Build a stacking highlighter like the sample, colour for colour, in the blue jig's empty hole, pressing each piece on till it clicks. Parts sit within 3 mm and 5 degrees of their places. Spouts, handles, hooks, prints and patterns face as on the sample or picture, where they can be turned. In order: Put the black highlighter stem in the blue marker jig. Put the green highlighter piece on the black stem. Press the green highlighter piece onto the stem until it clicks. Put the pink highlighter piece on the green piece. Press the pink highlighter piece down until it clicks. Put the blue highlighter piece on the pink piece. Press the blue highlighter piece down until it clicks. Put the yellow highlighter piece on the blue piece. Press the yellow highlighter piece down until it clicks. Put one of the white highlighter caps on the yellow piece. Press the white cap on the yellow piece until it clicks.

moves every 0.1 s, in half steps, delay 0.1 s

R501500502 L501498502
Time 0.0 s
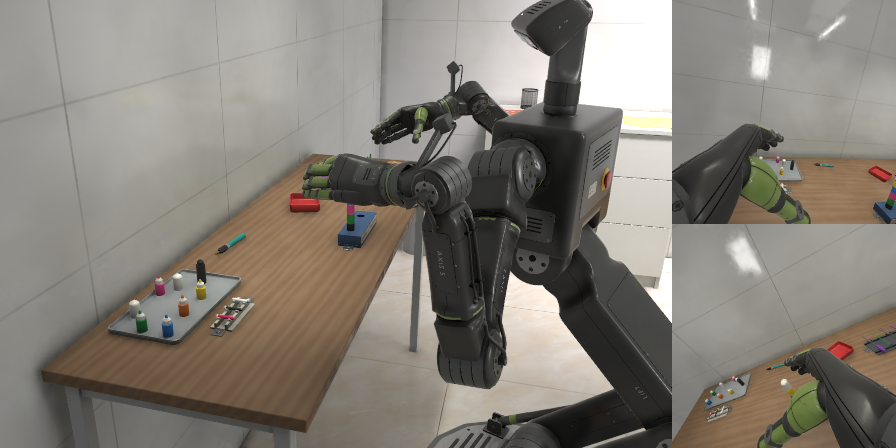C522 R533590619444547432423501564096t515488623i521606624m504606625r487607622l472604602e632610672 L503581493482556581592538494096t515512623i521394624m504394625r487393622l472396602e551639456

R501494502 L501494502
R499484503e500484500 L501482502e500484500
R499468503e500468500 L498468501e501468502
R499456503e500458500 L499456503e500458500
R501448502e494454502 L501448502e496450493
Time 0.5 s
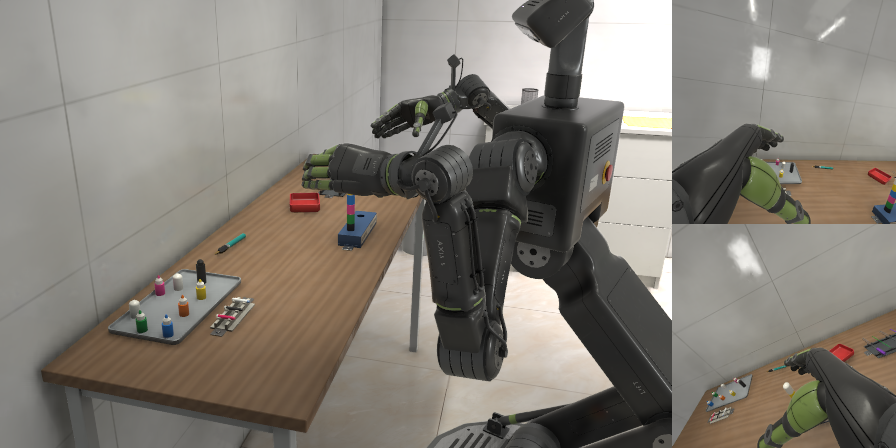C522 R533583619444547432423501564096t515488623i521606624m504606625r487607622l472604602e632604672 L503575493482556581592538494096t515512623i521394624m504394625r487393622l472396602e550633456

R500452500e496456500 L501450502e497454495
R500456500e498458501 L501456502e499458498
R501460502e500460500 L501460502e500462500
R501462502e502462499 L501460502e500462500
R501462502e502462499 L499460503e501462502
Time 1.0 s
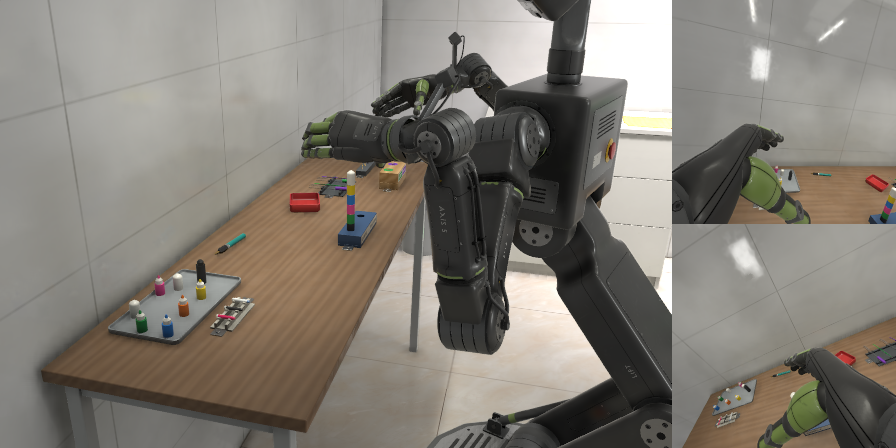C522 R533571619444547432423501564096t515488623i521606624m504606625r487607622l472604602e631592673 L503563493482556581592538494096t515512623i521394624m504394625r487393622l472396602e550621455

R501460502e502460499 L499460503e501462502
R501460502e500460500 L501460502e501462502
R501466502e503464498 L503466501e503466505
R501480502e506474498 L501478502e506478510
hold
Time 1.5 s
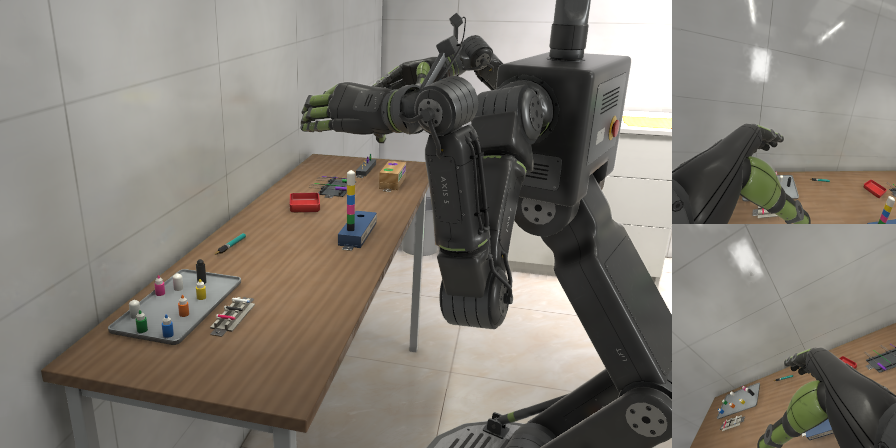C522 R533562619444547432423501564096t515488623i521606624m504606625r487607622l472604602e632583672 L503554493482556581592538494096t515512623i521394624m504394625r487393622l472396602e551611456

hold
L502498499
hold
hold
B501497500
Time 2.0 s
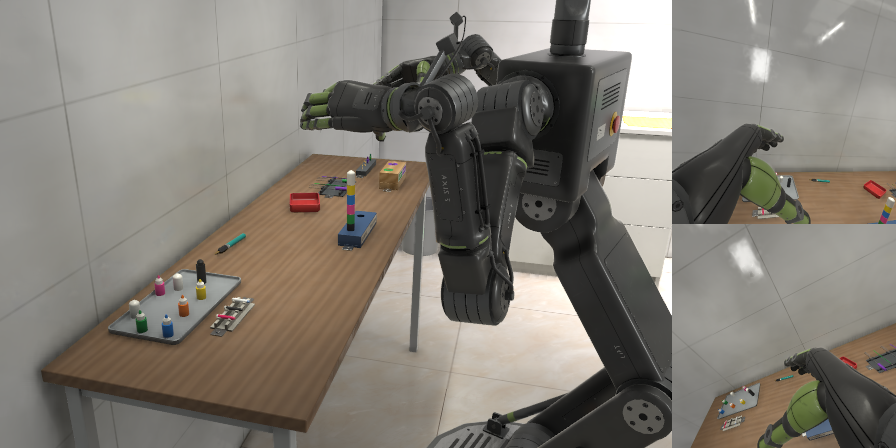C522 R533562619444547432423501564096t515488623i521606624m504606625r487607622l472604602e632583672 L503554492482556581592538494096t515512623i521394624m504394625r487393622l472396602e551611456

B505486500
B510473500
B512466500
B511470500
B506482500
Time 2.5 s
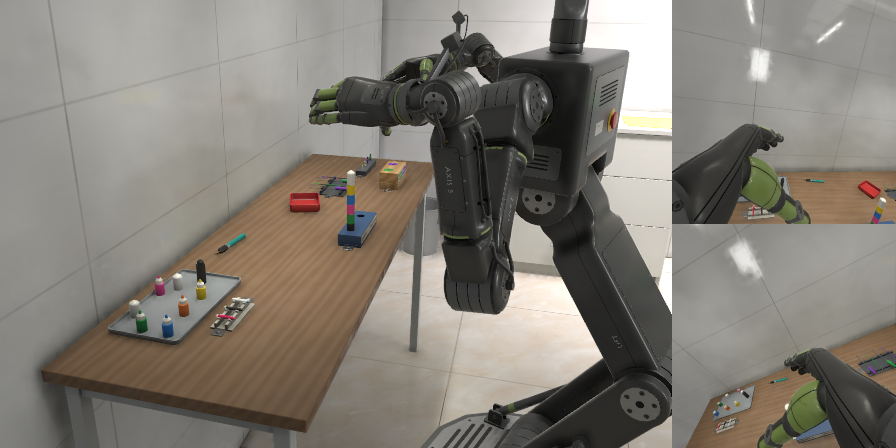C522 R537563634444546432423501564096t515488623i521606624m504606625r487607622l472604602e637582686 L507553508481557580592539494096t515512623i521394624m504394625r487393622l472396602e554611469

hold
hold
hold
hold
hold
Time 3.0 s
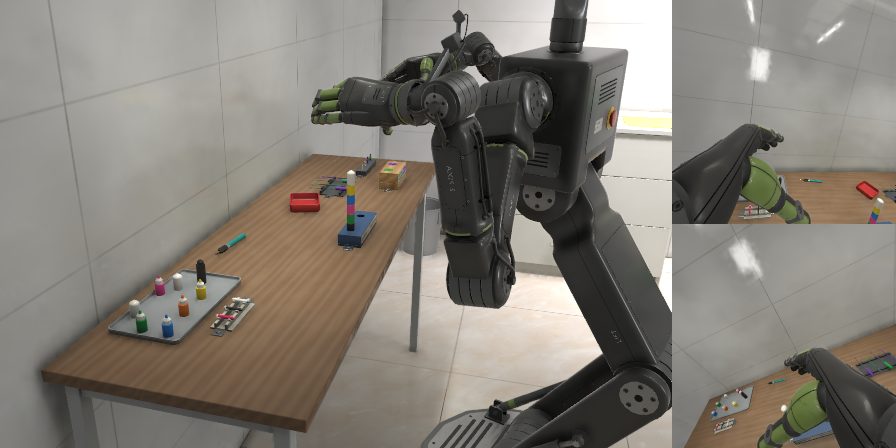C522 R537562631444547432423501564096t515488623i521606624m504606625r487607622l472604602e636583686 L506554505482556581592538494096t515512623i521394624m504394625r487393622l472396602e555611470

hold
hold
hold
hold
hold
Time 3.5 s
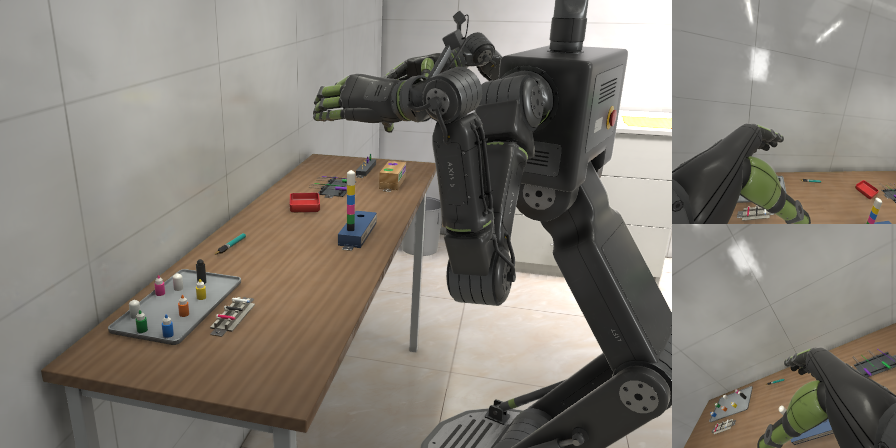C522 R537562633444547432423501564096t515488623i521606624m504606625r487607622l472604602e636582687 L507554507482556581592538494096t515512623i521394624m504394625r487393622l472396602e555611471

Lm500503500
Li498500500m500520498r500513502l500503502
Li496500500m500547483r501546492l502524507
Li495500500m502555459r502561468l506556494
Lm502538454r502548450l507560465
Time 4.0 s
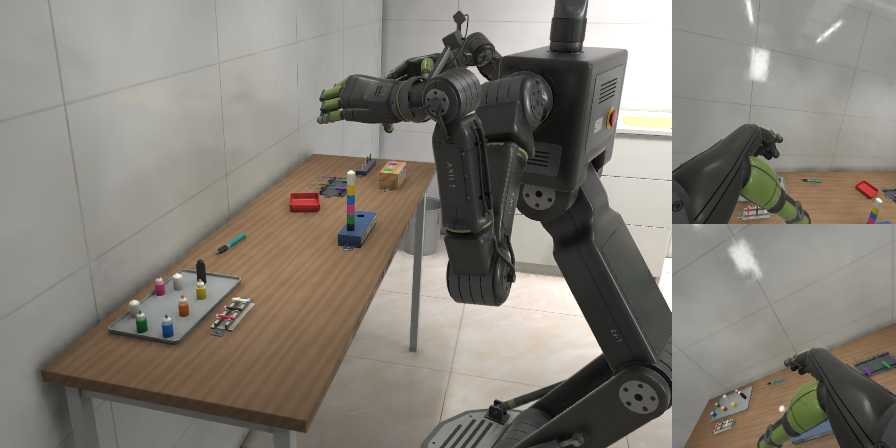C522 R537562633444547432423501564096t515488623i521606624m504606625r487607622l472604602e636582687 L507554507482556581592538494078t515512623i517394624m504442607r488440612l474425609e555611471

Li498500500m502515468r502521458l504537454
Ll501508467
Ll500499486
Lm500500499r500499495l501499495
R506496513
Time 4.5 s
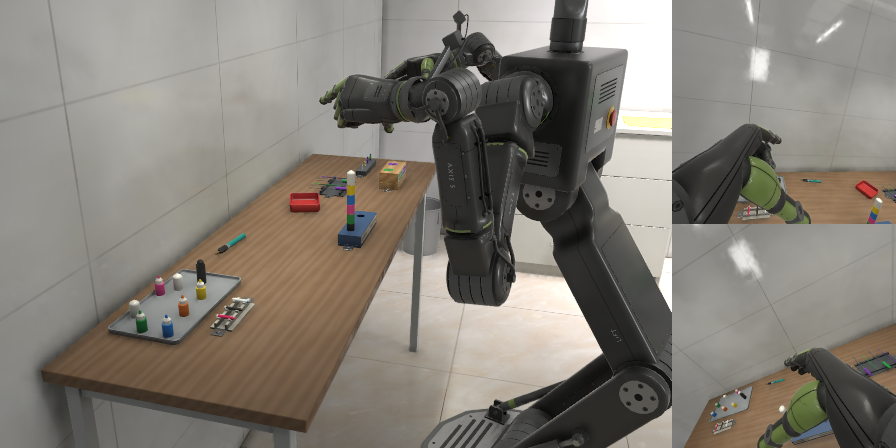C522 R537562633444547432423501564096t515488623i521606624m504606625r487607622l472604602e636582687 L507554507482556581592538494071t515512623i515395624m506457575r490460568l479461561e555611471

R514492529500502500500 Lr500500498
R525488553500510500500 Lr500500499l500500499
R534484571500516500500
R542482585500524500500
R547482591500532500500
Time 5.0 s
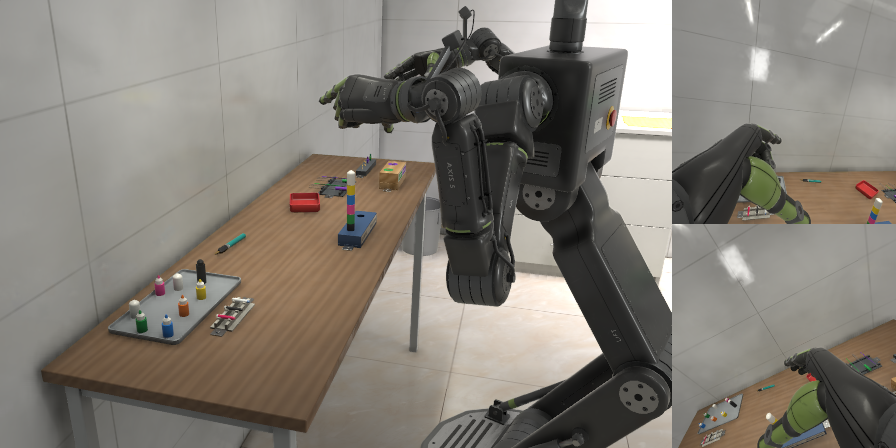C522 R545559652434547441434501575096t515488623i521606624m504606625r487607622l472604602e652576687 L507554507482556581592538494071t515512623i515394624m506457574r490460566l479461559e555611471

R547486591500534500500
R543488586500536500500
R543490586500536500500
R548496586500536500500
R553502583500536500500e592376451
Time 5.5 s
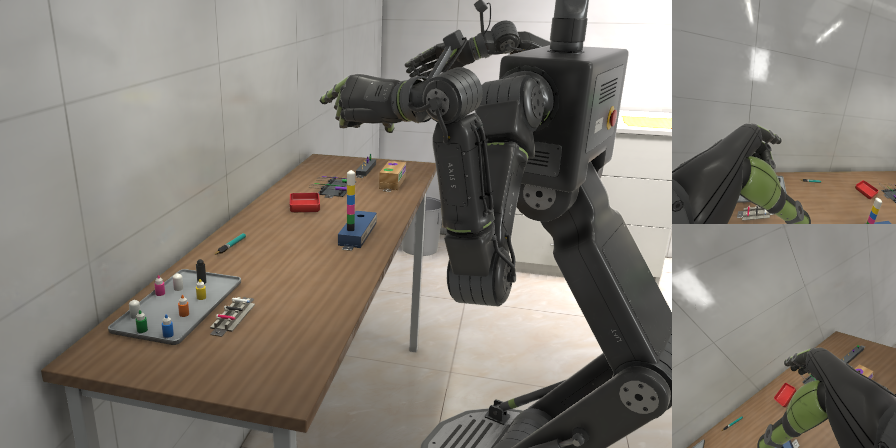C522 R558556676418546466463501593096t515488623i521606624m504606625r487607622l472604602e677558681 L507554507482556581592538494071t515512623i515394624m506457574r490460566l479461559e555611471

R559508574500532500500e579374438
R561514565500526500500e562406437
R557518556500520500500
R548522541499514498500
R536520527
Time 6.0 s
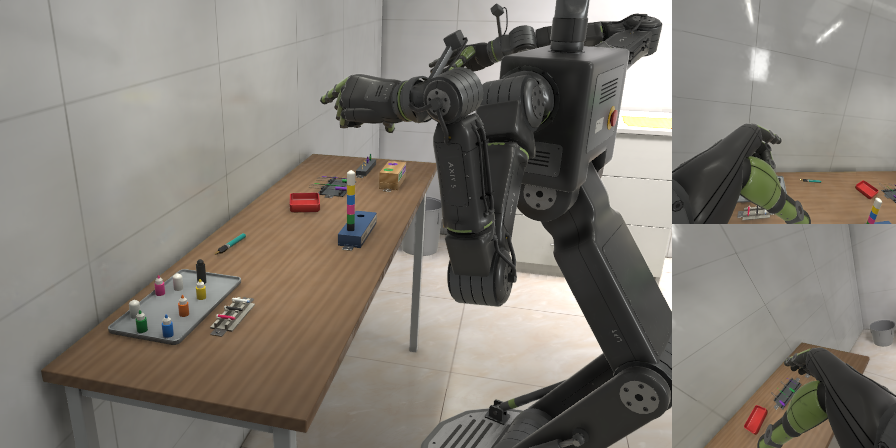C522 R573561691413546483481501598096t515488623i521606624m504606625r487607622l472604602e693535666 L507554507482556581592539494071t515512623i515394624m506457575r490460566l479461559e555611471

R520514516502502499500
hold
R498502501
hold
hold
hold
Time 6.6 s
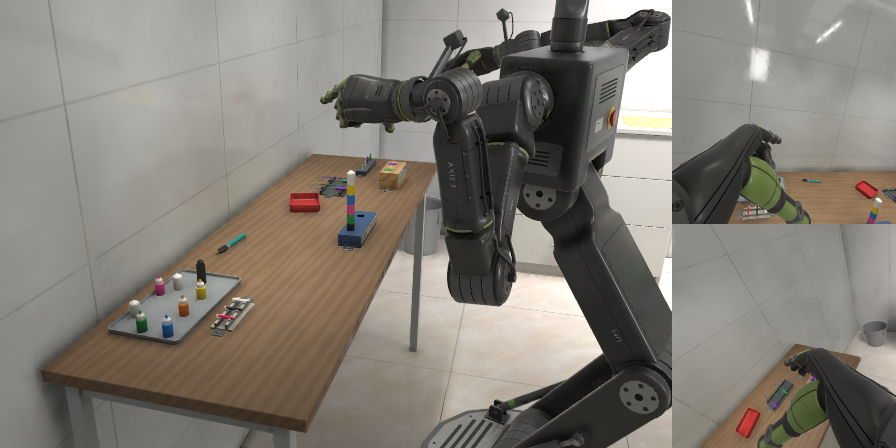C522 R574562693413546484482500598096t515488623i521606624m504606625r487607622l472604602e695534664 L507554507482556581592539494071t515512623i515394624m506457574r490460566l479461559e555611471

hold
R497498502
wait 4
L497500502
L492500505503500498500
L487500509504502495500e491500504
L483500511505502492500e484498505
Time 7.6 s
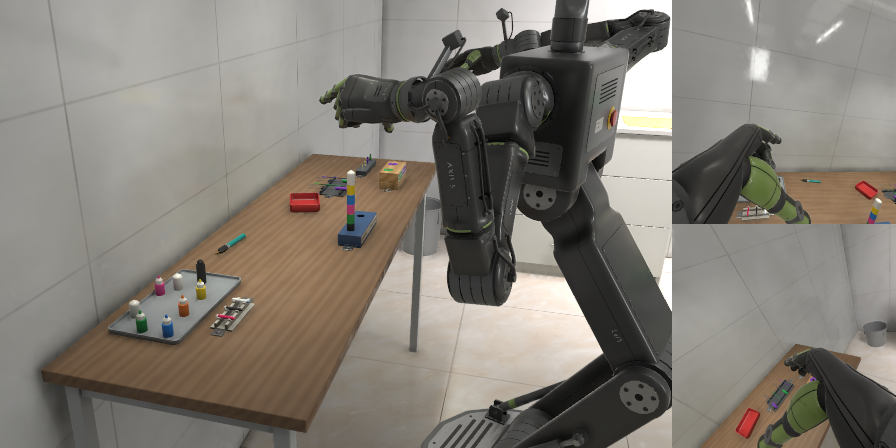C522 R574562693413546484482500598096t515488623i521606624m504606625r487607622l472604602e694534664 L506554508482555581592538494071t515512623i515394624m506457574r490460566l479461559e554611471

L481500515505502492500e484500505
L477500520506504491500e482500505
L472502523508504490500e478500507
L468502525509504487500e476500511
L466502529510504486500e474498512
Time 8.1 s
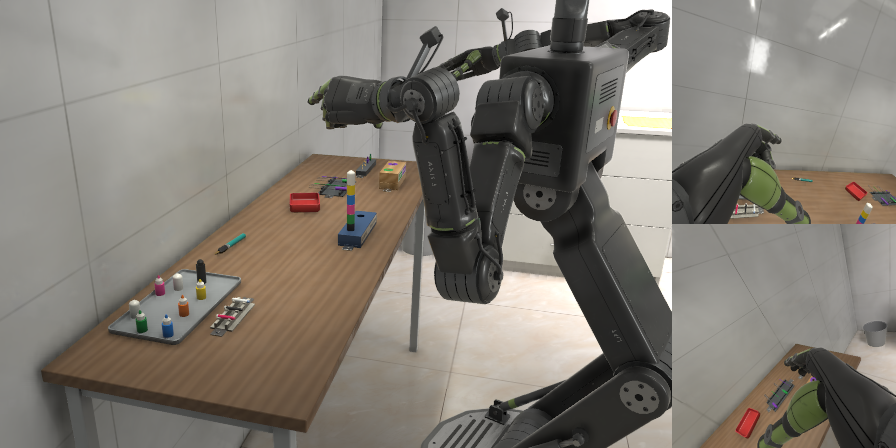C522 R574562693413546484482500598096t515488623i521606624m504606625r487607622l472604602e694534664 L500554512490552585595530493071t515512623i515394624m506457574r490460566l479461559e548611473

L462502534509504485500e472496511
L459504540508504483500e470494512
L459504543508504483500e466494514
L458506549505504482500e465494515
L456508554504504481500e465490515
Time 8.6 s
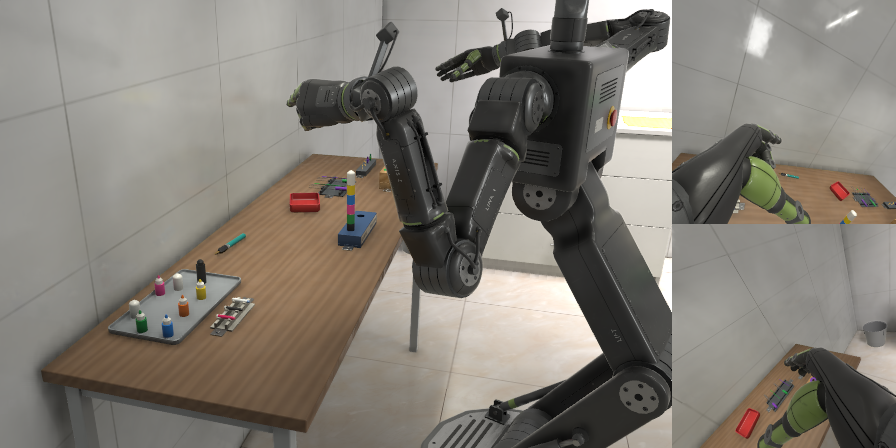C522 R574562693413546484482500598096t515488623i521606624m504606625r487607622l472604602e694534664 L490555523502545589598515491071t515512623i515394624m506457574r490460566l479461559e540609477

L457510559503502479500e465488515
L456512561502500477500e463488517
L458514565500500478500e461486518
L459516566499500479500e463484517
L462520570496498479500e463482517
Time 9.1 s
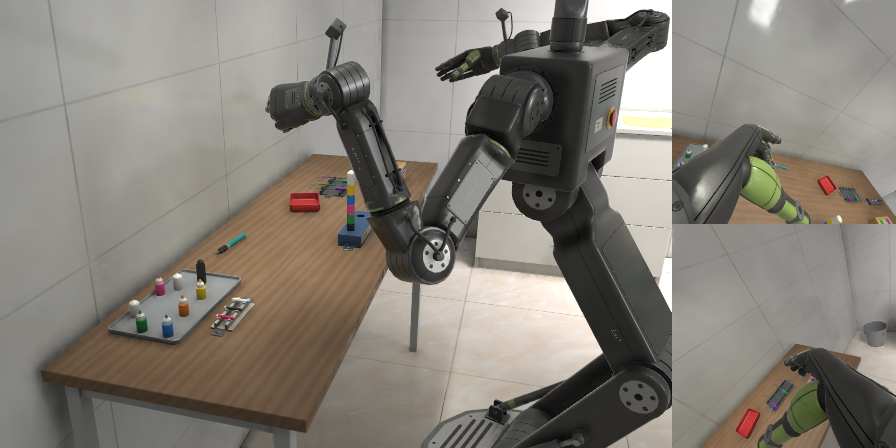C522 R574562693413547484482500598096t515488623i521606624m504606625r487607622l472604602e694534664 L478559540513542590599494489071t515512623i515394624m506457574r490460566l479461559e529605481

L462524570493496478500e463480517
L464526570491494479500e463478517
L466530569490494480500e466476514
L468536565488492481500
L470538560486488485500
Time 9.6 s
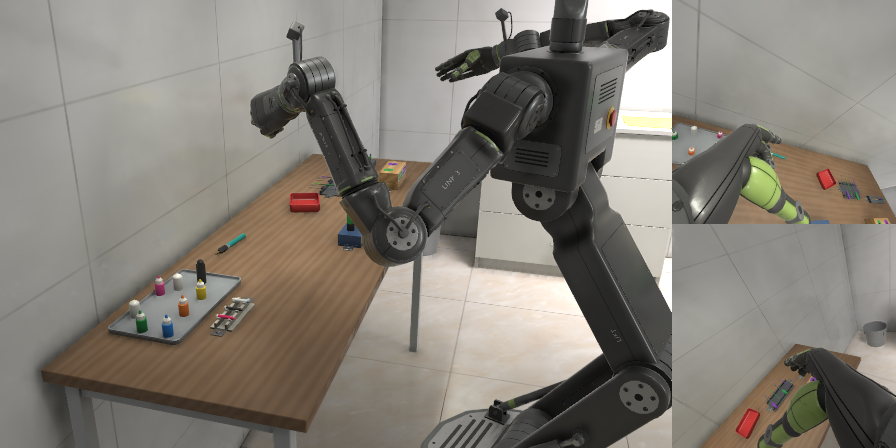C522 R574562693413547484482500598096t515488623i521606624m504606625r487607622l472604602e694534664 L468567559518546587596473494071t515512623i515394624m506457574r490460566l479461559e519599486

L470542557485488488500e471474514
L470546550484486489500e472470508
L472548542482484490500e474468507
L472548534481482493500e477468508
L470550524481482496500e479470509
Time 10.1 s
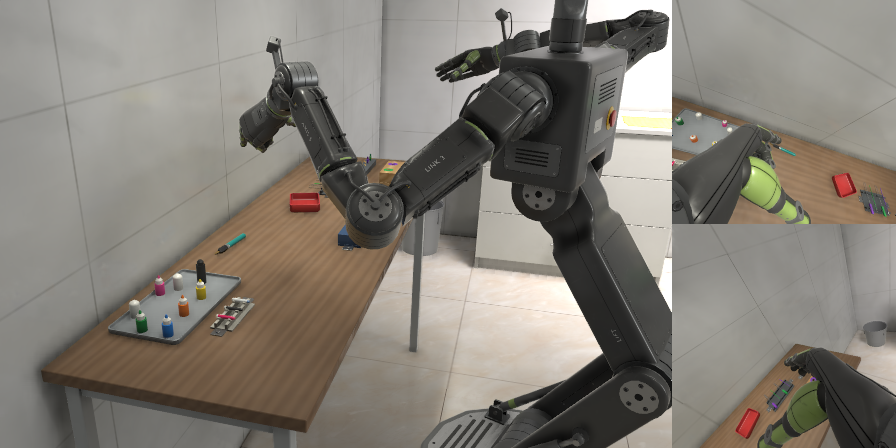C522 R574562693413547484482500598096t515488623i521606624m504606625r487607622l472604602e694534664 L458582573511559580592463514071t515512623i515394624m506457574r490460566l479461559e512591489

L470552517480482499500e482470505
L470552509480482499500e483472504
L469550501481480500500e485470503
L469548492481480503500e486468500
L469544484482480505500e489472498
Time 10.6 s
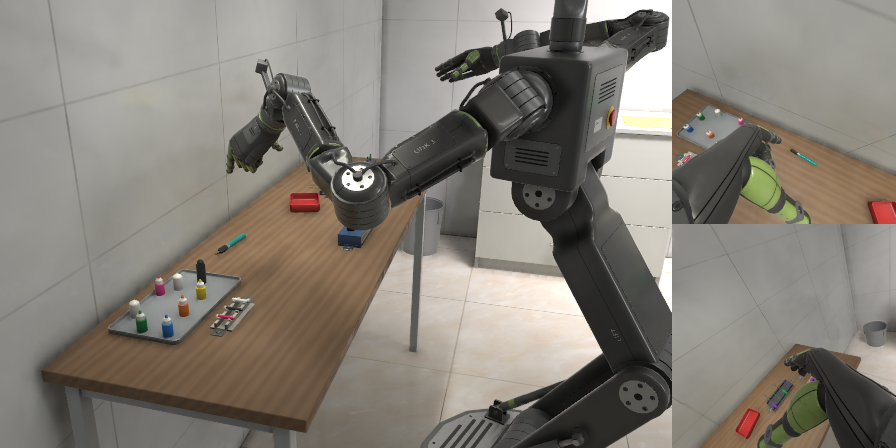C522 R574562693413547484482500598096t515488623i521606624m504606625r487607622l472604602e694534664 L449598575498573569587467537071t515512623i515394624m506457574r490460566l479461559e507582490

L470542479483482506500e490476499
L469540474484482508500e492476498
L469536470484482508500e493476497
L472530468485484510500e494478499
L473528465485486510500e497480495
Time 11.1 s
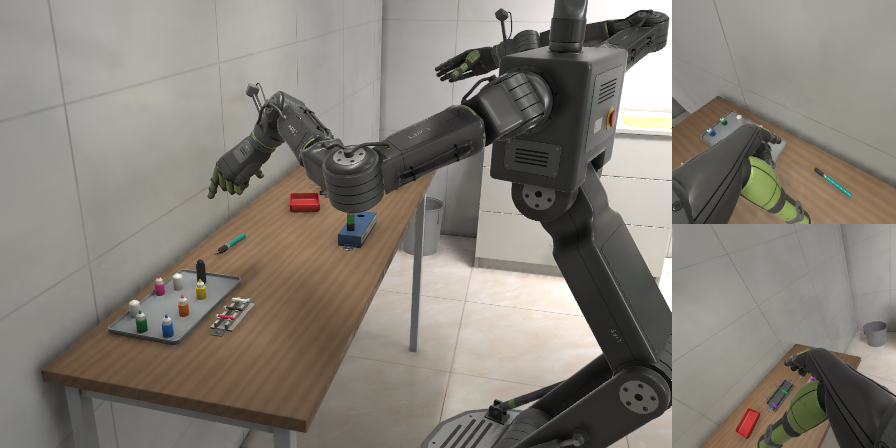C522 R574562693413547484482500598096t515488623i521606624m504606625r487607622l472604602e694534664 L440608568484581556581478554071t515512623i515394624m506457574r490460566l479461559e505576489

L475526464487486509500e496482498
L476522463488488508500e498484494
L480516465489490509500e498484494
L483514466491490508500e498486497
L485510469493490507500e497486499
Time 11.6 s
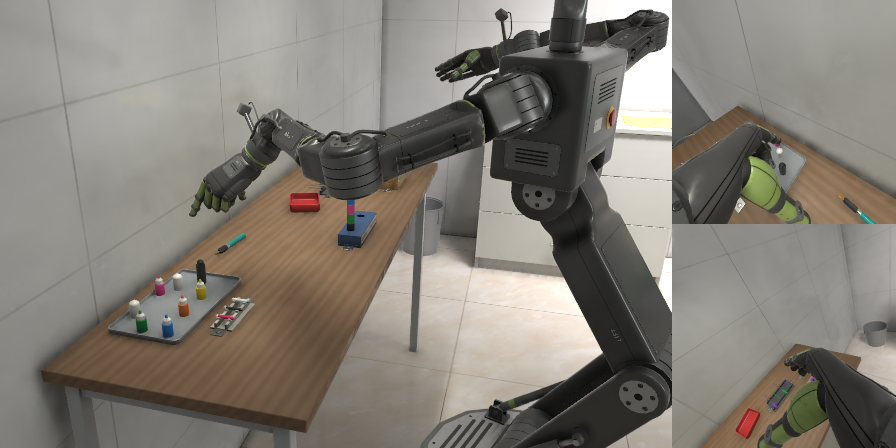C522 R574562693413547484482500598096t515488623i521606624m504606625r487607622l472604602e694534664 L432615557470585543575493566071t515512623i515394624m506457574r490460566l479461559e504571488

L487510473493492507500e499490498
L489508476493494504500e499492498
L490504480495496503500
L493502485498496504500
L498502489
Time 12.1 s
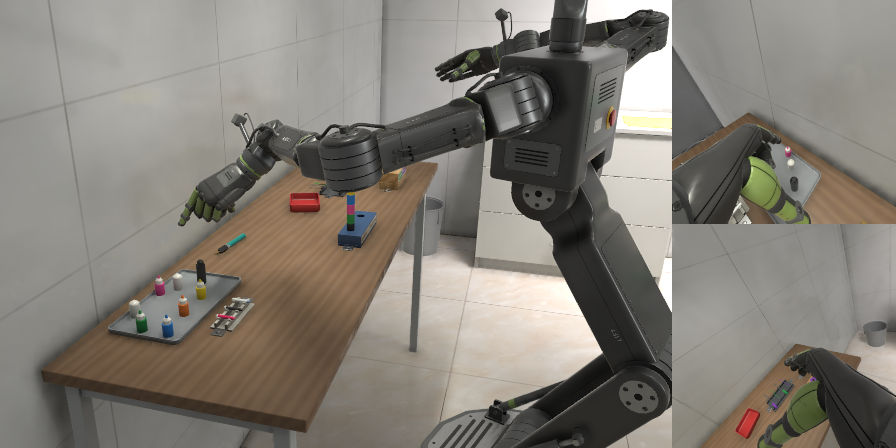C522 R574562693413547484482500598096t515488623i521606624m504606625r487607622l472604602e694534664 L429618551465586537571499570071t515512623i515394624m506457574r490460566l479461559e504570488

L501500494498500501500
hold
hold
hold
hold
hold
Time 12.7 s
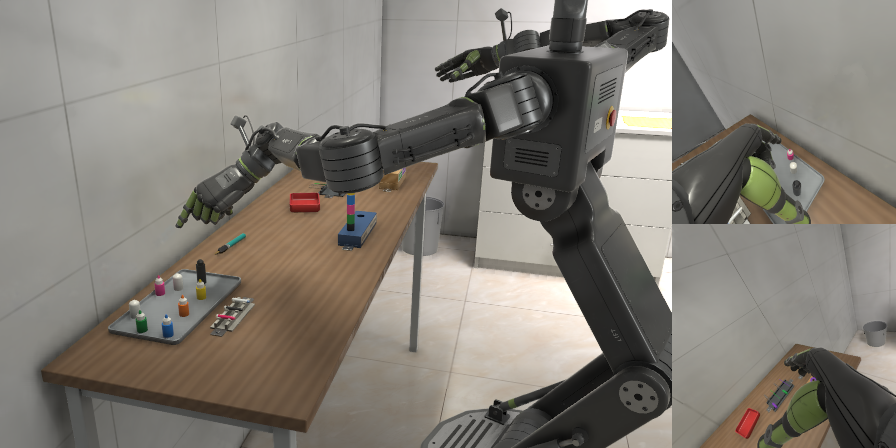C522 R574562693413547484482500598096t515488623i521606624m504606625r487607622l472604602e694534664 L429618550464586536571500570071t515512623i515394624m506457574r490460566l479461559e505570487

L502496499
hold
L503496498
hold
L502498499
Lt500496501i500504501
L500512500t500488501i500511501
L499528498500498500500t500488501i500513501
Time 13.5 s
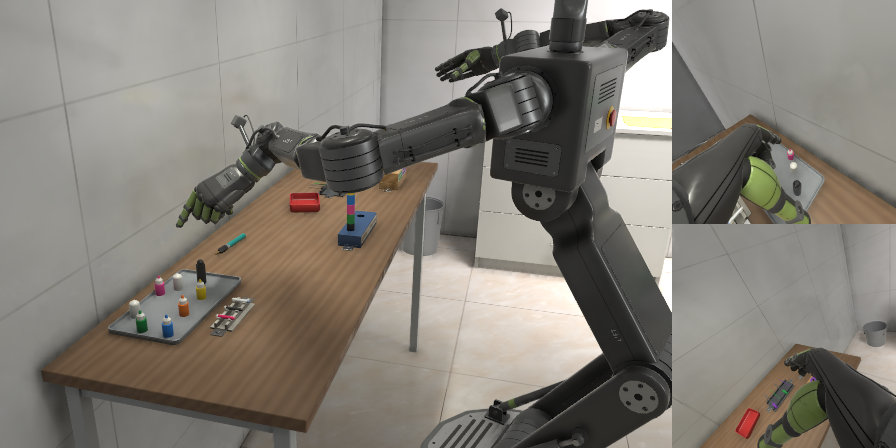C522 R574562693413547484482500598096t515488623i521606624m504606625r487607622l472604602e694534664 L429619550464586536571500570063t515507624i515400625m506457574r490460566l479461559e505570487

L497544495t500487500i500513500
L496554493t500488500i500513500e500514507
L498558494500498500500t500487500i500513500e500512507
L498552494t500487500i500513500
L500542496t500489500i500512500
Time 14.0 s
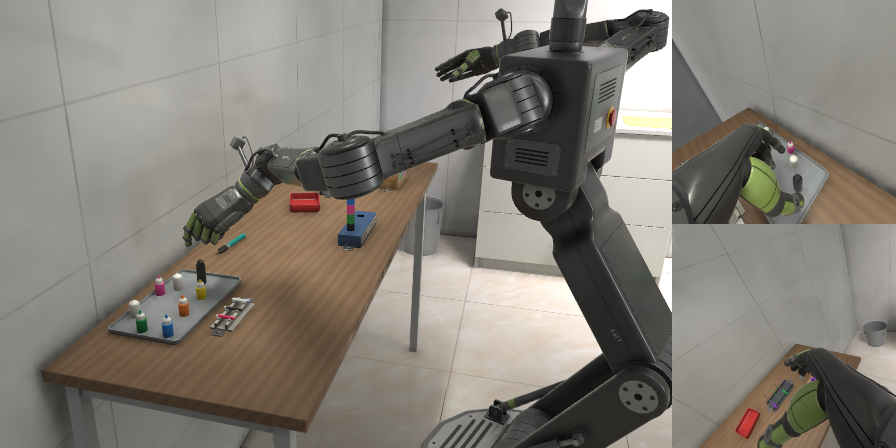C522 R574562693413547484482500598096t515488623i521606624m504606625r487607622l472604602e694534664 L428632549463586535570500572035t515489624i515420625m506457574r490460566l479461559e504574490

L500528496t500491500i500505500
L501514497t500497500i500504500
Lt500498500
hold
Lt501488497i501512497m500500498r500499498l500500499
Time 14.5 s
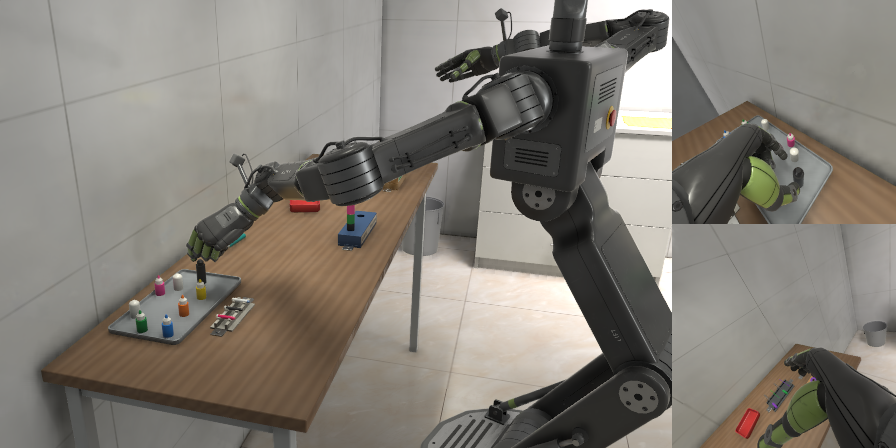C522 R574562693413547484482500598096t515488623i521606624m504606625r487607622l472604602e694534664 L427638548463586535570501572021t515479624i516429625m506457574r490460566l479461559e505576491

Lt500496499i500503499m500500499r500500499l501500500
Lt501488498i501511498m500500498r500500498l500500498
Lt499504502i499494502m500500501r500500501l500500501
L501496497
Lt499507501
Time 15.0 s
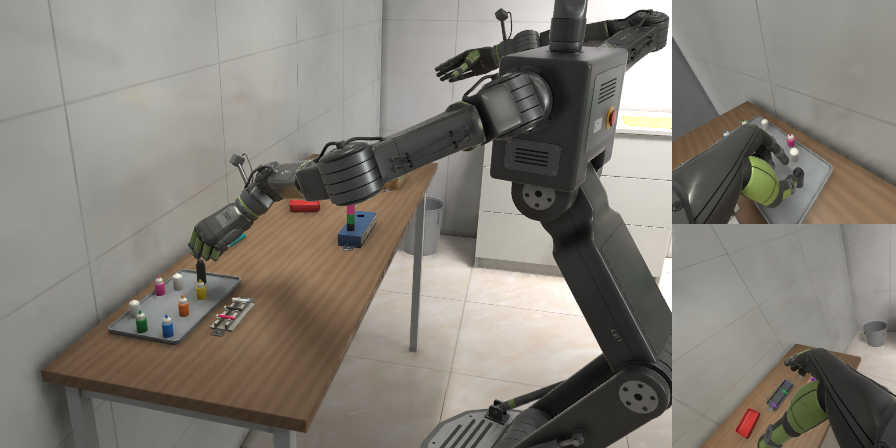C522 R574562693413547484482500598096t515488623i521606624m504606625r487607622l472604602e694534664 L427638548463586535570501572011t516472624i516435625m506457573r490460565l479461559e505576491

hold
hold
hold
L498508504503498501500
L494518506
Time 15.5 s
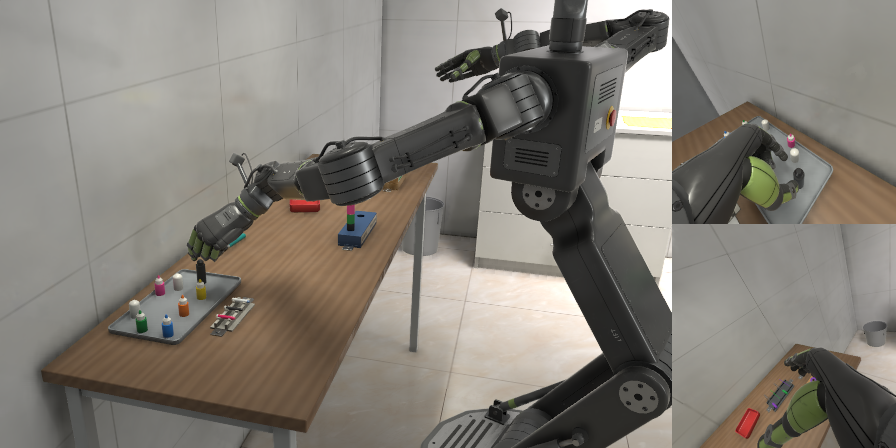C522 R574562693413547484482500598096t515488623i521606624m504606625r487607622l472604602e694534664 L427638549463586535569500572018t515477624i515430626m506457574r490460566l479461560e505576491

L493526507
L492526510
L492524510
L495518508
L498512504
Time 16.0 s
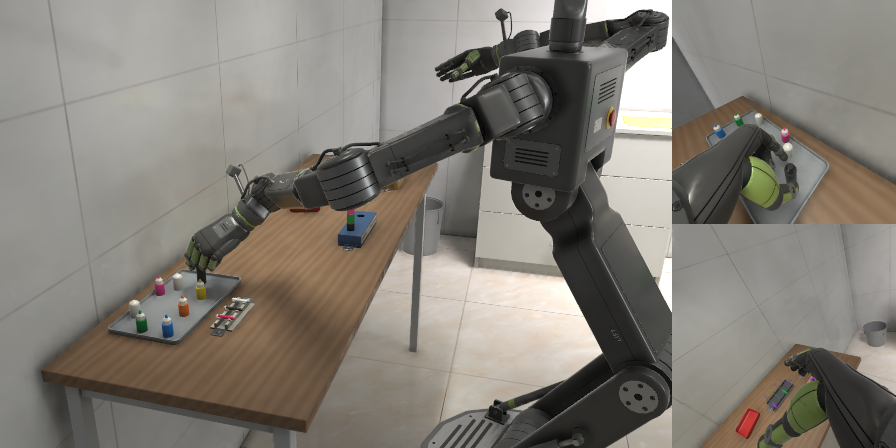C522 R574562693413547484482500598096t515488623i521606624m504606625r487607622l472604602e694534664 L425645551463586536569500572018t515477624i515430626m506457574r490460566l479461560e504580496

L498506501
hold
L500498500
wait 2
Lt500495500i499505500
hold
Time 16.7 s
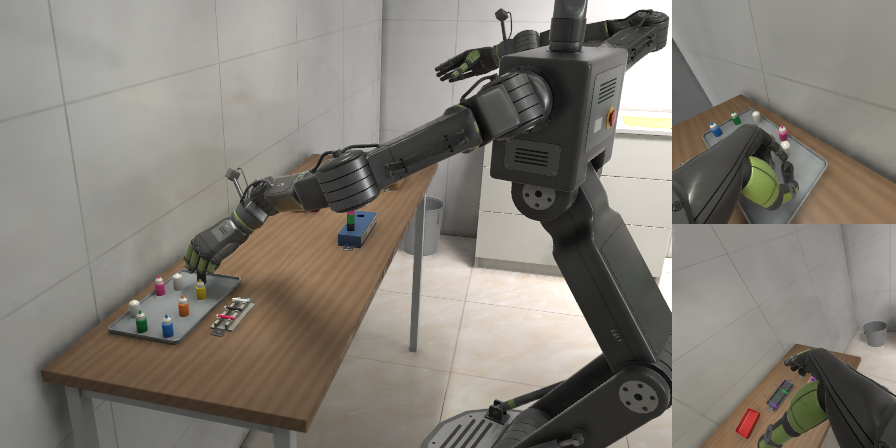C522 R574562693413547484482500598096t515488623i521606624m504606625r487607622l472604602e694534664 L424646551463586536569500572018t515477624i515430626m506457574r490460566l479461560e504581497

Lt500495500i500506500
Lt500496500i501507500
Lt500496500i501506500
Li501507500
Lt500498499i500504498
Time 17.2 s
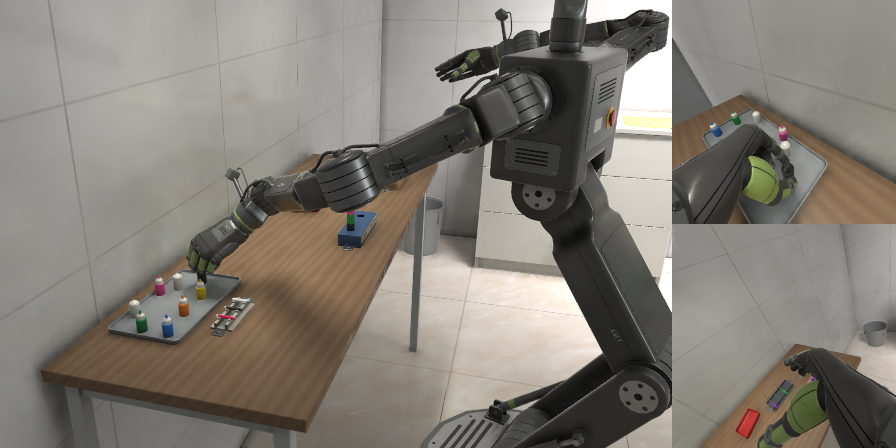C522 R574562693413547484482500598096t515488623i521606624m504606625r487607622l472604602e694534664 L424646551463586536569500572008t515470624i516438626m506457574r490460566l479461560e504581497

Lt501494498i501508497m500500498r500500498l500500498
L503496501t501489497i501510496m500500497r500500497l501500497
L507486507i501508497m500500497
L514474517i501509497m500500497r500500497l501499497
L524460530m500500497r500500497
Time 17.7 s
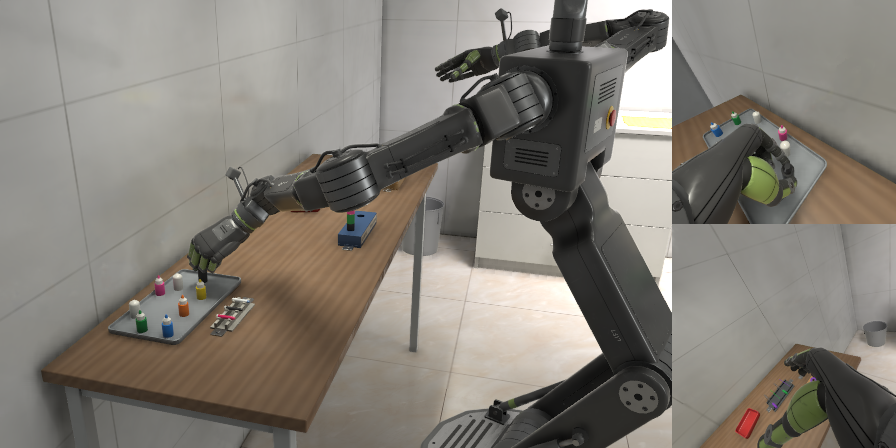C522 R574562693413547484482500598096t515488623i521606624m504606625r487607622l472604602e694534664 L425645553463586536569500572006t515470624i516440625m506456571r490460563l479461557e503580497

L535448539500502500500m500500497l500500498e492482503
L547442551500504500500m500500497r500500497l500500498e492480505
L556440557500504500500e491486513
L560444564500506500500m500500497r500499497l500499498e491492520
L563450564500506500500e490494525
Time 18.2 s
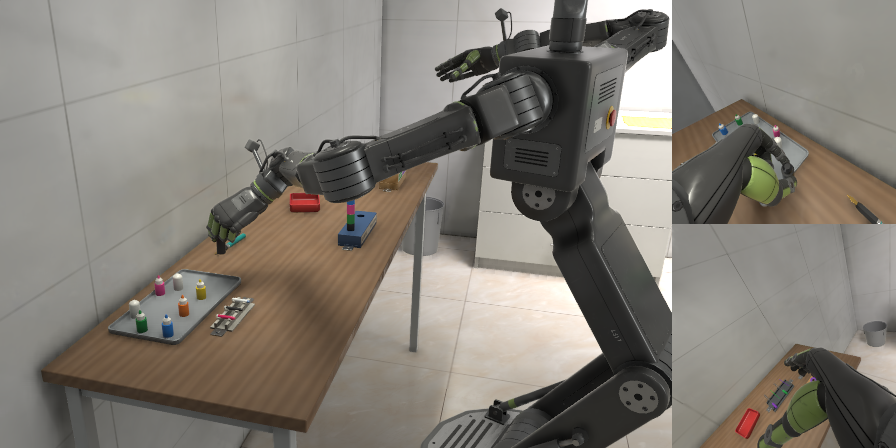C522 R574562693413547484482500598096t515488623i521606624m504606625r487607622l472604602e694534664 L437631566464586537571500570007t515470624i516440625m506456567r490460559l479460554e501577499

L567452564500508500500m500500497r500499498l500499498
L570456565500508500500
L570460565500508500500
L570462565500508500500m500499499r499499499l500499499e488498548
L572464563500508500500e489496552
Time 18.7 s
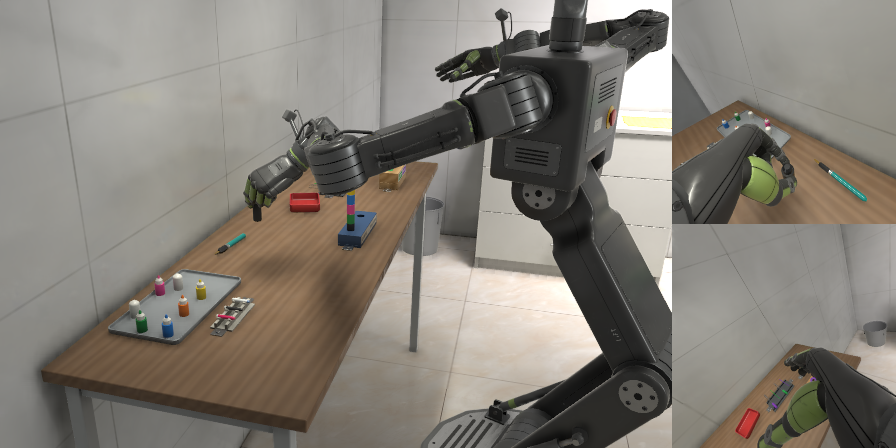C522 R574562693413547484482500598096t515488623i521606624m504606625r487607622l472604602e694534664 L457618587467586539576500565007t515470624i516440625m507456564r490459557l478458551e499576510

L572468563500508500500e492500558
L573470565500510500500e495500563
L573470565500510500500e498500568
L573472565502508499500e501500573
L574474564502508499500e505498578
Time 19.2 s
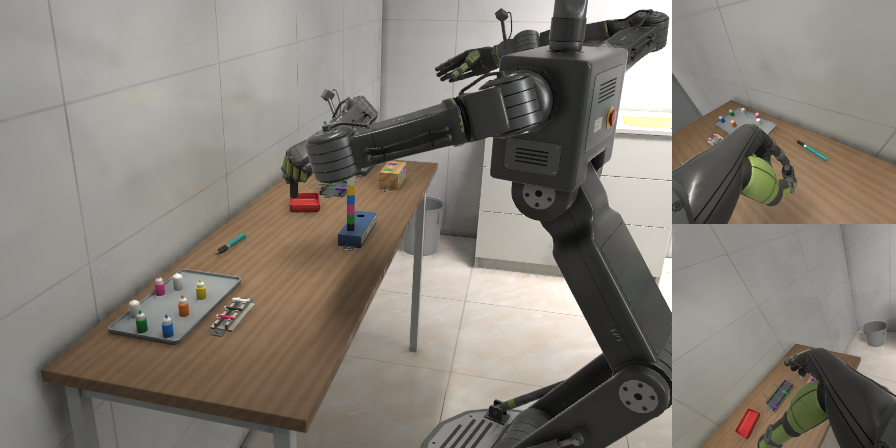C522 R574562693413547484482501598096t515488623i521606624m504606625r487607622l472604602e694534664 L477610606470586542581500558003t515467624i516443624m507455563r490458556l478458551e498576528

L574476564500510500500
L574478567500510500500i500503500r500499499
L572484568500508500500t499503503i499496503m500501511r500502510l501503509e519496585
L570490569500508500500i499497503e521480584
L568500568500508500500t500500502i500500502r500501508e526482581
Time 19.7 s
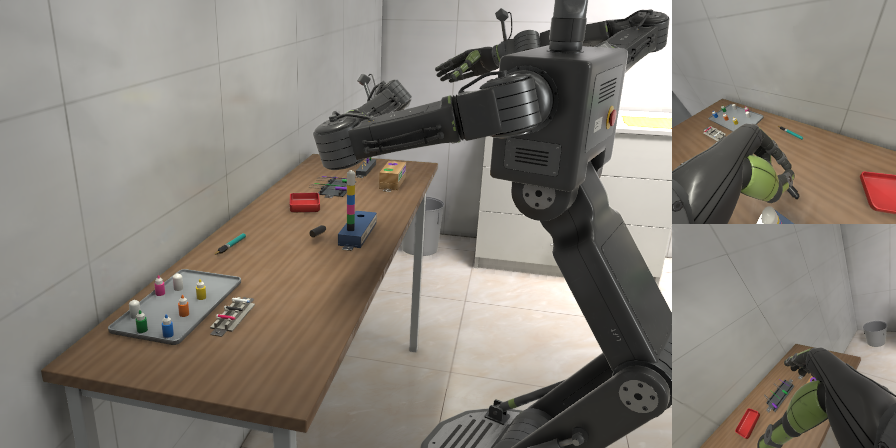C522 R574562693413547484482500598096t515488623i521606624m504606625r487607622l472604602e694534664 L496606623474586544585500552000t515463624i516446625m507457569r490460561l479460555e502575550

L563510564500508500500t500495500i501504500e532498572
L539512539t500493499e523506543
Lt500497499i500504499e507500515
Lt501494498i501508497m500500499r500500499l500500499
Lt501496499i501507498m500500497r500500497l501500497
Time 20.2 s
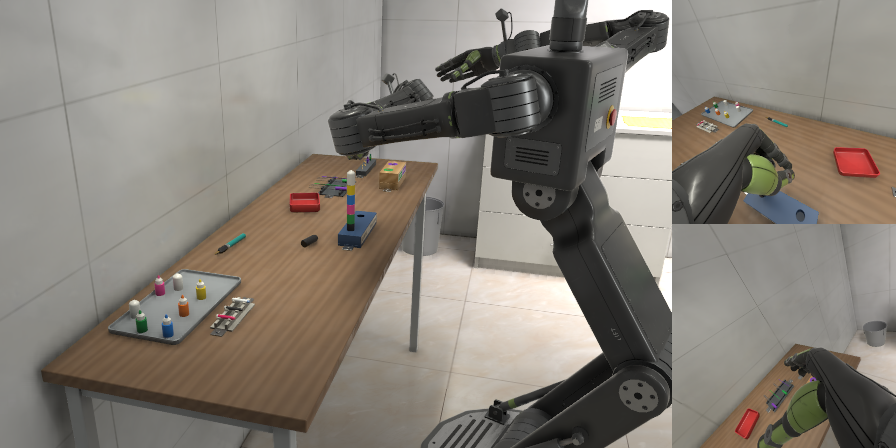C522 R574562694413546483482501598096t515488623i521606624m504606625r487607622l472604602e694534664 L506608635476586544588500548000t515460624i516448626m507456574r490460566l479461560e506574560

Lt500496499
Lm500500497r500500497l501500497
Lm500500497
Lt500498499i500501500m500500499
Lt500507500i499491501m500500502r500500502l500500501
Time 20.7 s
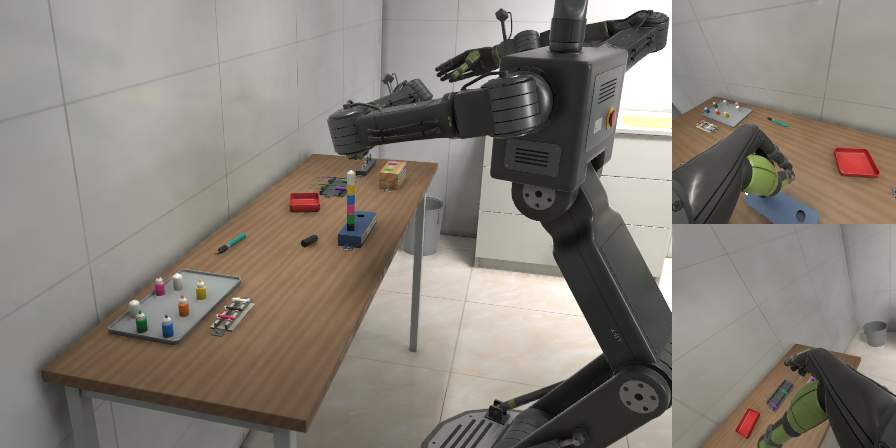C522 R574562694413547484482501598096t515488623i521606624m504606625r487607622l472604602e694534664 L506608635476586544588500548000t515461625i517449625m507456569r490460562l479461556e506574560

Lt500515500i498482501m500500505r500499503l500500503
Lt500515500i498478501r500499503
Lt500510500i499486499r500500502
Li500495499l500500501
Li500500499l500500501
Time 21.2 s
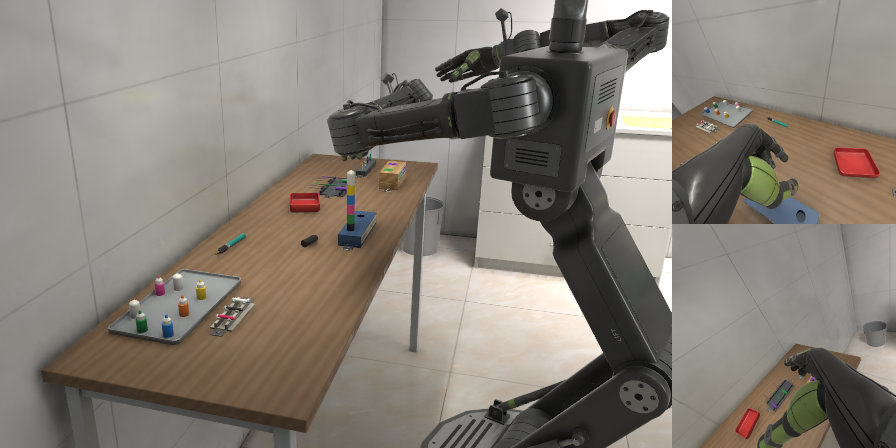C522 R574562693413547484482500598096t515488623i521606624m504606625r487607622l472604602e694534664 L506608635476586545588500548018t515476625i515429626m507456574r490460565l479461559e506574560

hold
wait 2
L490488495500502500500
L476478492500506500500
L464484488500512500500
L454500484497518499500
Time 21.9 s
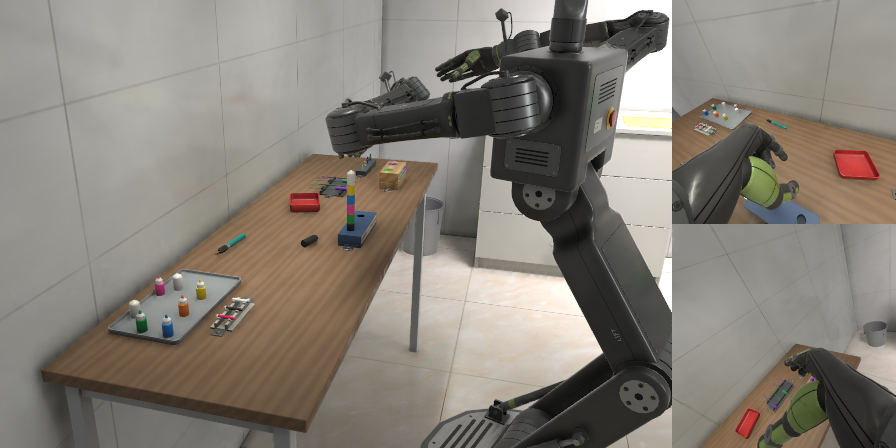C522 R574562694413546484482501598096t515488623i521606624m504606625r487607622l472604602e694534664 L503605634477586545589500545018t515477625i515430626m507456574r490460566l479461560e504572556

L451520486497526499500
L454538487497532499500
L461546487497536499500
L465546487497536499500e485504436
L470546483498536501500
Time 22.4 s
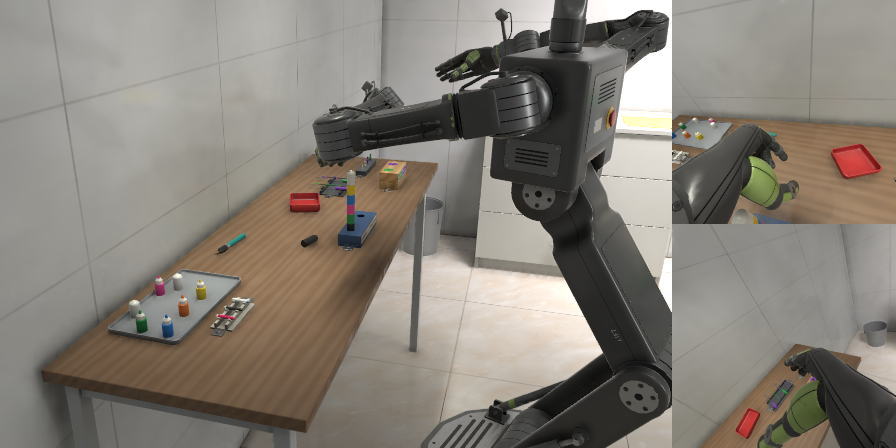C522 R574562693413547483482501598096t515488623i521606624m504606625r487607622l472604602e694534664 L490615631493588547599500515018t515477625i515430626m507456574r490460566l479461560e498573539

L474544481498536501500
L476544477497538499500
L479544475497538499500
L484544472497536499500
L486546471497536499500
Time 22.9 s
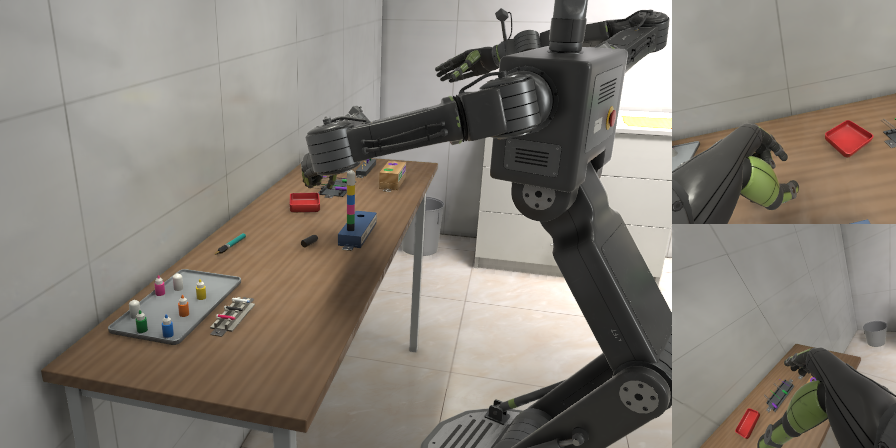C522 R574562693413547484482500598096t515488623i521606624m504606625r487607622l472604602e695534664 L484627626507589545599501483018t515477625i515430626m507456574r490460566l479461560e497576523

L487548468497536499500e501496457
L487550465497536499500e501494461
L489550464497532499500e501494468
L491550463497528499500
L492542469500520500500
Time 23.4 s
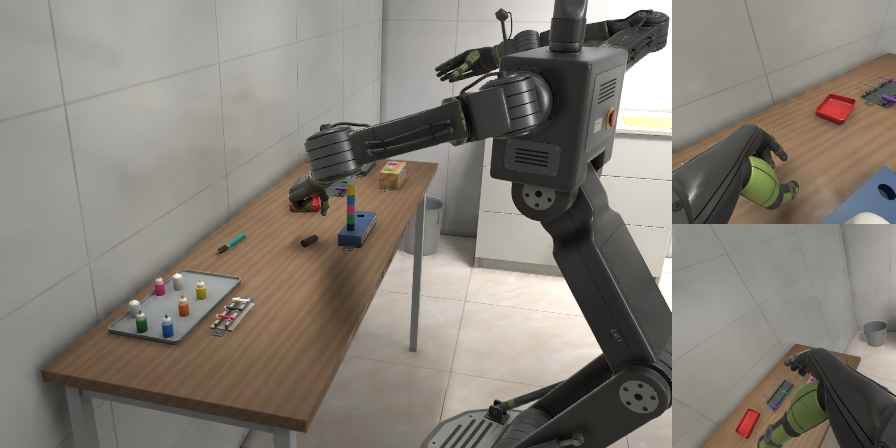C522 R574562693413547483482500598096t515488623i521606624m504606625r487607622l472604602e694534664 L481641617521590538588499453018t515477625i515430626m507456574r490460566l479461560e497575514

L495534474500510500500
L499520484500504500500
hold
L501500497
hold
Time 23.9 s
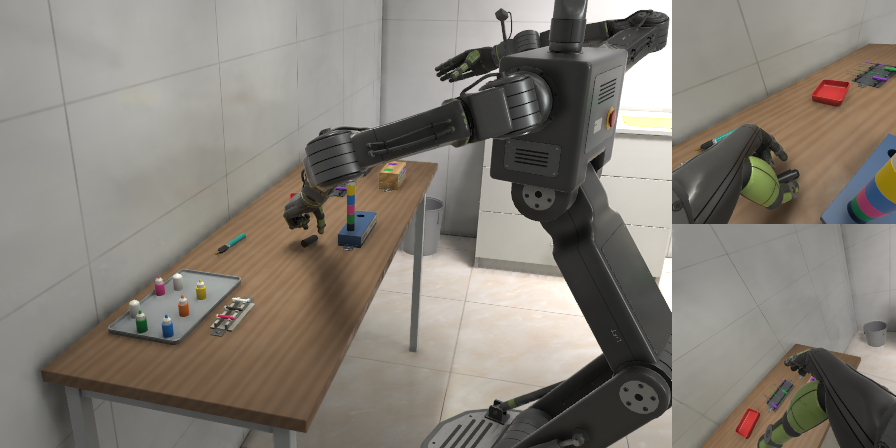C522 R574562693413547484482500598096t515488623i521606624m504606625r487607622l472604602e694534664 L480648612524590536584499446018t515477625i515430626m507456574r490460566l479461560e498576512

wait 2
L501506497
L498516497
L498522497
L501524497501500502500
L501520497
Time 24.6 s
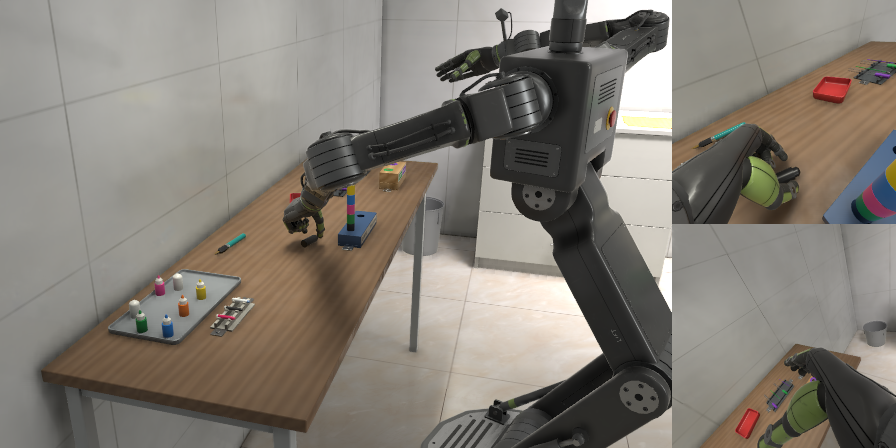C522 R574562693413547484482500598096t515488623i521606624m504606625r487607622l472604602e694534664 L480653612523590536584500446018t515477625i515430626m507456574r490460566l479461560e499579513

L499510498
L502504499
hold
hold
hold
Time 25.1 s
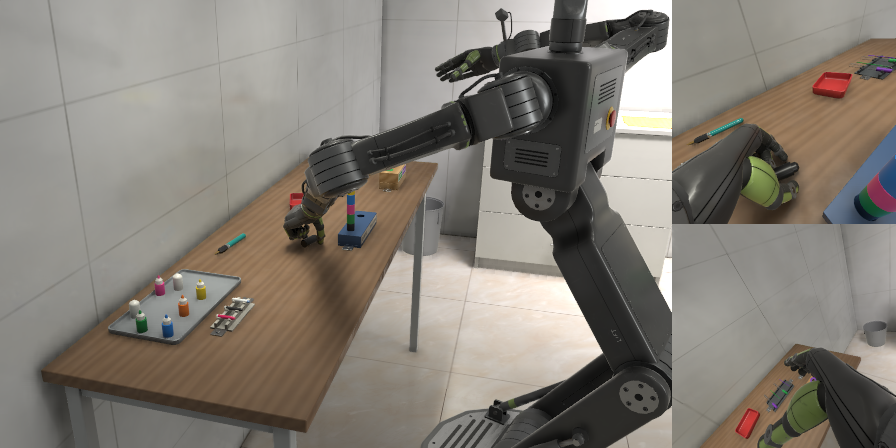C522 R574562693413547484482500598096t515488623i521606624m504606625r487607622l472604602e694534664 L480654612523590536584500446018t515477625i515430626m507456574r490460566l479461560e499580513

Lt500494500i500506500
hold
Lt500494500i500506500
Lt500495500i500506500
Lt500495500i500506500
Lt500498500i500502500
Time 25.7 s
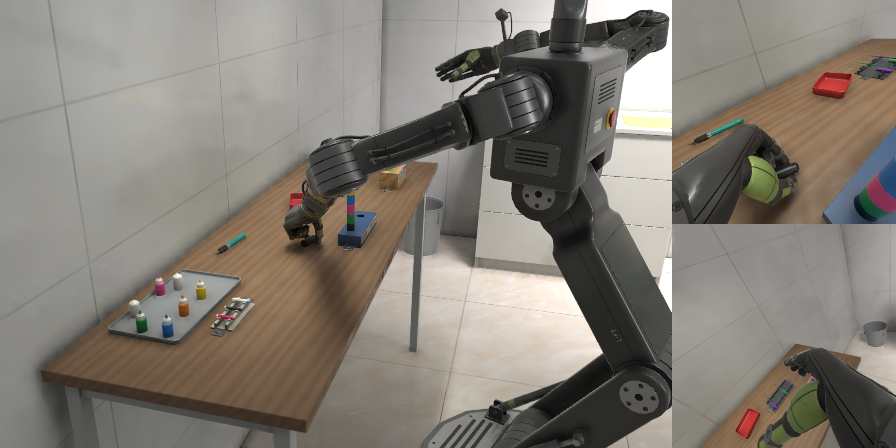C522 R574562693413547484482500598096t515488623i521606624m504606625r487607622l472604602e694534664 L480654612523590536584500446007t515470625i515438626m507456574r490460566l479461560e499580513

Lt500496498i501505498
Lt501491497i502509497m500500497r500500498l500500498
Lt501489497i502511497r500500497l501500497
Lm500500497
L499492498i501510497m500500497r500500497l501499497
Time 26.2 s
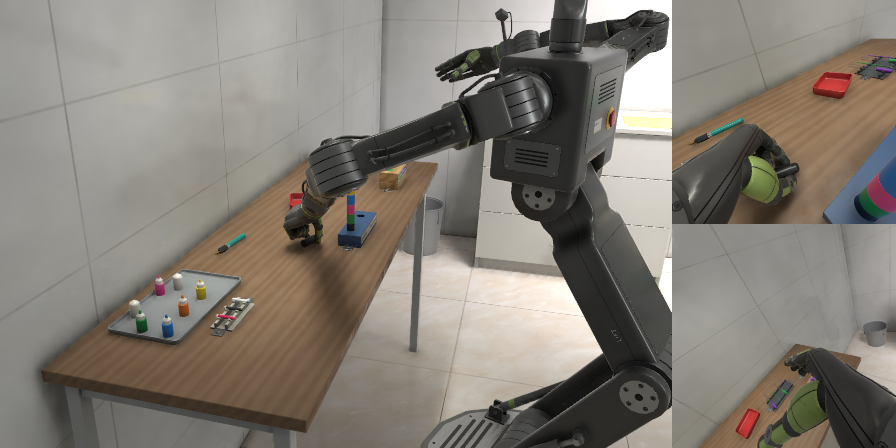C522 R574562693413547484482500598096t515488623i521606624m504606625r487607622l472604602e694534664 L480654612523590536584500446006t515469624i516439626m507456571r490460563l479461557e499580513

L501480497m500500497r500500497
L500472493m500500497l500500498
L501468483m500500497r500500497l500500498
L500464467500504500500
L501458450500506500500m500500497r500499497l500499498
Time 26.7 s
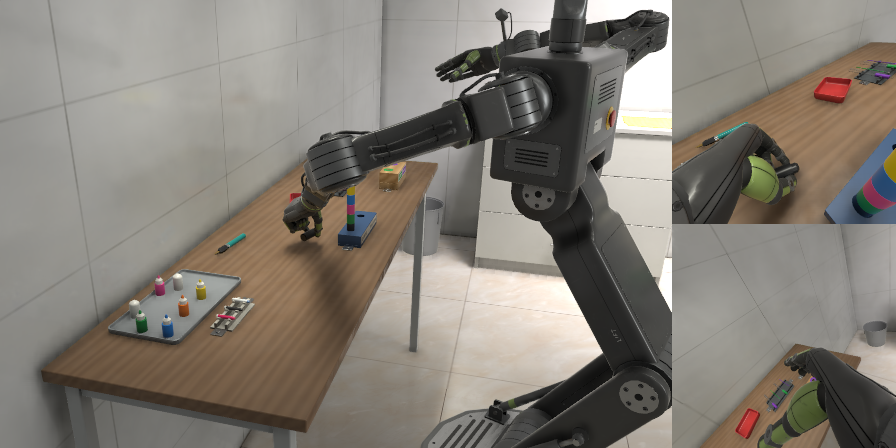C522 R574562693413547483482501598096t515488623i521606624m504606625r487607622l472604602e695534664 L480646607523590536583501445006t515469624i515439626m507456567r490460559l479460553e499576508

L502464437500508500500e503454446
L502478430499510498500m500500497l500499498e508458442
L501496428499510498500e513472446
R501498497 L499520427500512500500m500499498r500499499l500499499
L499530432500510500500
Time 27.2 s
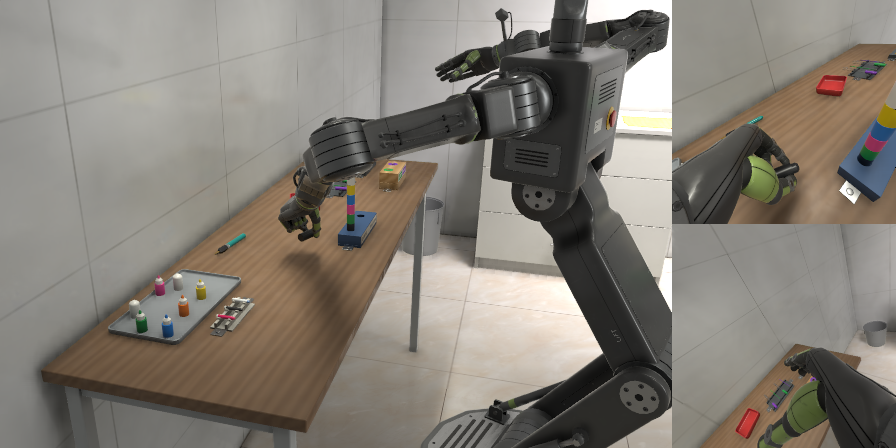C522 R574562693413547484482500598096t515488623i521606624m504606625r487607622l472604602e694534664 L480644590526590534578501438006t515469624i515439626m507455563r490459557l478459551e501567493

L504534440499508498500
L508530452r499498499
L506522465500502500500
L505512478500502500500
L503504491
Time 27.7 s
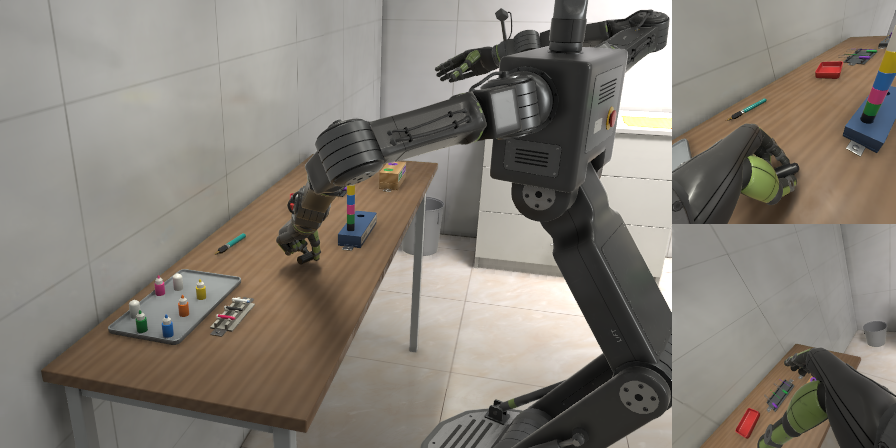C522 R574562693413547484482500598096t515488623i521606624m504606625r487607622l472604602e694534664 L481651578528590532576500435007t515469624i515439626m507455563r490457556l478458551e504566487

hold
hold
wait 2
L502504499
L502510499
L500512500501500502500
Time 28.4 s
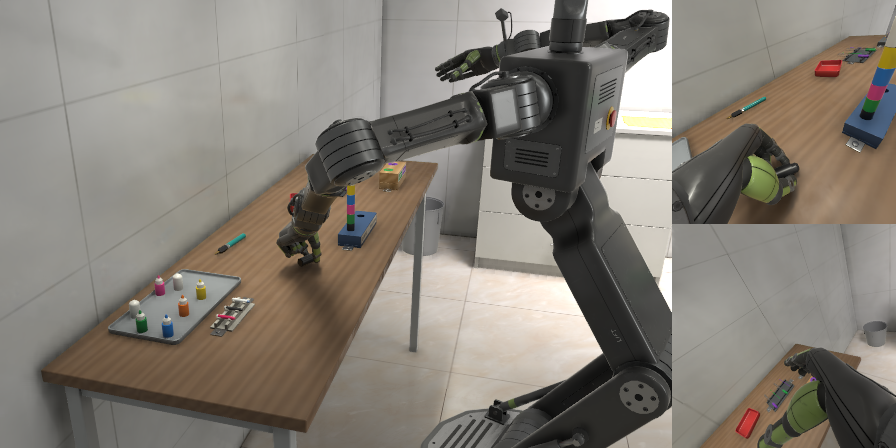C522 R574562693413547484482500598096t515488623i521606624m504606625r487607622l472604602e694534664 L481652578528590532576500435007t515469624i515439626m507455563r490457556l478458551e504567488

L500508500
L502504499
hold
hold
hold
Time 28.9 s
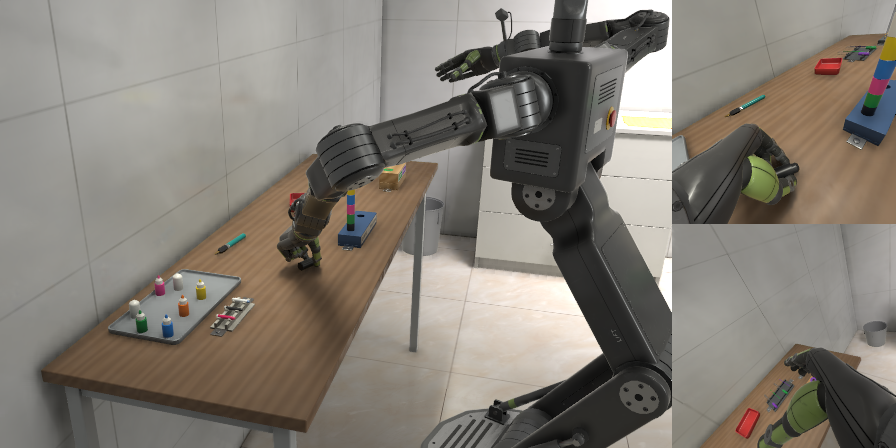C522 R574562693413547484482500598096t515488623i521606624m504606625r487607622l472604602e694534664 L481654578527591532576501435007t515469624i515439626m507455563r490457556l478458551e504569488

hold
hold
L501500497
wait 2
Lt501492498i501507498
Lt500497499i500503499
Lt500501500i500499500
Lt500503500i500497500
Lt500505500i500495500
Lt500508500i500491500m500501505r500502504l501502503
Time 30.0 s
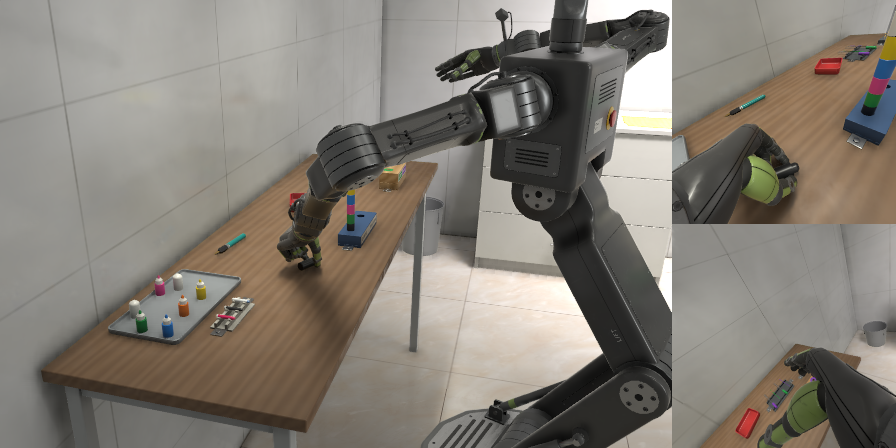C522 R574562693413547484482500598096t515488623i521606624m504606625r487607622l472604602e694534664 L481654578527591532576501435011t515472624i515436626m507455563r490457556l478458551e504569488

Li500494500m500501504r500501503l500501503
Lt500506500m499500506r500502507l501502506
Lm499500506r500501504l500501504
Lm500500506r500500504l500500503
Lm500500502r500500502l500500502
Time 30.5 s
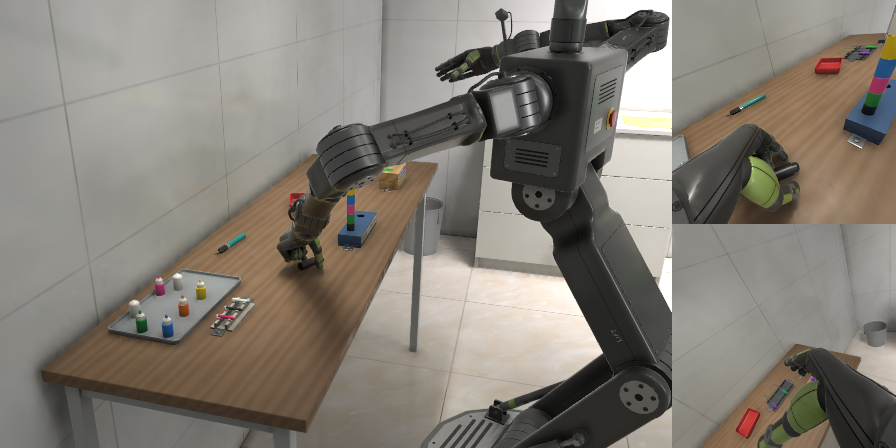C522 R574562693413547484482500598096t515488623i521606624m504606625r487607622l472604602e694534664 L481654578527591532576501435021t515479624i515429626m506456571r490459563l478461557e504569488

L503496501497500502500t500499500m500500502r500500502
L504492502491500508500t500498500r500500502
L504488502485500514500t500497500r500500502l501500501
L504488502481500519500m500500501r500501501
L503490505478500521500
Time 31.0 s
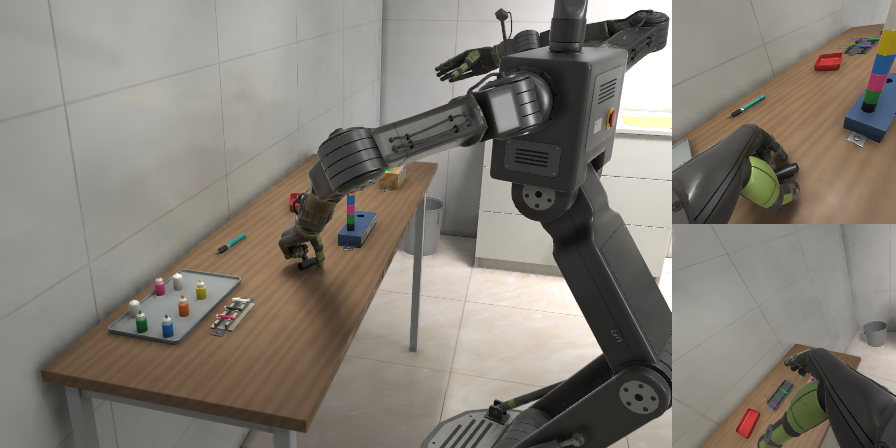C522 R574562693413547484482500598096t515488623i521606624m504606625r487607622l472604602e694534664 L481653578521595524576500435019t515477624i515429626m506456573r490459566l479461559e505570487

L503490505475502523500
L503490505475502523500
L503490505476500525500
L505492504476500525500
L505492504475500523500e484502539
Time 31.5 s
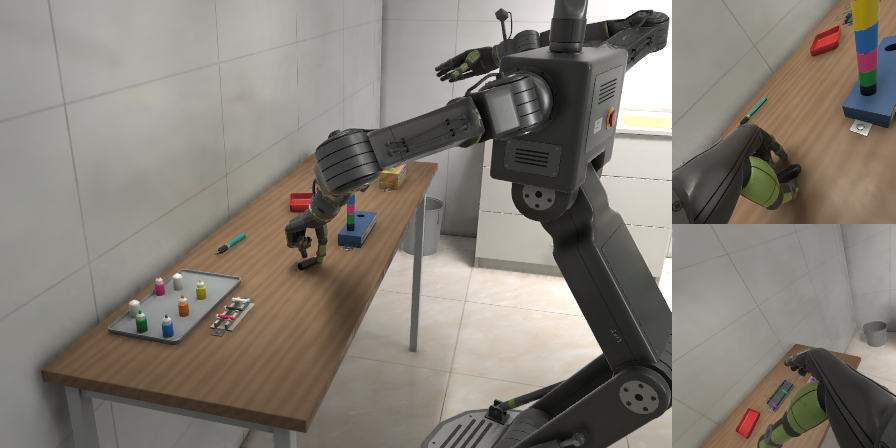C522 R574562693413547484482500598096t515488623i521606624m504606625r487607622l472604602e694534664 L482651579497600499575501434018t515476624i515429626m506456574r490460566l479461559e502572493

L504494502475500523500e483500544
L504494502473500524500
L504494502473500524500
L505494504475500523500
L505494504475500523500
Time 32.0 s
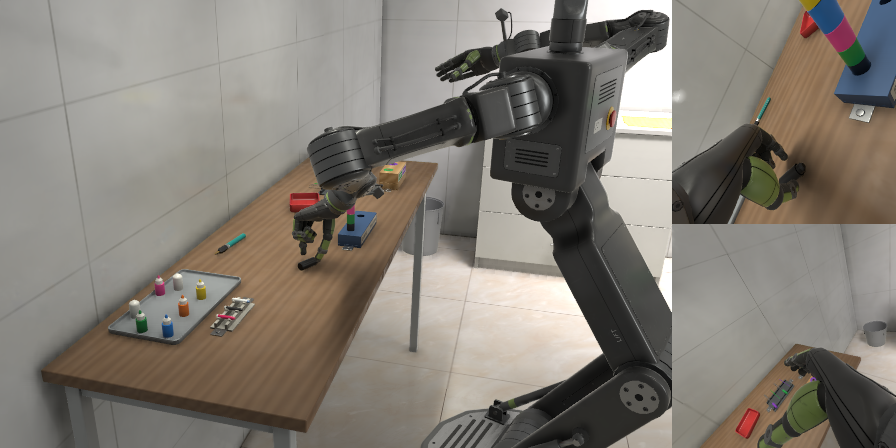C522 R574562693413547484482500598096t515488623i521606624m504606625r487607622l472604602e694534664 L482650579477595476575501434018t515476624i515429626m506456574r490460566l479461559e499574506

L502496503475500523500
L504496502475500523500
L504496502475500523500
L504496502475502523500e499508558
L503496501475500521500
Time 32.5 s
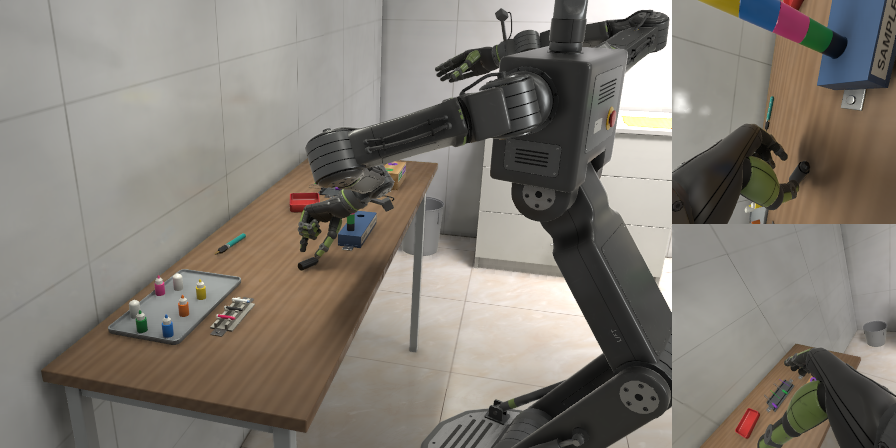C522 R574562693413547484482500598096t515488623i521606624m504606625r487607622l472604602e694534664 L482649579457577453574501433018t515476624i515429626m506456574r490460566l479461559e498577521

L501494502480500520500
L503496501482500516500
L503496498487500513500
L501496497491500508500
hold
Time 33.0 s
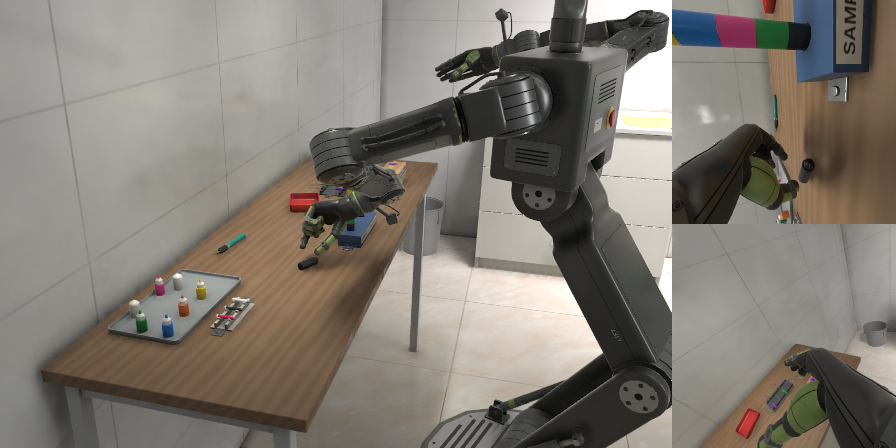C522 R574562693413547484482501598096t515488623i521606624m504606625r487607622l472604602e694534664 L482647580447563443574501433018t515476624i515429626m506456574r490460566l479461559e499580530

L501498497498500501500
hold
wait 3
L500498496
hold
hold
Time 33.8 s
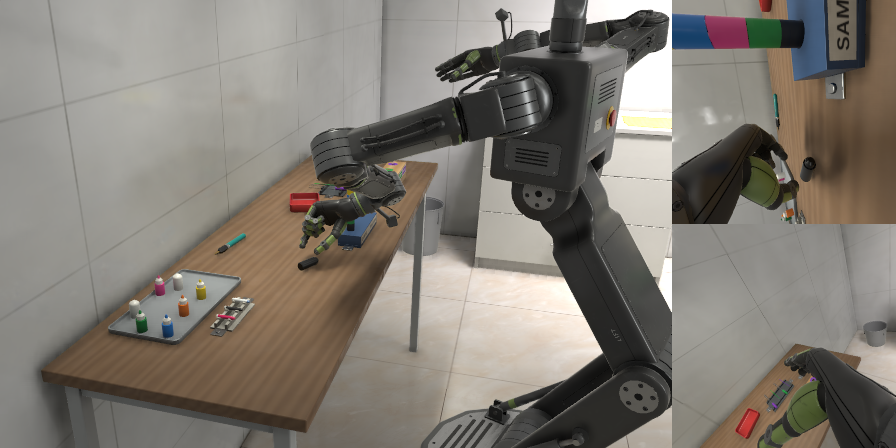C522 R574562693413547484482501598096t515488623i521606624m504606625r487607622l472604602e694534664 L482647579447562442574500433018t515476624i515429626m506456574r490460566l479461559e499580530

L501500497
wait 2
L505510497
L507520496502500499500
L505528497
L502528496e505512508
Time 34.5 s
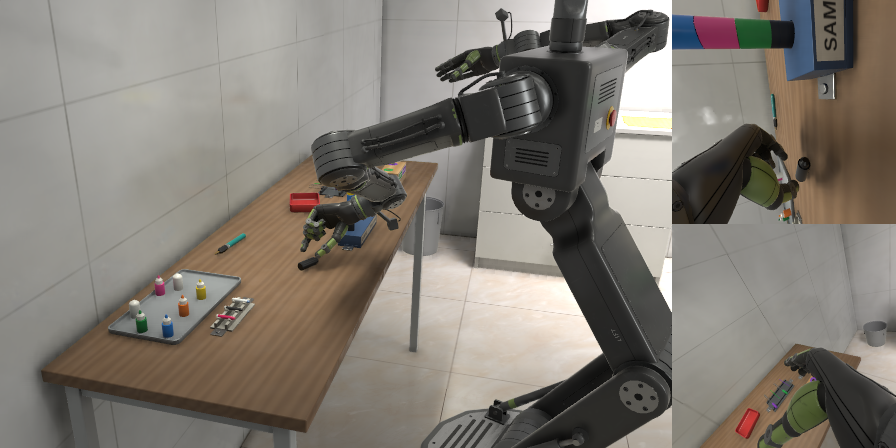C522 R574562693413547484482501598096t515488623i521606624m504606625r487607622l472604602e694534664 L483651579447562442574500433018t515476624i515429626m506456574r490460566l479461559e500582531

L502524499
L500516500
L501508497
hold
hold
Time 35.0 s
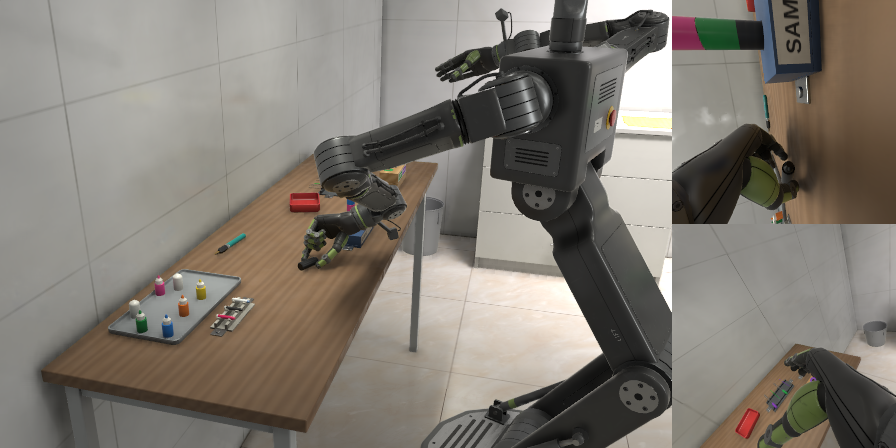C522 R574562693413547484482501598096t515488623i521606624m504606625r487607622l472604602e694534664 L483656579447562442574500433018t515476624i515429626m506456574r490460566l479461559e500584532

Lt500496500i500506500
hold
Lt500496500i500507500
Lt499496500i500507500
Lt499496500i500507500
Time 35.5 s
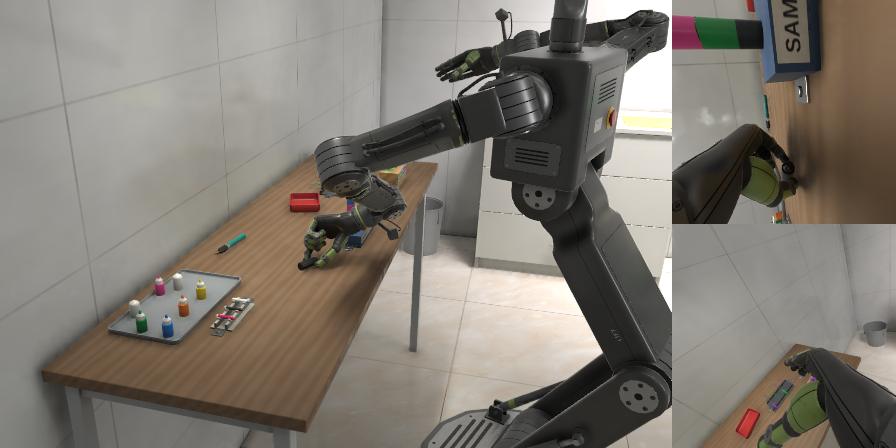C522 R574562693413547484482501598096t515488623i521606624m504606625r487607622l472604602e694534664 L483656579447562442574500433010t515472624i516437626m506456574r490460566l479461559e500584532

Lt500496500i501507500
Lt501498499i501504498
Lt501493498i501508497m500500499r500500499l500500499
L501496497t501489497i501511496m500500497r500500497l500500497
L501488497i501510497
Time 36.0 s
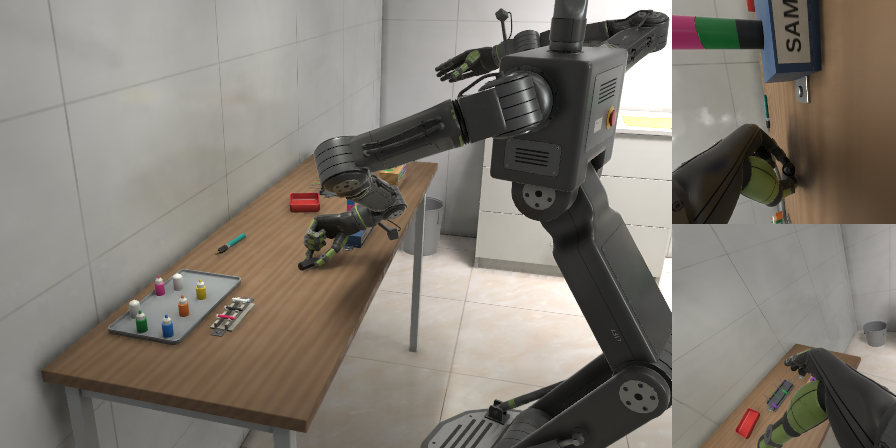C522 R574562693413547484482501598096t515488623i521606624m504606625r487607622l472604602e694534664 L483655579447562442574500433007t515471624i516441626m506456573r490460565l479461558e500584532

L502476499t501489497m500500497r500500497l501499497
L510466505m500500497r500500497l501499498
L519460514503498501500m500500497l501499498
L527446523513492499500m500500497r500500497l500500498
L534432528521488496500e495482515
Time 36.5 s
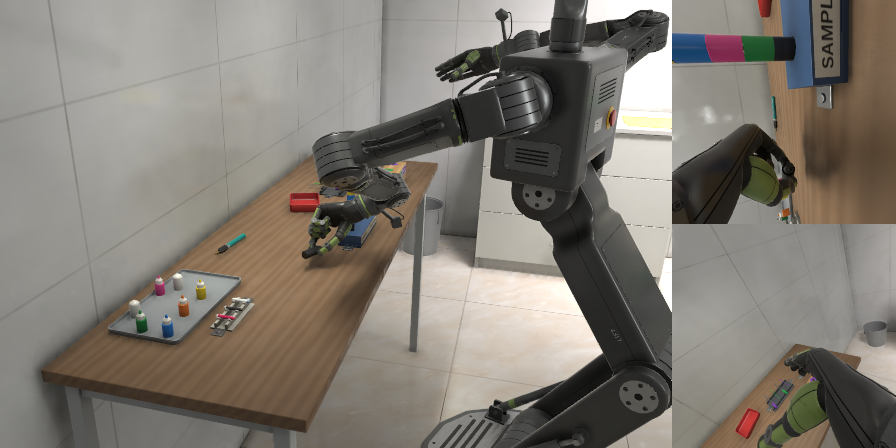C522 R574562693413547484482501598096t515488623i521606624m504606625r487607622l472604602e694534664 L487646582449565444576503435007t515470624i516441626m506456568r490460560l479459554e499581533

L536428529527484497500m500500497r500499497l500500498e495482515
L534432528531482497500e499490513
L532438524533482496500e500490514
L531444523530482495500m500500497r500499499l500499499e493462526
L527448520530482495500e492434539
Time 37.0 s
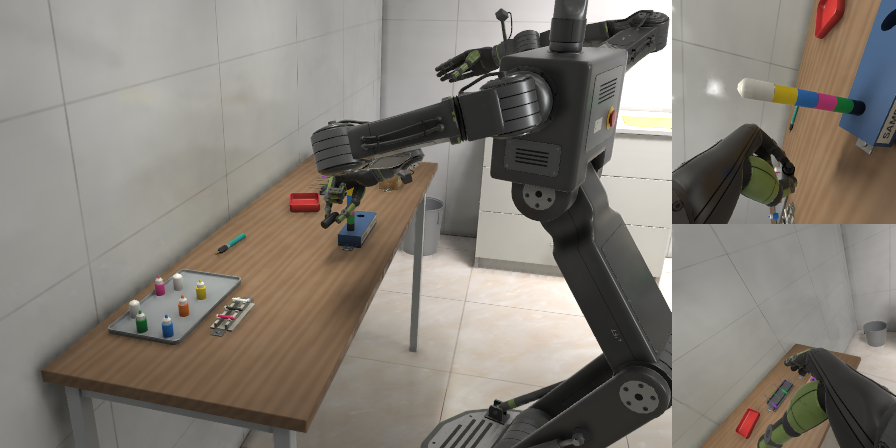C522 R574562693413547484482500598096t515488623i521606624m504606625r487607622l472604602e694534664 L497629591460581457585516451007t515470624i516441626m507455565r490459557l478459552e498575537

L525448520531480497500e493426538
L526452522531482497500r500499499e498440530
L527454520531482497500e501448528
L526458519530482495500e503450527
L525460520530482495500e506456525
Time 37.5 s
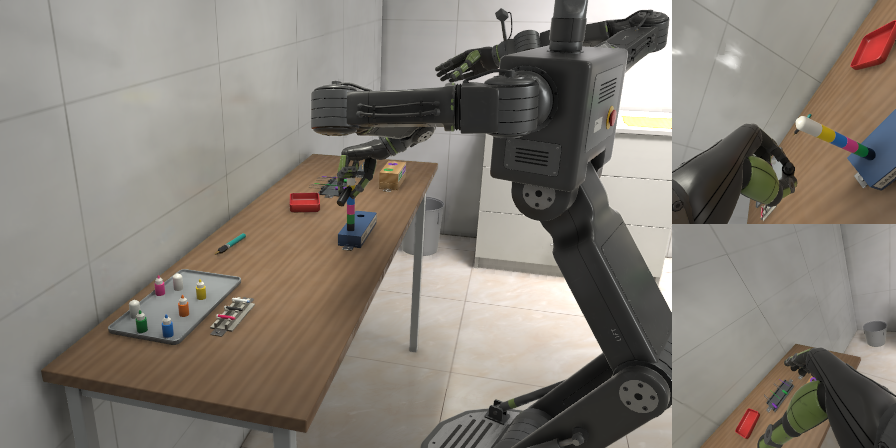C522 R574562693413547483482500598096t515488623i521606624m504606625r487607622l472604602e694534664 L504617599469592477593525473007t515470624i516441626m507455563r490458556l478458551e498558546

L528462522531482497500e505462523
L530464524533480496500e511468528
L529470527532482494500e514474529
L531474530531482497500e514478534
L532482534531482497500e519476540
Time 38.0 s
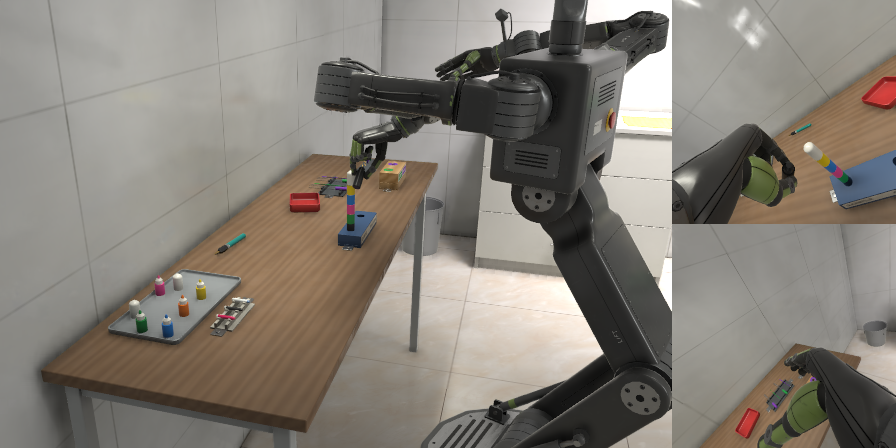C522 R574562693413547483482501598096t515488623i521606624m504606625r487607622l472604602e694534663 L513608608474597500597526497007t515470624i516441626m507455563r490458556l478458551e501550553

L528492539533482496500e519472540
L523506540533482496500e521484541
L518514543533482496500
L511526543532482494500
L504534543533484496500
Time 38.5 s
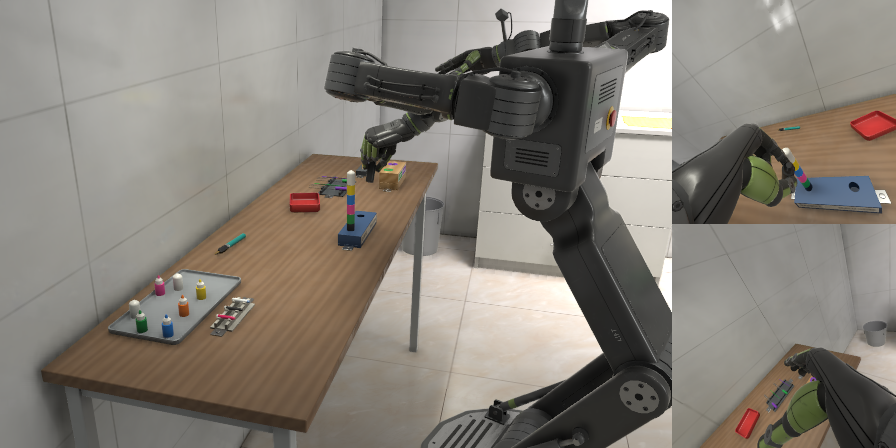C522 R574562693413546484482501598096t515488623i521606624m504606625r487607622l472604602e694534664 L519610621476594525596519522007t515470624i516441626m507455563r490458556l478458551e505550563

L498544542531484497500
L493552540533482496500
L488558541533482496500
L485562540531484497500e512576504
L483564537527486497500e514588496
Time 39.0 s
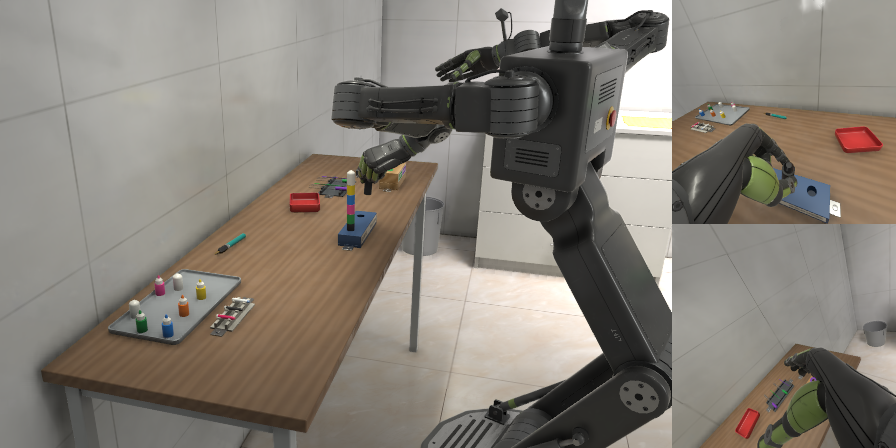C522 R574562693413547484482501598096t515488623i521606624m504606625r487607622l472604602e694534664 L516626634472584547590506542007t515470624i516441626m507455563r490458556l478458551e508567566

L483560530522490498500e518588491
L486548523513494499500e518570491
L488534515e515548493
L494516506e509528496
Le503510498
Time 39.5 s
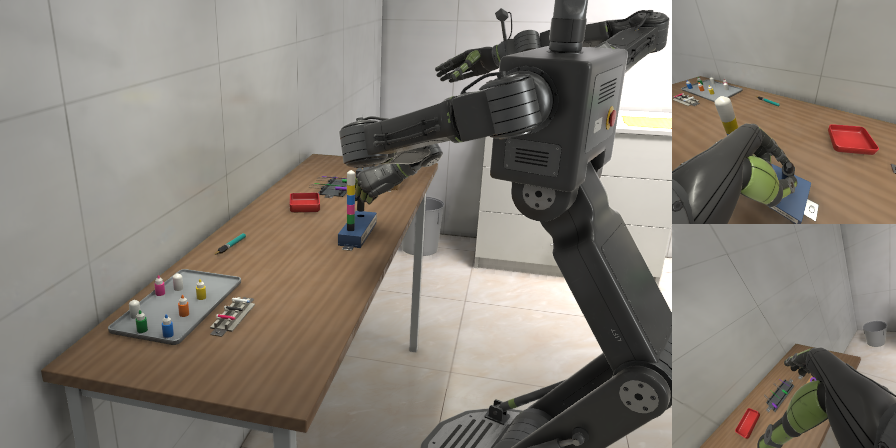C522 R574562693413547484482501598096t515488623i521606624m504606625r487607622l472604602e694534664 L512638640471580553588501547007t515470624i516441626m507455563r490458556l478458551e512584564

hold
hold
hold
hold
L500508500503500498500
L501518502504500495500e506522494
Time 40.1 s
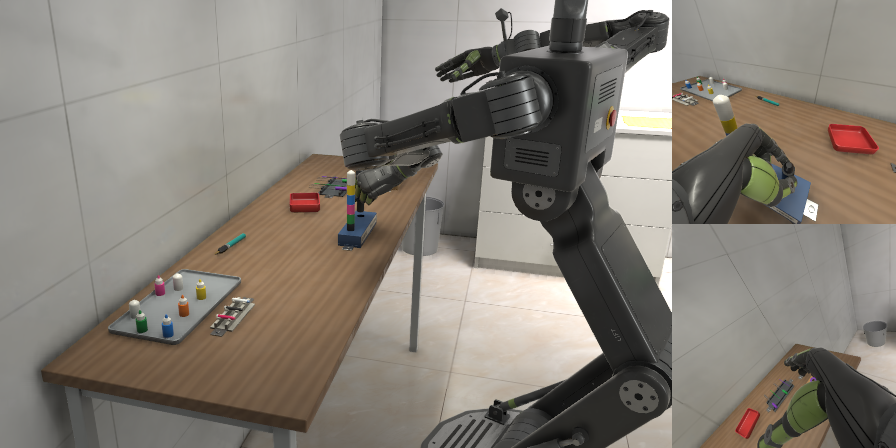C522 R574562693413546484482500598096t515488623i521606624m504606625r487607622l472604602e694534664 L512639640471579554588500547007t515470624i516441626m507455563r490458556l478458551e512584564

L500518500e508526495
L502512499e508522495
L502512499e509520496
L501514497e509520496
L501514497e509522496
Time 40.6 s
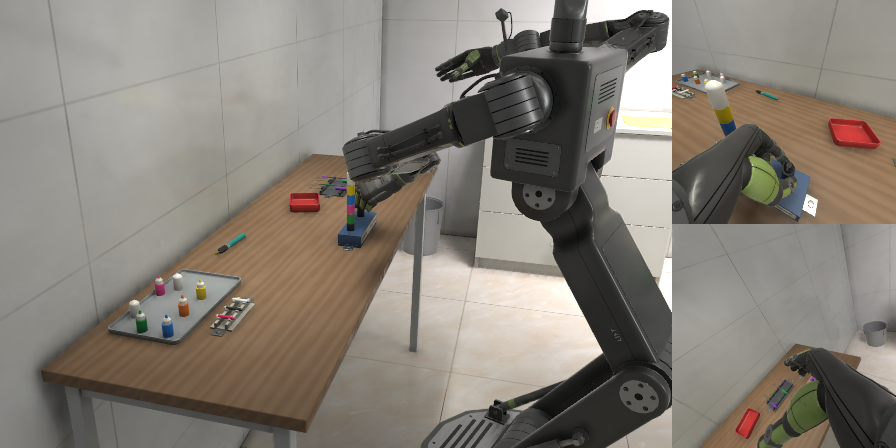C522 R574562693413547484482500598096t515488623i521606624m504606625r487607622l472604602e694534664 L512644640472579554588499548007t515470624i516440626m507455563r490458556l478458551e514590562

L502516499e511520498
L502514499e509520496
L500508500e509518496
L501506497e508516495
Le507514496
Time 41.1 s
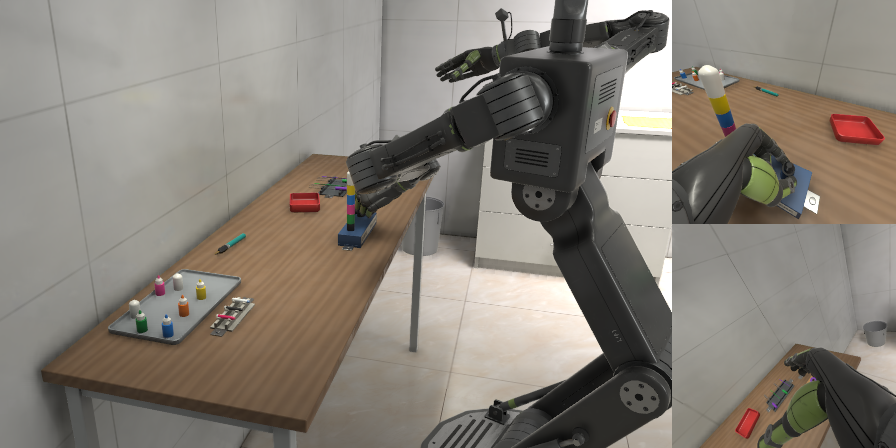C522 R574562693413547484482500598096t515488623i521606624m504606625r487607622l472604602e694534664 L512647640472579554588499548007t515470624i516440626m507455563r490458556l478458551e517595561

L502500499
hold
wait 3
Lt501493498i501508497
Lt500498499i500503499
Lt500501500i500499500
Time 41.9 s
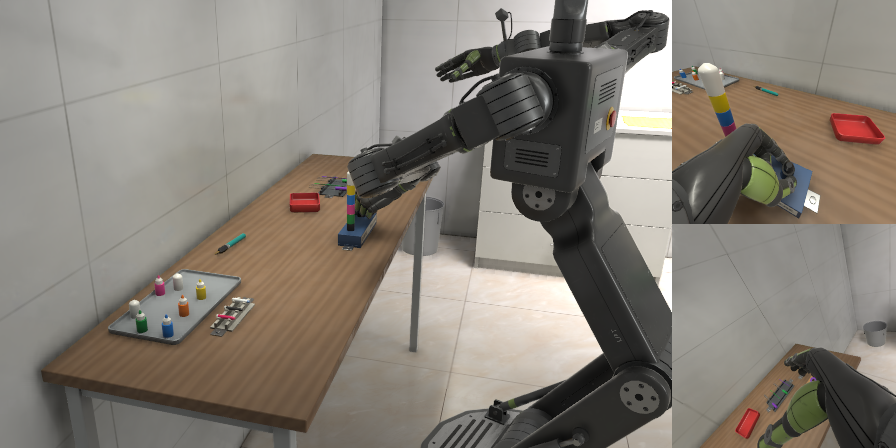C522 R574562693413547484482501598096t515488623i521606624m504606625r487607622l472604602e694534664 L512648640472579554588499548007t515470624i515440626m507455563r490458556l478458551e517597560

Lt500503500i499497500
Lt500505500i499495500
Lt501508500i500490499m500499504r500500503l500501501
Lt501504501i500492500m500501504r500501504l501502505
Li500496500m500501508r500502507l500501504
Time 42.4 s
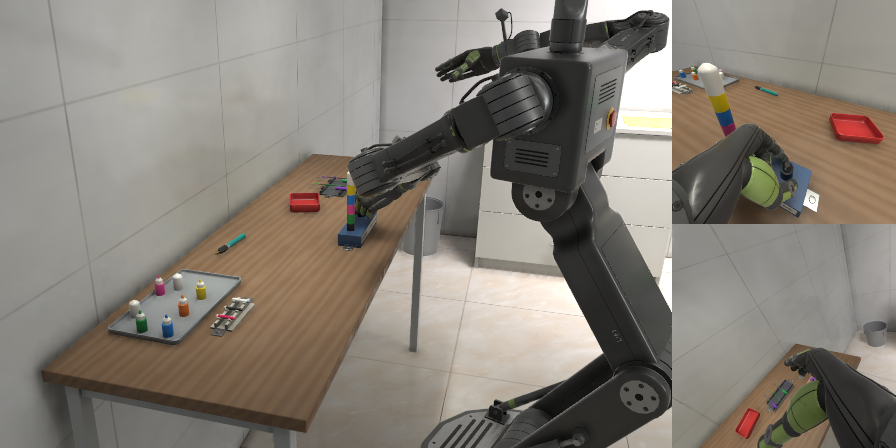C522 R574562693413547484482501598096t515488623i521606624m504606625r487607622l472604602e694534664 L512648640472579554588499547018t515477624i515432625m507455565r490458558l478459552e517597560

L500494496t500499500m500501507l500501503
L502478496m500500506r500501505l500500502e502504496
L505456497m500500502r500500502e502506496
L507434493m500500502r500500502l500500502e496492500
L508416490500498500500e487476506
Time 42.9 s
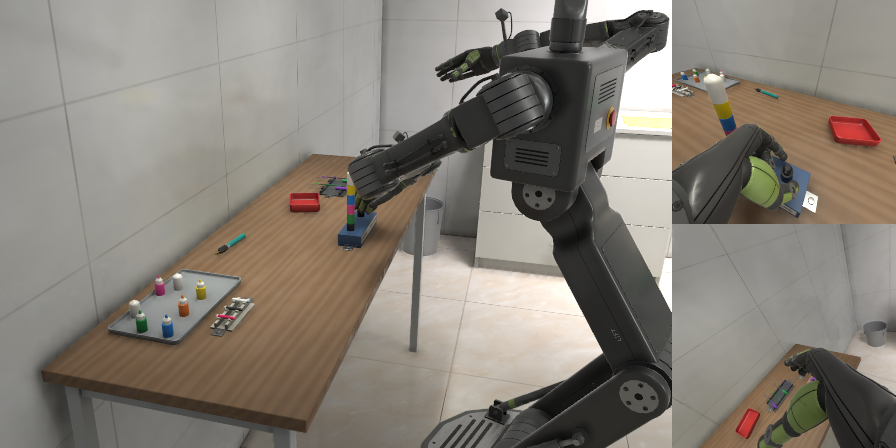C522 R574562693413546484482501598096t515488623i521606624m504606625r487607622l472604602e694534664 L513641640472579554588499547018t515477624i515429626m507457573r490460565l478460557e516596559

L505402485500496500500l500500502e482464509
L502398477498494501500l501500501e474446512
L495398466498494501500l501500501e454394510
L488406451498494501500e446358501
L476422432497492499500e452368476
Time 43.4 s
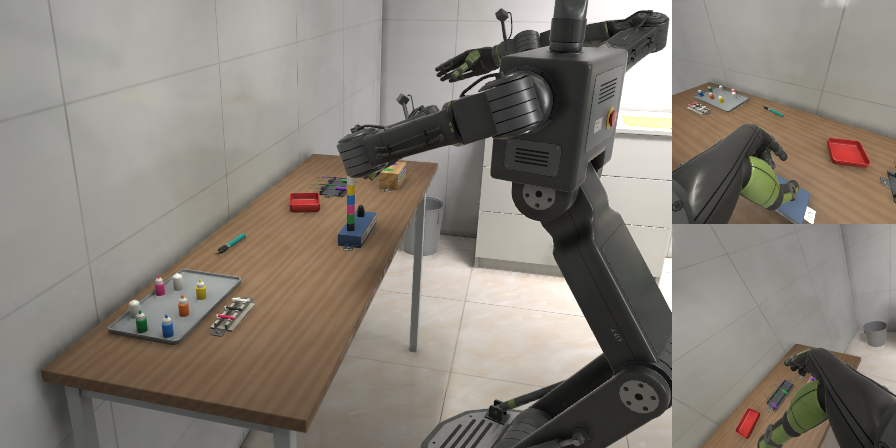C522 R574562693413546483482501598096t515488623i521606624m504606625r487607622l472604602e694534664 L513614634470579553586499551018t515477624i515429626m507457574r490460566l479460559e506574561

L467438419496492498500e460402452
L456460409498492497500e464440428
L450480406499492498500e468472413
L443492408499490498500e473488406
L441502412497490499500e480494406
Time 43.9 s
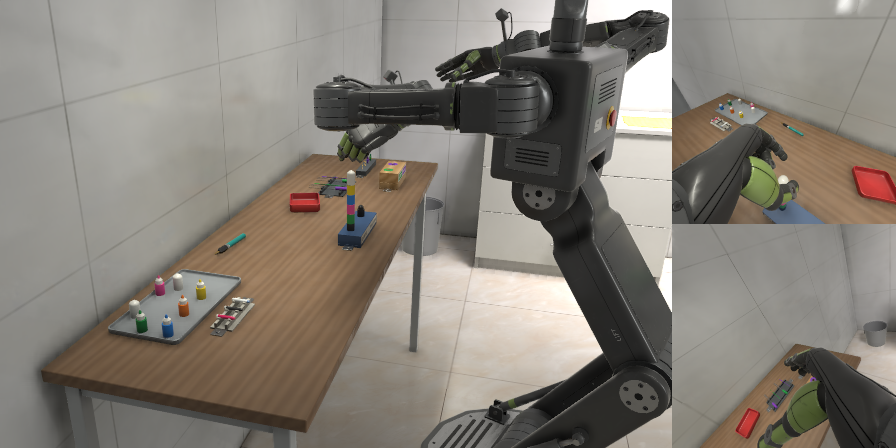C522 R574562693413546484482500598096t515488623i521606624m504606625r487607622l472604602e694534664 L502602612467580550582499557018t515477624i515429626m507457574r490460566l479460559e496559540

L441510412496490498500e486498400
L441510415499492498500e495496399
L438514414499492498500e503496401
L437516417499490498500e509508404
L438518418499490498500
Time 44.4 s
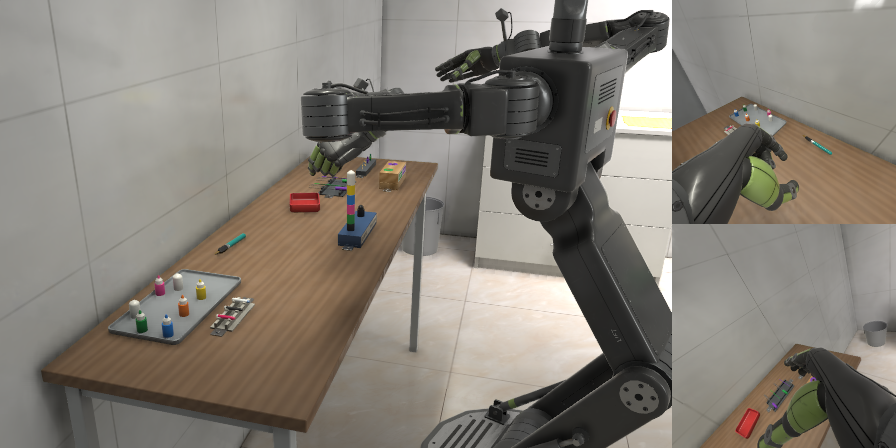C522 R574562693413546483482500598096t515488623i521606624m504606625r487607622l472604602e694534664 L483606586464582545577499564018t515477624i515429626m507457574r490460566l479460559e495559512

L438520418499490498500
L438522418497490499500
L437522420497490499500
L437524420500490500500e530496431
L437524420500492500500e531494437
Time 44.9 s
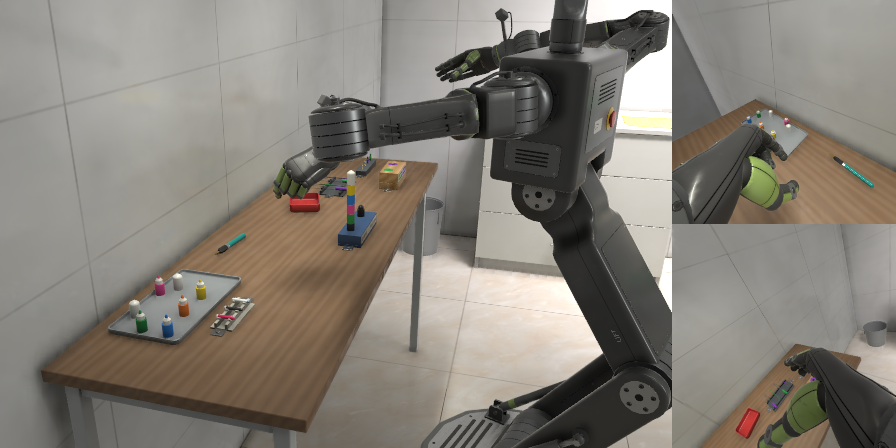C522 R574562693413547484482500598096t515488623i521606624m504606625r487607622l472604602e694534664 L467612566461583540571499570018t515477624i515429626m507457574r490460566l479460559e502560489

L436524422499492498500e529494446
L436526422499490498500
L436526422497490499500
L436526422497492499500
L439528423500492500500
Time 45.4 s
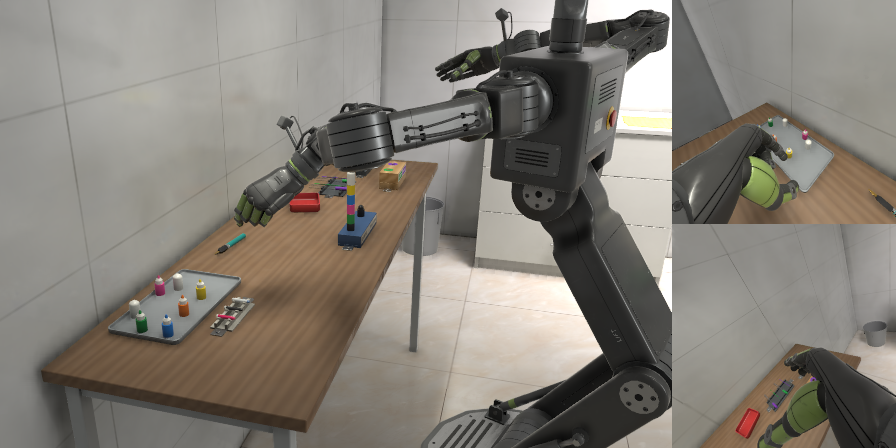C522 R574562693413547484482500598096t515488623i521606624m504606625r487607622l472604602e694534664 L449619544459584536565499576018t515477624i515429626m507457574r490460566l479460559e509560477

L439528423500492500500
L438528421499492498500
L436528422499492498500
L437530424498494501500
L438532426498494501500e496502505
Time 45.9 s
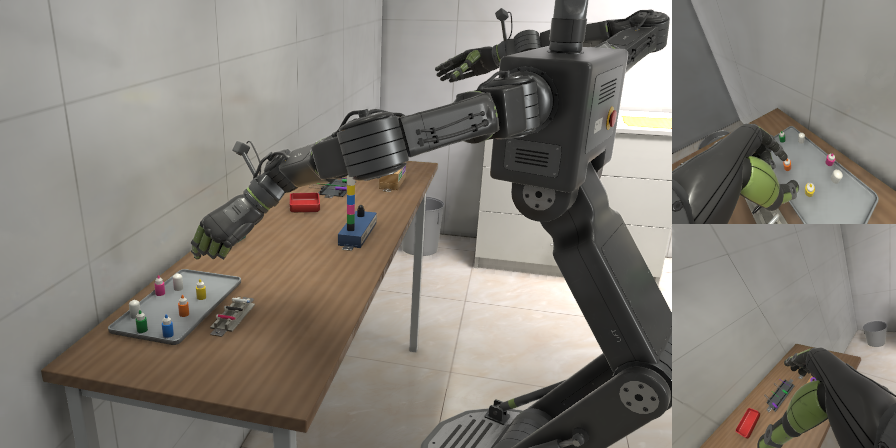C522 R574562693413547484482500598096t515488623i521606624m504606625r487607622l472604602e694534664 L431627522457584533559499580018t515477624i515429626m507457574r490460566l479460559e512561473

L441534426500494500500e492502510
L442534428500496500500
L450532437498496501500
L459528448
L472524461
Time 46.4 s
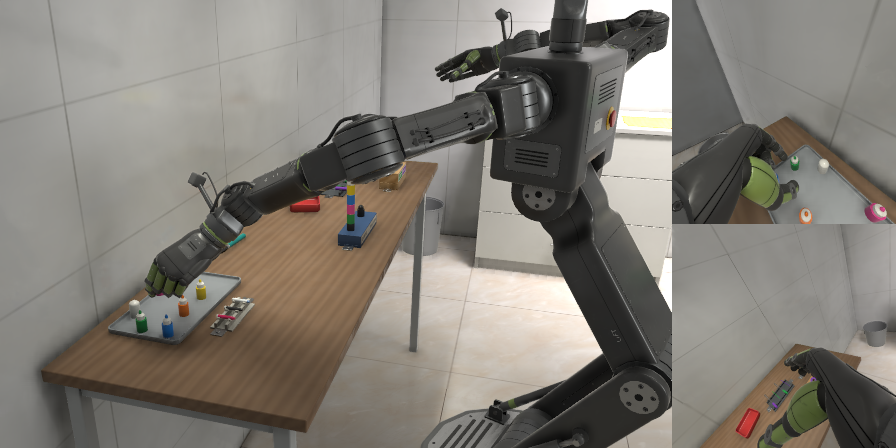C522 R574562693413547484482500598096t515488623i521606624m504606625r487607622l472604602e694534664 L414638501456584530556500583018t515477624i515429626m507457574r490460566l479460559e510563477

L483518473
L491508487
hold
hold
hold
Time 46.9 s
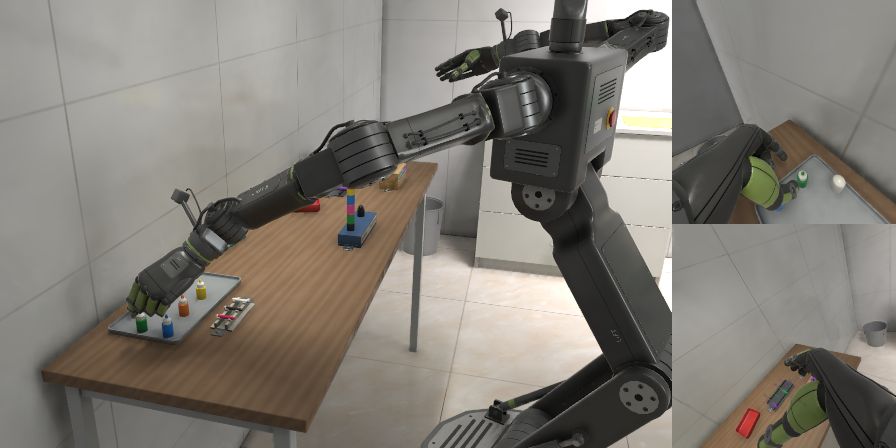C522 R574562693413547484482500598096t515488623i521606624m504606625r487607622l472604602e694534664 L412640497455584530556500583018t515477624i515429626m507457574r490460566l479460559e509565479

hold
L502498503
L503498505
hold
hold
hold
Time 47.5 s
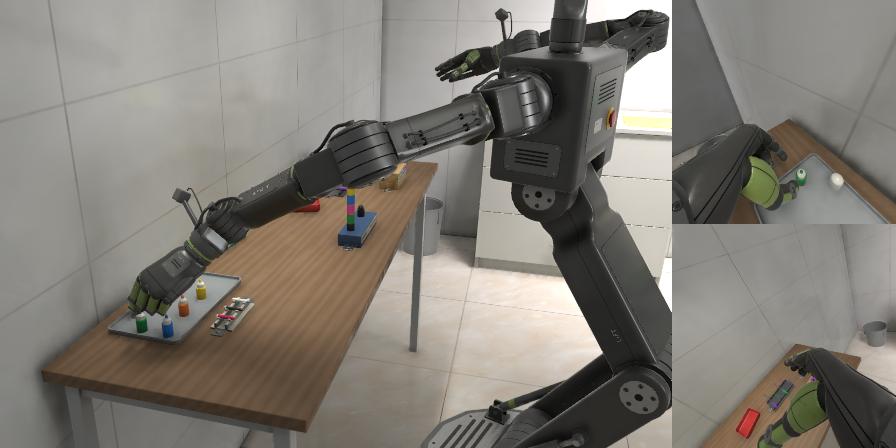C522 R574562693413547484482500598096t515488623i521606624m504606625r487607622l472604602e694534664 L412640498455584530556500583018t515477624i515429626m507457574r490460566l479460559e509565479

L498510504
L492522510502500499500
L487528513
L486528511
L489526509
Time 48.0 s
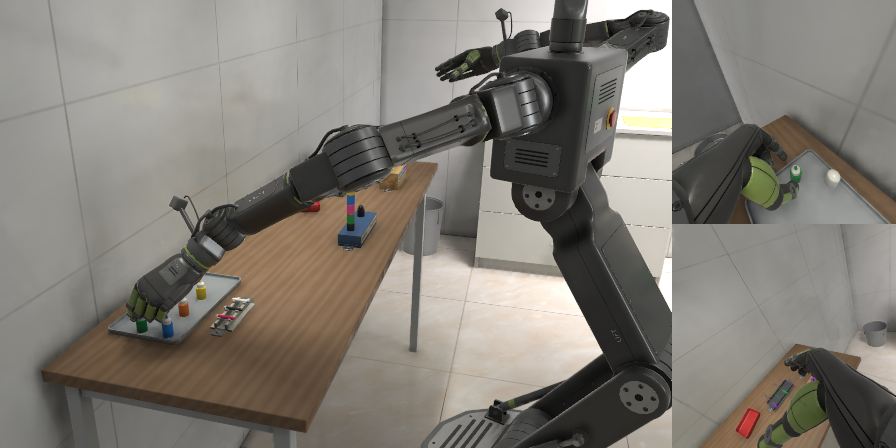C522 R574562693413547484482500598096t515488623i521606624m504606625r487607622l472604602e694534664 L409647500456584531556499583018t515477624i515429626m507457574r490460566l479460559e506569484

L491518508
L494512506
L497506502
hold
hold
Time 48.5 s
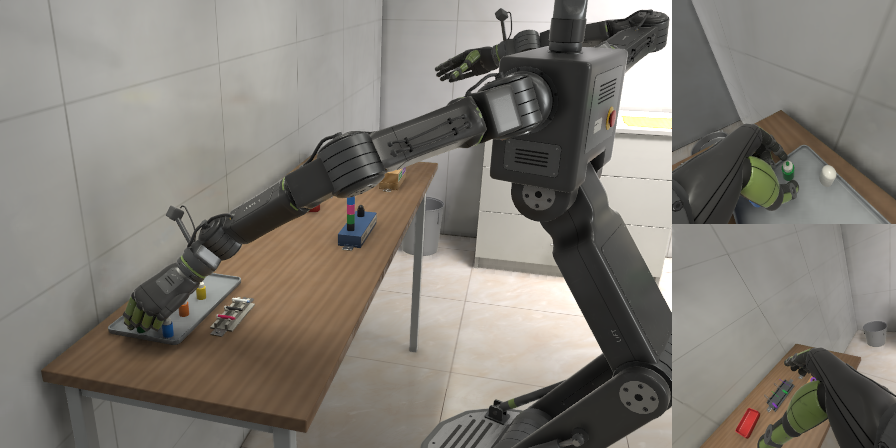C522 R574562693413547484482500598096t515488623i521606624m504606625r487607622l472604602e694534664 L407650501456584531556499583018t515477624i515429626m507457574r490460566l479460559e505572488

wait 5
Lt500496500i500506500
hold
Lt500496500i500506500
Lt500496500i501506500
Li501506500
Lt500496500i501506500
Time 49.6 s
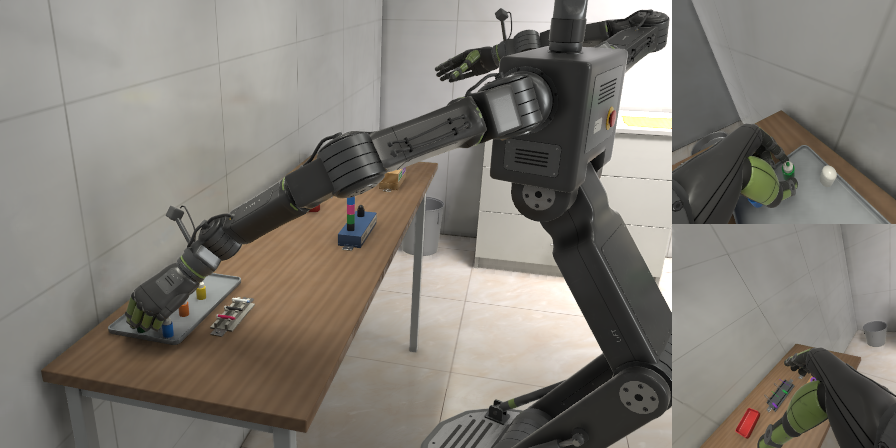C522 R574562693413547484482500598096t515488623i521606624m504606625r487607622l472604602e694534664 L407650501456584531556499583008t515471624i516438626m507457574r490460566l479460559e505572488

Lt500499500i500503499
Lt500495499i500506498m500500499r500500499l500500499
Lt500490497i501510496m500500497r500500497l500500497
Lt501490497
L504490502t501489497i502510497m500500497r500500497l501500497
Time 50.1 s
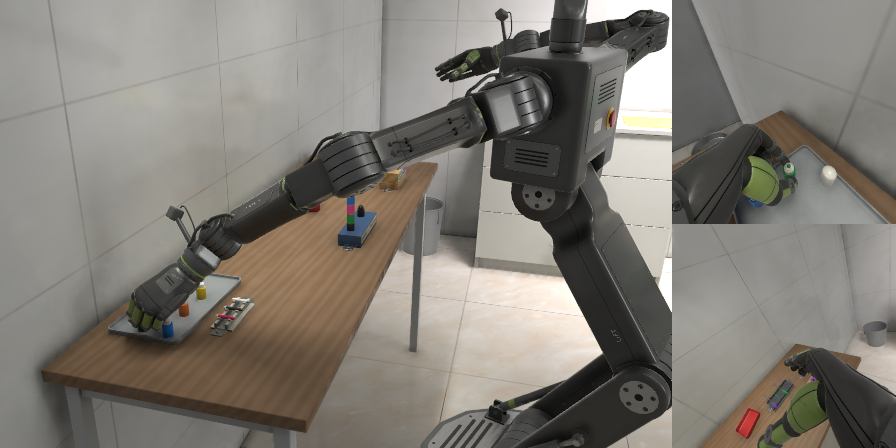C522 R574562693413547484482500598096t515488623i521606624m504606625r487607622l472604602e694534664 L407650501456584531556499583007t515471624i516441625m507456572r490460564l479460557e505572488

L510478508t501491498i501508498m500500497r500500497l501499498e501480490
L519462519t501494499i501505499m500500497l500499498
L532450534t501495499i501504499m500500497r500500497l500500498
L543442548500502500500i501505499m500500497r499499498l500500499
L552442559500504500500i501506498
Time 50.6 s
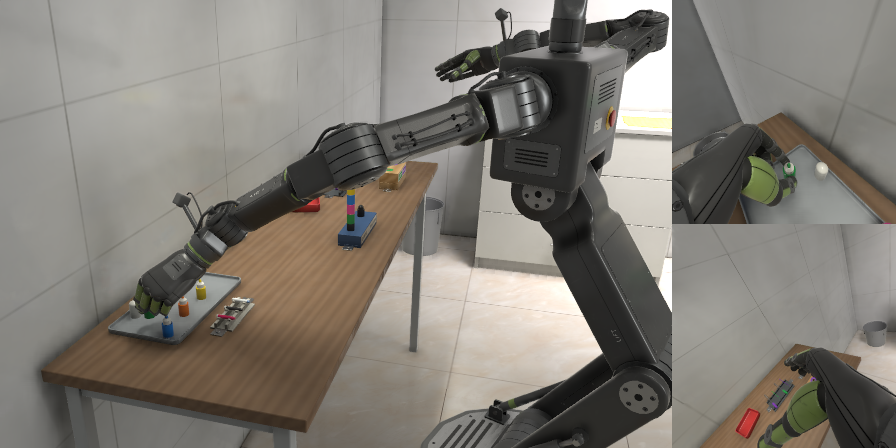C522 R574562693413547484482500598096t515488623i521606624m504606625r487607622l472604602e694534664 L412642507456584531556499583007t515471624i516440626m507456568r491460560l479460554e507565482

L558444568500506500500t501493499i501507498
L560448571500508500500t501492498i501508497m500499499r500499499l500499499
L562454574502508499500t501490498i501509498m500499498r500499498
L560456575500508500500t501490497i501509497m500499498l500499498
L561460577500508500500t501489497i501510497m500500498r500499498e494490506
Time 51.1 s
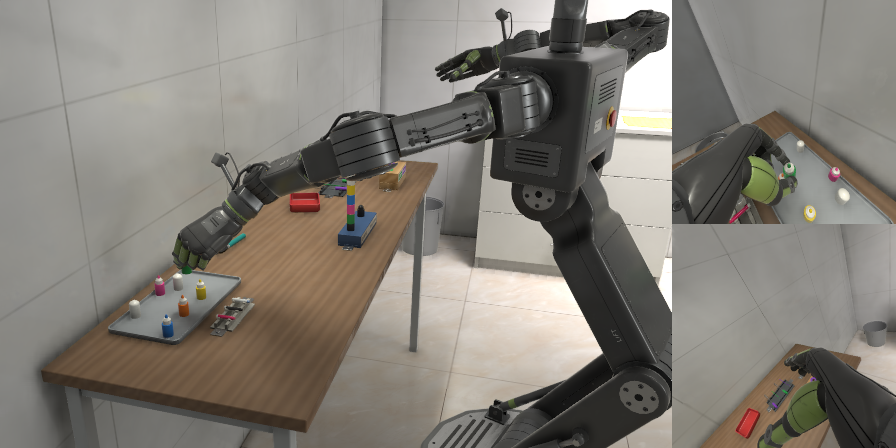C522 R574562693413547484482500598096t515488623i521606624m504606625r487607622l472604602e694534664 L428628526458584533561499579007t515470624i516440626m507455565r490459558l478459553e509561477

L562462579499508498500m500500498e488486515
L563464576499508498500r500499499l500500499
L563466576502510499500
L561468577502510499500
L562468579500510500500
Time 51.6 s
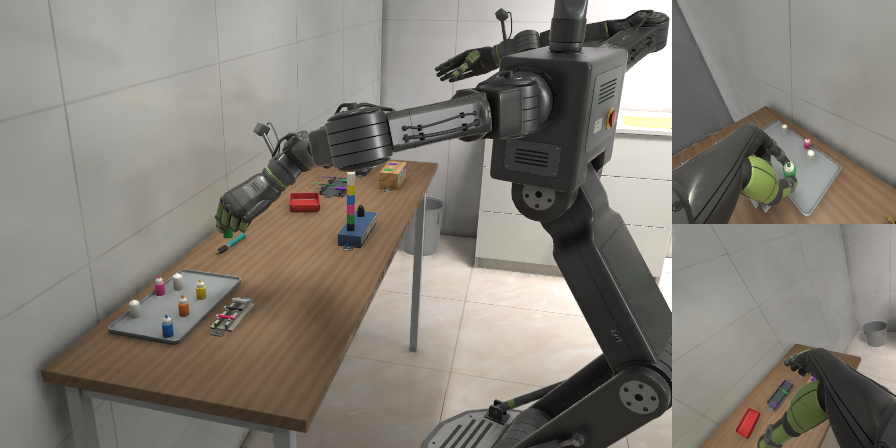C522 R574562693413547484482500598096t515488623i521606624m504606625r487607622l472604602e694534664 L447618550461585537568499574007t515470624i516440626m507455563r490458557l478458551e506559483

L562470579500510500500e474492545
L562470579500510500500
L561470577500510500500
L561470577500510500500
L561472577500510500500
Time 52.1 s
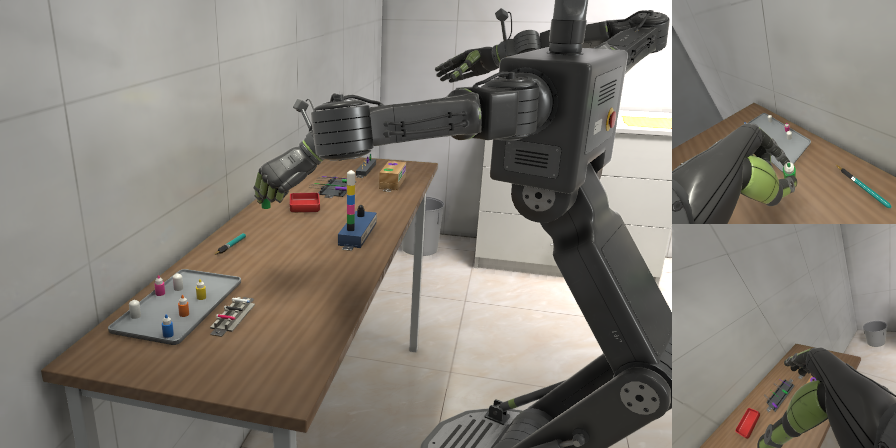C522 R574562693413547484482500598096t515488623i521606624m504606625r487607622l472604602e694534664 L464610573465585540574499567007t515470624i516440626m507455563r490458556l478458551e499558497

L562474579500512500500e479490578
L562474579500510500500e481488581
L561474577500510500500e485492581
L562478579500510500500e491496589
L562478579500510500500e495496589
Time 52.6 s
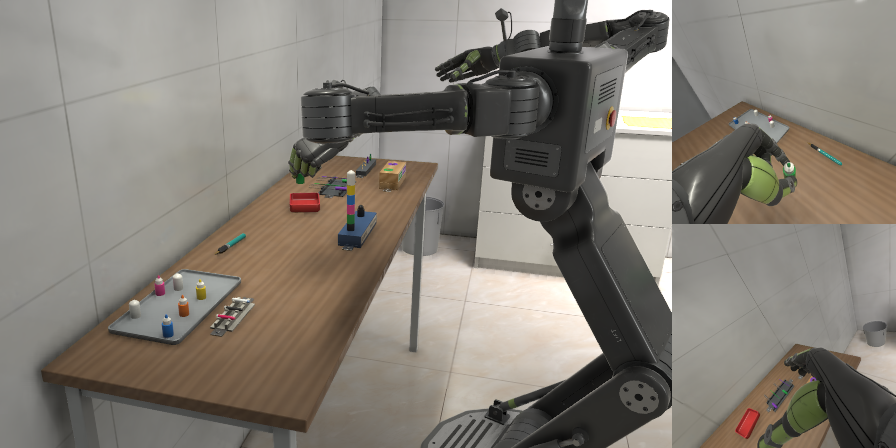C522 R574562693413547484482500598096t515488623i521606624m504606625r487607622l472604602e694534664 L480604593469585543580499560007t515470624i516440626m507455563r490458556l478458551e495556520

L563480580500510500500e501494594
L561484580500510500500e508494594
L561488580500510500500e514498593
L559492581502508499500e522500593
L557502582502508499500e528506591
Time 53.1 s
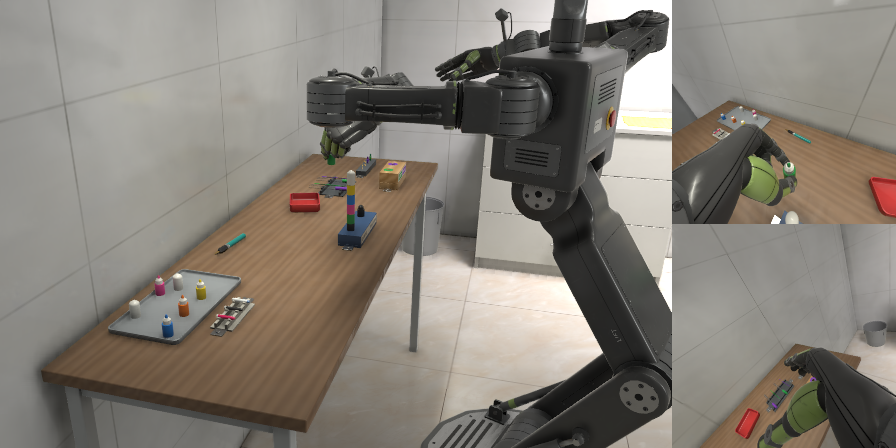C522 R574562693413547484482501598096t515488623i521606624m504606625r487607622l472604602e694534664 L497600617473585545585499553007t515470624i516440626m507455563r490458556l478458551e498555546

L555516581501508502500e533514588
L549538576501508502500e535526577
L541560564502508499500e533532562
L530578547502508499500
L521592529500506500500
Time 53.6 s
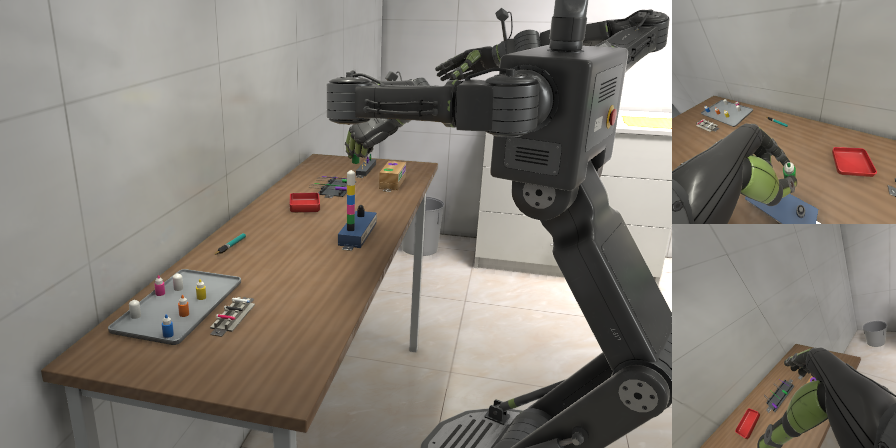C522 R574563693413547484482501598096t515488623i521606624m504606625r487607622l472604602e694535664 L510611638476585547588499547007t515470624i516440626m507455563r490458556l478458551e507563565

L512586516502504499500
L507580503502504499500e513540506
L502564496e510534501
L500544496e508540495
L500528496e507538493
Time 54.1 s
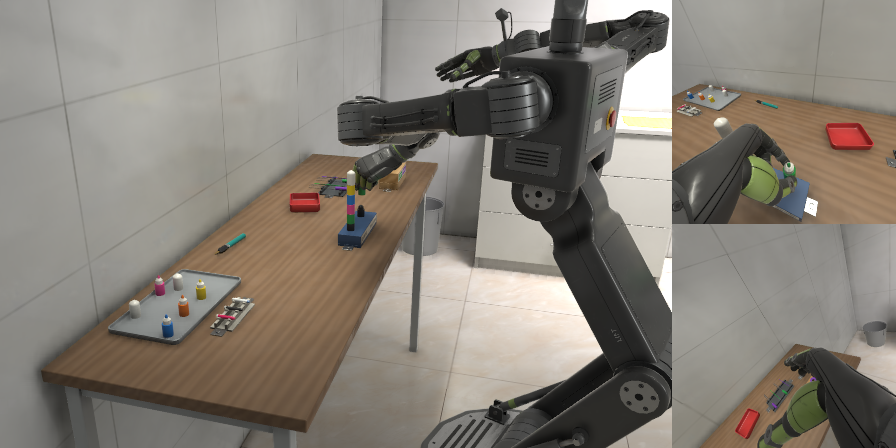C522 R574562693413547484482500598096t515488623i521606624m504606625r487607622l472604602e694534664 L513634641478585548590499544007t515470624i516440626m507455563r490458556l478458551e511576567

hold
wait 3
L501498497
hold
L500498496
hold
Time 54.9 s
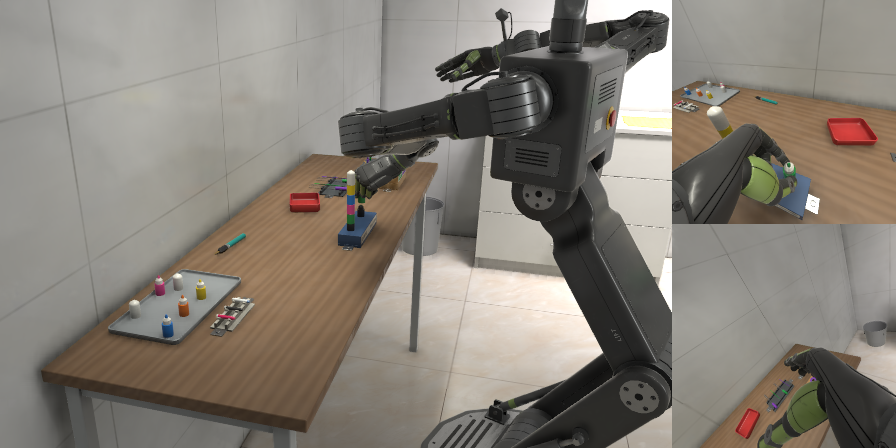C522 R574562693413547484482501598096t515488623i521606624m504606625r487607622l472604602e694534664 L512635640478585548590499544007t515470624i516440626m507455563r490458556l478458551e511578566

hold
hold
L500502496
L500508496e503518493
L500510496e505526492
L501508497e506522494
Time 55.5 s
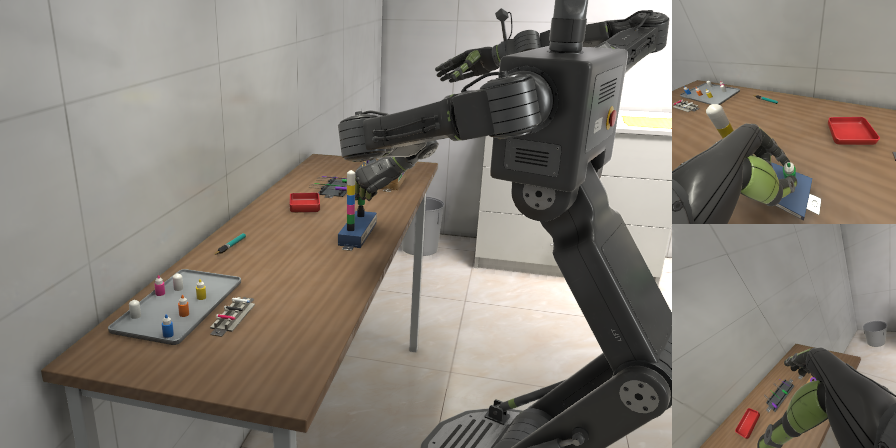C522 R574562693413546483482501598096t515488623i521606624m504606625r487607622l472604602e694534664 L512637640478585547590499544007t515470624i516440626m507455563r490458556l478458551e511581565

L501510497
L501510497
L502508499502500499500
L500502500
hold
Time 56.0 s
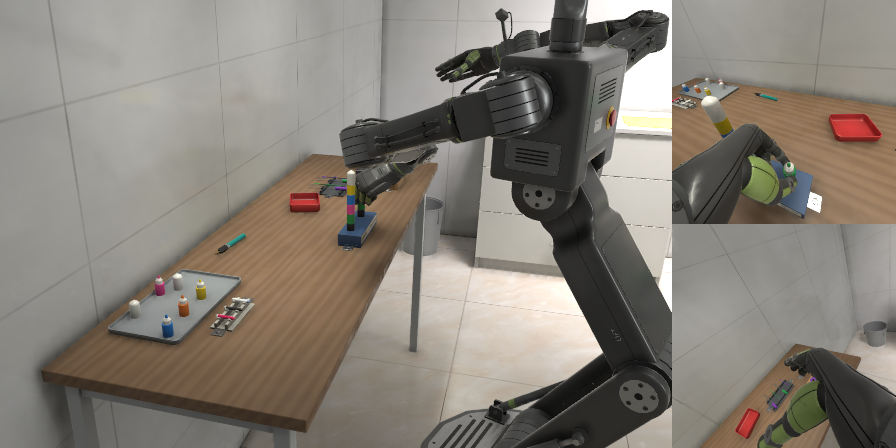C522 R574562693413546484482501598096t515488623i521606624m504606625r487607622l472604602e694534664 L512640640478585548590498544007t515470624i516440626m507455563r490458556l478458551e512583564

L501498497
hold
hold
Lt500492498i501508498r500499499
Lt500497499i500503499r500500499
Lt500501500i500499500r500501500
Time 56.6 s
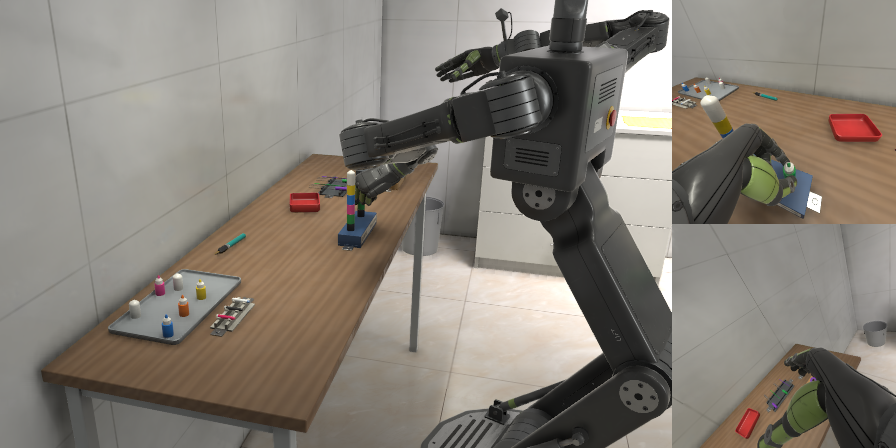C522 R574562693413547484482500598096t515488623i521606624m504606625r487607622l472604602e694534664 L512640640478585548590498544008t515471624i515439626m507455563r490457556l478458551e512583564

Lt500503500i499497500r500500501
Lt500505500i499495500
Lt500509500i499490499m500502503r500502503l501502504
Lt500504500i500492499m499501507r500502506l500501503
Li500496500m499501507l501502506
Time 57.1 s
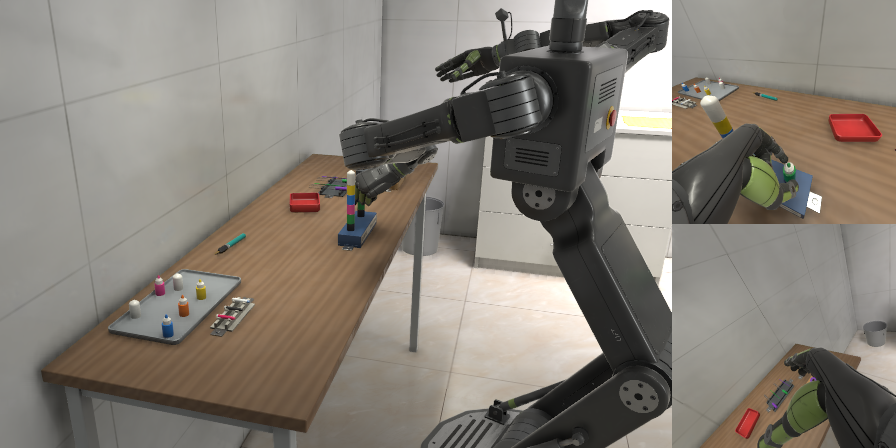C522 R574562693413547484482501598096t515488623i521606624m504606625r487607622l472604602e694534664 L512640640478585548590498544019t515478624i515430625m507457566r490459560l478460554e512583564

Lm500500506l500500503
L499492498492500495500t500499500m500500505r500500502l500500503
L498488501483500492500m500500502r500500502l500500502
L497486509475500490500m500500502r500500502l501501503
L495488518471500488500m500499501r500500502l501500501
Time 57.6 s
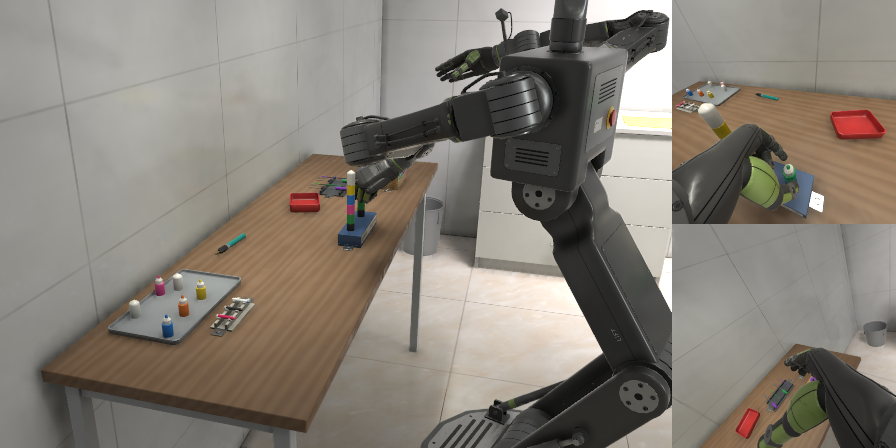C522 R574562693413547484482500598096t515488623i521606624m504606625r487607622l472604602e694534664 L512638641484592535590499544018t515477624i515429626m506457573r490460565l479461559e513581567

L497490525471500488500l500500501
L503494527475500490500r500500501
L507498526484500494500
L508504523
L505514516
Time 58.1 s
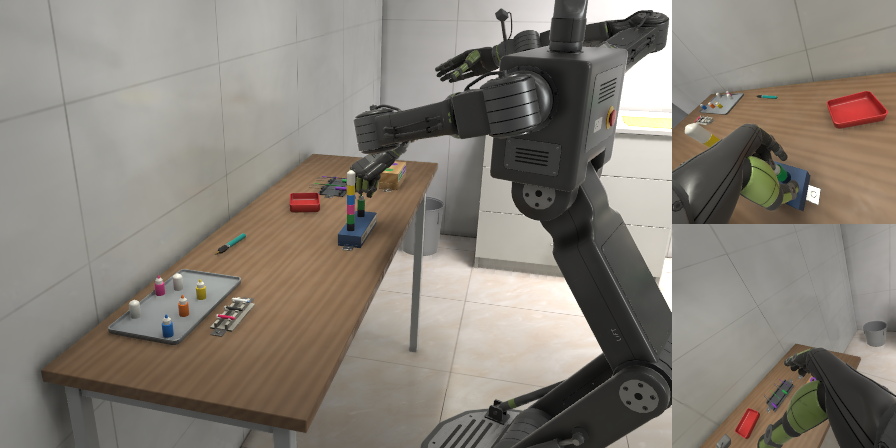C522 R574562693413547484482501598096t515488623i521606624m504606625r487607622l472604602e694534664 L513639648491598520590499544019t515477624i515429626m506456574r490460566l478461560e521578578

L503522505
L502524499
L501522497
L501524497502500499500m500500501
L502532496e511526498
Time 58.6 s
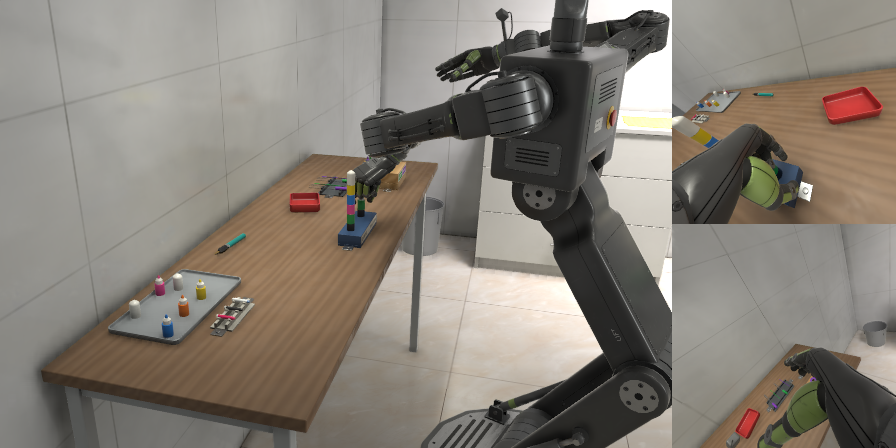C522 R574562693413546484482500598096t515488623i521606624m504606625r487607622l472604602e694534664 L513643649490597520590500544019t515477624i515430626m506456572r490460565l478461560e523581579

L502538496
L502540496m500500503r499500502
L503542498
L503544498m500500504
Lm500500505
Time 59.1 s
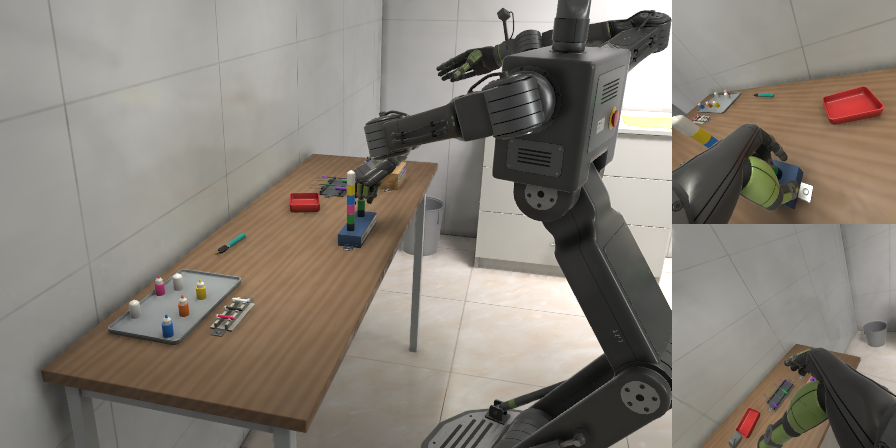C522 R575562693413546484482500598096t515488623i521606624m504606625r487607622l472604602e694534664 L513643649489598519590502544018t515477624i515430626m506456571r490460565l478461560e525582579

Lr500501503
Lm500500506
hold
Lm500500507r499500503
Lm501500507
Lm501500508
hold
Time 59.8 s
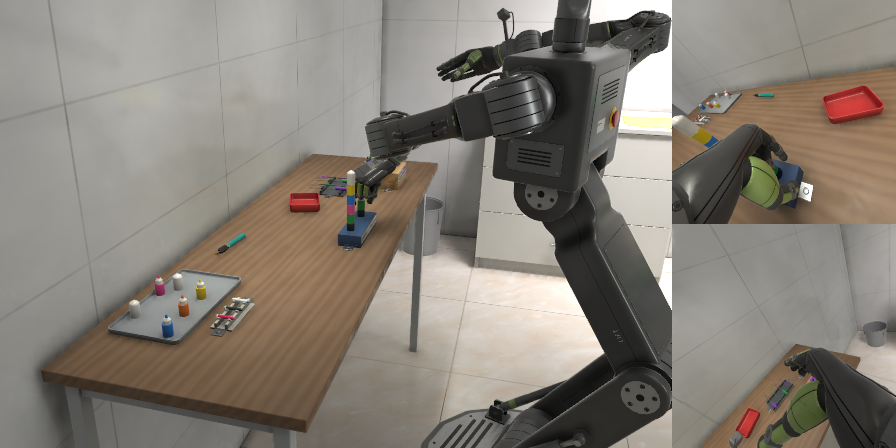C522 R575562693413546484482500598096t515488623i521606624m504606625r487607622l472604602e694534664 L513643649489598518590502544018t515477624i515430626m506458574r490460567l478461560e525582579

hold
Lm500498506
Lr499500501
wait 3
L502518496
L501494494
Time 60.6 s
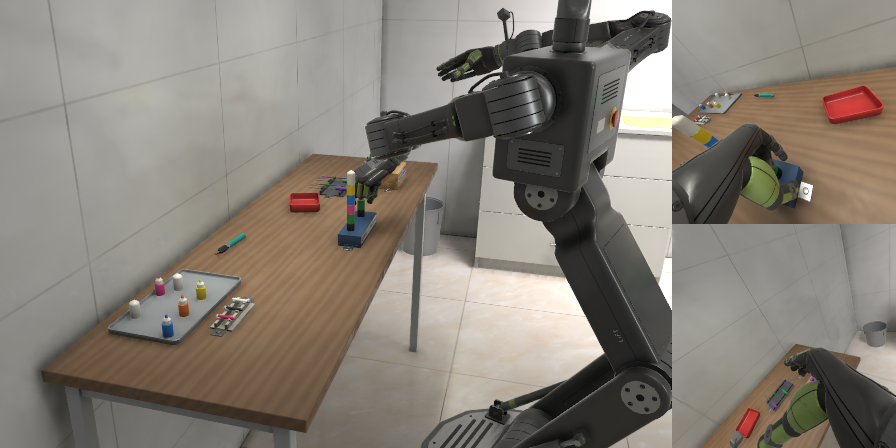C522 R574562693413546484482500598096t515488623i521606624m504606625r487607622l472604602e694534664 L514643649490598518590501544018t515477624i515430626m506457577r490460567l478461560e525582579

L500472496
L497452495m501499502r500500499l501500500
L480448491m501500500
L456456488m500501498
L431468473501502502500m500501497e461474468
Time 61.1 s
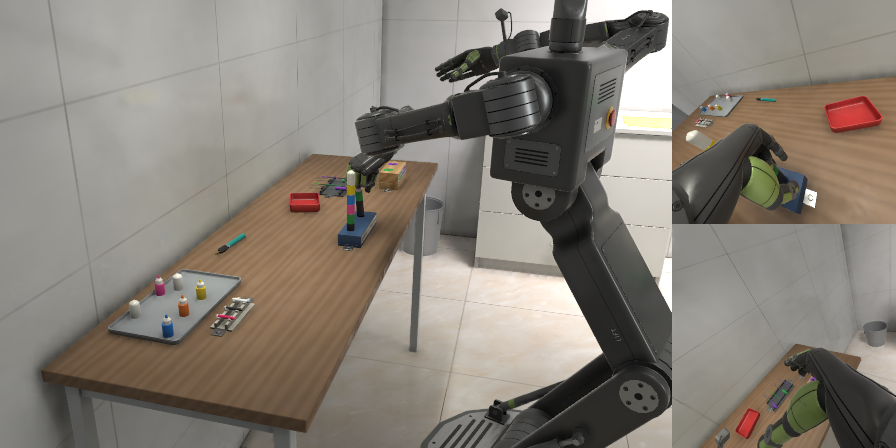C522 R574562693413546484482500598096t515488623i521606624m504606625r487607622l472604602e694534664 L509633648491597521590499544019t515477624i515430626m507456579r490460567l479461559e519578576

L416478459e450476449
L411486443503504501500m500501498
L415492434504504500500m500500498
L421496425504504500500
L428498420504506502500m499500498e457492411
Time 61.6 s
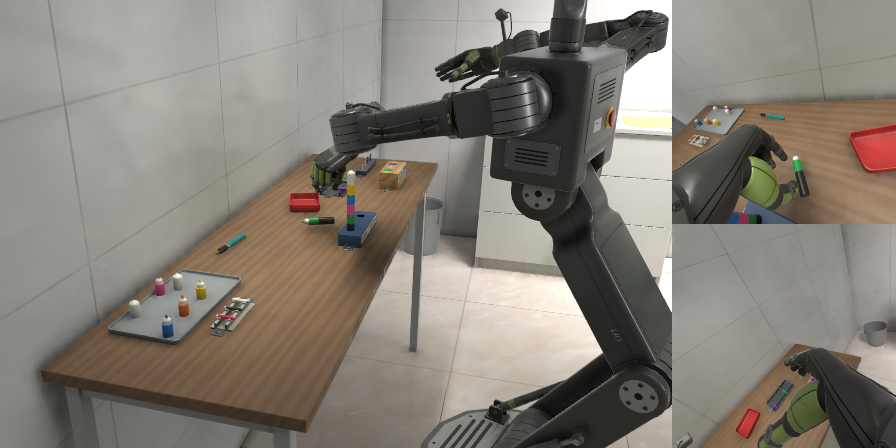C522 R574562693413547483482500598096t515488623i521606624m504606625r487607622l472604602e694534664 L485630632491597524591498541018t515477624i515430626m507457576r490460567l479461559e504575556

L429500419504506502500e463488409
L428500418503506501500e471492410
L431502414504506500500e477494405
L433502414506506501500e483492404
L433502414506506501500e491492408
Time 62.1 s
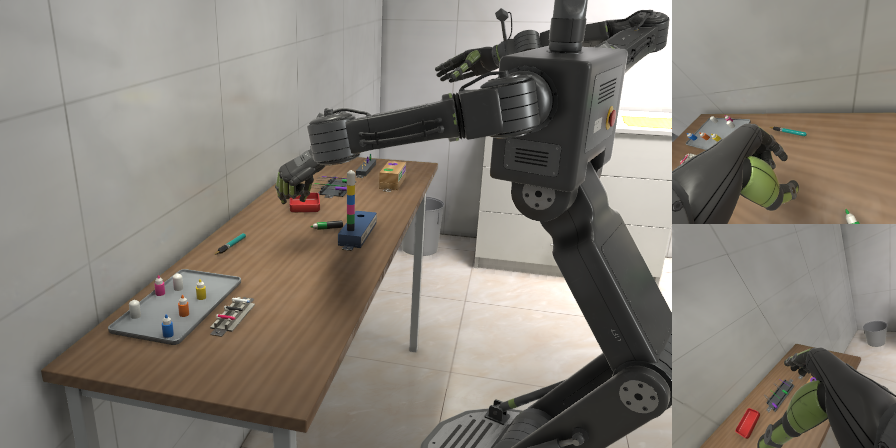C522 R574562693413546483482500598096t515488623i521606624m504606625r487607622l472604602e695534664 L466630610491595529594498535018t515477624i515430626m506457574r490460567l479461559e497572530

L432502413504506502500e498494411
L435502413504506502500e503492412
L435504413506508501500e506488417
L434504412506508501500
L434502412506506501500
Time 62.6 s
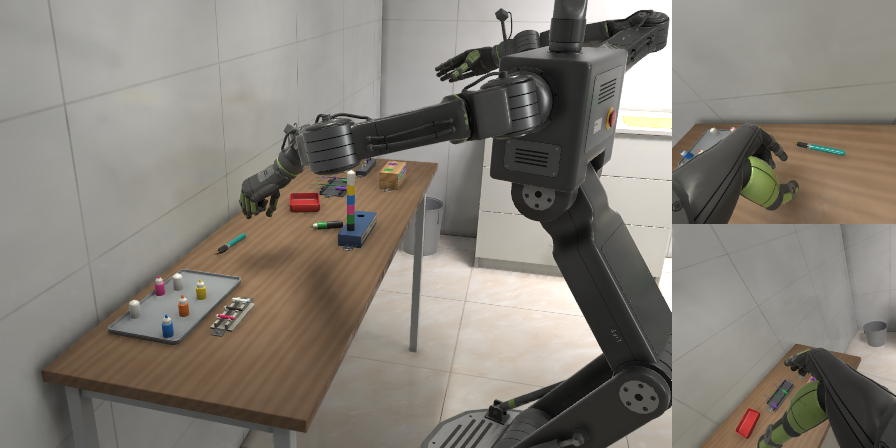C522 R574562693413547484482500598096t515488623i521606624m504606625r487607622l472604602e695534664 L447631586491594533596499529018t515477624i515430626m506457574r490460567l479461559e498569507

L436504411506506501500
L437506412506506501500
L435508413504504502500
L433508414504504502500e512490466
L436508415503506501500
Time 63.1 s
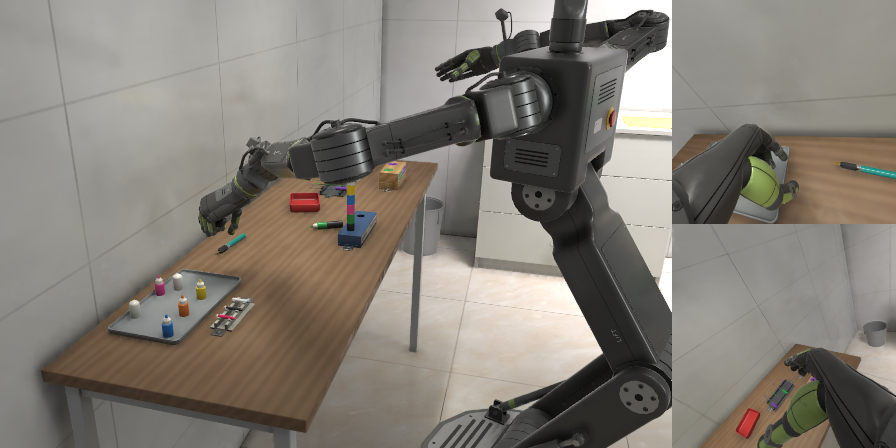C522 R574562693413547484482500598096t515488623i521606624m504606625r487607622l472604602e694534664 L429633562492592538597499523018t515477624i515430626m506457574r490460567l479461559e502568492

L436508415503506501500
L435514418504504502500
L437516420504502502500
L445518429501502502500
L453518442501502502500
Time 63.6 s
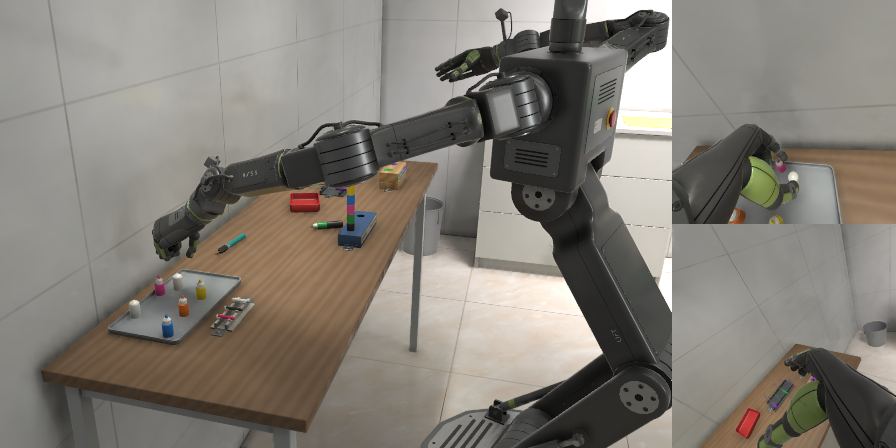C522 R574562693413547484482500598096t515488623i521606624m504606625r487607622l472604602e694534664 L411637540492591541598499520018t515477624i515430626m506457574r490460567l479461559e502570491

L467518459
L478514474
L490508488
L497500495
hold
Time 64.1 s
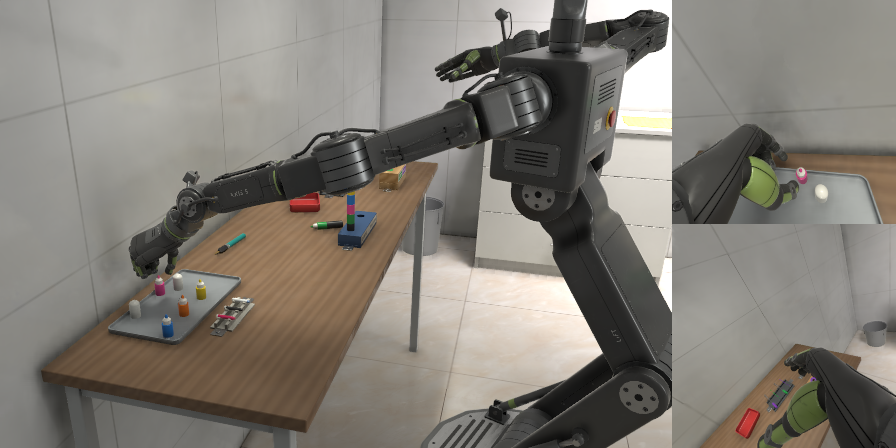C522 R574562693413547484482500598096t515488623i521606624m504606625r487607622l472604602e694534664 L405641533492591541598500519018t515477624i515430626m506457574r490460567l479461559e502573496

hold
hold
L503498501
L510494508
L520488520e500480486
L534484538500504500500
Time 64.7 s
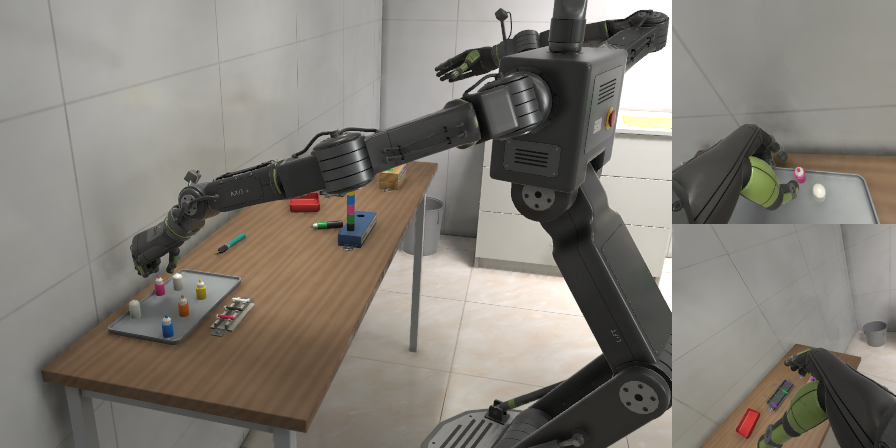C522 R574562693413547484482500598096t515488623i521606624m504606625r487607622l472604602e694534664 L407640536492591541598500519018t515477624i515430626m506457574r490460567l479461559e502571494

L547482555502512499500
L560484571502522499500
L565486579503528498500
L568490580503532498500
L567494578503536498500e500496500
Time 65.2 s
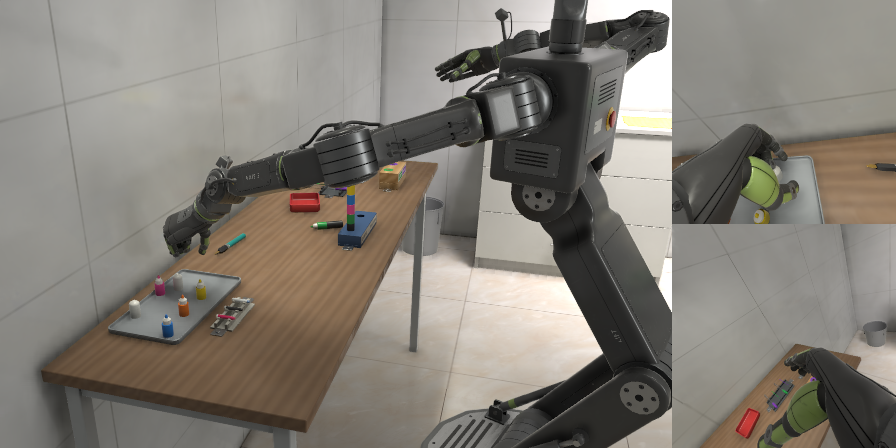C522 R574562693413547484482500598096t515488623i521606624m504606625r487607622l472604602e694534664 L423636555502590543600499499018t515477624i515430626m506457574r490460567l479461559e503569490

L564496578505538497500e497498509
L560496575505538497500e494504516
L557498570503536498500e493508519
L556498569504536500500
L554498565504536500500
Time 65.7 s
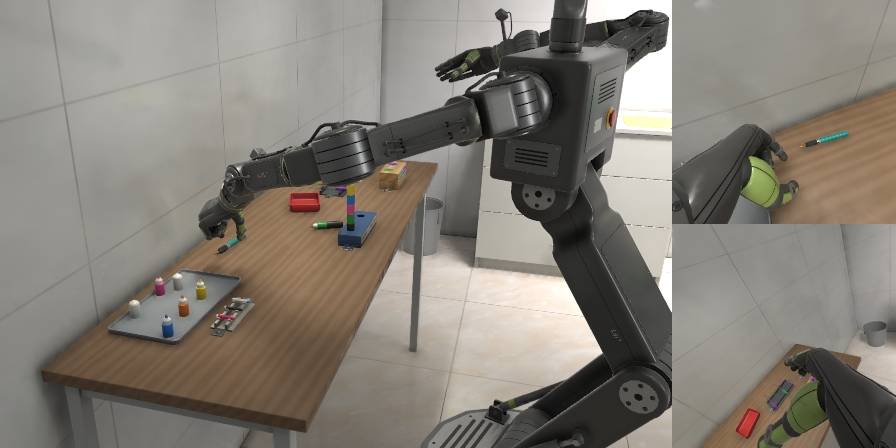C522 R574562693413547484482500598096t515488623i521606624m504606625r487607622l472604602e694534664 L439636576519588543593498464018t515477624i515430626m506457574r490460567l479461559e501570494

L554500563503538498500
L553498564503538498500
L554498565503538498500
L554498565503536498500
L555498567503536498500e491516549
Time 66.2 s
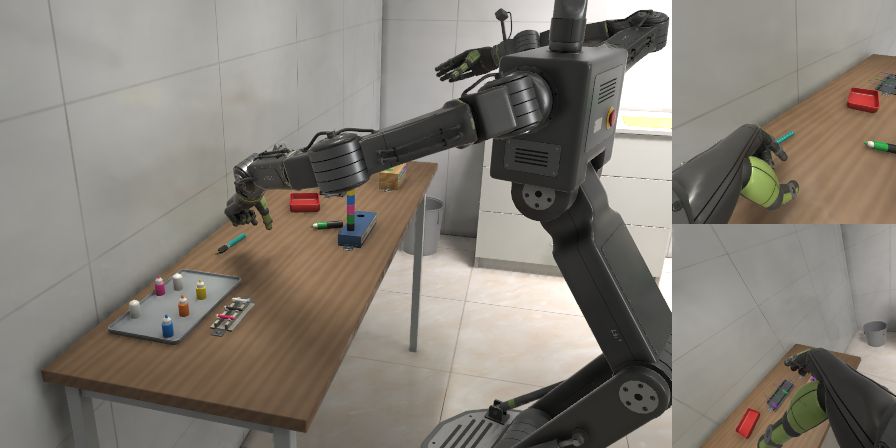C522 R574562693413547484482500598096t515488623i521606624m504606625r487607622l472604602e694534664 L454637594535587536575497434018t515477624i515430626m506457574r490460567l479461559e500576504

L556498569504536500500e491516553
L559500569504538500500e496520557
L563504572503536498500e498522563
L566506577503536498500e500520571
L567510578504534500500e505522578
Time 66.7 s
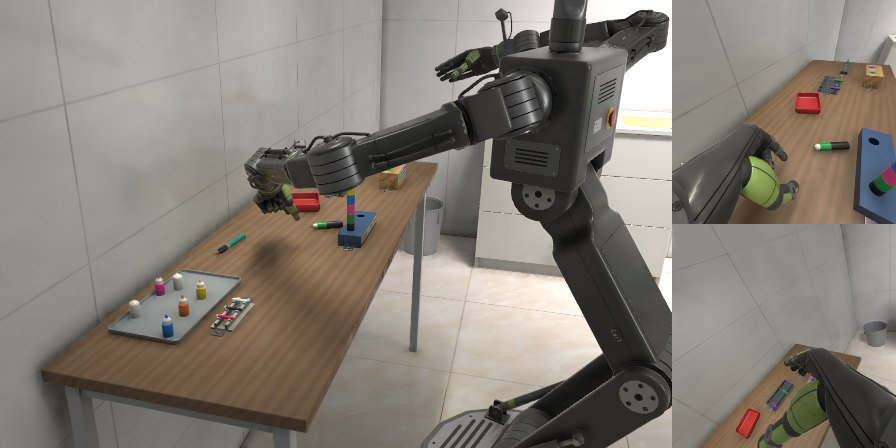C522 R574562693413547484482500598096t515488623i521606624m504606625r487607622l472604602e695534664 L471638614547585524547499412018t515477624i515430626m506457574r490460567l479461559e499581520

L567516578504532500500e510522582
L564524571502526499500
L557526559502518499500
L542522544503510501500
L531520530
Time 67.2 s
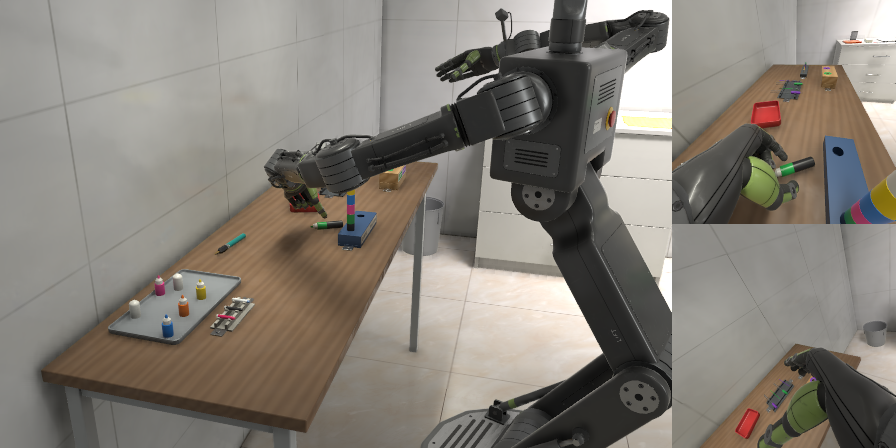C522 R574562693413547484482501598096t515488623i521606624m504606625r487607622l472604602e695534663 L488645633552584516527501404018t515477624i515430626m506457574r490460567l479461559e503587539

L518514517500502500500
L508506505
hold
hold
L494508502500498500500
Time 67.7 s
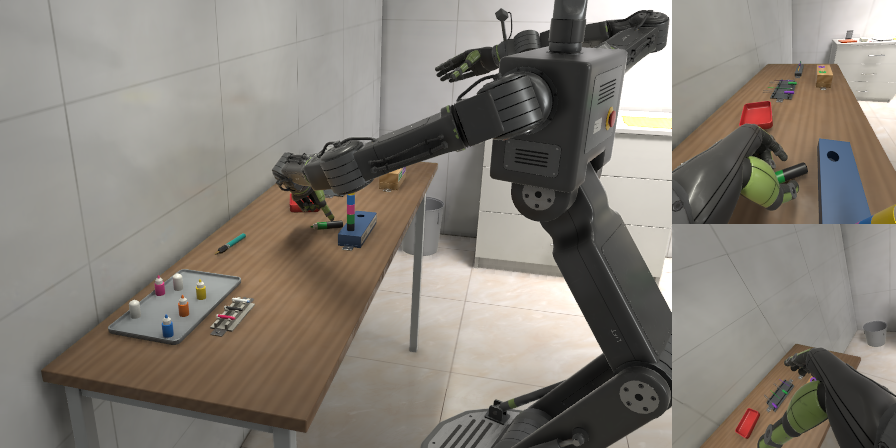C522 R574562693413547484482500598096t515488623i521606624m504606625r487607622l472604602e695534663 L490647635552584515527501404018t515477624i515430626m506457574r490460567l479461559e504588541

L488520508499498498500
L490528506
L495528503
L497522499
L499514498
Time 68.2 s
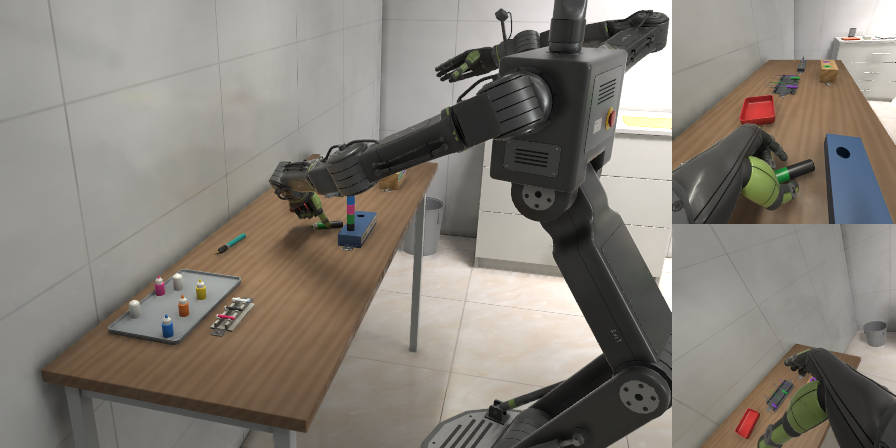C522 R574562693413547483482501598096t515488623i521606624m504606625r487607622l472604602e695534664 L488654637553583515527500404018t515477624i515430626m506457574r490460567l479461559e507591548

hold
L501500497
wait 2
Lt500495500i500506500
hold
Li500507500
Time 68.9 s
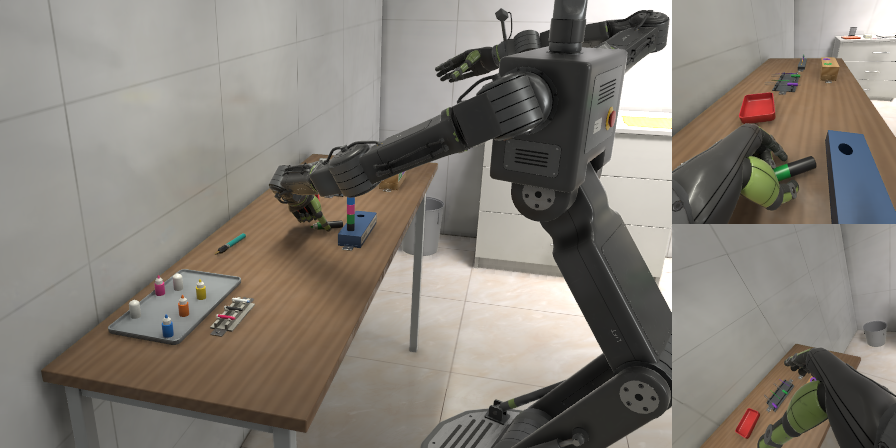C522 R574562693413547484482500598096t515488623i521606624m504606625r487607622l472604602e695534663 L488655636553583515527500404014t515475624i515433626m506457574r490460567l479461559e508592549

Lt500496500i501507500
Lt500496500i501507500
Lt500496500i501507500
Lt500498499i500504498
Lt501493498i501508497m500499498r500500497l500500498
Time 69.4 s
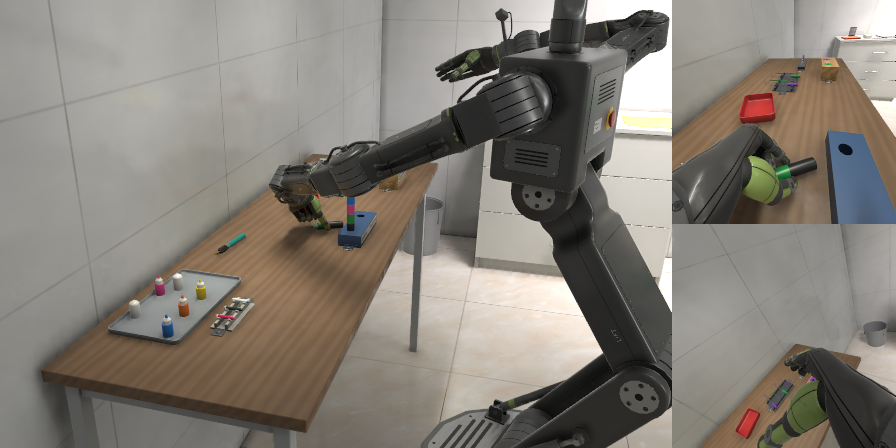C522 R574562693413547484482500598096t515488623i521606624m504606625r487607622l472604602e695534664 L488655637553583515527500404007t515471625i516440626m506457574r490460567l479461559e508592549

L501496497t501489497i501510496m500500497
L501486497m500500497r501500497l501500497
L502476496t501488497m500500497r500500497
L506470498499500506500i502510497m500500497r500500497l501499498
L509468499498500511500t501489497m500500497r500500497l500500498e480474477
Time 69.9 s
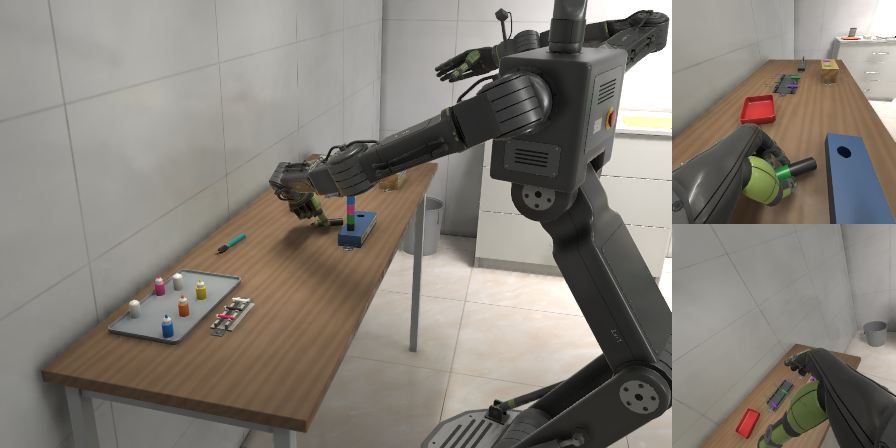C522 R574562693413547483482501598096t515488623i521606624m504606625r487607622l472604602e695534664 L488652636553584515528500404007t515471624i516441625m506456571r490460563l479461556e506590546

L512466500497502518500
L513466499496504527500m500500497r500500497l500500498
L518466498496504534500
L518466498495504537500m500500497r500499497l500499498
L516470499494504535500
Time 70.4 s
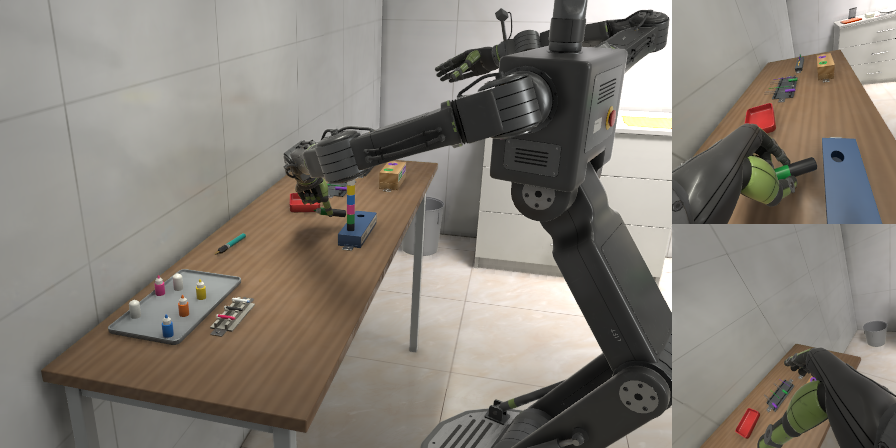C522 R574562693413546483482501598096t515488623i521606624m504606625r487607622l472604602e695534664 L491643637531594510525502403007t515470624i516441626m506456567r490460559l479460553e500578539

L514472500494504535500m500500497l500499498
L514474500495502537500m500499498r500499499
L516474499495502537500e493454512
L518476498492504536500
L517476501493504538500m500500499r499499499l500499500
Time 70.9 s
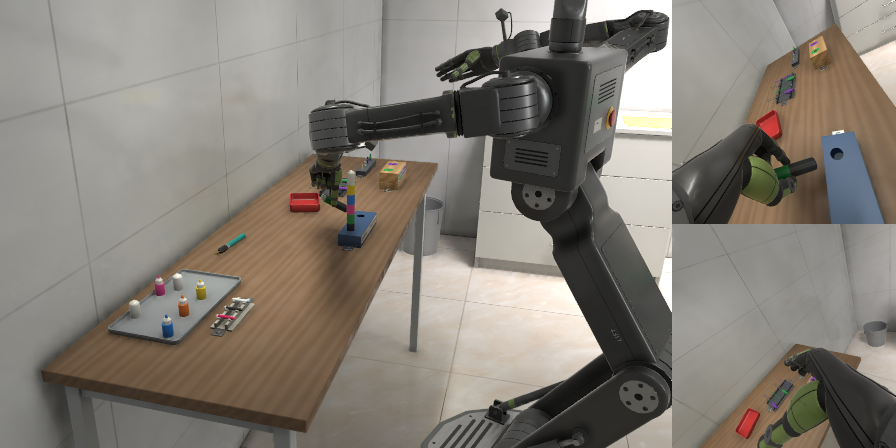C522 R574562693413546483482501598096t515488623i521606624m504606625r487607622l472604602e695534664 L494636638495600503520504402007t515470624i516441626m506455563r490459557l478459551e497566541

L517478501493504538500
L520480501495504537500
L520480501495504537500
L523482502495504537500
L527488502495504537500
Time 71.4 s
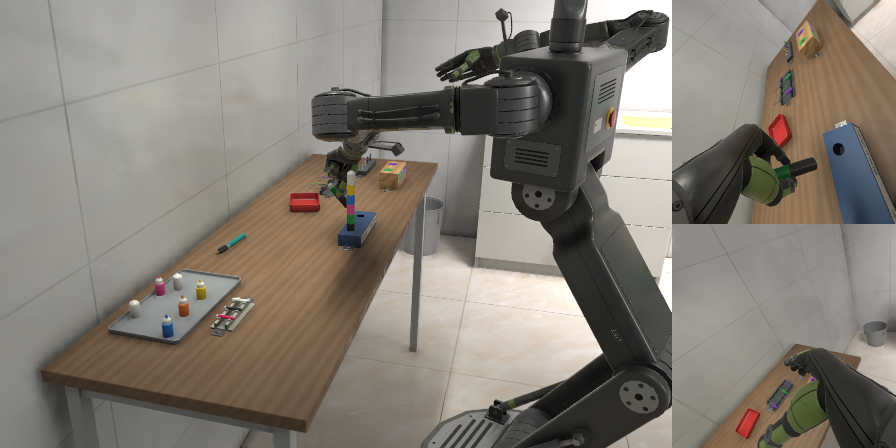C522 R574562693413547484482500598096t515488623i521606624m504606625r487607622l472604602e695534664 L498631639463593498515504401007t515470624i516441626m506455563r490458556l478458551e498563547

L530496502495504537500
L530504502495504537500
L532508501493504538500e523504554
L533512503493504538500
L531514504494504535500
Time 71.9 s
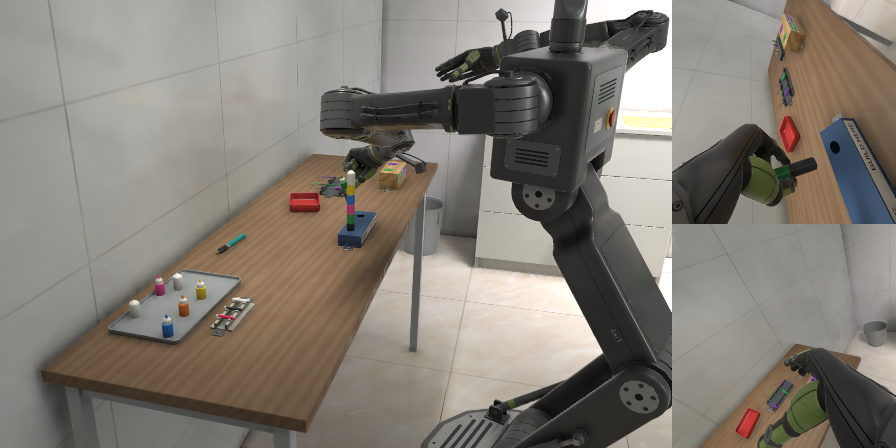C522 R574562693413547483482501598096t515488623i521606624m504606625r487607622l472604602e694534664 L505631640434575495510502401007t515470624i516441626m506455563r490458556l478458551e504565559

L532518501495502529500
L529516501496502527500
L526516500497502518500
L522512500500502512500e518526517
L512506500e512522507
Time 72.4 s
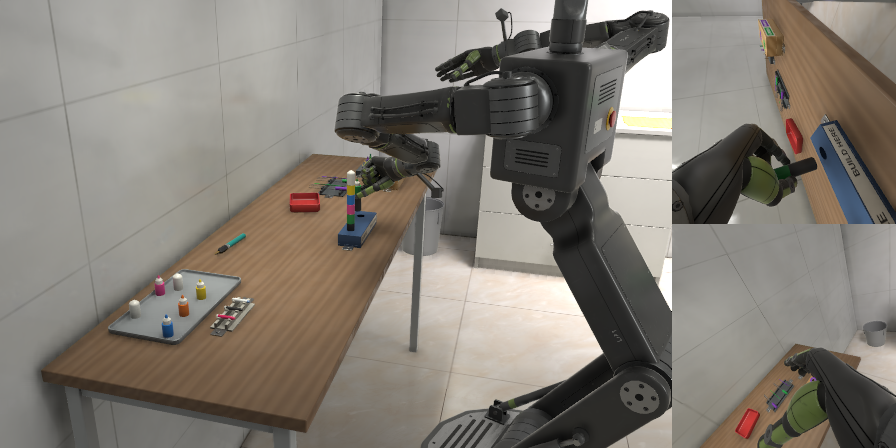C522 R574562693413547484482501598096t515488623i521606624m504606625r487607622l472604602e694534664 L513636641417556494508500400007t515470624i516441626m506455563r490458556l478458551e511572568

hold
L501498497
hold
hold
L501500502
L503504505503500501500t502489497i501510497r500499500
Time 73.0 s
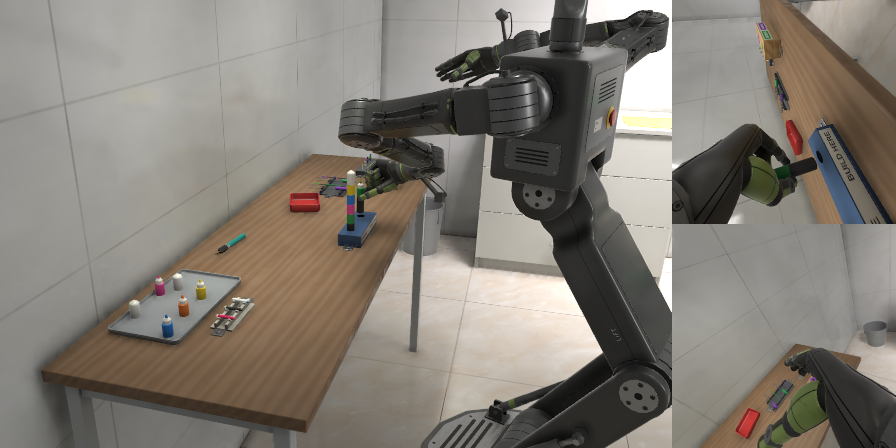C522 R574562693413546483482501598096t515488623i521606624m504606625r487607622l472604602e694534664 L513636641417555494507500400007t515470624i516441626m506455563r490458556l478458551e511573568

L503506505
L501506502
hold
hold
hold
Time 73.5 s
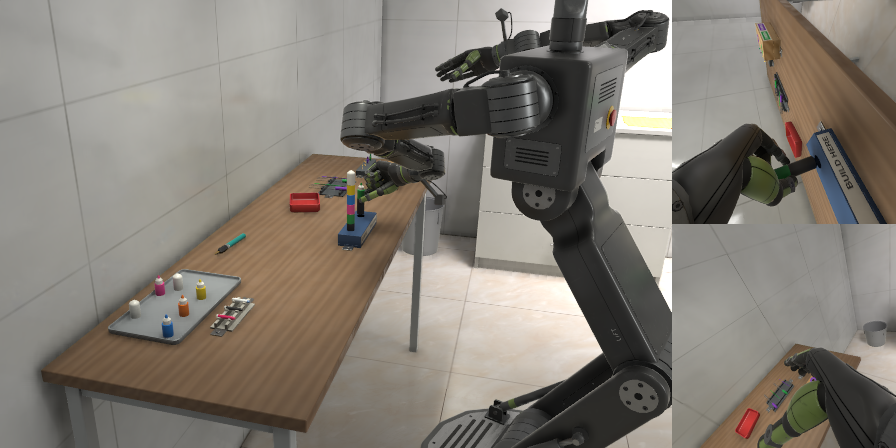C522 R574562693413547484482500598096t515488623i521606624m504606625r487607622l472604602e694534664 L514638642417555495507501400007t516470624i516440626m506455563r490457556l478458551e512574569

L501502497496500500500
L501508497493500500500
L503510498494500499500
L502510499e503516498
L501510497e503524493
L501512497e503524493
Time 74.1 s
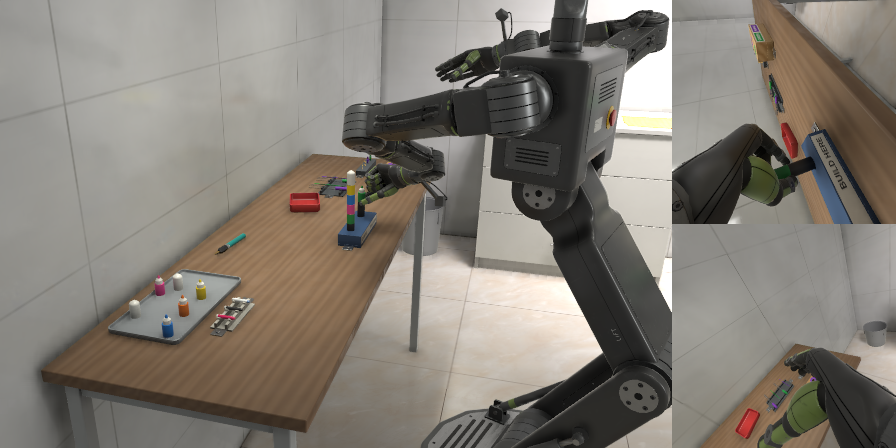C522 R574562693413546483482501598096t515488623i521606624m504606625r487607622l472604602e694534664 L514641642417555492507497400007t516470624i516440626m506455563r490457556l478458551e513577569

L501514497
L499512498
L501510497
L502508499
L502506499
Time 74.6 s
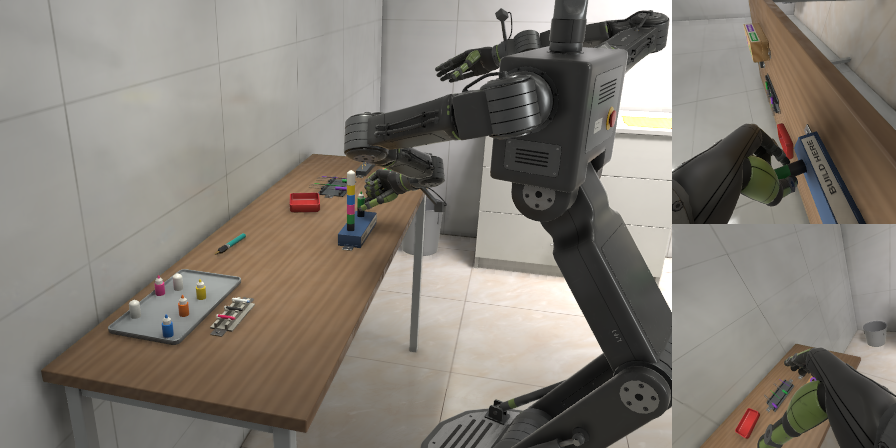C522 R574562693413547484482500598096t515488623i521606624m504606625r487607622l472604602e694534664 L514645642417555492508497400007t516470624i516440626m506455563r490457556l478458551e514581569

L501502497
hold
hold
Lt500490497
Lt500495499i501506499
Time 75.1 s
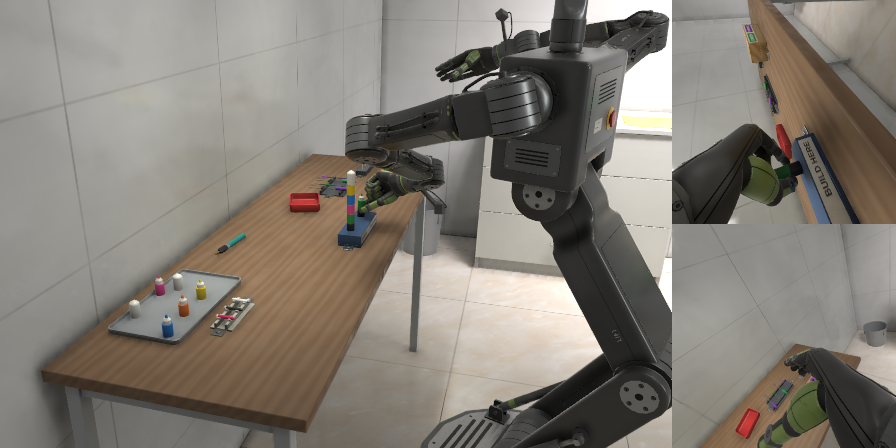C522 R574562693413547484482500598096t515488623i521606624m504606625r487607622l472604602e694534664 L514645642417555492507497400007t516470624i516440626m506455563r490457556l478458551e514581569

Lt501500500i500501500
Lt500502500i500498500
Lt500504500i499496499
Lt499508500i499489499m500500502r500501502l500501501
Lm500501507r500502504l501502505
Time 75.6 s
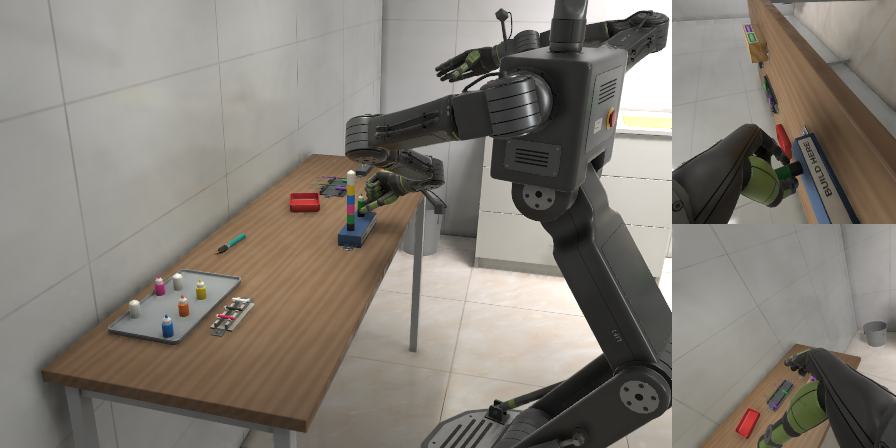C522 R574562693413547484482500598096t515488623i521606624m504606625r487607622l472604602e694534664 L514645642417555492507497400012t516473624i515437626m506455563r490457556l478458551e514581569

Lt499502500i500494500m500501505r500501503l500501503
Li500499500m500501507r500501506l501502505
L503496498i500501500m500502504l501501504
L509494499m500501504r500501505
L519486500m500500502r500500502l500500502
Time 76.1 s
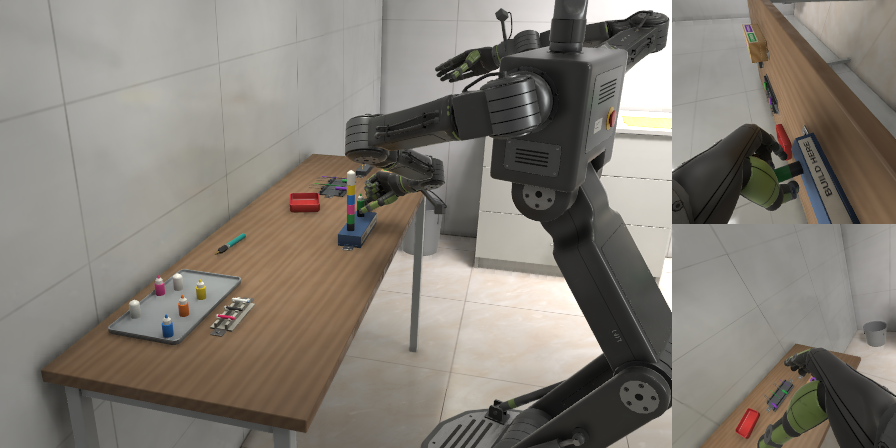C522 R574562693413547484482500598096t515488623i521606624m504606625r487607622l472604602e694534664 L515645642417555492507497400018t515477624i515429625m506458572r490460564l479461558e514581569

L529478498r500500502
L535474499m500499501
L535474499m500499501
L528480499m500499501
Lm500499501
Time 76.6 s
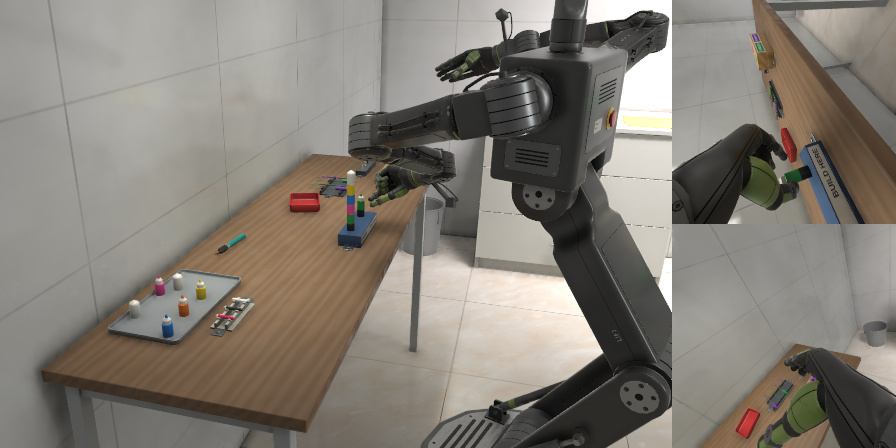C522 R574562693413546484482500598096t515488623i521606624m504606625r487607622l472604602e694534664 L523639643417555492507497400018t515477624i515429625m506457573r490460566l478461559e516580572

hold
hold
L501498497
L501498494
L503494479
L501492457
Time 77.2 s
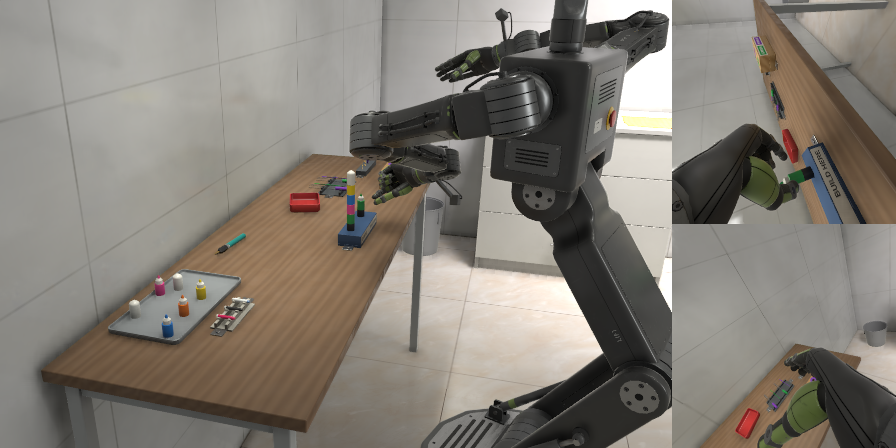C522 R574562693413547483482501598096t515488623i521606624m504606625r487607622l472604602e694534664 L523639642417555492507497400019t515477624i515429625m506456574r490460566l478461559e516580571

L499488432505496497500e474494467
L497486414509490492500e470496457
L490484402512484490500e465502442
L484486397516480488500e464508428
L476486396519478485500e465506420
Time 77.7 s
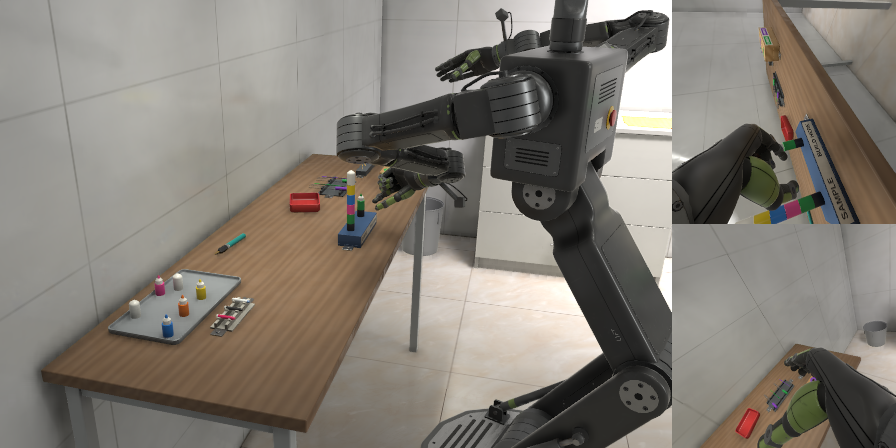C522 R574562693413546483482501598096t515488623i521606624m504606625r487607622l472604602e694534664 L522636621421561490516505401019t515477624i515429625m506456574r490460566l478461559e506580556

L467488400521476484500e467504412
L456492412521476484500e470498405
L449494424521476484500e476492404
L443494434521476484500
L438496440520476483500
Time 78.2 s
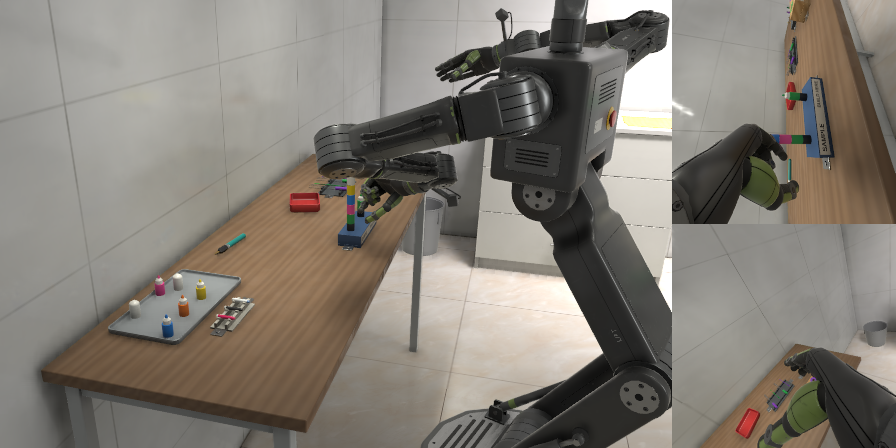C522 R574562693413546483482500598096t515488623i521606624m504606625r487607622l472604602e694534664 L511634597434574488539520410019t515477624i515429625m506456574r490460566l478461559e498578529

L435496447520476483500
L434498449521476484500e502478413
L436498453521476484500e506476420
L436498456521476484500e510478423
L434498457521476484500e515480426
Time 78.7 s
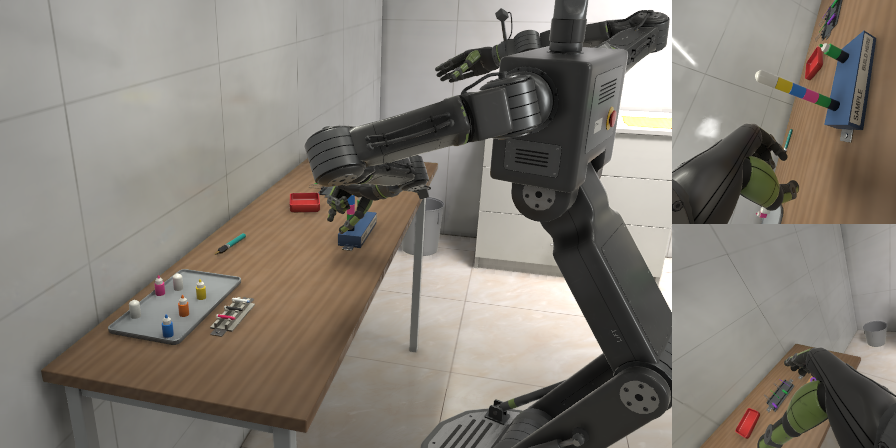C522 R574562693413547484482500598096t515488623i521606624m504606625r487607622l472604602e694534664 L494634583449585490562528427019t515477624i515429625m506456574r490460566l478461559e499573505

L434500457521476484500e516480433
L434500459521476484500
L434500459521476484500
L434498459524476485500
L432500460524476485500
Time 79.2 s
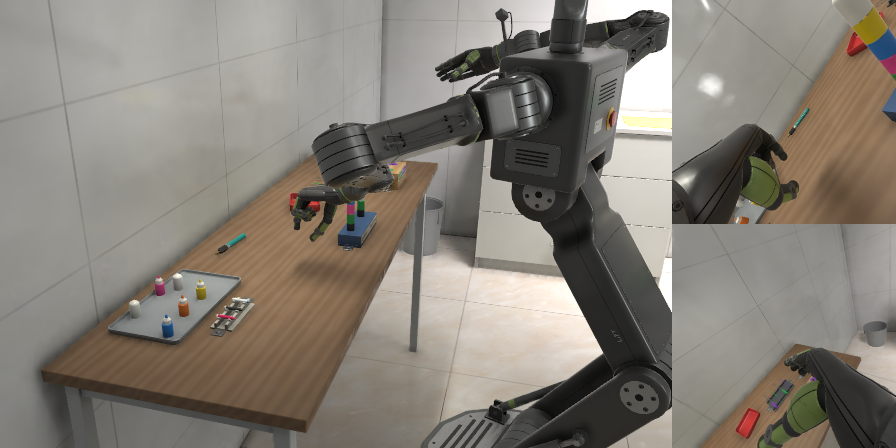C522 R574562693413547484482500598096t515488623i521606624m504606625r487607622l472604602e694534664 L474634571465594500582531452019t515477624i515429625m506456574r490460566l478461559e504568488

L432500460521478484500
L432502460521478484500e513482472
L429502460521476484500
L427500461521476484500
L426502459521476484500
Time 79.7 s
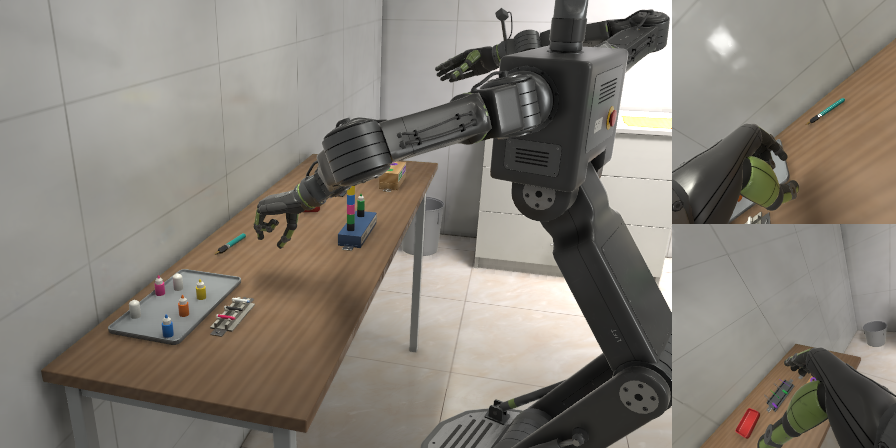C522 R574562693413547484482500598096t515488623i521606624m504606625r487607622l472604602e694534664 L457635561477597512593525475019t515477624i515429625m506456574r490460566l478461559e507565481

L424502456521476484500
L421502455521476484500
L416502454521476484500
L412504452521478484500
L411506450519478485500e487496520
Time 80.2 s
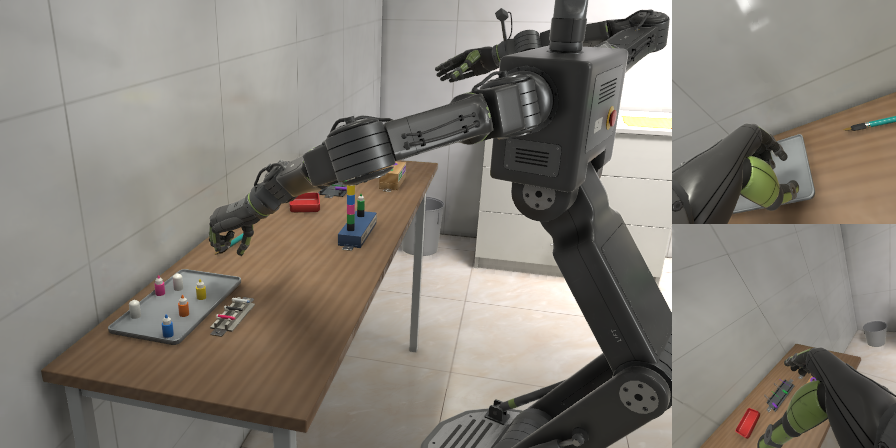C522 R574562693413547484482500598096t515488623i521606624m504606625r487607622l472604602e694534664 L435636550488595527599512501019t515477624i515429625m506456574r490460566l478461559e507564481

L408508450517478486500e479498535
L409506451515482490500
L421506455512486492500
L436508463507490496500
L451508472
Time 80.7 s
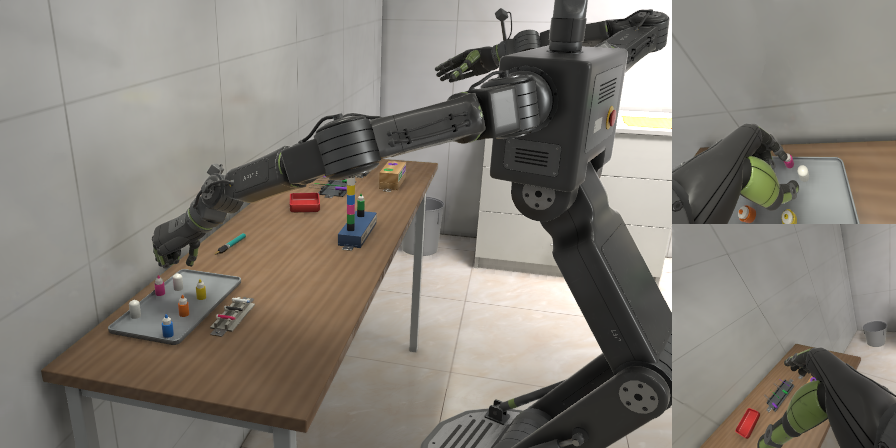C522 R574562693413547484482500598096t515488623i521606624m504606625r487607622l472604602e694534664 L412639537492591540598500518019t515477624i515429625m506456574r490460566l478461559e502567492

L466508481
L484504489500500500500
hold
hold
hold
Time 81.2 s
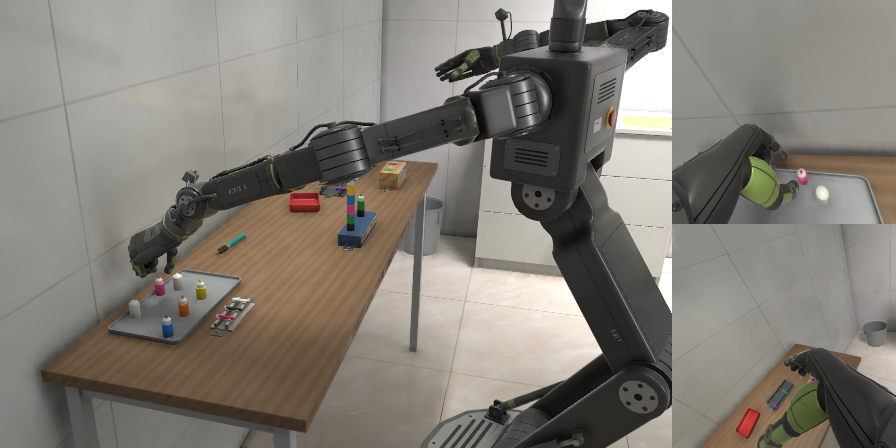C522 R574562693413547484482500598096t515488623i521606624m504606625r487607622l472604602e695534664 L405640534492591541598500519019t515477624i515429625m506456574r490460566l478461559e500570497

hold
hold
L503498501
L504498502
hold
hold
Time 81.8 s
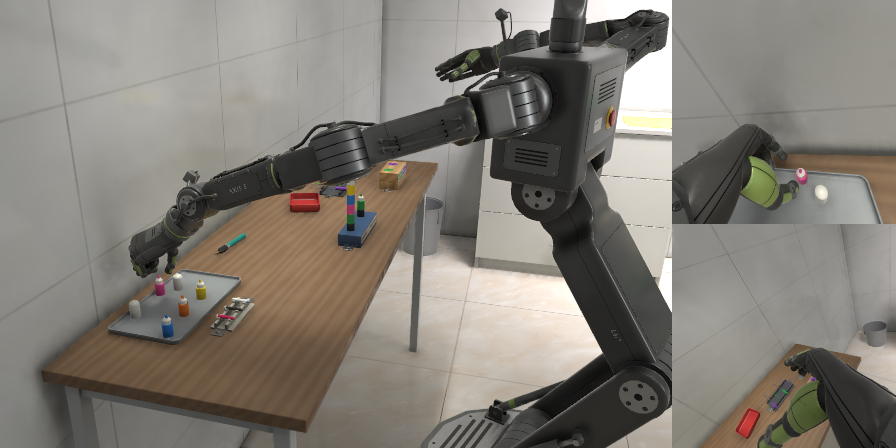C522 R574562693413547484482500598096t515488623i521606624m504606625r487607622l472604602e694534664 L406640534492591541598500519019t515477624i515429625m506456574r490460566l478461559e500570497

hold
L500508504
L501522509
L501530513
L500528514
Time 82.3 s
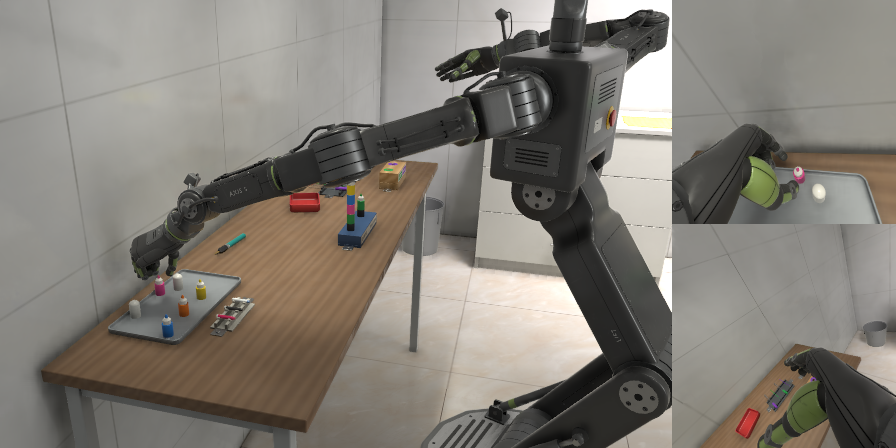C522 R574562693413547484482500598096t515488623i521606624m504606625r487607622l472604602e694534664 L405644535492591541598500519019t515477624i515429625m506456574r490460566l478461559e500573500

L499524513
L499520510
L500512507
L500508504
hold
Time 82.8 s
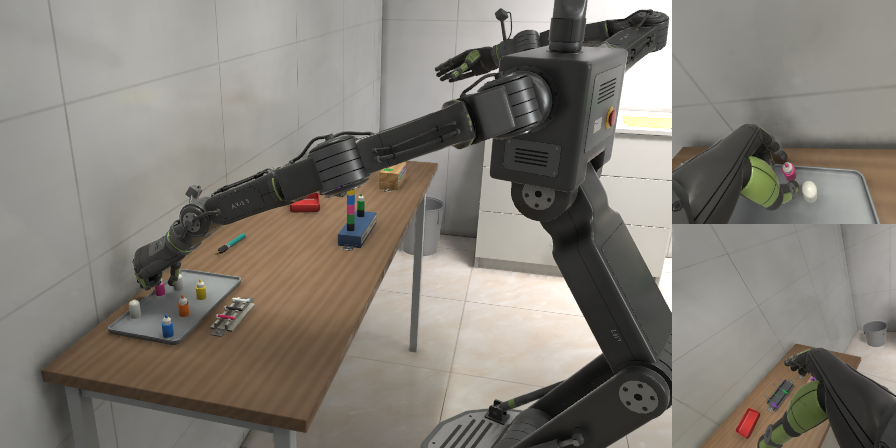C522 R574562693413547484482500598096t515488623i521606624m504606625r487607622l472604602e695534664 L405650538492591540598500519019t515477624i515429625m506456574r490460566l478461559e500577505

L503498501501500502500
L502496499
hold
Lt500495500i500505500
hold
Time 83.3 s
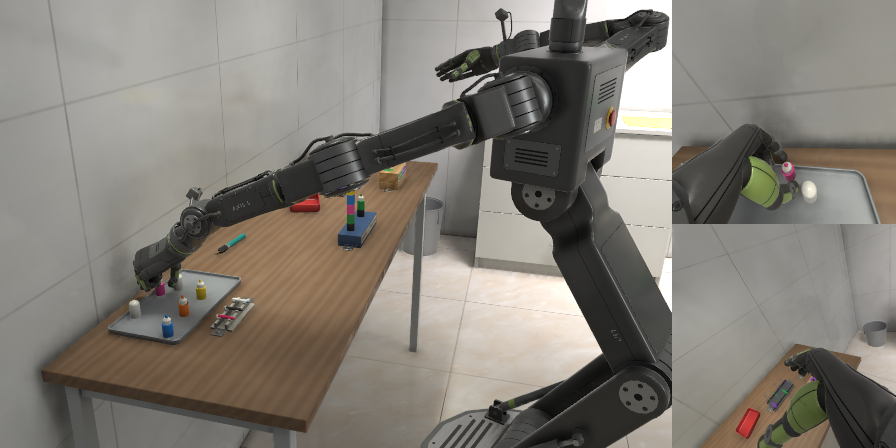C522 R574562693413547484482500598096t515488623i521606624m504606625r487607622l472604602e695534664 L405651538492591541598500519018t515477624i515429625m506456574r490460566l478461559e500577505

Li500505500
Lt500496500i500505500
Lt500496500i500505500
Lt500496500i501506500
Lt500499500
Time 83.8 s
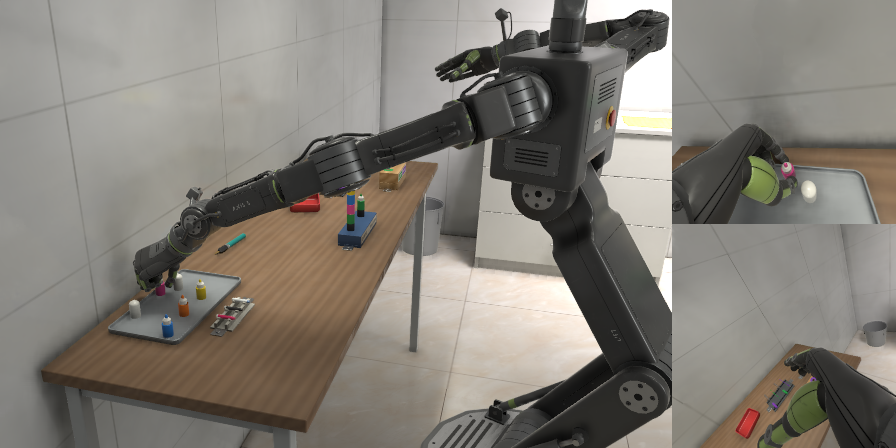C522 R574562693413547484482500598096t515488623i521606624m504606625r487607622l472604602e695534664 L405651538492591541598500519008t515470625i515437626m506456574r490460566l478461559e500577505

Lt500497499i501505499r500500499
Lt501492497i501508497m500500497r500500497l501500498
Lt501489497i501509497
L503494501t501488497i501510497m500500497r500500497l501499497
L505482504m500500497r500500497
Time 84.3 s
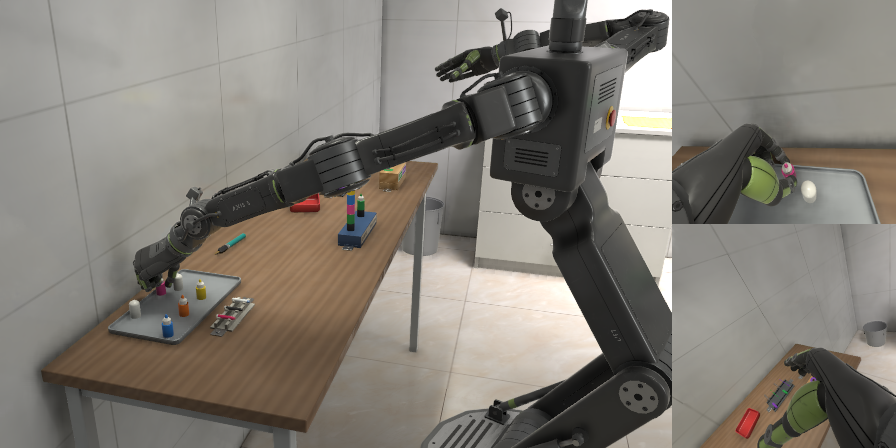C522 R574562693413547484482500598096t515488623i521606624m504606625r487607622l472604602e695534664 L405650538492591541598500519006t515469624i516439626m506456571r490460563l479460557e500577505

L509464506t501490498m500500497l501500498
L519444514m500500497r500500497l500500498e497442466
L532430527500498500500e498432461
L546426542499496498500m500500497r500499497l500500498e508444457
L556426554499496498500e510458463
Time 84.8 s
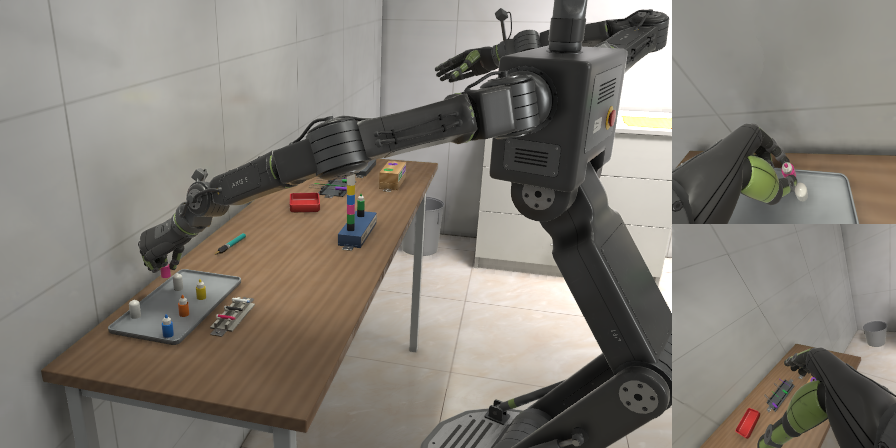C522 R574562693413547484482500598096t515488623i521606624m504606625r487607622l472604602e695534664 L411636545491591541598500520006t515469624i515439626m507456567r490460559l479460554e500563495

L562434563500496500500m500500497r500499497l500499498e509468473
L566442569500496500500e506474484
L571452573502494499500m500499497r500499498e499484498
L573458577502494499500l500499499e497490507
L574468578500496500500e491492520
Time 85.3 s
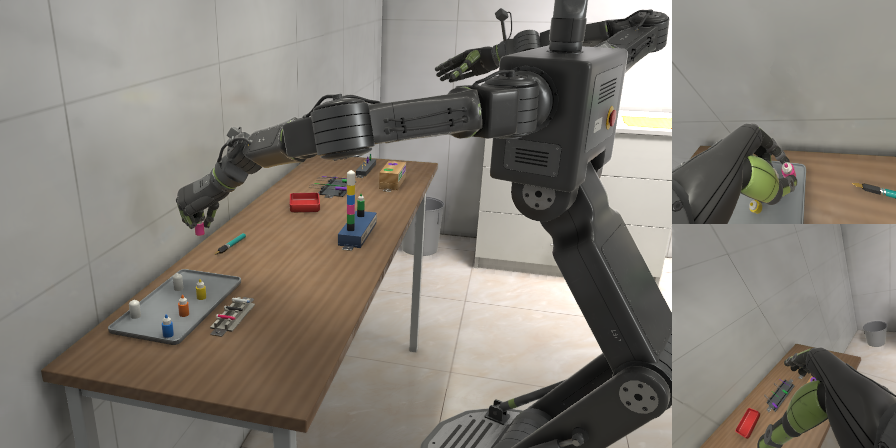C522 R574562693413547484482500598096t515488623i521606624m504606625r487607622l472604602e694534664 L429621565489591540597500525007t515469624i515439626m507455563r490458556l478459552e501557492

L574472578500496500500e486488533
L574476578502494499500
L575480580502494499500
L575484580499494498500
L576486577499494498500e482494568
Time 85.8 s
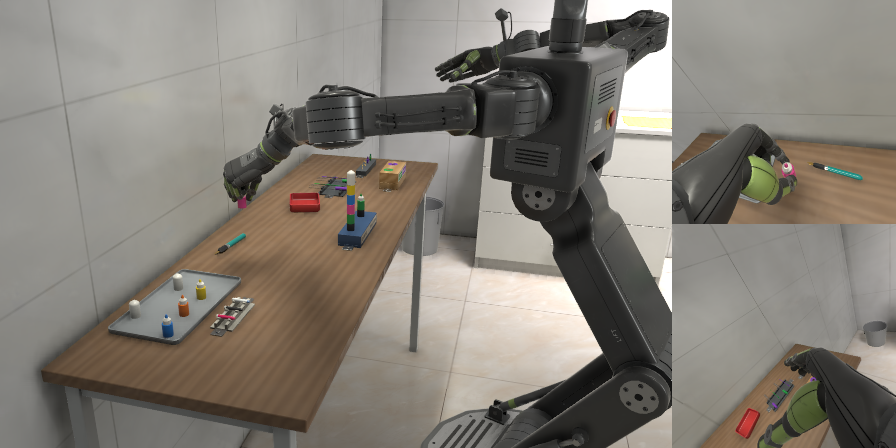C522 R574562693413547484482500598096t515488623i521606624m504606625r487607622l472604602e694534664 L447616585488591540595500530007t515469624i515439626m507455563r490458556l478458551e497556504

L576486577500494500500e485492574
L576486577500494500500e488496581
L574488578500494500500e493498585
L575488580500494500500e499498591
L577490579500494500500e504500595
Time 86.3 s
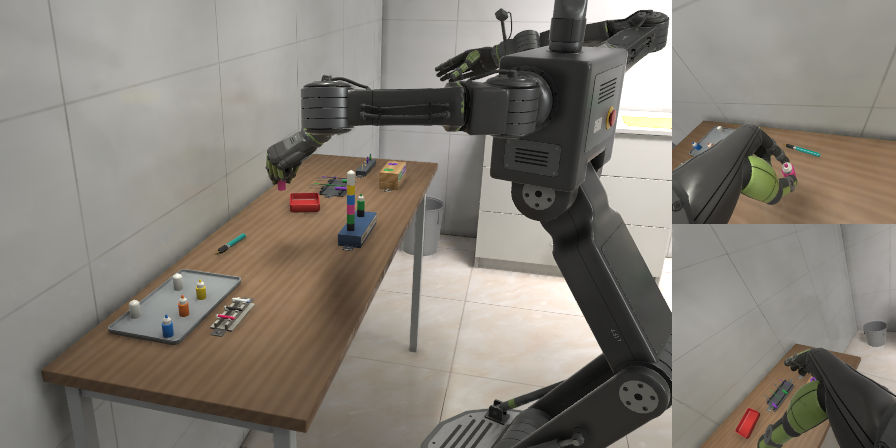C522 R574562693413547484482501598096t515488623i521606624m504606625r487607622l472604602e695534664 L468613607486591539593499536007t515469624i515439626m507455563r490458556l478458551e495555527

L576492577500494500500e511502595
L575494576502494499500e518504598
L576496575500496500500e525504598
L578500574500496500500e532508594
L580506572502496499500e539514594
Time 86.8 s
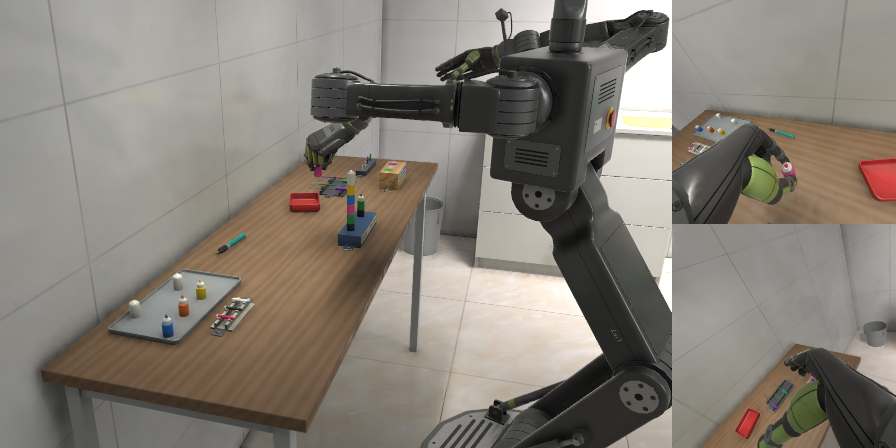C522 R574562693413547484482500598096t515488623i521606624m504606625r487607622l472604602e695534664 L489612630484591537591499541007t515469624i515439626m507455563r490458556l478458551e500556553

L580520565502496499500e543524586
L577534550e545528578
L567546526501498502500
L550550504
L531544489502498499500
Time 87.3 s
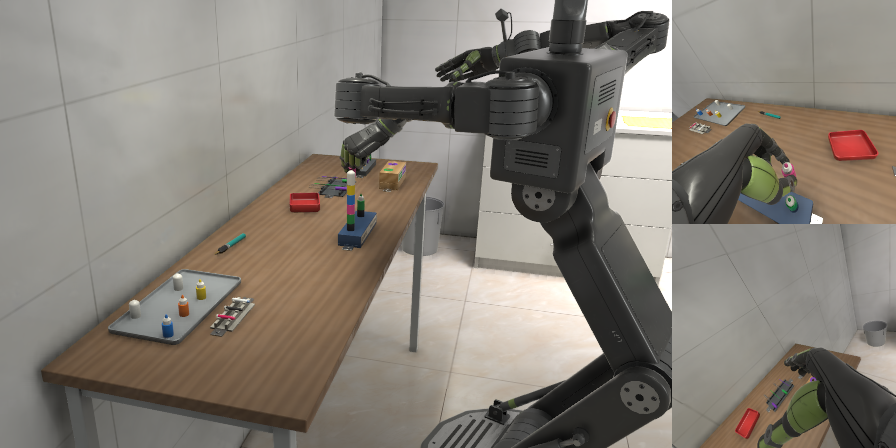C522 R574562693413546484482501598096t515488623i521606624m504606625r487607622l472604602e694534664 L509621643483591537590499544007t515469624i515439626m507455563r490458556l478458551e510564570

L518534484
L507516488
hold
hold
hold
L501498497
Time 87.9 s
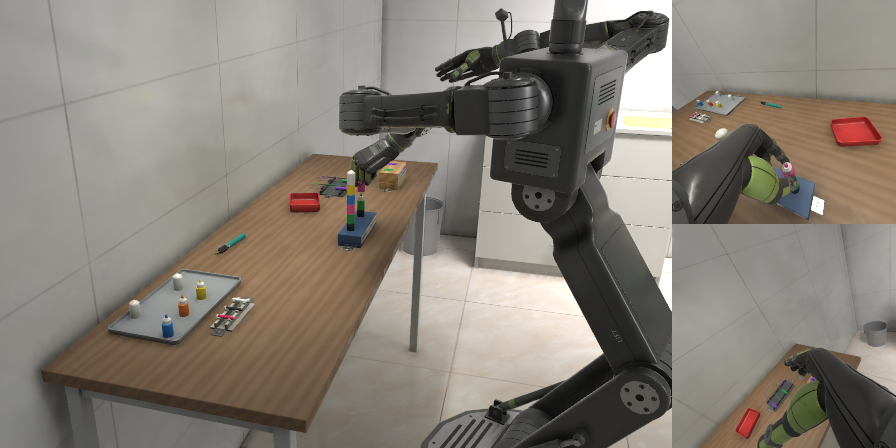C522 R574562693413547483482501598096t515488623i521606624m504606625r487607622l472604602e694534664 L513627641483591537590498544007t515469624i515439626m507455563r490458556l478458551e511567570

L500498496
hold
L500498496
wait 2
L501502497
L501506497
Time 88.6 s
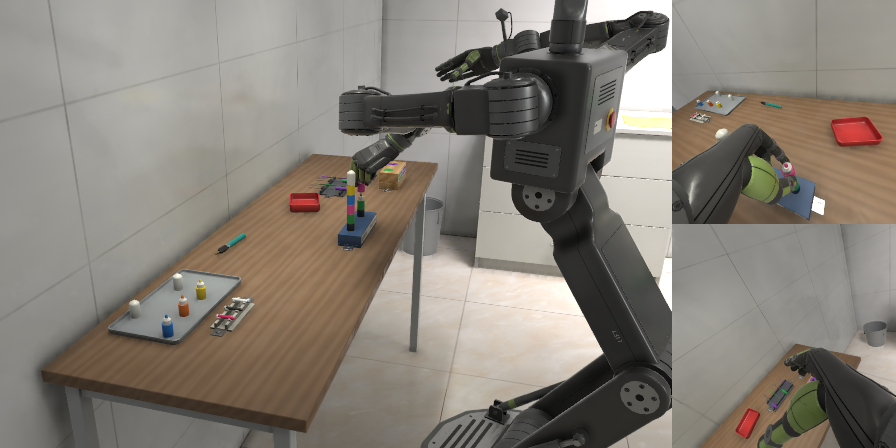C522 R574562693413547484482501598096t515488623i521606624m504606625r487607622l472604602e694534664 L512628641483591537590498545007t515469624i515439626m507455563r490458556l478458551e511567570

L501510497
L501514497
L501516497
L501516497
L501512497
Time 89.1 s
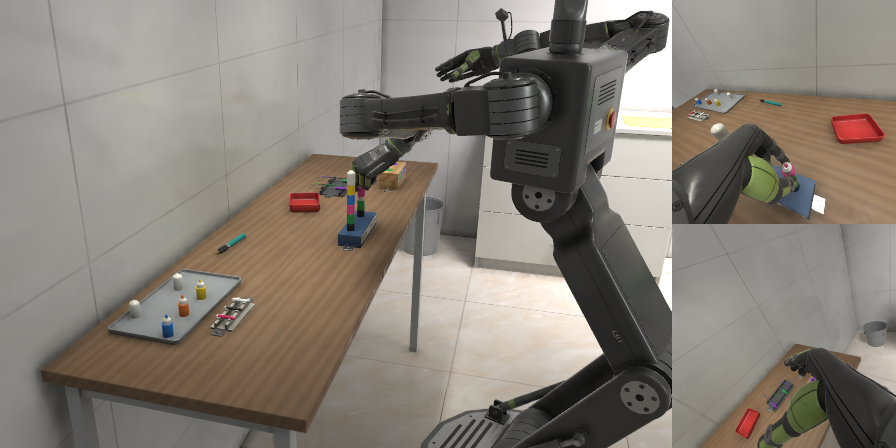C522 R574562693413547484482501598096t515488623i521606624m504606625r487607622l472604602e694534664 L512631641483591537590498544007t515469624i515439626m507455563r490458556l478458551e511570570

L501506497e505496508
Le503494505
hold
hold
L501498497
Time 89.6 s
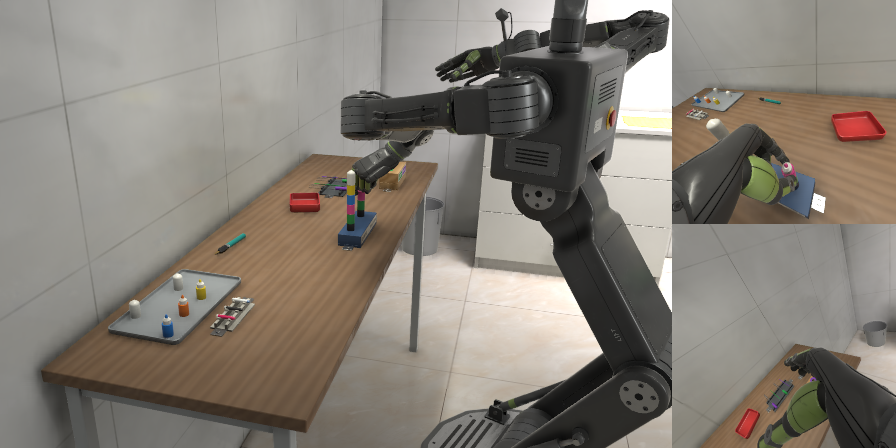C522 R574562693413547484482500598096t515488623i521606624m504606625r487607622l472604602e694534664 L512633641483591537590499545007t515469624i515439626m507455563r490458556l478458551e511570570

Lt500492498i501507498r500499500
Lt500497499i500503499
Lt500501500i500499500r500501500
Lt500503500i500497500r500501500
Lt500505500i499495500
Lt500509500i500491500m500501505r500500503l501502502
Lt500505500i500493500m500501504r500501503l501503503
Li500497500m500501507r500501507l500501504
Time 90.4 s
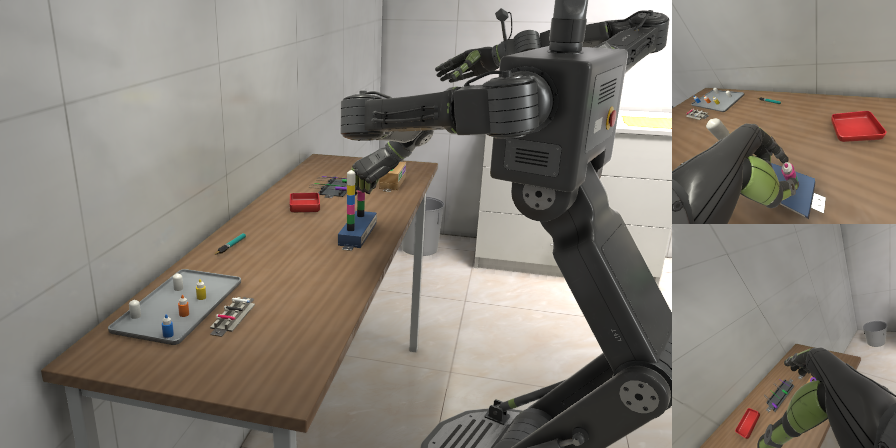C522 R574562693413547484482501598096t515488623i521606624m504606625r487607622l472604602e694534664 L512633641483591537590499545018t515477625i515431626m507456565r490459558l478460552e511570570

Lm500501507l500501503
Lt500499500m500500506
Lm500500503r500500502l500500502
L500494500496500498500m499500502r500500502l500500502
L499490503490500495500
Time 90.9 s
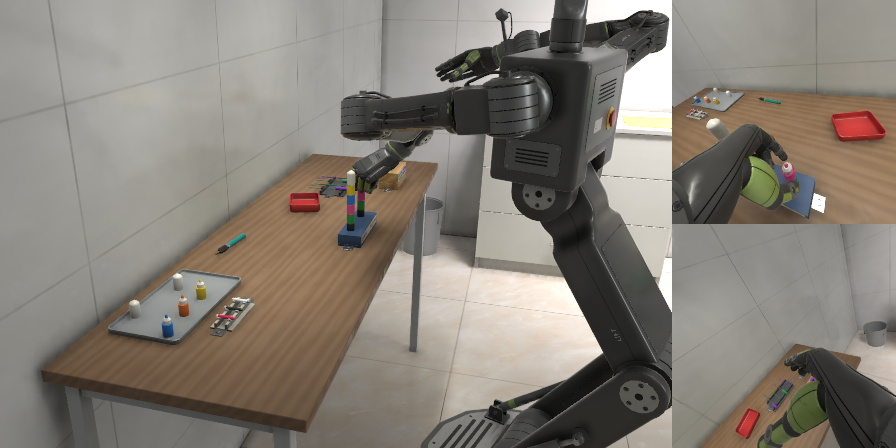C522 R574562693413547484482501598096t515488623i521606624m504606625r487607622l472604602e694534664 L512633641483592537590498545018t515477625i515430626m507457573r490460564l478461557e512569570

L497486509486500493500r500500502l501500502
L495486515483500492500
L499490520484502494500l500500502
L505496526486502493500l500500501e528508529
L507500526491500497500e531518530
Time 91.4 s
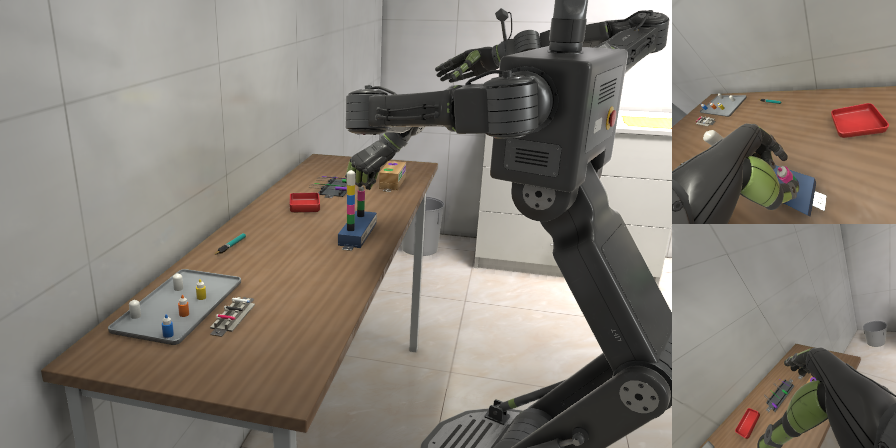C522 R574562693413547484482501598096t515488623i521606624m504606625r487607622l472604602e694534664 L512631645490597524590498544018t515477625i515430626m506457574r490460566l479461559e516568576

L508506523e528526522
L507514515e521532510
L502520503e514530503
L501524497502500499500e508520502
L502524499
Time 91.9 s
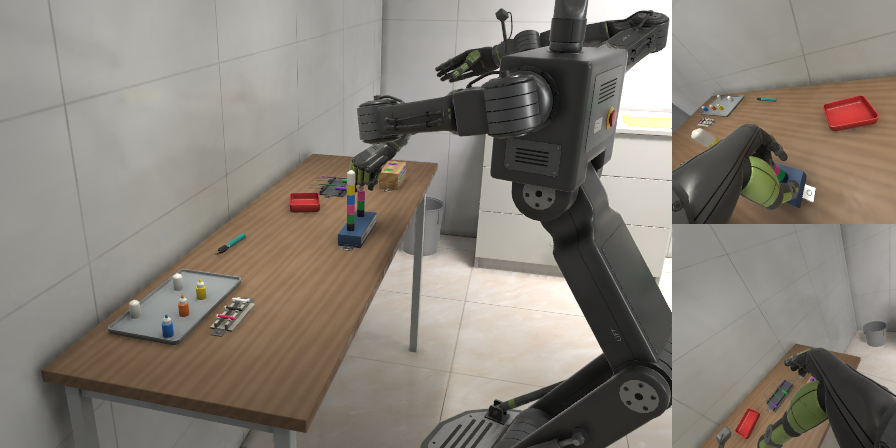C522 R574562693413547484482500598096t515488623i521606624m504606625r487607622l472604602e694534664 L513635649491598520590499544018t515477625i515430626m506457574r490460566l479461560e521575579

L502524499
L503530498r499500500e510524501
L502536499m501499502e509532496
L502542499e508532495
L502542499e508526497
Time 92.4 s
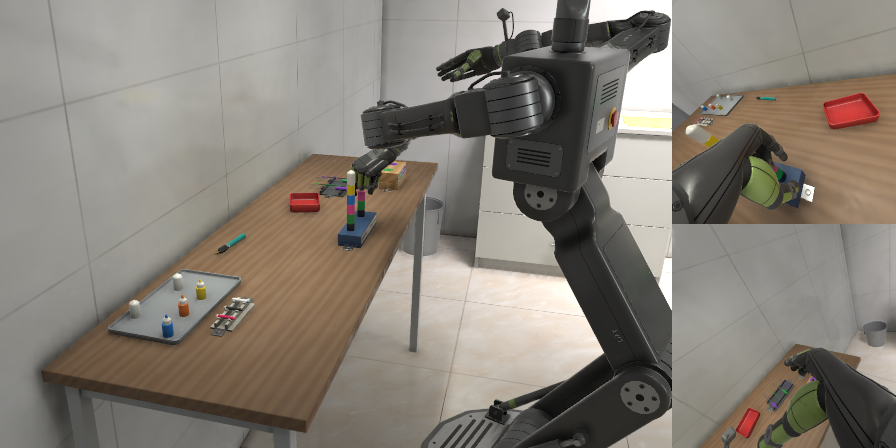C522 R575562693413546484482500598096t515488623i521606624m504606625r487607622l472604602e694534664 L513637649490598519590501544018t515477625i515430626m506457572r490459565l479461560e523578580

L496502500500500500500t500499500i500501500e501498502
Lm501499504r499501502
hold
Lm500500502
L502506496503500498500r500501501
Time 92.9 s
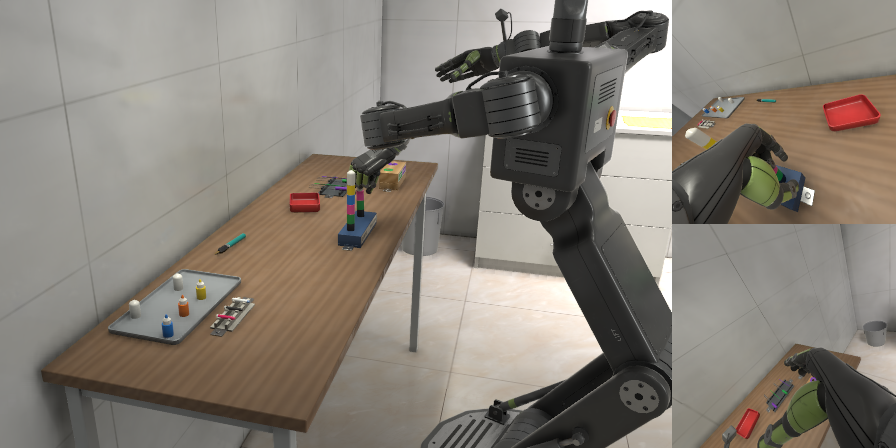C522 R574562694413547484482501598096t515488623i521606624m504606625r487607622l472604602e694534664 L513636650489598518590502544017t515476624i515431626m507456575r490460566l479461560e523577580

L501504497
hold
L501500497
Lm499500501r500500499
L500498496
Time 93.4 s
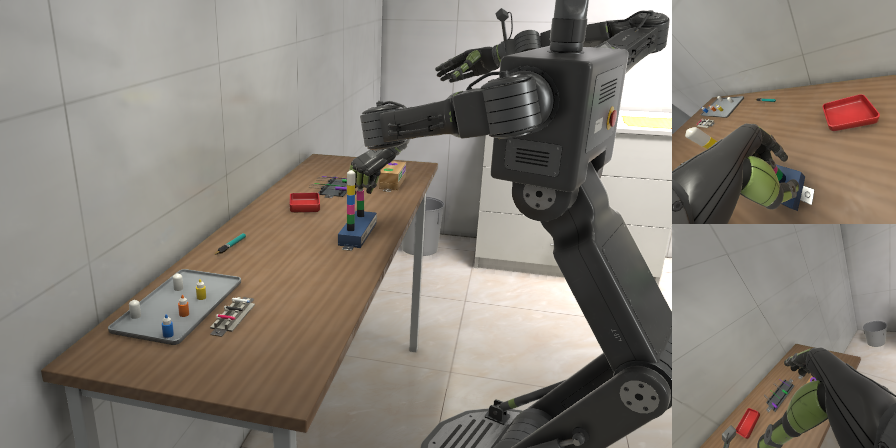C522 R574562693413547484482501598096t515488623i521606624m504606625r487607622l472604602e694534664 L513636650490598519590501544017t515476625i515431626m507457575r490461567l479461560e523577580

L500496496m499499500r500499499
L501484494502500499500
L503470493503500498500
L502462492503500498500m500500499
L502464492503500498500
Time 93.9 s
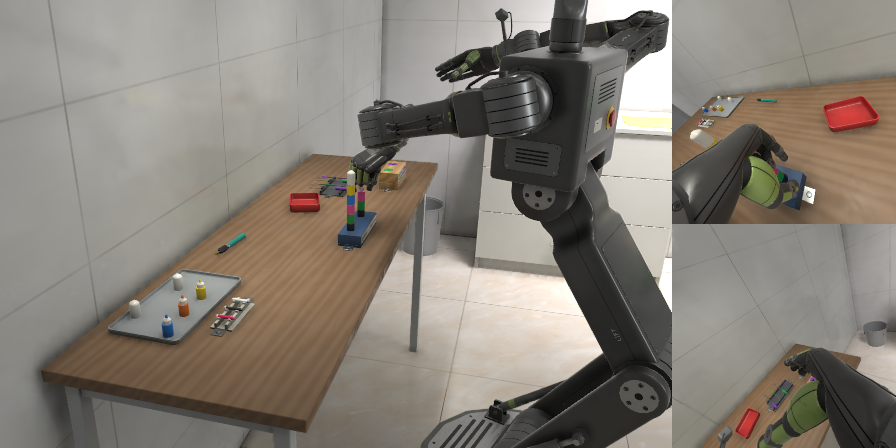C522 R574562693413547483482501598096t515488623i521606624m504606625r487607622l472604602e694534664 L513631649491597520590499544017t515476625i515431626m506456575r490460566l479461560e520575578

L501478494
L501492497
hold
hold
hold
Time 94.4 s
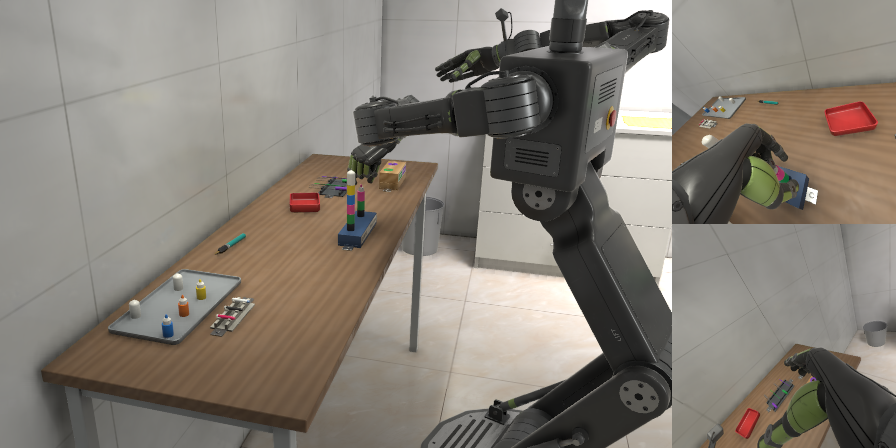C522 R574562693413547484482501598096t515488623i521606624m504606625r487607622l472604602e694534664 L513629649492597521590498544017t515476625i515431626m506456574r490460566l479461560e519574578

hold
hold
hold
hold
hold
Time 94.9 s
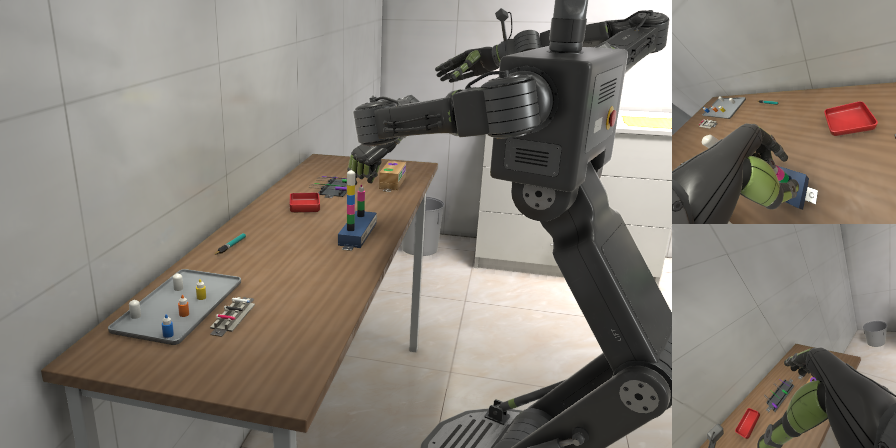C522 R574562693413547484482500598096t515488623i521606624m504606625r487607622l472604602e694534664 L513629649492597521590498544017t515476625i515431626m506456574r490460566l479461560e519574578

L484490489t500501500i500499500
L462482482
L443476470500498500500
L428474458501496502500e461478461
L422474441502494503500
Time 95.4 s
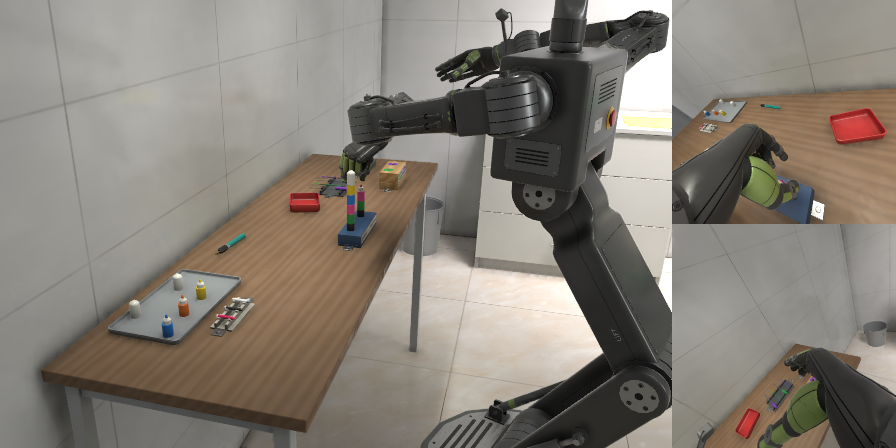C522 R574562693413547484482500598096t515488623i521606624m504606625r487607622l472604602e694534664 L504625644491597521589498545018t515477625i515430626m506456574r490460566l479461560e512571571

L423478428502492503500
L429484419504490502500
L435490413504490502500e459492422
L441494407502490503500e464492418
L446496404503488505500e470496412
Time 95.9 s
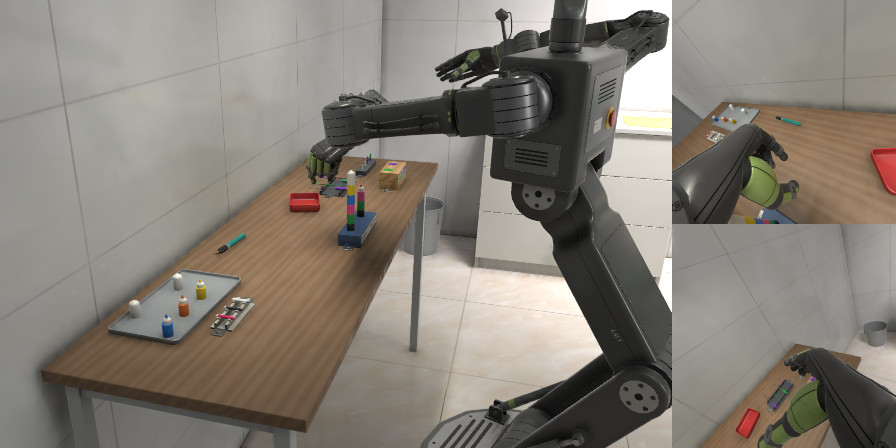C522 R574562693413546483482500598096t515488623i521606624m504606625r487607622l472604602e695534664 L482620621486596523585500553018t515477625i515430626m506456574r490460566l479461560e500569549

L451502401505488504500e477502412
L455506400505488504500e483502411
L459506398505486504500e489502409
L459506398505486504500e494498406
L457506399505486504500
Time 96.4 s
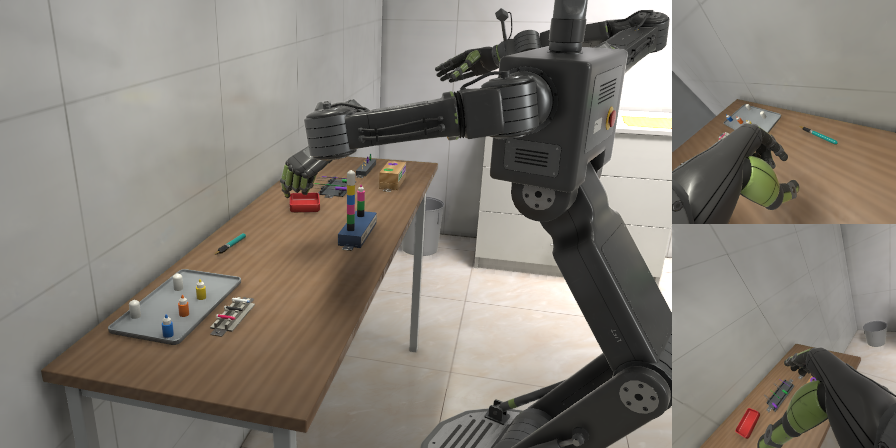C522 R574562693413546483482500598096t515488623i521606624m504606625r487607622l472604602e695534664 L469622594478594526578501563018t515477625i515430626m506456574r490460566l479461560e496569523

L459508398503486505500
L459508398503486505500
L457508399505486504500e516492414
L457510399506486506500e519486419
L457508399506486506500
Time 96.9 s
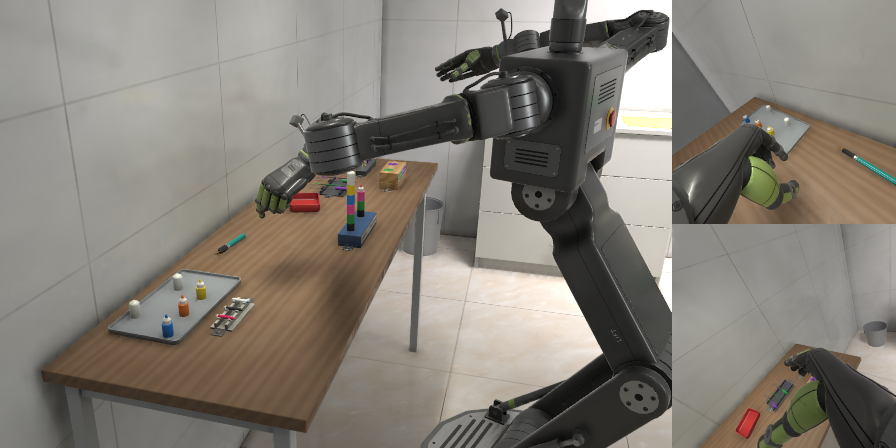C522 R574562693413547484482500598096t515488623i521606624m504606625r487607622l472604602e695534664 L457624566470592526568502573018t515477625i515430626m506456574r490460566l479461560e499567499

L458508401505486504500
L456510402505488504500
L456510402505488504500
L456510402503486505500
L458512401503488505500
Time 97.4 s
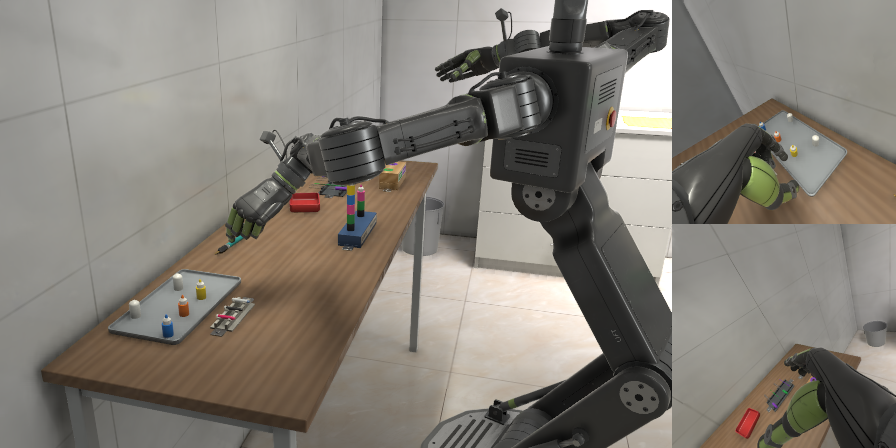C522 R574562693413547484482500598096t515488623i521606624m504606625r487607622l472604602e694534664 L445626542464589526560501580018t515477625i515430626m506456574r490460566l479461560e507566481

L456514402505490504500
L459518403505490504500
L460522404503490505500
L461526406503490505500
L464530407502492503500e514490481
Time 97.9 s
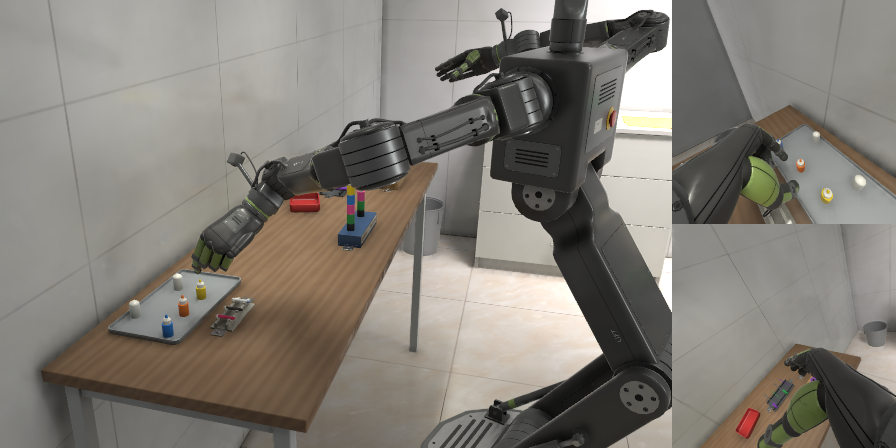C522 R574562693413547484482500598096t515488623i521606624m504606625r487607622l472604602e694534664 L433632514457587526552500586018t515477625i515430626m506456574r490460566l479461560e514564471

L470530417501494502500
L476528432501496502500
L485526450
L492518465
L495508482
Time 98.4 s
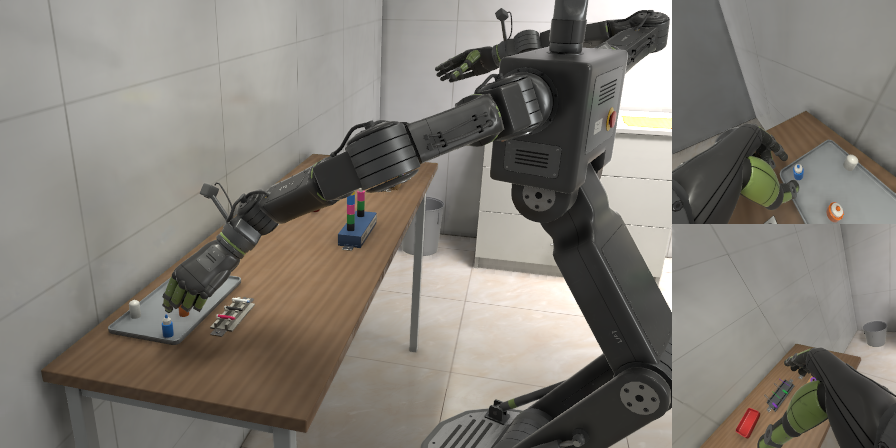C522 R574562693413547484482500598096t515488623i521606624m504606625r487607622l472604602e694534664 L426640495455586525549500587018t515477625i515430626m506456574r490460566l479461560e516564470

hold
hold
hold
hold
hold
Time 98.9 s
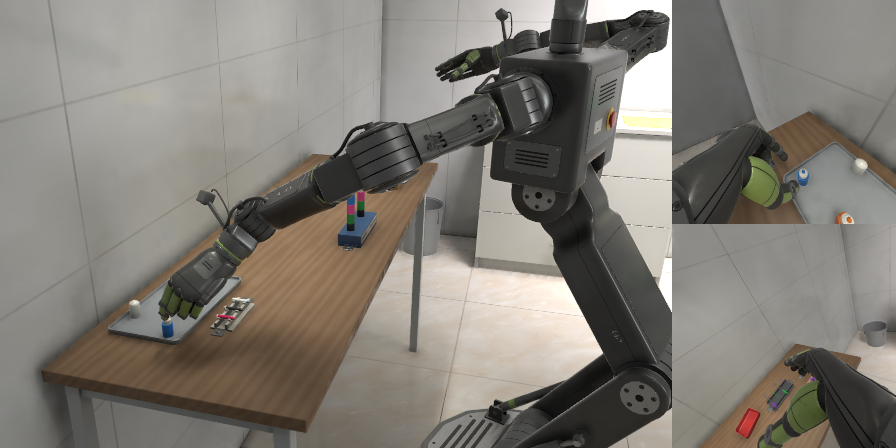C522 R574562693413547484482500598096t515488623i521606624m504606625r487607622l472604602e694534664 L426640494455586525548500587018t515477625i515430626m506456574r490460566l479461560e516564470

L502498503
hold
L502498503
hold
hold
L495508503
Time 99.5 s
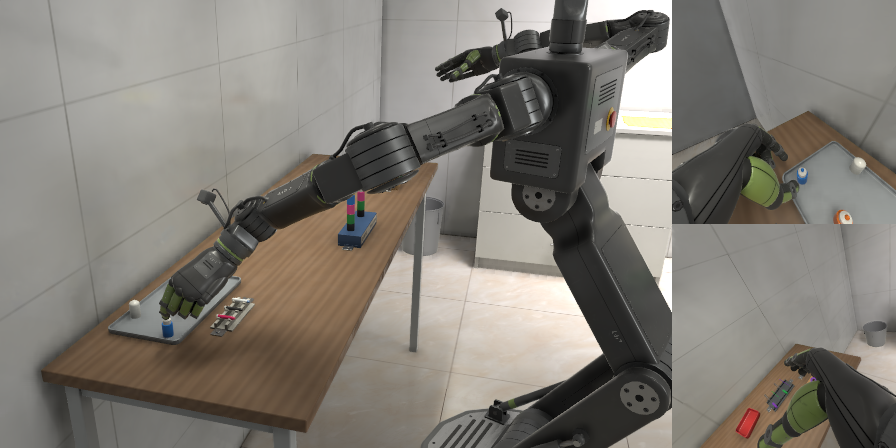C522 R574562693413547484482500598096t515488623i521606624m504606625r487607622l472604602e694534664 L426640494455586525548500587018t515477625i515430626m506456574r490460566l479461560e516564470

L488520508
L485528510
L483530511
L487526509
L490518506
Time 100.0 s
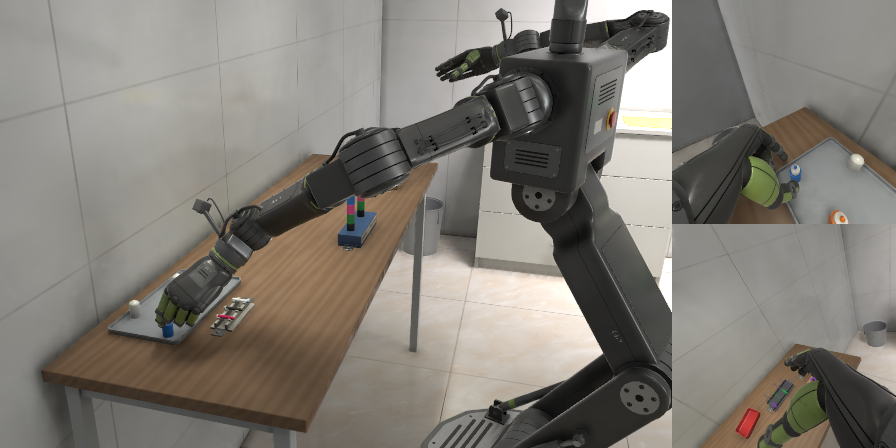C522 R574562693413547484482500598096t515488623i521606624m504606625r487607622l472604602e694534664 L422647497455586525548500587018t515477625i515430626m506456574r490460566l479461560e512568475

L494512506
L498508504
hold
L500498500
hold
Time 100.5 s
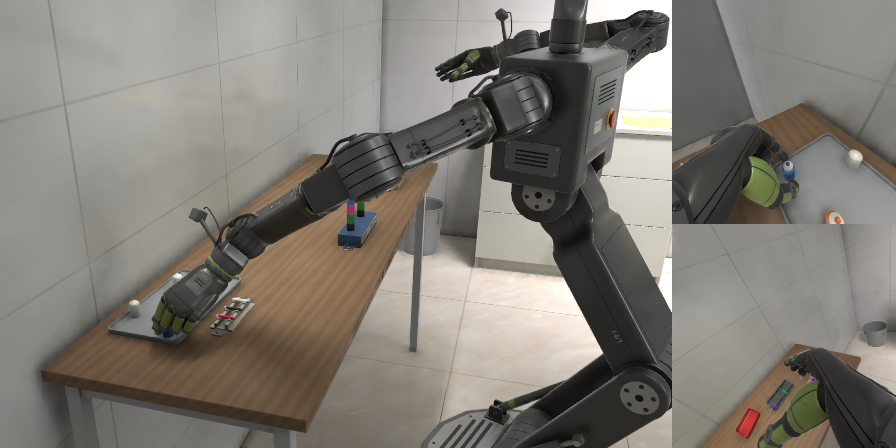C522 R574562693413547484482500598096t515488623i521606624m504606625r487607622l472604602e694534664 L420650497455586525548500588018t515477625i515430626m506456574r490460566l479461560e511570477

hold
Lt500494500i500506500
hold
Li500507500
Lt500495500i500507500
Li500507500
Lt500499499i500503499
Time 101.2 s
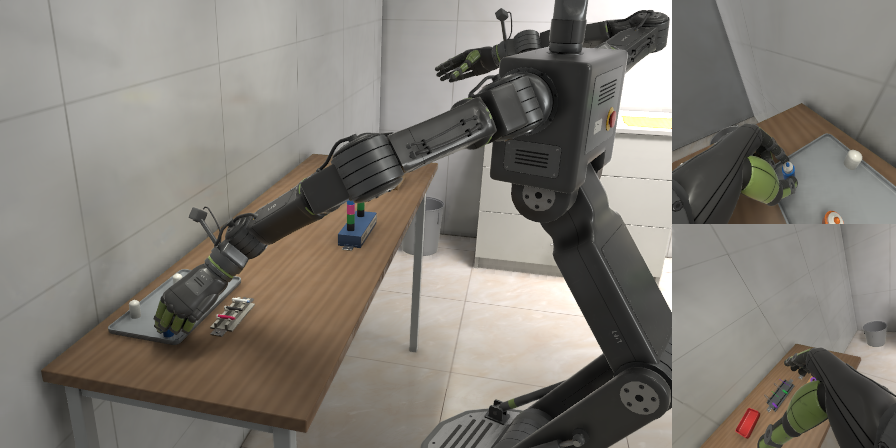C522 R574562693413547484482500598096t515488623i521606624m504606625r487607622l472604602e694534664 L420650497455586525548500588008t515470625i515438627m506456574r490460566l479461560e511570477

Lt500495498i501506497m501500499r500500499l500500499
Lt501490497i502510496m501500497r500500497l500500497
L503496501t501489497l501500497
L508486509m500500497r500500497
L513472520m500500497r500500497l501499498
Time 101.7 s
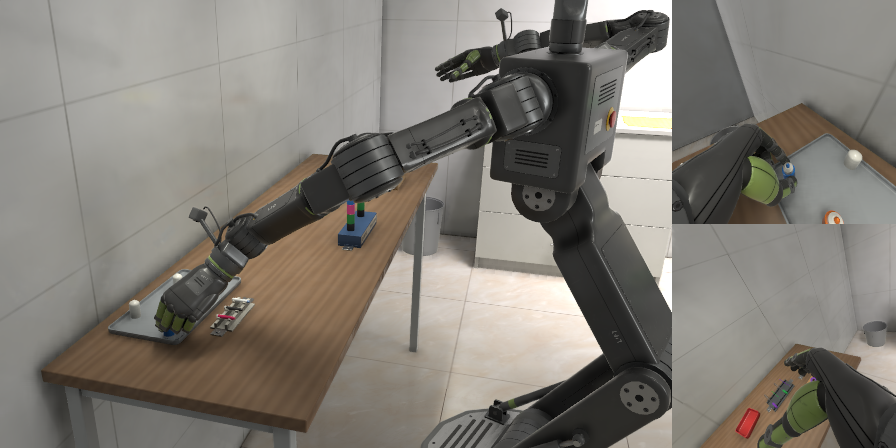C522 R574562693413547484482500598096t515488623i521606624m504606625r487607622l472604602e694534664 L421650498455586525548500588007t515470624i516440625m507456572r490460563l479461557e511569477

L522460534m500500497l501499498
L531450549500502500500m500500497r500500497l500500498
L539444565500506500500m500500497r500500497l500500498
L546444572500508500500
L549448580500508500500m500500497r500499497l500499498e499484498
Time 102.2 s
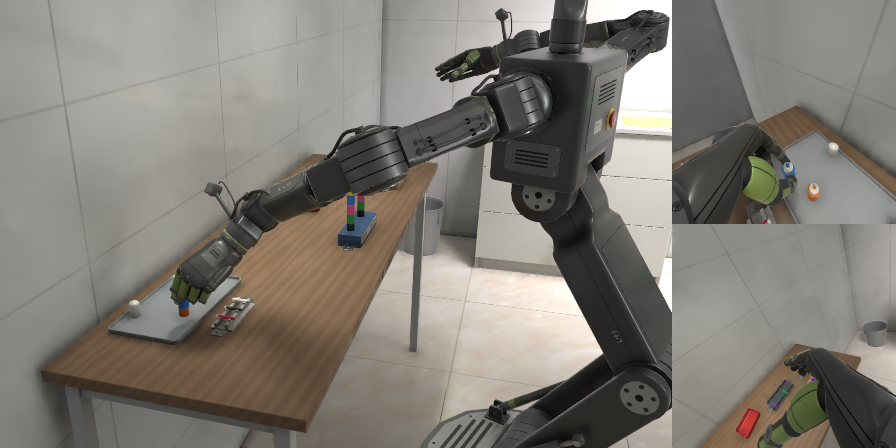C522 R574562693413547484482500598096t515488623i521606624m504606625r487607622l472604602e694534664 L429638511455586526551500586007t515470624i516440625m507456567r490460559l479460554e513565474

L550456582500508500500e493488507
L550460585502510499500m500500497l500499498
L550464585502512499500
L551468586500512500500m500499498r500499499l500499499
L552472585500512500500
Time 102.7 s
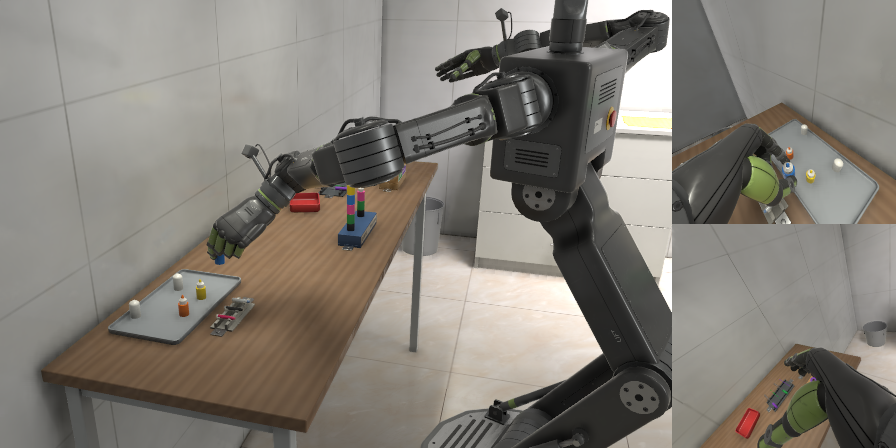C522 R574562693413547484482500598096t515488623i521606624m504606625r487607622l472604602e694534664 L444626537459586530559500581007t515470624i516440625m507455563r490459557l478459551e509564478

L552472588500512500500
L552474588500512500500r499498499e473504546
L553476590500512500500e470500553
L552476588500514500500
L551476586500514500500
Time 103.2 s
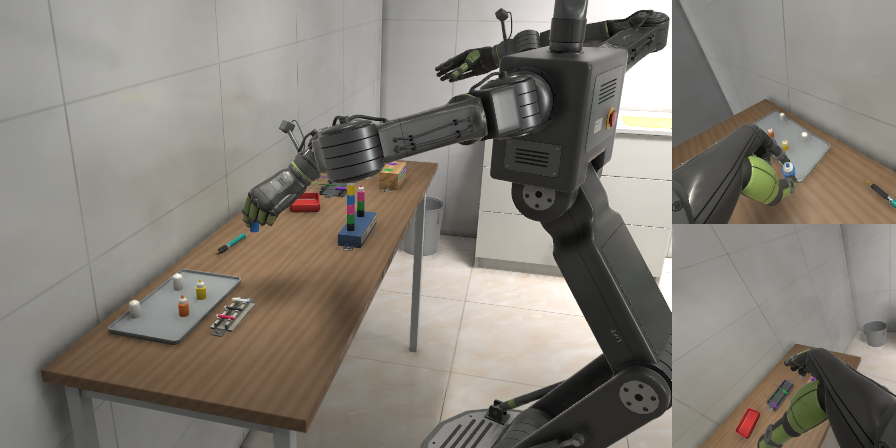C522 R574562693413547484482500598096t515488623i521606624m504606625r487607622l472604602e694534664 L457620559462586535567500574007t515470624i516440625m507455562r490457556l478458551e502566491

L552476588500514500500
L552476588502514499500
L553476587502514499500e479500575
L552476585500512500500e482496583
L552476585500512500500e486500582
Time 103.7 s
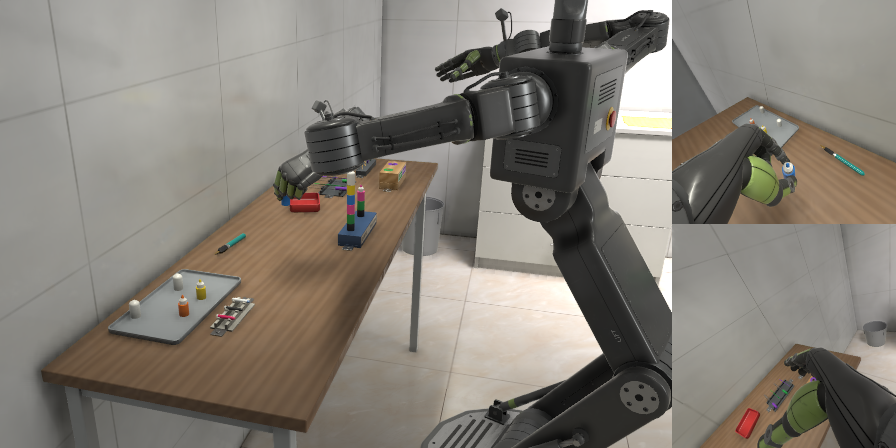C522 R574562693413547484482500598096t515488623i521606624m504606625r487607622l472604602e694534664 L471614584468586540576499564007t515470624i516440625m507455562r490457556l478458551e496567511

L552478585500514500500e492500584
L552478585500514500500e496500583
L551476586501512502500e501498587
L552476585501512502500e508498590
L554478584502512499500e513496587
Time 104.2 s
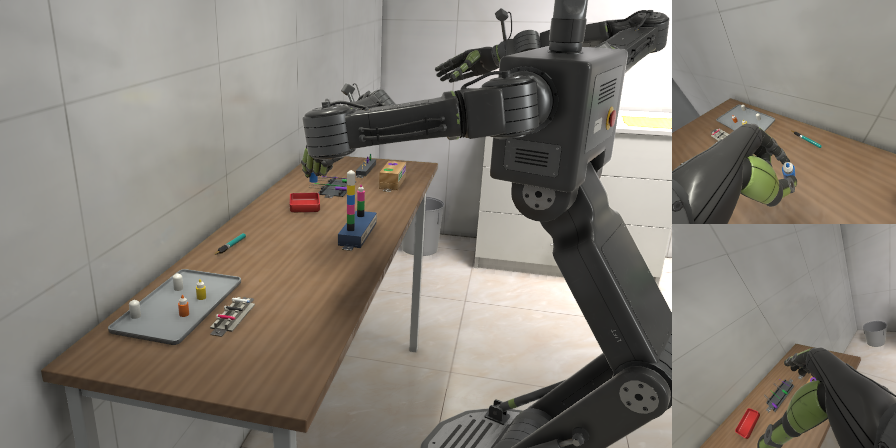C522 R574562693413547484482501598096t515488623i521606624m504606625r487607622l472604602e694534664 L487608612473586543584500554007t515470624i516440625m507455562r490457556l478458551e496567535

L554480584502510499500e518494588
L556488583500510500500e526494593
L560498583501510502500t502490497e532504587
L559514574503508501500e536512579
L558532560502506499500e536516567
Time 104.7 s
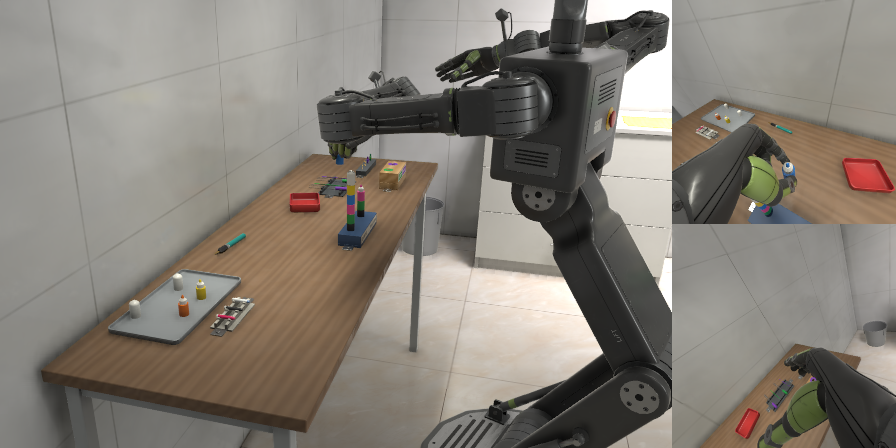C522 R574562693413547484482500598096t515488623i521606624m504606625r487607622l472604602e695534664 L502606633477586546588499547007t516470624i516440625m507455562r490457556l478458551e504567559

L549548540502506499500e532530546
L538552518e524534527
L523546502e515526512
L514536496
L507518496
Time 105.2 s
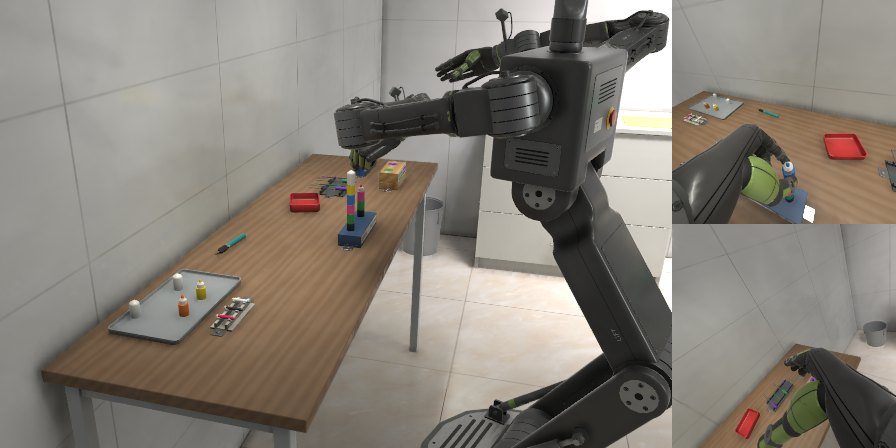C522 R574562693413547484482500598096t515488623i521606624m504606625r487607622l472604602e694534664 L512620641478586547590498544007t516470624i516440625m507455562r490457556l478458551e510574565

hold
R501498497
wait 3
L500496496
L498496494
L498498494
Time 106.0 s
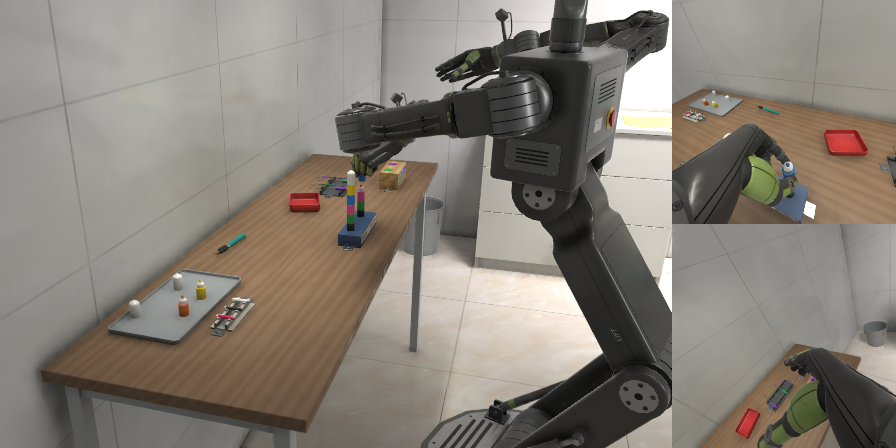C522 R574562693413547484482501598096t515488623i521606624m504606625r487607622l472604602e694534664 L513621641479586547590498544007t516470624i516440625m507455562r490457556l478458551e509575565

hold
hold
hold
L500504496497500499500
L498510494
L498514494499500498500
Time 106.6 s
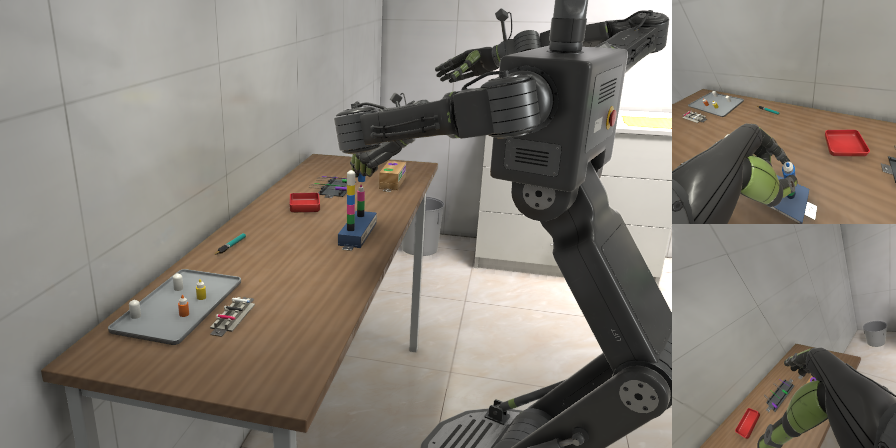C522 R574562693413546484482501598096t515488623i521606624m504606625r487607622l472604602e694534664 L512622640479586546590499544007t516470624i516440625m507455562r490457556l478458551e509576565

L498516497
L499518498
L502516499
L503510498
L501506497
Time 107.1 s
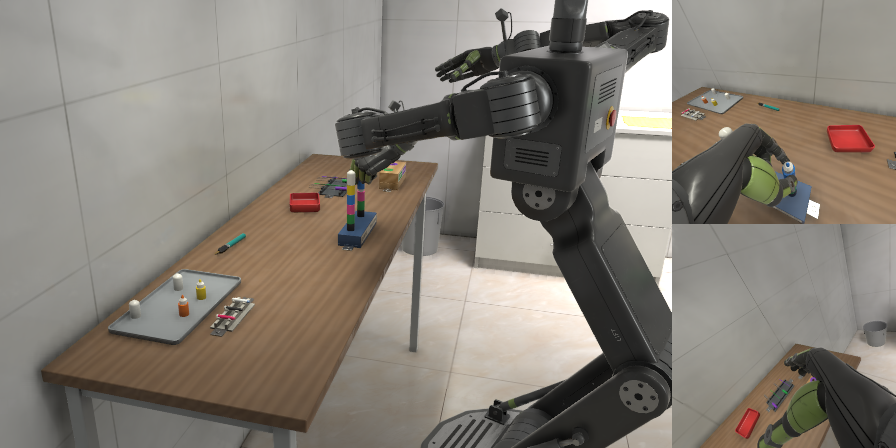C522 R574562693413547484482501598096t515488623i521606624m504606625r487607622l472604602e694534664 L512627640479587545590498544007t516470624i516440625m507455562r490457556l478458551e510578564

hold
hold
hold
L501498497t500495499i500505499
Lt500501500i500501500
Lt500502500i500498500
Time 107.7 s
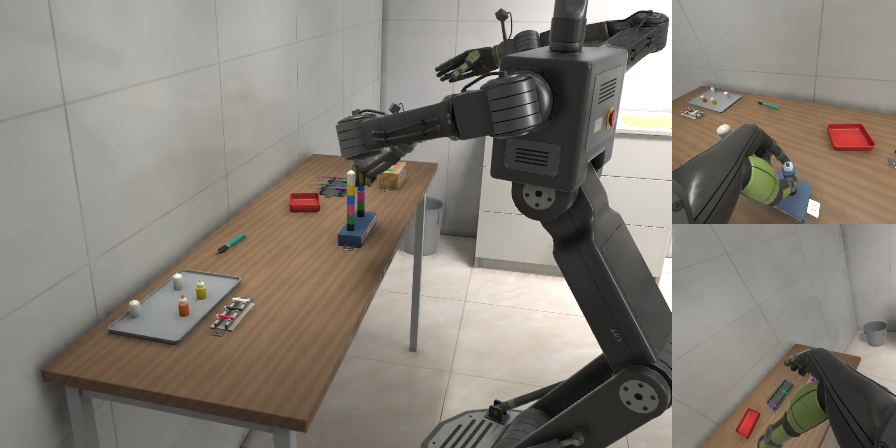C522 R574562693413547484482500598096t515488623i521606624m504606625r487607622l472604602e694534664 L512627640479587545590498544008t516470624i516439626m507455562r490457556l478458551e510579564

Lt500504500i500496500
Lt500507500i500491500m500500502r500501502l500501501
Lt500506500m500503504r501504503l501503503
Lt499502500m500502507r500501505l500501504
Li499499500m500502508r500501504l500501503
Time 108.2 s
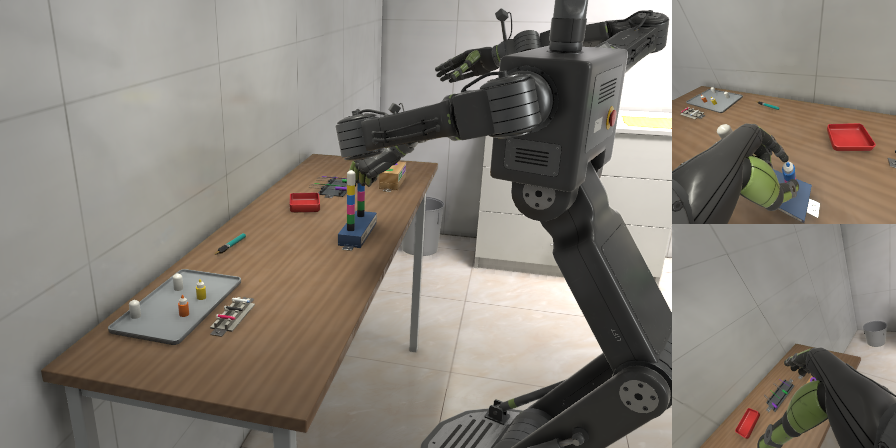C522 R574562693413547484482500598096t515488623i521606624m504606625r487607622l472604602e694534664 L512628640479587545590498544018t516477624i516430626m507457565r490459558l478460553e510579564

L501494497496500498500m499500506r500500506l500499504
L498488501490500495500m499499504r500501505l501501504
L497484507481500493500m500499502r500500504l501501504
L496486512475500490500m500499502
L497488518474500488500e520474539
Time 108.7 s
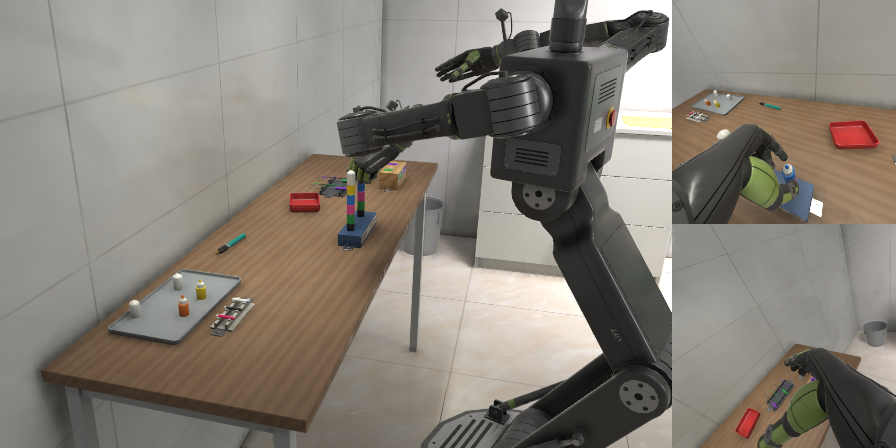C522 R574562693413547484482500598096t515488623i521606624m504606625r487607622l472604602e694534664 L512626641484592536590499544018t515476624i515430626m506457573r490460565l479461559e512576568

L500490526474500488500
L504496528480500491500
L507502526
L507510519
L505518508
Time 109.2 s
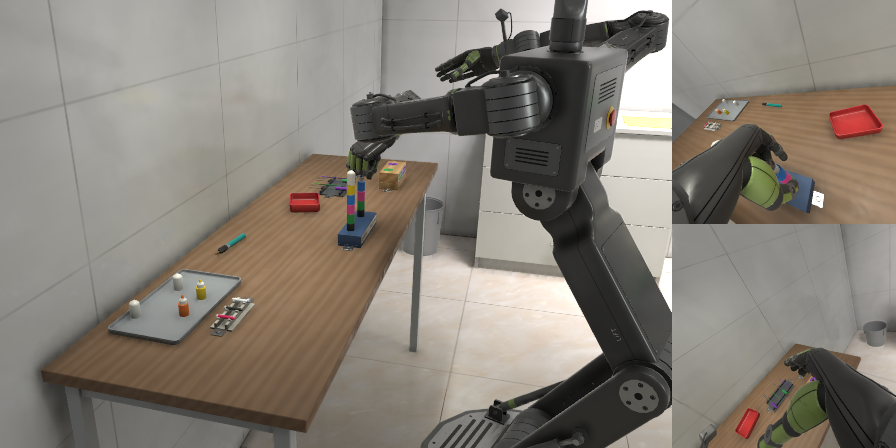C522 R574562693413547484482501598096t515488623i521606624m504606625r487607622l472604602e694534664 L513626648491598520590499544018t515476624i515430626m506456574r490460566l479461559e519573578

L503524501
L501524497
L501522497
L501528497
L501534497
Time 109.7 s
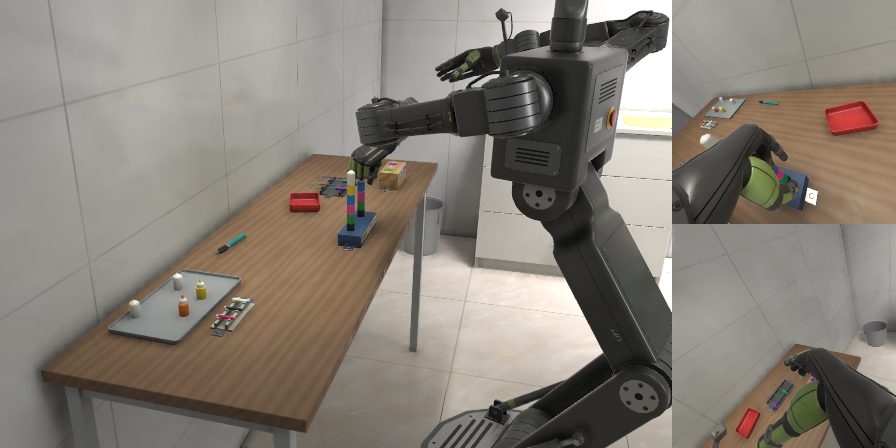C522 R574562693413546484482500598096t515488623i521606624m504606625r487607622l472604602e694534664 L513630649490597520590500544018t515476624i515430626m506456572r490460565l479461559e521575579

L502538496
L502540496m500500503r500500502
L501542497m500500504
Lr499501502
Lm501500505r499501503
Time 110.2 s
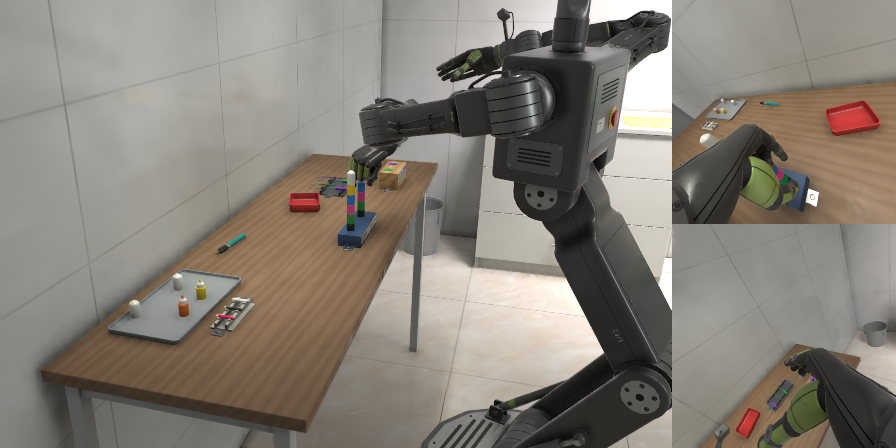C522 R575562693413546484482500598096t515488623i521606624m504606625r487607622l472604602e694534664 L513631649489598518590502544018t515476624i515430626m506457571r490460565l479461559e522575579

hold
Lm501499506
hold
L502530496m500499506
L502508496m500499507e490498492
L501492497
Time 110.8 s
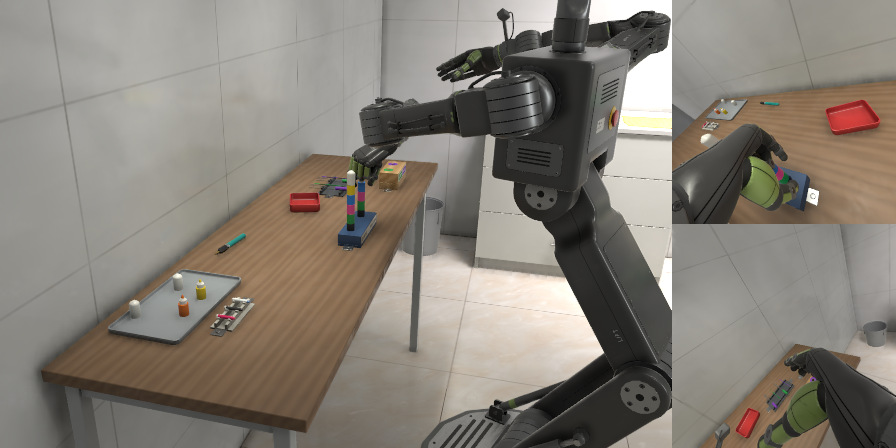C522 R574562693413546484482500598096t515488623i521606624m504606625r487607622l472604602e694535664 L514630649490598518590501544018t515476624i515430626m506457575r490460567l479461559e521574579

L501484497
L500484496m500500502
L501488494m500500498r500500499
Lm500500497
Lm500500496
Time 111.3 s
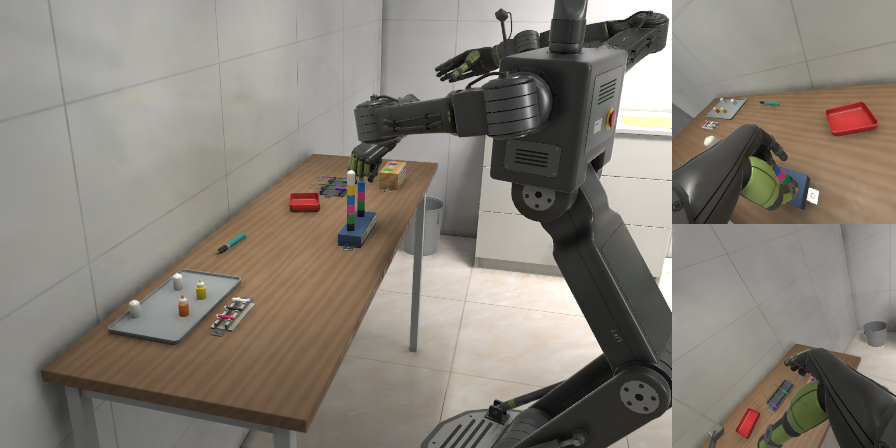C522 R574562693413547484482500598096t515488623i521606624m504606625r487607622l472604602e694534664 L514628649491598520590499544018t515476624i515430626m506456577r490460567l479461559e520573578

Lr500499499
hold
hold
L501498497
hold
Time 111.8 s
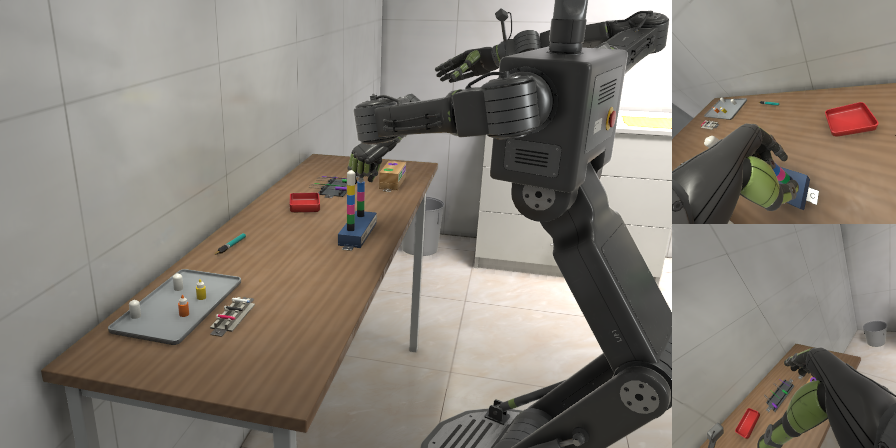C522 R574562693413547484482501598096t515488623i521606624m504606625r487607622l472604602e694534664 L513628649491597520590499544018t515476624i515430626m506456575r490460566l479461559e519573578

hold
hold
hold
hold
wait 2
L501482497
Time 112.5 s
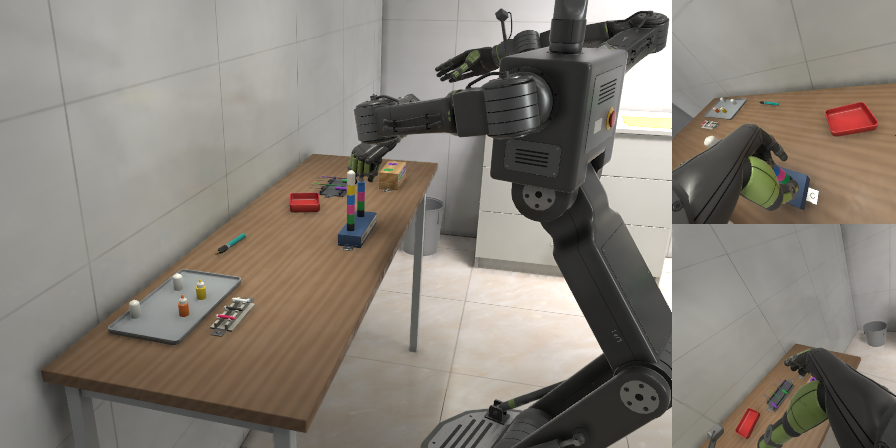C522 R574562693413547484482500598096t515488623i521606624m504606625r487607622l472604602e694534664 L513628649491597520590499544018t515476624i515430626m506456575r490460566l479461559e520573578

L498464497
L478454484
L455454467e463462469
L436460448501496502500e452452455
L426470433502494503500e448468438
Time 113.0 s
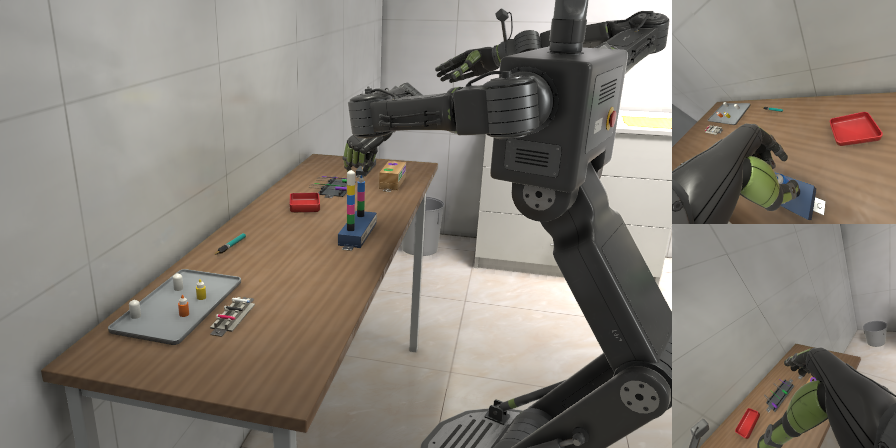C522 R574562693413546484482500598096t515488623i521606624m504606625r487607622l472604602e694534664 L505617643490597521589499545018t515476624i515430626m506456575r490460566l479461559e512565572

L426480422504492502500e449488424
L428486420505492504500e454490420
L431492418505490504500
L433496417505490504500
L434500416505490504500
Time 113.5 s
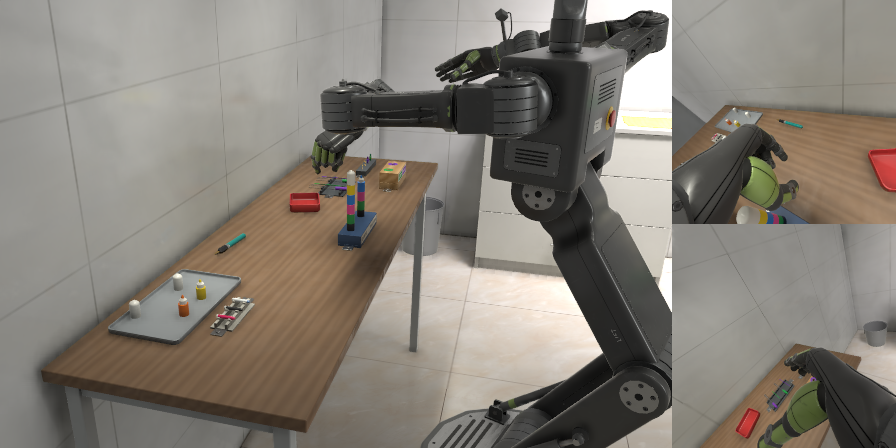C522 R574562693413546483482500598096t515488623i521606624m504606625r487607622l472604602e695534664 L486614624485596524586500552018t515476624i515430626m506456575r490460566l479461559e499563549

L435504413505490504500e478498417
L438506411506488506500e483498414
L440510410506488506500e488502415
L444516410508488505500e494506413
L446518409508488505500e500508415
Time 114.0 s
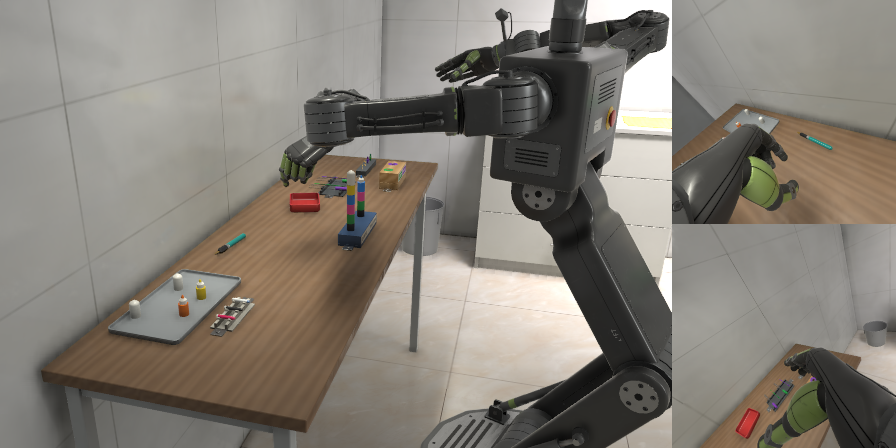C522 R574562693413546483482501598096t515488623i521606624m504606625r487607622l472604602e695534664 L468616600478594528580501560018t515476624i515430626m506456575r490460566l479461559e495564525

L449520409506488506500e505512416
L451524408505488504500e510514420
L452526407507488503500
L455526408508488505500
L457530407506490506500
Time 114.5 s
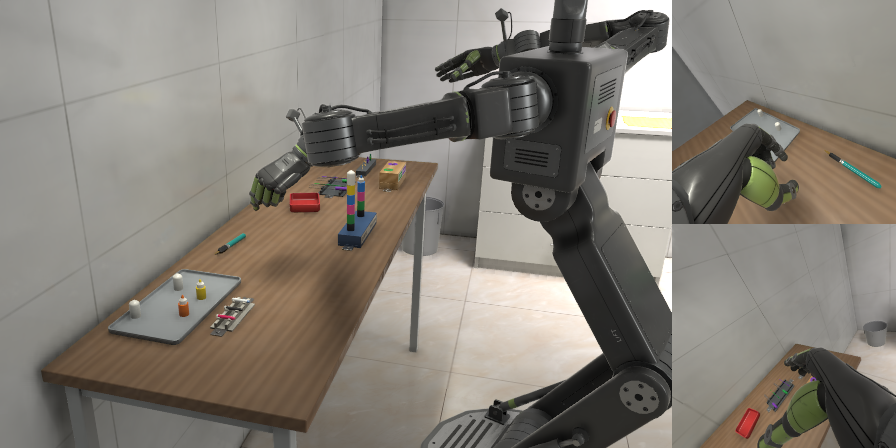C522 R574562693413547484482500598096t515488623i521606624m504606625r487607622l472604602e695534664 L454622575471591530572500569018t515476624i515430626m506456575r490460566l479461559e498567503

L457532407506490506500
L458532408505490504500e523498440
L458534408505490504500e523496447
L459534410505492504500e524498452
L461536413504494502500e522500460
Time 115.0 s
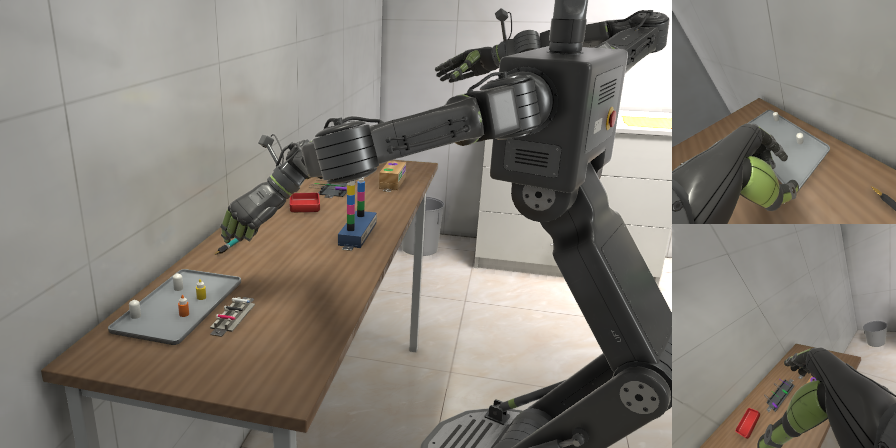C522 R574562693413547484482500598096t515488623i521606624m504606625r487607622l472604602e694534664 L442632549463588532566500576018t515476624i515430626m506456575r490460566l479461559e504567486

L464534426504494502500e518502469
L469528437e511500481
L477522453e507500488
L482516469
L492508484
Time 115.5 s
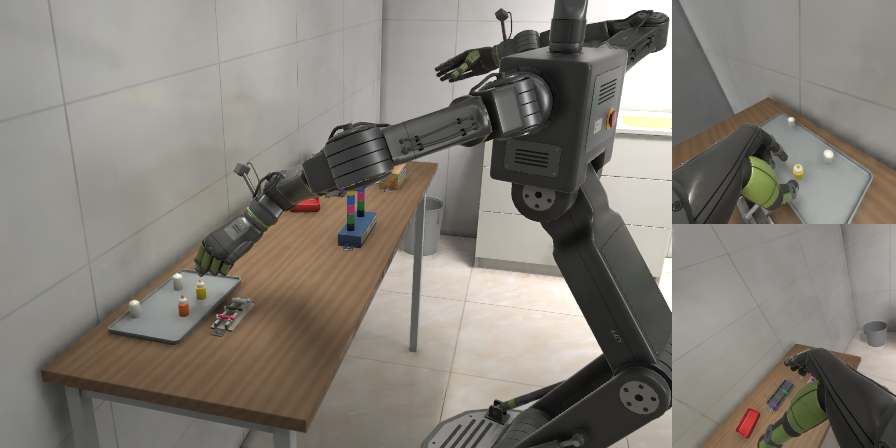C522 R574562693413547484482500598096t515488623i521606624m504606625r487607622l472604602e694534664 L433640532461586532563500578018t515476624i515430626m506456575r490460566l479461559e508567481

hold
hold
hold
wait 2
L502500503
hold
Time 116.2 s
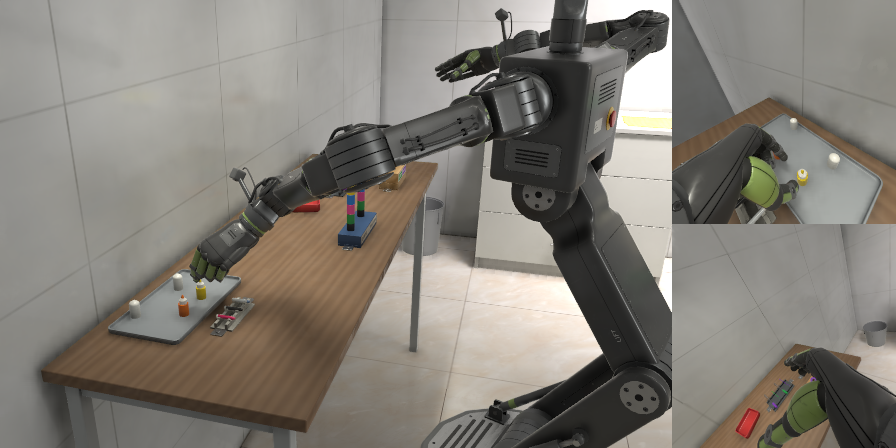C522 R574562693413547484482500598096t515488623i521606624m504606625r487607622l472604602e694534664 L432640531461586532563500578018t515476624i515430626m506456575r490460566l479461559e508567481

hold
hold
L498508504
L491520508
L488528510
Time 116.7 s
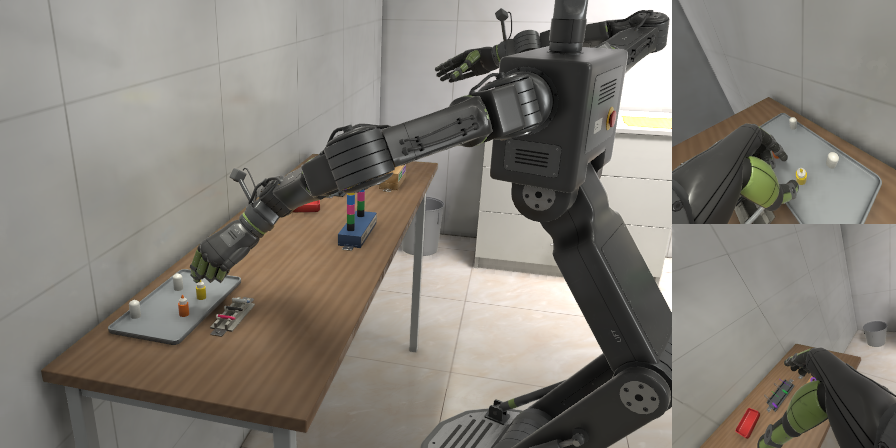C522 R574562693413547484482500598096t515488623i521606624m504606625r487607622l472604602e694534664 L432642532461586532563500577018t515476624i515430626m506456575r490460566l479461559e507569483

L487530513
L488526510
L491520508
L496514505
L499508503
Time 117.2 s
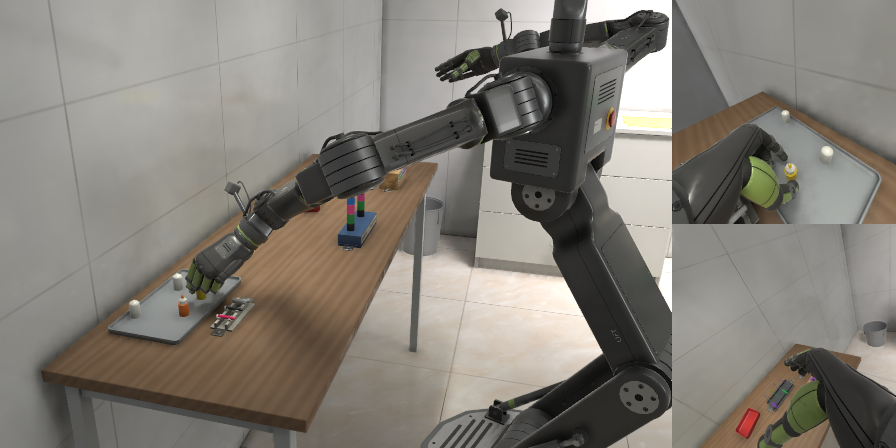C522 R574562693413547484482500598096t515488623i521606624m504606625r487607622l472604602e694534664 L428650534461586532563500578018t515476624i515430626m506456575r490460566l479461559e505573488

hold
L500498500
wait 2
Lt500496501i500506500
hold
Lt500496500i500507500
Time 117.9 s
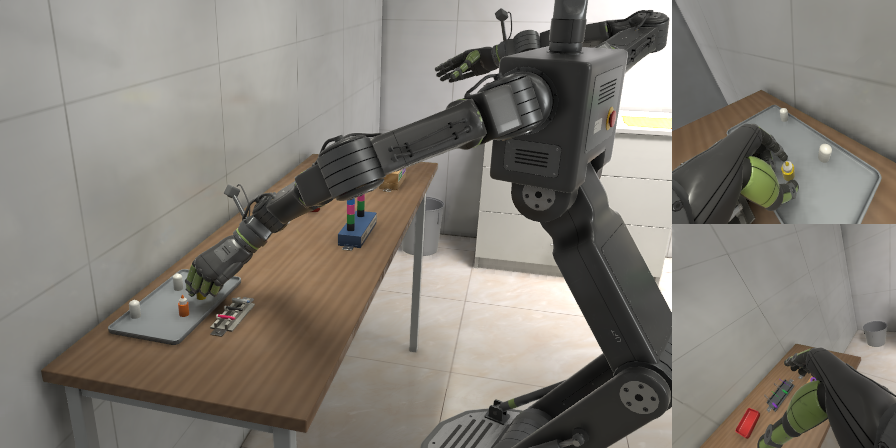C522 R574562693413547484482500598096t515488623i521606624m504606625r487607622l472604602e694534664 L428651535461586532563500578015t515475625i515433626m506456575r490460566l479461559e505573489

Lt500494500i501507500
Lt500494500i501507500
Lt500498500
Lt500496498i500506498m500500499r500500499
Lt501491497i501510496m500500497r500500497l500499498
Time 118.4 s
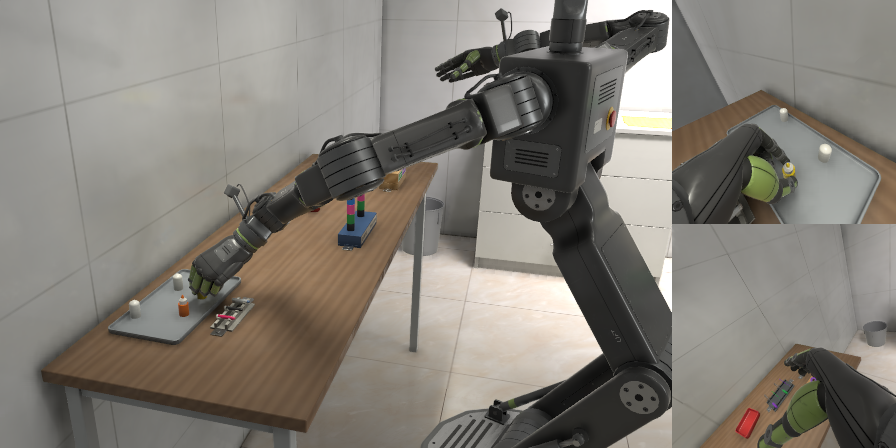C522 R574562693413547484482500598096t515488623i521606624m504606625r487607622l472604602e694534664 L428651535461586532563500578008t515471625i516439627m506456575r490460566l479461559e505573489

L503496501t501489496i502510496l501500497
L505486508t501488497i502510497m500500497r500500497l501499497
L507474519m500500497r500500497l501499498
L517462534m500500497r500500497l501500498
L529452548500502500500i501511496m500500497r500500497l500500498
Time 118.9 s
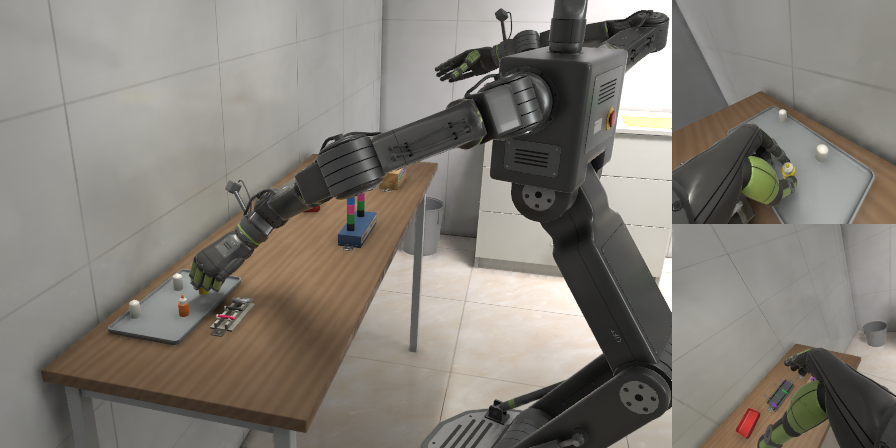C522 R574562693413547484482500598096t515488623i521606624m504606625r487607622l472604602e694534664 L429647538461586532563500578007t515470624i516440626m506456570r490460562l479460556e504572489

L539446561500506500500
L546446568500508500500m500500497r500499497l500500498e490484514
L551448572500508500500e487482520
L555452571500508500500m500500497r500499497l500499498
L558456572500510500500
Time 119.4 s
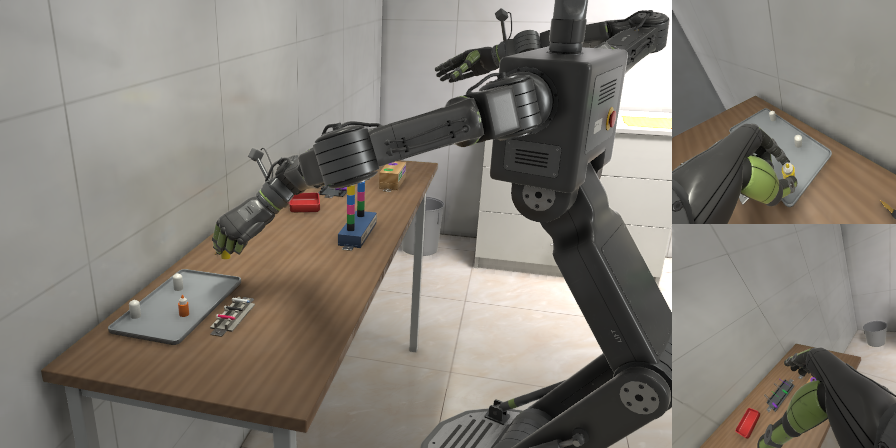C522 R574562693413547484482500598096t515488623i521606624m504606625r487607622l472604602e694534664 L441633556463586534567500574007t515470624i516441625m506456566r490459558l479460553e502568493

L558460572500510500500i502510497m500500497r500499498
L559460574500510500500
L561462573500510500500e484494546
L561464573500512500500m500499499r500498499l500499499e485494550
L561464573500512500500e485494555
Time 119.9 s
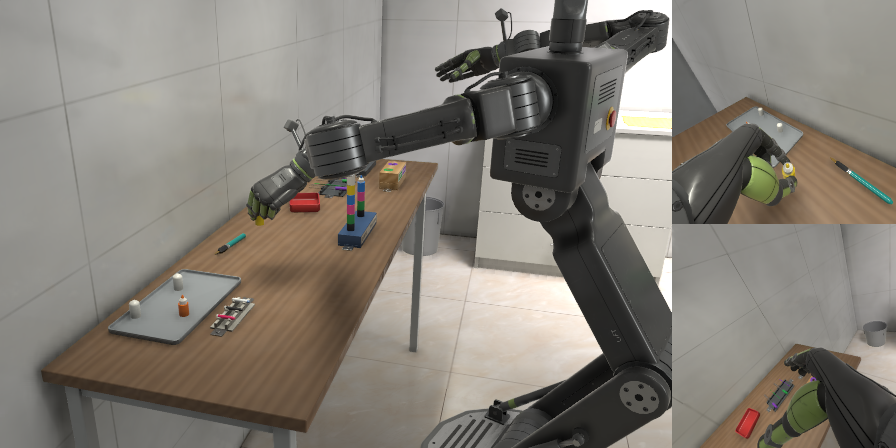C522 R574562693413547484482500598096t515488623i521606624m504606625r487607622l472604602e694534664 L457623577467586537574500567007t515470624i516440626m507456563r490458556l478459552e498568504

L561466573500512500500e487496558
L561466573500512500500e490498566
L561468573500512500500e492496569
L562468574500512500500e494494573
L562468574502512499500e499494577
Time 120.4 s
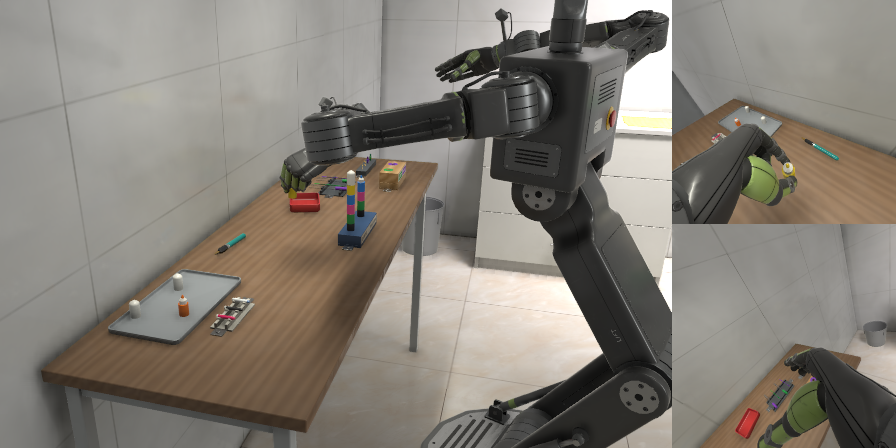C522 R574562693413547484482500598096t515488623i521606624m504606625r487607622l472604602e694534664 L476613600472587541582500557007t515470624i516440626m507455562r490457555l478458551e495566523

L561470573502510499500e503496574
L561472573500510500500e507496578
L564474573500510500500e512494582
L564480573500510500500e518494584
L565486572501508502500e525496586
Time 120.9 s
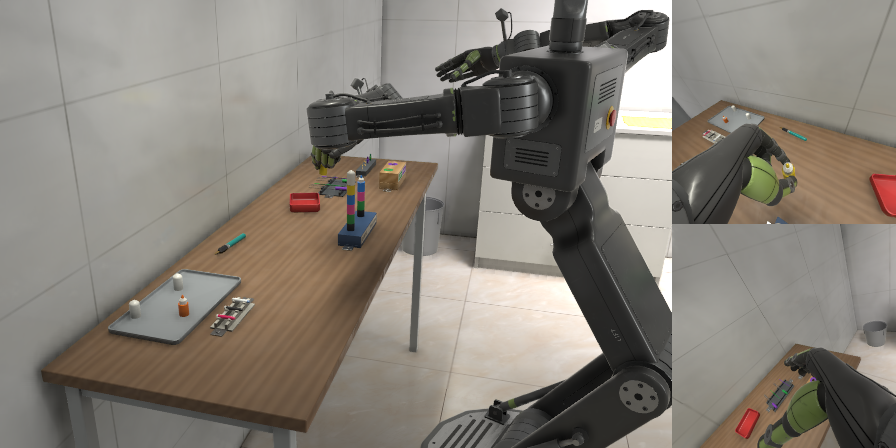C522 R574562693413547484482501598096t515488623i521606624m504606625r487607622l472604602e694534664 L492607620476587543587499550007t515470624i516440626m507455562r490457555l478458551e498565545

L567496571503508501500e531502585
L564508566502508499500e533512574
L555522553e533516562
L546532539500504500500
L532534524
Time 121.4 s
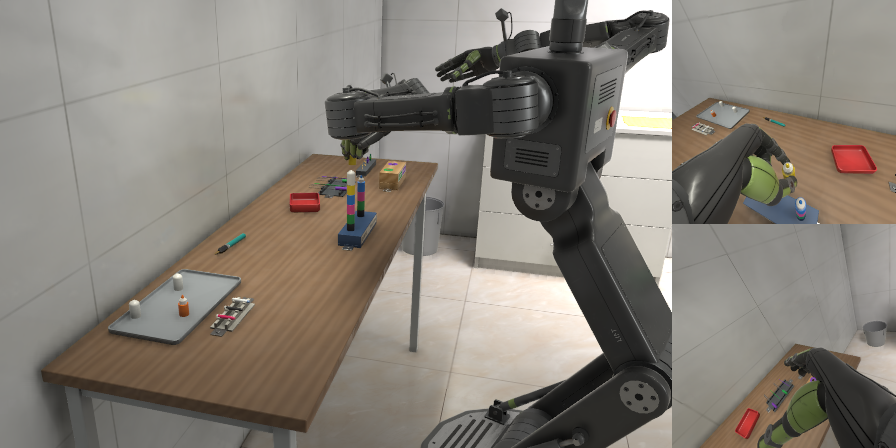C522 R574562693413547484482500598096t515488623i521606624m504606625r487607622l472604602e694534664 L509610638479587545590499545007t515470624i516440626m507455562r490457555l478458551e507568564

L519526511
L509512503t502489497
L503502498
hold
hold
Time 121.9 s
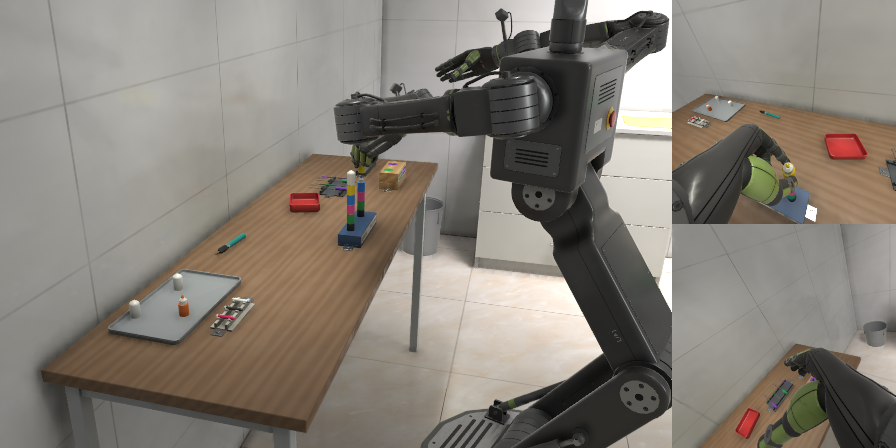C522 R574562693413547484482500598096t515488623i521606624m504606625r487607622l472604602e694534664 L512615641479587545590499544007t516470624i516440626m507455562r490457555l478458551e509571566

L501498497
hold
L500498496
hold
L500498496
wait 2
L500502496
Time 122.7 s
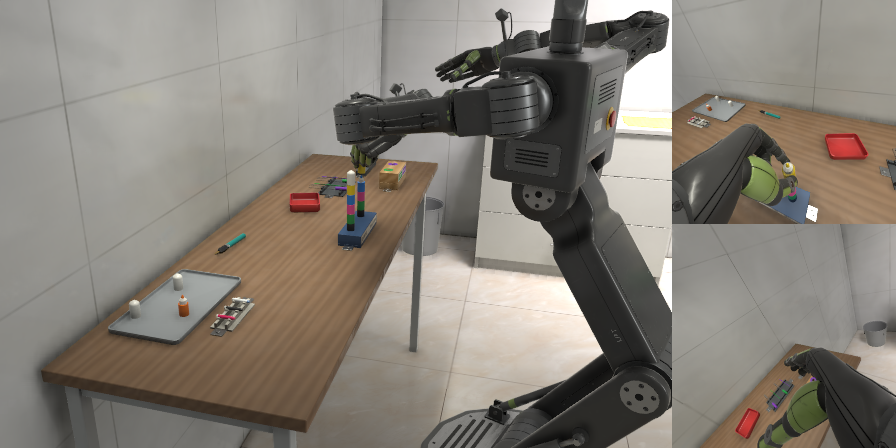C522 R574562693413547484482501598096t515488623i521606624m504606625r487607622l472604602e694534664 L512615641479587545590499544007t516470624i516440626m507455562r490457555l478458551e509571566

L498508494501500497500
L500514496
L501516497
L501516497
L501514497
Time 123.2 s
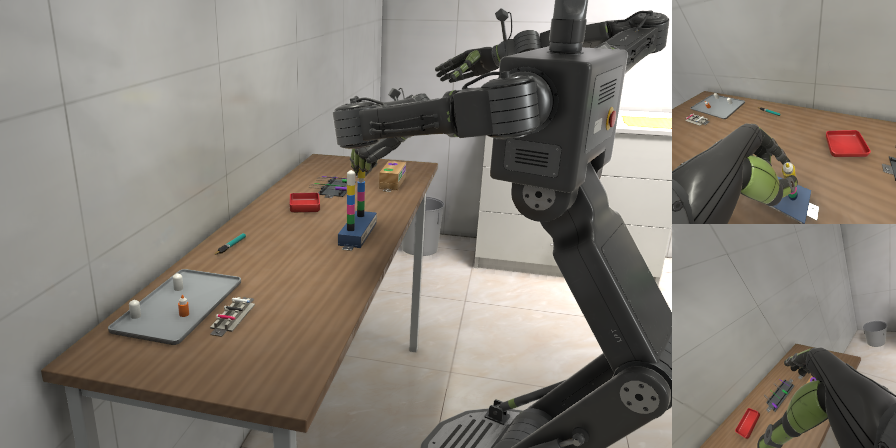C522 R574562693413547484482500598096t515488623i521606624m504606625r487607622l472604602e694534664 L512619640480587545590498544007t516470624i516440626m507455562r490457555l478458551e509573565

L501510497500500500500
L501506497
hold
L499500498
hold
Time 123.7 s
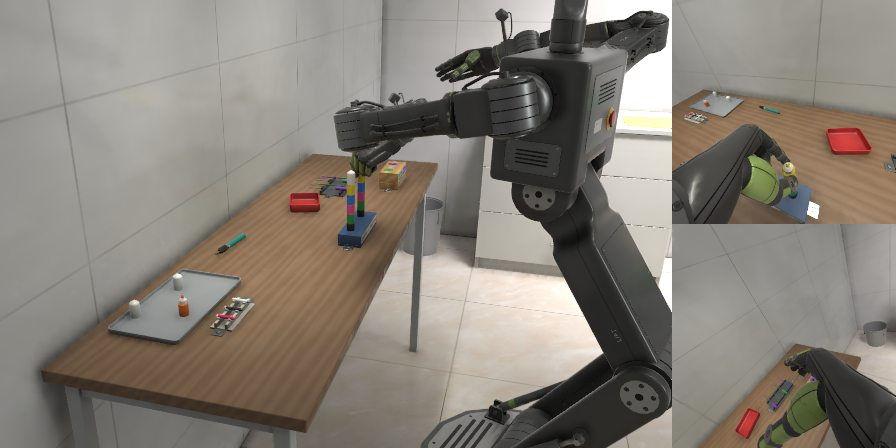C522 R574562693413547484482500598096t515488623i521606624m504606625r487607622l472604602e694534664 L512621640480587545590498544007t516470624i516440626m507455562r490456555l478458551e509574565

hold
Lt501492498i501508498
Lt500497499i500503499
Lt500501500i500499500
Lt500503500i500497500
Lt500505500i500495500
Lt499508500i499489499m500501505r500502504l501502504
Lt499504500i499492500m500501504l500501503
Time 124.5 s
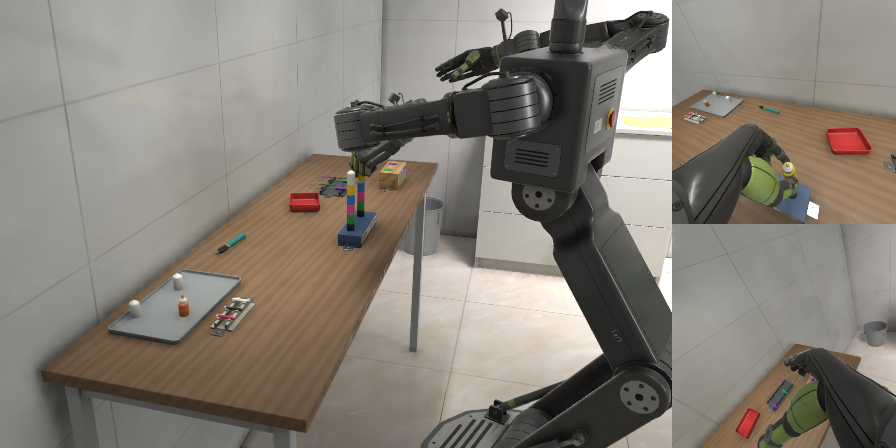C522 R574562693413547484482501598096t515488623i521606624m504606625r487607622l472604602e694534664 L512621640480587545590498544014t516474624i516436626m507455562r490457556l478458551e509574565

Li499496500m500500506r500502507l501502506
L501496497499500498500t500499500m500500506r500501504l500501503
L499492498493500497500m500500506l500500503
L497486502485500495500m500500502r500500502l500500502
L497484509478500492500m500500502e512476526
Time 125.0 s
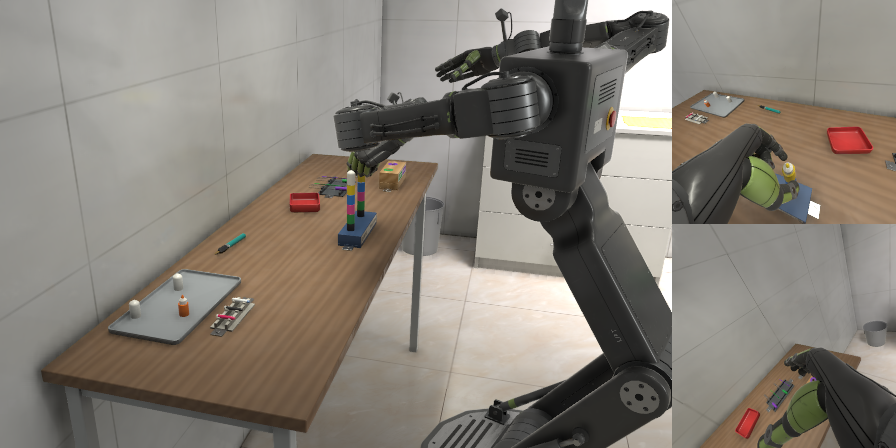C522 R574562693413547484482500598096t515488623i521606624m504606625r487607622l472604602e694534664 L512621640482589541590498544019t515477624i515429626m507456572r490459563l478460557e510573566

L496486517475500490500r500500502e519470538
L500490522475500490500r500500502l501500501e526480540
L503494527477500491500m499500502e533488543
L508498528487500494500e532492539
L509504525
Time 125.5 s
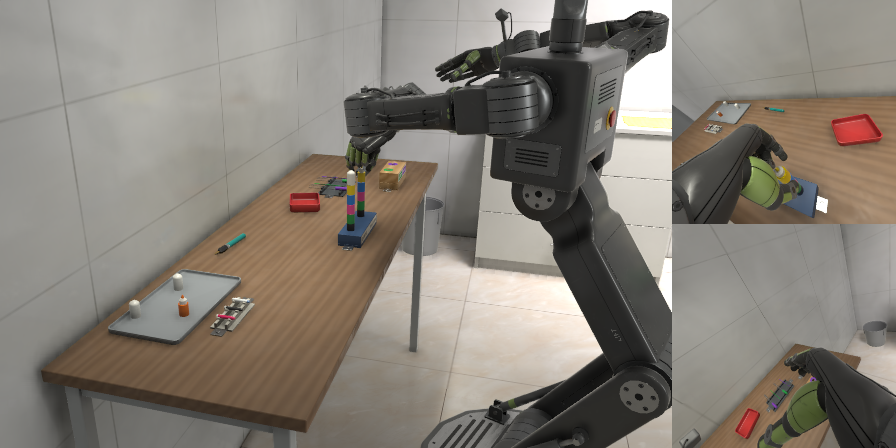C522 R574562693413547484482501598096t515488623i521606624m504606625r487607622l472604602e694534664 L512619647491598520590499544019t515477624i515429626m506456574r490459566l479460559e517568577

L506514513
L502522503
L502524499
L501524497
L501524497r500501501
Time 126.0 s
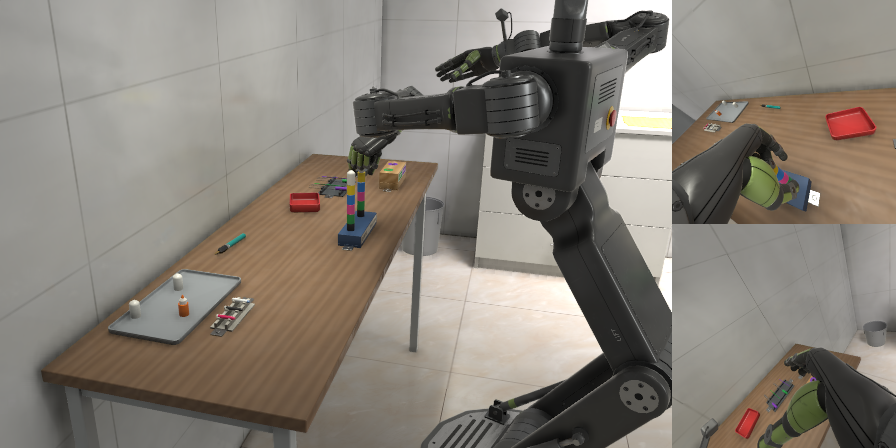C522 R574562693413547484482500598096t515488623i521606624m504606625r487607622l472604602e694534664 L513623649491597521590499544019t515477624i515430626m506456574r490459565l479460559e519570579

L501532497m501500501
L501536497r499501501
L501540497
L501542497r499500502
L502542499m501500503
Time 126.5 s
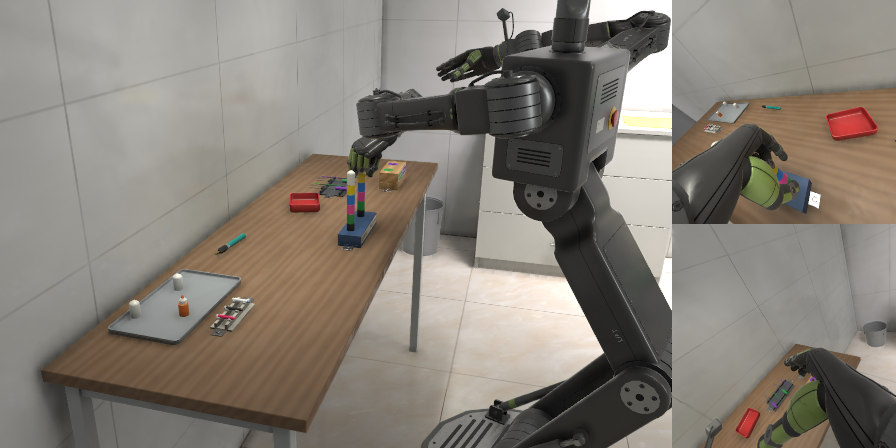C522 R575562693413546484482500598096t515488623i521606624m504606625r487607622l472604602e694534664 L513624649489598519590501544018t515477624i515430626m506456572r491460565l479460559e520571579

Lm501500504
L502542499r499500503
hold
Lm500500505r498500503
L501538497
L501520497r498501504
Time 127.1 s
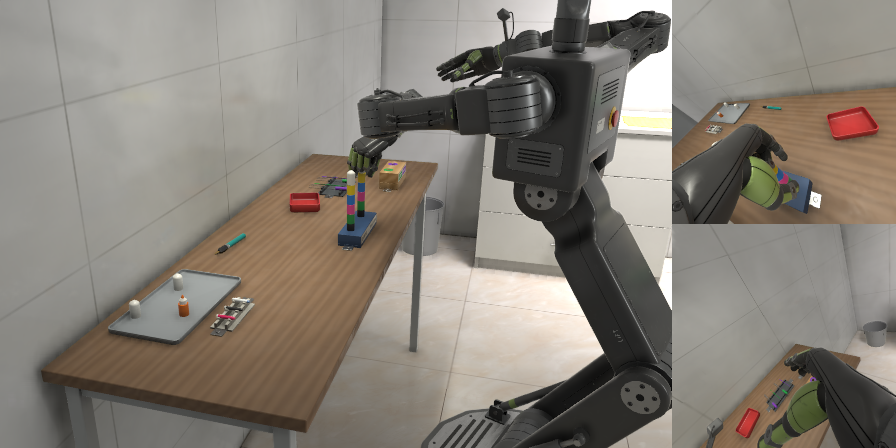C522 R575562693413546484482500598096t515488623i521606624m504606625r487607622l472604602e694534664 L513624649490598518590501544018t515477624i515430626m506456573r490460566l479460559e520571580

L502500496m501500505
L501488497m501501505e492490495
L501484497
L500486496
L501492494m500499498r500500499
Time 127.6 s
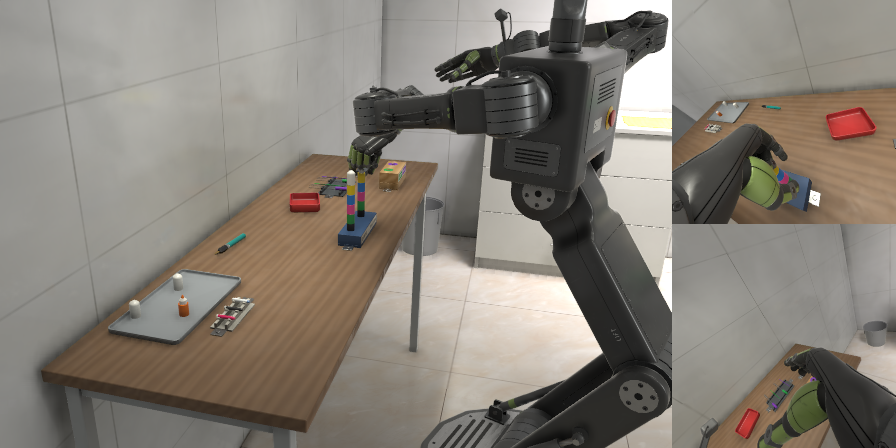C522 R574562693413547484482501598096t515488623i521606624m504606625r487607622l472604602e694534664 L513622649491598520590499544018t515477624i515430626m507457578r489461569l479460559e519569579

Lm500499496r501500498
hold
L501496497
L501482497r501499499
L497466495
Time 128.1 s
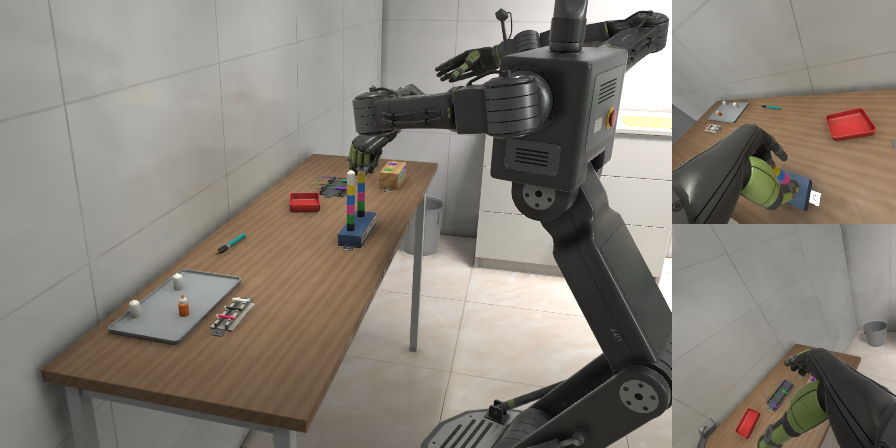C522 R574562693413547484482501598096t515488623i521606624m504606625r487607622l472604602e694534664 L513619649491597521590499544018t515477624i515430626m507456574r490460567l479460559e518568578

L478456481500498500500r500499499e481458489
L456456464e464452466
L436464444503496501500e452468448
L426476429504496502500
L424486423504494502500
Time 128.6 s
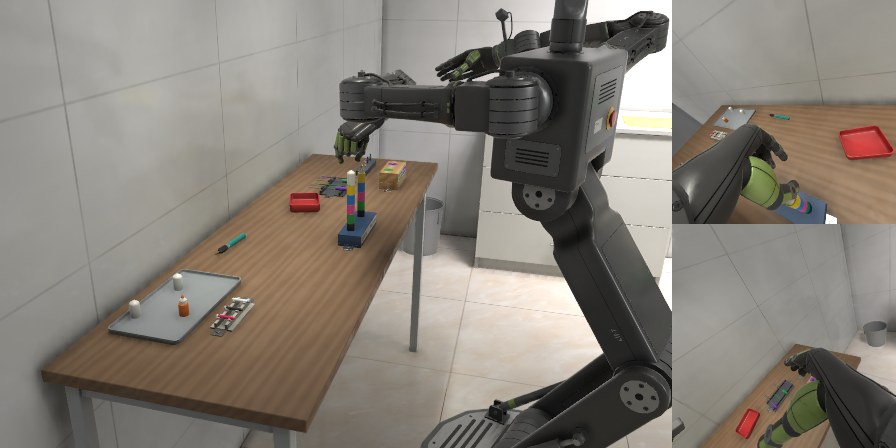C522 R574562693413546483482501598096t515488623i521606624m504606625r487607622l472604602e694535664 L498610636489597523589499546018t515477624i515430626m507456574r490460566l479460559e508560567

L426490422505494504500
L428500420505492504500e463498419
L429506419505492504500e468496416
L430508417506492506500
L430510417506492506500
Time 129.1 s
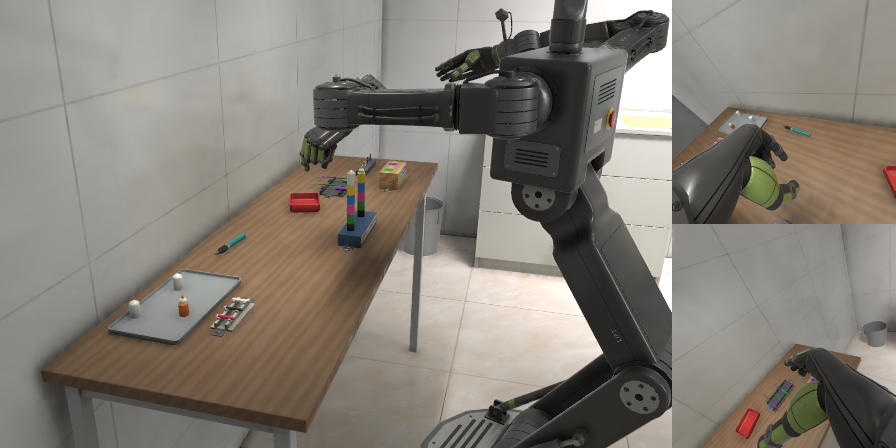C522 R574562693413546483482500598096t515488623i521606624m504606625r487607622l472604602e695534664 L478611614483595527585501553018t515477624i515430626m507456574r490460566l479460559e497560543

L432512416507490503500
L434514416508490505500e491506416
L434518416508490505500e496504419
L435522418508490505500e501514421
L436524415508490505500
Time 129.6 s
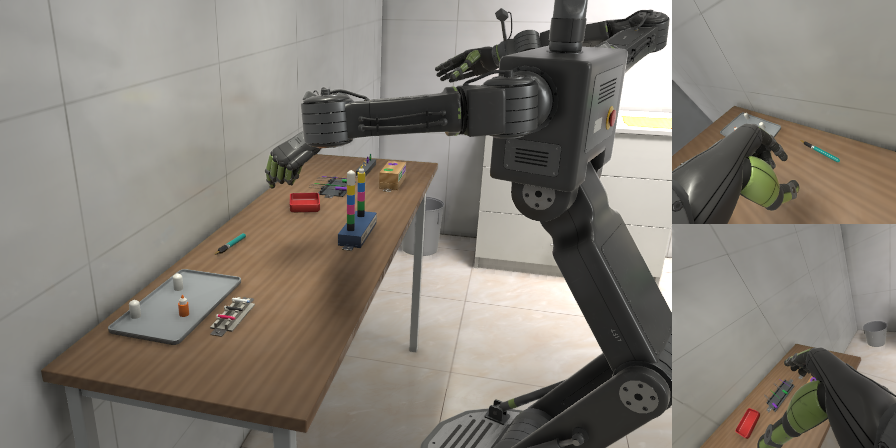C522 R574562693413546483482501598096t515488623i521606624m504606625r487607622l472604602e695534664 L459616592476592531580500560018t515477624i515430626m507456574r490460566l479460559e495563520

L438524414506492506500
L441526415506492506500
L442530416508490505500
L440532417508490505500e515502443
L443534418506492506500
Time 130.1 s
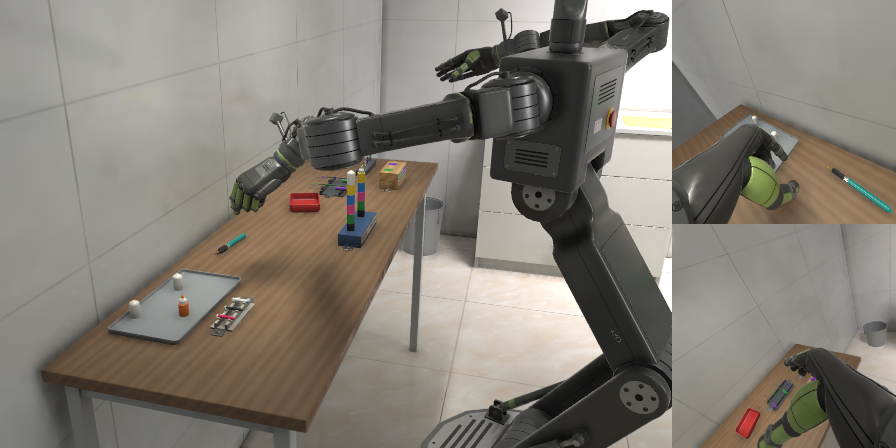C522 R574562693413547484482500598096t515488623i521606624m504606625r487607622l472604602e694534664 L443624571470589534575500566018t515477624i515430626m507456574r490460566l479460559e498566501

L443534418506492506500
L441536419507492503500
L440536422505494504500
L441538426505494504500e508506483
L447536436
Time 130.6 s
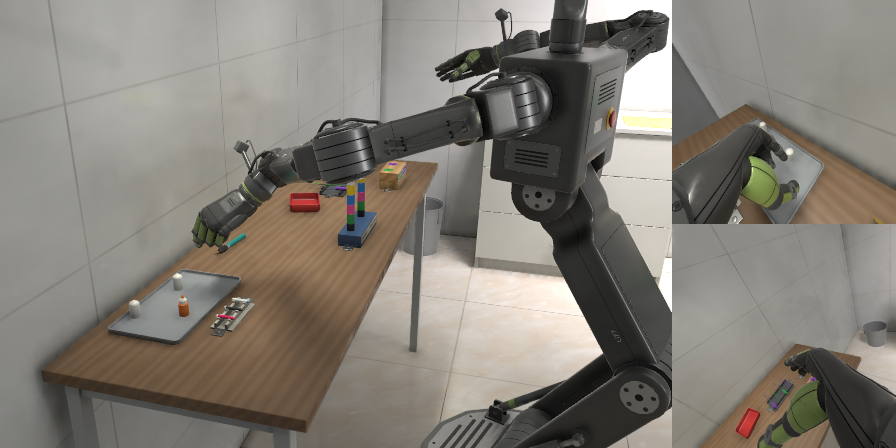C522 R574562693413547484482500598096t515488623i521606624m504606625r487607622l472604602e694534664 L425635547464586536570499571018t515477624i515430626m507456574r490460566l479460559e502568491

L455532448502498503500
L466526465
L476518477
L488508489
L498500497
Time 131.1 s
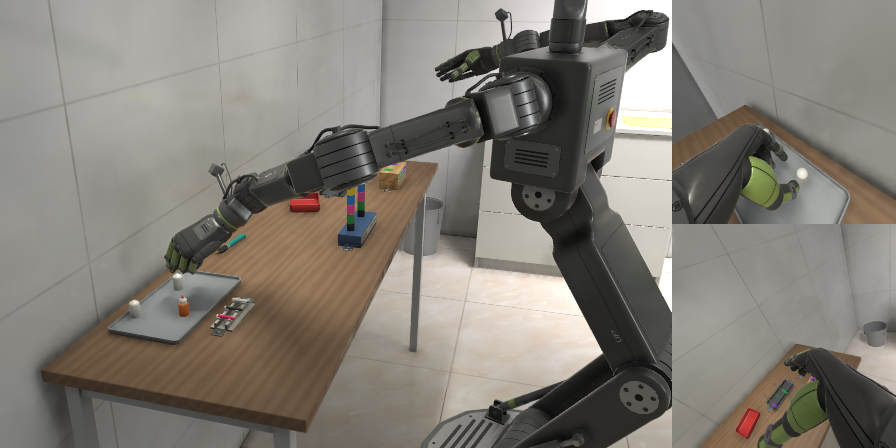C522 R574562693413547484482500598096t515488623i521606624m504606625r487607622l472604602e694534664 L417641540462585537570500572018t515477624i515430626m507456574r490460566l479460559e503571492

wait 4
L503498501
hold
hold
hold
L497508507
L493520512
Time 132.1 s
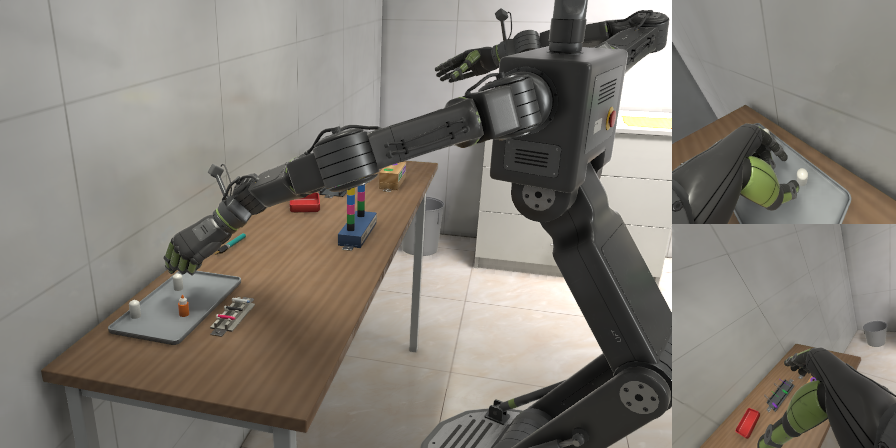C522 R574562693413547484482500598096t515488623i521606624m504606625r487607622l472604602e694534664 L417642540462585537570500572018t515477624i515430626m507456574r490460566l479460559e502571493

L490526514
L487528513
L489524512
L492520510
L496512505
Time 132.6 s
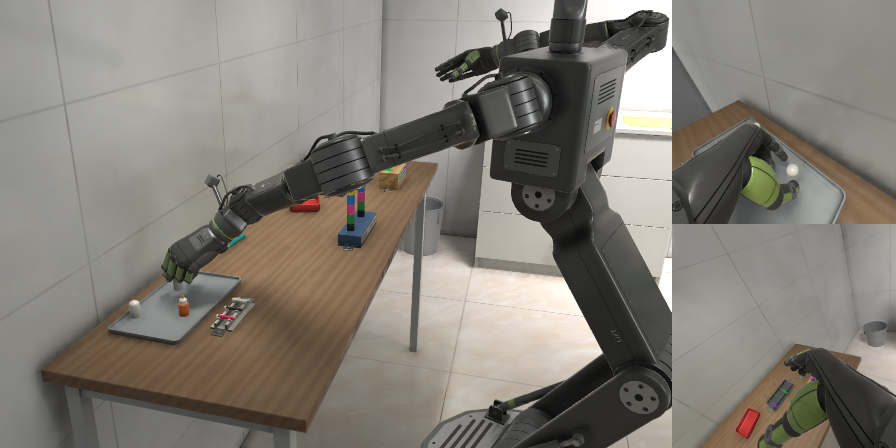C522 R574562693413547484482500598096t515488623i521606624m504606625r487607622l472604602e694534664 L414649544462585537570500572018t515477624i515430626m507456574r490460566l479460559e501576500

L497506502
hold
hold
hold
Lt500495500i500506500
hold
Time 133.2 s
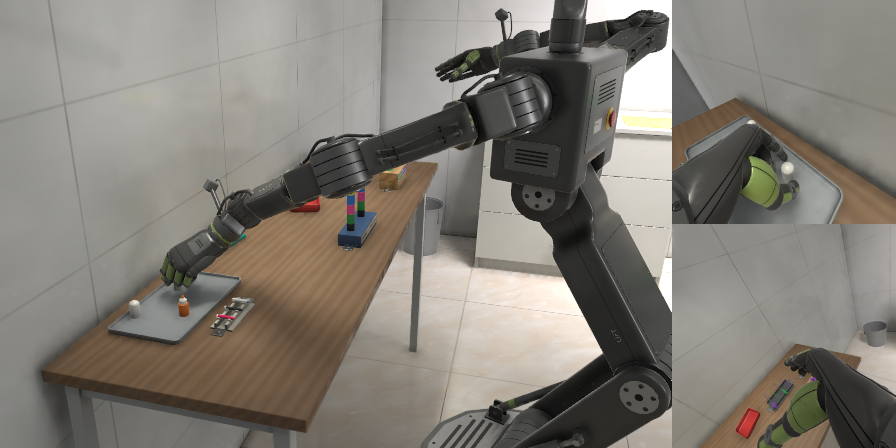C522 R574562693413547484482500598096t515488623i521606624m504606625r487607622l472604602e694534664 L413650544462585537570500572017t515476624i515431626m507456574r490460566l479460559e501577501

Li500506500
Lt499496500i500506500
Lt500496500i501506500
Lt500496500i501506500
Lt500498499i500503499
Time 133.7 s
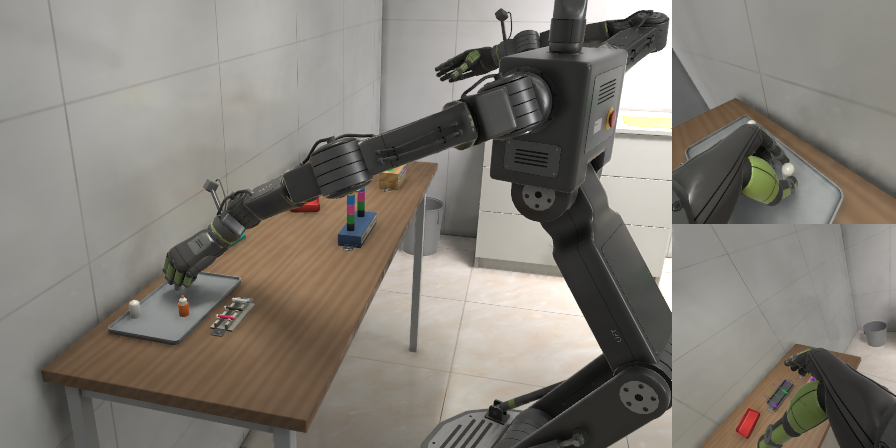C522 R574562693413547484482500598096t515488623i521606624m504606625r487607622l472604602e694534664 L413650544462585537570500572008t515471625i515439626m507457574r490460566l479460559e501577501

Lt500494498i501507497m499500498r500500499l500500499
Lt501490497i502511496m500500497r500500497l500500497
Li502510497m500500497
L507490503t501489497m500500497r500500497
L514478510i501509497m500500497r500500497l501499498e498484494
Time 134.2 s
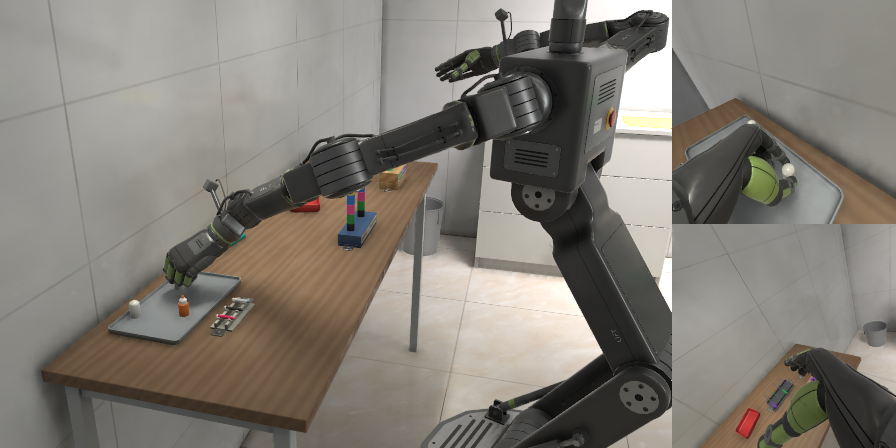C522 R574562693413547484482500598096t515488623i521606624m504606625r487607622l472604602e694534664 L413650544462585537570500572006t515470624i516441625m507456571r490460563l479460556e501576501

L526464522m500500497l501499498e496476491
L540450533500502500500t501490498m500500497r500500497l500499498
L551440543500506500500
L561434554500508500500m500500497r500499497l500500498
L568440561500510500500
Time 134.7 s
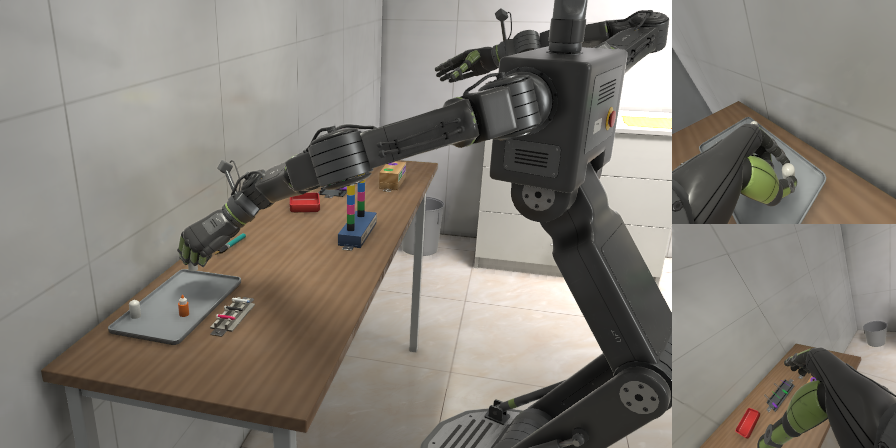C522 R574562693413547484482500598096t515488623i521606624m504606625r487607622l472604602e694534664 L425636555463585538572500569006t515470624i516440625m507456567r490460559l478459553e501570496

L570446565500512500500t501490497m500500497r500499498l500499498
L571452566500512500500e494484509
L573456570502514499500m500499498r500499499e492486517
L576462570501514497500e491490523
L576466570499514498500e489494531
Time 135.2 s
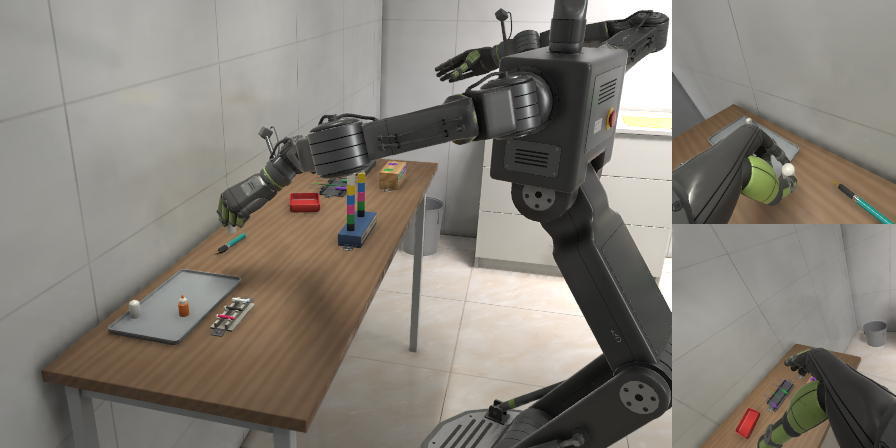C522 R574562693413547484482500598096t515488623i521606624m504606625r487607622l472604602e694534664 L445624575469585542580499560007t515470624i516440625m507455563r490458557l478458552e499566499

L574470571500514500500r499499499l500500499e488494536
L575468573500516500500
L575470573500516500500
L575470573500516500500
L575472573500516500500e490494559
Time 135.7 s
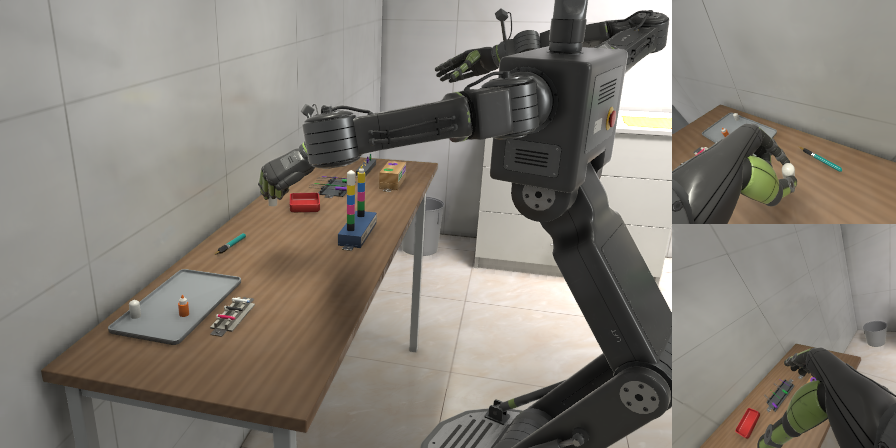C522 R574562693413547484482500598096t515488623i521606624m504606625r487607622l472604602e694534664 L464617593474585545587500550007t515470624i516440625m507455563r490458556l478458551e496566511

L574474571502514499500e493492566
L575476573502514499500e496496571
L575476576500514500500e499500577
L574476574500514500500e504498581
L574478574500512500500e509496584
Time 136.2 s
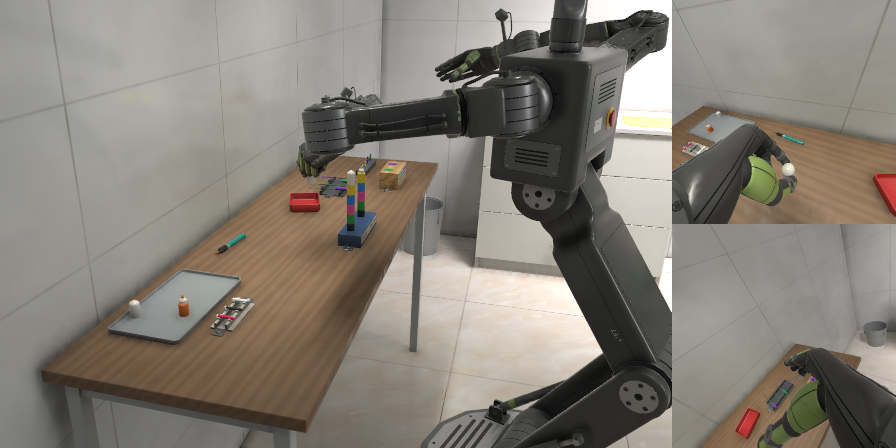C522 R574562693413547484482501598096t515488623i521606624m504606625r487607622l472604602e694534664 L487610617482585549593499536007t515470624i516440625m507455563r490458556l478458551e496565532

L574480574500510500500e513498584
L575484573502510499500e520496587
L571488566502508499500
L562492555500506500500
L552498540
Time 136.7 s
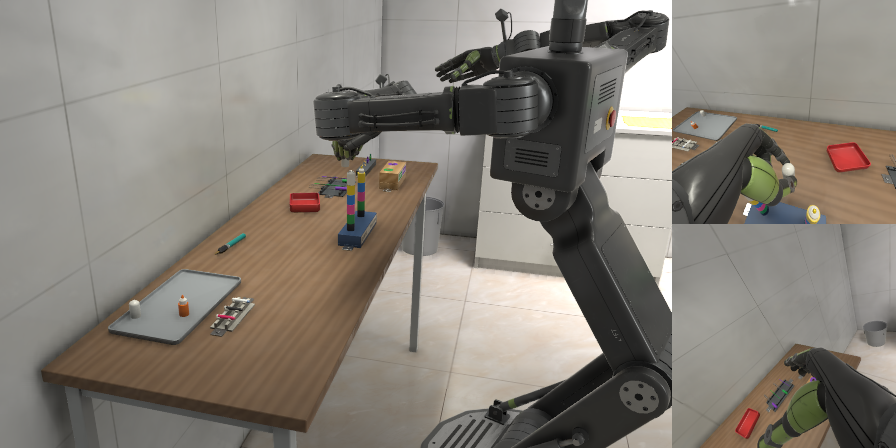C522 R574562693413546484482501598096t515488623i521606624m504606625r487607622l472604602e694534664 L505607635486585550596498529007t515470624i516440625m507455563r490458556l478458551e501565554

L541506526
L526506514503502501500
hold
hold
hold
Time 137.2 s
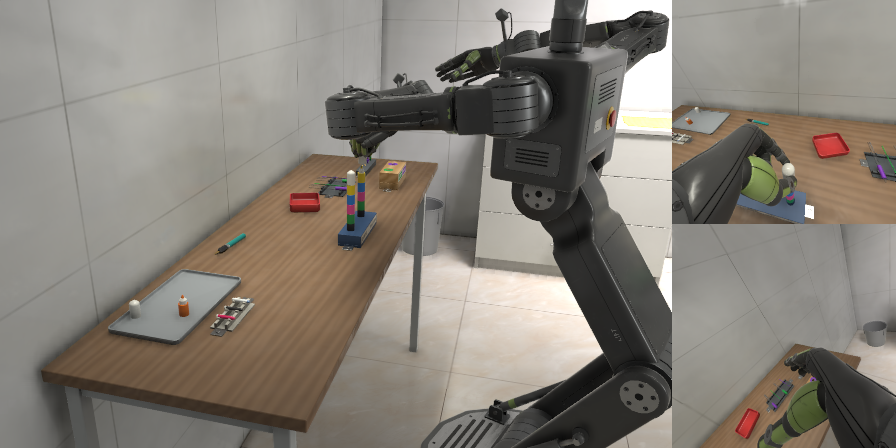C522 R574562693413547484482500598096t515488623i521606624m504606625r487607622l472604602e694534664 L512608641487585551596499527007t515470624i516440625m507455563r490458556l478458551e504566560

L501498497
hold
hold
L500498496
hold
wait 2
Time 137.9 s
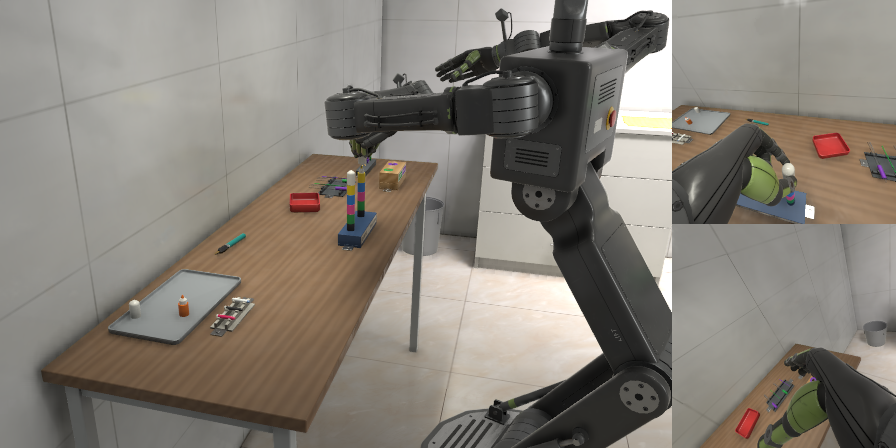C522 R574562693413547484482500598096t515488623i521606624m504606625r487607622l472604602e694534664 L512608641487585551596499527007t515470624i516440625m507455563r490458556l478458551e504567560

L498502497499500498500
L497508495500500496500
L497512495e498500497
L500516496
L501516497
L502516499
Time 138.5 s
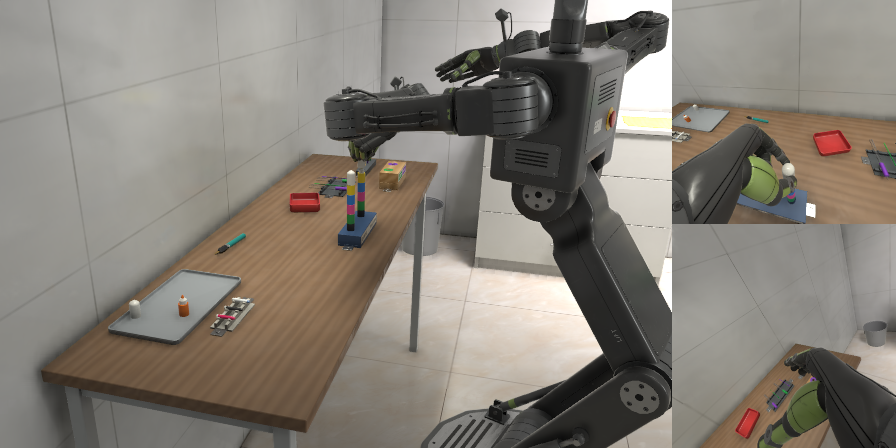C522 R574562693413547484482500598096t515488623i521606624m504606625r487607622l472604602e694534664 L512612640489585551596497527007t515470624i516440625m507455563r490458556l478458551e504568559

L501512497
L501506497
hold
L501500497
hold
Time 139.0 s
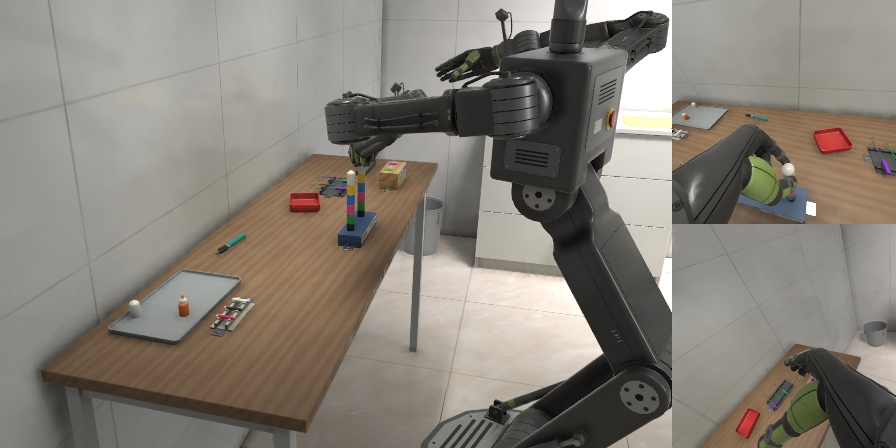C522 R574562693413547484482500598096t515488623i521606624m504606625r487607622l472604602e694534664 L512614641488585551596497527007t515470624i516440625m507455563r490458556l478458551e504569559

hold
Lt501495499i501505499
Lt499500500i500500501
Lt500502500i500498500
Lt500504500i500496499
Lt500508500i500490499m500500502r500501502l500501501
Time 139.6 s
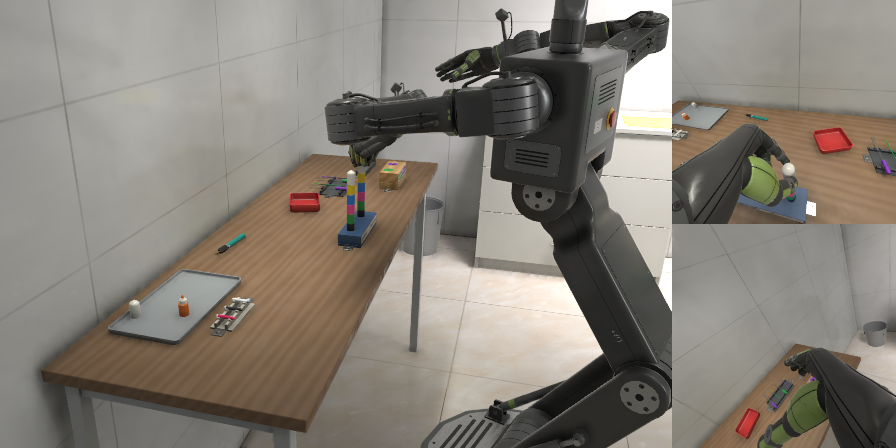C522 R574562693413547484482501598096t515488623i521606624m504606625r487607622l472604602e694534664 L512614641489586550596497527012t516473624i516437625m507455563r490458556l478458551e504569559

Li499490500m500499504r501503503l501503503
Lt499502500i499494500m500502508r500501506l500501504
Lm500502508r500501504l501501503
L502496499t500499500r500500503l501501505
L501494502i500501500r500500502
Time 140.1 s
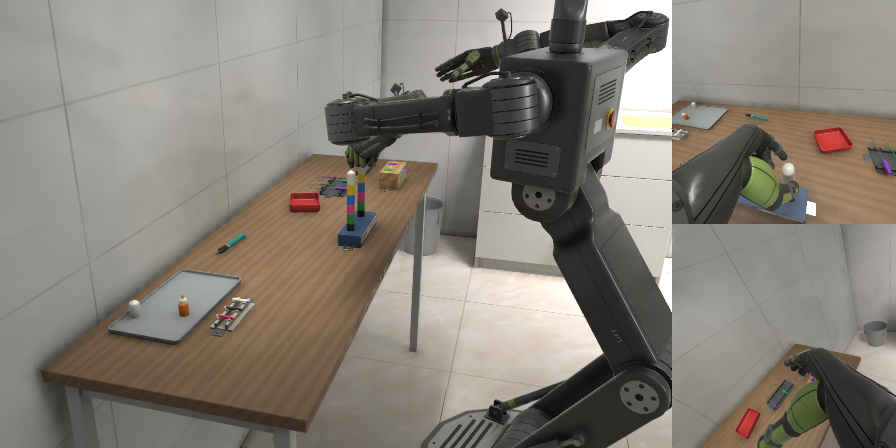C522 R574562693413547484482501598096t515488623i521606624m504606625r487607622l472604602e694534664 L512614641489586551596497527019t515477624i515429625m507457572r490460562l479461556e504569559

L498492508498500501500m500499502r500500502l500500504
L497492514r500500502l500500502
L501492521498500501500r500500502
L507494526r500500502
L510498527498500501500
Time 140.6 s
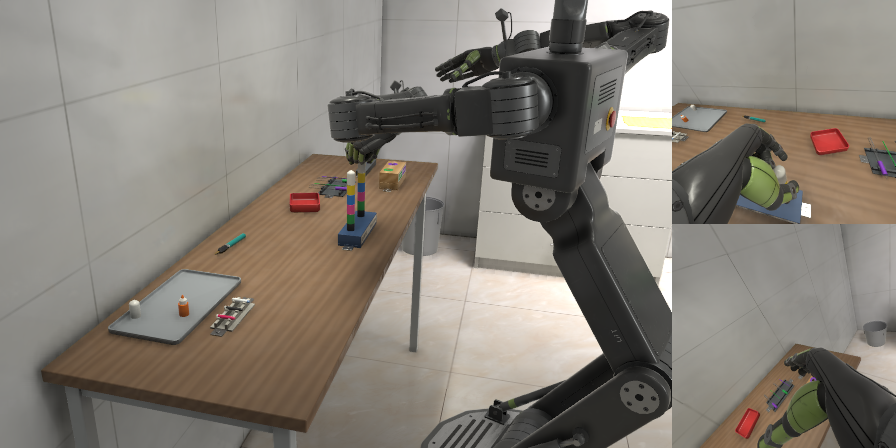C522 R574562693413547484482500598096t515488623i521606624m504606625r487607622l472604602e694534664 L512613646488586549596498527019t515477624i515430625m507456574r490460565l479461559e507568564

L512504523
L511510514
L508516505e509506511
L502518499e505506504
L501522497e504508502
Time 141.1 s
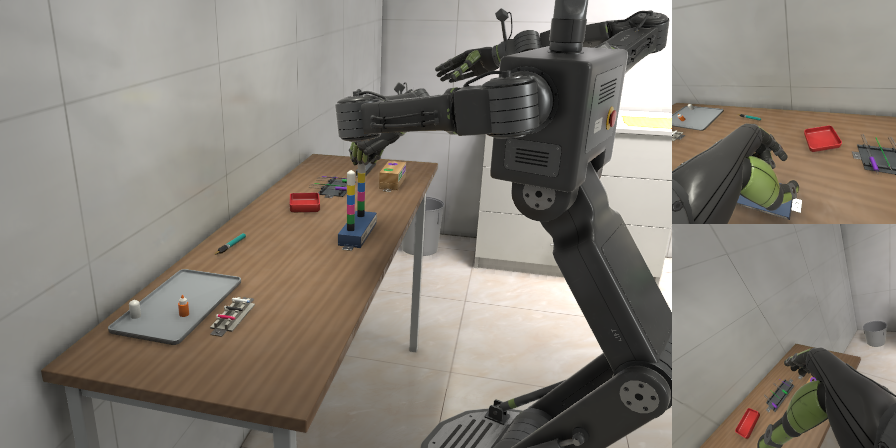C522 R574562693413546484482500598096t515488623i521606624m504606625r487607622l472604602e694534664 L514615650487586549596499527019t515477624i515430625m507456574r490460565l479461559e510569568

L502528496m499500501
L502536496
L501542497501500497500r500500502
L500546500m500500503
L500548500
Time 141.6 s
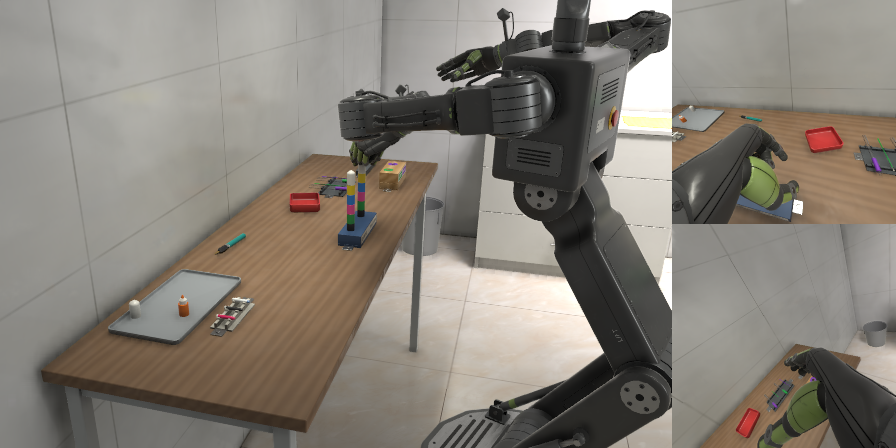C522 R575562693413546484482500598096t515488623i521606624m504606625r487607622l472604602e694534664 L514616650485587547596501528018t515477624i515430625m506457572r490460565l479461559e510570568

L500550500
Lm501500504r500499503
L494502502500500500500i500499500
Lm501500505
hold
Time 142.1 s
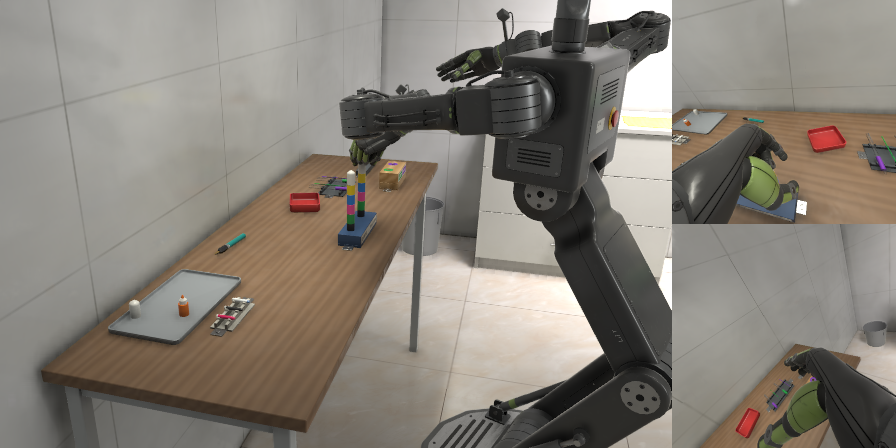C522 R574563693413547484482501598096t515488623i521606624m504606625r487607622l472604602e694534664 L513616650484588545596503528019t515477624i515429625m507457575r490459567l479461559e511569569

Lm500499500r500501500
Lm500500499
L502502496
Lm499500500
hold
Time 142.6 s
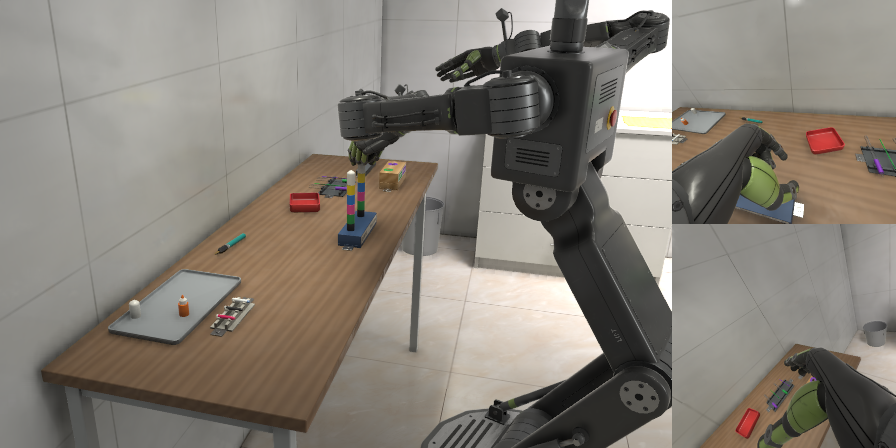C522 R574562693413546484482500598096t515488623i521606624m504606625r487607622l472604602e694534664 L513616650485587546596502528019t515477624i515429625m506457575r490460566l479461559e510569569

L501496497
L504486495502500496500m500499500r499499500
L504476495504500495500
L504468495505500497500
L504470495505500497500r501500500
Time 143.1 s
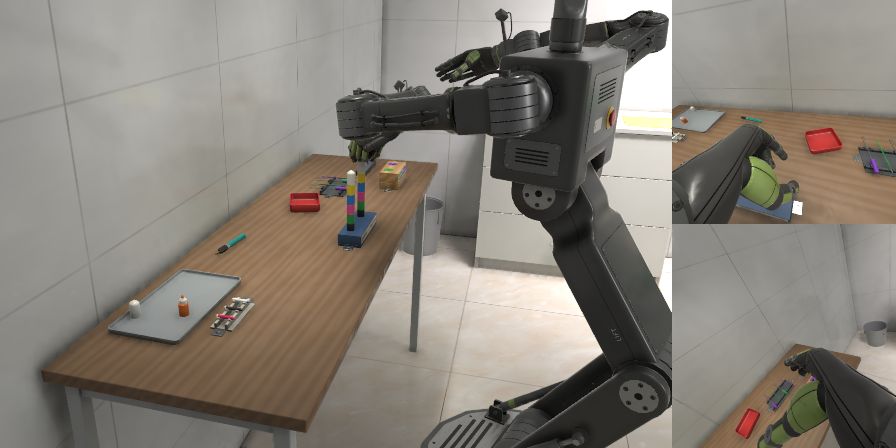C522 R574562693413547484482501598096t515488623i521606624m504606625r487607622l472604602e694534664 L514612650487587548596499528019t515477624i515429625m506456574r489460566l479461560e509568568

L502482496
hold
hold
hold
hold
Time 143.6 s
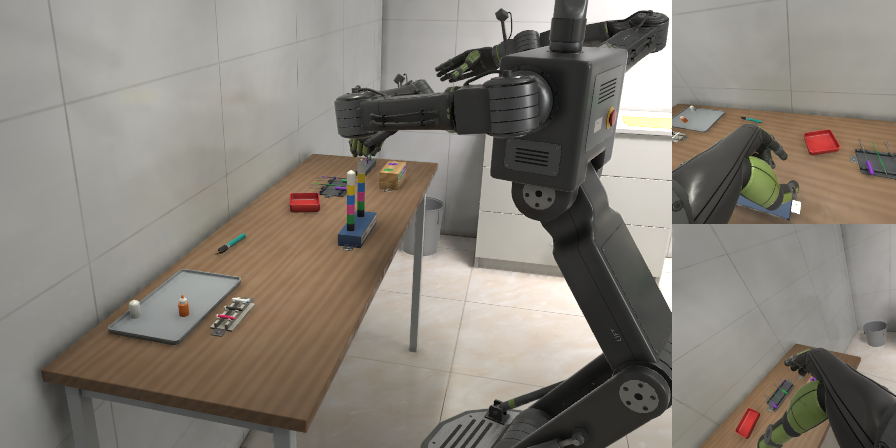C522 R574562693413547484482500598096t515488623i521606624m504606625r487607622l472604602e694534664 L514610650488586549596498528019t515477624i515429625m506456574r491460566l479461560e509568567

hold
L495488484t500503500i500497500
L488476470t500509500i500492500e483484478
L480462458e476476466
L475450450e472472456
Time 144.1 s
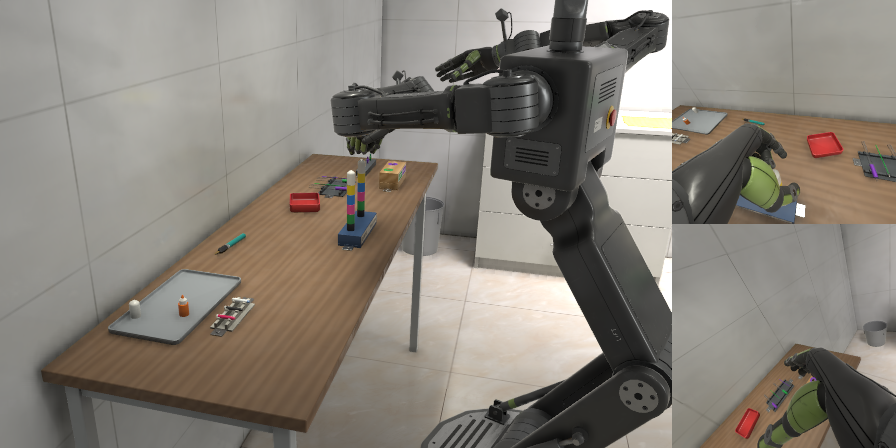C522 R574562693413546484482501598096t515488623i521606624m504606625r487607622l472604602e694534664 L511605645488586550596498528029t515484624i515422625m506456575r491460566l479461560e506565563

L471442443497502499500e471466452
L467444438
L470456438
L474468445
L480482458
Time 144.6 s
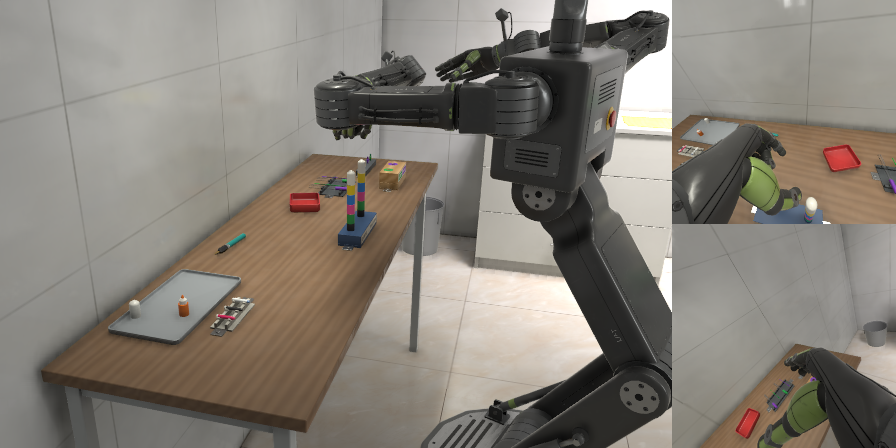C522 R574562693413547484482500598096t515488623i521606624m504606625r487607622l472604602e694534664 L503592629488586549596498527032t515486624i515421625m506456575r491460566l479461560e498558547

L485488469
L494492483
hold
hold
hold
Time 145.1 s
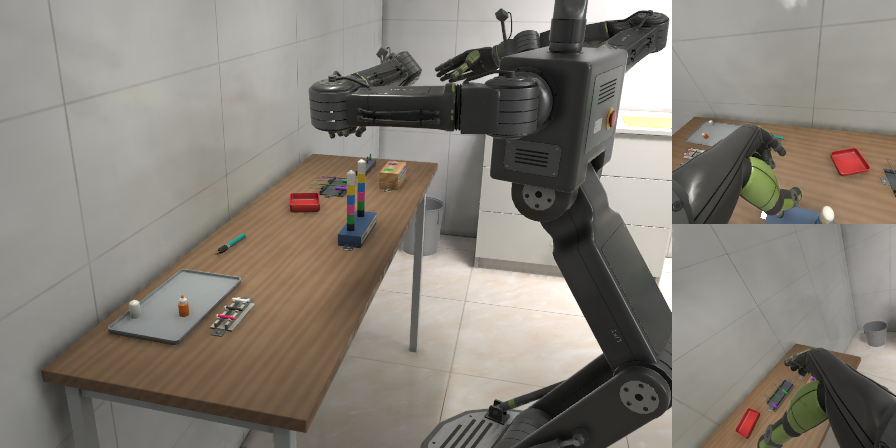C522 R574562693413546483482501598096t515488623i521606624m504606625r487607622l472604602e694534664 L502591626488587549596498527032t515486624i515421625m506456575r491460566l479461560e497558543

hold
hold
hold
hold
hold
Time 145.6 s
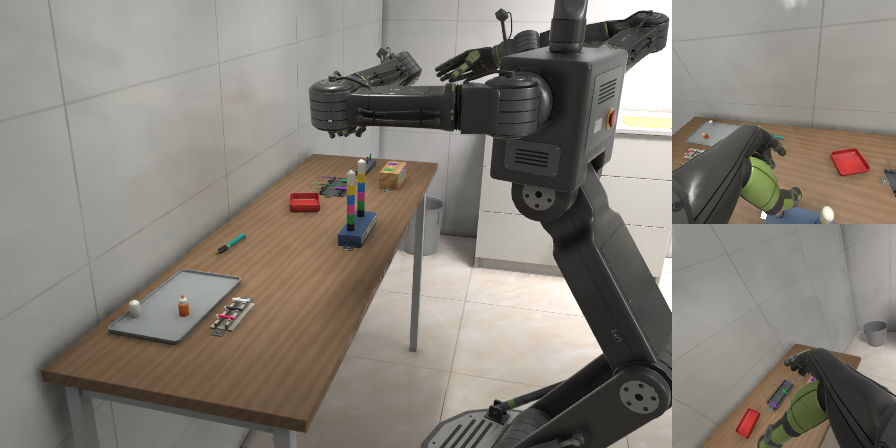C522 R574562693413547484482500598096t515488623i521606624m504606625r487607622l472604602e694534664 L501591625488587549596498527032t515486624i515421625m506456575r491460566l479461560e497558543

hold
hold
hold
hold
hold
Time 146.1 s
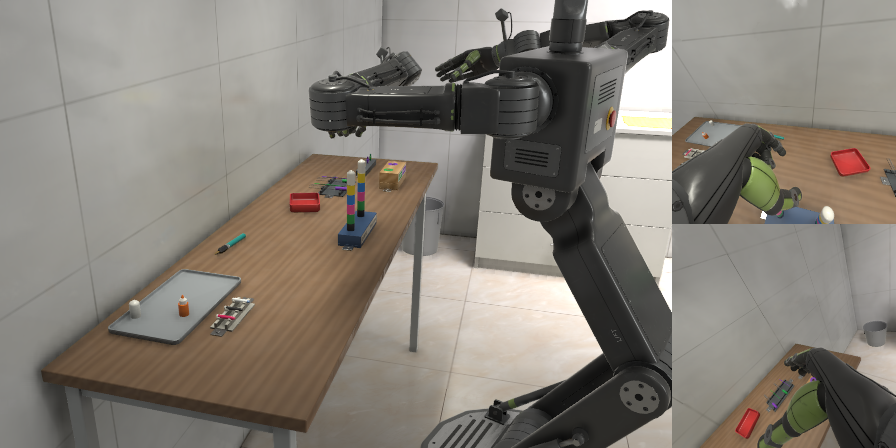C522 R574562693413547484482500598096t515488623i521606624m504606625r487607622l472604602e694534664 L501591626488587549596498527032t515486624i515421625m506456575r491460566l479461560e497558543

done
